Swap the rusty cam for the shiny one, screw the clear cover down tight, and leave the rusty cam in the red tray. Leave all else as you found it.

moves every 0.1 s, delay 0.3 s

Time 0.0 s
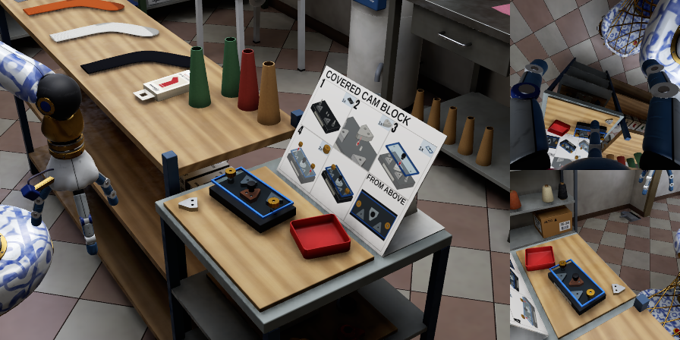C533 R421694511500600500457500590142t500418647i571541647m429541647e348607536

hold
B503498500
B511494500
B521490500
B529485500
B536481500
B540479500
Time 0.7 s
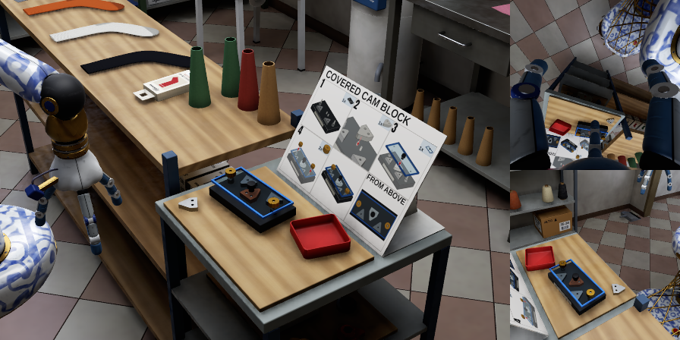C533 R425693510501600500457500590142t500418647i571541647m429541647e350607536

B542479500
B540479500
B536481500
B529485500
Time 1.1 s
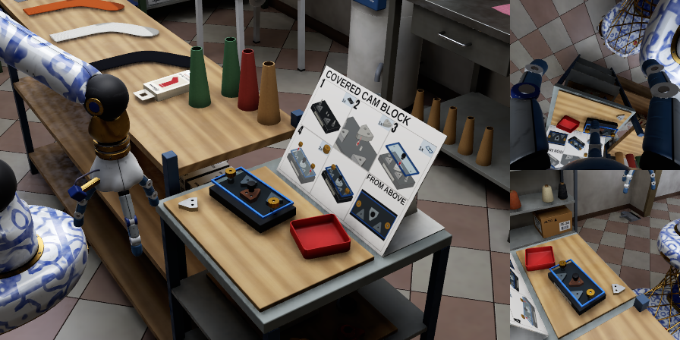C533 R443694510500600500457500590142t500418647i571541647m429541647e367607535

B520490500
B509495500
hold
hold
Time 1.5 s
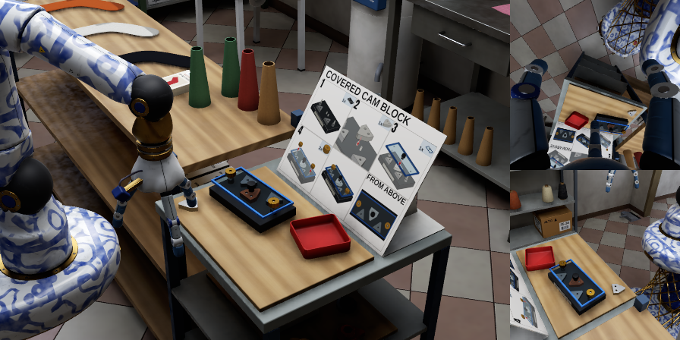C533 R459694509500600500457500590142t500418647i571541647m429541647e385607535

hold
hold
hold
R506500510500508500500t500502500i499499500m501499500
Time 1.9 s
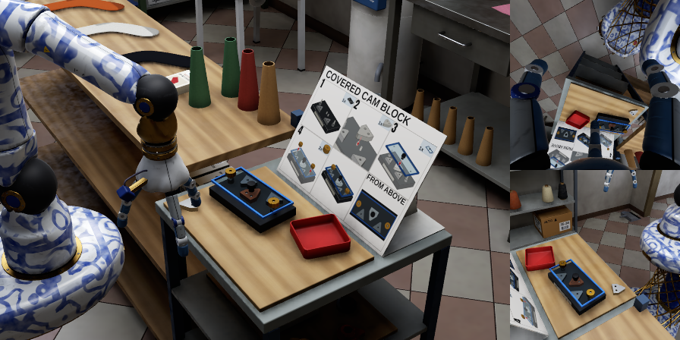C533 R461694509500600500457500590142t500418647i571541647m429541647e387607535

R514500522500519500500t500507500i494497500m506497500
R520500532500532500500t500512500i490494500m510494500
R523499538500543500500t500511500i490495500m509495500
R524500541500549500500t500508499i491495499m509495499
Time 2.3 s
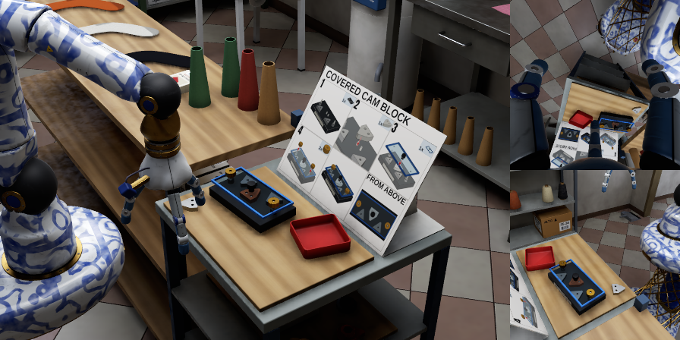C533 R463694512500600500465500594142t500420647i570540647m430540647e388607535

R525500542500552500500t500506500i491495500m509495500
R525500541501552499500t500505500i491494500m509494500
R525500541501551499500t500506500i490494500m510494500
R526500541501551499500t500507500i490494500m510494500
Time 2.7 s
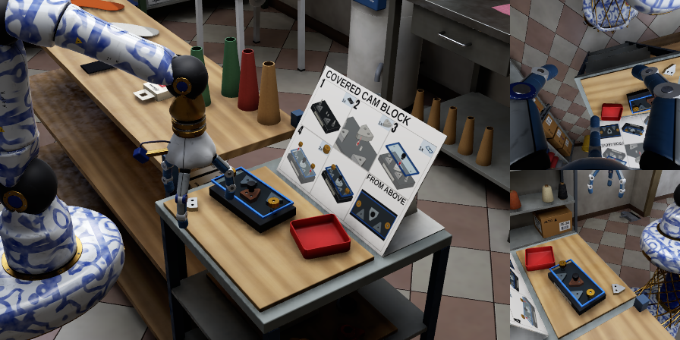C533 R473694529500600499530501595116t500433647i557533647m443533647e394607535

R526500542500552499500t500508500i490494500m510495500
R525500542500552499500t500508500i490494500m510494500
R525500541501552499500t500508500i490494500m510494500
R526502541501551499500t500508500i489494500m510494500
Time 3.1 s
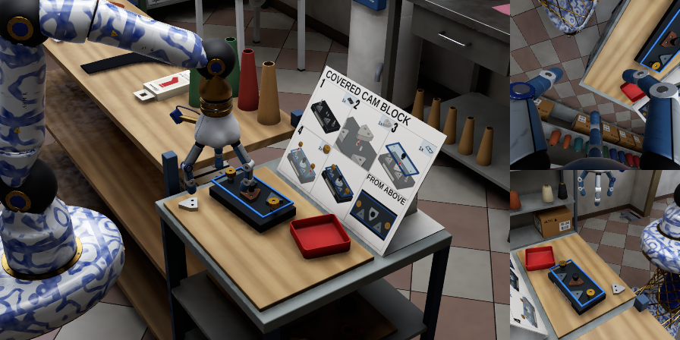C533 R482694545500600499584501555095t500440647i546527647m453527647e405608536

R526505541500551499500t500508500i489494500m511494500
R525509540500552499500t500512500i489494500m511494500
R524514539501552498500t500512500i495497500m506496500
R522521535500552498500t500512500i495497500m505497500
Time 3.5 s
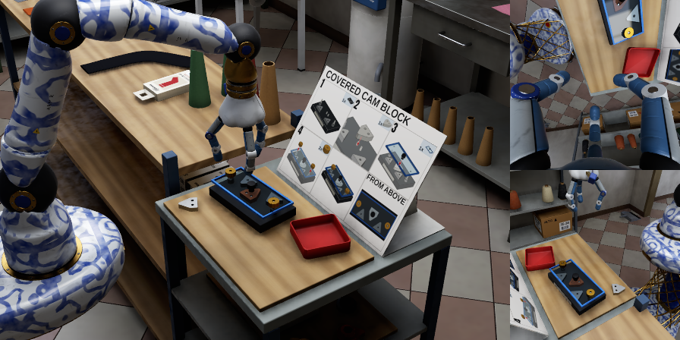C533 R495694566499600499595501470067t500452647i533519647m467519647e418611540

R520528532500551499500t500512500m504498500
R517535527500551499500t500504499i493496498m507496498
R513541520500552498500t500515494i479488490m521488490
R509544513500551498500t500504500i500501500m499500500
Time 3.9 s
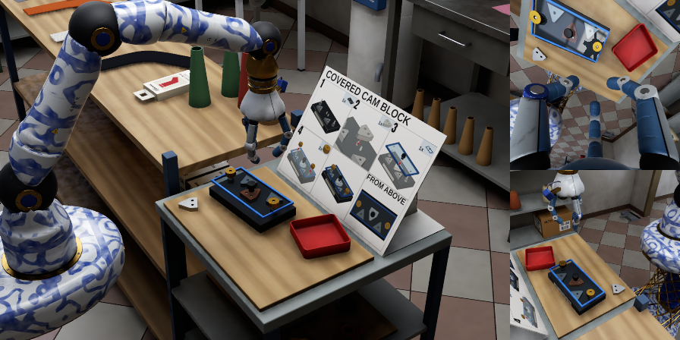C533 R503700580499600499554500416046t500465647i525514647m475514647e431618549

R506544507501548499500t500508498i494496497m506496497
R503537503501537499500t500496503i510506504m490506504e509511510
R501526500500524499500
R500513498500511499500
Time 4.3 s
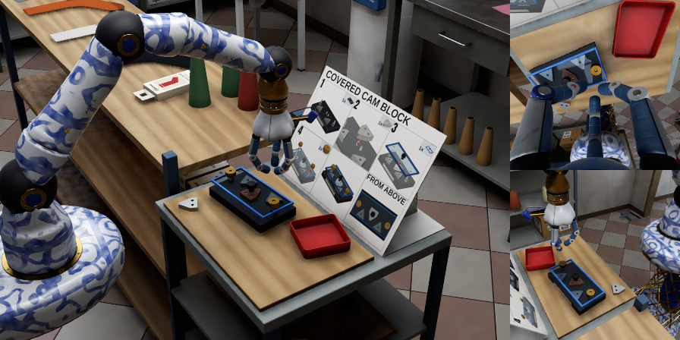C533 R509720591499600500471499404022t500477645i514509644m485508644e440626560

R500504499500503499500
Ri502501501
hold
hold
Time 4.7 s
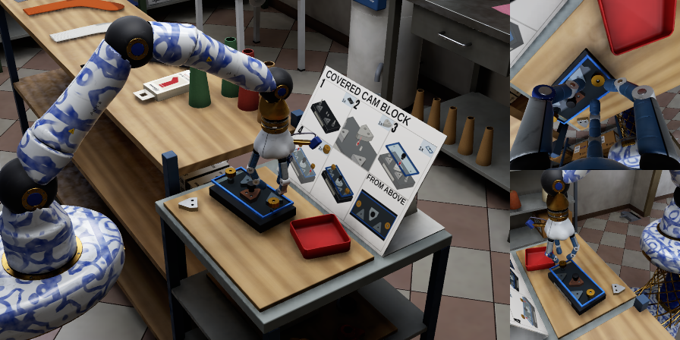C533 R510729591500600500443500418034t500474647i521512646m479512646e443630563

hold
R500507498
R500515495
R500516496
R500515498
R500513500
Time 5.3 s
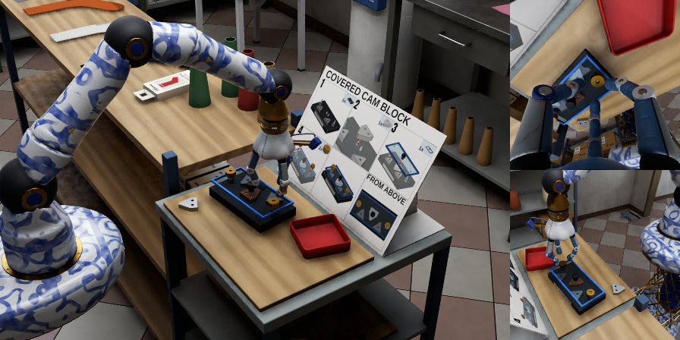C533 R510731591500600500443500418035t500474647i523513647m478513646e443631563

R500511500
R500507500
hold
hold
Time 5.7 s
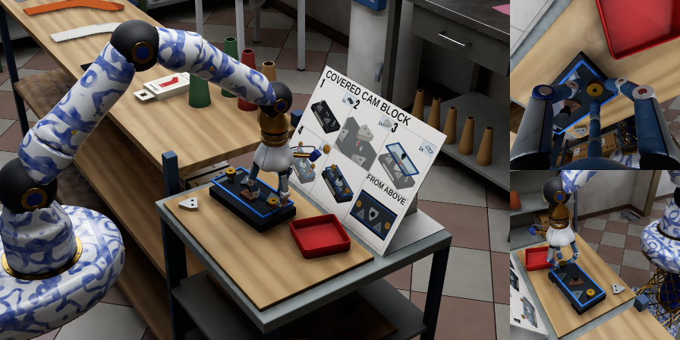C533 R510737590500600500443500418035t500474647i523513647m478513646e445633564

hold
hold
R499499500500499500500t500503500i497498500m502499501
R499499500500498500500t500509500i492495500m506496501
R499500500500494500500t500507500i494497500m505497500
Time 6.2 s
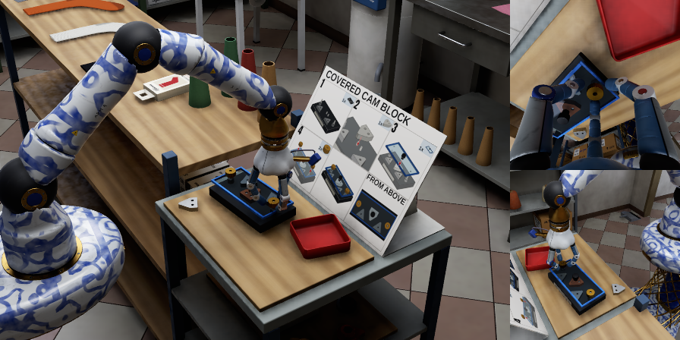C533 R510739590500600500443500418035t500474647i523513647m478513646e445633564

R500500500500487500500t500505498i493496497m506496497
R500500500500469500500t500508496i489493494m511494494
R500500500500451500500t500511495i486491492m514493493
R500499500500443500500t500511495m515493493
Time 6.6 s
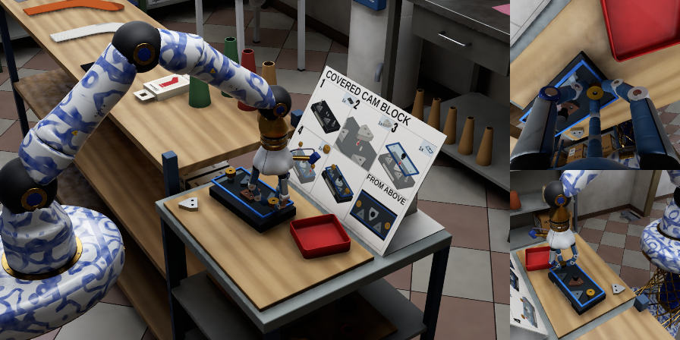C533 R510739590500600500447500415024t500480647i517510647m482510647e445633564

R500499500500441500500t500512495i485490492m516492492e508501483
R500499500500441501500
R500499500500441501500
R500499500501441500500i486490492
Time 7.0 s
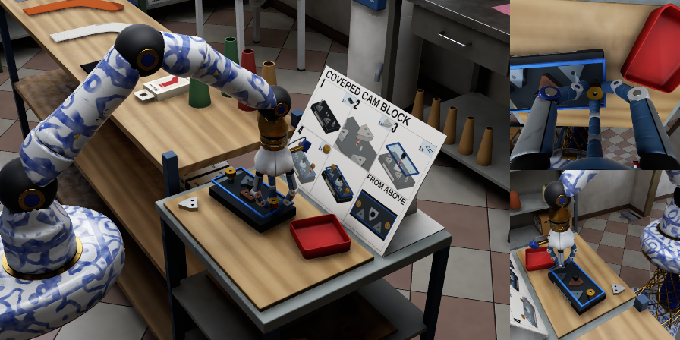C533 R510739590500600500509500400021t500482646i516510646m483509646e447633560

R500499500501442500500
R500499500500442500500
R500499500500441501500e509505484
R500499500500441501500
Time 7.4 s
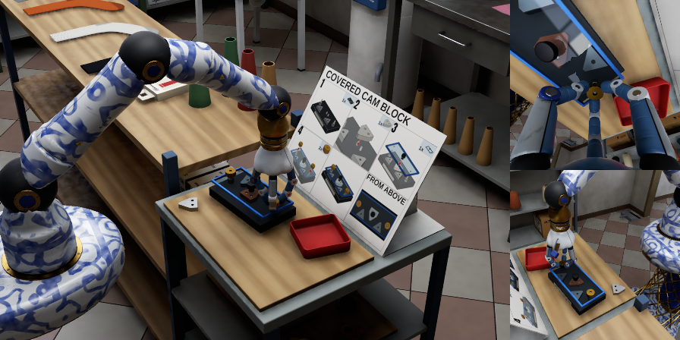C533 R510739590500600500584500445021t500482646i515510646m483509646e450634553

R500500500500442500500
R500499500500442500500
R500499500500441500500
R500500500500441500500e509509483
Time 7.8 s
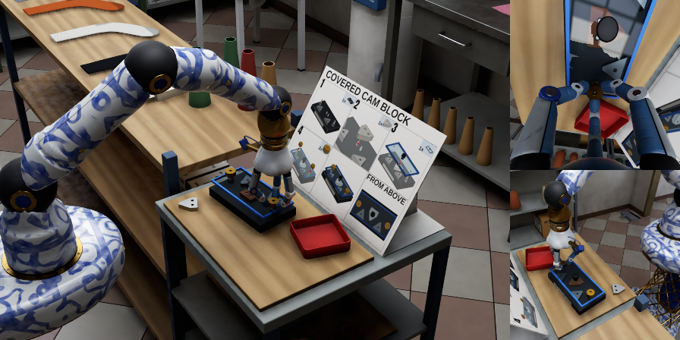C533 R510739590500600500591500541021t500482646i516509646m484509646e454636547

R500499500500442501500t500513494i486490492m515493493
R500499500500442501500
R500500501500441500500
R500500501500441500500
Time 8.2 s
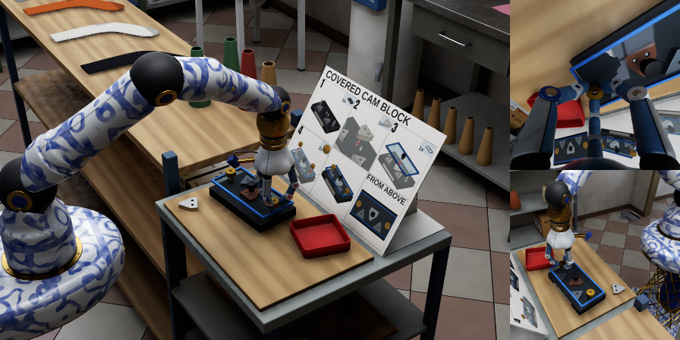C533 R510739590500600500525500597021t500481646i516509646m484509646e457638540

R500500500500441500500
R500499500500442500500e508512485
R500499500500442501500
R500500500500441501500
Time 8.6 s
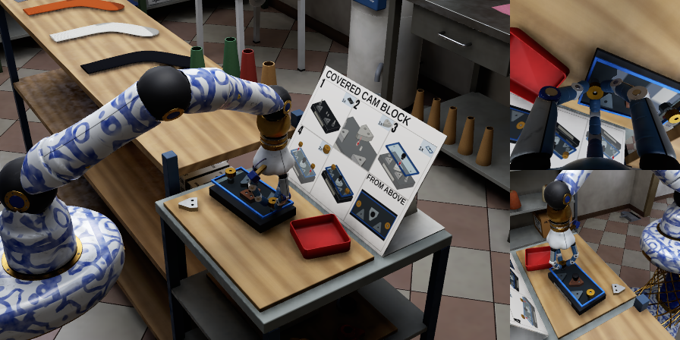C533 R510739590500600500440500580021t500481646i517508646m485509646e460642535

R500500501500445500500
R500499501500466500500
hold
Rt500512494i484491491m513491492
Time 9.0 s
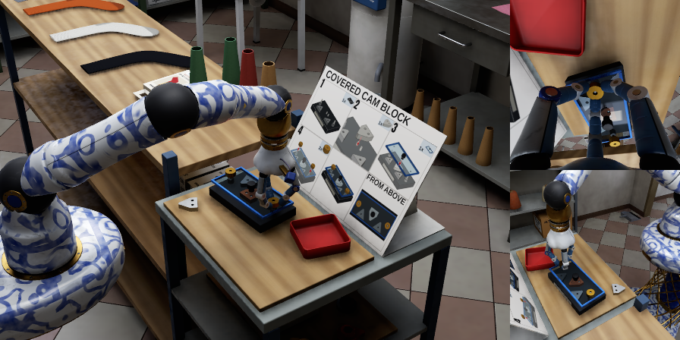C533 R510739590500600500400500504021t500482646i517508646m485509646e463648529

hold
Rt500509496i487493494m510493495
R500499500501501500500t500503499i496497498m503498499
R500499500501503500500t500499500i501500500m500501500
R500500500500506500500t500499500i501500500m499501500
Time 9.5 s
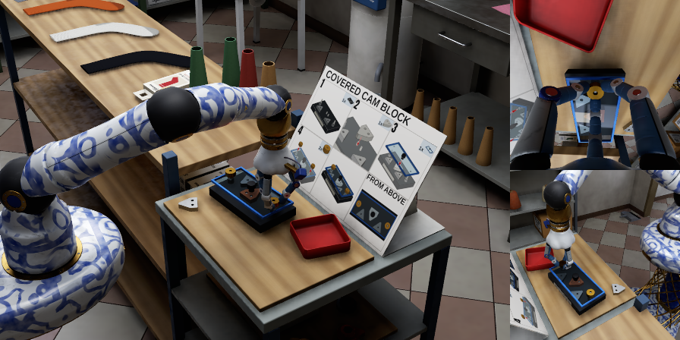C533 R510739590500600499401500485020t500482646i517509646m485510646e464649528

R500500500499513500500t500498500i501501500m498500500
R500500500500531500500t500498500i501501500m498500500e497495504
R499500500500549500500t500495500i503503500m495502500
R499500500500557500500
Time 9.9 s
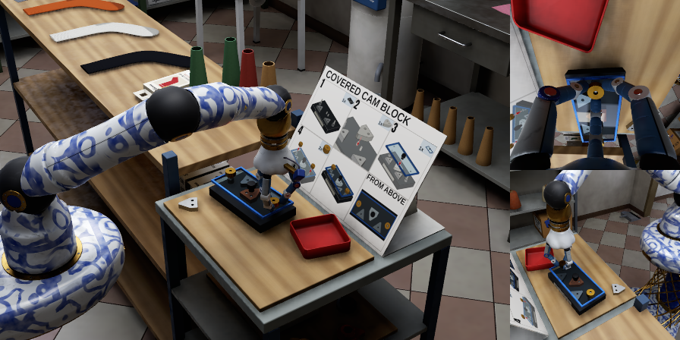C533 R510739590500600500400500492025t500480646i519509647m484511647e464649528

R500500500500559500500t500497500
R500499500500559500500t500498500m498501500e494490511
R500499500500558500500
R500500499500558500500m499500500
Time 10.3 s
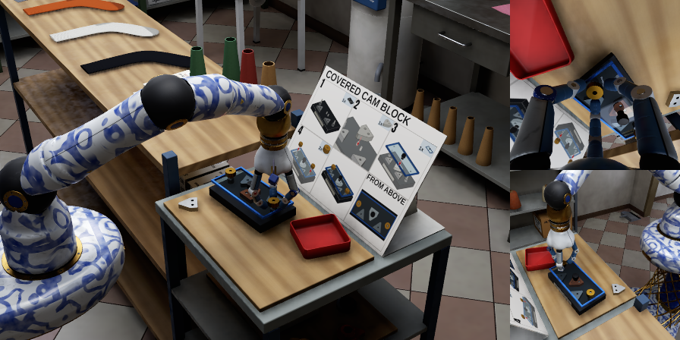C533 R509739590500600500421500561033t500475647i522512647m479513647e462645531

R500499500500559500500
R500499500499559500500
R500500500499558500500e494494513
R500500500500558500500
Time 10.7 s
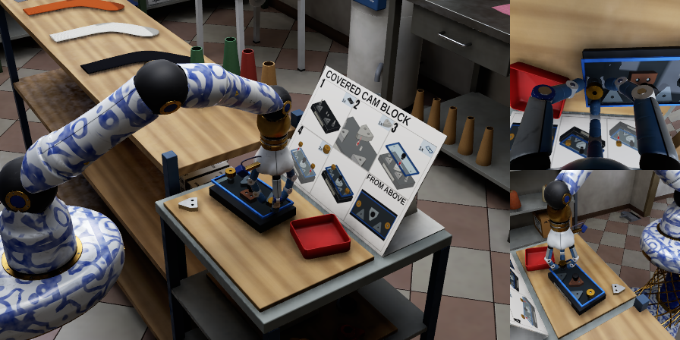C533 R510739590500600500498500600035t500474647i522512647m478513647e459640537

R500500499500559500500
R500499500500559499500
R500499500500558499500
R500500500500558500500
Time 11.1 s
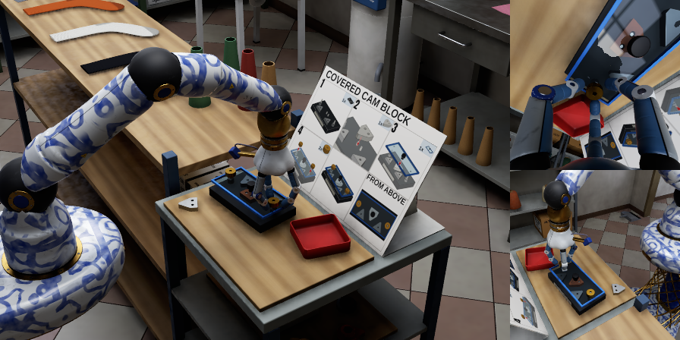C533 R510739590500600500577500564036t500474647i522512647m478513647e456637543

R500500500500559500500e494497512
R500500500500559500500
R500499499500558500500
R500499500500558499500
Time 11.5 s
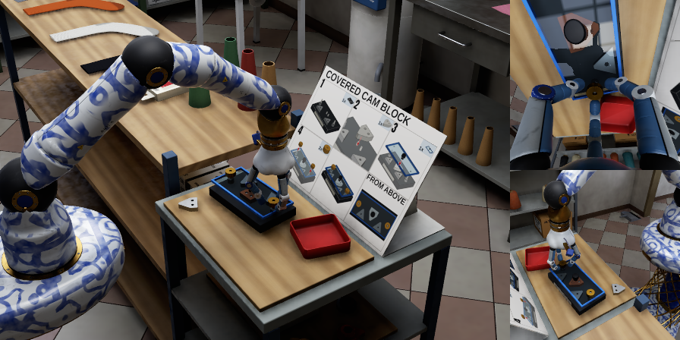C533 R510739590500600500598500480036t500474647i522512647m478513647e452635550

R500499500500559499500
R500500500499559500500
R500500500500558500500
R500500500500558500500e494500511
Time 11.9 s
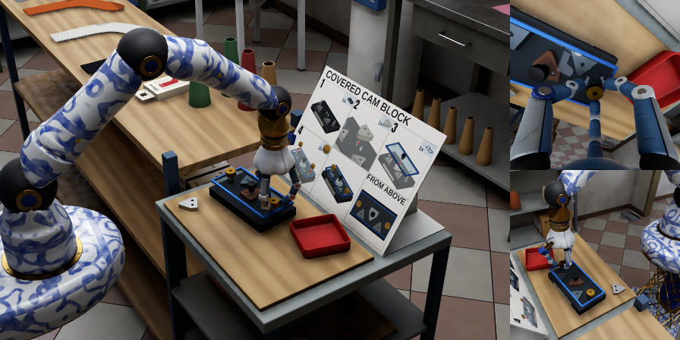C533 R510739590500600500555500417036t500474647i522512647m478513647e449633556

R499499499500554500500
R500500499499534500500
R500500500499512500500
hold
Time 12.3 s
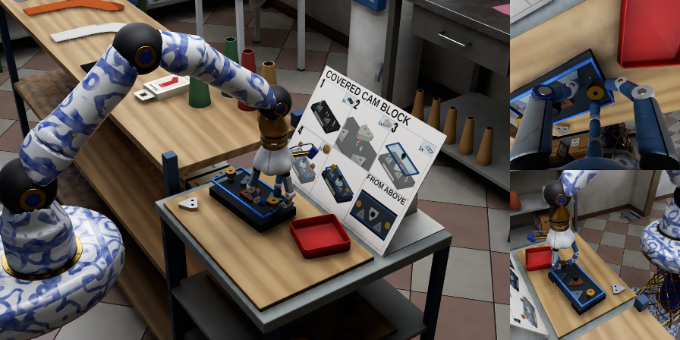C533 R510739590500600500460500408036t500474647i522512647m478513647e446633562

hold
R500500500500498500500t500503500i496499500m502499500
R500500501500497500500t500508500i492496500m507496500
R500500500500494500500i495497499m506497500
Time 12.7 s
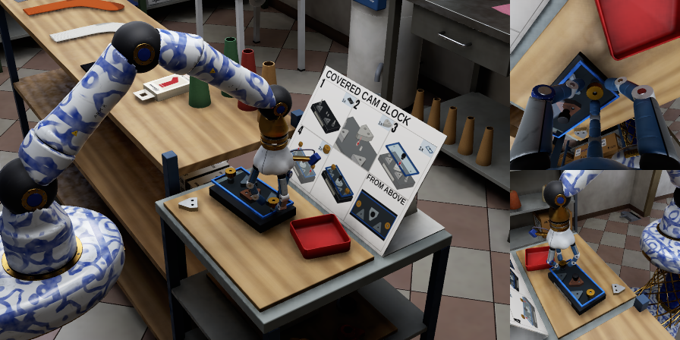C533 R510739590500600500442500419036t500474647i522512647m478513647e445633564

R499500500500487500500t500504499i493496497m506496498
R499499500501469500500t500507497i489494494m510494495
R500499500500451500500t500508496i488493494m511494494
R500499500500442500500t500508496i488491493m511495494
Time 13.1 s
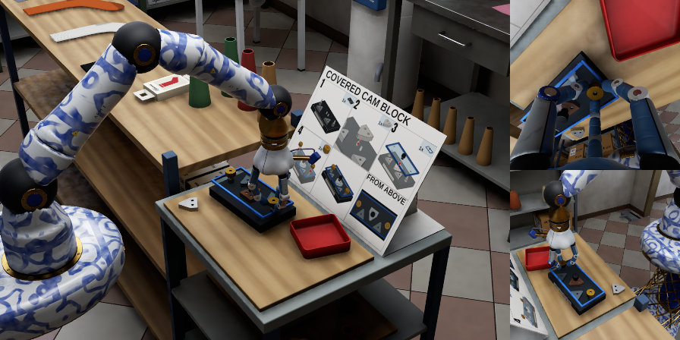C533 R510739590500600500449500414024t500480647i517510647m482510647e445633564

R500499500500441500500t500509496i487490493m513495494
R500499500500441500500t500510495i486489492m514494493e508501482
R500499500500441500500
R500499500501442501500
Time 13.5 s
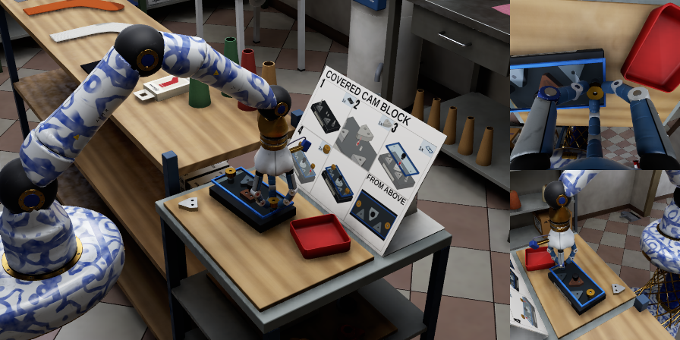C533 R510739590500600500520500402021t500482646i516510646m483508646e447633560

R500499500500442501500i487489492
R500499500500441500500
R500499501500441500500
R500499500500441501500
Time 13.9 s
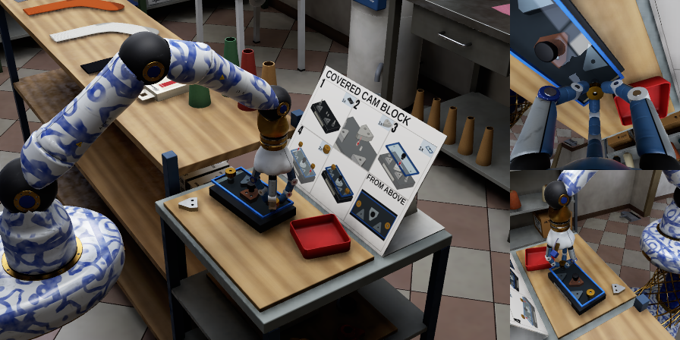C533 R510739590500600500589500454021t500482645i515510646m483508646e450634553

R500499500500441501500e509506483
R500499500500442500500
R500499500500442500500i487489492m515495493
R499499501500441501500
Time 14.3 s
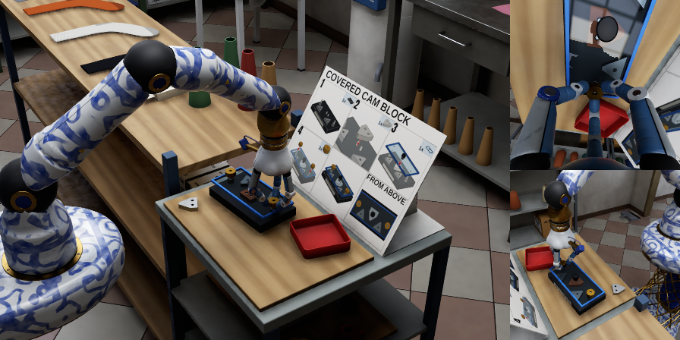C533 R510739590500600500595500530021t500481646i515510646m483508646e453635547

R499499500500441501500
R500499500500441500500e508510484
R500499500500442500500
R500499500500442500500
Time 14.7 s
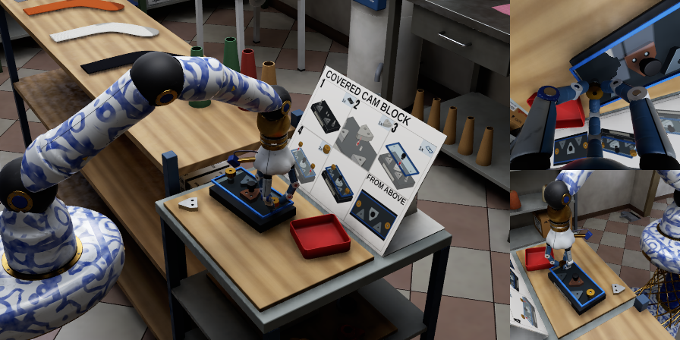C533 R510739590500600500525500597021t500481646i516509646m484508645e457638540

R500499500500441500500
R500499500500441500500
R500499500500441500500e508513487
R500499500500441500500
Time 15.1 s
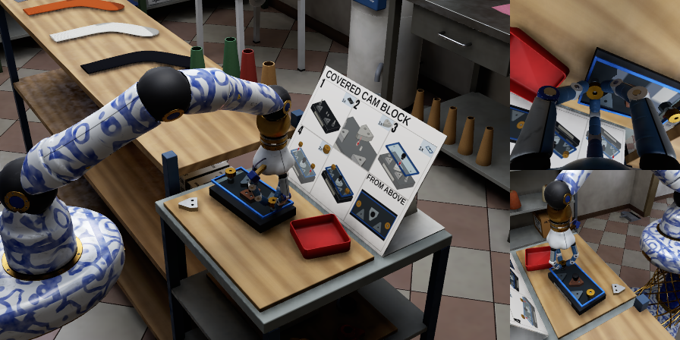C533 R510739590500600500450500586021t500481646i516509646m485509645e460643534

R500499500500446500500
R500499500500466500500
Ri486489491m512494493
hold
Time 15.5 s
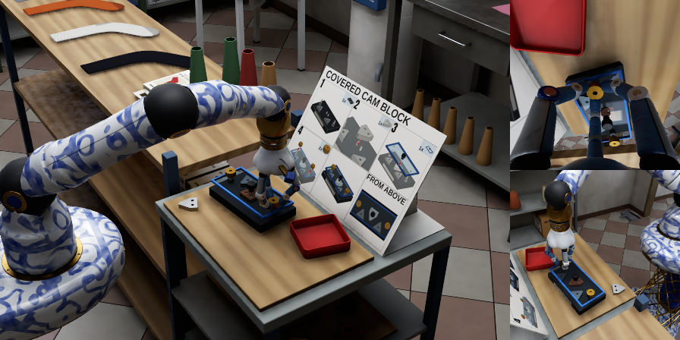C533 R509739590500600500400500504021t500481645i517509646m485509645e463648529

hold
R500499500500502500500t500505497i493494496m506497497
R500499500500503500500t500500501i500500501m500500501
R500499500500506500500t500499500i501501500m499500500
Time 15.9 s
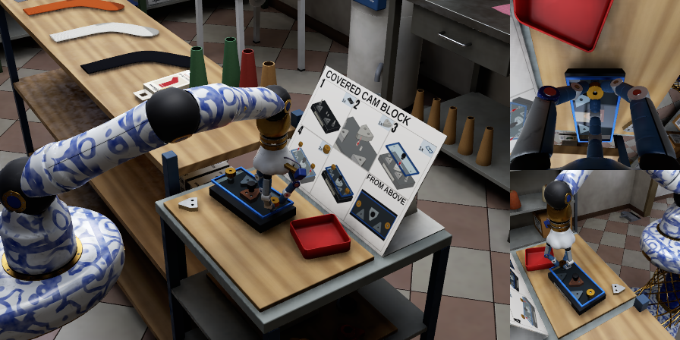C533 R509739590500600500401500484021t500481645i517509646m485509645e464649527

R500499500500512500500t500499500i501501500m499501500
R500500500500531500500t500498499i501501499m499501499e498495504
R500500500500549500500t500497500i502501500m498501500
R500500500500557500500t500497500i502501500m497501500
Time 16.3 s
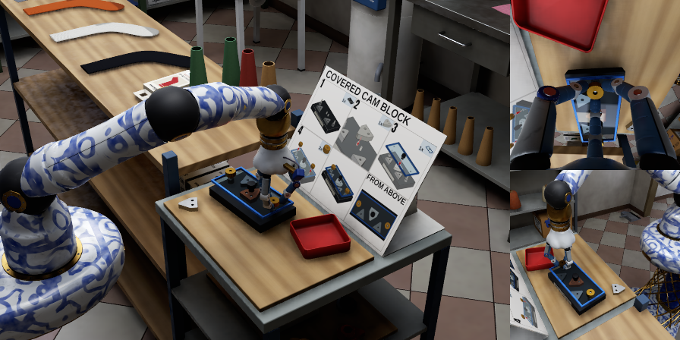C533 R510739590500600500400500492024t500480646i519510647m483510646e464649528

R500500500500559500500i503502500m497501500
R500499500500559500500t500498500m497501500e493490511
R500499500500558500500t500498501m498501501
R500500500500559500500i501501500m498501501
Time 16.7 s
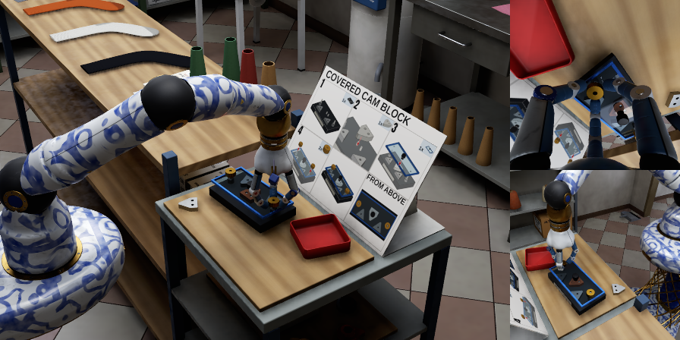C533 R510739590500600500414500551029t500477646i520511647m481511646e462645531

R500499500500559500500
R500499500500558500500
R500500500500558500500e494493512
R500500500500559500500
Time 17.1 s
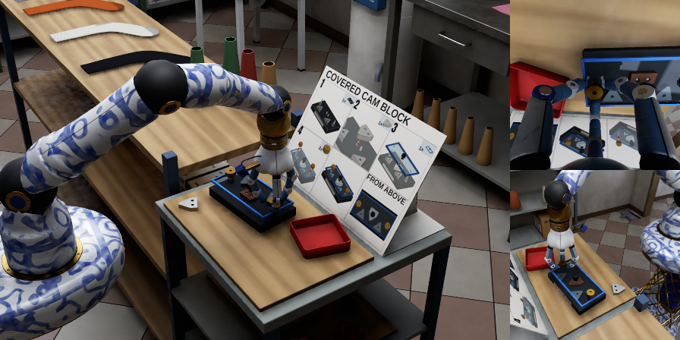C533 R510739590500600500498500600035t500474647i522512646m478513647e459641537

R500500500500559500500
R499499500500558500500
R500499500500558500500
R500500499500559500500
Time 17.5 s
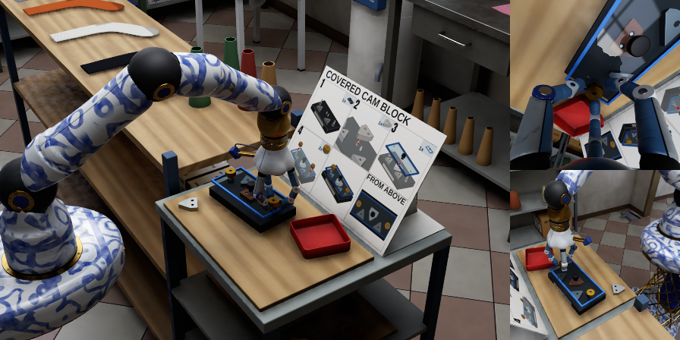C533 R510739590500600500577500564035t500474647i523513646m478513647e456637543

R500500499500559500500e494496512
R500499500500558500500
R500499500499558500500
R500500500499559499500
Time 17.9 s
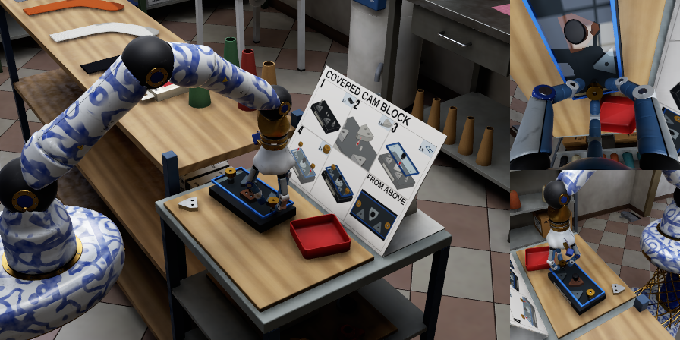C533 R510739590500600500598500480035t500474647i523513646m478513647e452634550

R500500500500559499500
R500499500500558500500e494499511
R500500500500558500500
R499500500500559500500
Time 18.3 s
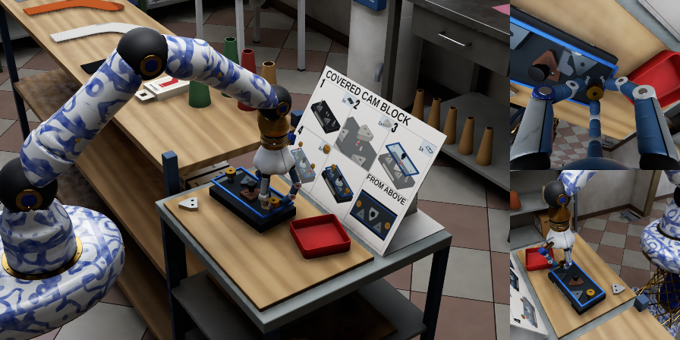C533 R510739590500600500546500411035t500474647i523513646m478513647e449633556

R499499500500555500500
R500500500499533500500
R500500500499511500500
R500500500
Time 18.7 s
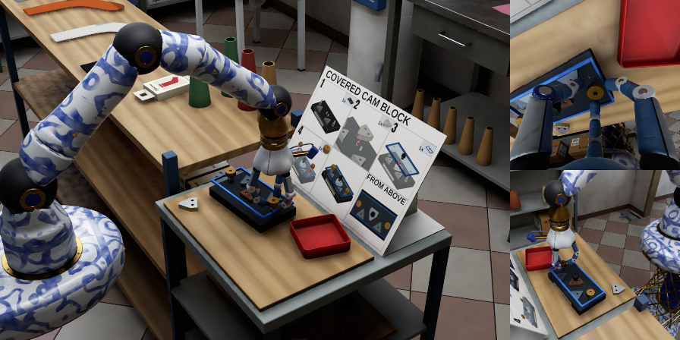C533 R509739590500600501460501409035t500474647i523513646m478513647e446633562

hold
hold
hold
R500500500500499500500t500506500i495498500m505497500
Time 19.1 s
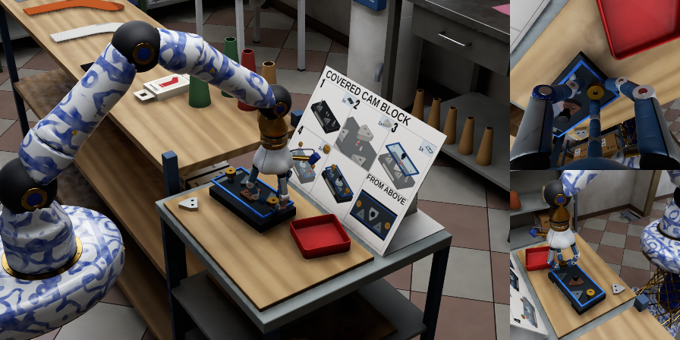C533 R510739590500600500443500418035t500474647i523513646m478513647e445633564

R500500500500498500500t500512500i490495500m510494500
R500499500500494500500t500502499i498499499m502498499
R500499500500487500500t500505497i493496496m508496496
R500500500500469500500t500510495i487492493m513493493
R500500500500450500500t500513495i484491492m517491492
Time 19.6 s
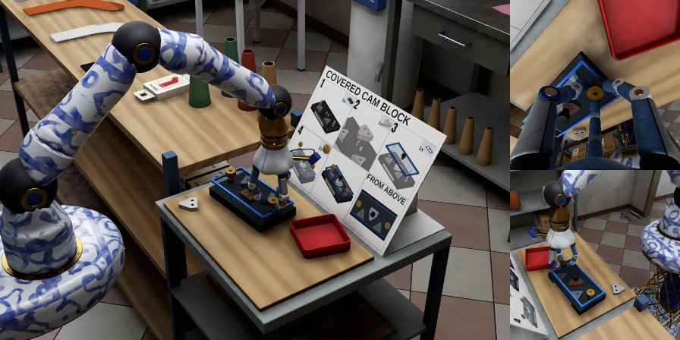C533 R510739590500600500444500417025t500480647i519511647m482511647e445633564

R500499499500442500500m516492492e507499482
R500499499500442500500t500510495i486490492
R500499500501442500500i487490493
R500500500500441501500t500511495m517494492
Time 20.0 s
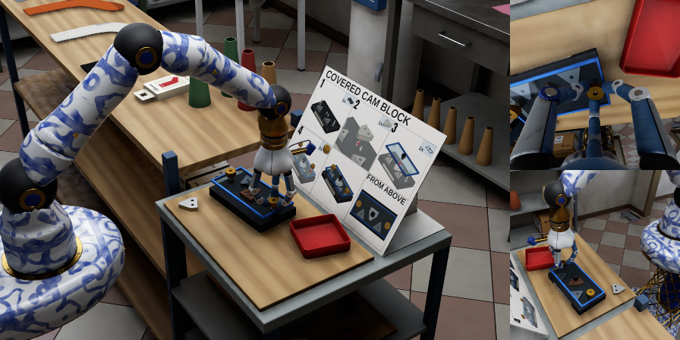C533 R510739590500600500498500400021t500482646i516511645m483508646e447633561

R500499500500441501500
R500499500500441500500
R500500500501441500500
R500500500500442501500e509505483
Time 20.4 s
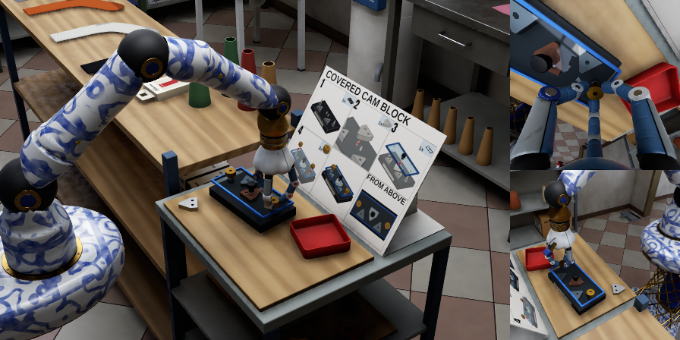C533 R509739590500600500577500436021t500482646i516510645m483508646e450633554

R500500500500442500500
R500499500500441500500
R500499501500441501500
R500500501500442501500
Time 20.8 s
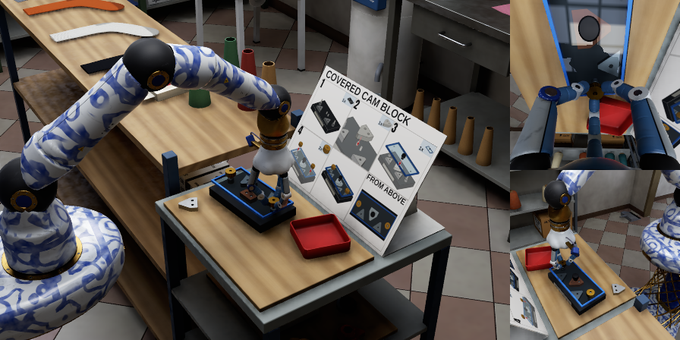C533 R509739590500600500600500508021t500482646i516510645m483508646e453635548

R500500501500441500500e508509484
R500500501500441500500
R500500501500442501500
R500500501500442501500
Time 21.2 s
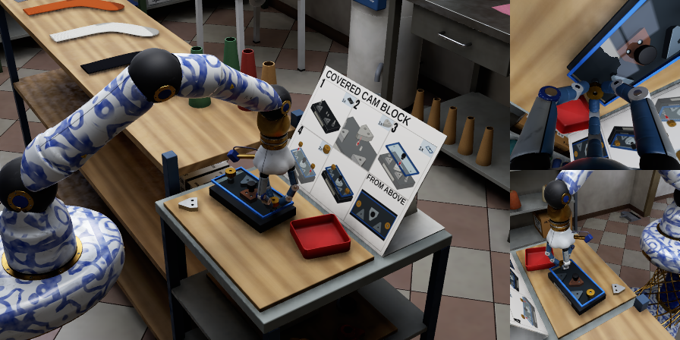C533 R510739590500600500556500583021t500482646i516510646m483508646e456637542

R500500501500441500500
R499500501500441500500
R499500501500441500500e508512485
R500500500500441501500
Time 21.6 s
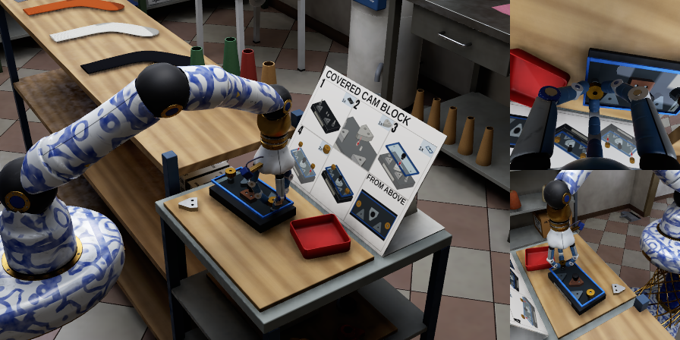C533 R510739590500600500470500595021t500482646i516510646m484508646e459641536

R500500500500441501500
R499500500500446500500
R499499500501467500500
R500500500500488500500
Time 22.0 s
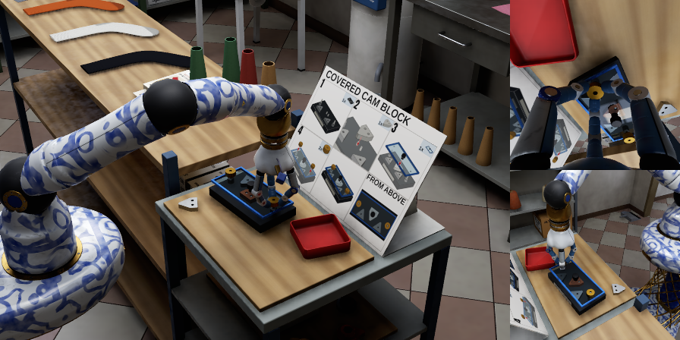C533 R510739590500600500403500525021t500482646i516510646m484508646e463646530

R500500500500498500500t500509496i489492494m514496494
Rt500507497i491493495m511498495
Rt500506498i493495497m508498497
R500500500500502500500t500502499i497498499m503499499
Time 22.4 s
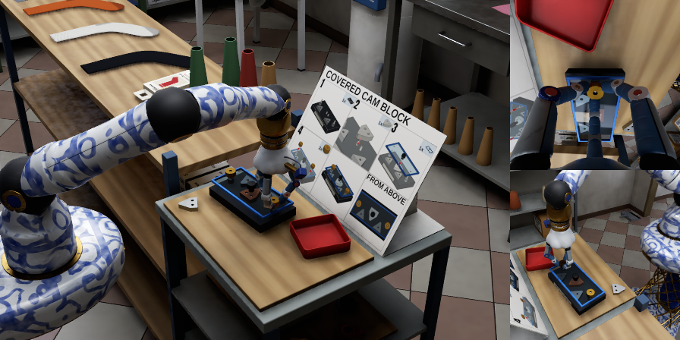C533 R510739590500600500401500484021t500482646i517509646m484508646e464649527

R500500500500503500500t500499500i500501500m500499500
R500500500500506500500t500499500i500501500m499500500
R500500500500513500500t500498500i501501500m499500500
R499500500500531500500t500498500i501501500m498501500e498496504
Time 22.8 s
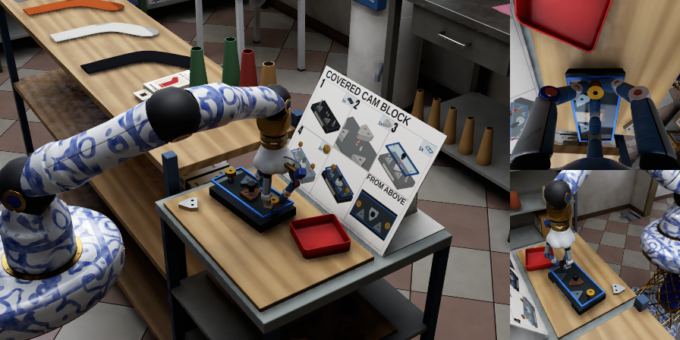C533 R510739590500600500401500486023t500481646i518510646m483509646e464649527

R499500500500549500500t500496500i503502500m496502500
R500500500500557500500t500496500i503502500m496503500
R500499500500558500500
R500499500500558500500
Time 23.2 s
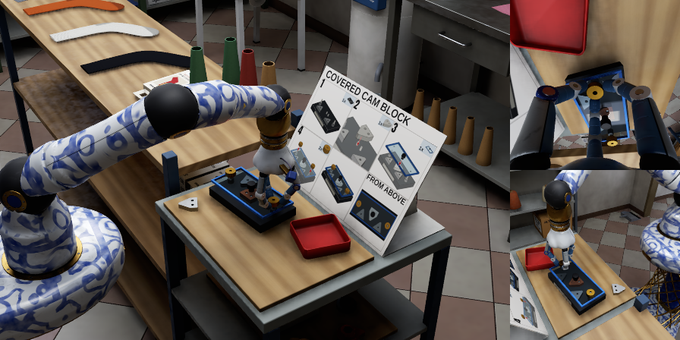C533 R509739590500600500402500521027t500478646i519511646m482510647e463648528

R500499500500559500500t500499500e494491511
R500500500500559500500
R500500500500559500500
R500499500500559500500
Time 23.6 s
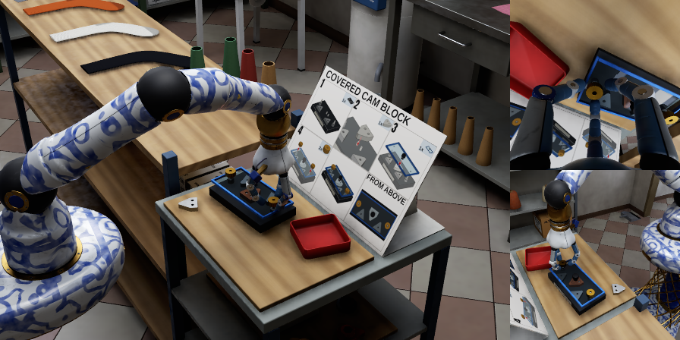C533 R509739590500600500445500583034t500475646i522513647m478513647e460642534

R500499500500558500500
R500500499500558500500
R500500500500559500500e494495512
R500499500500559500500
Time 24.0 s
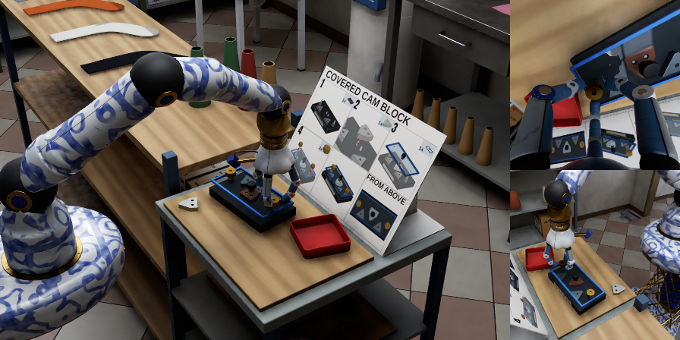C533 R509739590500600500531500595035t500474646i522513647m478513647e457638540

R500500500500558500500
R500500500500558500500
R500499500500558500500
R500499500500559500500
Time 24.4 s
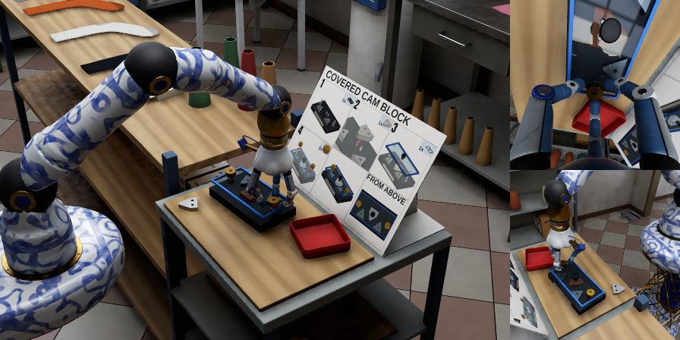C533 R510739590500600500594500535035t500474646i522513647m478513647e454636546

R500500500499559500500e494497513
R500500500499558499500
R500500500500558499500
R500499500500559500500
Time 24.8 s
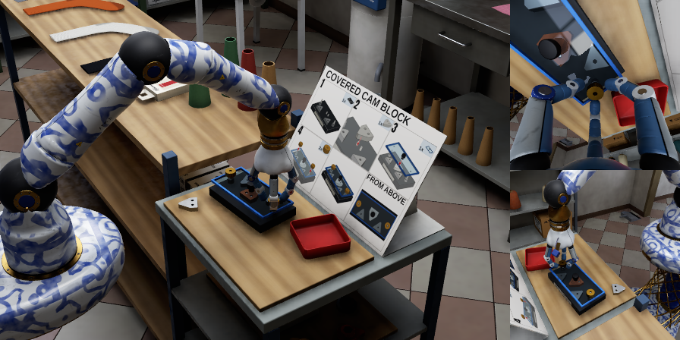C533 R509739590500600500580500439035t500474646i522513647m478513647e450634552

R500499499500559500500
R500500500500558500500
R499500500500554500500e494500511
R500500500499534500500
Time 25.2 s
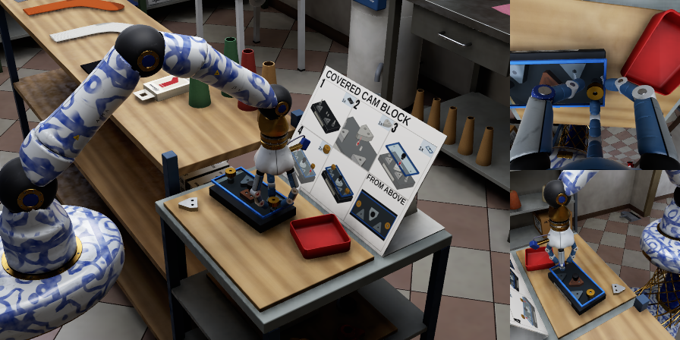C533 R510739590500600500503500400035t500474646i522513647m478513647e448633559

R500500500499512500500
hold
hold
R500499499500498500500t500502500i498499500m503498500
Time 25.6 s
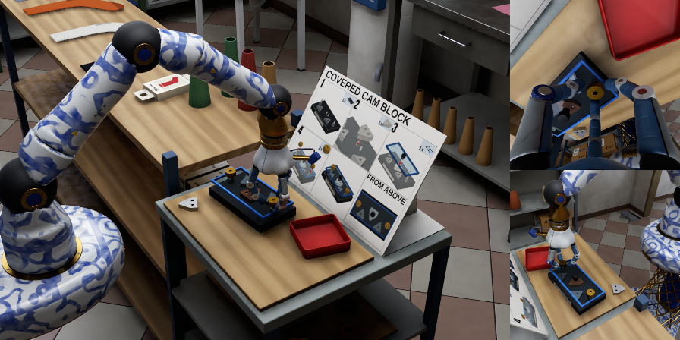C533 R510739590500600500443500418035t500474646i522513647m478513647e445633563

R500499499500497500500t500508500i493496500m507496500
R500500500500494500500i495497500m505497500
R500500500500487500500t500504499i494497498m506497498
R500500500500468500500t500507496i489493494m511493494
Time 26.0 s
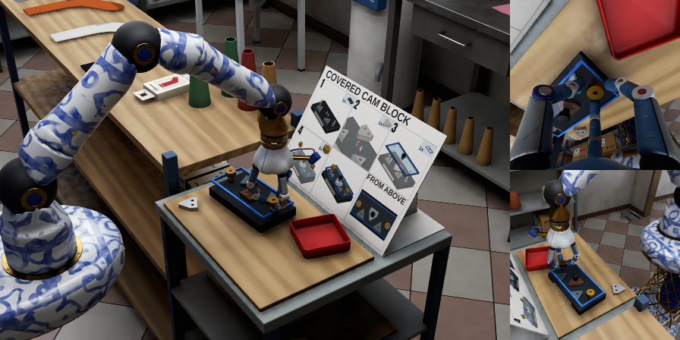C533 R510738590500600500444500417032t500475646i521512647m479512647e445633564

R500500500501451500500t500512494i484490491m517491490
R500500500501443500500
R500499500500441500500m516493492
R500499500500441500500i487489492e507501483
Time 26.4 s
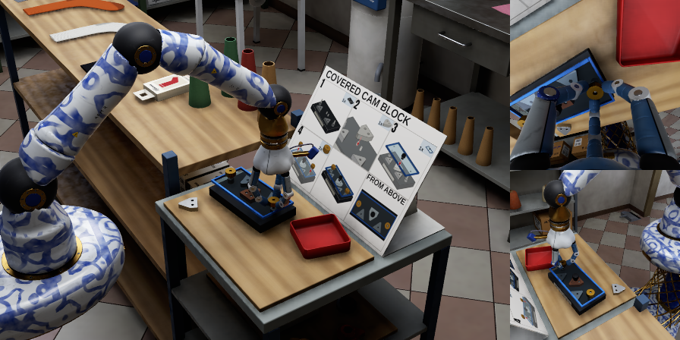C533 R509739590500600500476500403022t500481646i516511646m483508646e446633562

R500499500500441500500m516494492
R500499500500442500500m517494492
R500499500500442500500
R500499500500441501500
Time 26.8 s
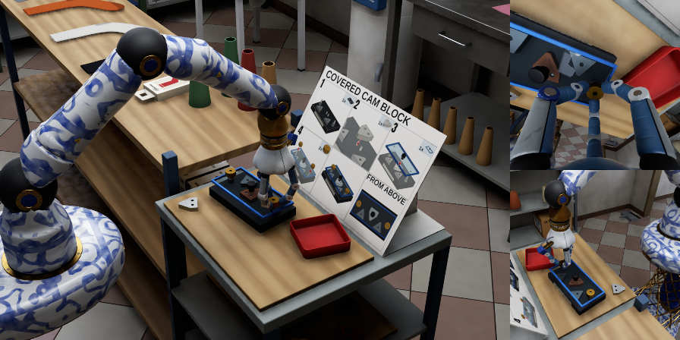C533 R510739590500600500561500420021t500481645i515510646m483508646e449633556

R500499500500441501500e509505483
R500499500500441500500
R500499500500442500500
R499499501500442501500
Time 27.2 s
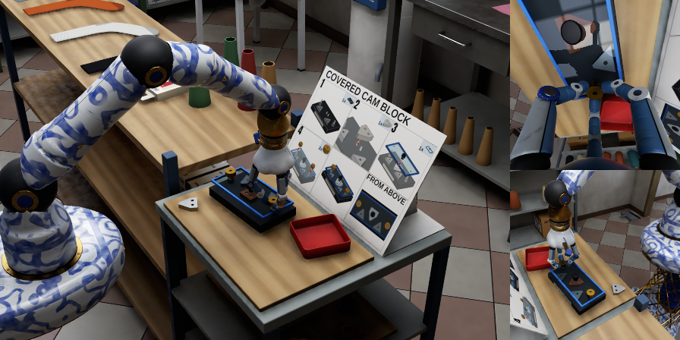C533 R510739590500600500600500497021t500481645i516510646m484508646e452634550

R499499501500441501500
R500499500500441500500e508509484
R500499500500441500500
R499499500500441500500
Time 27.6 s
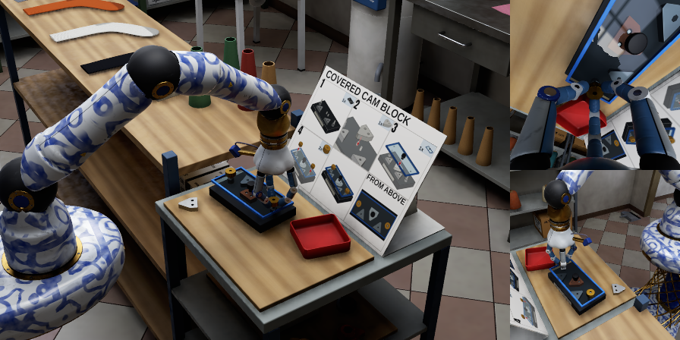C533 R510739590500600500573500568021t500481646i516510646m484508646e455636543

R499500500500441500500
R500499500500442501500i487489492m517495492
R500499500500442501500e509512486
R499499500500441500500
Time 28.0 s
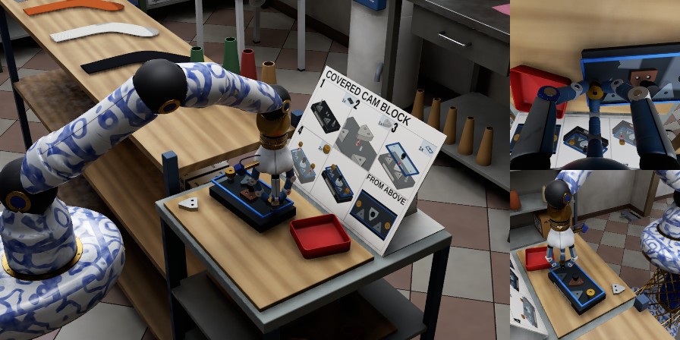C533 R510738590501600500480500598021t500481646i516510646m484508646e458640537

R499499500500441500500
R500500500500441500500
R500499500500446500500e507514488
R500499500500466500500
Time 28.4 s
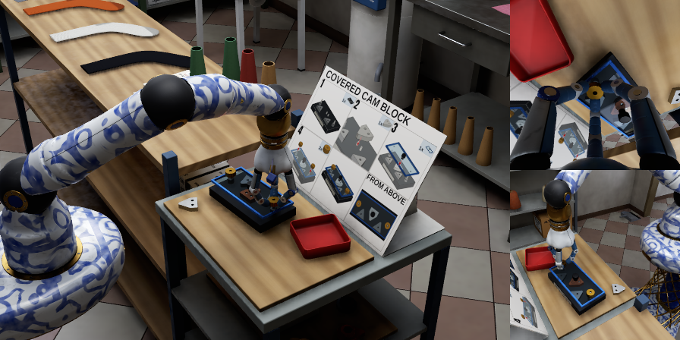C533 R510738590500600500411500546021t500481646i516509646m484509646e462645531

Rm515493492
hold
hold
hold
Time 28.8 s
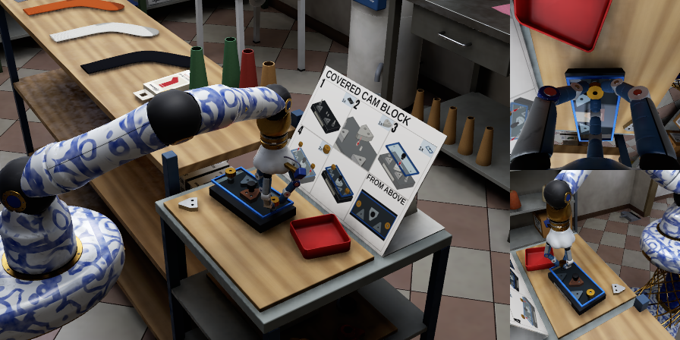C533 R509738590500600500401500484021t500481646i517509646m485510646e464650527

R500499500500501500500t500508496i489492494m511495494
R500499500500503500500t500503499i496497499m504498499
R500499500500506500500t500499500i501500500m499500500
R500500500500513500500t500499500i501500500m499501500
R500500500500531500500t500498499i501501499m499501499
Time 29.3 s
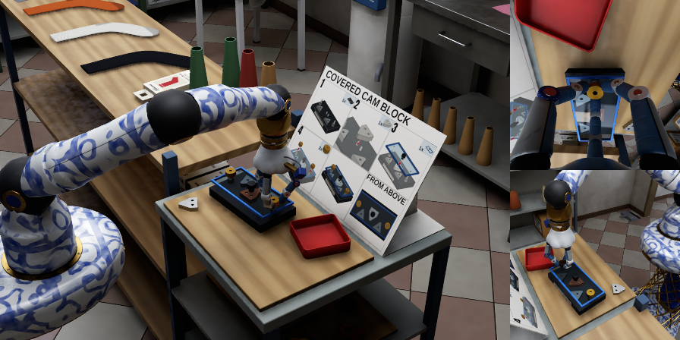C533 R509738590500600500401500485021t500481646i517509646m485510646e464650527

R500500500500549500500t500498500i501501500m498501500
R500500500500557500500t500497500i502502500m497501500
R500500500500558499500m496502500
R500499500500559500500t500498500i502502500e493489510
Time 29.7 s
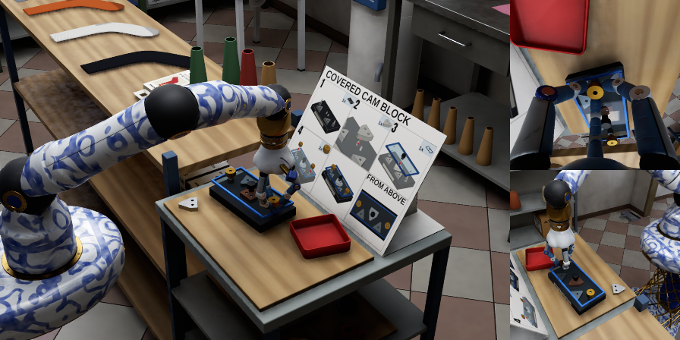C533 R510738590500600500402500521026t500479646i519510646m483511646e463648528

R500499499500559500500m497501500
R500500499500559500500t500498501i501501500m498500501
R500499500500558500500
R500499500500558500500e493493512
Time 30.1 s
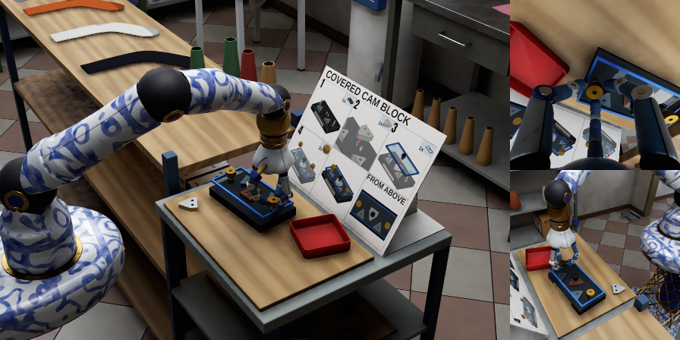C533 R510738590500600500455500589032t500476646i521512646m479513646e460643533

R500500500500559500500
R500500500500559500500
R500499500500558500500
R500499500500558500500
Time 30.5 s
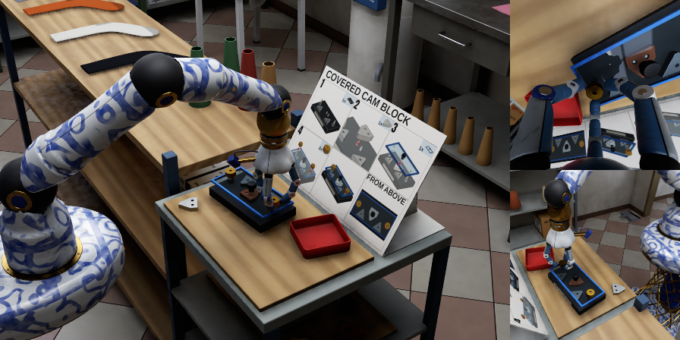C533 R510738590500600500541500591035t500474647i522513646m478513647e457639539

R499500500500559500500
R500500500500559500500e494495512
R500499499500558500500
R500500499500558499500
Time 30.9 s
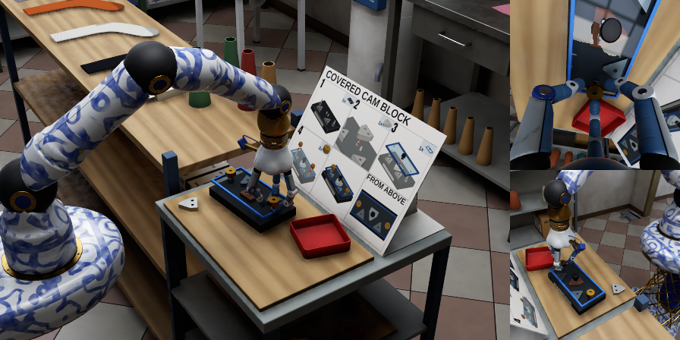C533 R510738590500600500593500536035t500474647i522513646m478513647e454636546

R500500501500559499500
R500499501500559500500
R500499499500558500500e494499512
R500500499500558500500
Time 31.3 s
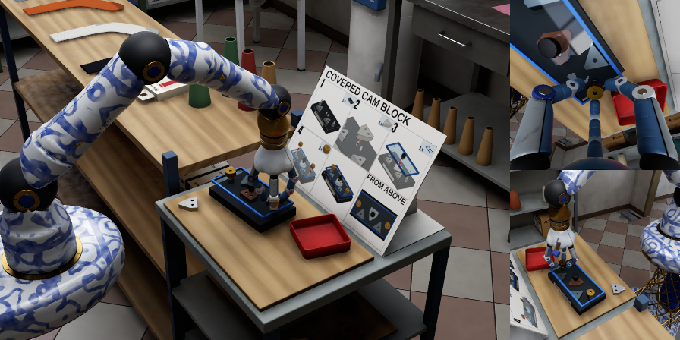C533 R510738590500600500586500449035t500474647i522513646m478513647e451633552

R499500500500559500500
R499500500500559500500
R500500500499554500500
R500500500499533500500
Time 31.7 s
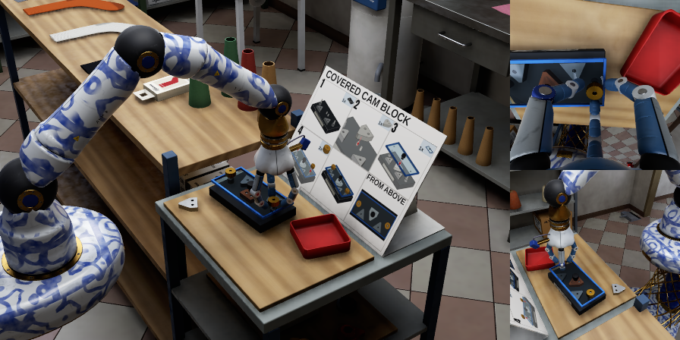C533 R510738590500600501514500401035t500474647i522513646m478513647e448633558

R500500500500511500500
hold
R500499500500500500500
hold
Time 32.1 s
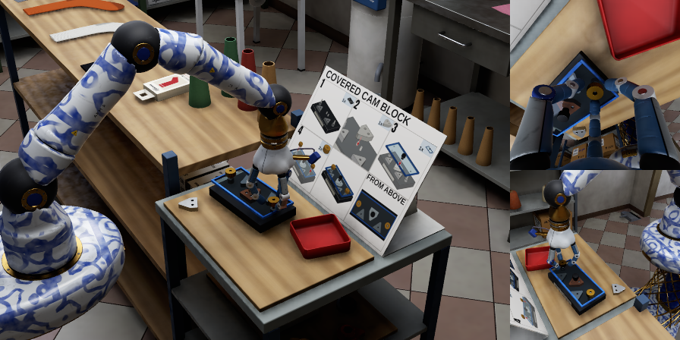C533 R509738590500600500443500418035t500474647i522513646m478513647e445633564

hold
R500500500500499500500t500503500i498499500m503499500
R500500500500497500500t500509500i493496500m508496500
R500500500500494500500t500505500i497498500m503498500
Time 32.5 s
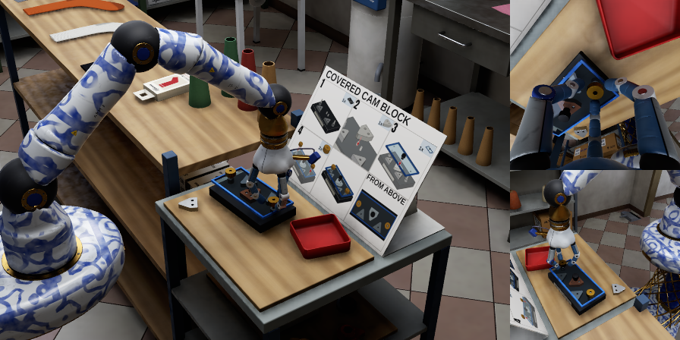C533 R510738590500600500443500418035t500474647i522513646m478513647e445633564

R500500500500487500500t500505498i494497498m507496497
R500500500500469500500t500509496i488493495m512493494e504499490
R500500500500452500500t500513494i484490491m517491491
R500499499500444500500
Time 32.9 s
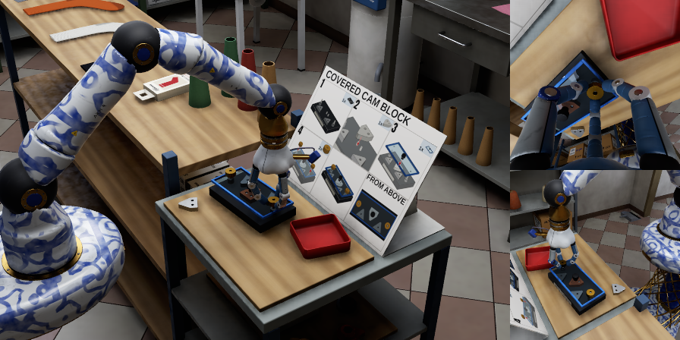C533 R510738590500600500447500415025t500480647i518510647m482510647e445633564

R500499500500443500500
R500499500500443500500
R500499500500443500500e508502483
R500499500500442500500
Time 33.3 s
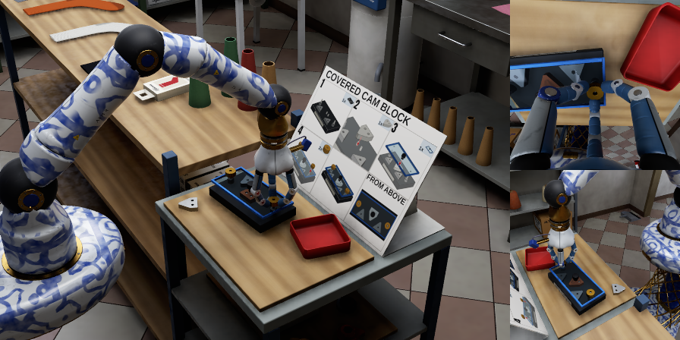C533 R510738590500600500519500402021t500482646i516510646m484509646e447633559

R500499500500442501500
R500499500500443501500
R500499500500443500500
R500500500500443500500
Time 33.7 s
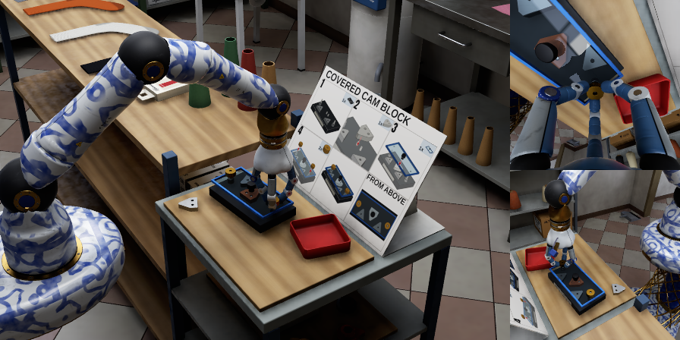C533 R509738590501600500587499451021t500482646i516510646m484509646e450633552

R500500500500443501500
R500499500500443501500e509507483
R500499500500442500500i486490492m516493492
R500500500500442500500
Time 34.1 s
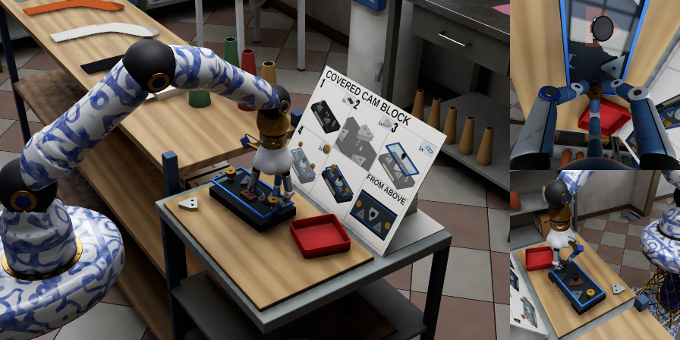C533 R510738590501600500597499525021t500482646i516510646m484509646e453635547

R500500501500443501500
R500499501500443501500
R499499500500443500500
R499500500500443500500e508511485
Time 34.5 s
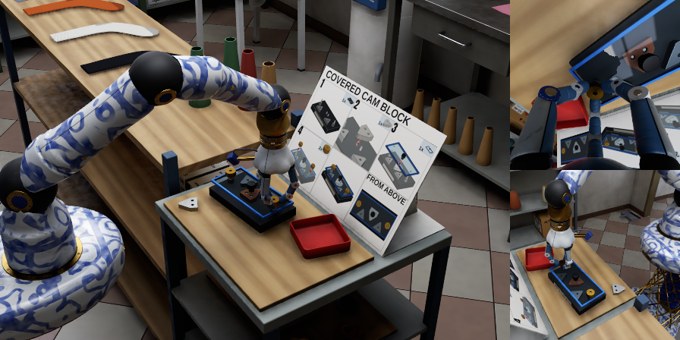C533 R510738590501600500532500595021t500481646i516509646m484509646e456638540

R500500500500443501500
R500500500500442501500i485492492m514491493
R499500500500442500500
R499499500500443500500
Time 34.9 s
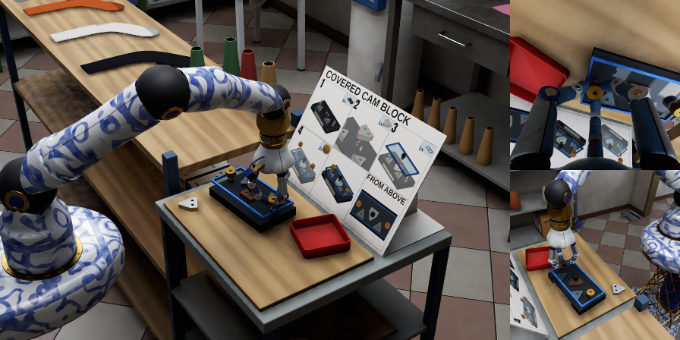C533 R510738590501600500458500591021t500481646i517508646m485510646e460642534

R500499500500443500500e507513488
R500498500500443500500
R500497500500447500500
R500498500500467500500
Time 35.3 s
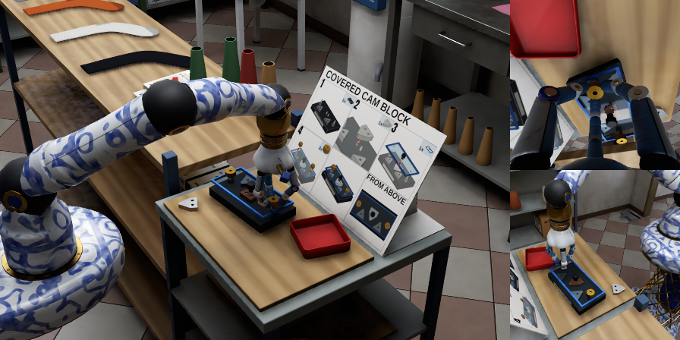C533 R509738590500600500401500515021t500481646i517508646m485509646e462647529

R500499500
hold
R500499500500500500500
Ri484493492m513491493
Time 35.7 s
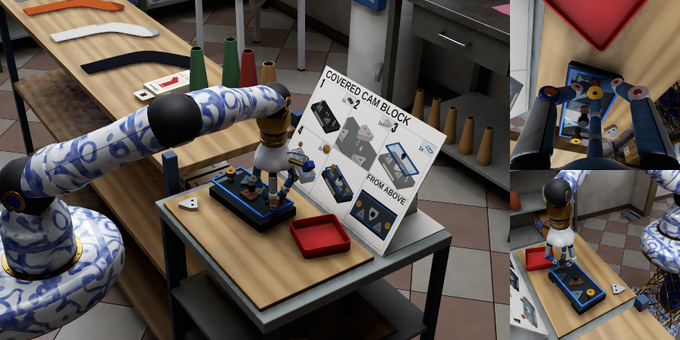C533 R510737590500600500410500456021t500481646i517508646m485509646e465651526

R500500500
R500499500500501500500
R499493500500505500500
R498486500500511500500
R492482498500526500500
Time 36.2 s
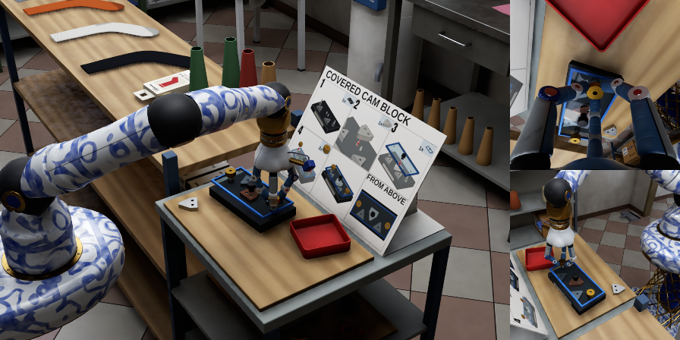C533 R510737590500600500411500454021t500481646i517509646m485509646e465651526

R484483495500541500500e485477497
R476489494500549500500e482474496
R472496493500552500500
R472500493500554500500
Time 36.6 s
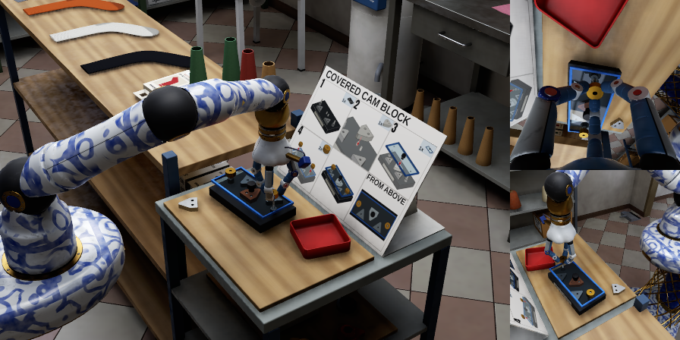C533 R508732589500600500403500474021t500482646i516509646m484509646e462646526

R471501493500554501500i486491492m515492492
R472504493501554501500
R473508493500555500500
R475513493500555501500
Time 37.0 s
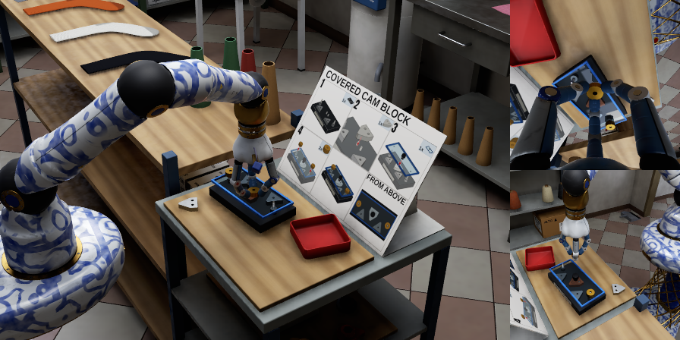C533 R497730586501600500413501549021t500482646i516510646m484508646e453634526

R479518494500554501500e489491512
R485523496500554500500e495497514
R489525498500553500500e500500518
R494524499500547500500
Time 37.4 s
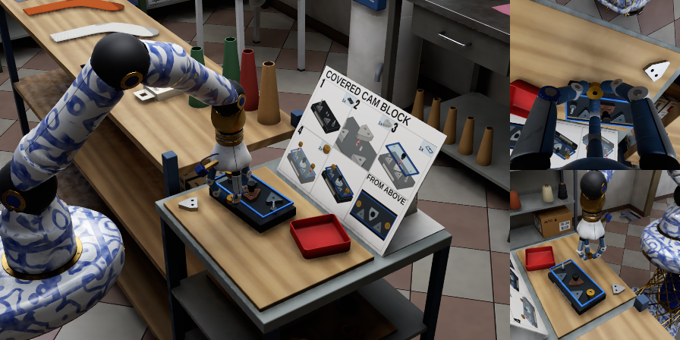C533 R485734584501600500478500598020t500482646i516509646m484509646e443624531

R498523499500538500500
R499520499500523500500
R499515500500510500500
R500507500
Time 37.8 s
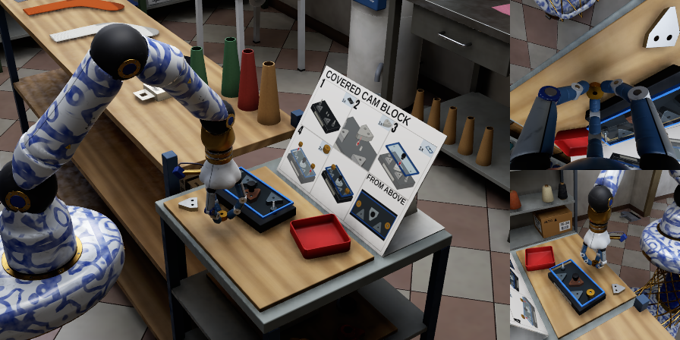C533 R480743582500600500546500589020t500482646i516509646m484509646e443624538

R500502500
hold
hold
R500500500
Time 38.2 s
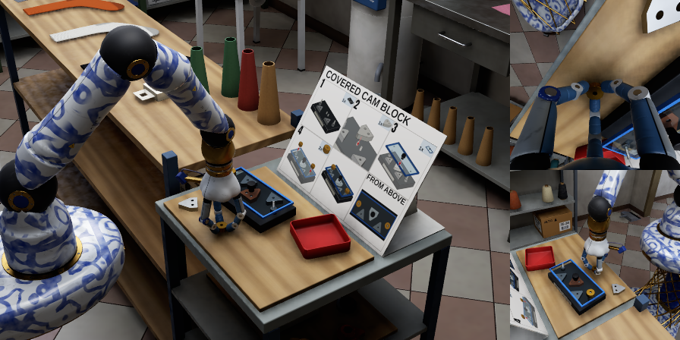C533 R480751582500600500571500571020t500481646i516509645m484509646e445626542

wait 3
R500500500
Ri486490492
hold
hold
Ri487491493m514492493
Rt500505498i493496497m507496497
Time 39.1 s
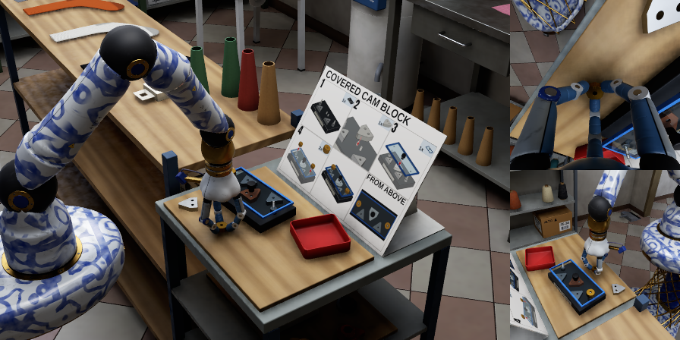C533 R480751582500600500570500571020t500481646i516509646m484509646e445626542

Rt500499500i499500500m500500501
Ri501500500m499500500
R501498500t500499500i501501500m499501500
R500489500501503500500t500498499i502501499m498501499
R500477500501509500500t500497499i503501499m497502499
R500469503500523500500t500496500i504502500m495503500
R501467507499538500500i503502501
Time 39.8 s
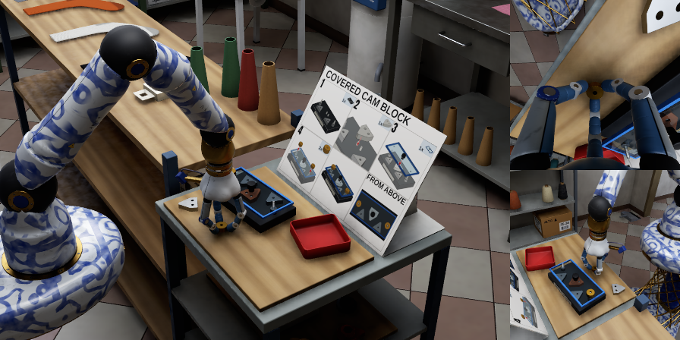C533 R480751582500600500570500571024t500480646i518509646m483509647e445626542

R502469514500548500500t500498501i502502501
R502472520500553500500
R503478526500554500500
R503485531500555500500
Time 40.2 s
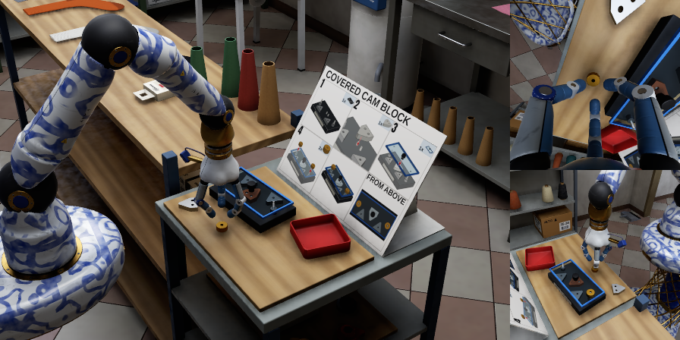C533 R480740583501600500586499551032t500476646i521511646m479512646e437620542

R503491533500555500500e501505521
R504495535500555500500
R504498535500555500500
R504499535500555499500
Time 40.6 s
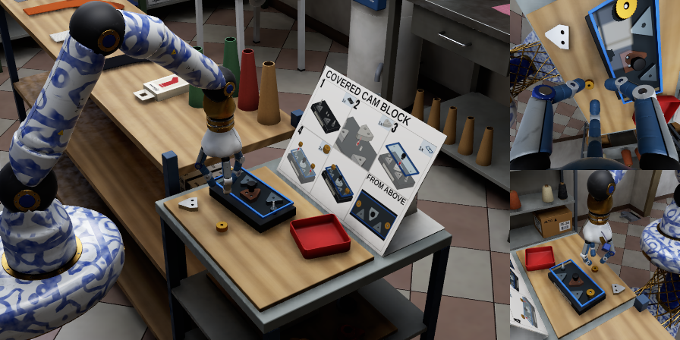C533 R481729595500600500593500463035t500474647i522512646m478513646e431618551

R503500535500555499500
R503501533501552499500
R503504524501540499500
R501508514500526499500
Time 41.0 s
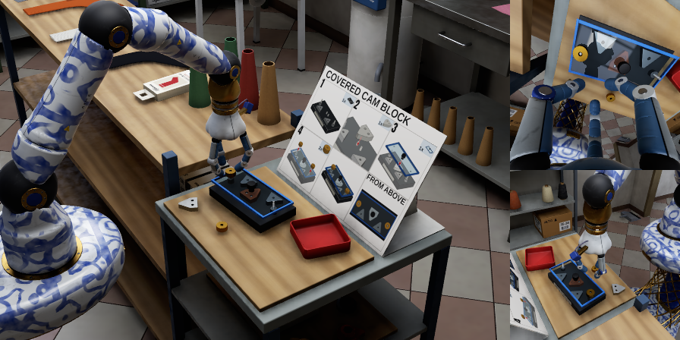C533 R483727610500600499535500406035t500474647i522512646m478513646e432622562

R500506506500513499500
R500502502
hold
hold
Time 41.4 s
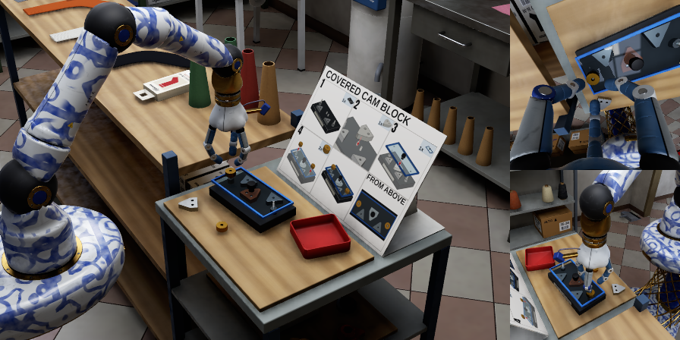C533 R483729621500600500475500403035t500474647i522512646m478513646e432627571

R501507500
R501515500
R500516500e508507501
R500513500e507505500
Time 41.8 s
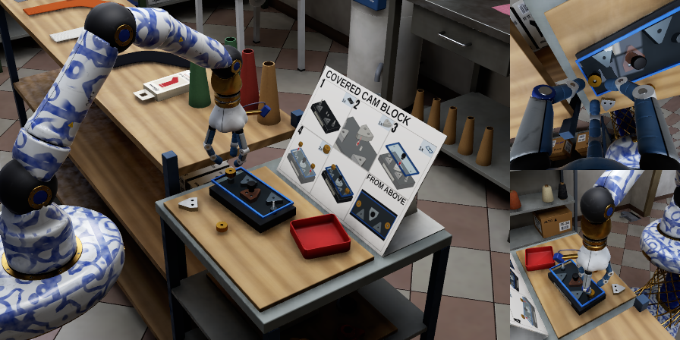C533 R483730621501600500471500404035t500474647i522512646m478513646e432627572

R500512499e505504503
R500511500
R500506500
hold
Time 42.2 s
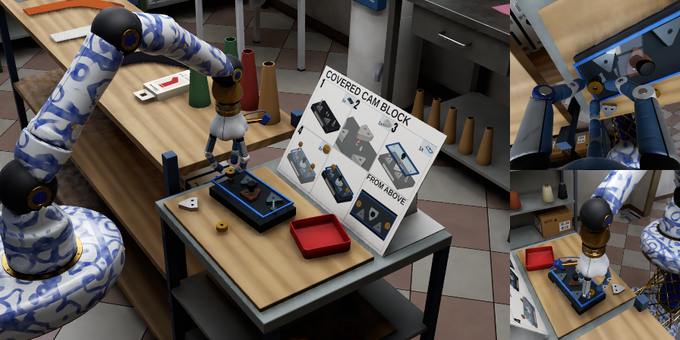C533 R484736621501600500471500404035t500474647i522512646m478513646e435630573

hold
R500500500500499501500t500503500i498499500m502499500
R500500500500498501500t500508500i493497500m507496500
R500500500500494500500t500507500i494497500m506497500
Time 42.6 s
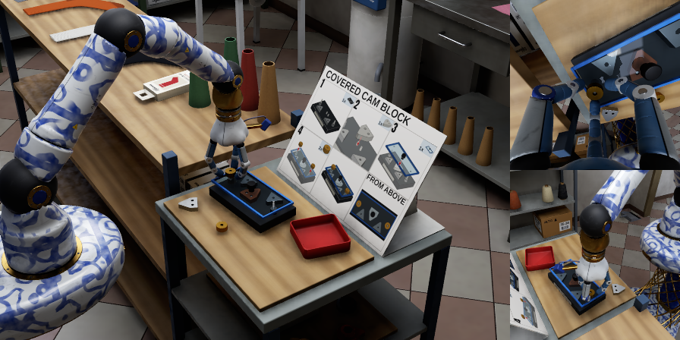C533 R484739621501600500471500404035t500474647i522512646m478513646e436631574

R500500500500487500500t500504498i494497498m506497498
R500500500500469500500t500507496i491495495m510494494
R500500500500451500500t500508496i490494495m511494494
R500499500500443500500i491493495m512495494
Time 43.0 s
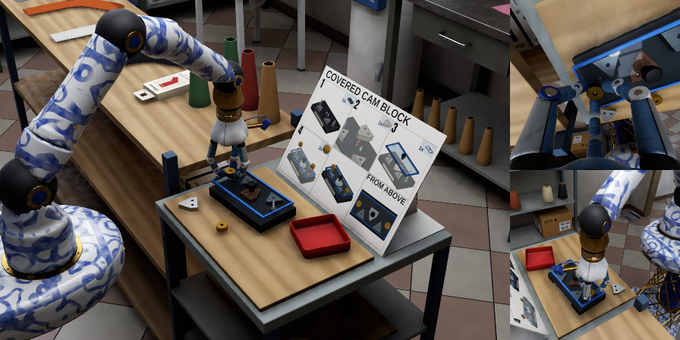C533 R484739622500600500478500402024t500480647i517510646m482510647e436631574

R501499499500441500500t500509497i490492495m513495494
R501499499500441501500t500510496i489491494m515494493e513504485
R500499500500441501500t500511495i488491493m516494492
R501499500501442500500m515494493
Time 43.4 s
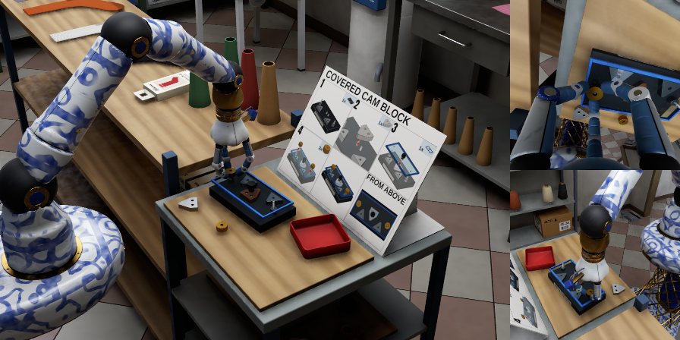C533 R484739622500600500549500413021t500481645i515510645m482508646e439631571

R501499500501442500500i488492493
R501499500500441500500
R501499500500441500500e514507487
R501499500500441501500
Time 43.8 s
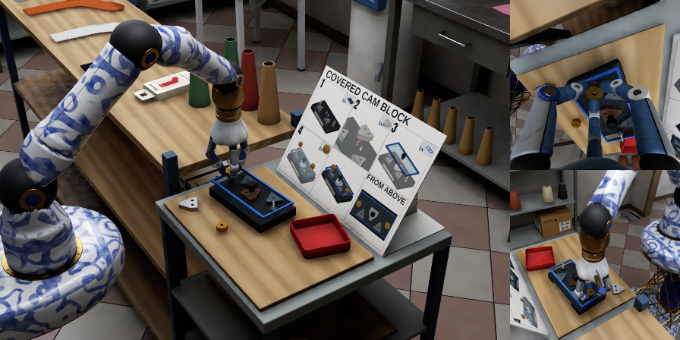C533 R484739622500600500599500484021t500481646i516509645m483508646e444633565

R501499500500441501500
R501499500500442500500
R500499500500442500500e513510488
R501499500500441500500
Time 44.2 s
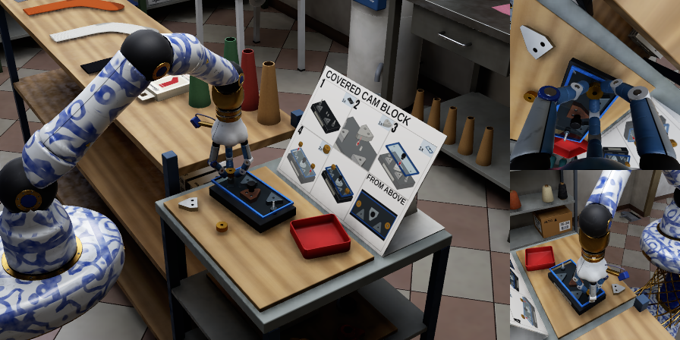C533 R484739621500600500581500559021t500481646i516509645m484508646e450636560

R501499500500441500500
R500499500500441500500
R500499500500441500500e512513489
R500499500500442500500
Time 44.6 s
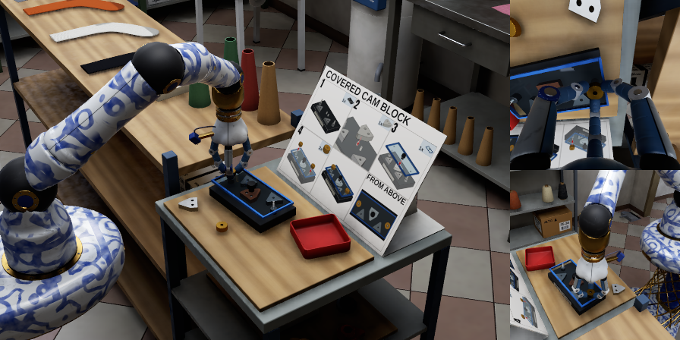C533 R484739621500600500494500600021t500481646i517509645m485509645e455640554

R500499500500442501500
R500500500500441500500
R500499500500441500500e511514491
R500499500500441500500
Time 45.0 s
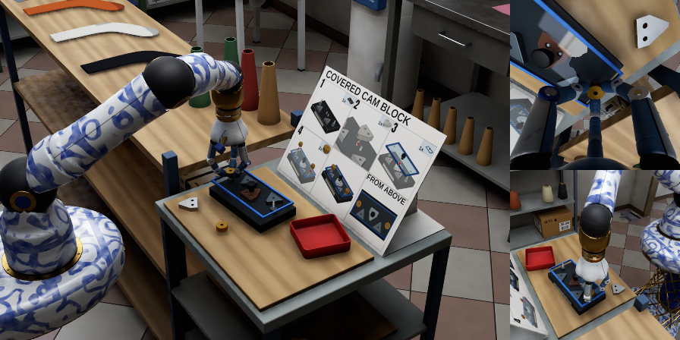C533 R484739621500600500418500558021t500482646i517509645m484509646e460645550

R501500500500445500500
R500499500500466500500
hold
hold
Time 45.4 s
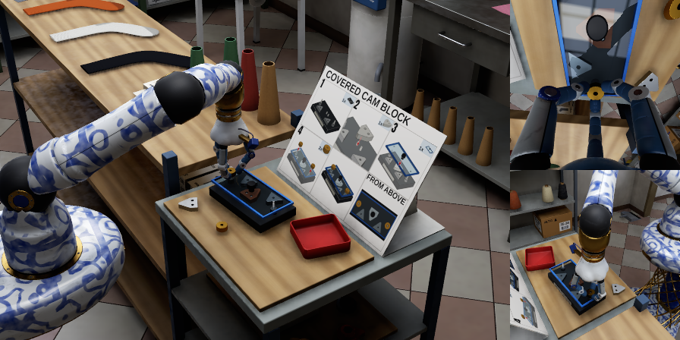C533 R484739621500600500404500472021t500482645i517509645m484510646e464651546

hold
R500499500500502500500t500505498i493495497m507496497
R500499500500503500500t500501500i499500500m501500500
R500499500500506500500t500499500i501501500m499500500
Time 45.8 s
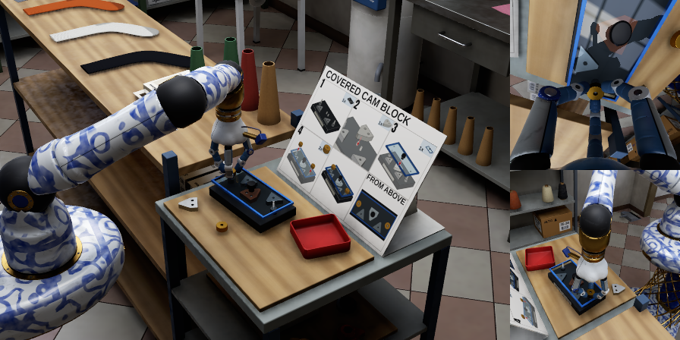C533 R484739621500600500411500454021t500482645i516509645m484510646e465652546

R500500500500512500500t500498500i501501500m499500500
R500500500500531500500t500498499i501501499m498501499e497496502
R500500500500549500500t500497500i502501500
R500500500500557500500i502502500m497501500
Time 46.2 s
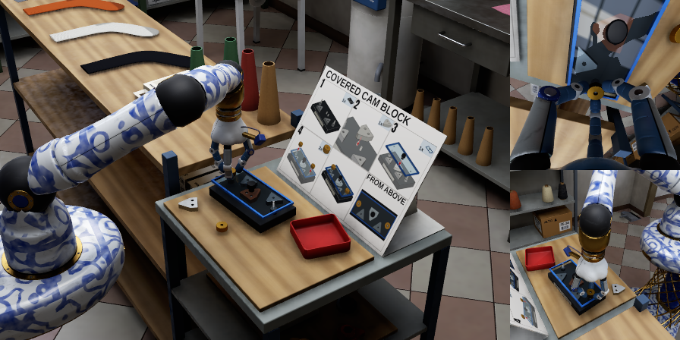C533 R484739621500600500409500459024t500481646i518510646m483511646e465652546

R500499500500559500500t500498500i502501500
R500499500500559500500t500497500i502501500e490487508
R500500500500559500500t500497501m498501501
R500500500500558500500i501501501
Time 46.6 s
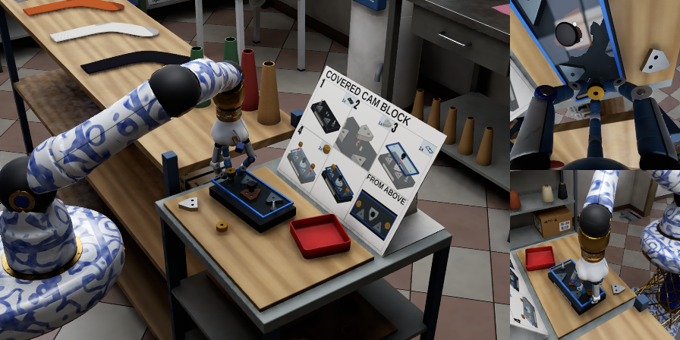C533 R484739622500600500406500533029t500478646i520512646m480512646e463648548

R500499500500558500500e490489509
R500499499500559500500
R500500499500559500500
R500500500500558500500
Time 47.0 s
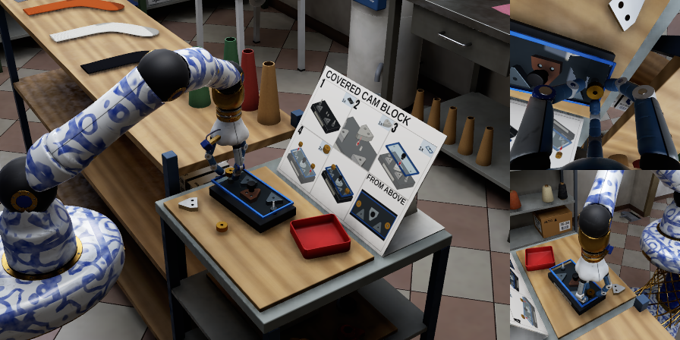C533 R484739622500600500456500590034t500475646i522513646m479512647e458642552

R500499500500558500500e489492510
R500499500500559500500
R500500499500559500500
R500499500500558500500
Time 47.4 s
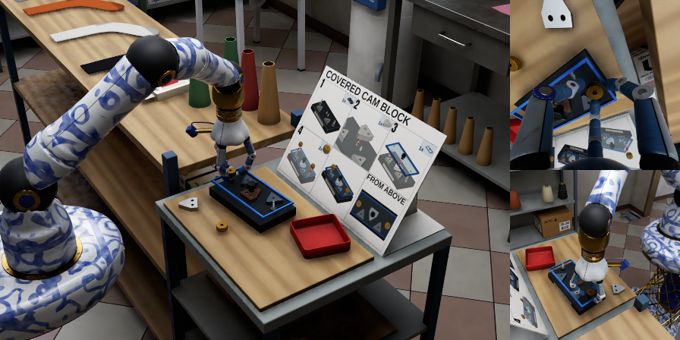C533 R484739622500600500553500585035t500475647i522513647m478513647e453637557

R500499500500558500500e490494511
R500500500500559500500
R500500500500559500500
R500499500499558500500
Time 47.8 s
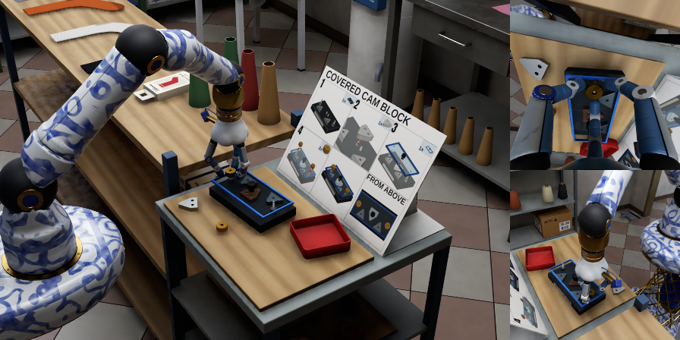C533 R484739622500600500599500512035t500475647i522513647m478513647e447634562

R500499500499558500500
R500500500500559499500e489497510
R500500500500559499500
R500500499500558500500
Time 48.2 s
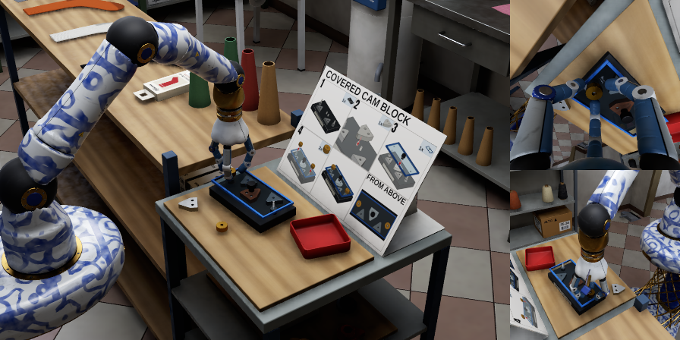C533 R484739622499600500579501438035t500475647i522513647m478513647e442632567

R499499500500554500500
R499499500499534500500
R500500500
hold
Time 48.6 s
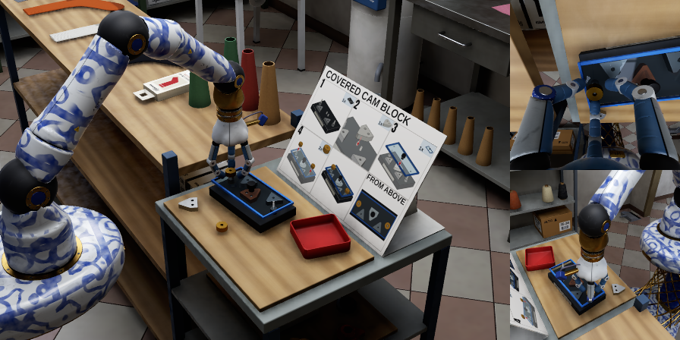C533 R484739622500600501501501400035t500475647i522513647m478513647e438631572

R500500499500500500500
hold
Rt500503500i497498500m503498500
R500500500500498500500t500509500i492495500m508495500
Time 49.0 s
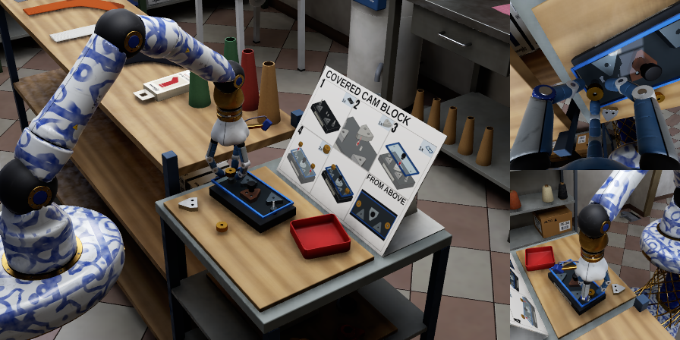C533 R484739622500600500471500404035t500475647i522513647m478513647e436631574

R500500500500497499500t500503499i498498499m502499499
R500500500500494499500t500506498i493495497m508496497
R500500500500487500500t500508496i490494494m512493493
R500499500500469500500t500506498i492496497m509495496
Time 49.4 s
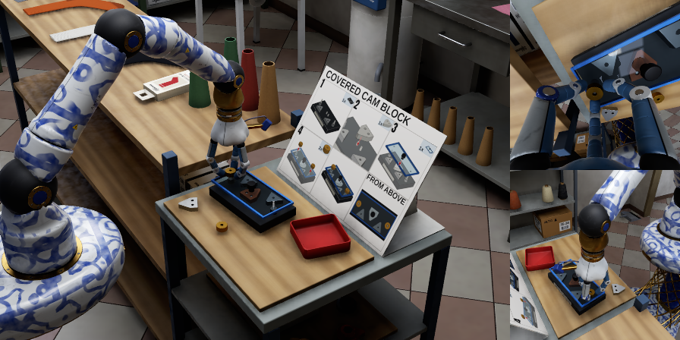C533 R484739621500600500472500404025t500480647i518510647m482511647e436631574

R500499500500451500500t500506497i492495496m510494495e512501487
R500499500500443500500t500507496i491493495m512495494
R501499500500441501500t500508496i489492494m514494494
R500499500500441501500t500510496i488491494m516494493
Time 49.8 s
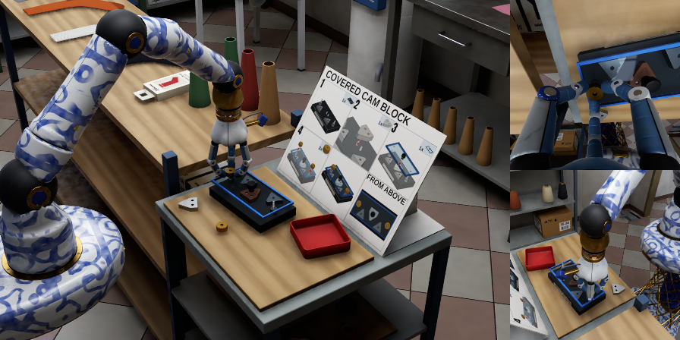C533 R484739622501600500507500400022t500481646i516510646m482509646e437631573

R500499500500441500500i488491493m516494492
R500499500500441500500
R500499500500442501500t500511495e514506486
R500499500500442501500
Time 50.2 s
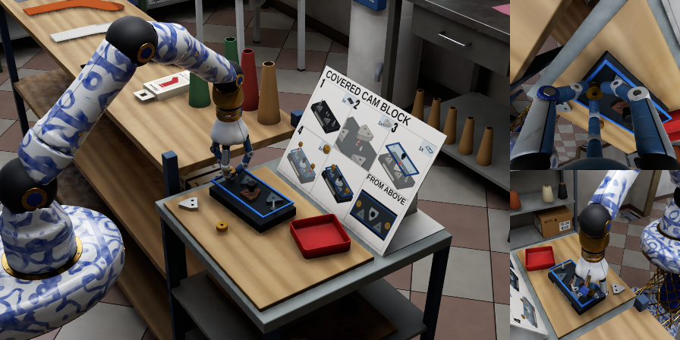C533 R484739622500600500575500434021t500481645i515509645m483508646e442632567

R501499499500441500500
R500499500500441500500
R500499500500442501500
R501499500500442501500e514510487
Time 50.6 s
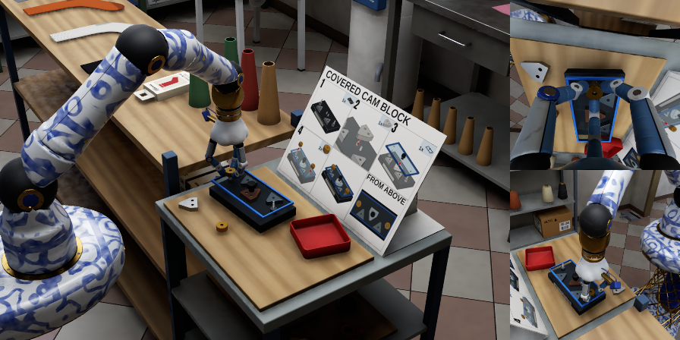C533 R484739622500600500598500517021t500481646i515509645m483508646e447634562

R501499500500441500500
R501499500500441500500
R500499500500441500500i486491492m514495493
R500499500500441500500e513512488
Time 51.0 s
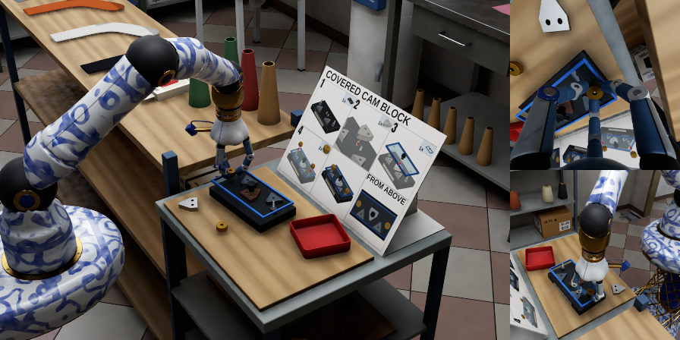C533 R484739622500600500538500593021t500481646i516509646m484508646e452637557

R501499500500441500500
R501499500500442500500
R500499500500442500500
R500499500500441500500e511515491
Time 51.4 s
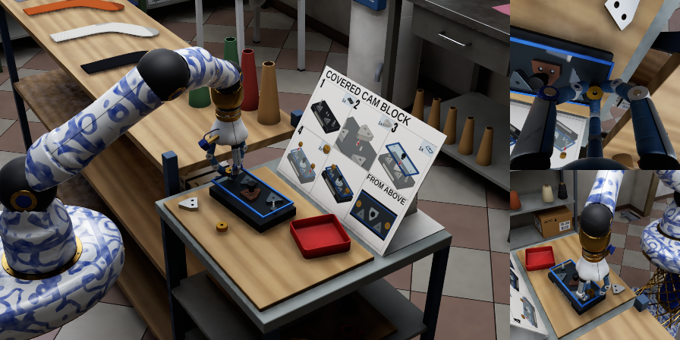C533 R484739621500600500451500587021t500481646i517508646m484509646e458642552

R500499500500441500500
R500499500500441500500
R500499501500445500500
R500499500500466500500
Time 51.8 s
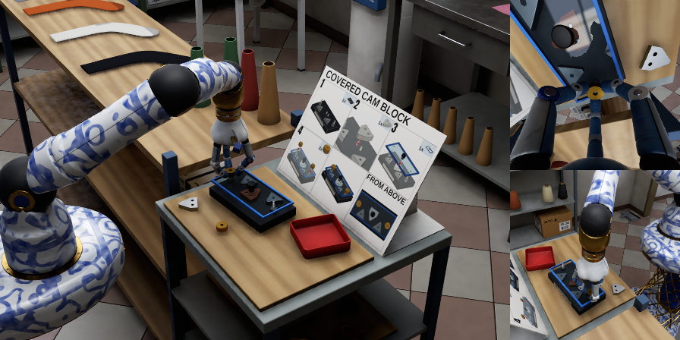C533 R484739621500600500401500516021t500482645i517509646m484510646e462648548

hold
hold
R500499500500500500500t500507497i487491493m511494495
Rt500505498i490493494m509495496
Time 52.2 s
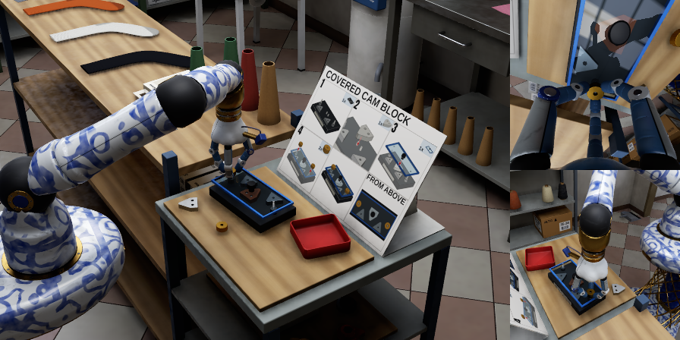C533 R484739621500600500411500454021t500482645i516509646m484510646e465652546

hold
Rt500505498i492494496m508496497
R500499500500502500500t500502499i497498499m503499499
R500499500500504500500t500499500i501500500m500501500
R500500500500506500500i501501500m499501500e501502500
R500500500500512500500t500498500i501501500m499501500
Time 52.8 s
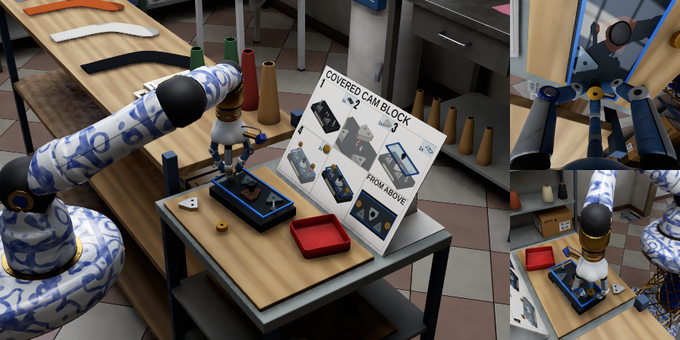C533 R484739621500600500411500455022t500481646i517509646m483510646e465652545

R500500500500531500500t500498500i501501500m498501500
R500500500500549500500t500497500i502502500m497501500
R500499500500557500500e492487507
R500499500500558500500t500498500i502501500m498501500
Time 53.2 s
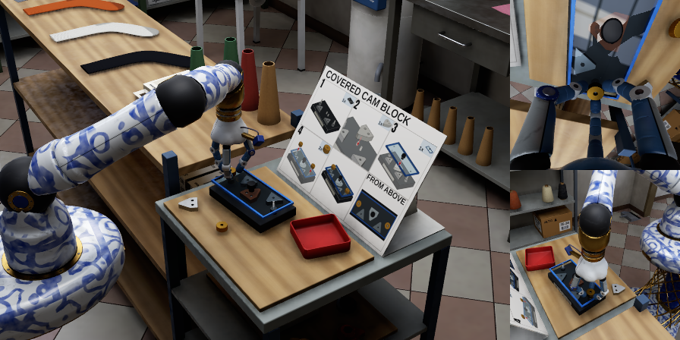C533 R484739621500600500404500471026t500479646i519510646m482512647e465652546

R500500500500559500500t500498500i502501500m498501500
R500500500500559500500e490488508
R500499500500559500500t500498501m499500500
R500499499500558500500
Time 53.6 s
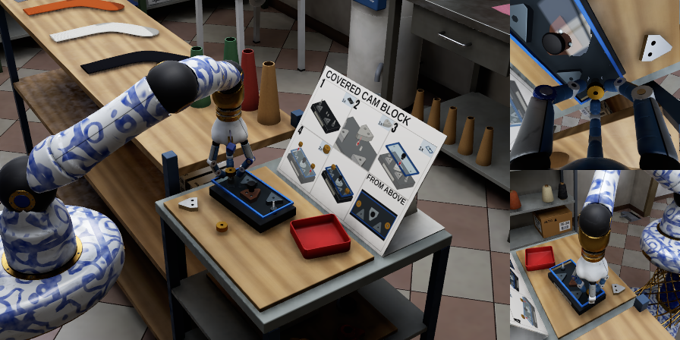C533 R484739622500600500410500543031t500477646i520512646m479513647e462646549

R500499499500558500500
R500500500500559500500e489491510
R500500500500559500500
R500499500500558500500
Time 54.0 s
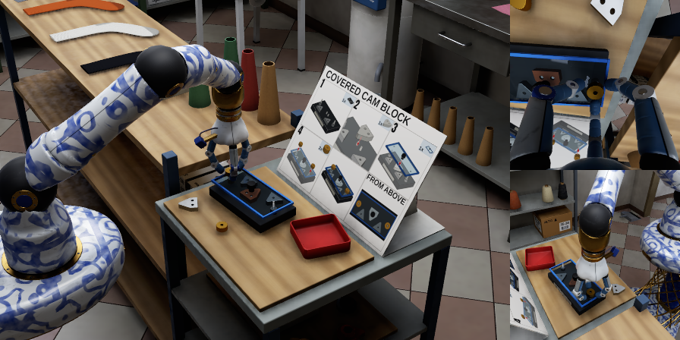C533 R484739621500600500488500599035t500474647i522513646m478513647e457641553

R500499500500558500500
R500500500500559500500e490493510
R500500500500559500500
R500499499500559500500
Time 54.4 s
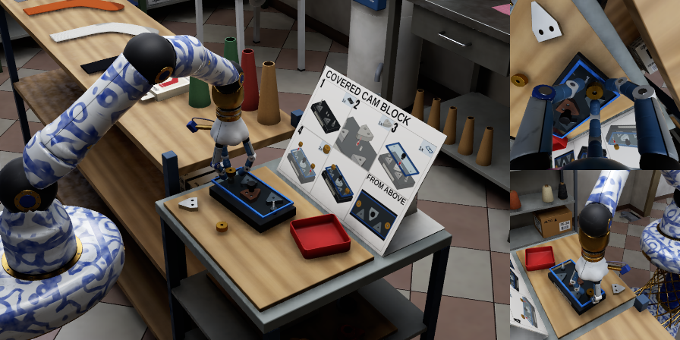C533 R484739622500600500562500578035t500474647i522513646m478513647e451637558

R500499500500558499500
R500500500500558499500
R500500500500559500500e490497510
R500499500500559500500
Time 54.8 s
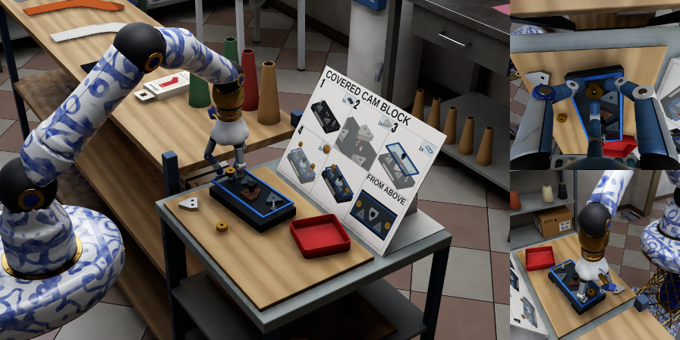C533 R484739621500600500599500489035t500474647i522513646m478513647e446633563

R500499500500558500500
R499499500500558500500
R500500499500558500500
R500500499500554500500e491499510
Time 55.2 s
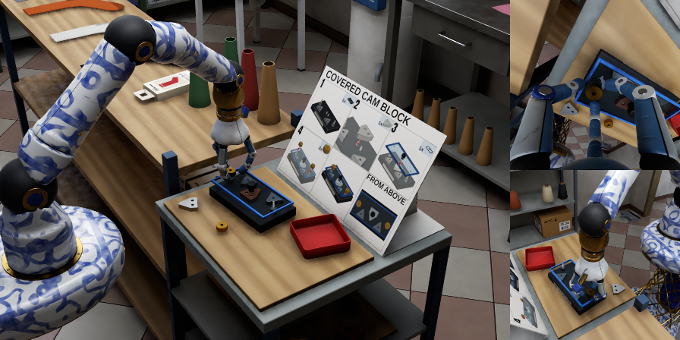C533 R484739622500600500554500416035t500474647i522513646m478513647e441632568

R500500500499534500500
R500500500499512499500
hold
hold
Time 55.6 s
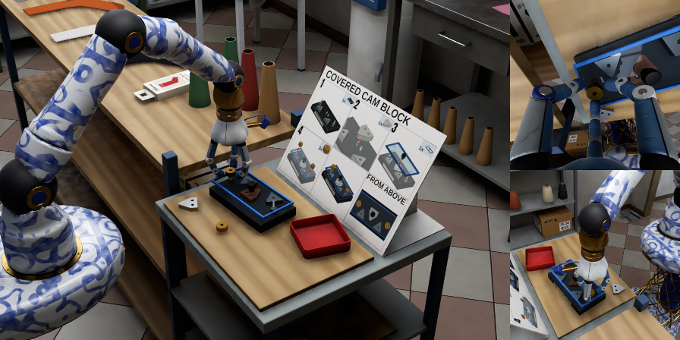C533 R484739621500600501475500403035t500474647i522513646m478513647e436631573

R500500500500499500500t500503500i498499501m502498500
R500500500500497501500t500509500i494496501m507496500
R500499500500493501500t500507500i495497500m505497500
R500499500500487500500t500505498i494496497m507496497
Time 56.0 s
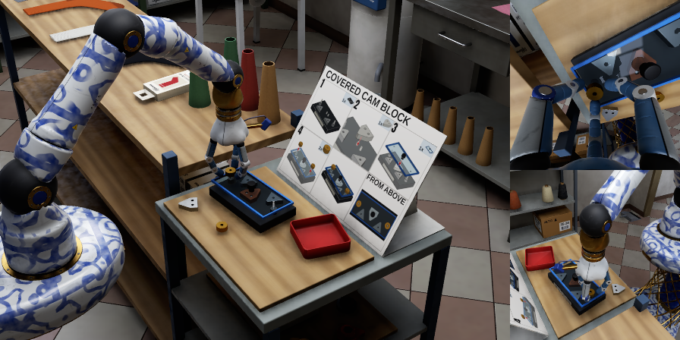C533 R484739621501600500471500404035t500474647i522513646m478513647e435631574

R500500500500469500500t500508496i490494494m511494494
R500500499500451500500i490494495m513494494
R500499499501443500500t500508496i490494495m513495494e513501486
R500499499500441500500t500510495i489493494m515494493
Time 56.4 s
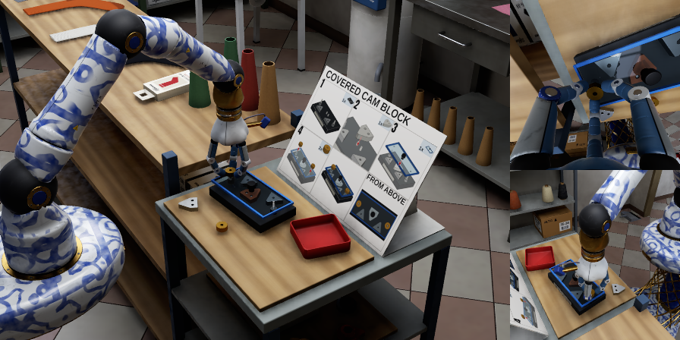C533 R484739622500600500482500402024t500481647i517510646m481510647e436631573

R501499500500441500500t500511495i487492493m516494492
R501499500500441501500t500512495m517494492
R501499500500441501500e513505486
R501499500500441500500
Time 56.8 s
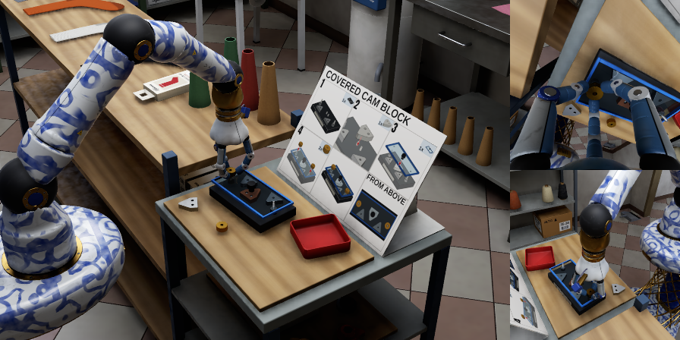C533 R484739622500600500568499426021t500481646i516509645m483508646e441631568

R501499499501442500500
R501499500500442501500
R501499500500441500500e514508487
R501499500500441500500
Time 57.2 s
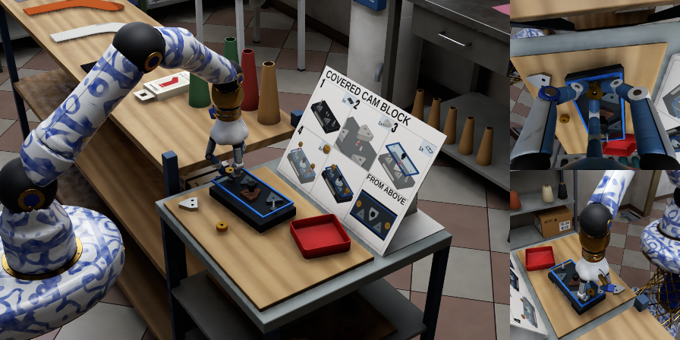C533 R484739622500600500600500507021t500481646i516509645m483508646e446633563

R501499500500441500500
R501499500500441500500
R501499500500442501500
R501499500500442501500e514513488
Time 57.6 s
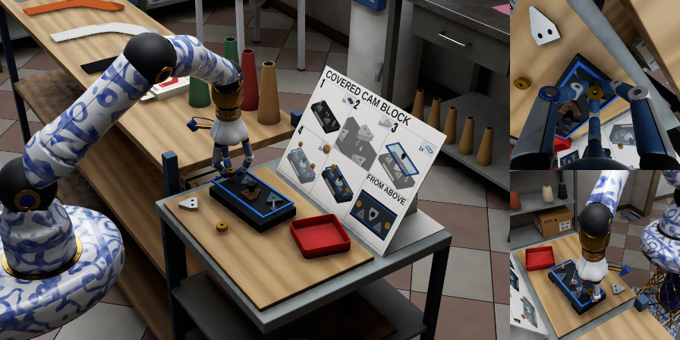C533 R484739621500600500566500575021t500481646i516509646m483508646e451636558

R500500501500441500500
R500499501500441500500
R500499500500441500500i486491492e511513489
R500499500501441500500
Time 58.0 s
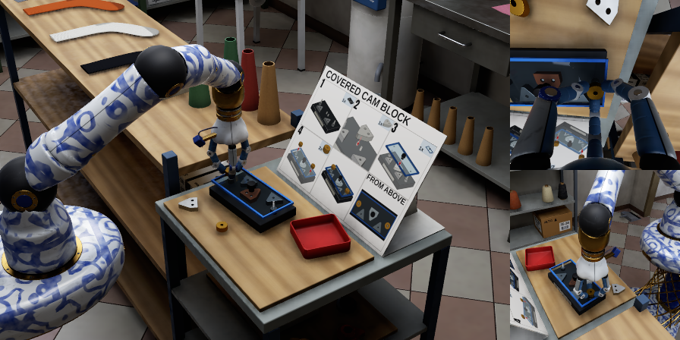C533 R484739621500600500472500596021t500482646i517509646m484509646e456641553

R500499500500441500500
R500499500500442500500
R500499500500442500500e510515492
R500499500500445500500
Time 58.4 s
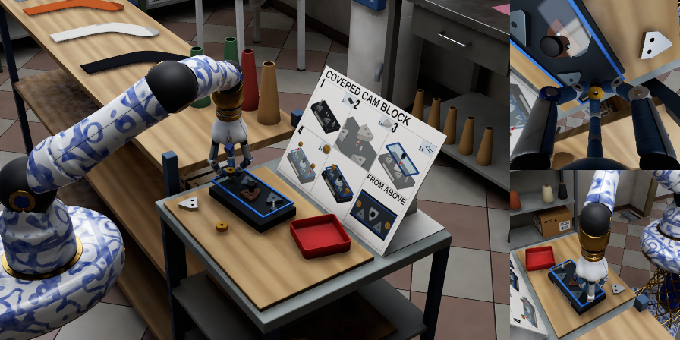C533 R484739621500600500407500538021t500482646i517509646m484509646e461646548

R500499500500466500500
R500499500500488500500
hold
Rt500506497i491493496m511496495
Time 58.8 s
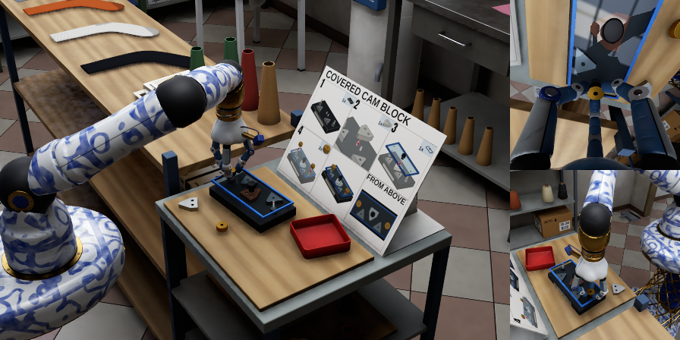C533 R484739621500600500407500464021t500482646i517510646m484509646e465652545

Rt500505498i493495497m509497496
R500499500500502500500t500502499i498498499m503499499
R500500500500504500500t500499500i500500499m499500500
R500500500500506500500i501500500m499500500
R500500500500512500500t500498500i501501500m499501500
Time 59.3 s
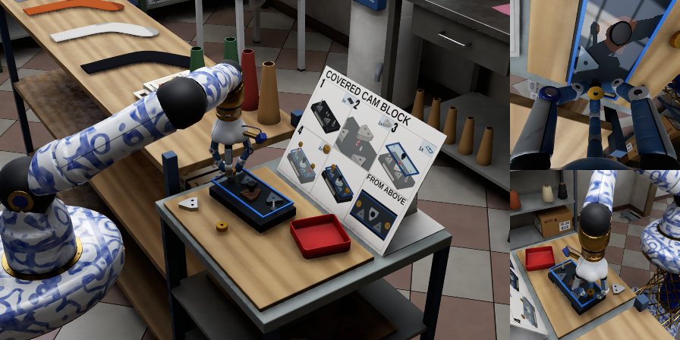C533 R484739622500600500411500454022t500482646i517510646m483510646e466653545

R500500500500531500500t500498500i502501500m499501500
R500499500500549500500t500496500i503502500m497502500e494490505
R500499500500557500500
R500500499500558500500t500497500m497501500
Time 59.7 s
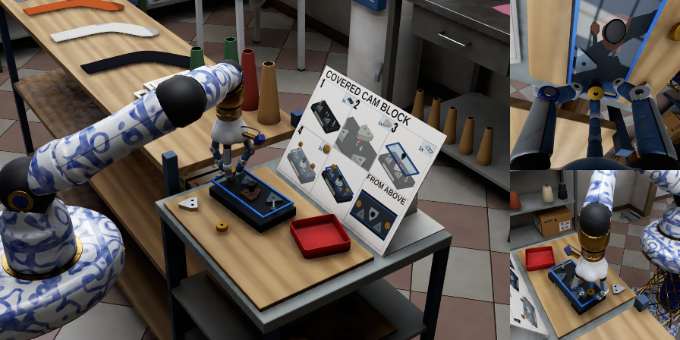C533 R484739621500600500407500464026t500480646i519510646m482511647e465652546

R499500500500559500500t500498500e490487508
R500499500500559500500t500498500
R500499500500559500500
R500499500500559500500i501501500e490489509
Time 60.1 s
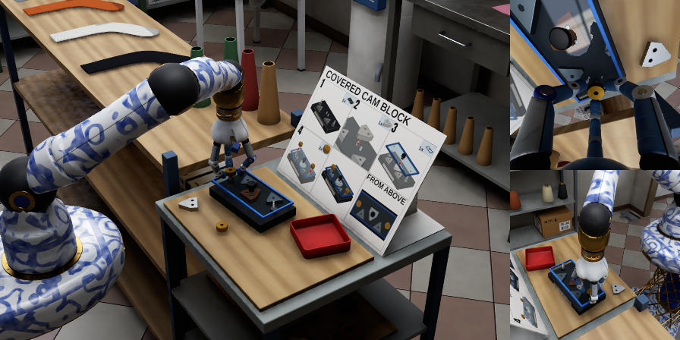C533 R484739622500600500406500533032t500477646i521512646m479512647e461646549

R500500499500558500500
R500500499500558500500
R500499500500559500500
R500499500500559500500
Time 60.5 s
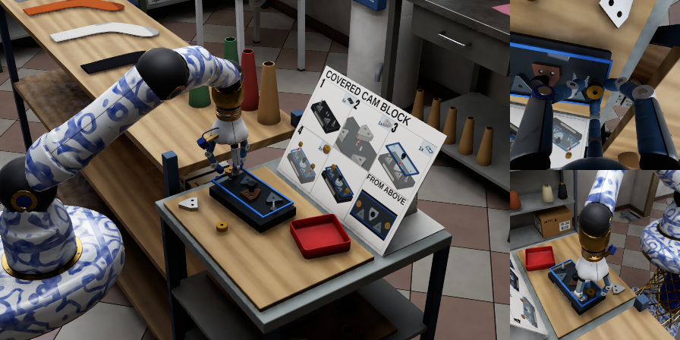C533 R484739622500600500478500598035t500474646i522513646m478512647e457641553

R500500500500558500500e490493510
R500500500500558500500
R500500500500559500500
R500499500500559500500
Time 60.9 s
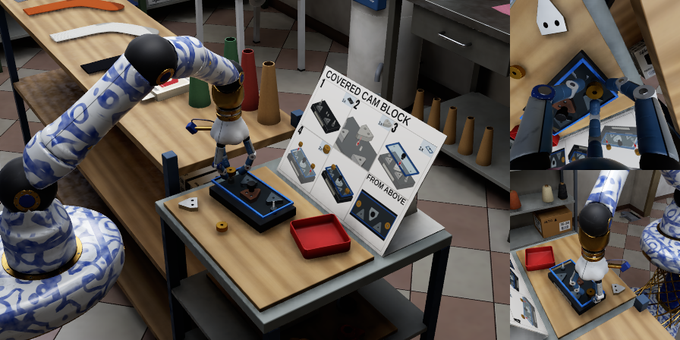C533 R484739622500600500553500585035t500474646i523513646m478512647e451636558

R500499499500558500500
R500499499500558500500e490495510
R500500500500559500500
R500500500499559499500
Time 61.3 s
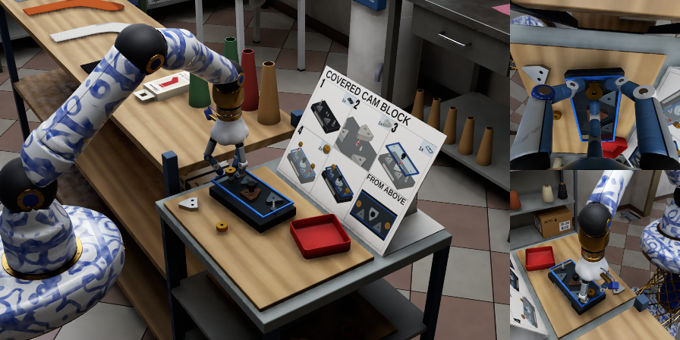C533 R484739622500600500600500500035t500474646i523513646m478512647e446633563

R500499500499558499500
R500499500500558500500e490498509
R500500499500559500500
R500500500500555500500
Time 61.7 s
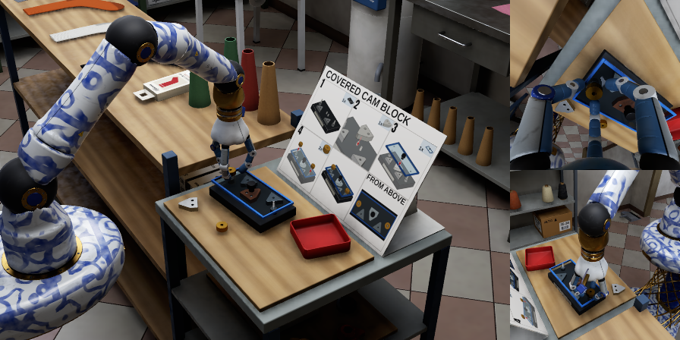C533 R484739621500600500563500422035t500474646i523513646m478512647e441632568

R499500501500533499500
R500500500500511499500
hold
hold
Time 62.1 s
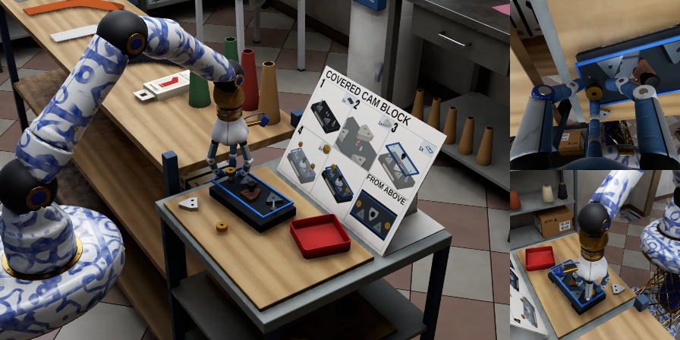C533 R484739622500600500481500402035t500474646i523513646m478512647e437631573

R500499499499499500500t500502500i498499500m503499500
R500499499499497501500t500507500i494496500m508496500
R500500500500494501500t500511500i490494500m510495500
R500500500500487500500t500507500m505497499
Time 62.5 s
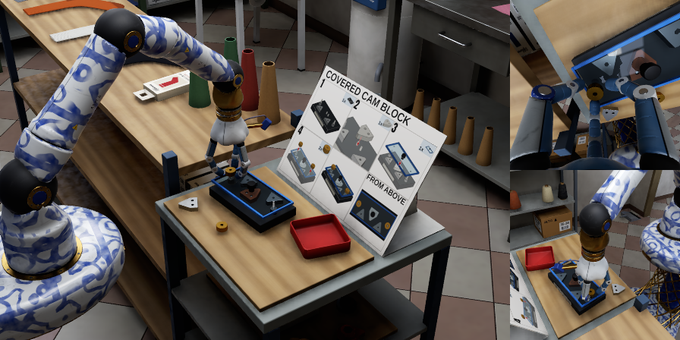C533 R484739622500600501471501404035t500474646i523513646m478512647e436631573

R500500500500468500500t500499500i496498500m500500499
R500501500500451500500t500505498i495497497m509495496e511501488
R500501500500443500500t500510495i490494494m515492493
R500500500500441501500t500515494i485491491m520489490
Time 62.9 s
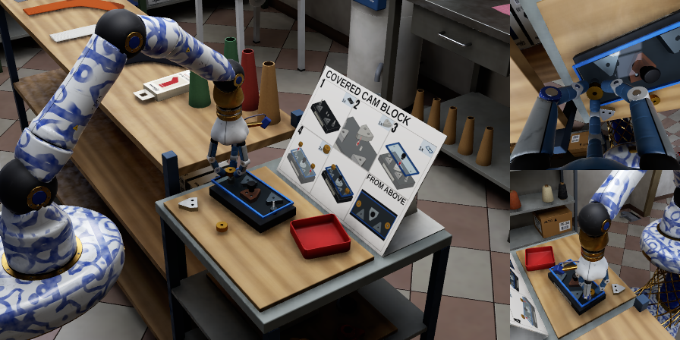C533 R484738622500600500482500402023t500481647i516510647m482510648e436631573

R500500500500441501500t500514493
R500500500501442501500
R500500499501442500500
R500500499500441500500i485491491e513505486
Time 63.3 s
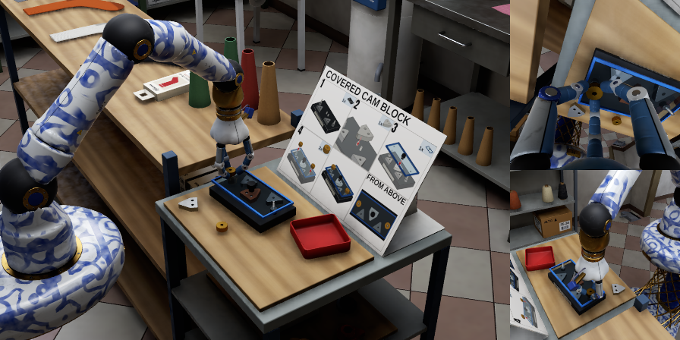C533 R484739622500600499550499413022t500481647i516509646m483509647e441632568

R500500500500441501500
R501500500500441501500
R500500500500441500500
R500500500500442500500
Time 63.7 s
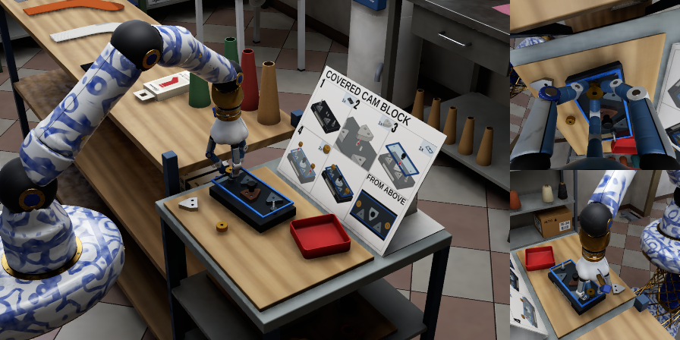C533 R484739621501600500600499495021t500481646i516509646m484509647e446633563

R500500500500442501500m516490491e514510487
R501499500500441501500
R501500500500441501500
R500500500500441500500
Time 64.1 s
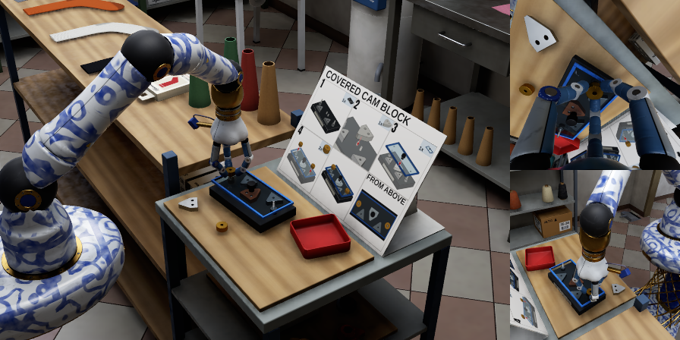C533 R484739622501600500566500575021t500481646i516508646m484509647e451636558

R501499500500442500500e512512488
R501500500500442501500
R501500500500441501500i483492491m515489491
R500499500500441500500
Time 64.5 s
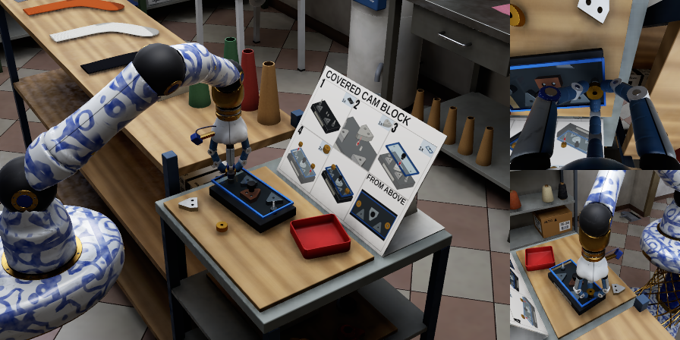C533 R484738622500600500482500598021t500481646i517508646m485510647e456640553

R500500500500441500500e510514491
R501500500500441500500
R501499500500442500500
R500499501500446500500e508513494
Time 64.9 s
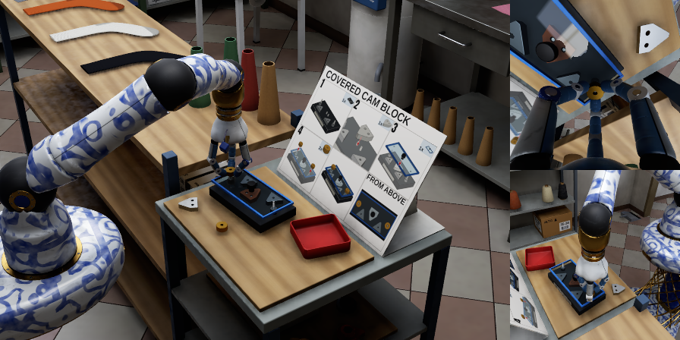C533 R484738621500600500412500548021t500482646i517509646m484510647e461646549

R500500501500466500500
R500500500500488500500
Ri484490491m516487491
hold
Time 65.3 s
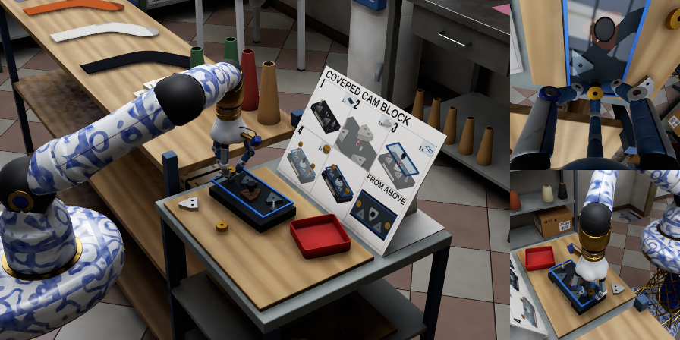C533 R484738621500600500404500473021t500482646i516509646m484510647e465652545

Rt500508497i490494495m510492495
R500499501500502500500t500503499i496498498m504497498
R500499501500503500500t500499500i500501500m500501500
R500500500500506500500i501501500m499500500
R500500500500512500500t500498500i501501500m498500500
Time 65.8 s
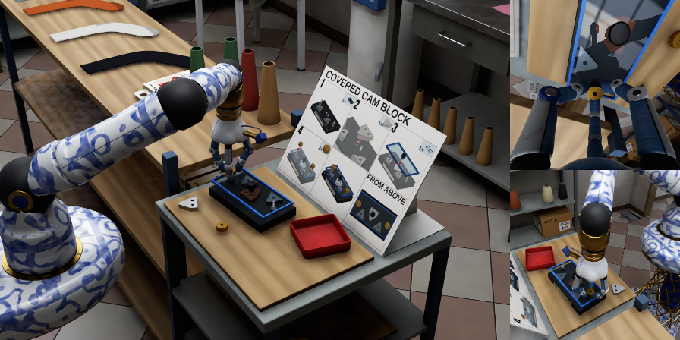C533 R484738621500600500411500454021t500482646i516509646m484509647e466653545

R500500500500531500500t500498500i501501500m498500500
R500500500500549500500t500495500i504502500m495503500
R500499500500557499500i504502500e492487506
R500500500500559499500t500497500m497502499
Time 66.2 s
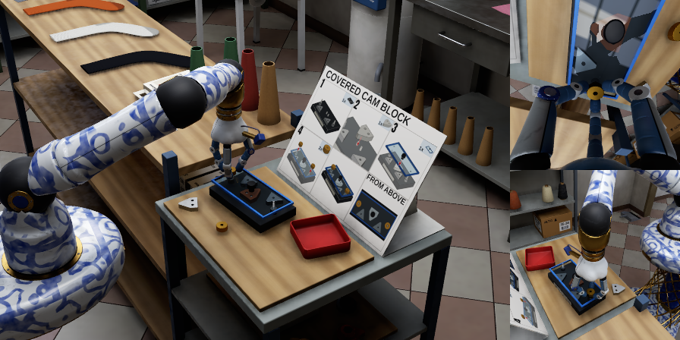C533 R484738621500600500407500464025t500480646i518511647m482511647e465652546

R500500500500559500500t500498500
R500499500500559500500
R500499499500559500500e490489508
R500500499500558500500
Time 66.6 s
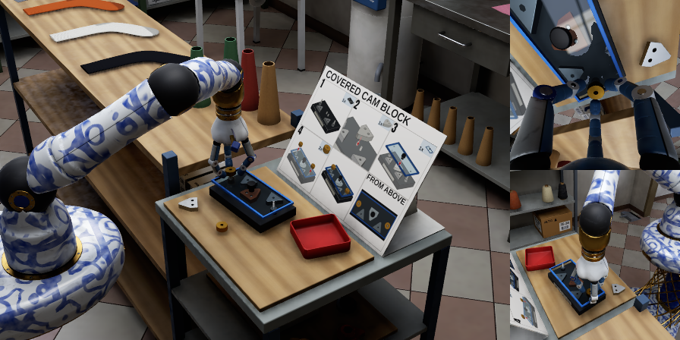C533 R484738622500600500410500543034t500475646i522513647m478513647e462647549

R500500500500558500500
R500499500500559500500
R500499500500559500500e490491510
R500500500500558500500
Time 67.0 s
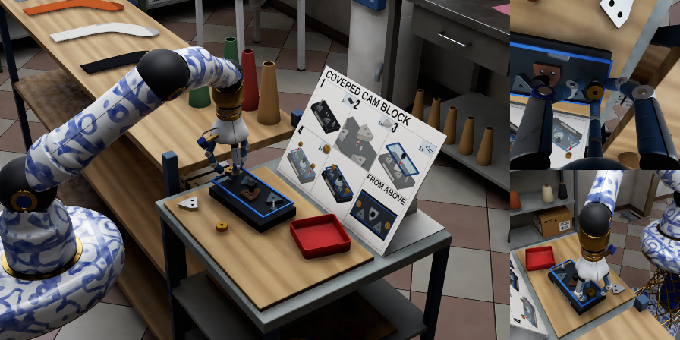C533 R484738621500600500467500594036t500474646i522513647m477513646e457641553

R500500499500558500500
R500499500500559500500
R500499500500559499500
R500500500499558499500e489494510
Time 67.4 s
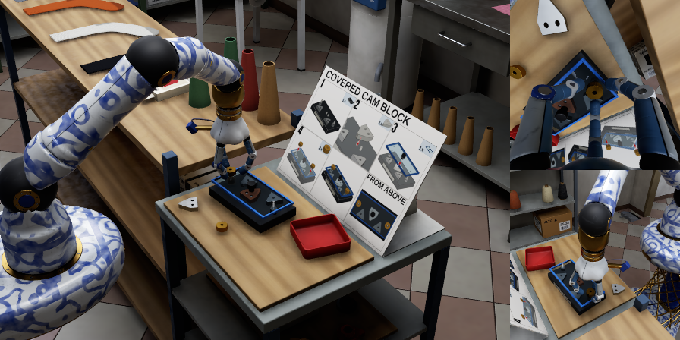C533 R484738621500600500562500578036t500474646i522513647m477513646e452637557

R499500499500558500500
R500500499500559500500
R500499500500559500500
R500499501500558500500
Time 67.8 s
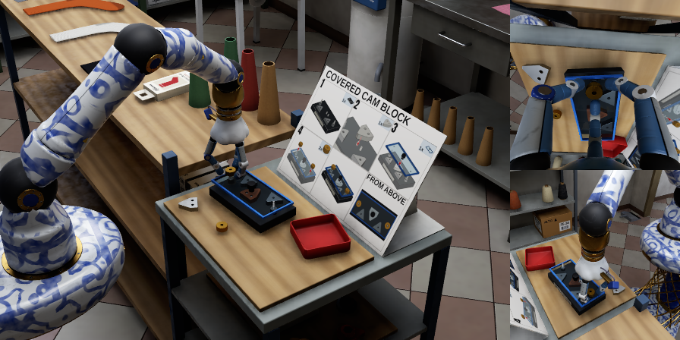C533 R484738622500600500600500501036t500474646i522513647m477513646e446634563

R500499500499558499500
R500500500499558499500e490498510
R500500500500559499500
R500500499500555500500
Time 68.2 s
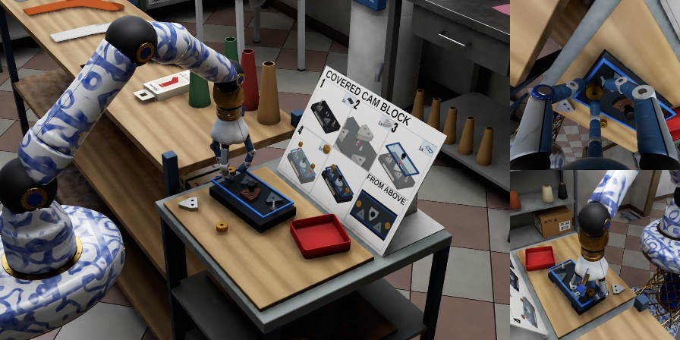C533 R484738621499600500571501430036t500474646i522513647m477513646e441632568

R499499500500533500500
R500500500500511500500
hold
R500500500
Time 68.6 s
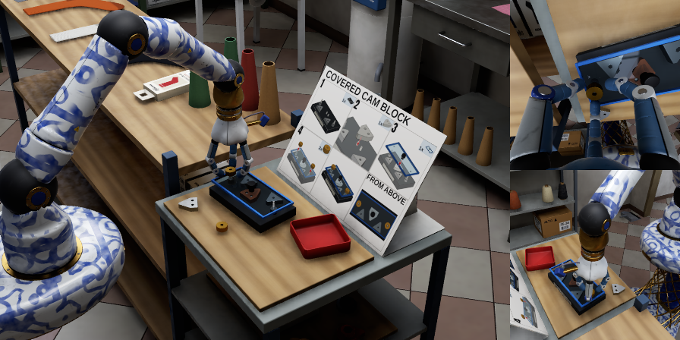C533 R484738621500600500490500400036t500474646i522513647m477513646e437631572

Rt500502500i497499500m502499500
R500499500500499499500t500508500i492496500m507496500
R500500500500497499500t500511500i490494500m510494500
R499500500499494500500t500501500i497498499m502498500
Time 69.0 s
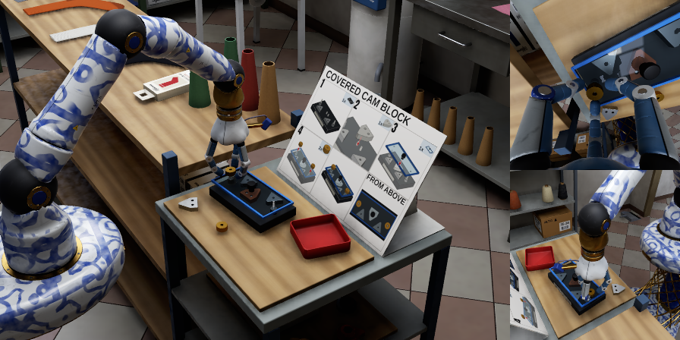C533 R484738621500600500471500404036t500474646i522513647m477513646e436631573

R500500500499487500500t500503498i494496496m506496497
R500500500500469500500t500507496i489494494m510494494
R500500500500452501500i489494494m511494494
R500499500500444501500t500508497i489493494m511495494
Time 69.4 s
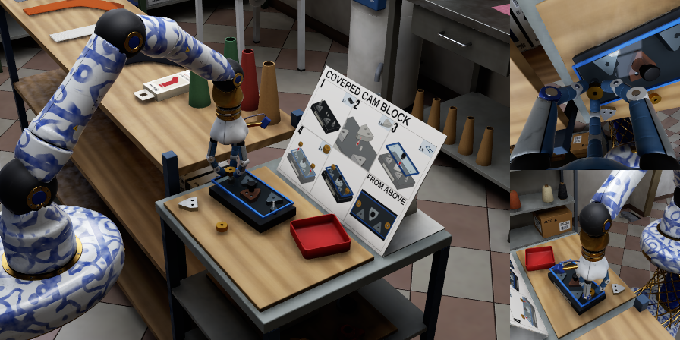C533 R484738622500600500476500403023t500480647i517510648m482510647e436631573

R500499500500443501500t500509496i488492493m513495494e513502486
R500499500501443500500t500510495i487491492m515494492
R500499499501443500500i486491492m515493492
R500499499500443501500t500510495
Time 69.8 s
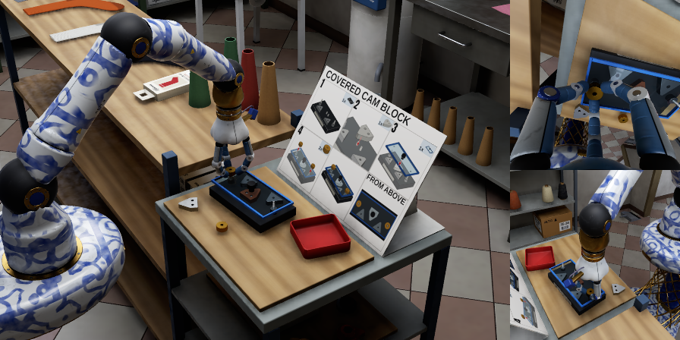C533 R484738622500600499548499412021t500481646i515510646m483509646e439631570

R500499500500442501500
R500499500500442500500e513507487
R500499499500443500500
R501499499500443501500
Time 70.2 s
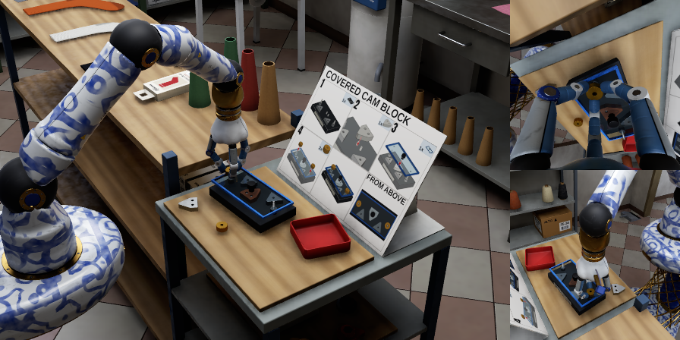C533 R484738622500600500598500481021t500481646i515509646m483509646e444633565

R501499500500443501500
R500499500500443500500
R500499500500443500500t500511495m514495493e513509488
R501499500500443500500
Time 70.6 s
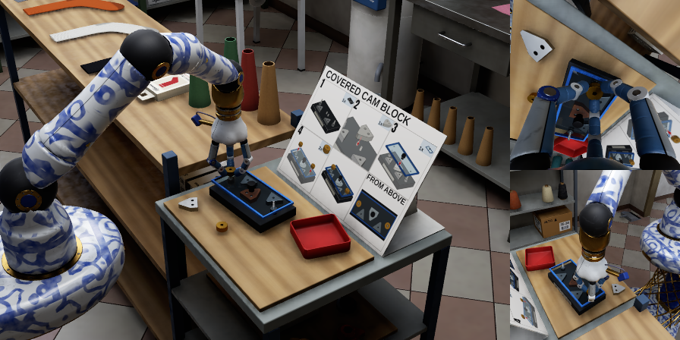C533 R484738622500600500578500563021t500481646i515509646m483508645e450635559

R501499499500443501500
R501499500500443500500
R501499500500442500500e512513490
R501499500500442500500
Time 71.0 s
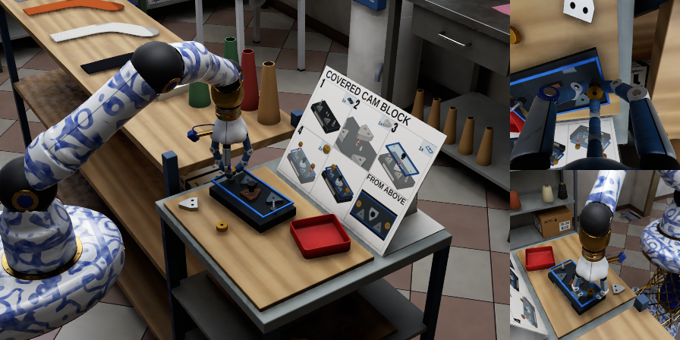C533 R484738622500600500513500599021t500481646i516509646m484509645e455639554

R500500500500443500500
R500500500500443500500m512492494
R500500500499443500500e511515493
R500500500500443500500
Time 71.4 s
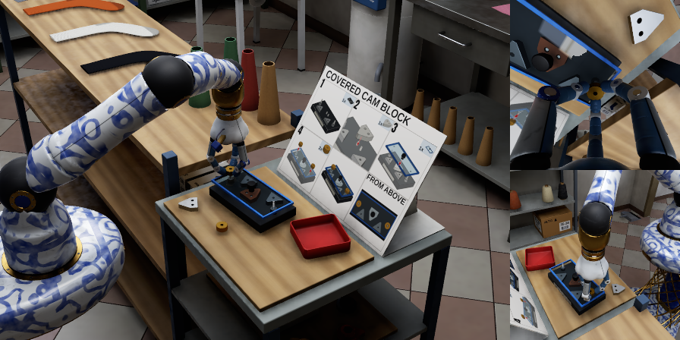C533 R484738621500600500432500573021t500482645i516509646m485510645e460644550

R500499501500443500500
R500498501500442500500
R500497500500446500500e507513494
R500498500500467500500
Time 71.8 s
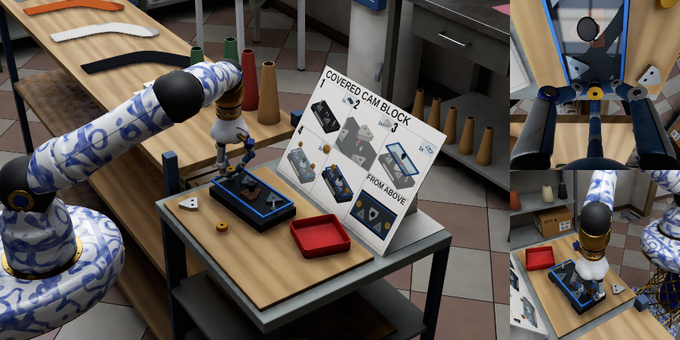C533 R484738621500600500401500484021t500482645i516509646m484510646e464650546

hold
R500500500500499500500
hold
R500498500
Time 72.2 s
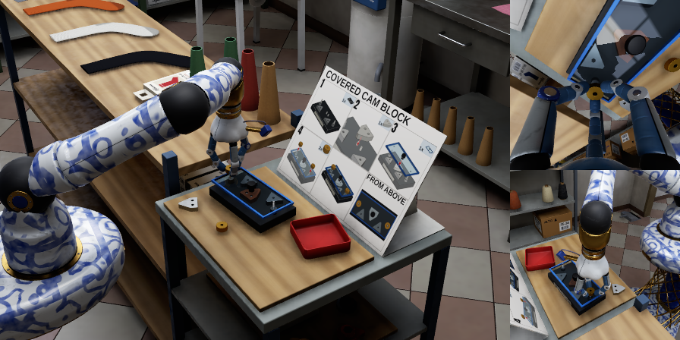C533 R484737621500600500430500429021t500482645i516509646m484510646e467655544

R500492500500502500500
R499486498500506500500
R495483491500516500500i484492492m514492493
R489483481500525500500
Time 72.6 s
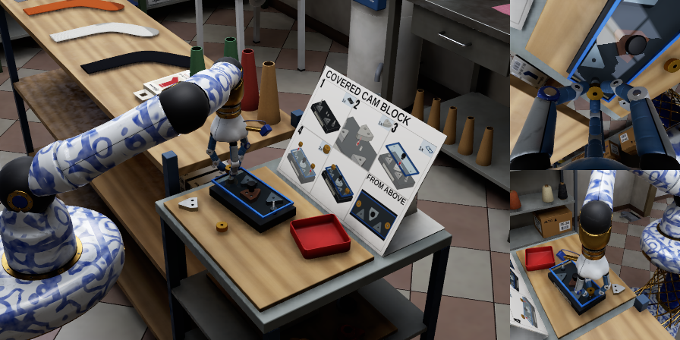C533 R484737621500600500429500429021t500482645i516509646m484510646e467655544

R481488466500530500500
R475496454500532500500e481471462
R472504448500533501500
R472512449500532501500
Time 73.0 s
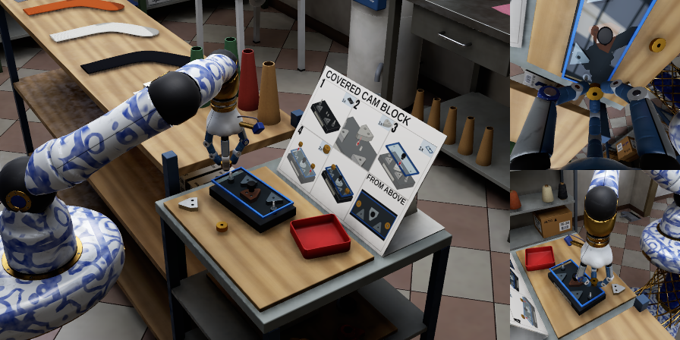C533 R481730616501600500412501452021t500482645i515509646m483509646e463648540

R477526459499527501500
R484536471499521502500
R492535484500512501500
R496528494
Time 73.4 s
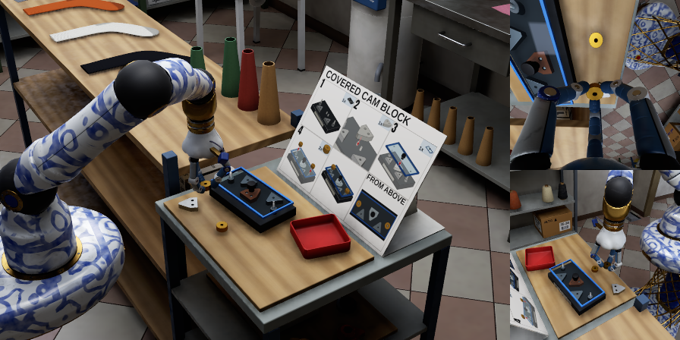C533 R469733594502600500400502498021t500482645i515509646m483509646e453635524

R498521498
R500516500e509510504
R500508500
R500502500
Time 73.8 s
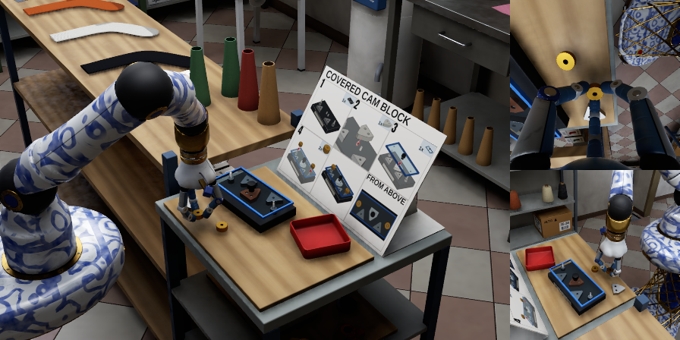C533 R466748588500600500401500513020t500482645i515509646m483509646e454635523

Ri486491492m515494493
hold
Rt500507497i489493494m511495495
Rt500502499i496498498m504498498
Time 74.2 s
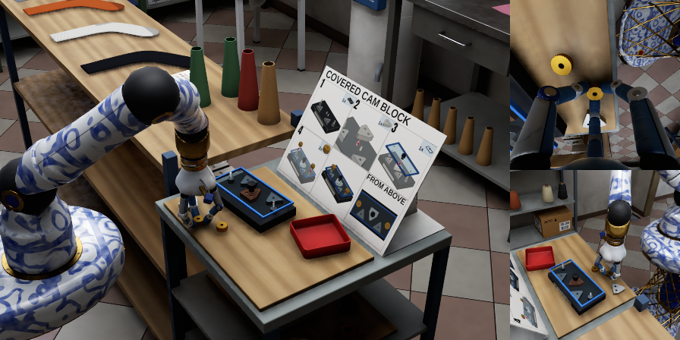C533 R466751588500600500401500513020t500482645i515509646m483509646e456638524

Rt500499500i500501500m499500500
Rt500499500i501501500m499500500
R500498500t500499500i501501500m498501500
R500489500500502500500t500498500i501501500m498501500
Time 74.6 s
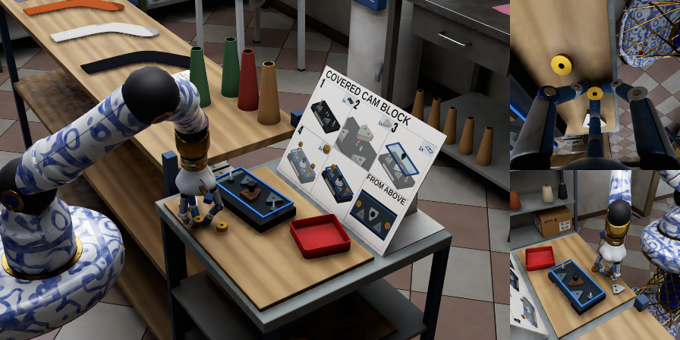C533 R466751588500600500401500512021t500481645i516509646m483510646e456638524

R501477501500505500500t500497500i502502500m497501500
R505465503500514500500i503502500m497501500
R511458506499525501500t500497500i504502500m498502500
R522459512499534501500
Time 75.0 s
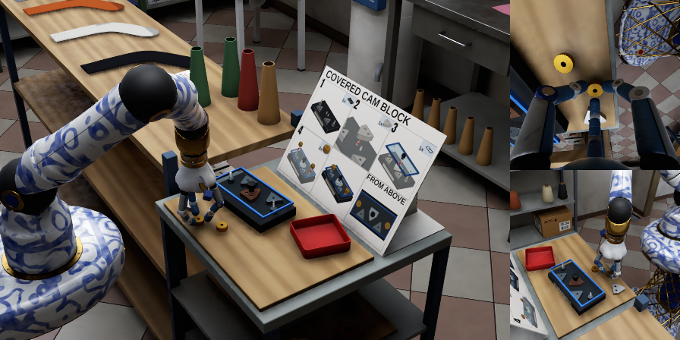C533 R466749588500600500401500514026t500479646i517511646m481511646e455637524

R534466520500539500500t500498500m499501500e498496515
R543478525500541500500t500499501e509506522
R547489527500541500500t500499501i501500500e516513529
R544496525500540499500e516515530
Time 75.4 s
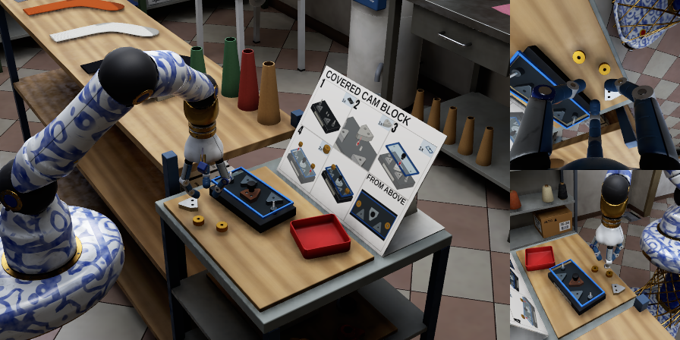C533 R473730592500600500415500553034t500475646i521513646m478513646e448629525

R537500521500537499500
R523505513500528499500
R512509506500519498500
R504507502500510499500
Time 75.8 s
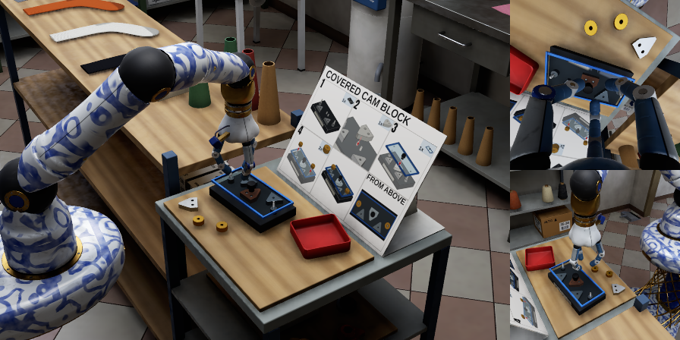C533 R490726602499600500454500589035t500474647i522513646m478513646e453634536

hold
hold
hold
R500507499t500499500i501500500m499501500
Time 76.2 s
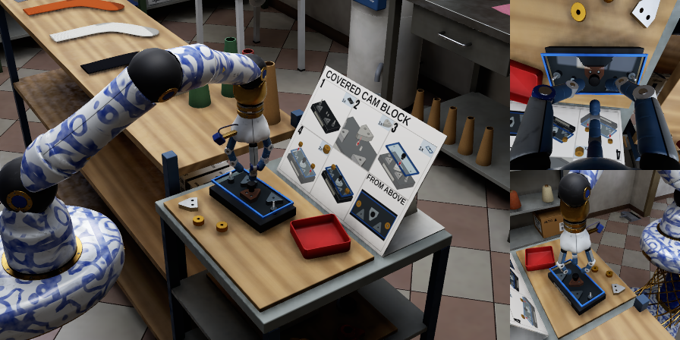C533 R496728606499600499484500599035t500474647i522513646m478513646e456637542

R501515499500501499500
R500516500
R499514500
R500512500
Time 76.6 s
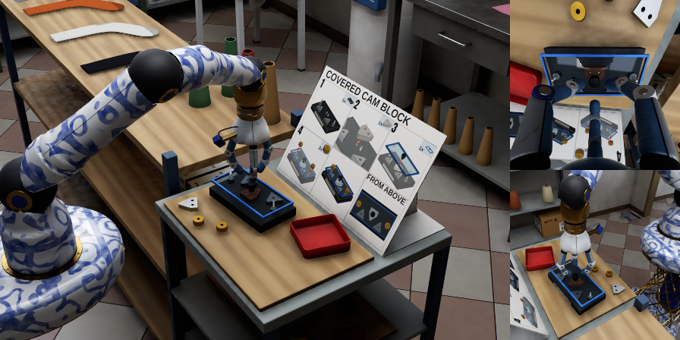C533 R496731606500600500484500599036t500474647i523513646m477513646e456637542

R500510500
R500506499
hold
hold
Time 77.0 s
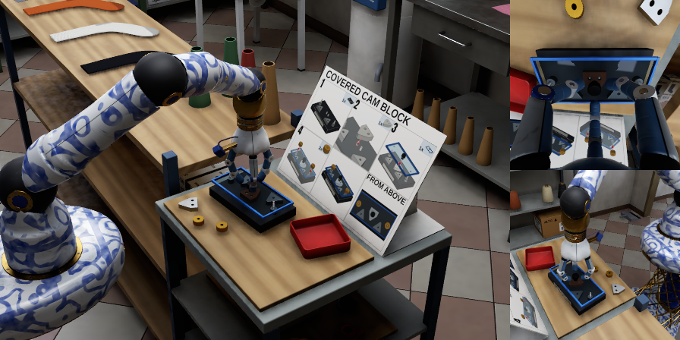C533 R497737606500600500485500599037t500473647i523513646m477513646e458640543

hold
Rt500506500i496498500m504498500
Rt500511500i491495500m509495500
Rt500512500i490495500m510494500
Rt500505500i491495500m510494500
Rt500500499i496498500m504497500
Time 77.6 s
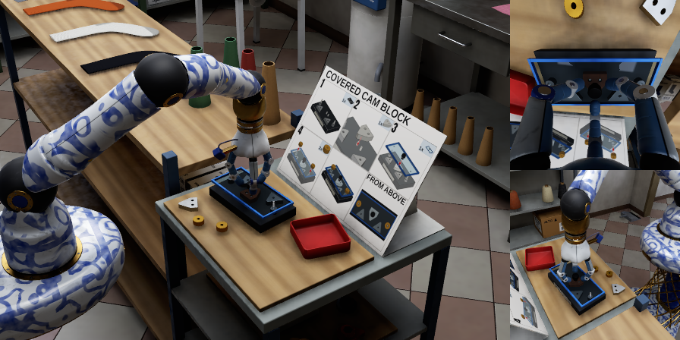C533 R497738605500600500485500599037t500473647i523513646m477513646e458640543

Rt500505498i496498498m504497498
Rt500512495i489494493m512494493
Rt500517492i482490488m519490488
R500497500t500517491i480489487m520489487
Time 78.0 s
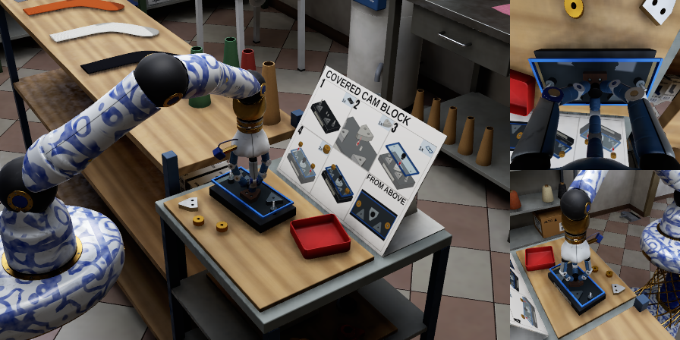C533 R496738606500600500485500599018t500483647i515508648m485508648e458640543

R500492501t500516492
R500487501
R500485500
R500485500
R500485500
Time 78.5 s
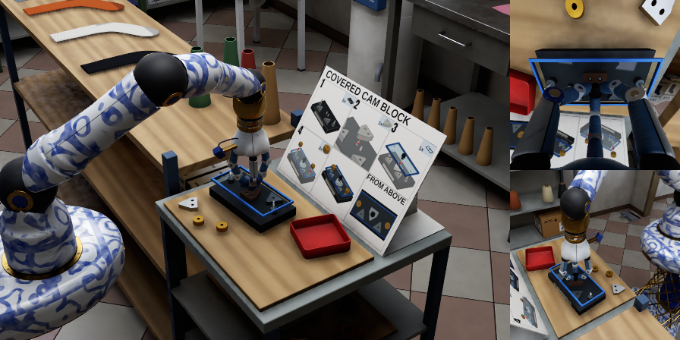C533 R497737605500600500485501599015t500486646i514508646m486508647e457639543

R500485492
R501487479e495492482
R503491466
R505496457
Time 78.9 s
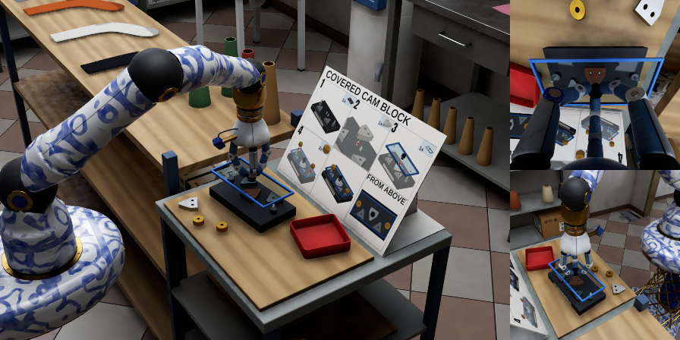C533 R497731606501600500485500599015t500486646i514508646m486508646e455637542

R505499452
R504499450500499501500
R504499450
R505501450
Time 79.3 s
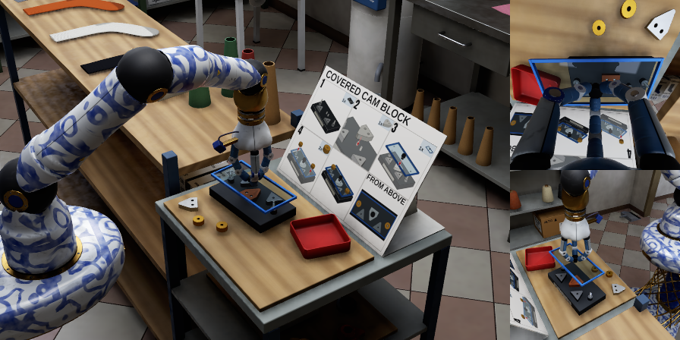C533 R498726592501600500485500599015t500486646i514508646m486508646e452632532

R505506452e491499473
R504513454
R503523462
R502534474
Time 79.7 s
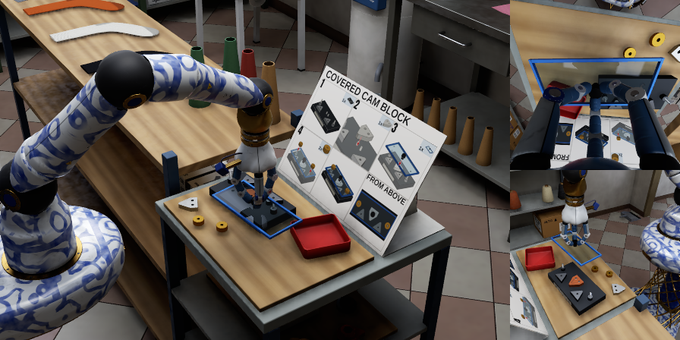C533 R500726573500600500484500599015t500486646i514508646m486508646e446629519

R502536485
R501528494
R500519499
R499515500
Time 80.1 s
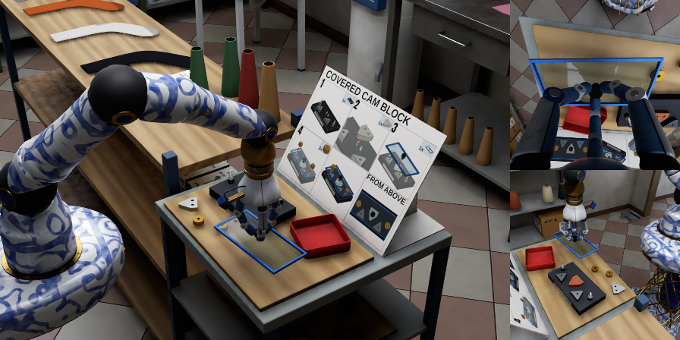C533 R502737554500600500484500599015t500486646i514508646m486508646e446632511

R499511500
hold
hold
hold
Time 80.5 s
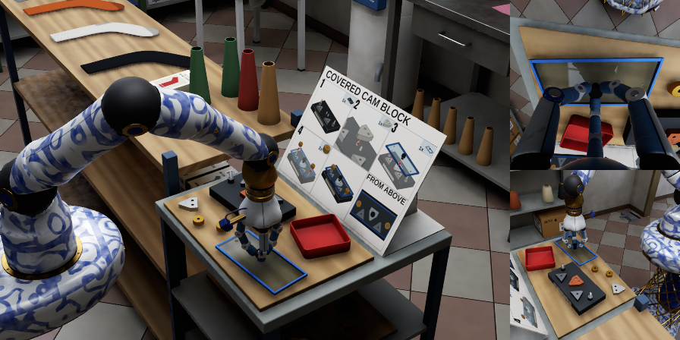C533 R502746552500600500484500599015t500486646i514508646m486508646e451636511

Rt500507497i490494495m510494495
Rt500501500i499500500m501500500
Rt500499500i501500500m499500500
Rt500499500i501501500m499501500
R501501500t500498499i501501499m499501499
Rt500498499i502501499m498501499
Rt500490500i508504500m493504500
Rt500486500i513508500m489506500
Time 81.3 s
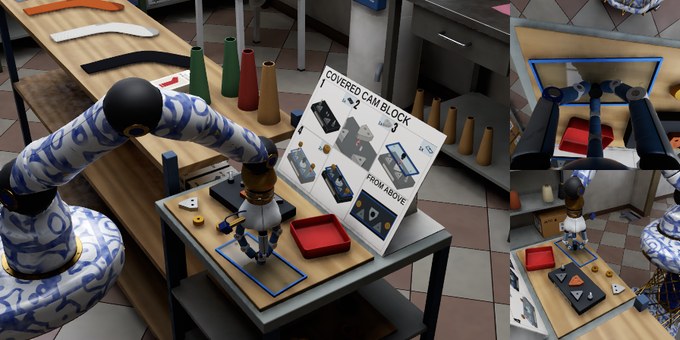C533 R502748552500600500484500599018t500484647i515509647m485509647e451636511

Ri509506500
Rt500494500i505503500m494503500
hold
hold
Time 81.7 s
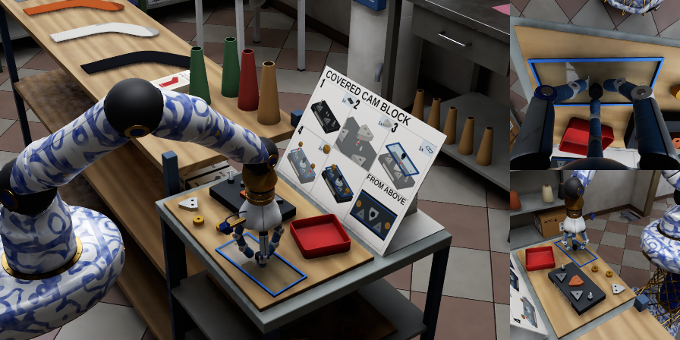C533 R502748552500600500484500599030t500477646i520512646m481512646e451637511

hold
hold
R499493500
R499482500500498500500
R499471505500493500500e489491496
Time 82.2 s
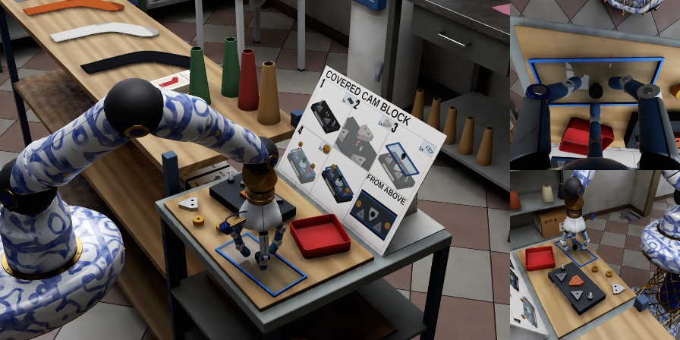C533 R502748552500600500484500599047t500468646i527516646m473516646e451637511

R499463513500486500500
R498465526500480500500
R496476543500476501500
R495488554500474501500
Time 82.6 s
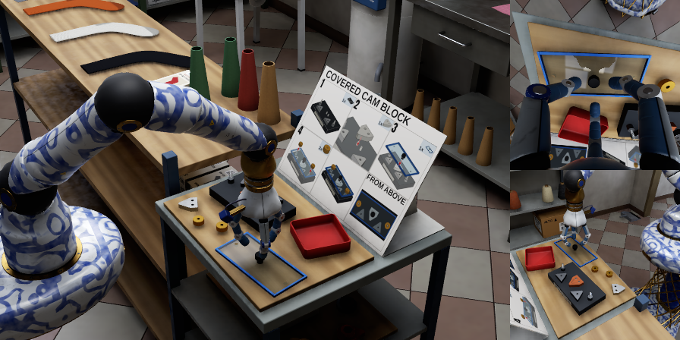C533 R502739554500600500477500597047t500468646i527516646m473516646e448634510

R494495558500474500500
R493498559501474500500
R493500560501474500500e521517529
R494500555500474500500e519518529
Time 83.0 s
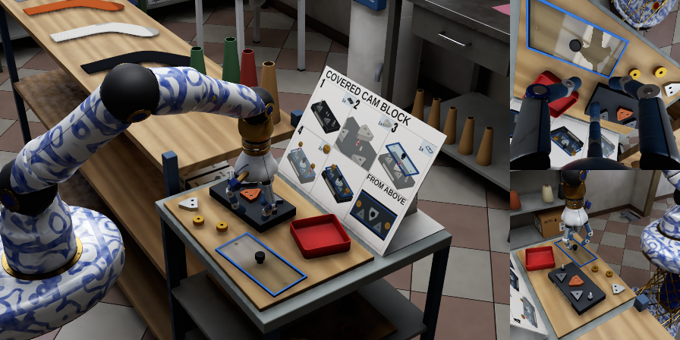C533 R500730573500600500443500582047t500468646i527516646m473516646e449633516

R495500548500475500500
R496504535501479499500
R498510519501485499500
R499511507501491500500
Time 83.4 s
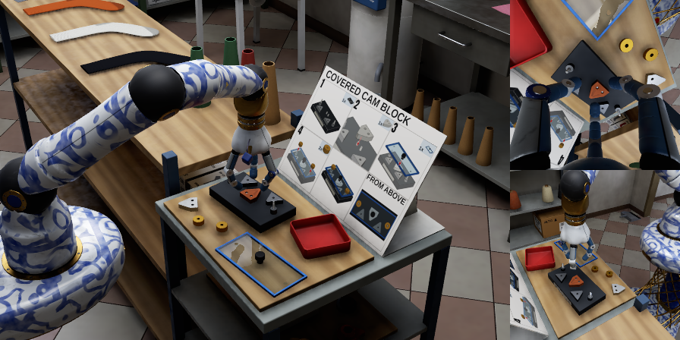C533 R497729598500600499416500554047t500468646i527516646m473516646e458639529

hold
hold
hold
hold
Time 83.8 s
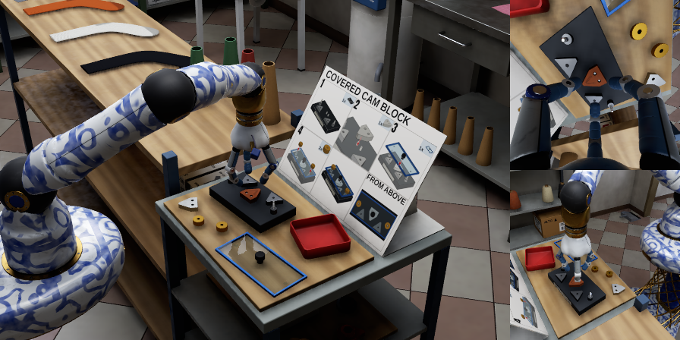C533 R496733605500600500407500536047t500468646i527516646m473516646e462644536

R501509499
R501519499
R501520500
R500516500
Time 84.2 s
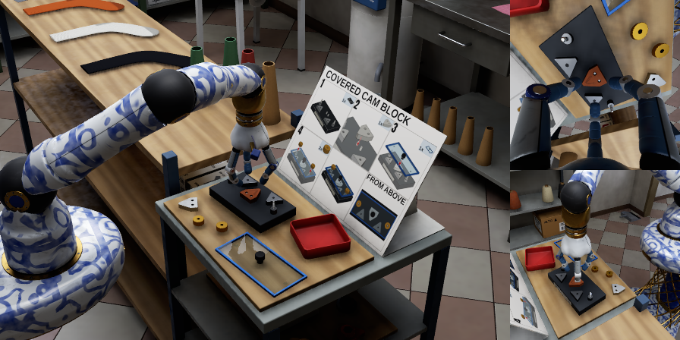C533 R496733605500600500407500536047t500468646i527516646m473516646e462645536

R499514499
R500512499
R500507500
hold
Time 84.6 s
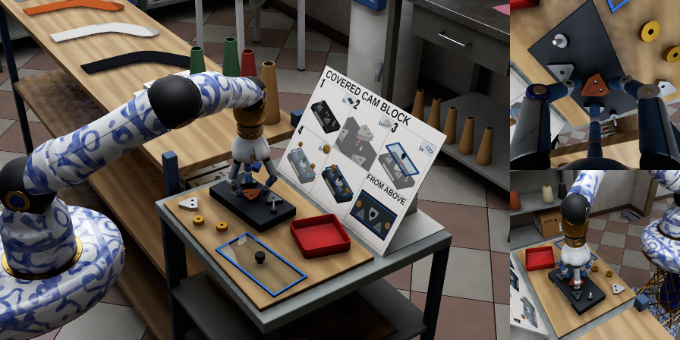C533 R496741605500600500407500536047t500468646i527516646m473516646e464648537

hold
hold
Rt500505500i496498500m504498500
Rt500510500i491495500m509495500
Rt500508500i493496500m507496500
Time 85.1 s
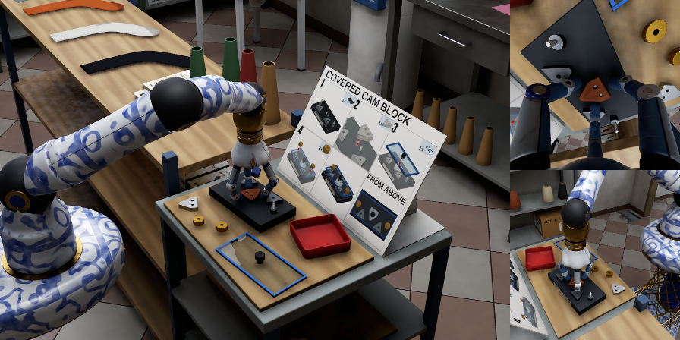C533 R496744605500600500407500536047t500468646i527516646m473515646e464649537

Rt500503499i495497499m505497499
Rt500507497i491494496m510494496
Rt500512495i485491493m516491492
R500497500t500510496i488493494m513493494
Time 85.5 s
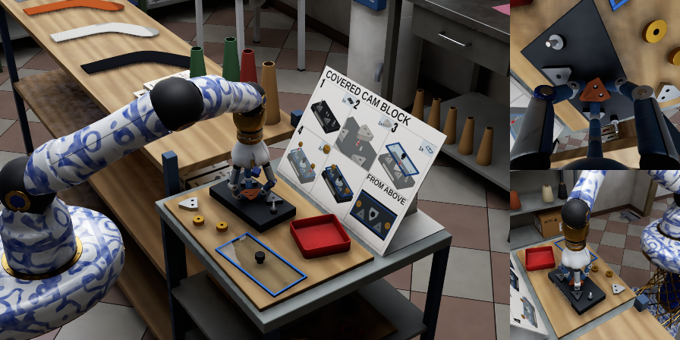C533 R496744605500600500407500536033t500476646i521512646m479512647e464649537

R500492500t500507497i491495496m509494495
R500486500
R501482499e497494497
R506477495499501499500t500508497i490495496m510494496e496494494
R513472489499502500500t500510497i488494495m512493495e495492492
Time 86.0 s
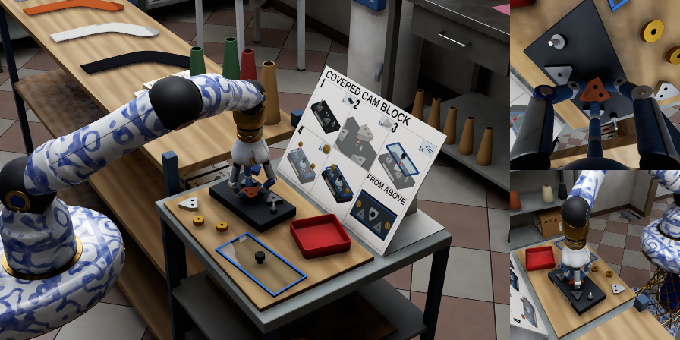C533 R496742605500600500407500536031t500476646i520511646m480511646e464648537

R523475481500503500500t500511496i487493494m514493494e497496489
R535486471500503500500t500511495i486492493m515492493
R542494465500503500500
R544498463500504500500
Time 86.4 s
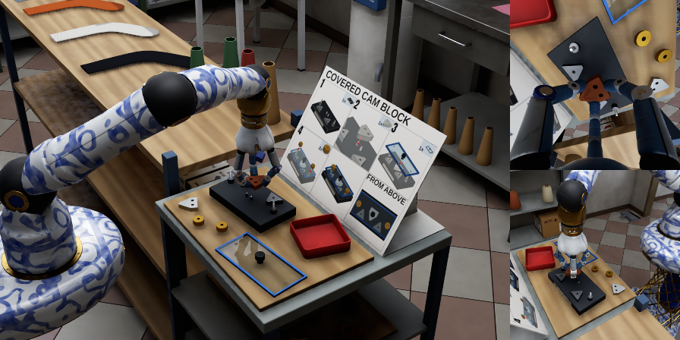C533 R500732602500600500408500538030t500477646i520512646m480511646e462645534

R544500462500504500500
R544500463500504500500
R540506467499504499500
R532516474499503499500
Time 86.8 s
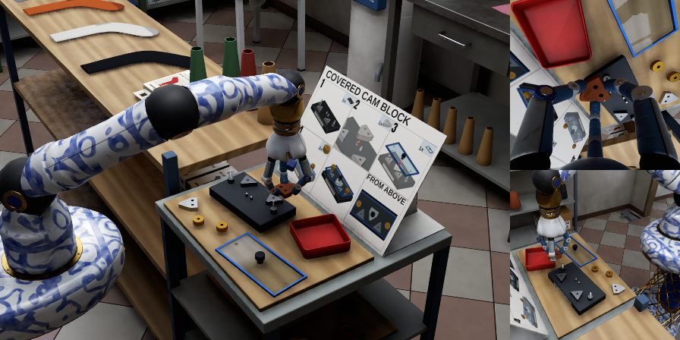C533 R516729588500600500409500542030t500477646i520512646m480512646e464648529

R521522483500502499500
R510523492e507516497
R503517498
hold
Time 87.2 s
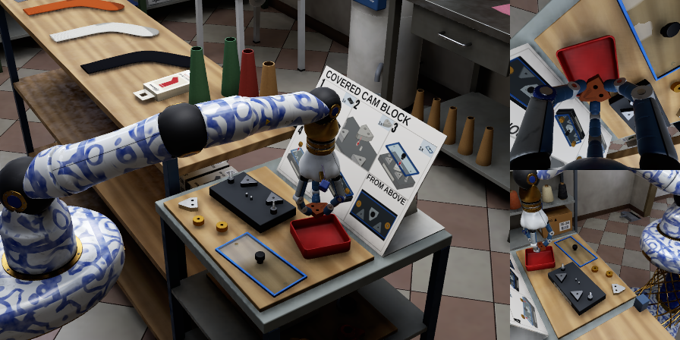C533 R533733574499600500412499547030t500477645i520512646m480512646e468657527

hold
R499499500
hold
hold
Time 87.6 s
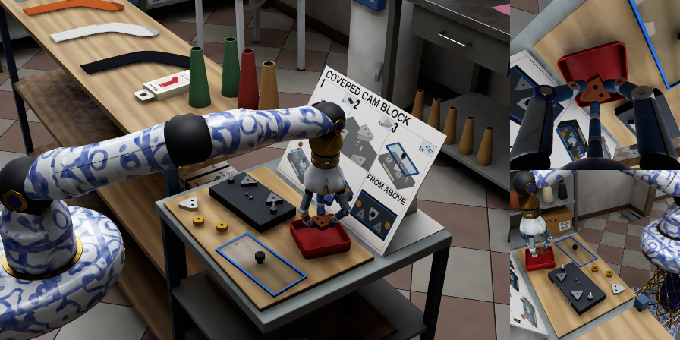C533 R536740572500600500412500548030t500477645i520512646m480512646e470662527

R501506497
R501513494
R501516495
R500516498
R500516500
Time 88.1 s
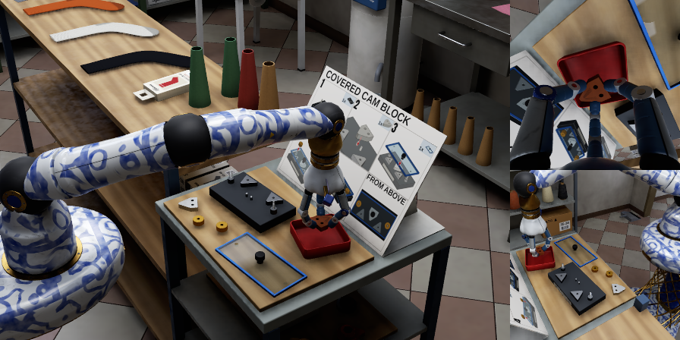C533 R536740572500600500412500548030t500477645i520512646m480512646e470662526

R500514501
R500508500t500510496m514491493
hold
hold
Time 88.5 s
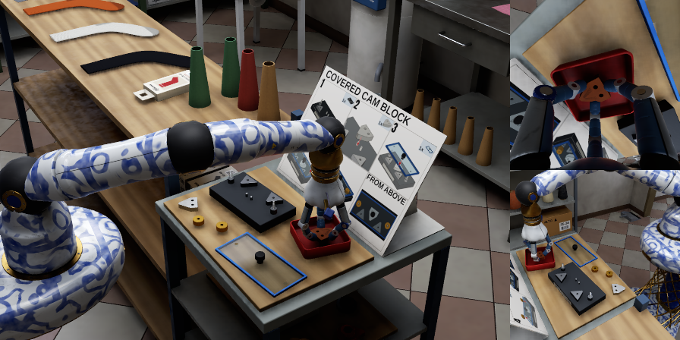C533 R536748570500600500412500548030t500477645i520512646m480512646e471665526

hold
Rt500505498i493496497m507495497
Rt500501500i499500500m501500500
Rt500499500i501500500m499501500
Rt500499500i501501500m499501500
Rt500498500i502501500m499501500
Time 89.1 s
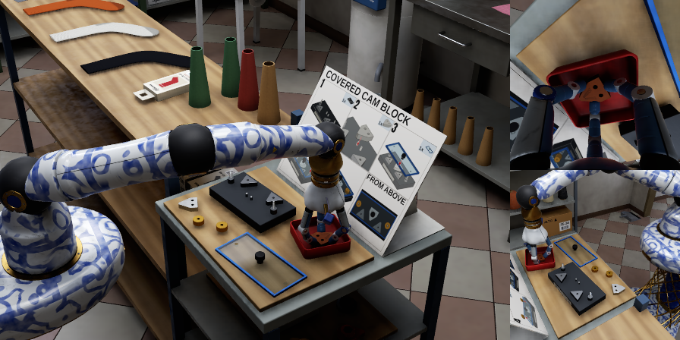C533 R537751570500600500412500548031t500476646i520512646m479511646e471666526

Rm499501500
hold
Rt500499500i501501500m498501500
Rt500498500i502501500m498501500
hold
R499493500m499501500
R499482500
R498472501
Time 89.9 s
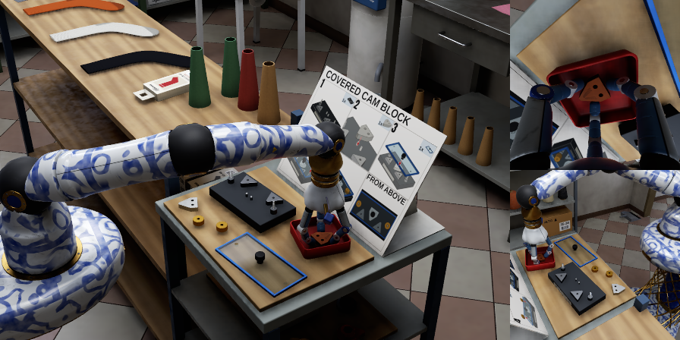C533 R537750570500600500412500548039t500472646i524514646m476514646e471666526

R496464502499499500500t500499500
R487463506499497500500e491479496
R472468513500494501500
R459479518500491501500
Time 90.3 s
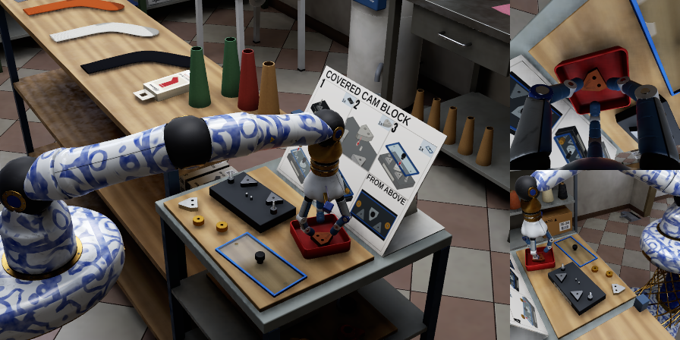C533 R536741571501600500412500548041t500472646i525514646m475514646e470662526

R450490523500489501500
R446497525500489501500
R445500525500489501500
R444501525500489501500e488484500
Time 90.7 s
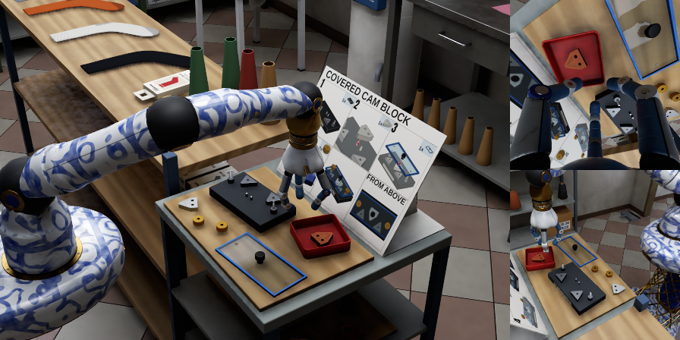C533 R525730575501600500408501540042t500471646i525514646m475514646e464651523

R444500526501489501500e490486502
R444500526501489501500e491486506
R444500526500489501500
R445501526500489502500
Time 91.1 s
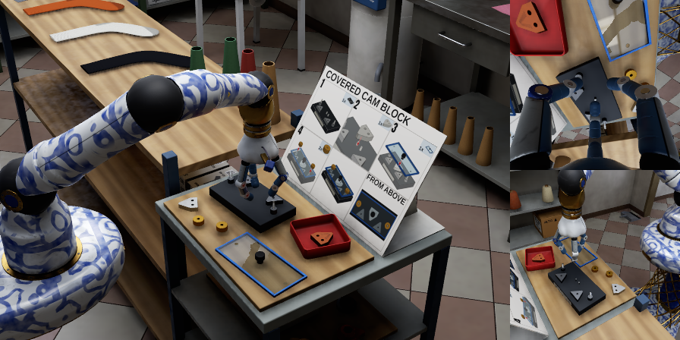C533 R498729588501600499403502522042t500471646i525514646m475514646e458641522

R445502526500489502500
R451509522500489501500
R462520517500489501500
R476526511501490501500
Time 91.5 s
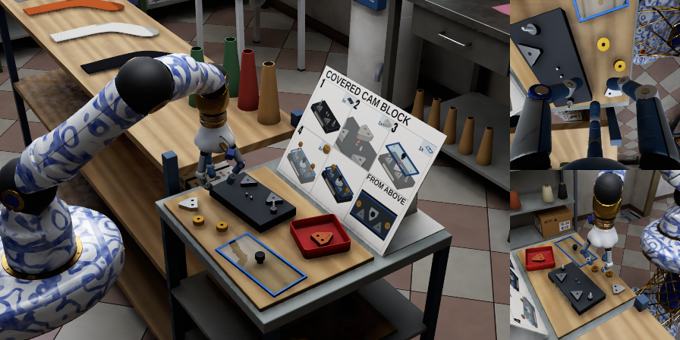C533 R474730599501600499400501506042t500471646i525514646m475514646e453634527

R489526505501493501500
R497518501
R499508500500499500500
R500502500500499500500
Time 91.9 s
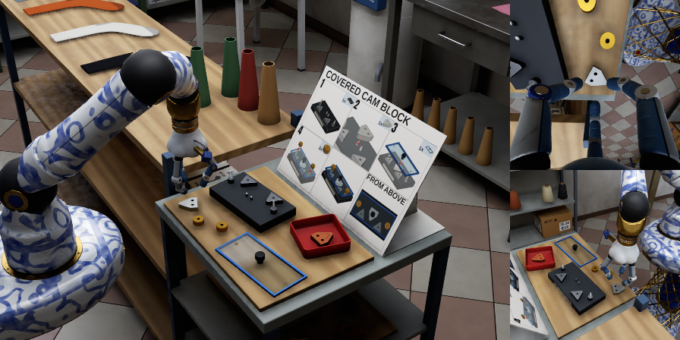C533 R460738605501600500400501491042t500471646i525514646m475514646e454635535

hold
hold
R500507500t500498500i503501500m498501500e504506500
R500514500
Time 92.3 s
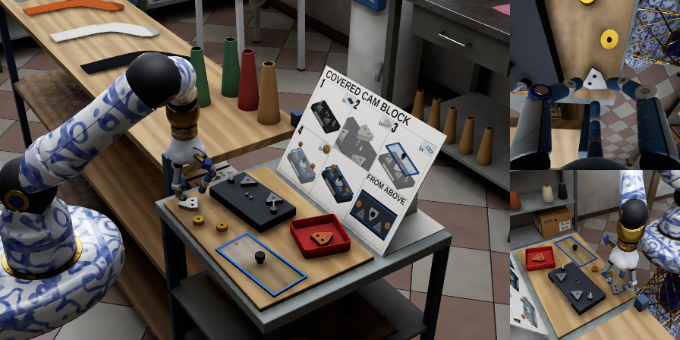C533 R459742606500600500401500489042t500471646i525514646m475514646e456637536

R500515500m498501500
R499513500
R500512500
R501510500
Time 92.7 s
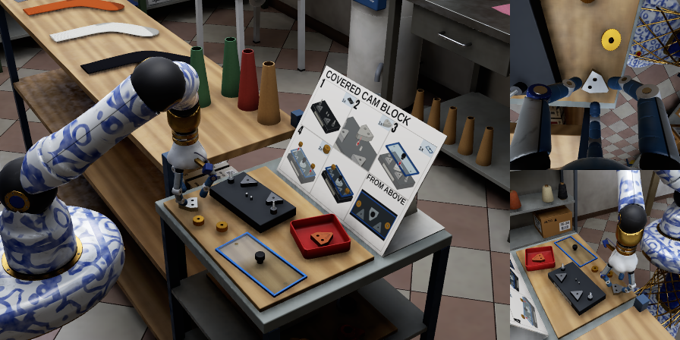C533 R460746606500600500401500489045t500469646i527515646m474515646e458639537

R500506500
hold
hold
hold
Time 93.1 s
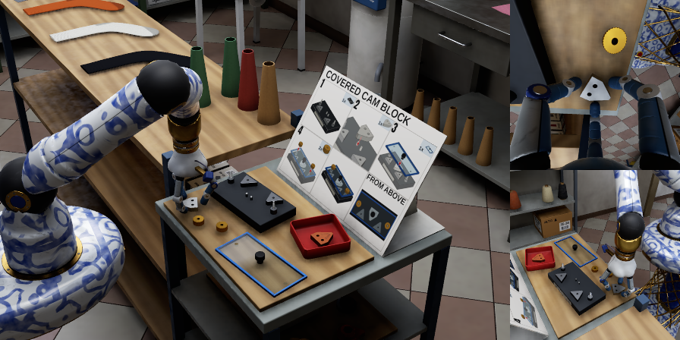C533 R460751606500600499401500489046t500469646i527515646m473516646e459642539

Rt500505500i495498500m505497500
Rt500510500i491495500m509495500
Rt500502499i497499499m503498499
Rt500506498i492495497m508495497
Rt500501500i498499500m502499500
Rt500506499i493496498m508496498
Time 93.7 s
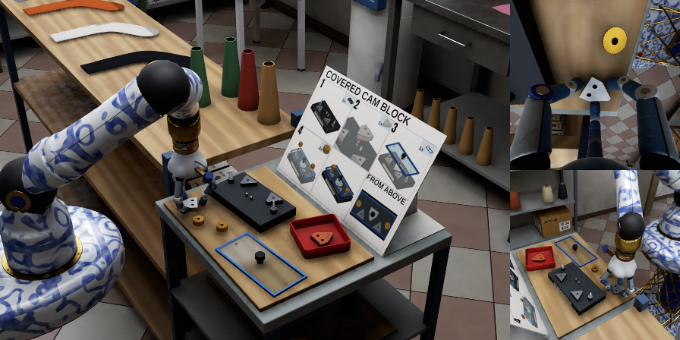C533 R459751606500600500401500489041t500472646i525515646m475514647e459642539

Rt500510497i488493495m512493495
Rt500511496i486492494m514492493
R500494500t500511496m514492493
R500485500i486492493m514492493
R501476500500505500500
R503471500500514500500t500511495m515491493
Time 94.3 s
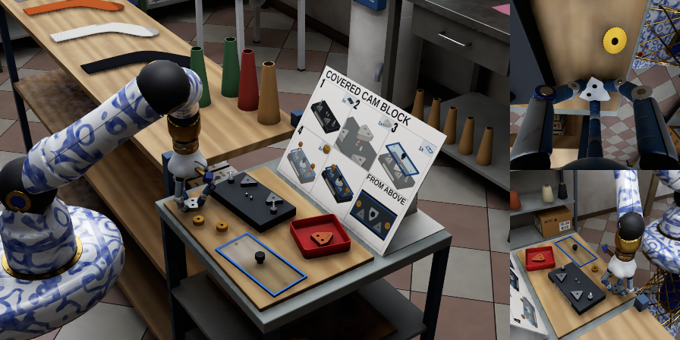C533 R459751606500600500401500489030t500477646i520512646m480512646e459642539

R507470500500525500500t500512495i485492493
R512472500500538500500e486484496
R519477500500547500500
R524482499500550500500
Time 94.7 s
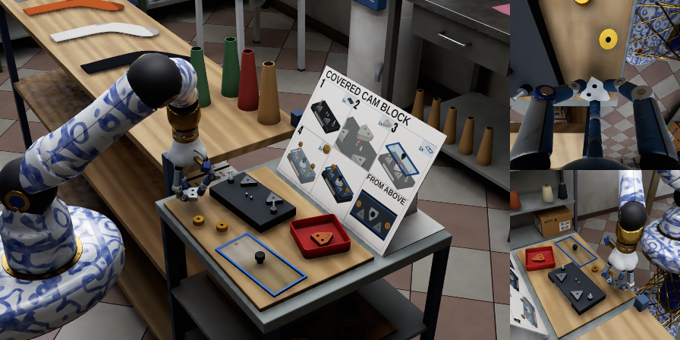C533 R460744606500600500400500495030t500477646i520512646m480512646e455636536

R527487500500551500500
R530492500500551500500
R531496499500550500500
R531498499500550499500e502502509
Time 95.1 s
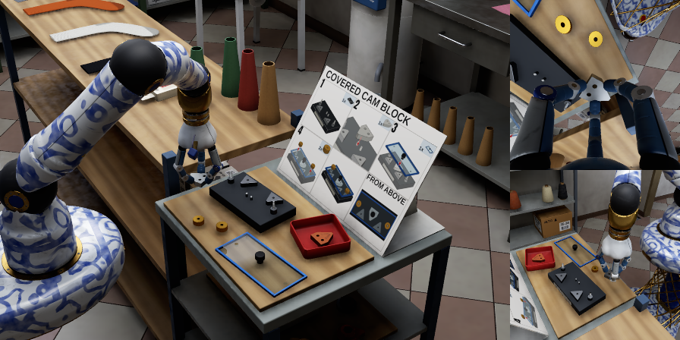C533 R466732606500600500415500553030t500477646i520512646m480511646e449630536

R531499499500551499500
R531502499500551499500
R529507500500550499500
R525514500500548499500
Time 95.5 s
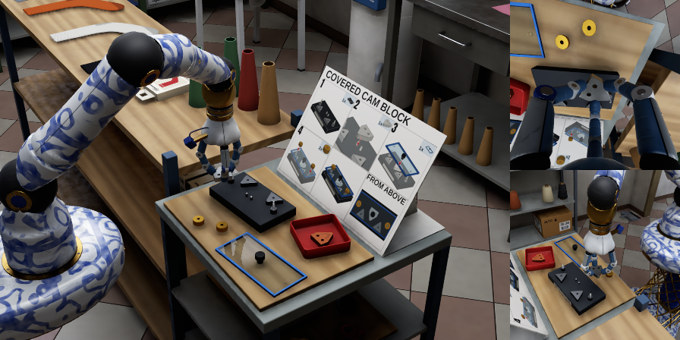C533 R480729605500600500476500597030t500477646i520512646m480511646e448629541

R517520499500539499500
R508522499500526499500
R503516500500514499500
R501507500
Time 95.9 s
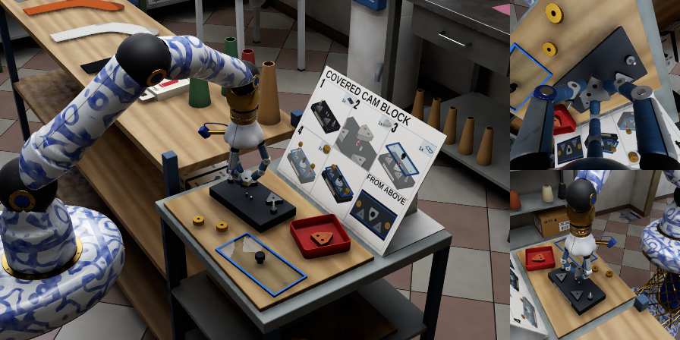C533 R494733605500600500558501581030t500477646i520512646m480511646e451633547

hold
hold
hold
hold
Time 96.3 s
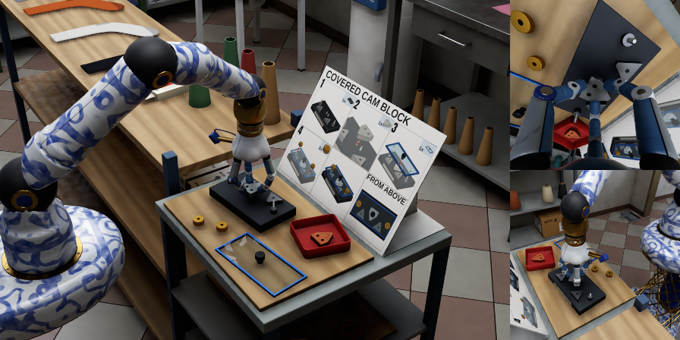C533 R496740605500600500577500563030t500477646i520512646m480511646e453635551

R500501500501498500500
R500502500
R500503500
R500504500
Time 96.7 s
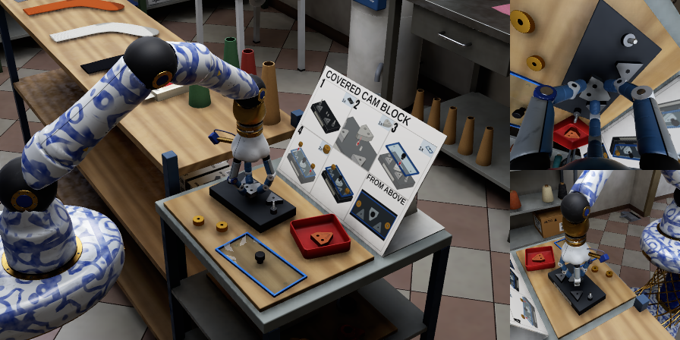C533 R496740605500600500577500564030t500477646i520512646m480511646e453635550

R500504500e504504498
R499504500
R500505499
R500504500
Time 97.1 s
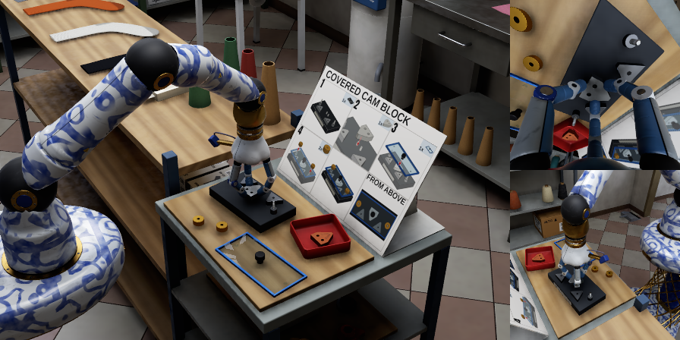C533 R496742605500600500576500565030t500477646i520512646m480511646e453636550

R500504500
R500503500
hold
hold
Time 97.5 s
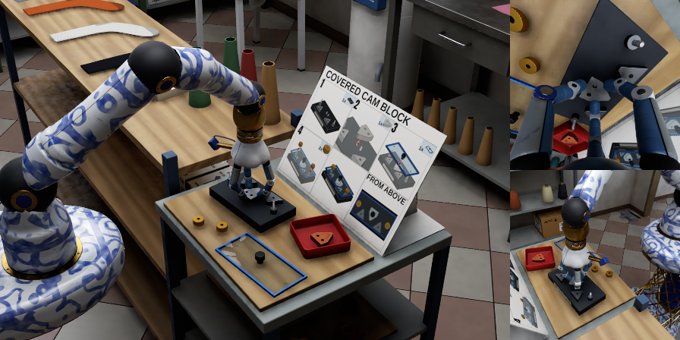C533 R496744605500600500576500565030t500477646i520512646m480511646e454637550

R500502500t500506498i493495497m508496497
Rt500500501i499500500m501500500
R500501500t500499500i501500500m499500500
Rt500499500i501501500m499501500
Rt500498499i502501500m498501500
Rt500498500i502501500m498501500
Rt500496500i503502500m497502500
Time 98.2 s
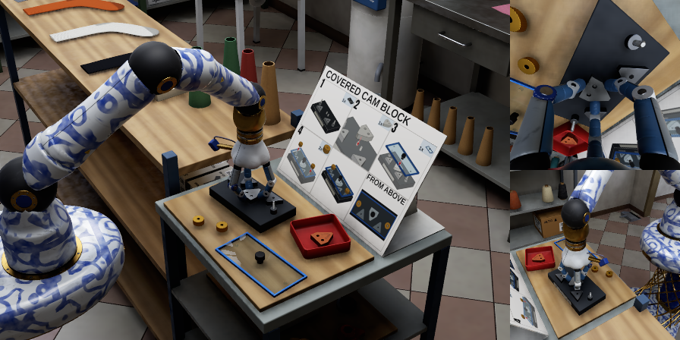C533 R496744605500600500576500565033t500475647i521513646m479512646e455638550

Rt500498500m496502500
hold
hold
Rm499500500
hold
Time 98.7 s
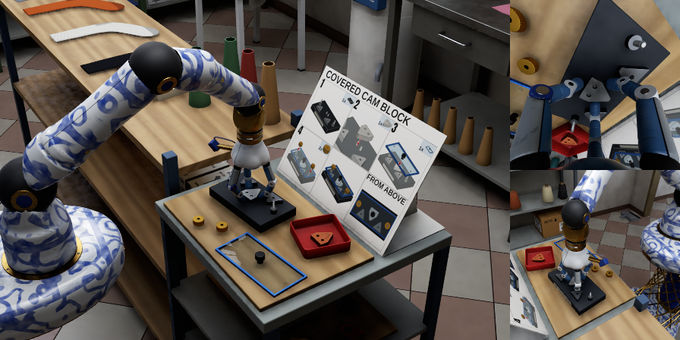C533 R496745605500600500576500565040t500472646i524514646m476514646e455638550

R500493499
R500482499m500501500
R500472494500496500500t500499500
R502467484500490500500i501500500
R503472469500484501500t500498500m499500500
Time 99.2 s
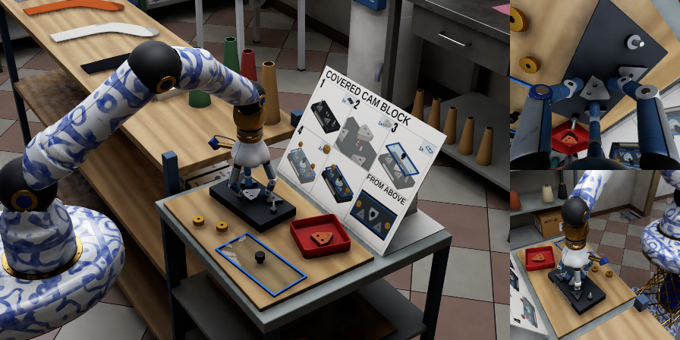C533 R496743605500600500576500565042t500472646i525515646m474514646e454637550

R504484454499477501500
R506493444499473500500
R506498440500472500500i501500500e492494459
R506500440500472501500e492497459
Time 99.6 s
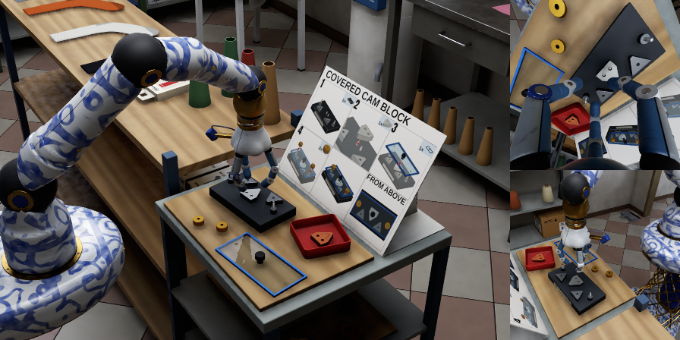C533 R497730595500600501562499578043t500470646i525515646m474515646e449630543

R506500440500473501500e491499462
R505504447499473500500e493501466
R504511457499473500500
R503517472499477501500
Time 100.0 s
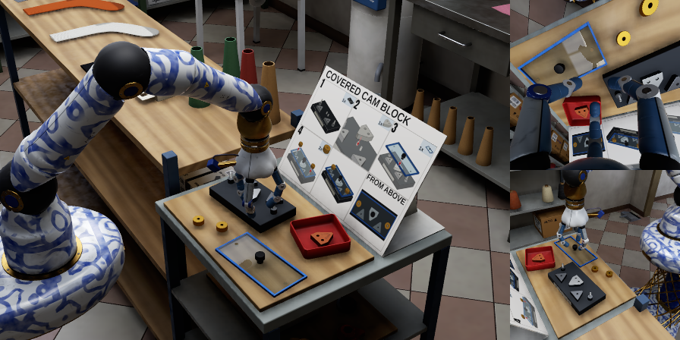C533 R500729569500600501524499597045t500470646i526515646m474515646e445627525

R501521487500484500500
R500518496500490500500
R500508499
hold
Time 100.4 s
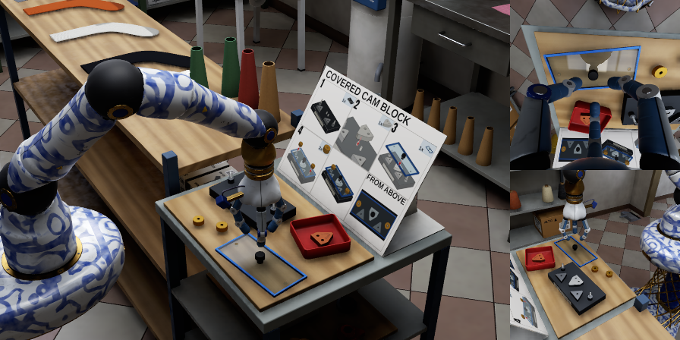C533 R502735553500600501488499599045t500470646i526515646m473515646e444629513

hold
hold
R500508500t500501500i499500500m501500500
R500515500t500503499i495498499m505498499
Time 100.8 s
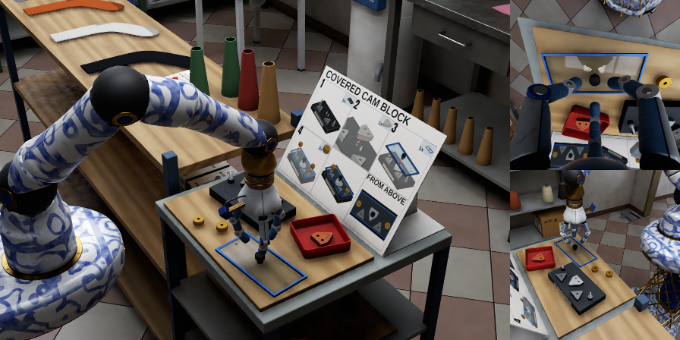C533 R502738552500600501482499598045t500470646i526515646m473515646e446631511

R500516501t500501500i499500500m501500500
R499514501t500501500i498499500m502499500
R500512500t500506499i493496498m507496498
R500510499t500500501i501500501m499500501
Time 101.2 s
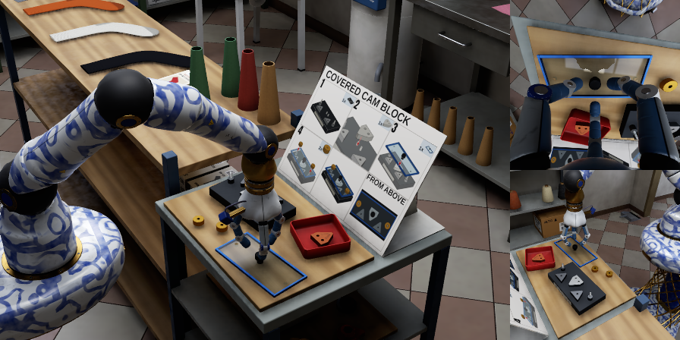C533 R502742552500600500482500598042t500471646i525515646m475515646e448633512

R500506500t500503499i495497498m505497498
Rt500499501i503501501m498501501
Ri502501501m498501501
hold
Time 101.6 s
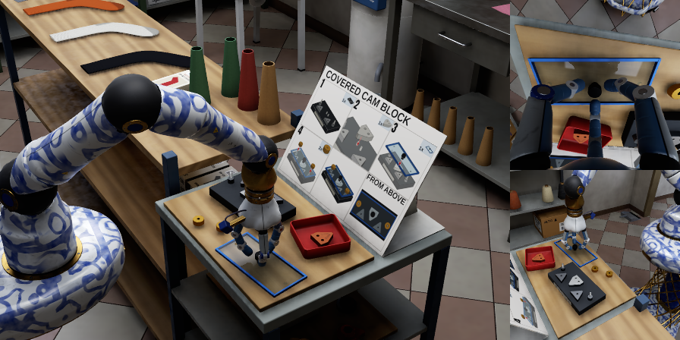C533 R502748552500600500482500598035t500474646i522513646m478513646e450635512

Rt500502501i499500501m501499501
Rt500508500i493496500m507496500
Rt500512500i490494500m510494500
Rt500512500i489494500m510494500
Rt500504499i495497498m506497498
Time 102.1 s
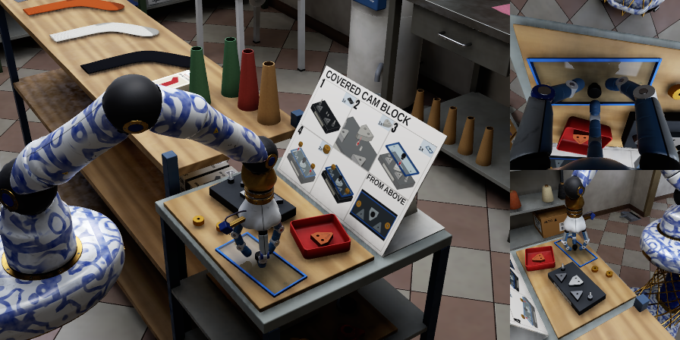C533 R502748552500600500482500598037t500473647i523513646m477513646e451636512

Rt500508495i490494493m511494493
Rt500513492i484491489m517490489
Rt500510494i488493493m512492492
R500498500t500509495
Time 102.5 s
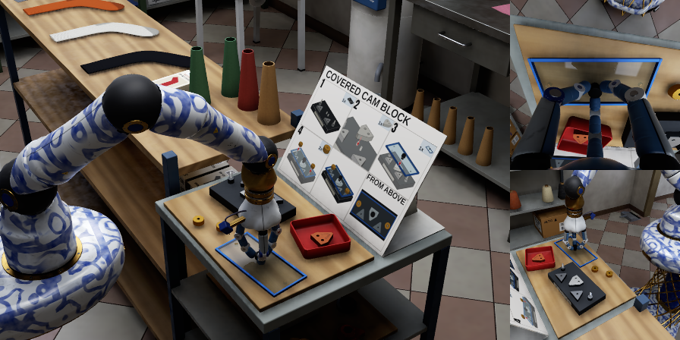C533 R502748552500600500482500598017t500484648i515508648m485509648e450635512

R500491500499500500500
R500484500i489494494
R499477501
R500471505t500510495i488493493m512493493
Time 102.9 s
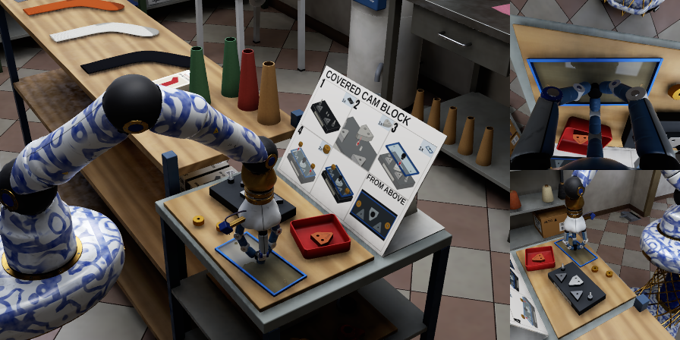C533 R502748552500600500482500598016t500484646i514508646m486508646e450635512

R498469516t500512494i486492492m514491492
R497471528500501500500t500514493i484491490m516490490e495492511
R497481539i483491490m517490490
R496492545
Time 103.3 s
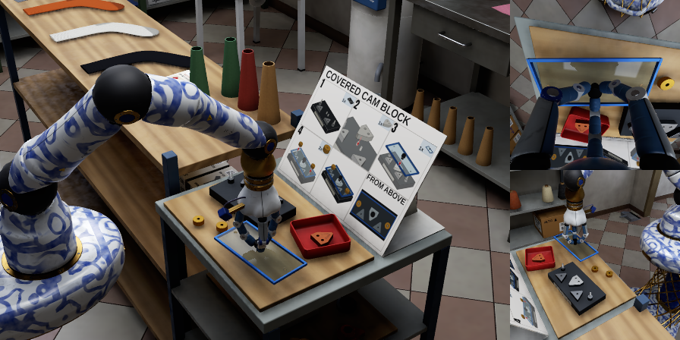C533 R502738553500600500482500598016t500484646i514508646m486508645e446631513

R496498548
R496499547
R495499547
R495500547
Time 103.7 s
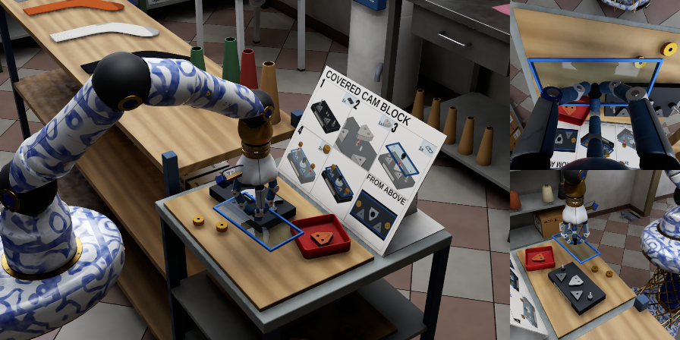C533 R500730569500600499483501599015t500484646i513508645m486508645e447629521

R495500547500501500500
R496500544
R497504533
R498508520501500499500e507510511
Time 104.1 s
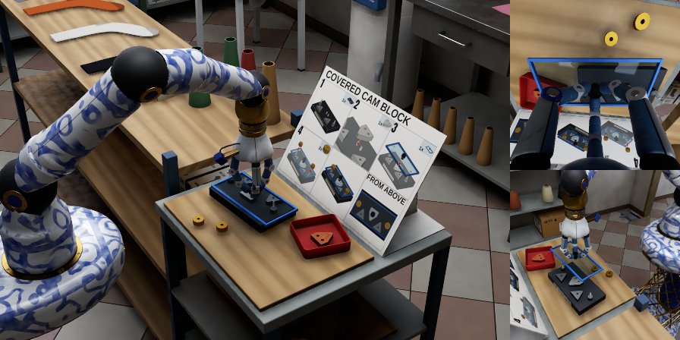C533 R498729587500600499483501599015t500484646i513508645m486508645e452632533

R499506509
hold
R500500500
hold
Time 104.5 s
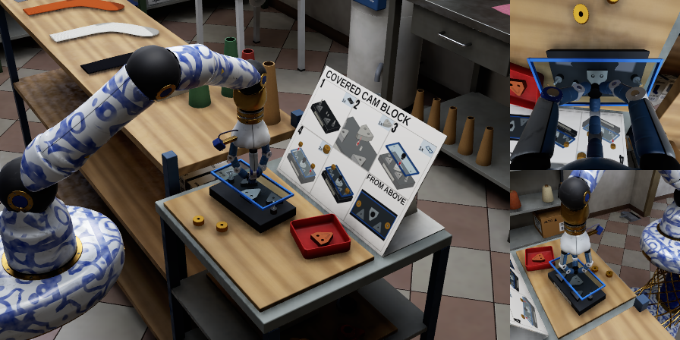C533 R496732605500600499484501599015t500484646i513508645m486508645e455637543

hold
R500499500
Ri484490490m517489489
R501500500
R501501500
R500503500
R499504500
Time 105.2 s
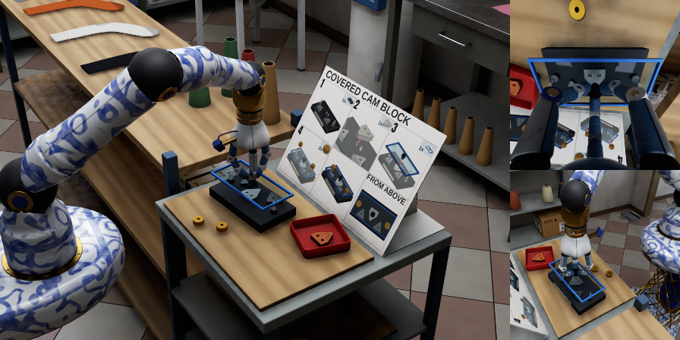C533 R496732606500600500484500599015t500484646i513508645m486508645e456637543

R499504500
R500504500
R500505500
R500505500
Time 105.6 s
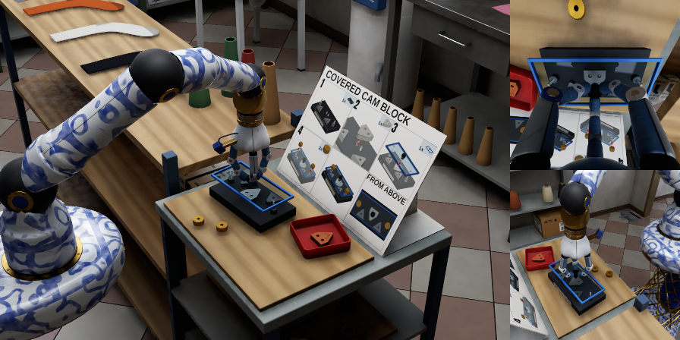C533 R497734606500600500484500599015t500484646i514507645m486508645e456638543

R500504500
R500504500
R500505500
R500505500
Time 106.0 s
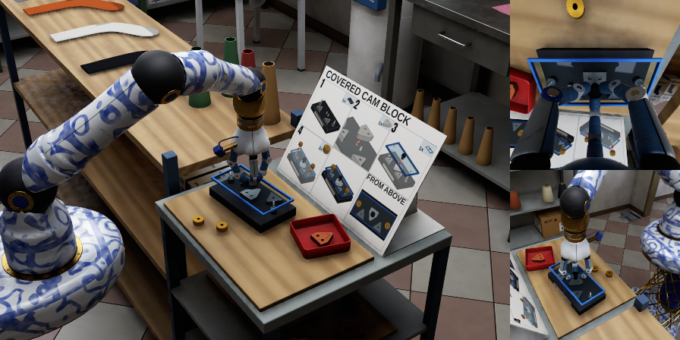C533 R497736606500600500484500599015t500484646i514507645m486508645e457639543

hold
R500499500
hold
hold
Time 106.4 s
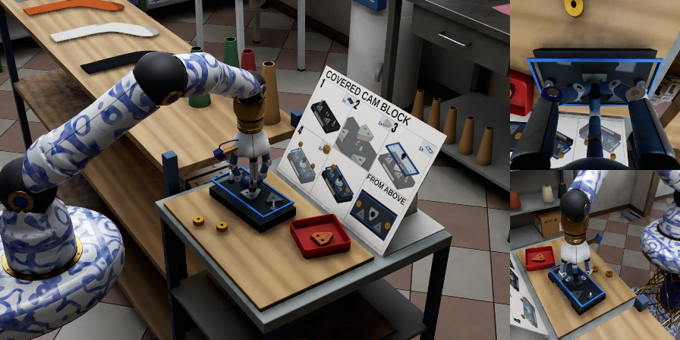C533 R497738606500600500484500599015t500484646i514507645m486507645e457640544

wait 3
R500500499t500511495i488493494m512491493
Rt500504498i496497498m504497498
Rt500499500i501500500m499500500
Rt500499500i501500500m499501500
R499500500t500498500i501501500m499501500
Rt500498500i502501500m499501500
R500500500t500494500i505503500m495503500
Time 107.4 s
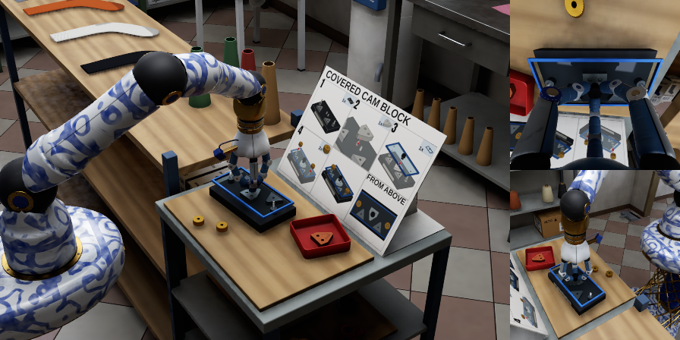C533 R497738606500600500484500599019t500483646i515508646m485508646e457640544

Rt500493500i506503500m493504500
Ri505503500m495503500
Ri503502501m497502501
hold
Rt500499501
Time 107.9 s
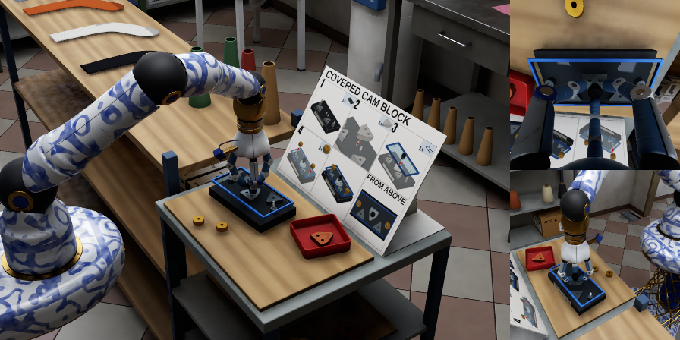C533 R497738606500600500484500599031t500476646i520511646m479512646e457640544

R500497500
R499488499500498500500
R498479497500495500500
R491480488500485500500
R482486476500473501500
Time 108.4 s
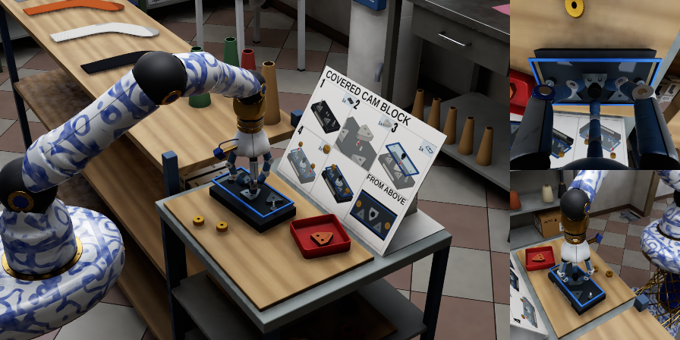C533 R497737606500600500484500599036t500474647i522513647m477513647e457639544

R473493464500466501500
R468500456500463501500e481483459
R471512460500462501500e488493463
R478522470500463501500e498503473
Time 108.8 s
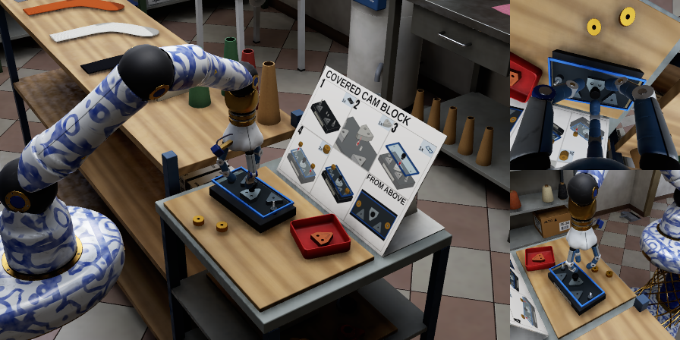C533 R491730598501600500456500590036t500474647i522513647m477513647e453634537

R487526484499471501500e508510485
R495524494499481501500
R499515499500491500500
hold
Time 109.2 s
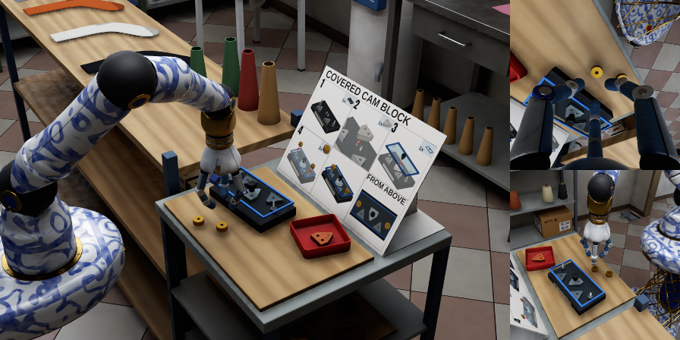C533 R480736583501600500415500553036t500474647i522513647m477513647e447630522

R499500499500500500500
hold
R501501500
R501507500
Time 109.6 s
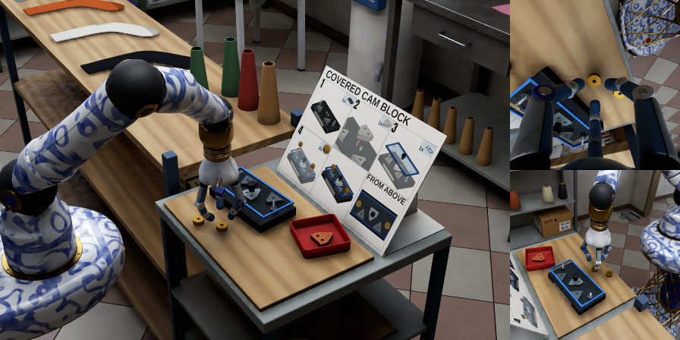C533 R479741582500600500409500542036t500474647i522513647m477513647e451633521

R501514500
R501516501
R500514500
R500512500
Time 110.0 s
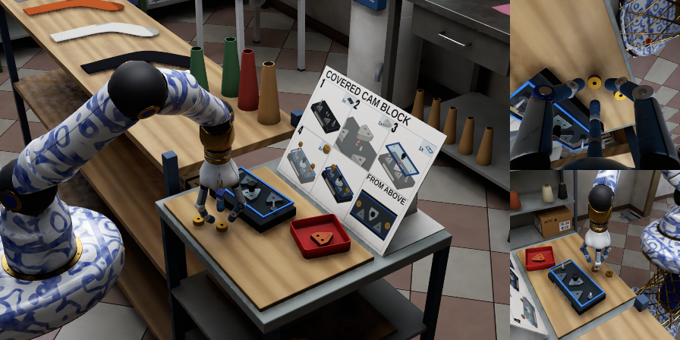C533 R479743582500600500409500542036t500474647i522513647m477513647e451634521

R500510500
R500506500
hold
hold
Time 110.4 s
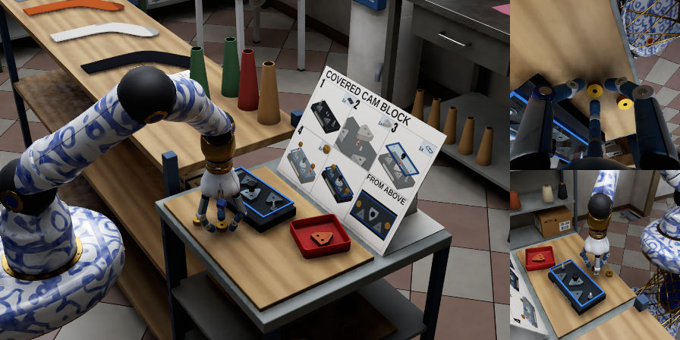C533 R480749582500600500409500542036t500474647i522513647m477513647e454637523

hold
Rt500507500i495497500m505497500
Rt500512500i490494500m510494500
Rt500504499i496498499m504498499
Rt500507497i490495496m510494496
Rt500511494i485492492m515491492
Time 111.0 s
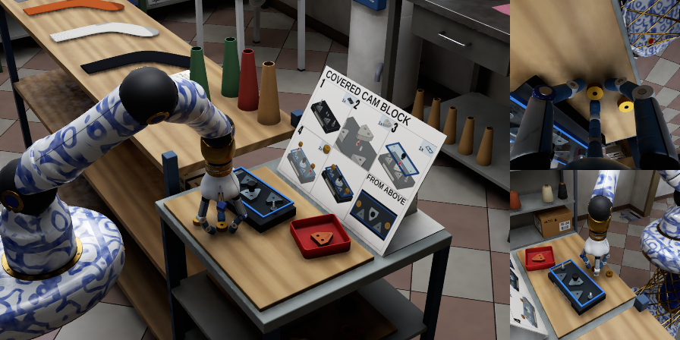C533 R480751582500600500409500542033t500475647i521512647m478513647e455637523

Rt500513494i484491491m517491491
R500495500500499500500
R500486500500498500500
R501476500500494500500i486491492
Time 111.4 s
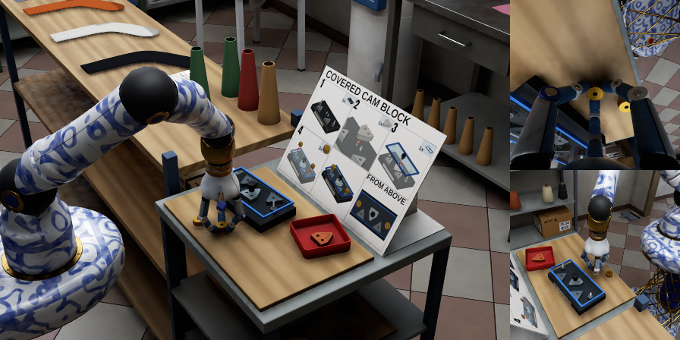C533 R480751582500600500409500542021t500481646i516509646m483509646e455637523

R504468501500487500500
R513465503500480500500
R525466506500476501500
R537474509500474501500
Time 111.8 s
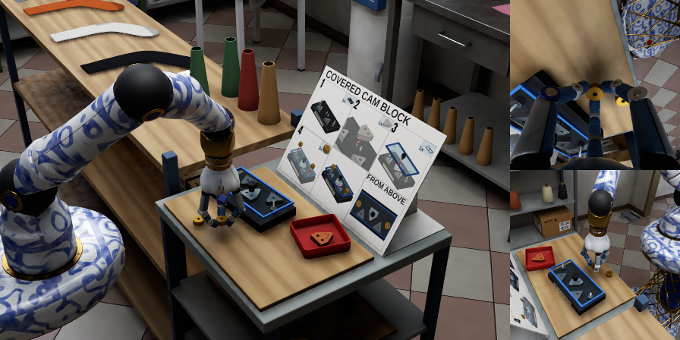C533 R480747582500600500408500540021t500482646i515509646m483509646e453635522

R546485512500473500500e524527505
R547494512500473500500e526531510
R542499511500475500500e522528513
R531504508500481499500e516522512
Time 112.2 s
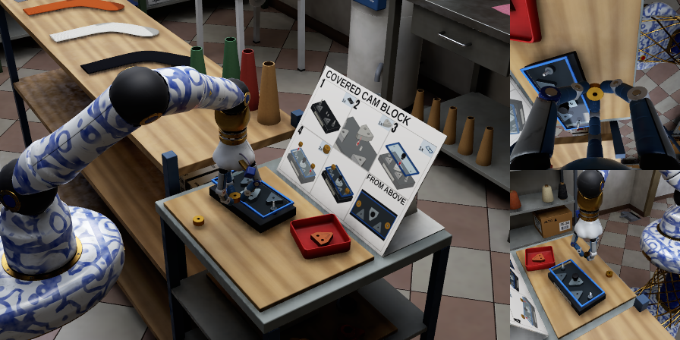C533 R490731585500600500400500505021t500482646i516509646m483509646e453637519

R517511504500488499500e511515507
R507511502500494499500e506509503
hold
R500502500
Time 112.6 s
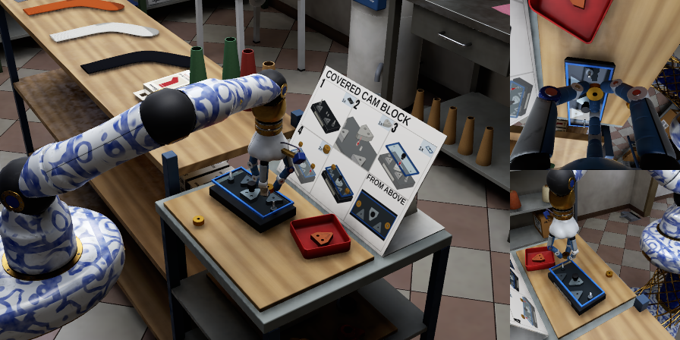C533 R508730589499600500405499470021t500482646i516509646m483509646e463649524

hold
R500500500
hold
R501501499
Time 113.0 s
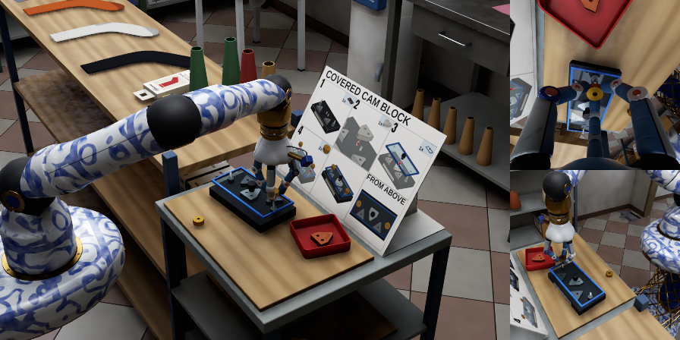C533 R509733590500600500407500465021t500482646i516509646m483509646e464651524

R501502499
R501503499
R500504500
R500505500
R500505500i486490492
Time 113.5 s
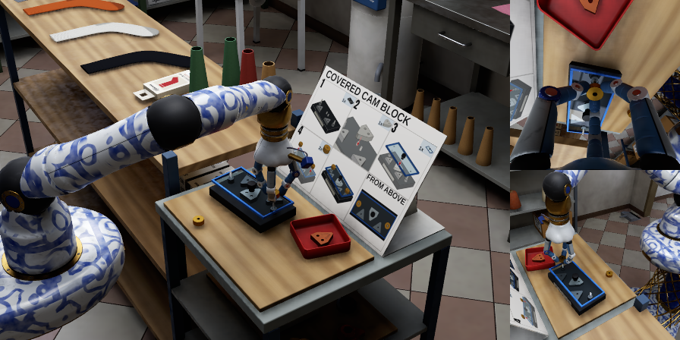C533 R510734589500600500406500465021t500482646i516509646m483509646e465651524

R499504500
R499504500
R500505500
R500505500
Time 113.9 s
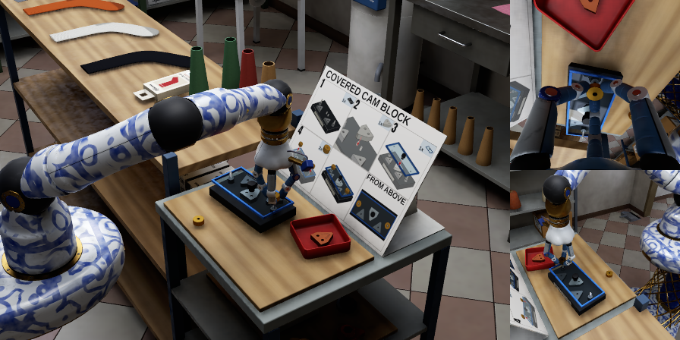C533 R510735589500600500406500465021t500482646i516509646m483509646e465652524

R500505500
R500503500
hold
hold
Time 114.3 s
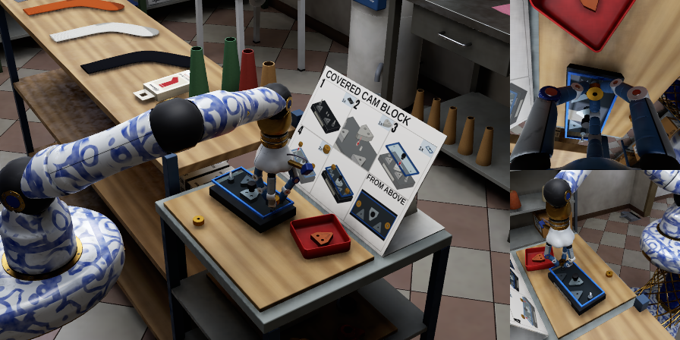C533 R510738589500600500406500465021t500482646i516508646m483509646e466653524

R500500500500517500500
R500500500500536500500
R500500500500548500500e496491507
R500500500500555500500
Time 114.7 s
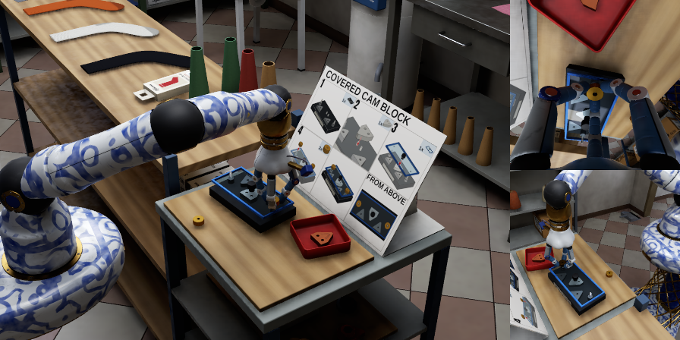C533 R510739589500600500405500468021t500482646i516508646m484509646e466653524

R500500500499558500500
R500500500499559500500i485492492m515490492e494488511
R500500500500559499500
R500500500500559499500
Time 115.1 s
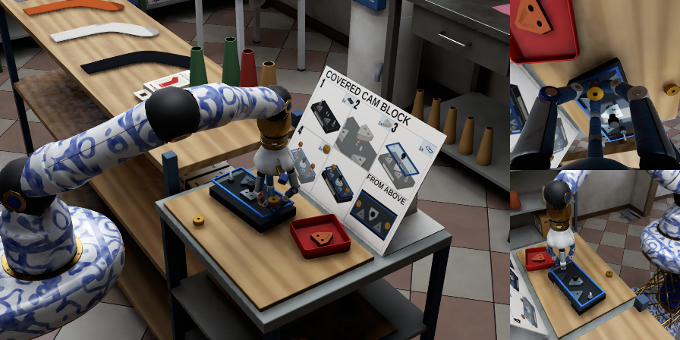C533 R510739589500600500409500542021t500482646i517508646m484510646e464649527

R500500500500559500500
R500500500500559500500e494492511
R500500500500559500500
R500500500500558500500
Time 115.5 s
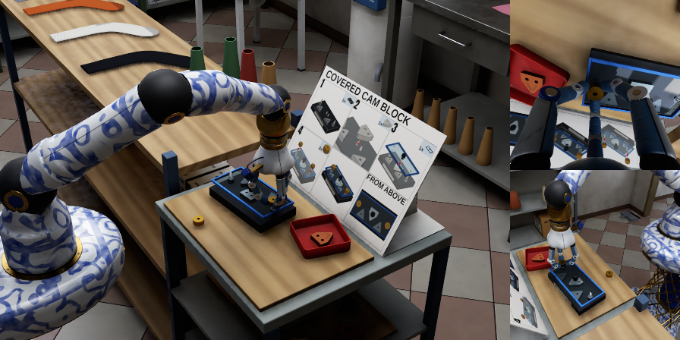C533 R510739590501600500476500597021t500482646i517508646m484509646e461643533

R500500500500558500500
R500500500500559500500
R500500500500559499500
R500500500500558499500i484492492m514490492e493494512
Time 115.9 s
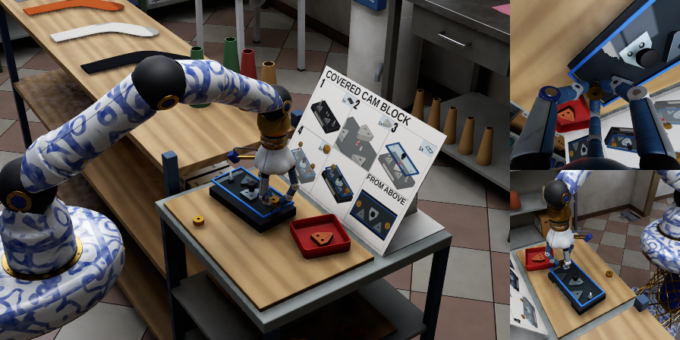C533 R510739590500600500561500580021t500482646i517508646m484509646e458639539

R500500499500558500500
R500500499500559500500
R500500500500559500500
R500500500500559500500
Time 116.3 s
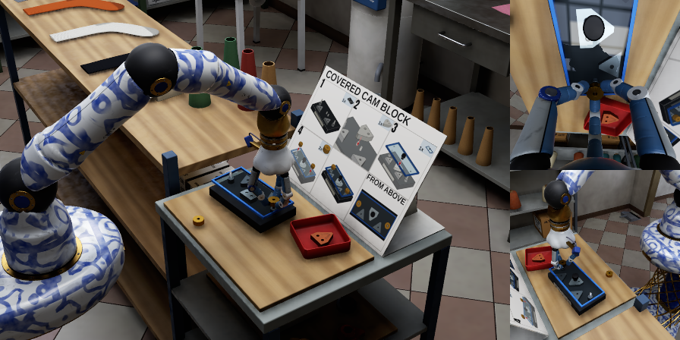C533 R510739590500600500600500503021t500482646i516508646m484509646e454636545

R500500499499559499500e494497513
R500500499499558499500
R500500500500558500500
R500500500500559500500
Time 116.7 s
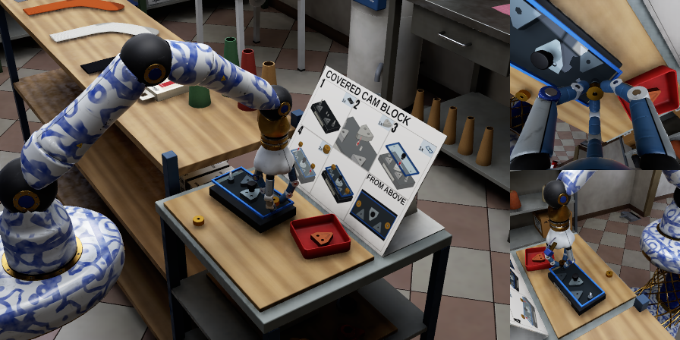C533 R510739590500600500564500423021t500482646i516508646m484509646e451634551

R500500500500559499500
R500500499500555499500
R500500499500534500500
R500500500499511500500
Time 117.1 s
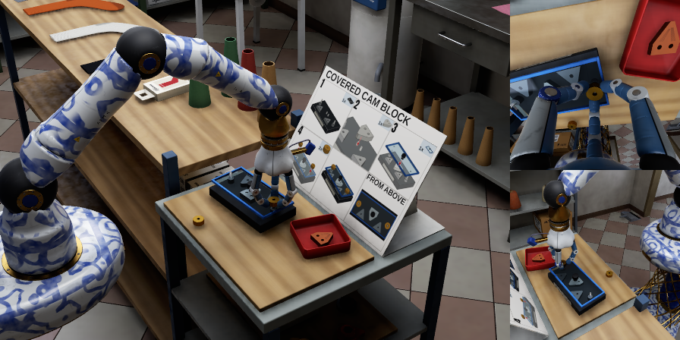C533 R510739590500600500491500400021t500481646i516508646m483508646e448633557

hold
hold
R500500500500499500500t500509496i489493494m512493494
R500500500500497500500t500503499i496498498m504498498
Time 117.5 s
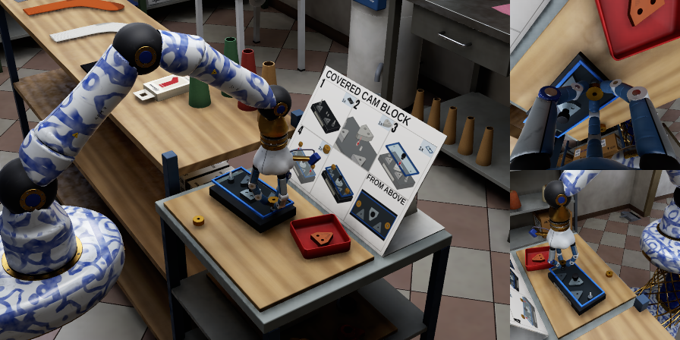C533 R510739590500600500442500418021t500481646i516509646m483508646e446633562

R500500500500493500500t500499500i501500500m499500500
R500500500500487500500t500499500i501500500m499501500
R500500499500470501500t500498500i502500500m499501500
R500500500500451501500t500498500i502501500m499501500e507501484
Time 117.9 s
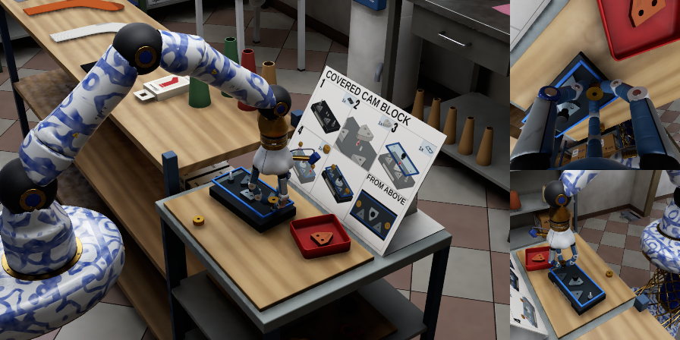C533 R510739590501600500445500416022t500481646i516509646m482509646e446633562

R500500500500443500500t500495500i505503500m497503500
R500499500501442500500m497503500
R499499500500441501500
R500500500500441501500
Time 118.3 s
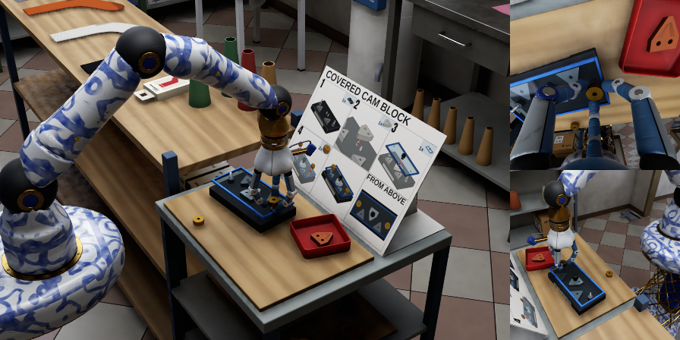C533 R510739590500600500486500401026t500478647i518510646m481509647e448633558

R500500500501441500500m499501500
R500499500501441500500e508504483
R500499500500442500500
R500500500500442500500
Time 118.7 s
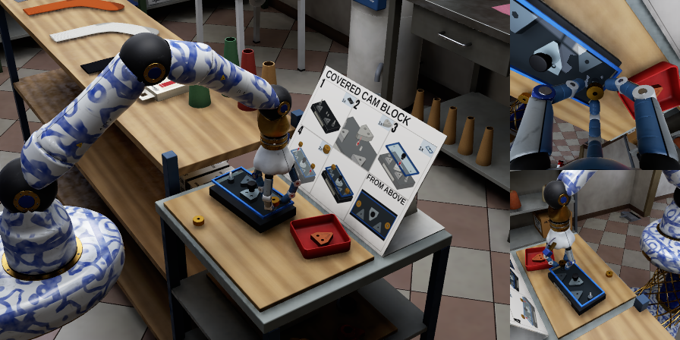C533 R510739590500600500576500435035t500474647i522513646m478512647e451634552

R500500500500441501500
R500500500500441501500e509508484
R500500500500442500500
R500500500500442500500
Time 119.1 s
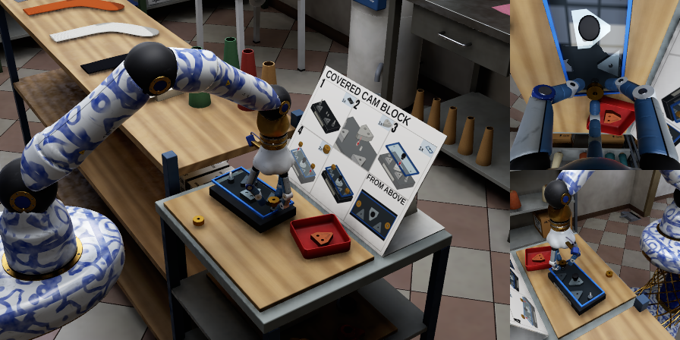C533 R510739590501600500598500519036t500474647i522513646m477513647e454636545

R500500500500441500500
R500500499500441500500e509511485
R500500500500442501500
R500500500500442501500
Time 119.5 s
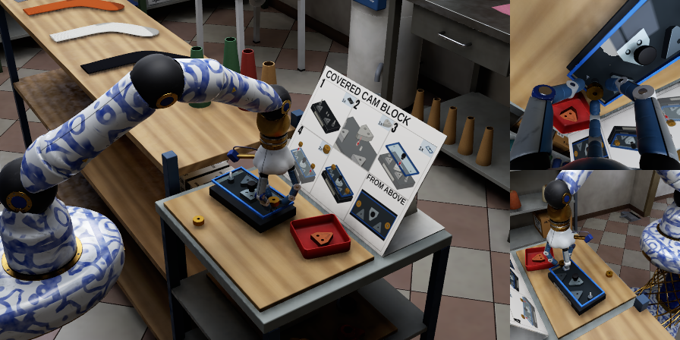C533 R510739590500600500556500583036t500474647i522513646m477513647e457639539

R500500500500441500500
R500499500500441500500e507511487
R500499500500442500500
R500500500500442500500
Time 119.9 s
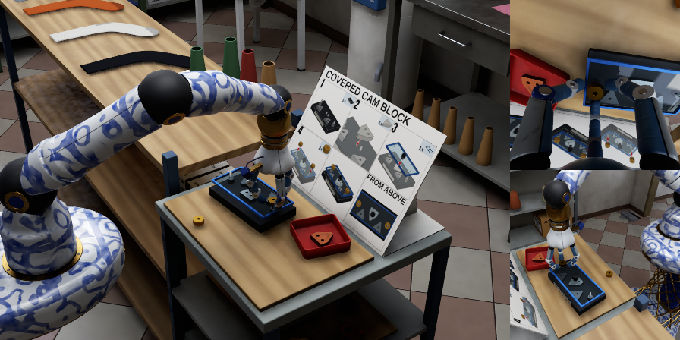C533 R510739589500600500460500592036t500474647i522513646m477513647e461644533

R500500500500441500500e507514489
R500500500500445500500
R500500500500467500500
R499500501500489500500
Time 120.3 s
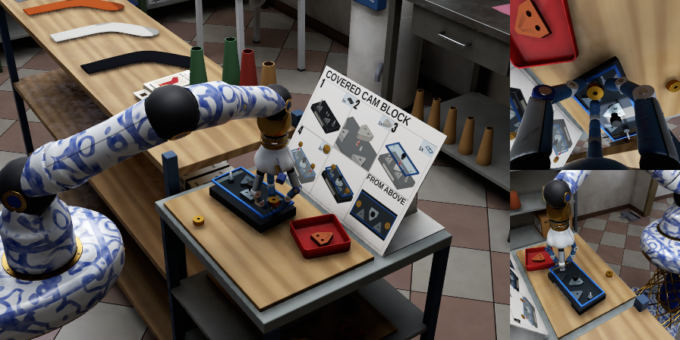C533 R510738589500600500403500526036t500474647i522513646m477513647e463648528

hold
R500500499
hold
hold
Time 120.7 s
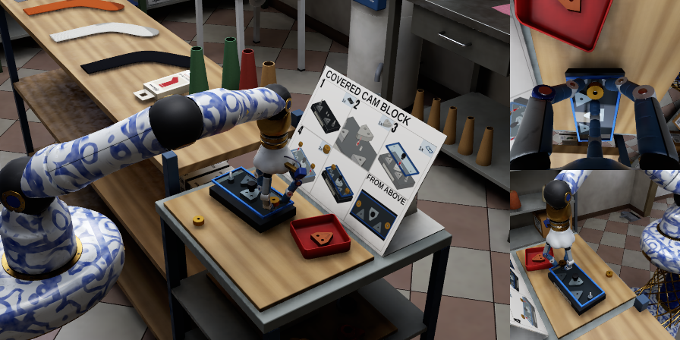C533 R510738590500600500401500485036t500474647i522513646m477513647e465652525

Rt500506500i495498500m505497500
R500500500500502500500t500511500i491495500m510495500
R500500500500506500500t500502500i498499500m502499500
R500499500500513500500t500505498i493496497m507496497
R500500500500532500500t500509495i489493494m512493493
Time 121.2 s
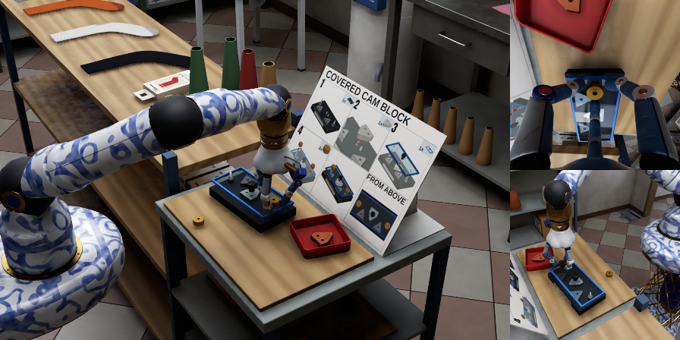C533 R510738589500600500401500485033t500476647i522512646m478512647e465652525

R500500500500550499500t500513494i485491492m516491491e495490507
R500499500500557499500t500511495
R500499500500558500500i485493492m513490492
R500499500500559500500
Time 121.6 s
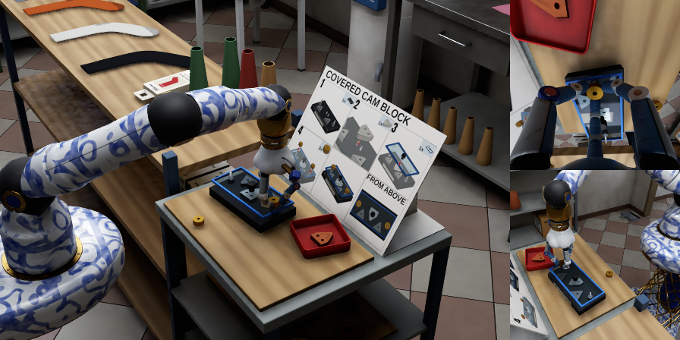C533 R510738589500600500400500502023t500481646i517509646m483510646e464650527

R500499500500559500500m513490493e493489510
R500499500500559500500
R500499500500559500500
R500499500500559499500
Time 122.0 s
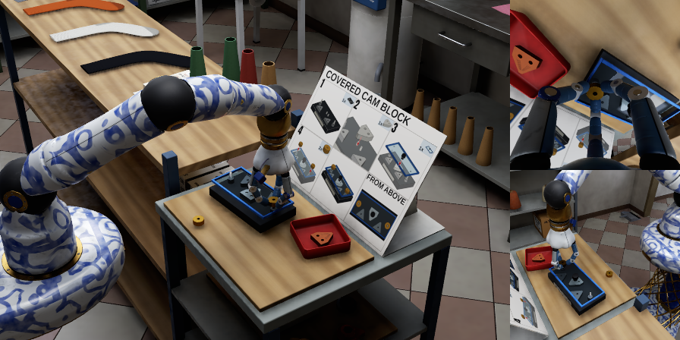C533 R510739589500600500445500584021t500482646i516509645m484510645e461645532

R500499500500558499500e493491512
R500499499500558500500
R500499499500559500500
R500499500500559500500
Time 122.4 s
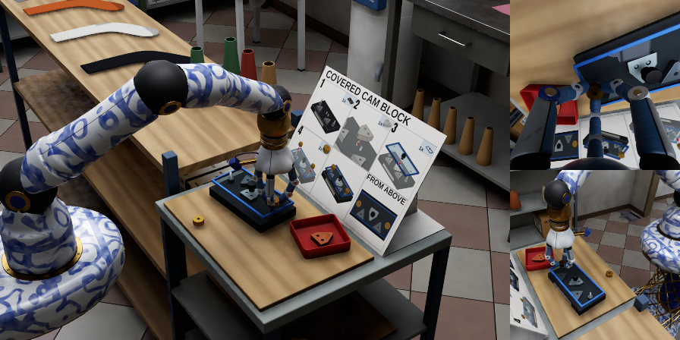C533 R510739590500600500521500598021t500482646i516509645m484510646e458640537

R500499499500559500500
R500499499500558500500e493495512
R500499500500558499500
R500499499500559499500i485494493m512490493
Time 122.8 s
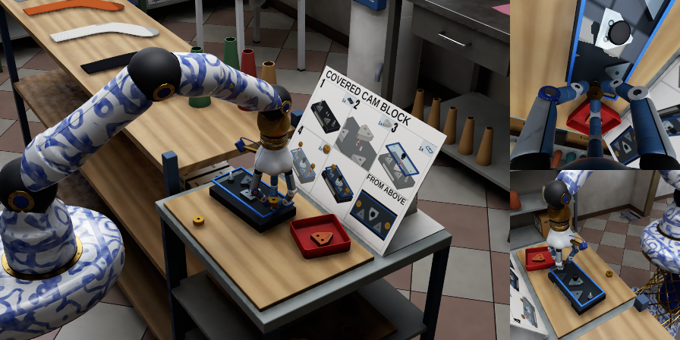C533 R510739590500600500594500535021t500482646i516509645m484510646e455637543

R500499499500559500500
R500499499500559500500e494497513
R500499500499558500500
R499499500499558500500
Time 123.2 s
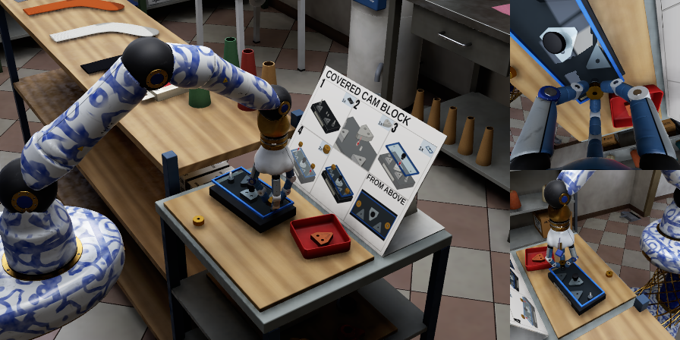C533 R510739590500600500586500449021t500481646i516509645m484509646e452634550

R499499500500559499500
R500499500500559499500
R500499499500554500500e495499511
R500499500500534500500
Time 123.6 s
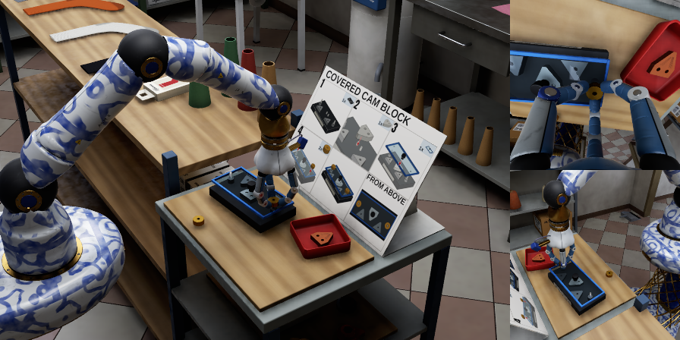C533 R510739590500600500514500401021t500481646i516509645m484509646e449634556

Ri487494493m514492492
hold
hold
hold
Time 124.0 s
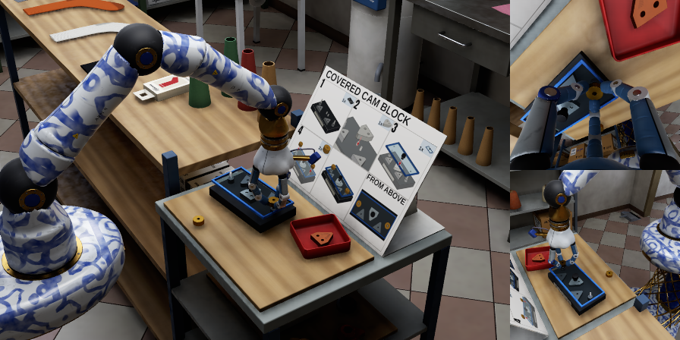C533 R510739589500600501446500416021t500481646i515509645m483509646e447633561

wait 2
R499498500
hold
Rt500509496i489494495m511493494
Rt500507497i492495496m509494495
Rt500505498i494497497m507496497
R500499500500499500500t500502499i497499499m502498499
R500499500500497500500t500500499i500501500m499500500
R500499500500494500500t500499500i501501500m499500500
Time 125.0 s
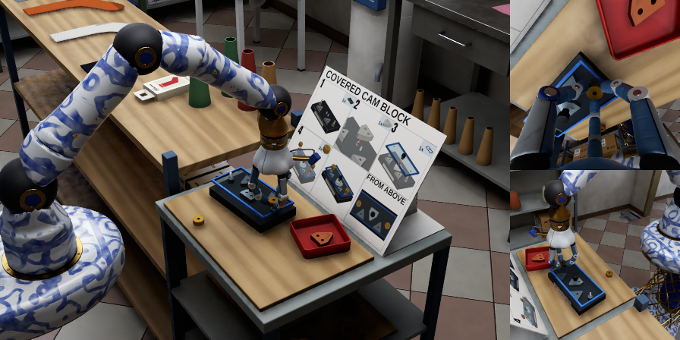C533 R510739590500600500443500418021t500481646i516509646m484509646e446633561

R500499500500488500500t500498500m499501500
R500499499500469500500t500498500i502501499m499501499
R500500499500451500500t500496500i503501499m497502499
R500500500500443500500t500497500
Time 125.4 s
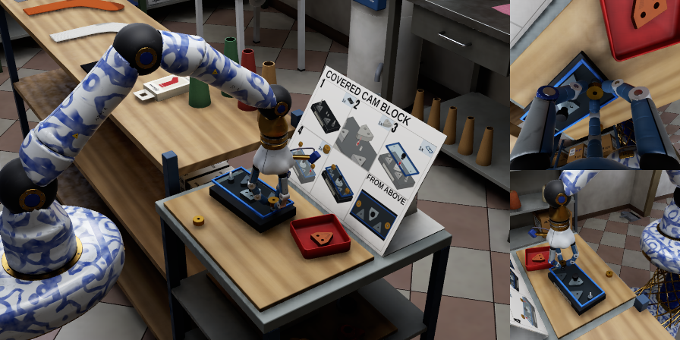C533 R510738590500600500449500414025t500480646i517511646m482510647e446633561

R499500500500442500500i503501500m498502500e508502483
R500500500500441500500t500499500i502501501m498501501
R500500499500441501500t500499500i502501501m499501501
R500500500500442501500
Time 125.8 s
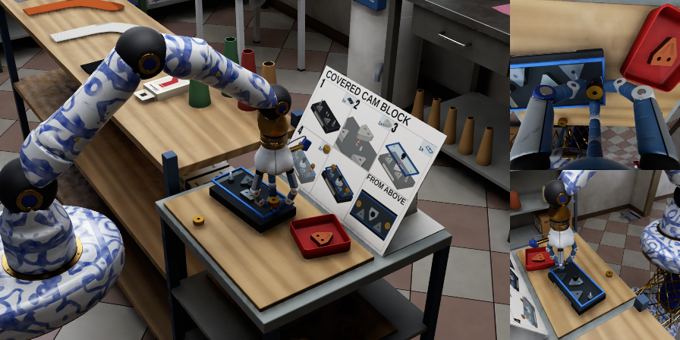C533 R510738590501600500519500402031t500476646i520512645m479512646e448633557

R500499500500442500500
R500499500500441500500e508505484
R500500500500441501500
R501501500500442501500
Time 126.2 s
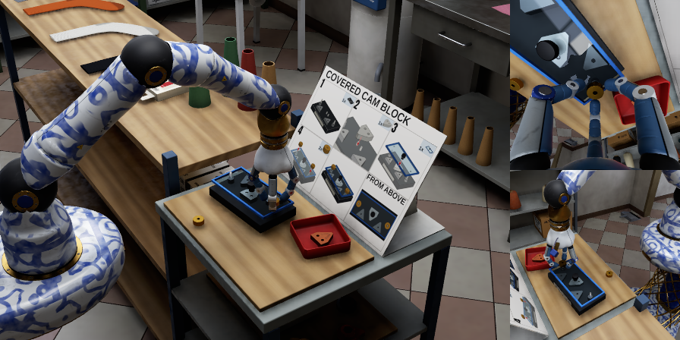C533 R510738590500600500583500444034t500475646i522513646m478513646e452634550

R500500500500442500500
R499500500500441500500
R500500500500441501500e509509484
R500500500500442501500
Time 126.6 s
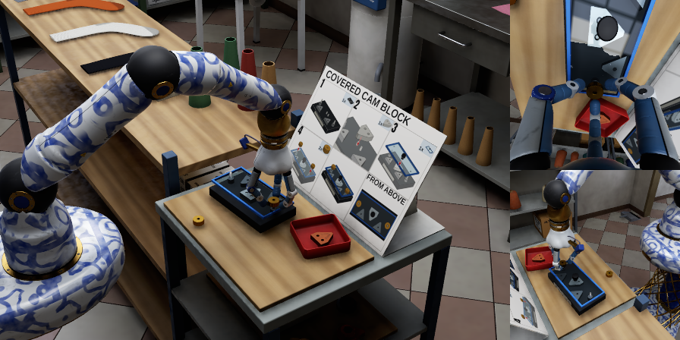C533 R510738589500600500595500530035t500475646i522513646m478513647e455637544

R500500500500442500500t500499500
R500500500500441500500
R500500500500441500500e508512485
R500500500500442501500
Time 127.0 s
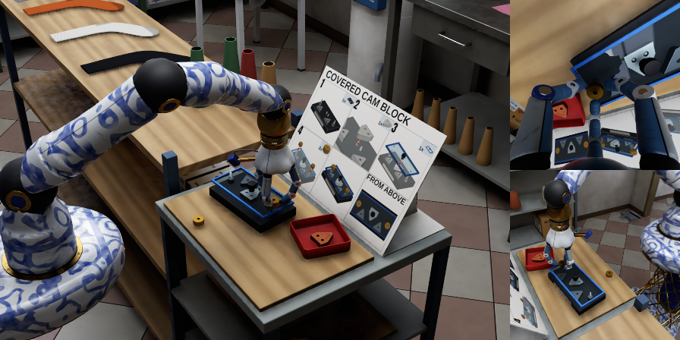C533 R510738589500600500526500597035t500475646i522513646m478513647e458640537

R500500500500442501500
R500500500500441500500
R500500500500441500500e506513488
R500500500500441500500
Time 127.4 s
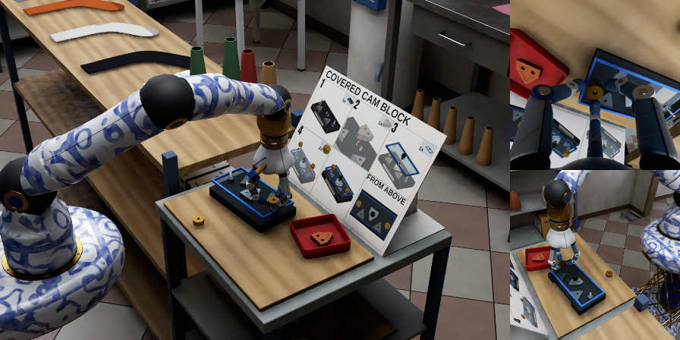C533 R510738589500600500441500580035t500474646i522513646m478513647e461645531

R500500500500446500500
R500499500500467500500
R500500500500488500500
hold
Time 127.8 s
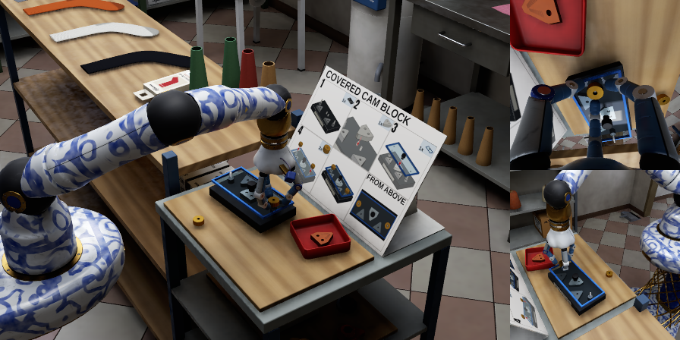C533 R510738589500600500401500515035t500474646i522513646m478513647e464650527

hold
R500499500500502500500t500502500i499499500m502499500
R499499500500503500500t500507500i494496500m507496500
R499500500500506500500t500511500i490494500m510494500
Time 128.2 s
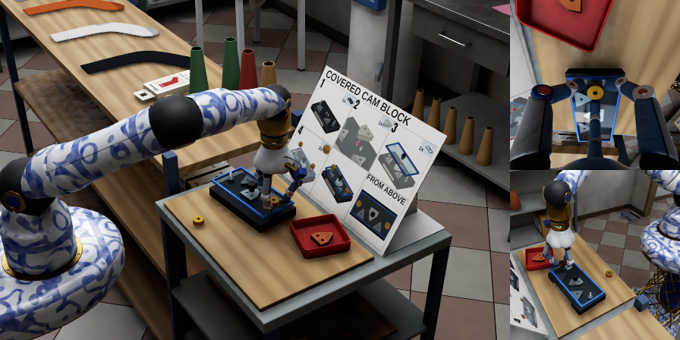C533 R510738590500600500401500484035t500474646i522513646m478513647e465652526

R500500500500513500500t500501500i499499500m502499499
R500500500500531500500t500504498i494497497m506496496e498495502
R500501500500549500500t500509495i488494493m512492493
R500500499500557500500t500512495i485492492m515491492
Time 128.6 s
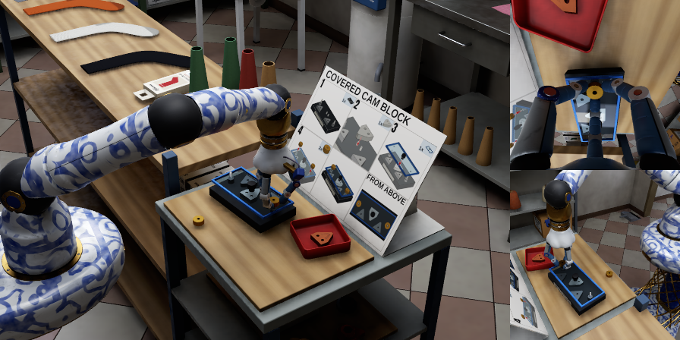C533 R509738589500600500401500489024t500480647i518510647m483510647e465651526

R500499499500559499500
R500499500500559500500e493489510
R500499500500559500500t500510495m514490492
R500499499500559500500
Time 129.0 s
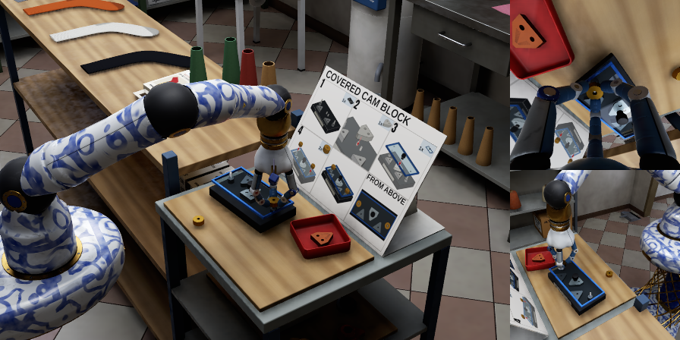C533 R510739590500600500421500561021t500481645i516509645m485510646e463647529

R500499499500559500500
R500499499500559500500e494491511
R499499500500559500500
R499499500500559500500
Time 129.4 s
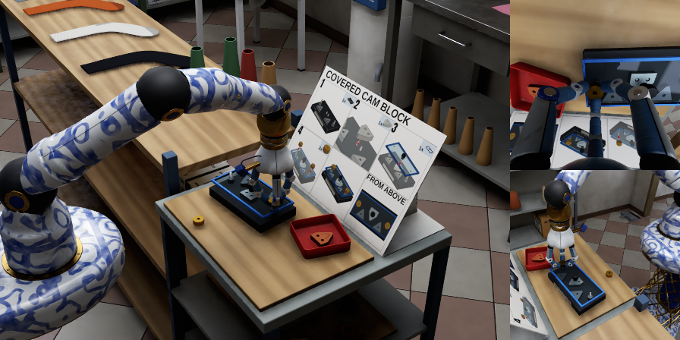C533 R510739590500600500498500600021t500481645i516509645m485510646e460642534

R499499499500558500500
R500499499500558500500
R500499499500559500500e493495513
R499499500500559500500
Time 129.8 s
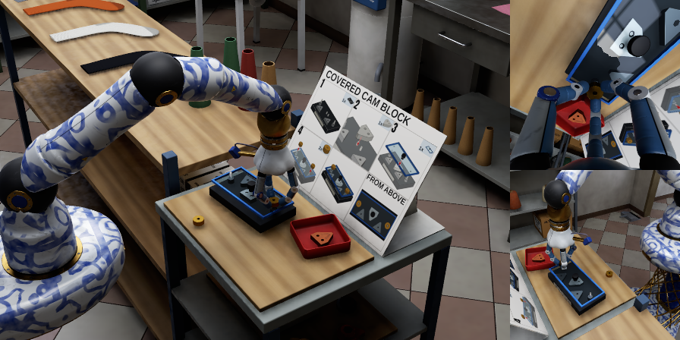C533 R510739590500600500570500572021t500481645i516509645m485510646e457638540

R499499500500559500500
R499499500499559500500
R500500500499558500500e494496513
R500499500500558499500i485494493m513490493
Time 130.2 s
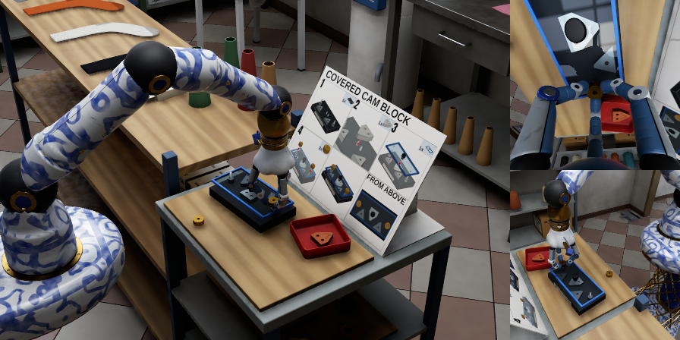C533 R510739589500600500598500479021t500481645i517508645m485510645e453636546

R500499500500559499500
R500500500500559500500
R500500500500559500500
R500499500500559500500e493499512
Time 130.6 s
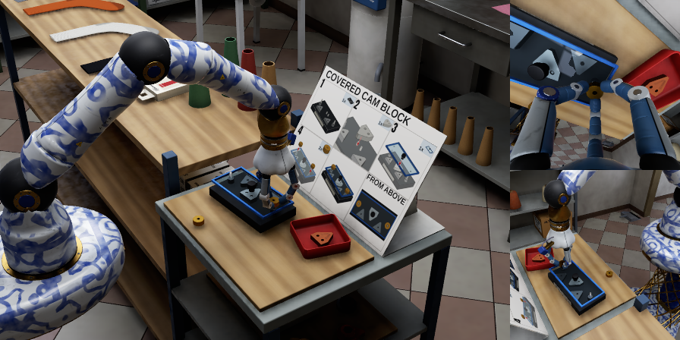C533 R510739589500600500555500417021t500481645i516508645m485510645e451634552

R500499500500554500500
R500499500499533500500
R500500500499512500500
hold
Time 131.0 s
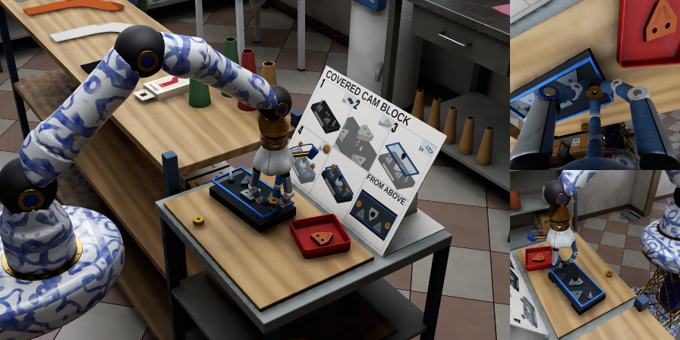C533 R510739589500600501459501409021t500481645i516509645m484509646e447633559

hold
hold
hold
Ri487493493m515491491
hold
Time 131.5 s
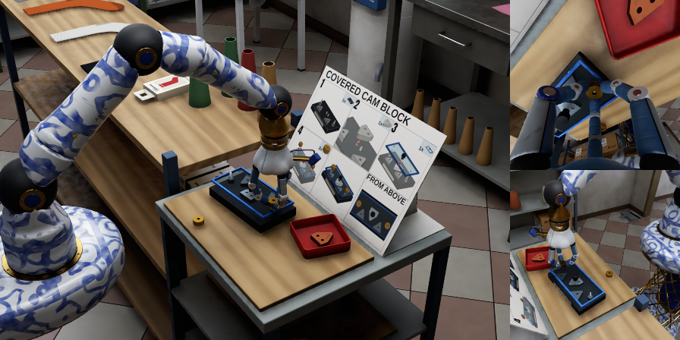C533 R510739589500600500442500419021t500481645i516509645m484509646e447633561

hold
R500500500500498499500t500505498i493497497m507495496
R500500500500496500500t500501500i499500500m500500501
R500500500500494500500t500499500i501500500m499500500
R500500499500488500500t500498500i501501500m499501500
R500500499500470500500t500498500i502501500m499501500
R500500500500451500500t500498500i502501500m498502500
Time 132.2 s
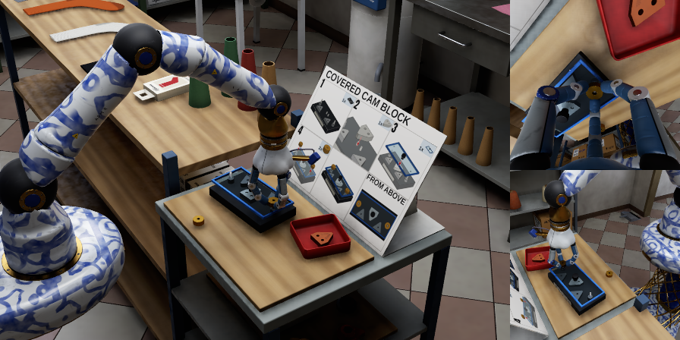C533 R510739589500600500444500417022t500480646i516509646m483509646e447633561

R500500500500443500500t500497500i502501500e508501483
R500500500500441501500t500498500i503501500m497502500
R500500500500441501500i503501500
R500500500501442500500t500499500i503501500m498501500
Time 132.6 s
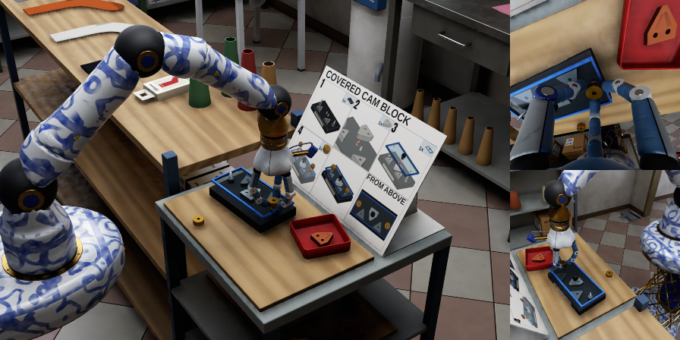C533 R510739589500600500486500401027t500478646i518511646m481511646e448633558

R500500500501442500500
R500500499500441500500
R500500500500441500500e508505484
R500500500500442501500
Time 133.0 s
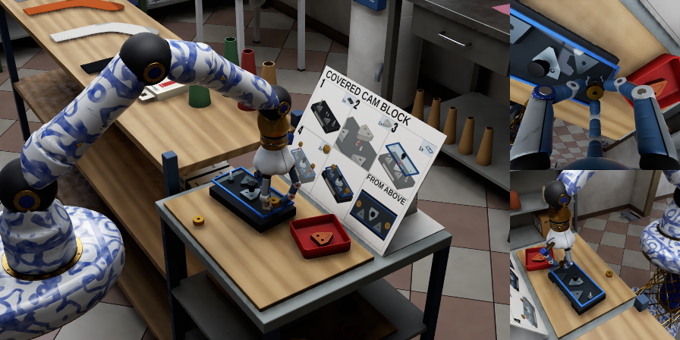C533 R510739590500600500560500420032t500476646i521512646m479512646e451634551

R500500500500442501500t500499500m499500500
R500500500500441500500
R500500500500441500500e508508484
R500499500500442500500
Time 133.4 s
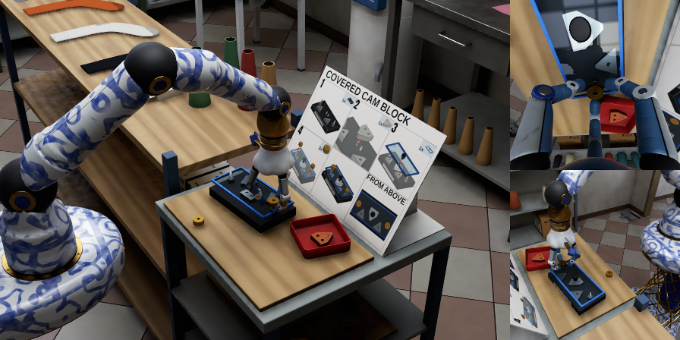C533 R510739589500600500600500508034t500475646i522512646m478513646e454636545

R500500500500442500500
R499500500500441501500t500500501i500501501
R500500500500441501500e509512486
R501500500500442500500
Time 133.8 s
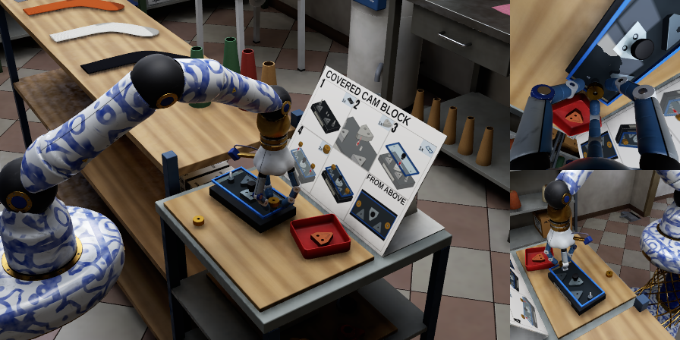C533 R510739589501600500556499583035t500474646i522512646m477513646e457639538

R500500500500442500500
R499500500500441500500e507512487
R500500500500441500500
R500500500500441500500
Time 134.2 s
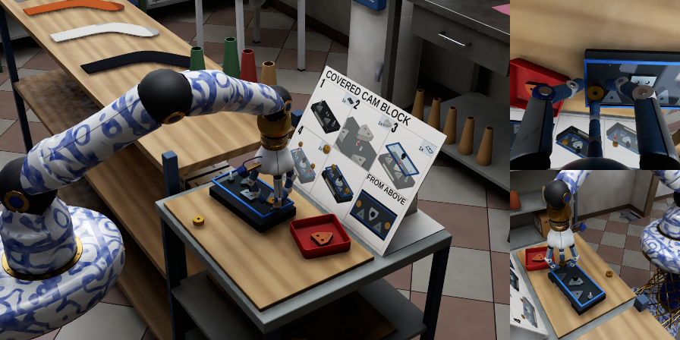C533 R510739589500600500471500596036t500474647i522513647m477513646e461644533

R500500500500442500500
R500500500500446500500e506513490
R500500500500466500500
R500500500500488500500
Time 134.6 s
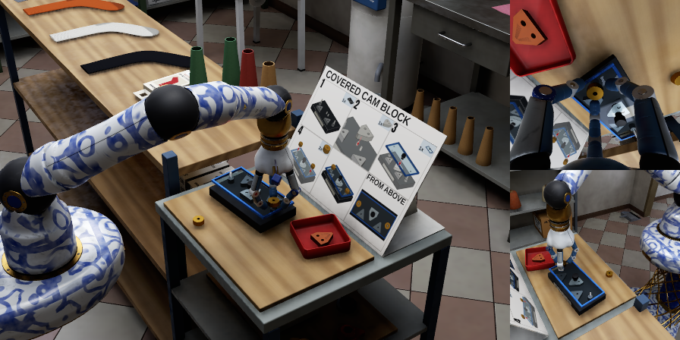C533 R510739589500600500407500536036t500474647i522513647m477513646e464649528

hold
hold
R500500500500502500500t500504500i497498500m502499500
R500500500500503500500t500509500i492495500m507496500
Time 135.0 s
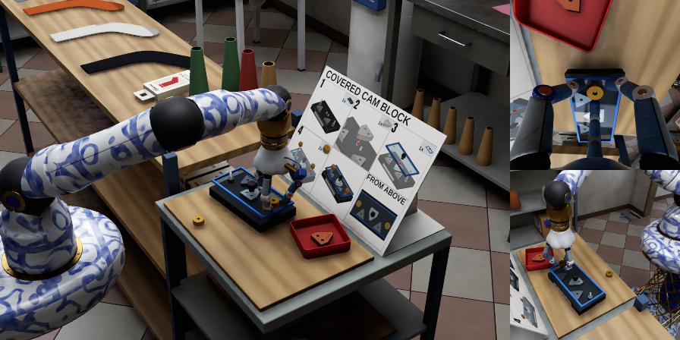C533 R510739589500600500401500485036t500474647i522513647m477513646e465652525

R500500500500506500500t500509499m508496500
R500500500500513500500t500505498i494496497m506497498
R500500500500531500500t500508496i489494494m510495495
R500500500500549499500t500511495i486492492m513492493e495490506
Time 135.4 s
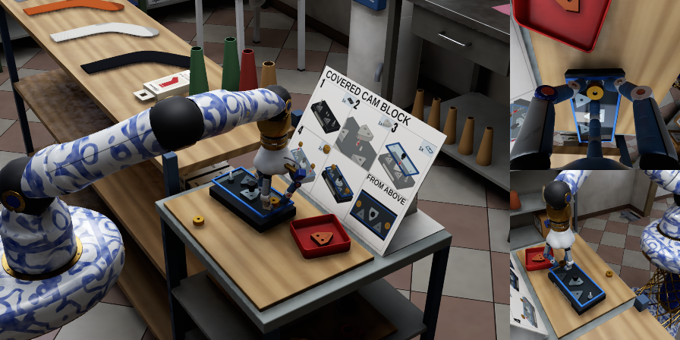C533 R510739589500600500401500487029t500478647i520512647m479511647e465652525

R499499500500557499500t500509496i488494494m510492494
R500499500500559500500t500509496i486494493m510491494
R500499500500559500500t500511495i484493492m512490493
R500499500500559500500
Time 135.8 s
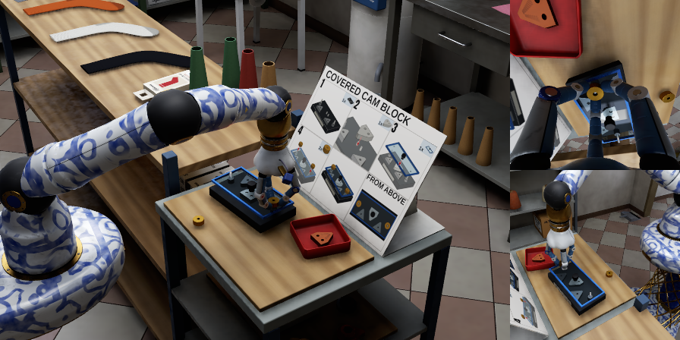C533 R510739589500600500405500532021t500482646i517509646m484510646e464650527

R500499500500559500500e494491510
R500499500500559500500
R500499500500559500500
R500499500500559500500
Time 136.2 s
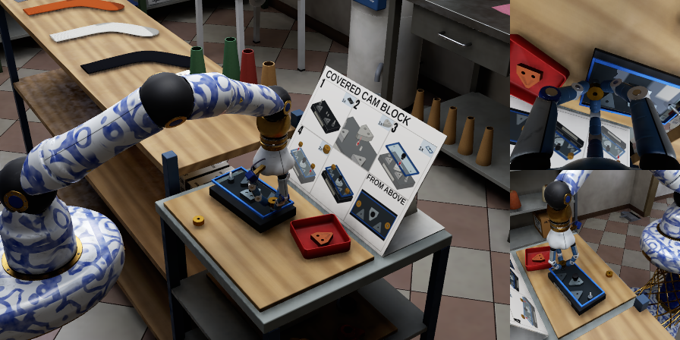C533 R510739589500600500465500594021t500482646i516509646m484510646e461644533

R500499499500558500500
R500499499500558499500e493492512
R500499499500559499500
R500499499500559500500
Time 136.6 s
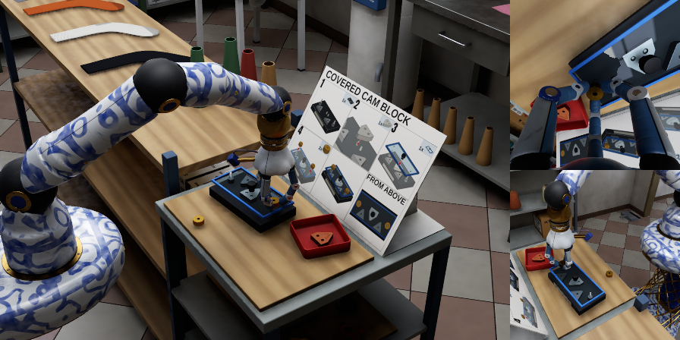C533 R509739590500600500542500591021t500482646i516509646m484510646e458640538

R500499499500559500500i484494492m512490493
R500499499500559500500
R500499499500559500500e493495512
R500499499500558500500
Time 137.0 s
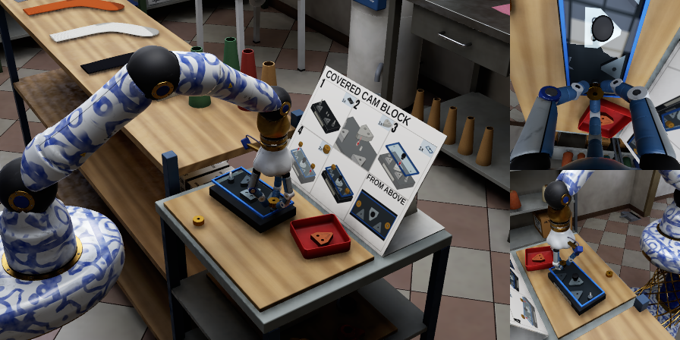C533 R510739590500600500599500513021t500482646i516509646m484510646e455636544

R500499499500558500500
R500499499499559500500
R500499499499559500500
R499499499499559499500e493498512
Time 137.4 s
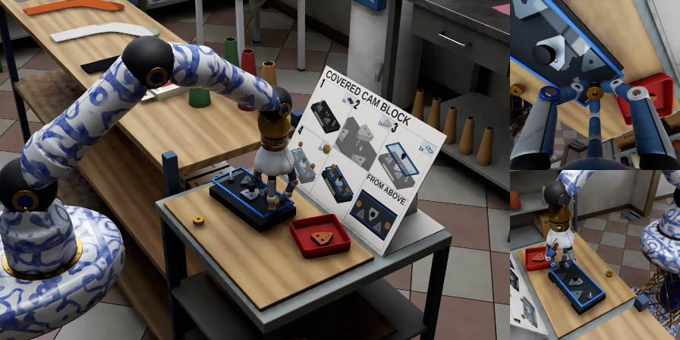C533 R510739590500600501579500439021t500482646i516509646m484509646e452634550

R499499499500559499500
R499499499500554500500
R500499500500533500500
R500499500499512500500
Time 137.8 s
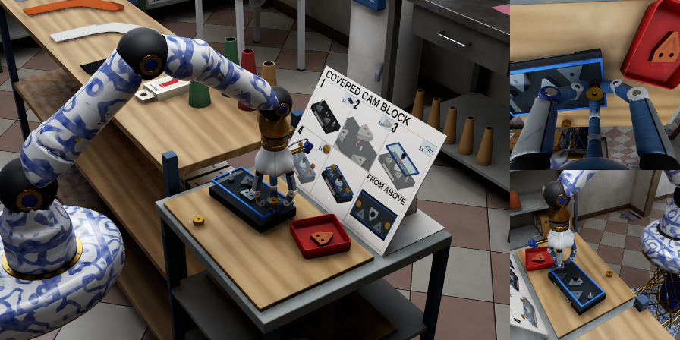C533 R510739590500600500502500400021t500482646i516509646m483509646e449633557

Rt500510495i488495494m511492493
Rt500508496i491496496m509493495
hold
hold
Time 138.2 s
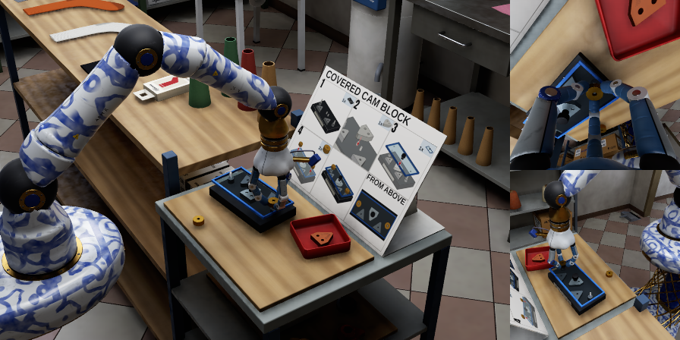C533 R510739589500600500442500419021t500481646i515509646m483509646e447633561

R499498500
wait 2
R499498500500498500500t500506497i493497496m507495496
R499498500500496500500t500502499i498499499m502498499
R499498499501494500500t500499500i501500500m499500500
R499499499501488500500t500499500i501500500m499501500
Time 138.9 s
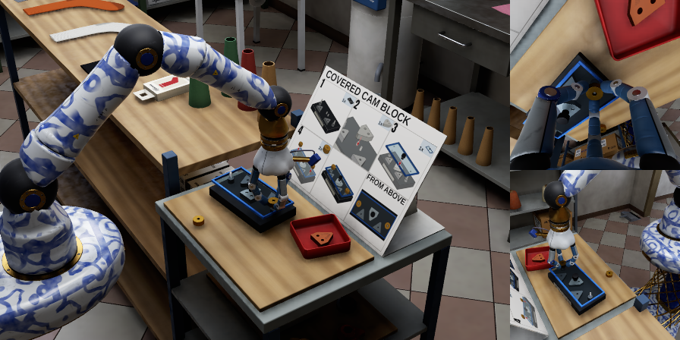C533 R510739589500600500442500419021t500481646i516509646m483509646e447633561

R500499500500470500500t500499500i501501500m499501500
R500500500499453500500t500499500i502501500m498502500
R500500500500446500500t500497500i503502500m496502500
R500500500500444500500i503502500m498502500
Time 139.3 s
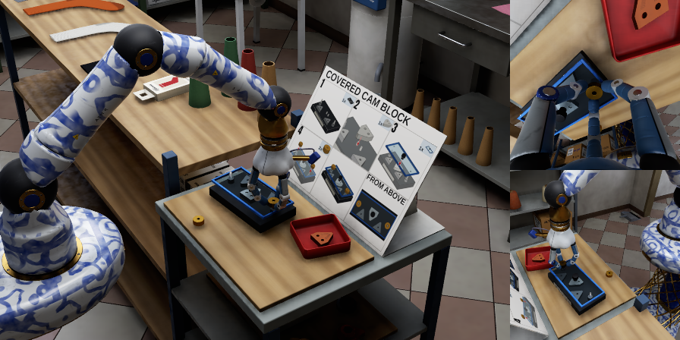C533 R510739589500600500448501414024t500479646i517510646m481508646e447633560

R500500500500444500500t500497500i503502500m498502500e508502483
R499500500500444501500
R500499499500443501500i502501500
R500499500500443500500i501500500m500501500
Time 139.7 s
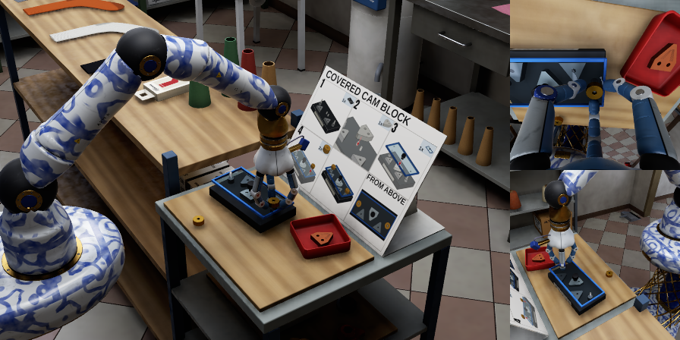C533 R510739589501600500527500404031t500476647i520512647m478511646e449633555

R500500500500444500500
R500500500500444501500
R500500500500444501500e509507484
R500500500500444500500
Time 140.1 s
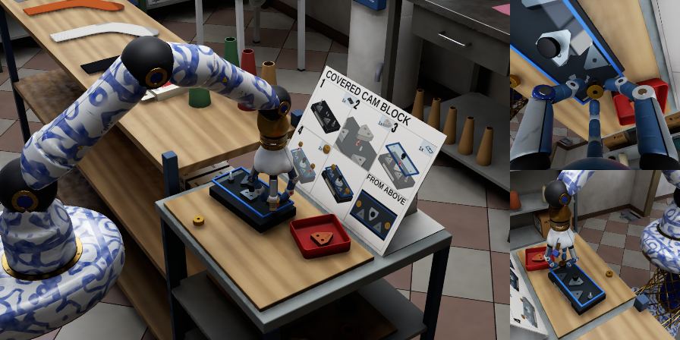C533 R509739589501600500591499458035t500474647i522513647m478512646e452635548

R500500500500444500500
R500500500500444501500
R500500500500444501500e508510485
R500500500500444500500
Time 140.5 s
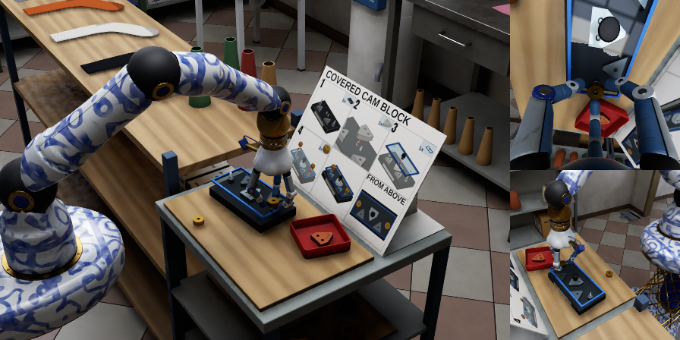C533 R509739589501600500591500541035t500474647i522513647m478513646e455637542

R500500500500444500500
R500500500500444500500
R500500500500444500500e508512486
R500500500500444500500
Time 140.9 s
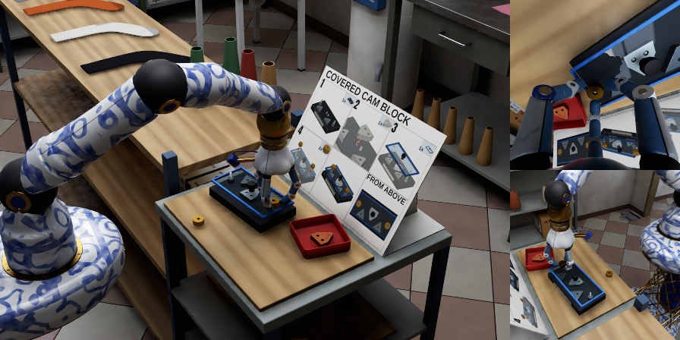C533 R509739589500600500539500592035t500474647i522513647m478513646e459641536

R500500500500444501500
R499500500500444501500
R500500500500444500500
R500500500500444500500e507513489
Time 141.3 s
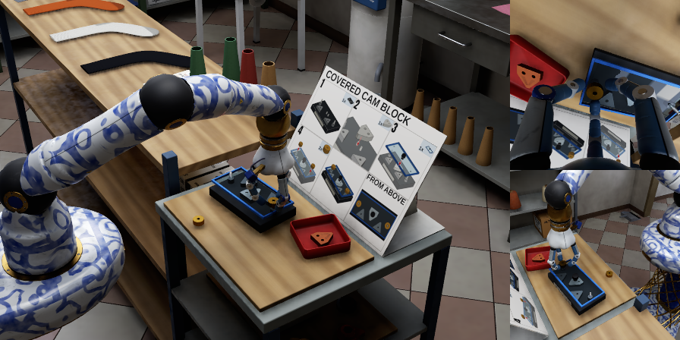C533 R510739589501600500446500584035t500474647i522513647m478513646e462645530

R500500500500444500500
R500500500500448500500
R500500500500467500500
hold
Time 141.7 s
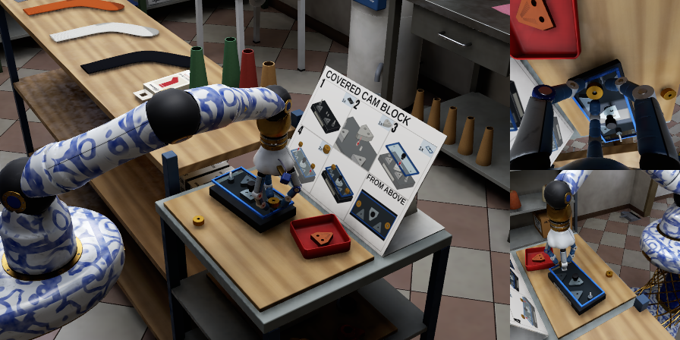C533 R509739589500600500401500515035t500474647i522513647m478513646e465651526

hold
hold
hold
hold
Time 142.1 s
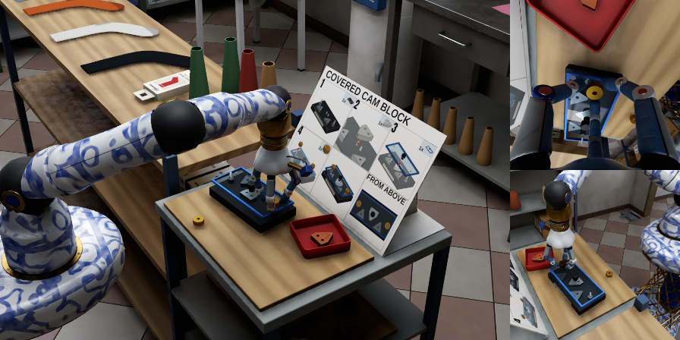C533 R510739589500600500406500465035t500474647i522513647m478513646e466654524

hold
R500500500
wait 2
Rt500505500i495497500m504498500
R500500501500502499500t500511500i490494500m509495500
R500500501500506499500t500508500i493496500m507496500
R500500500500513500500t500505498i493496497m507496498
R499500500500529500500t500511493i484491490m514491491e498497502
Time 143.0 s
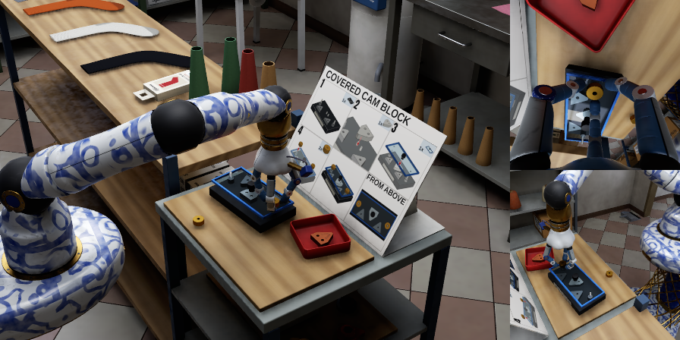C533 R510739589500600500406500465033t500476647i521512647m479512646e466654524

R499500500500545500500t500514492i481490488m517489489
R500500500501552500500t500515492i480490488m517490489
R500499500501554500500t500516492i479489487m519489488
R500499500500554500500t500518490i476488484m521487486
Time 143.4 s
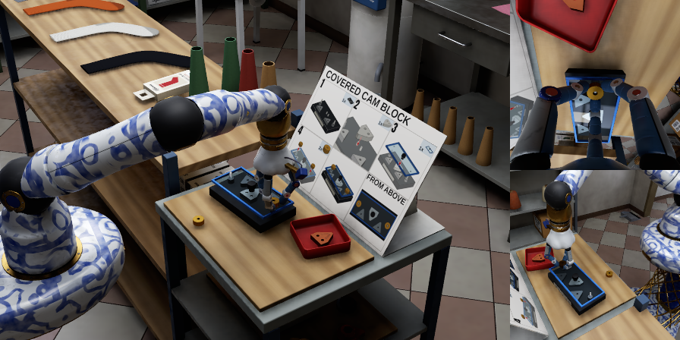C533 R510739590501600500402501481022t500481647i517509647m484510647e465652525

R500499500500554500500t500519490i475488484m522487485e495490509
R500499500500554500500
R500499500500554500500
R500499500500554500500
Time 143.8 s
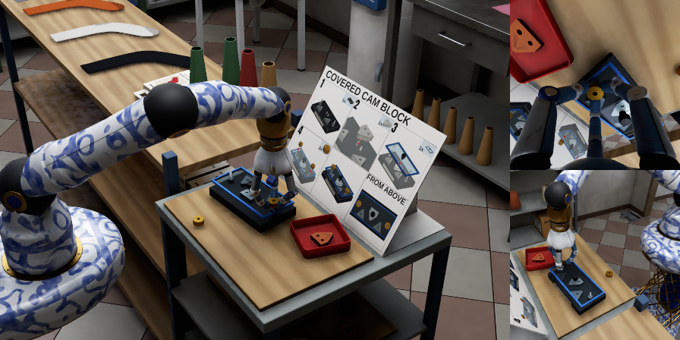C533 R510739590500600500423500564020t500482646i516508646m485509645e463647529

R500498500500553500500
R500499500500553500500e494492510
R500499500500554500500
R500499500500554500500
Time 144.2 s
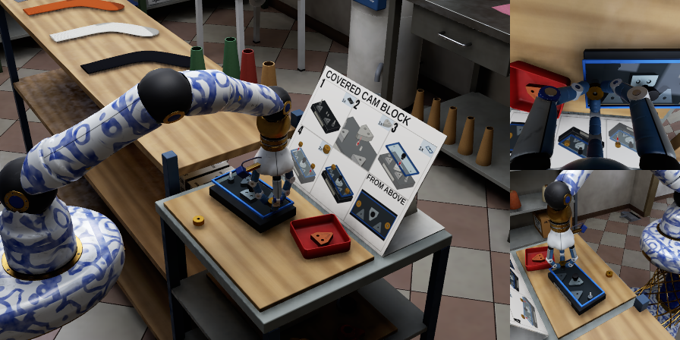C533 R510739590500600500495500600020t500482646i516508646m485509645e460642534

R500499500500553499500
R500498500500553499500
R500499500500554500500e494494510
R500499500500554500500
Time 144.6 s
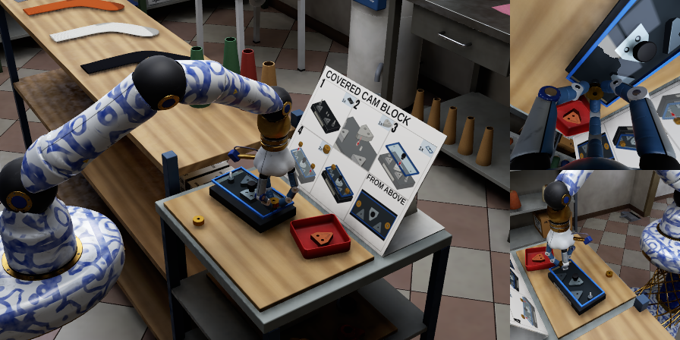C533 R510740590500600500570500572020t500482646i516508646m485509645e457639540

R500498500500554500500
R500499500500554499500
R500499500500551499500
R500498500500542500500
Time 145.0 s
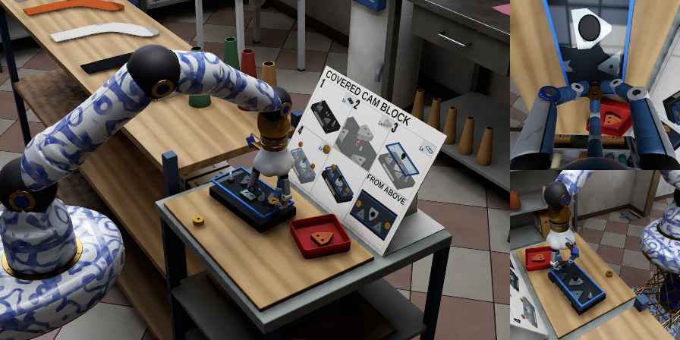C533 R510740590500600500600500498020t500482646i516508646m485509645e454636545

R500498500500533500500m522486485
R500499500500528500500t500516492i478489487m519487488e497499504
R500499499500527500500t500513494i483492490m514489491
R500498499500527500500
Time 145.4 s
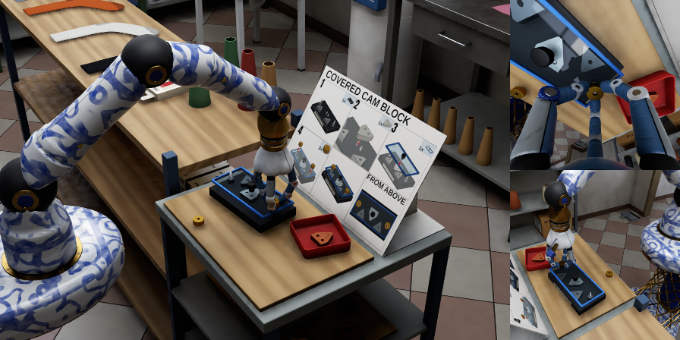C533 R510740590500600500572500431020t500482645i516508646m485509645e452634551

R500499500500527500500t500514493i481492489m515489490
R500499500500527500500t500516491i478491487m517487488
R500498500499526499500t500518490i475490485m519484486
R500499500499519499500t500519490i473490484m520483485
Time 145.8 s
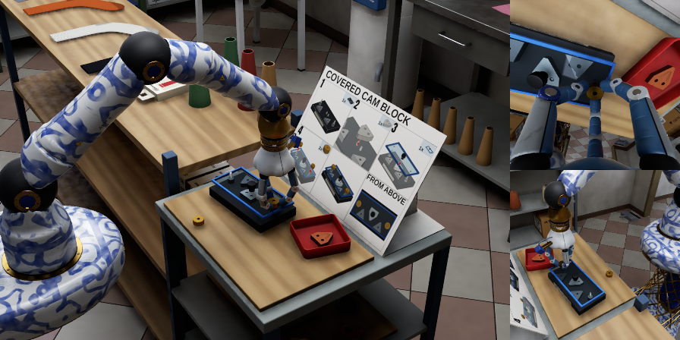C533 R510740590500600500537500407020t500482646i517508646m485510645e450634553

R500499500500513500500i473491484m519482486
R501498499500510500500
R500500500500500500500
Ri472492484m518481485
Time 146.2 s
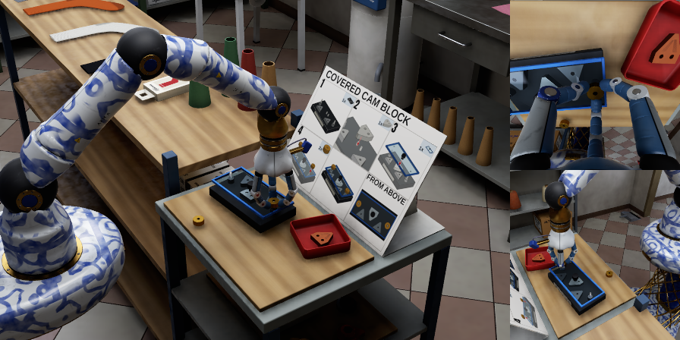C533 R509740590501600500502500400020t500482645i517506646m486511645e449633557

R500499500500498500500
hold
hold
Rt501517492i476490486m519485487
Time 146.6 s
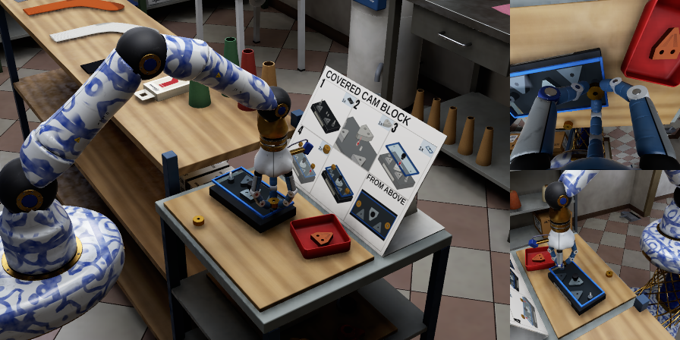C533 R509740590500600500499500400020t500482645i517507646m486511645e449633557

Rt500508497i488497495m508492496
Rt500499500i500501500m499500500
R500497500i501501500m499500500
R500489500500499501500t500499500i501501500m499500500
R498480499500494501500t500498499i501501499m499500499
R491477499500482500500t500497499i502502499m497501499
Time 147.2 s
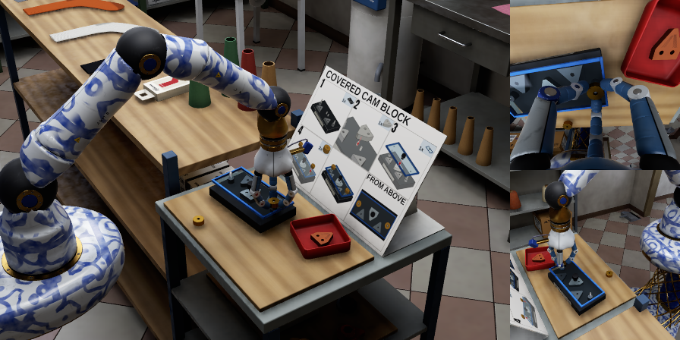C533 R509739590501600500499500400023t500481646i519507646m485512646e448633557

R482480500500470500500t500496500i503503500m495501500
R474488499500460500500t500496501i503504501m495501501
R470496499500454501500
R469499499500452501500m498500501
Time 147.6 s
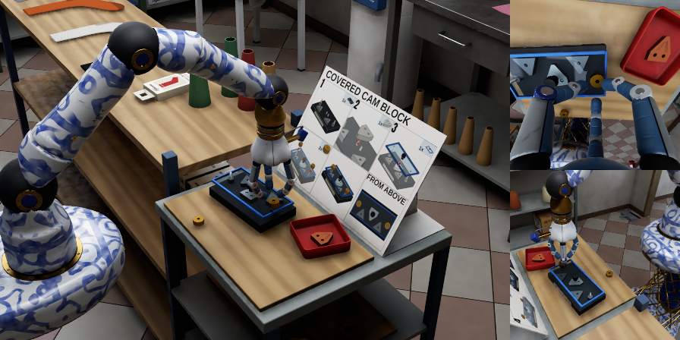C533 R508732590500600500512500401026t500479645i520508646m483512645e446630555

R468499499500451501500e488489485
R467499499500451501500i500501500e488489485
R468500499500451501500m499500500e488490488
R469500500500451501500e488491489
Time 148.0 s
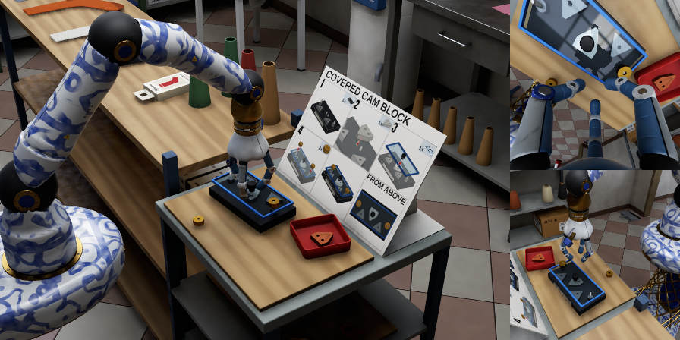C533 R494729589500600500577500437034t500475646i523512646m479513646e439623550

R468501499500451501500e488492490
R469503499500451501500e489493491
R470506499500451501500e493496492
R475514500500452501500e502500493
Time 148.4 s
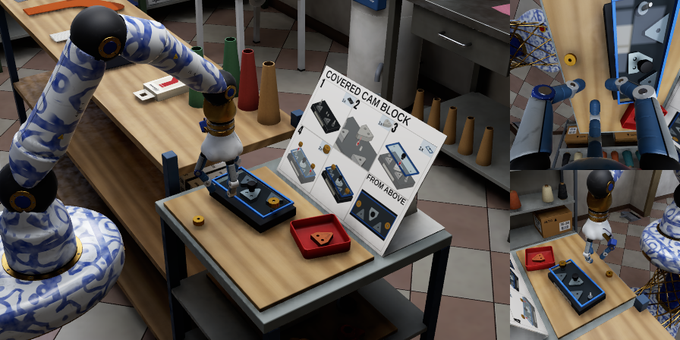C533 R479729589501600500600499507035t500475646i522513646m478513646e433618544

R482522499500456501500e512506496
R490524500500467501500e516509498
R496520500500479500500
R499511500500489500500
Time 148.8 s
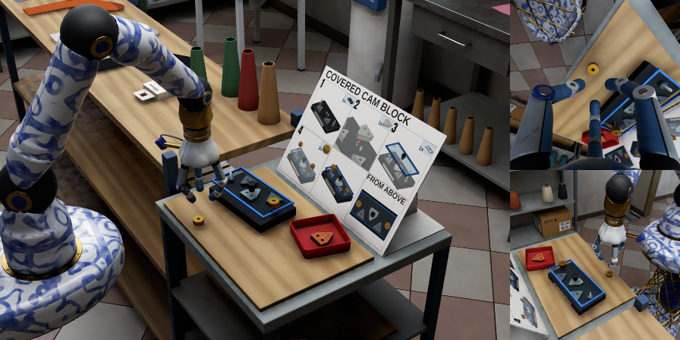C533 R468733588501600500575500566035t500475646i522513646m477513646e430616541

hold
R500500500
hold
R500501500
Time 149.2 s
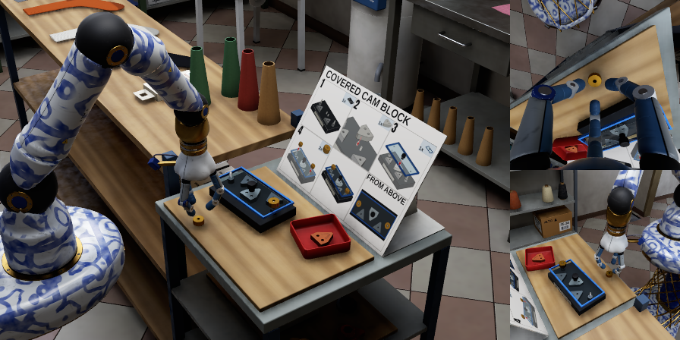C533 R466741588500600500547500588035t500475646i522513646m477513646e436620540

R500508500
R500515500
R500516500
R500513500
R499512499
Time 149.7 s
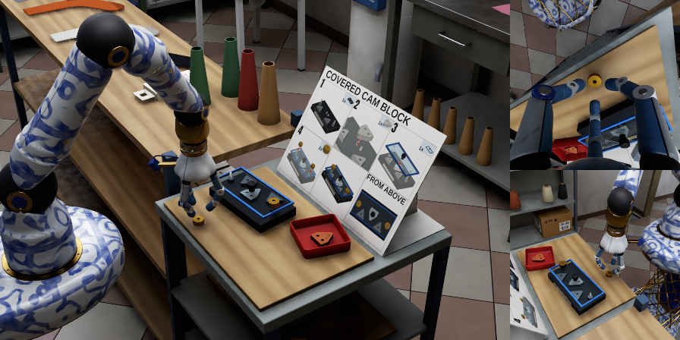C533 R466743588500600500546500589035t500475646i522513646m477513646e437621541

R500510500
R500506500
hold
hold
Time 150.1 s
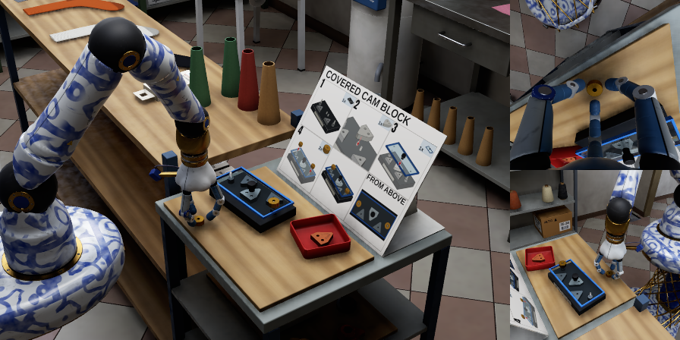C533 R466749588500600500547500588035t500475646i522513646m477513646e441623543

hold
Rt500504500i495497500m504498500
Rt500510500i491495500m509495500
Rt500508500i493496500m508496500
Rt500503499i495497498m505497498
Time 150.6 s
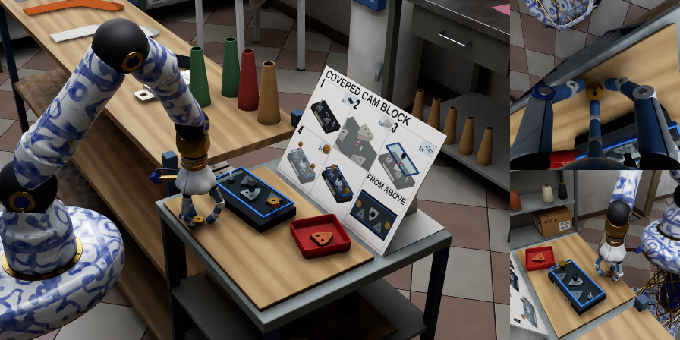C533 R466751588500600500547500589035t500475646i522513646m477513646e441624544

Rt500506496i490494494m509494494
Rt500511494i485491491m515491491
R500495500500498500500i486492492m514492492
R500486500500496500500i486493493
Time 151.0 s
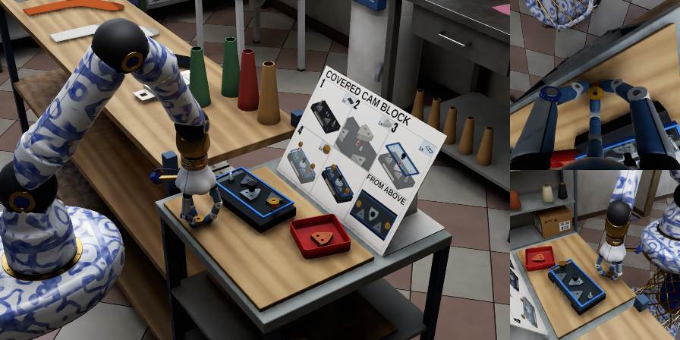C533 R466751588500600500547500588023t500481647i517510647m482510647e441624544

R501478500500487500500
R501473502500473500500
R503472505500461500500m513492493
R505473509500454500500e502501483
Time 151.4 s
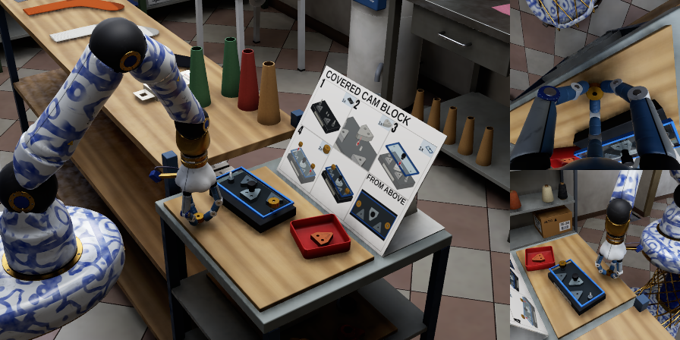C533 R466749588500600500545500589021t500481646i516508646m484509645e440623543

R508477515500451501500
R511482520500450501500
R513487523500449500500
R514491525500449500500
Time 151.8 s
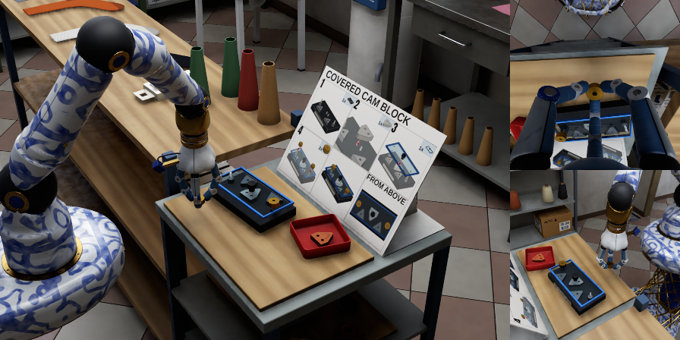C533 R467738590501600500501500600021t500481646i516509646m484509645e437621536

R514495526500449500500
R515499526500449500500
R515500526500450499500e526528508
R514500526500450499500
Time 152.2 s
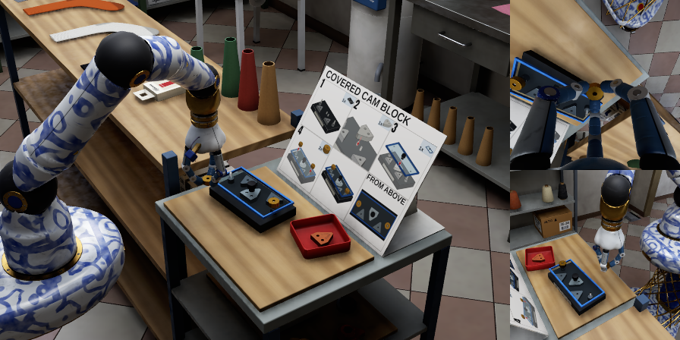C533 R472730600500600500424500565021t500481646i516509646m484509645e446627534

R514500527501450500500
R514500527501452500500
R512504521500462499500
R507510514500475499500
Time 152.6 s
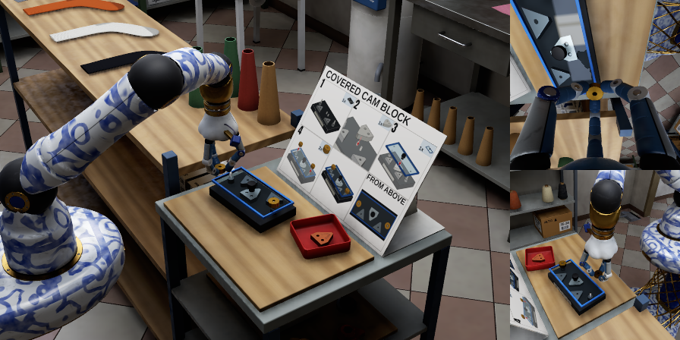C533 R479729612500600499400500494021t500481646i516509646m484509645e458639538

R503510507501487499500
R501505502501495500500
hold
Rm512492494
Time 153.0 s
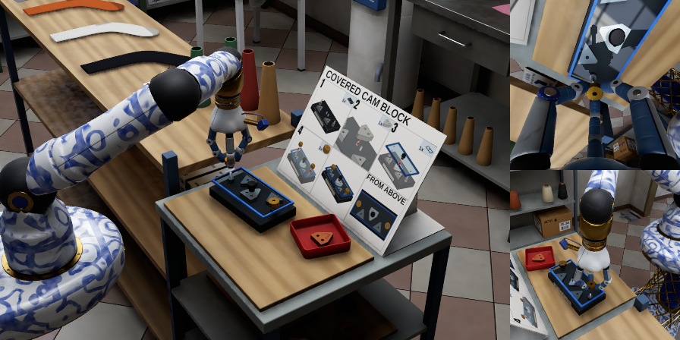C533 R484731621500600499420499441021t500481646i516509646m484509645e463649545

hold
hold
R499500499500500499500
hold
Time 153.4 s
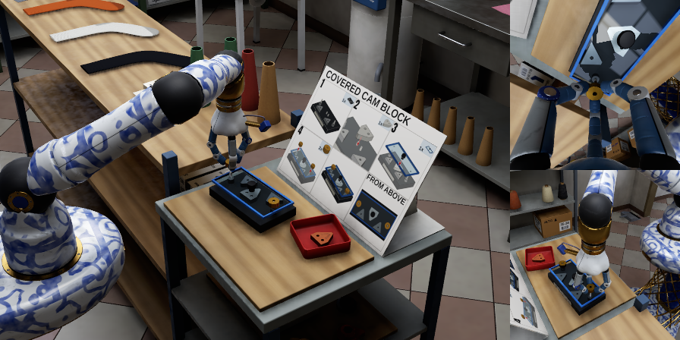C533 R484733622500600500422500437021t500481646i516509646m484509645e464650545

R499501499
R499502500
R500503500
R500504500
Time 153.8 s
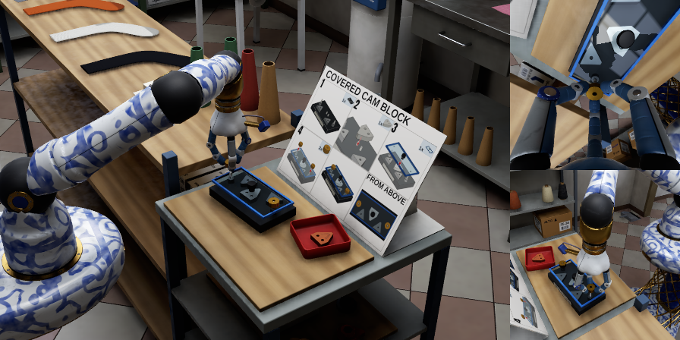C533 R484733621501600500422501437021t500481646i516509646m483509646e464650545

R500505500
R499505500
R500505500
R500504500
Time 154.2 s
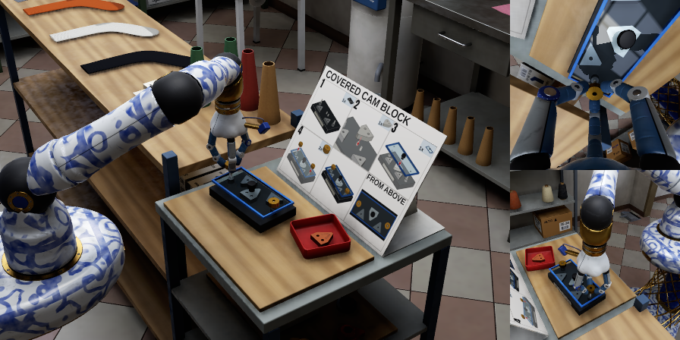C533 R484734621501600500422500437021t500481646i516509646m483509646e464650545

R500504500
R500504500
R500505500
R500504500
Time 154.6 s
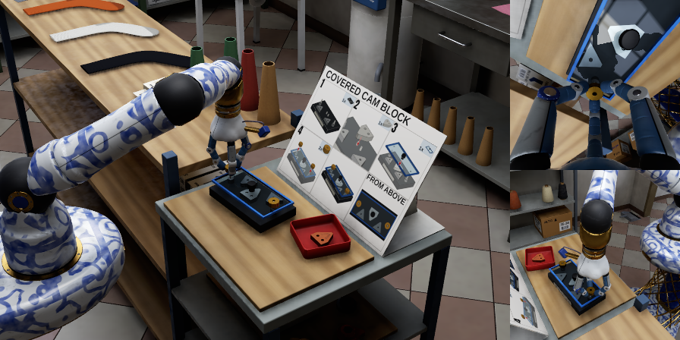C533 R484737621501600500422500437021t500481646i516509646m483509646e464651545

hold
hold
hold
R500500500500518500500e500499500
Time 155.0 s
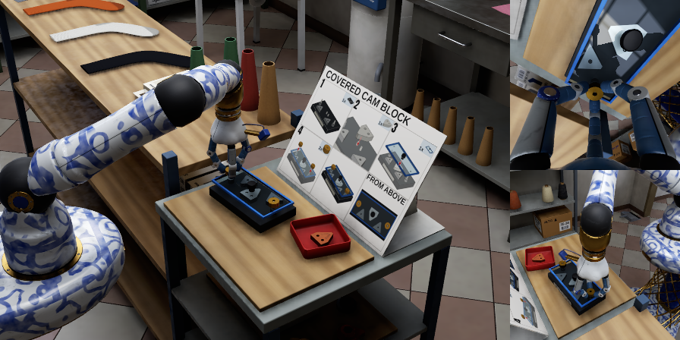C533 R484739621501600500422500437021t500481645i516509646m483509646e465652546

R500500501500536500500
R500501501500548500500
R500501500501555500500m511491493
R500500500501559500500e491488507
R500500500500559500500
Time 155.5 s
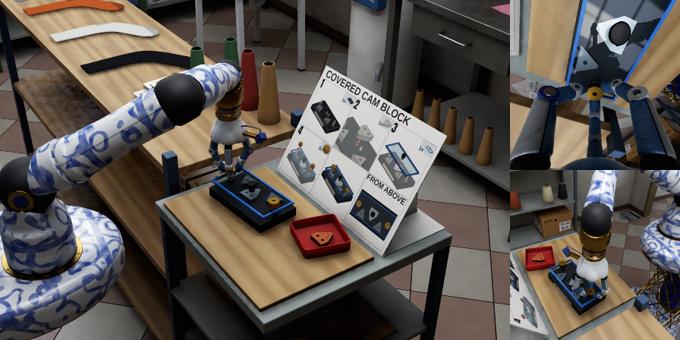C533 R484739621501600500412500453021t500481645i516509646m484509646e464651546

R500501500500559500500
R500500500500559500500
R500500500500559500500e490490509
R500500500500559500500
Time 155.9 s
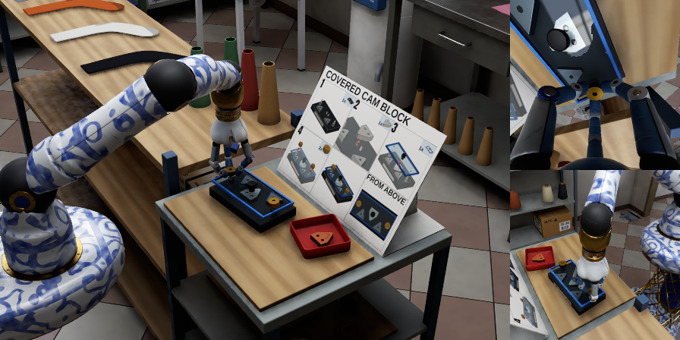C533 R484739621500600500410500544021t500482645i516509646m484509645e460645549

R500500500501558500500
R500500500500558500500
R500500500500559500500
R500500500500559500500e490492510
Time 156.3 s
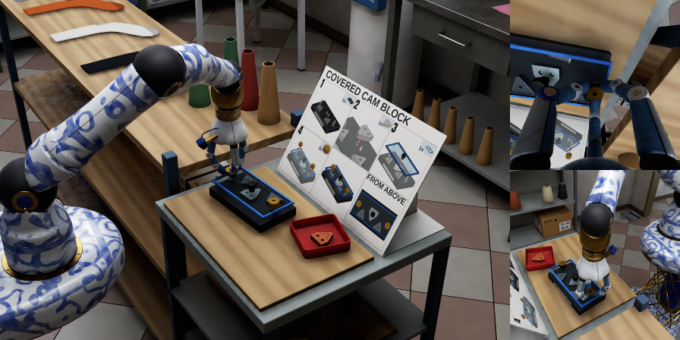C533 R484739621500600500478500598021t500482645i516509646m484509645e455640554

R500500500500558499500
R500500500500558499500
R500500499500559500500
R500500499500559500500
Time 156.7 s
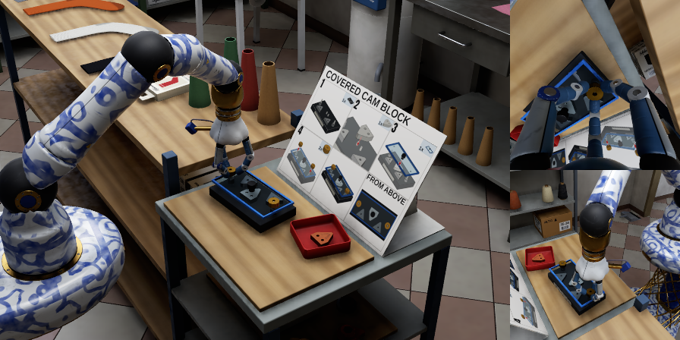C533 R483739622500600500562500578021t500482645i516509646m483509645e450636559

R500500499500559499500e489496510
R500500499500558499500
R500500499500558500500
R500500500500559500500
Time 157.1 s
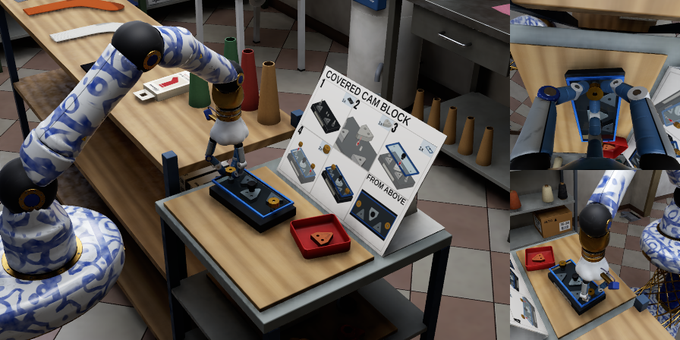C533 R484739622500600500600500500021t500482645i516509646m483509645e444633565

R500500500500559499500
R499500500500558499500
R499500500500558500500e491498510
R500500500500555500500
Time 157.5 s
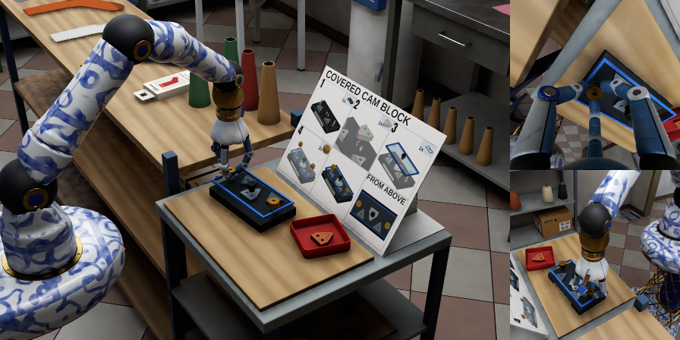C533 R484739622500600500563500422021t500482645i516508646m483509645e440631569

R500500500500534500500
R500500500500511500500
hold
hold
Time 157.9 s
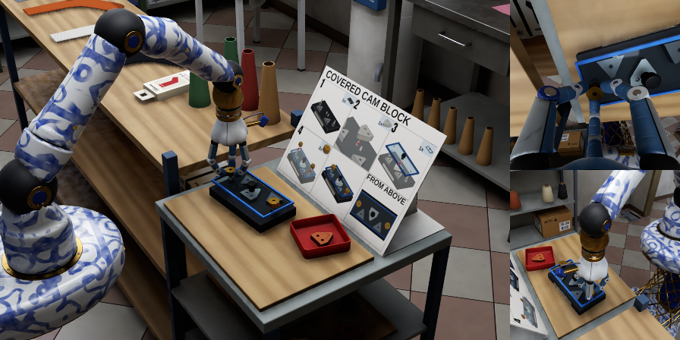C533 R484739621500600500490500400021t500481645i516509646m483509645e435631574

Rt500505498i493496497m506495498
R500500500500497500500t500499500i499500500m501500500
R499500500500493500500i501500500m499500500
R500500500500487500500t500499500i501501500m499501500
R500500500500470500500t500498500i501501500m498501500
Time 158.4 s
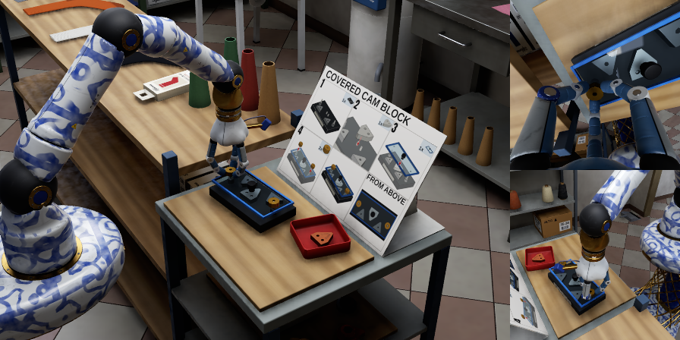C533 R484739621500600500471500404021t500481645i516509646m483509645e435631575

R499500500500451500500t500498500i502501500m498502500
R500500499500443500500i502501499m498501499
R500500500500442500500t500499500m499500500
R500500500500441500500t500498500i502501500m499501500e513504487
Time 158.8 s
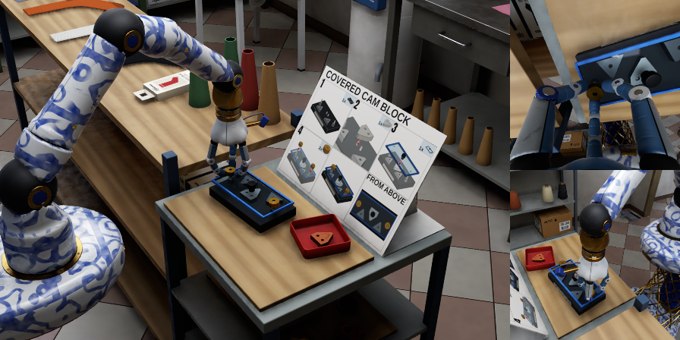C533 R484739622500600500497500400026t500479646i518511646m481510646e436631573

R500499500500441500500i502501501m499501501
R501499500500442500500t500498501i502501501m499502501
R500500500499442500500t500498501m498501501
R500500500499441501500i501501500e514506487
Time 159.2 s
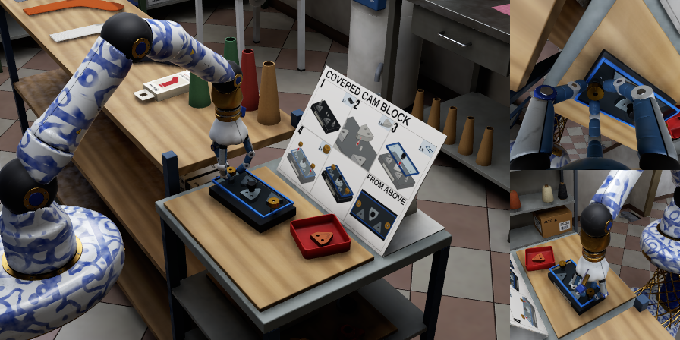C533 R483739622501600500575500434030t500477646i520511646m479511646e440631568

R500500500500441501500i501501500
R500500500500442501500
R499500500500442500500
R500500500500441500500
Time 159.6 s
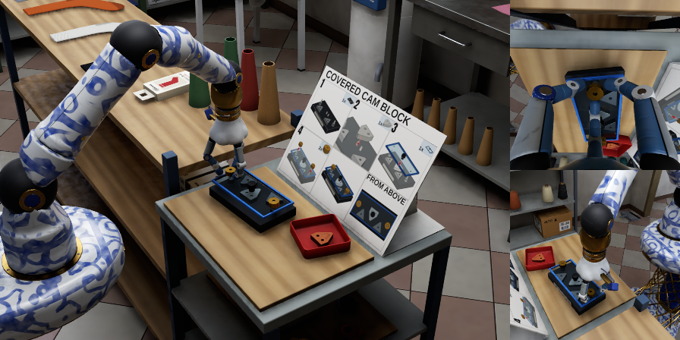C533 R483739622501600500598499518034t500475647i522512646m478512647e446633563

R501499499500441500500e514510487
R500500500500442501500
R500500500499442500500
R500500500499441500500
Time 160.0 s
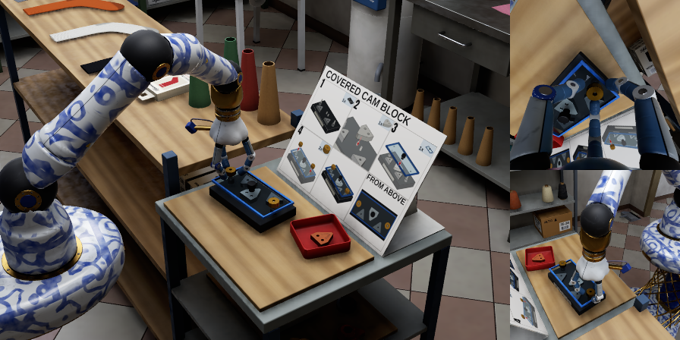C533 R484739621501600500548500588035t500474647i522513647m478512647e450636558

R499500500500441500500
R500499500500442500500e513513488
R500500500500442500500
R500500500500441501500
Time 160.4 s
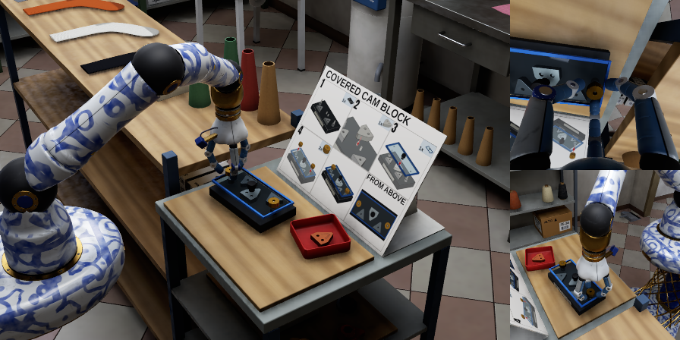C533 R484739621501600500461500592035t500474647i522513647m478512647e456641553

R500500500499441500500
R500500500500441500500
R500500500500446500500e510515492
R500500500500467500500
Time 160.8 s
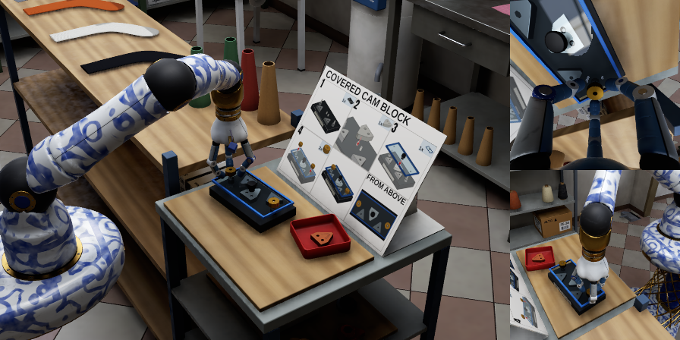C533 R484739621500600500408500538035t500474647i522513647m478512647e461646549

R500500500500488500500
hold
hold
R500500500500502500500t500503500i498499500m503499500
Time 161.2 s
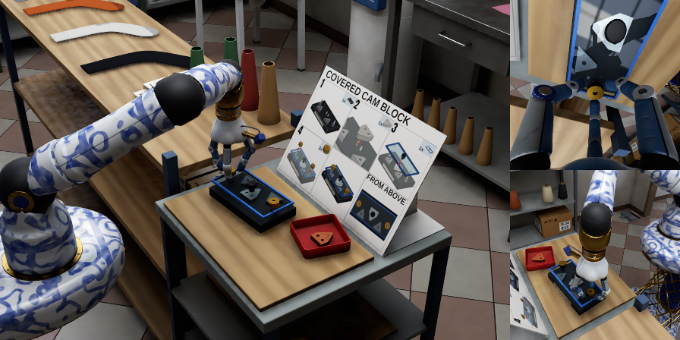C533 R484738621500600500410500456035t500474647i522513647m478512647e465652546

R499500500500503500500t500509500i493496500m508496500
R499499500500506500500t500507500i494496500m506497500
R500499500500513500500t500505499i494496498m506497498
R500500499500531500500t500508496i490494495m510494495
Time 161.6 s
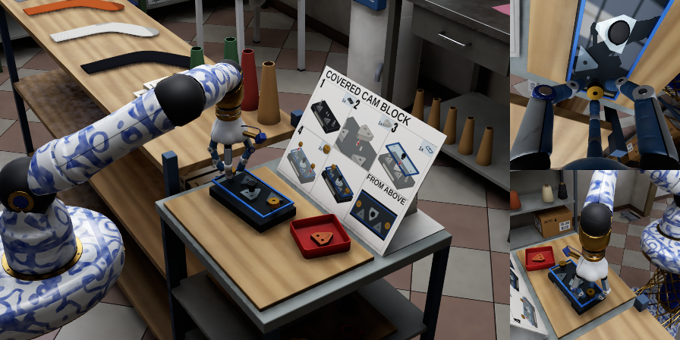C533 R484739621500600500411500455034t500475647i522513647m478512647e465652546

R500500499500549500500t500513493i484491491m515491491
R500499500500558500500t500512494i485493492e491487507
R500499500500559500500m513491492
R499499499500559500500
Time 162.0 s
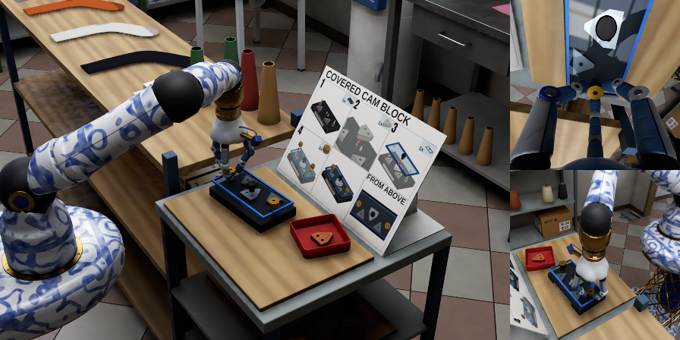C533 R484738622500600500404500471023t500480647i518510647m484510646e463649547

R499499500500559500500m512490493
R499499500500559500500e489489509
R500499500500559500500
R500499500500558500500
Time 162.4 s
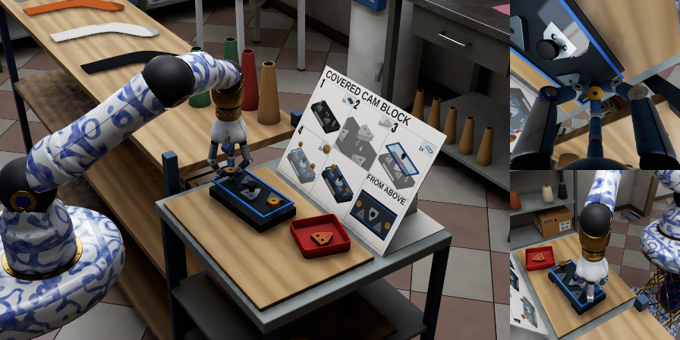C533 R484739621500600500422500563021t500481646i517508646m485510646e459643551

R499499500500558499500
R499499500500559500500e489491510
R500499500500559500500
R500499499500559500500i486494493m513490492
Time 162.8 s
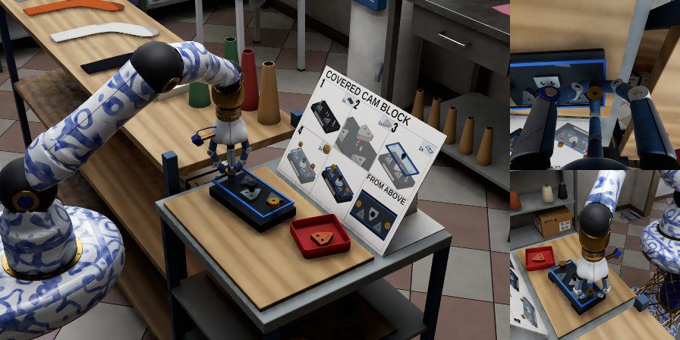C533 R484739621500600500500500600021t500481646i516509645m484509646e454639555

R499499500500559499500
R500499500500558500500
R500499500500558500500e490495509
R500499500500559499500
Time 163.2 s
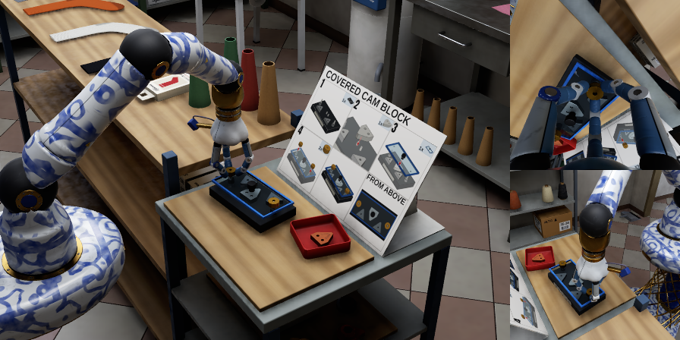C533 R484739621500600500578500562021t500481646i516509645m484509646e449635560

R499499500500559499500
R499499500500559499500
R500499500500559500500
R500499499501558500500e490497508
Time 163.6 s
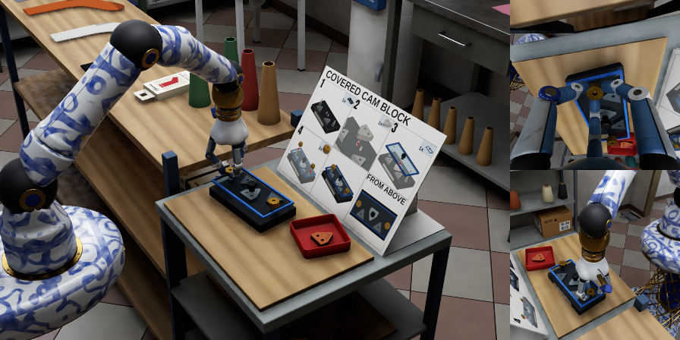C533 R484739621500600500599500489021t500481646i516509645m484509646e444633566

R500499499500558499500
R500499500500559499500
R500499500500555500500
R500498500500534500500
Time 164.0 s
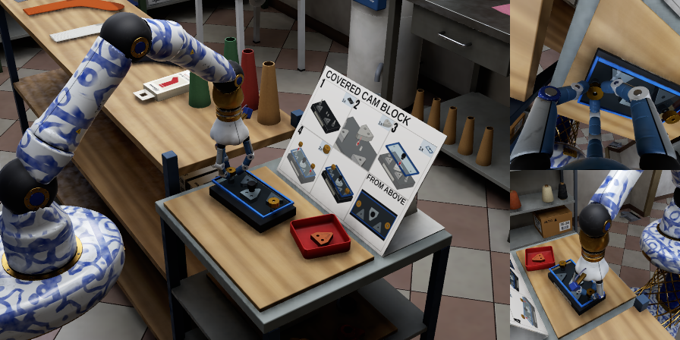C533 R484739621500600500544500410021t500482646i516509645m484509646e439631570

hold
hold
hold
R500499500500500500500
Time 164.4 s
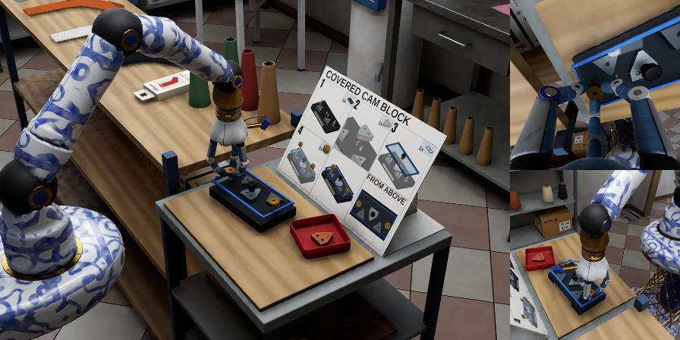C533 R484739621500600500475500403021t500481646i516509645m484509646e434631575

hold
Rt500508496i490495495m509492495
R500499500500499500500t500503499i496498499m503497499
R500499500500497500500t500499500i501500500m499500500
R500499500500493500500t500499500i501501500m499501500
R500499500500487500500t500498500i501501500m499501500e504499495
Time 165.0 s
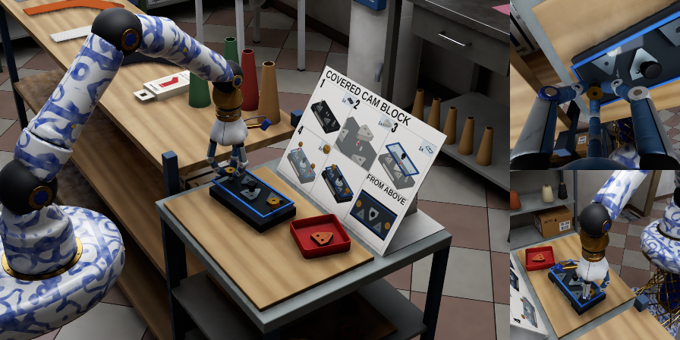C533 R484739621500600500471500404021t500481646i516509645m484509646e434631575

R499499499500470500500t500498500i502501500m499501500
R500500499500452500500t500497499i503501499m497502499
R500500500500443500500t500497500
R500500500500441500500t500497500i502501500m497501500
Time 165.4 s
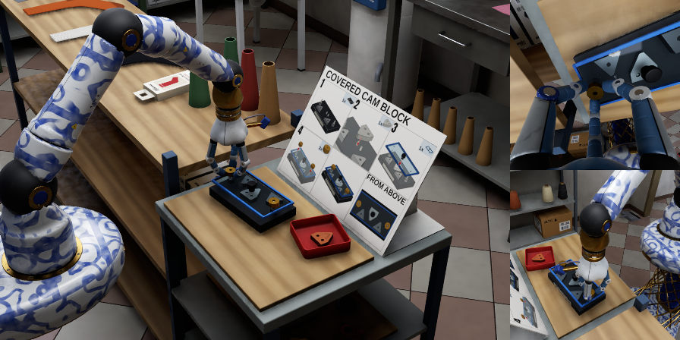C533 R484739622500600500482500402026t500479646i518511646m482510646e435631574

R500500500500441500500i502501501m498501501e513504487
R500500500500441500500
R500500499500442501500
R500500500499442501500
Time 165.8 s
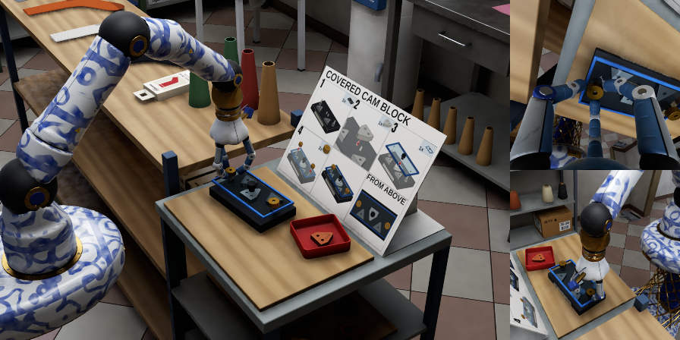C533 R484739622501600500549500413031t500476646i520512645m479512646e439631570

R500500500500441500500
R500500500500441500500e514506486
R500500500500442500500
R501500500500442501500
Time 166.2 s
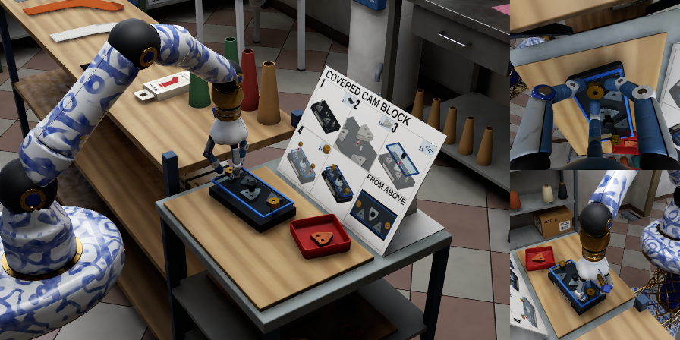C533 R484739621500600500600500495034t500475646i522512646m478512647e444633565

R500500500499441501500
R500500500500441500500
R499500500500442500500e513510487
R499500500500442500500
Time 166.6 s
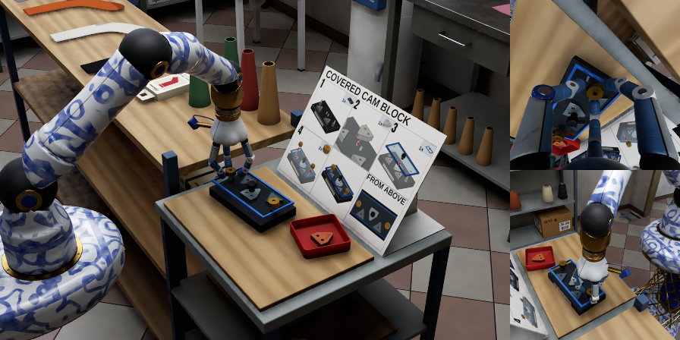C533 R484739621500600500566500575034t500475646i522512646m478512647e450636559

R500500500500442500500
R500500500500441501500
R500500499499441500500
R500500500500442500500e512513490
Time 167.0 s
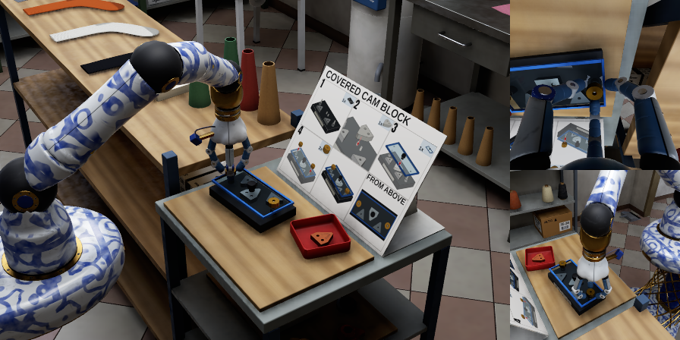C533 R483739621501600500494500600034t500475646i522512646m478512647e455640554

R500500501500442500500
R501500500500441500500
R499500500499441500500e510515492
R500500500500446500500
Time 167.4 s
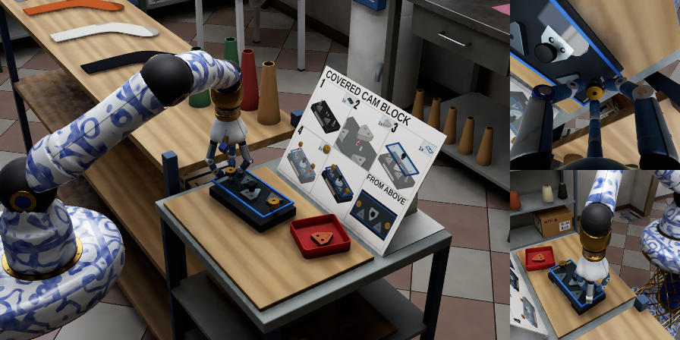C533 R483739622500600500412500548034t500475646i522512646m478512647e460645550

R500500500500466500500
R500500499500488500500
hold
hold
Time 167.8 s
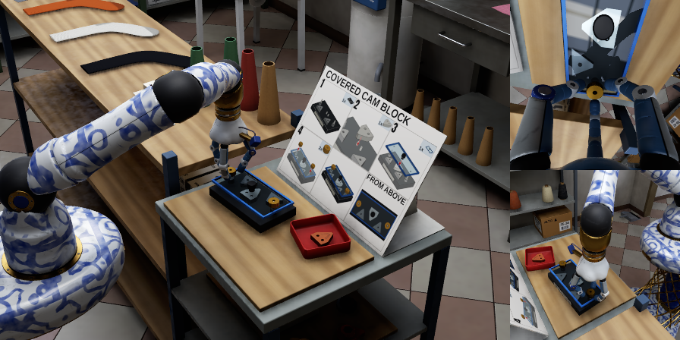C533 R484739622500600500407500464034t500475646i522512646m478512647e464651546

R500499501500501500500t500502500i498499500m502499500
R499499501500503500500t500507500i493496500m507496500
R499500500500507500500t500509500i493496500m508496500
R500500500500513500500t500503499i495497498m505497498
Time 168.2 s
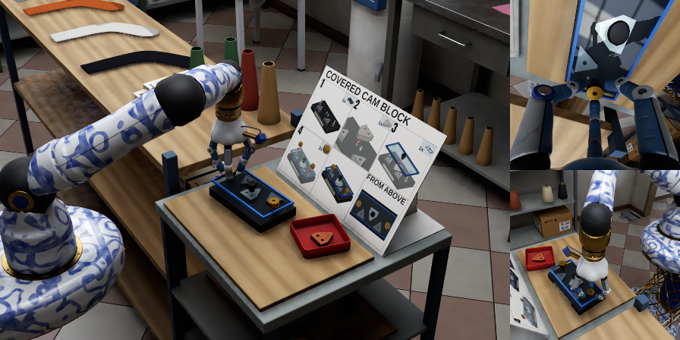C533 R484739621500600500411500454034t500475646i522512646m478512647e465651546

R500500500500531500500t500506497i490495495m509495495
R500500499500549500500t500507496i489494494m509494494e493490505
R500500500500557500500i489494494m509494495
R500499500500559500500t500509496i488493493m511494494
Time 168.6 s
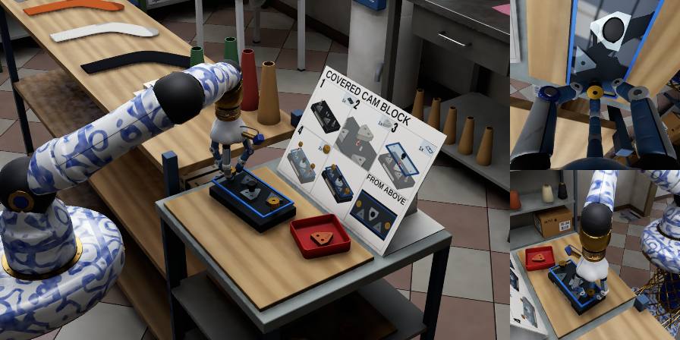C533 R484739622500600500406500465024t500480647i518510647m483510647e464651546

R500499499500559500500t500510496i486493493m512493494
R500499499500559500500t500510495i486492493m513493493e490488508
R500499500500559500500
R499499500500559500500
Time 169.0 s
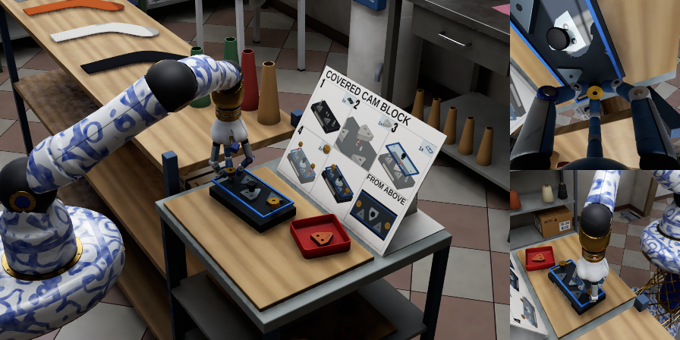C533 R484739622500600500406500533022t500480646i517509646m484509645e460645550

R499499500500558499500
R499499499500558500500e489491509
R499499499500559500500
R500499500500559500500
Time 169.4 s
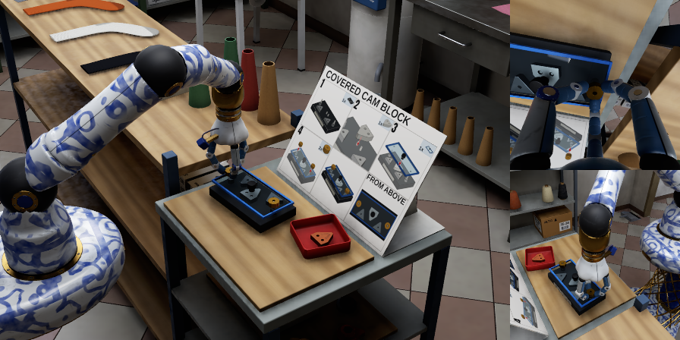C533 R484739622500600500478500598021t500481645i516509645m484509645e455640554

R499499500500559500500
R499499500500559500500e489493510
R499499500500558499500
R499499500500558499500
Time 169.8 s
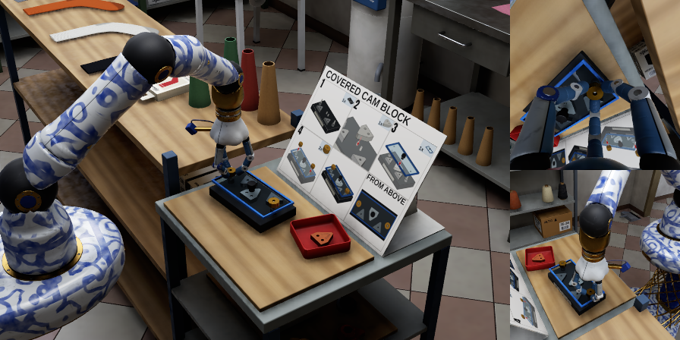C533 R484739621500600500562500578021t500481645i516509645m484509646e450636559

R499499500500559500500
R500499500500559500500
R500499500500558500500e490496510
R499499500500558499500
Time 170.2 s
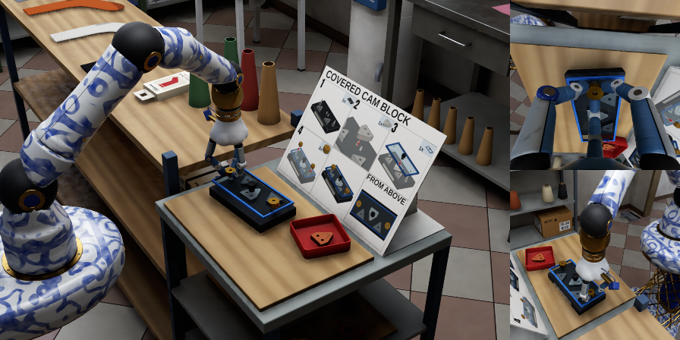C533 R484739621501600500600499500021t500481645i516510646m484509646e445633564

R500499500500559499500
R500499500500559500500
R500499500500559500500e490499510
R500499500500554499500
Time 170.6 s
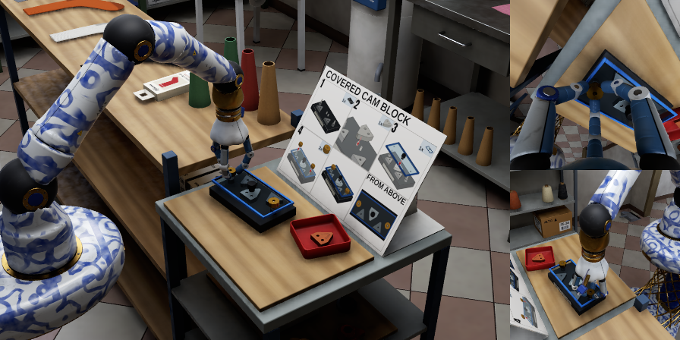C533 R484739621500600500563500422021t500481645i516509646m484509645e440631569

R500499500500533499500
R500499500500512500500
Rt500508497i489492494m511494495
Rt500506498i492494496m508495496
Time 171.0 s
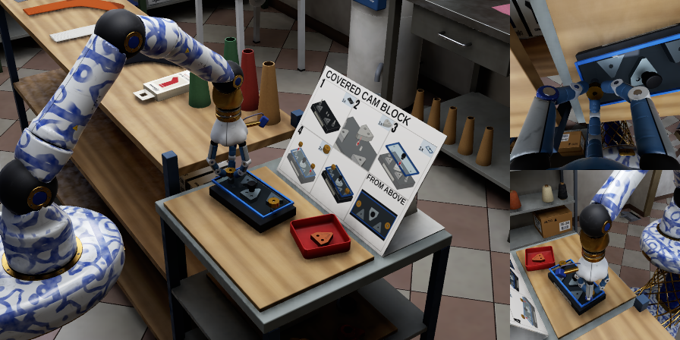C533 R484739621500600500481500402021t500481645i516509646m484509645e435631574

Rt500504498i494495497m506496497
R500499500500498500500t500502499i498498499m502499499
R500499500500496500500t500500499i500501500m500501500
R500499500500494500500t500499500i501501500m499501500
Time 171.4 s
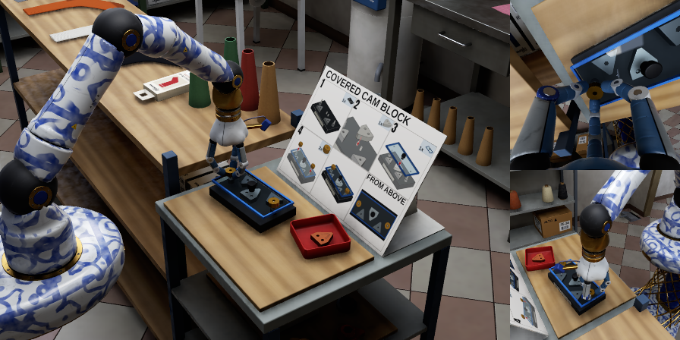C533 R483739621500600500470500405022t500481645i517509646m484509646e435631575

R500499500500488500500t500498500i501501500m499501500
R500500500500469500500t500498500i502501500m498501500
R500500500500451500500t500498500
R500500499500443500500t500499500i502501500m498501500e513502487
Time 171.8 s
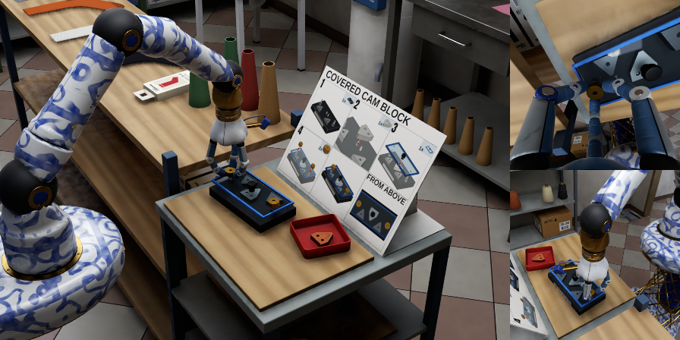C533 R484739622500600500476500403025t500480645i518511646m482510646e435631574

R499500499500441501500t500498501i502501500m498502500
R500500500500441501500t500498501i502501500m498502500
R500500500500442500500t500498501
R500500500500442500500t500498500i502501500
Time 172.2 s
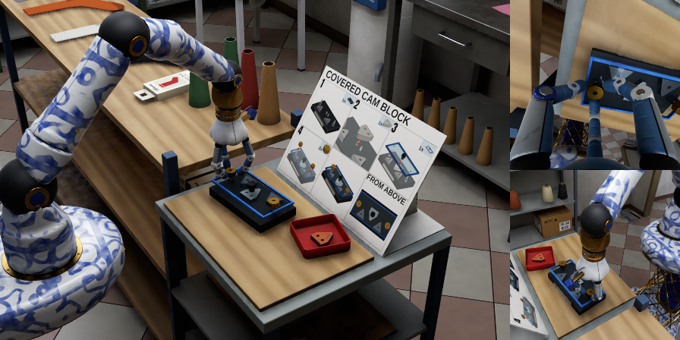C533 R484739621501600500549500413030t500477645i520512646m480511646e438631571

R500499500500441500500
R500500500500441501500t500499500m499500500e514506486
R500500500500442501500
R501500500500442500500
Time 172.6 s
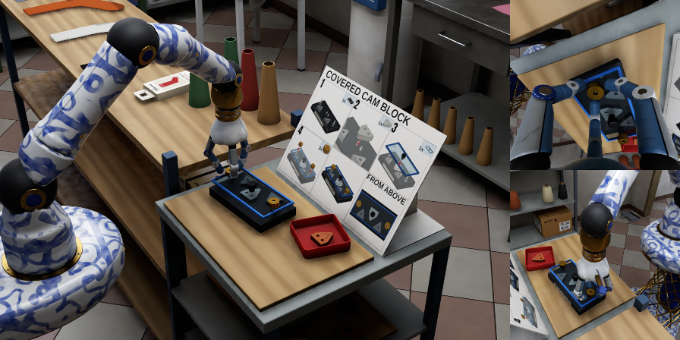C533 R483739622501600500599499484034t500475646i522513646m478513646e443632566

R500500500500441500500
R499500500500441501500e514509487
R500500500500442501500
R500500500500442500500
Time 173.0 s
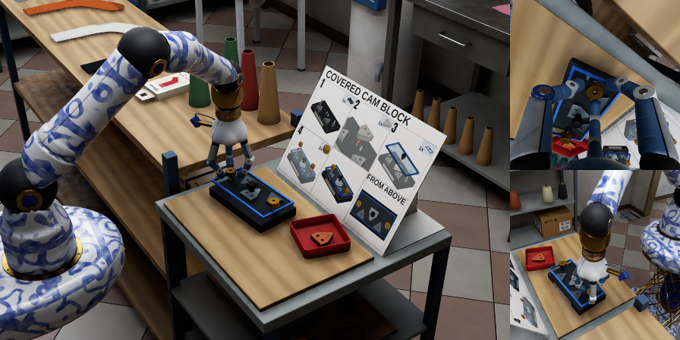C533 R484739622501600500581499558036t500474646i523513646m478513646e448635560

R499500500500441500500
R500500500499441500500e513512489
R500500500500442500500
R500500500500442500500
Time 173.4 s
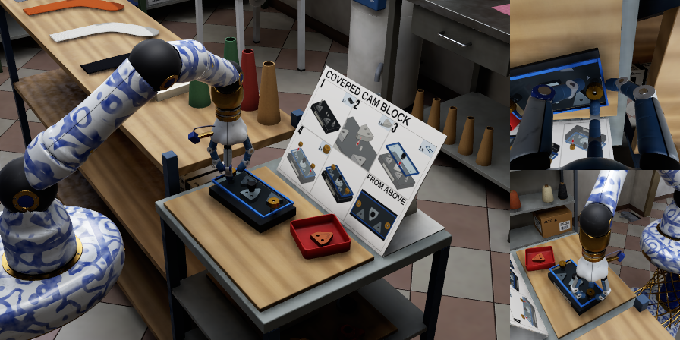C533 R484739622500600500506500600036t500474646i523513646m478513646e454638555

R500500500500441500500
R500500500500441500500e511515491
R500500500500442500500
R500500500500442500500
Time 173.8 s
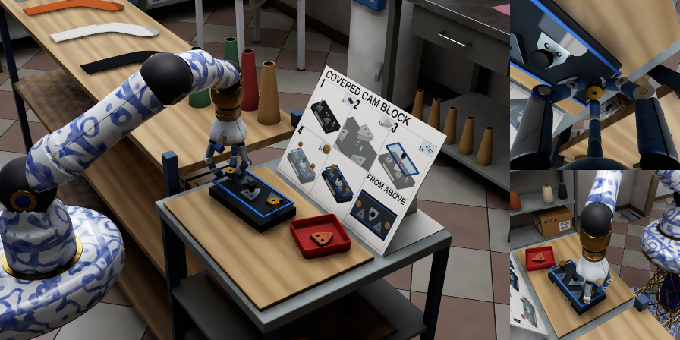C533 R483739621500600500426500567036t500474646i523513646m478513646e459643551

R500500500500445500500
R500500500500466500500e506509496
R500500500500489500500
hold
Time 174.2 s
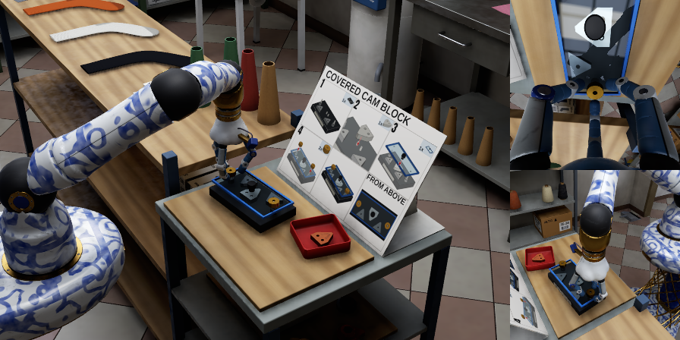C533 R484739622500600500404500473036t500474646i523513646m478513646e463649547

R499500500500500500500
Rt500502500i498499500m502500500
R500499500500501500500t500508500i494496500m506497500
R500499500500503500500t500511500i491494500m509495500
R500500500500506500500t500501500i499499500m501499500
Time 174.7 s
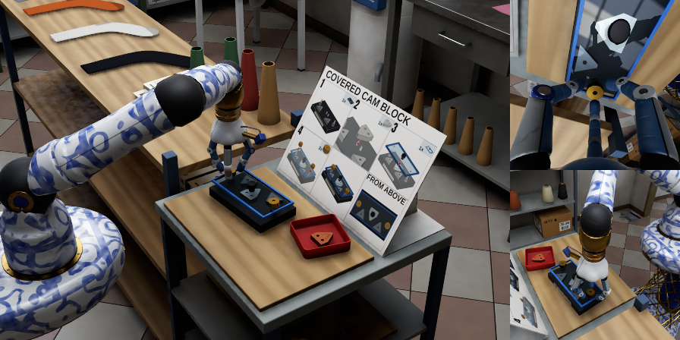C533 R483739621500600500411500455036t500474646i523513646m478513646e465652546

R500500500500513500500t500503498i495497497m505497497
R500500500500531500500t500508495i489494493m510494494
R500500500500549500500t500512494i485492492m514492492e493490506
R500499500500557500500m512492493
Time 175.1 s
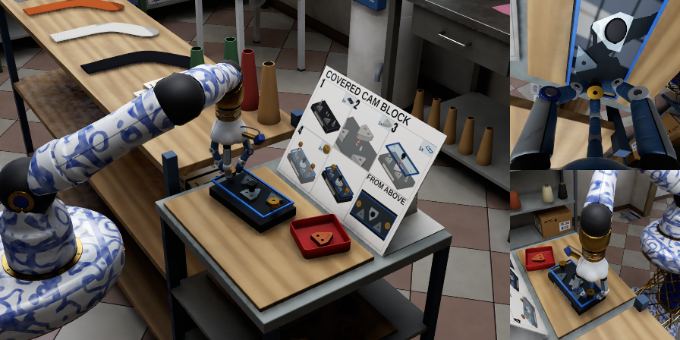C533 R484739622500600500408500461025t500480647i518510647m483510646e465651546

R499499499500559500500t500510496
R499499499500559500500e490487509
R499499500500559500500i487494494m512493494
R500499500500559500500
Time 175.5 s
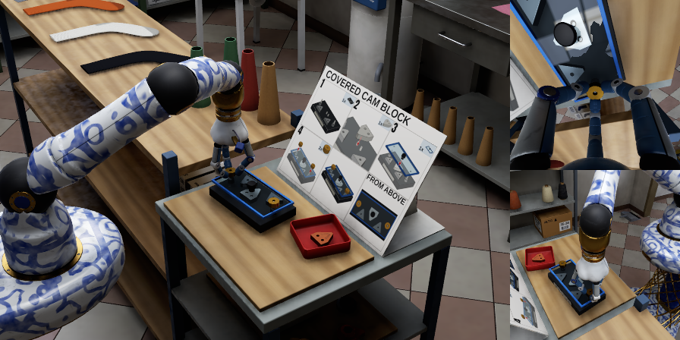C533 R484739622500600500406500533021t500481645i517509645m485509645e462647548

R500499500500559500500e490489510
R499499500500559500500
R499499500500559500500
R499499500500558500500
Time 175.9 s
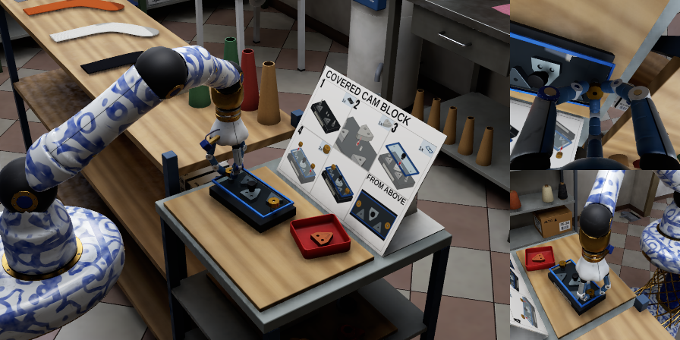C533 R484739622500600500467500594021t500481646i516509645m484509645e457641553

R500499500500558500500e489493510
R500499500500559500500
R499499500500559499500
R499499500500559499500
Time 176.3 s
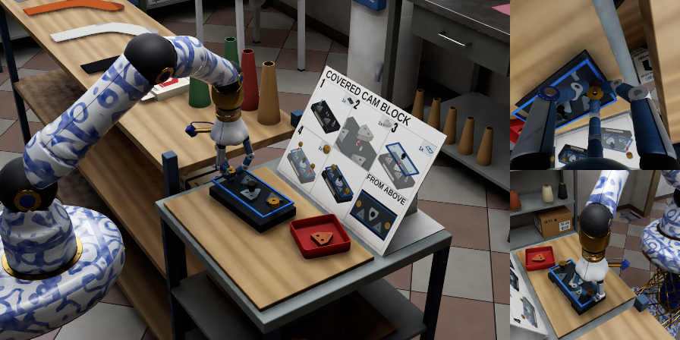C533 R484739621500600500553500585021t500482646i516509645m484509645e452637558

R500499500500558500500e490495510
R500499500500558500500m513491493
R500499500500559499500
R500499500500559499500
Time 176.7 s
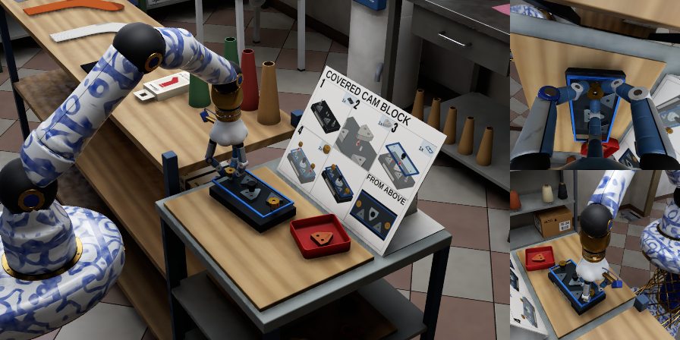C533 R483739621500600500598500522021t500482645i516510645m484509645e446634563

R500499500500559500500
R500499500500559500500e490498509
R500499500500558499500
R500499500500558499500
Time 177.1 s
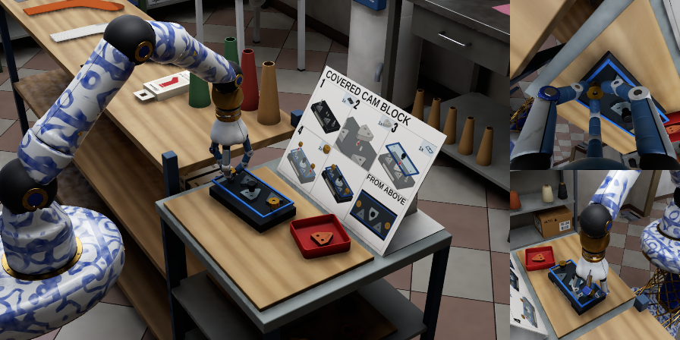C533 R484739621500600500578500438021t500482646i516509645m484509645e441632568

R500499500500555500500
R500499500500534500500
hold
Rt500508496i490494494m510494494
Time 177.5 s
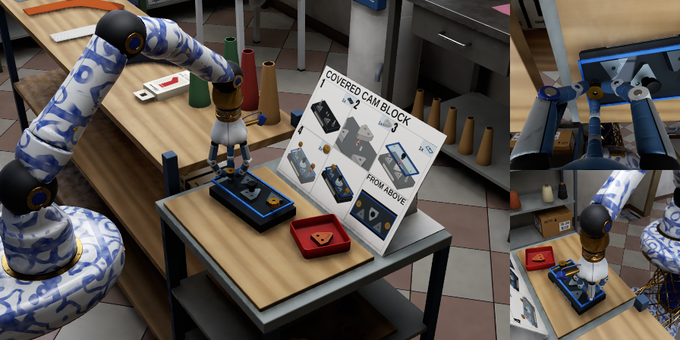C533 R484739622500600500501500400021t500482646i516510645m484509645e436631573

R500499500500500500500t500506497i492496496m508495496
Rt500504498i494497497m506496497
R500499499500499500500t500502499i498499499m502498499
R500499499500497500500t500499500i499500500m499500500
R500499500499493500500i501500500
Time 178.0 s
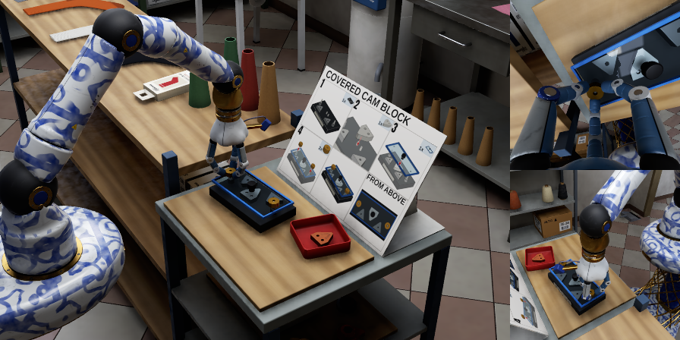C533 R484739622500600500471500404021t500482646i517510645m484509645e435631575

R500499500499487500500t500499500i501501500m499501500
R499500500500471500500t500498500i502501500m499501500
R499500500500453500500t500497500i503501500m498502500e511500488
R500500499500445500500i502501500
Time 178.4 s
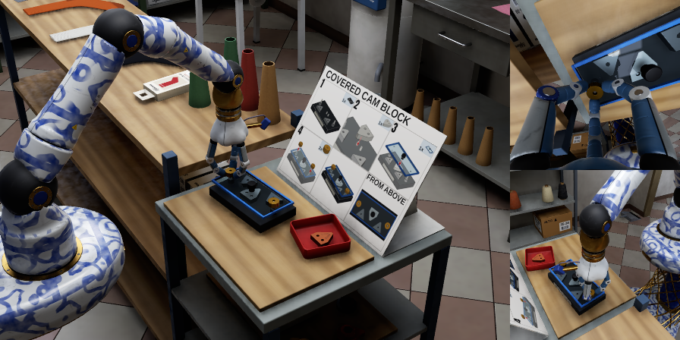C533 R484739622500600499479500402025t500480646i518511646m482510646e435631575

R501500499500444501500t500498500
R500500500500444501500t500498500i502501500m498501500
R500500500500444501500m498501501
R500500500500444500500t500498501
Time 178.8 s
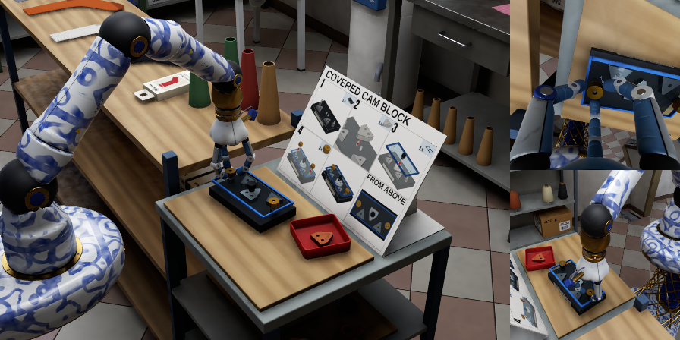C533 R484739621501600499537499407030t500477646i520512646m481511646e439631570

R500500500501444500500i501501501
R500500500500444501500m499501500e513506487
R500500500500444501500
R500500500500444501500
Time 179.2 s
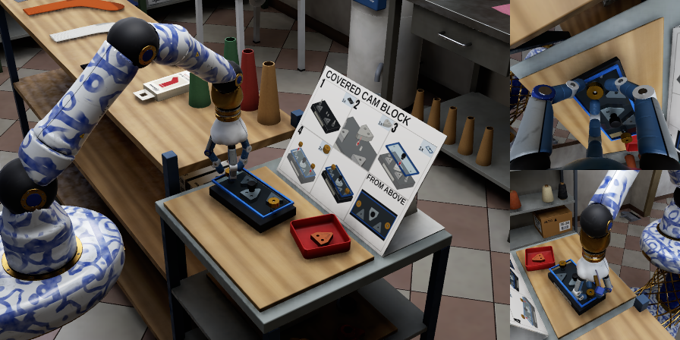C533 R484739621501600499594499467034t500475646i522512646m478512646e443632566

R500500500500444500500
R500500500500444500500e513508488
R500499500500444500500
R500500500500444501500
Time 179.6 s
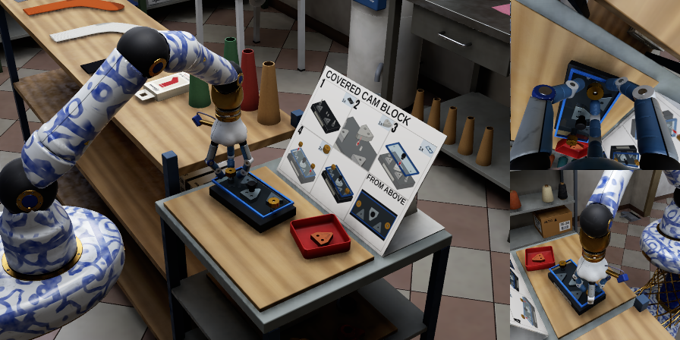C533 R483739621500600500581500559036t500474647i523513647m478513646e448635561

R500500500499444500500
R500500500500444500500
R499500500500443501500e513512489
R500500500500443500500
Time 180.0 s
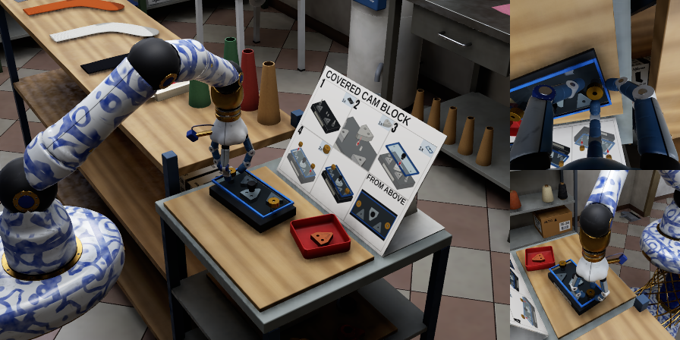C533 R484739621500600500508500600036t500474647i522513647m478513646e453638556

R500500500500444500500
R500500500499444500500e511514491
R500500500500444500500
R500500500500444500500
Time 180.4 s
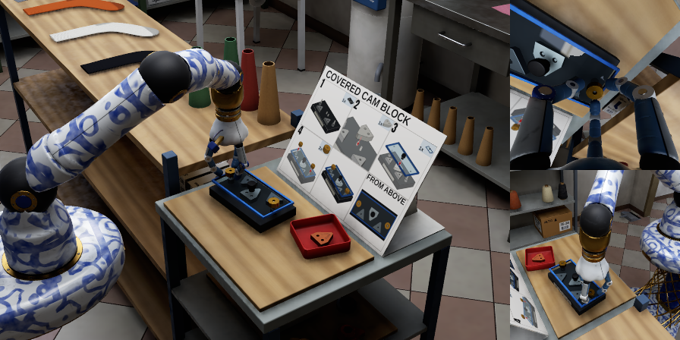C533 R484739621500600500429500571036t500474647i522513647m478513646e458643551

R499500500500444500500
R500500500500444500500e510515493
R500500500500448500500
R500500500500468500500
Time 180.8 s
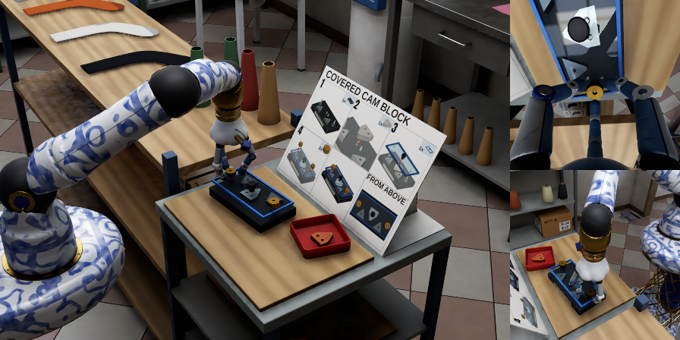C533 R483739622500600500400500493036t500474647i522513647m478513646e463648548

R499500500500489500500
hold
hold
R500500500500501500500t500504500i497498500m502499500
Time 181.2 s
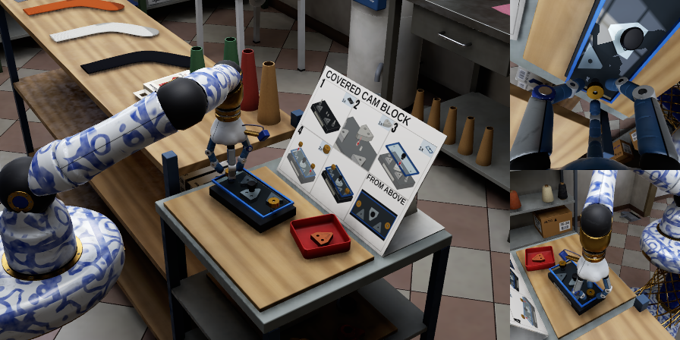C533 R483739622500600500422500437036t500474647i522513647m478513646e466653545

R500500500500503500500t500509500i492495500m507496500
R500500500500507500500t500511500i490494500m510494500
R500500500500513500500t500504499i495497498m504497499
R500500500500529500500t500510494i486492491m512493493
R500500500500545500500t500515491i480489487m517490489e495492505
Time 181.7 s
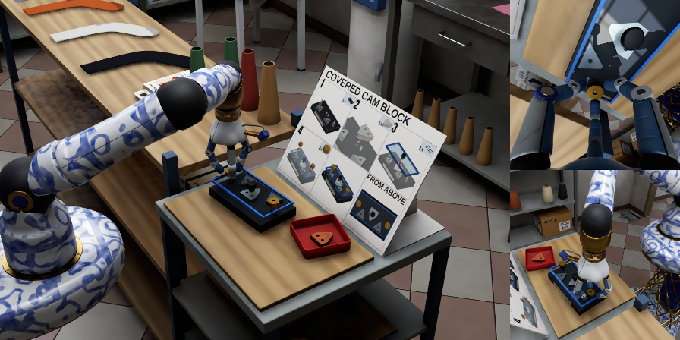C533 R483739622500600500421500439029t500478647i520512647m480512647e466653545

R500499500500552500500t500516492i480489488
R500499500500554500500t500517491i479488486m519489488
R499498500500554500500t500518490i477486484m521488486
R499498500500554500500t500519490i476485484m522487486
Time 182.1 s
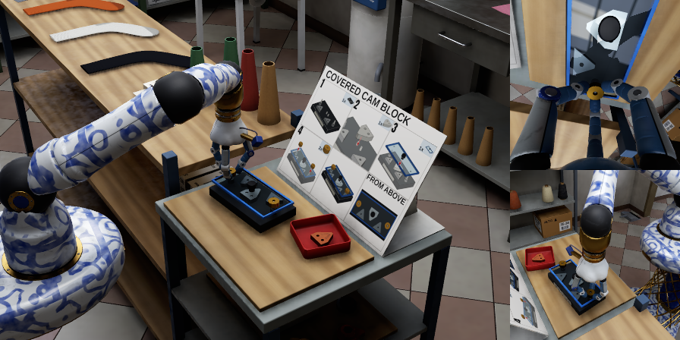C533 R484739621501600500403500477021t500482646i516510646m484509646e464650547

R500498500500554500500i476486484e491490507
R500498500500553500500
R499498500500553500500
R499498500500554499500
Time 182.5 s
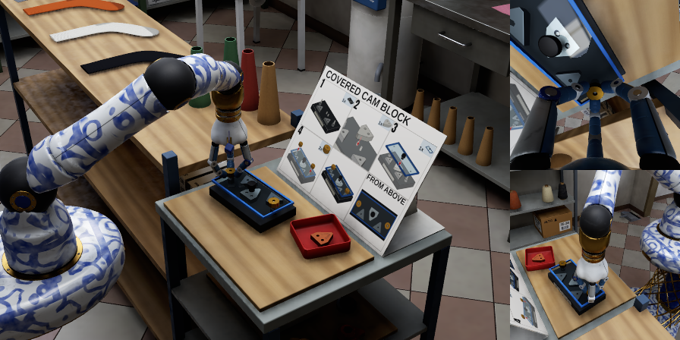C533 R484739622500600500417500555020t500482646i516509646m485509645e460645550

R499498500500554499500e490490509
R499498500500554500500
R500498500500554500500
R500498500500554500500
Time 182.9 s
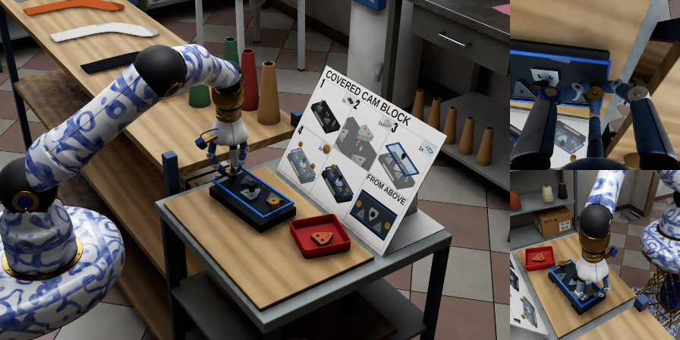C533 R484739621500600500483500599020t500482646i516509646m484509645e455640554

R500498500500553499500
R499498500500553499500
R499498500501554499500t500520489i477485484m523488485e490494508
R500498500500554500500
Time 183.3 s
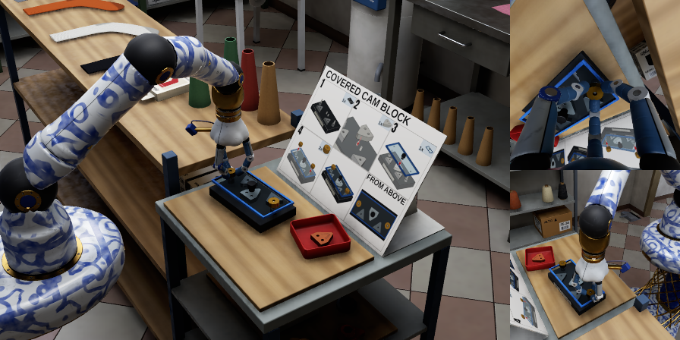C533 R484739621500600499561501579020t500482646i515510646m484509645e451637559

R500498500500554500500
R500498500500552499500
R500498500500542499500
R500498500500532500500
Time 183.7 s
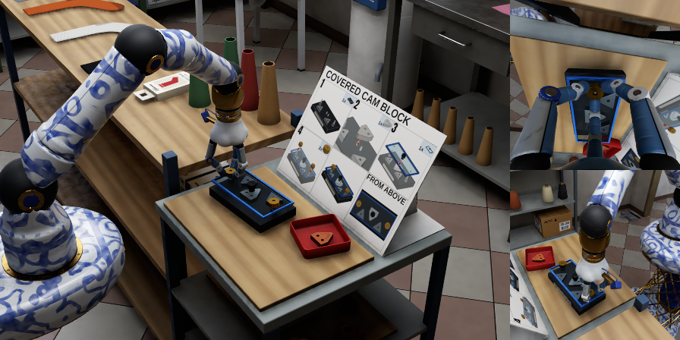C533 R484740621500600500598500520020t500482646i516509646m484509645e446634563

R500498500500528500500
R500498500500527499500t500517491i478488487m519487487
R500498500500527499500t500515493i480490489m516488490
R500498500500527500500t500517491i477489486m518486487e497498503
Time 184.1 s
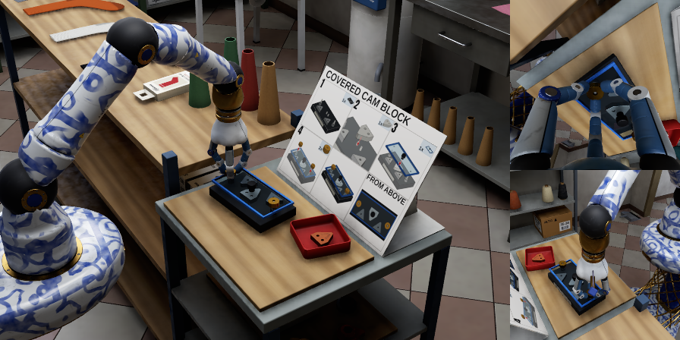C533 R483740621500600500585500447020t500482646i516508646m485510645e442632567

R501498500500527500500t500519490i474488484m520484486
R501499500500526500500m519482485
R499498500500520499500t500514493i480496490m513484490
R500498499500513499500t500513494i480498491m511484491
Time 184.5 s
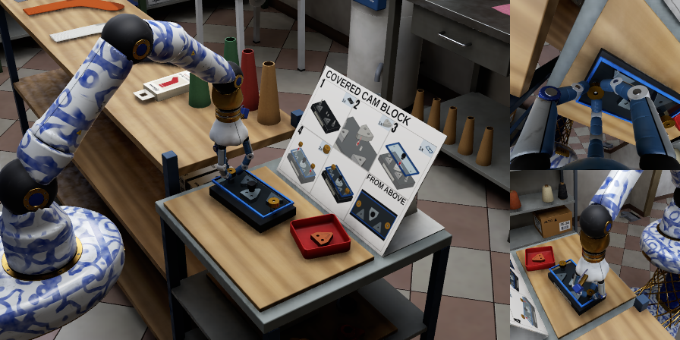C533 R483739622500600500556500417021t500482646i518507646m486512645e440632569

R500499499500509500500t500515492i477497489m513482489
R500499499500509500500t500518491i475496487m516480487
R500499500499509500500t500520490i472494485m518479485
R500499500499509500500i472495485
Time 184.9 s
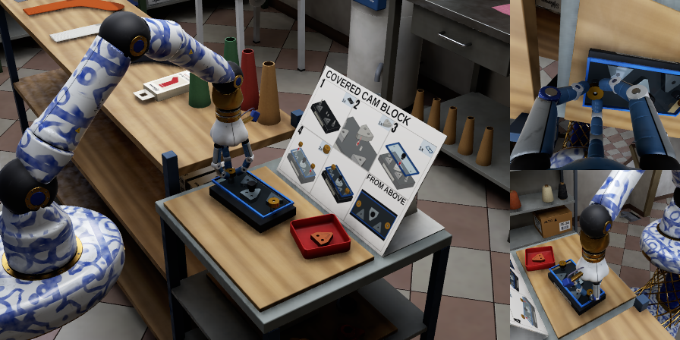C533 R484739622500600500531500405020t500482646i518505646m486512645e438631571

R500499499500510500500m518478485
R500500500500500500500m517478485
hold
Rt501519489i472496484m517478484
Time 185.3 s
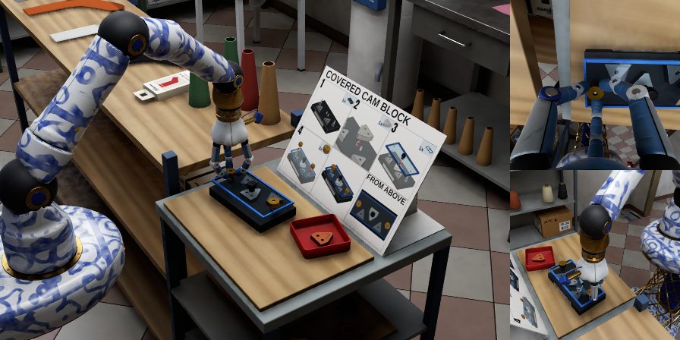C533 R484739622500600500518500402020t500482646i517506646m486512645e438631572

hold
hold
Rt501518490i474493485m519481485
Rt500509496i487496494m510491494
R500499499t500499500i500499500m501500500
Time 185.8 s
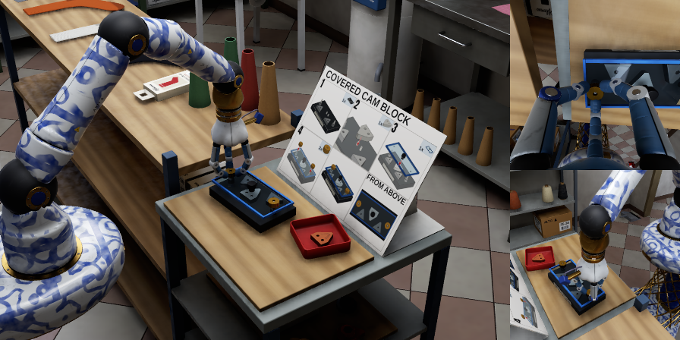C533 R484739622500600500517500401020t500483646i516507646m485510645e438631572

Ri501500500m499500500
R500498500t500499500i501501500m499500500
R500489500t500499500i501502500m498500500
R499478499t500498500i502502500m497501500
R498467498t500490500i507506500m491504500
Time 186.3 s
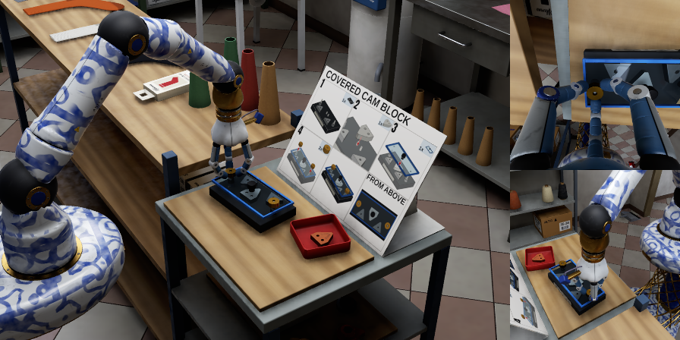C533 R484739622500600499517500401024t500480646i518507646m483511646e438631572

R495458495t500485500i512509500m487507500
R487455488t500482501i515511501m484509501
R479458481t500487501i512508501
R473469476t500492500i508505500
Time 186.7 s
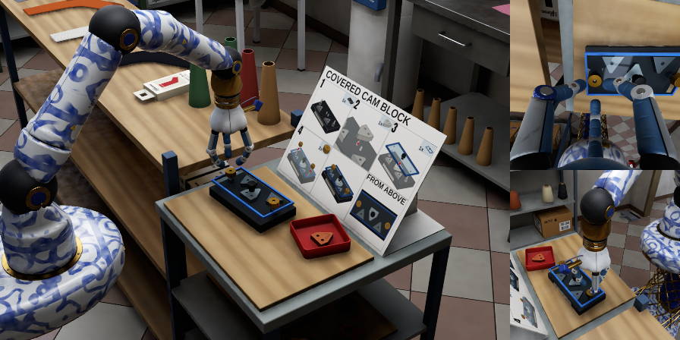C533 R483728621500600500517500401036t500474646i523511646m477514646e434628570

R471481473m497501500
R475491477
R483497484500500501500m499500500
R492500492
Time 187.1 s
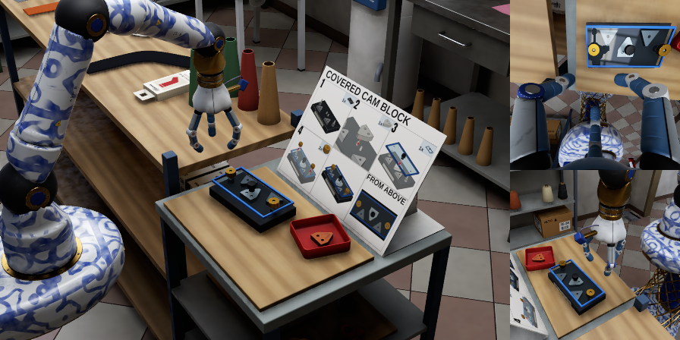C533 R475713614501600500517500401067t500458647i536520647m465521647e423617560

R497500497
hold
hold
hold
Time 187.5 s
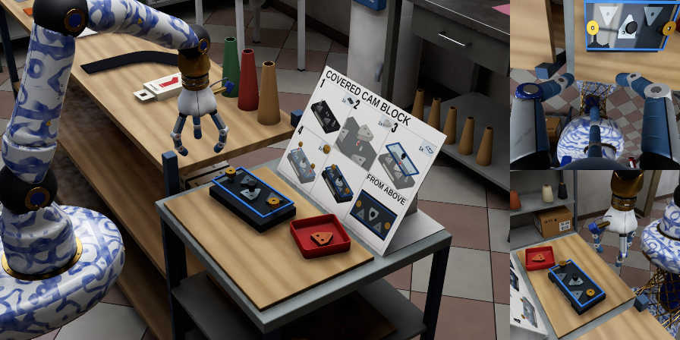C533 R467711606501600501517500401070t500457647i537521647m463521647e415612554

hold
hold
hold
hold
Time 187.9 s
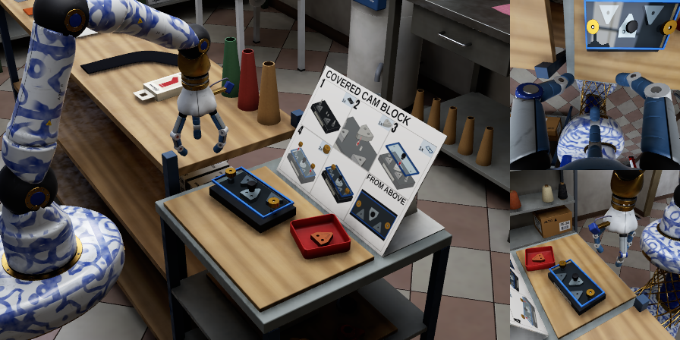C533 R467711606500600500517500401070t500457646i537521647m463521647e415613554

hold
hold
hold
hold
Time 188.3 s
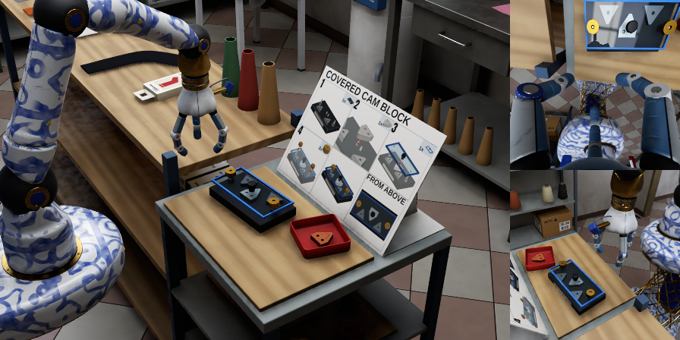C533 R467711606500600500517500401070t500457647i537521647m463521647e415613554

done
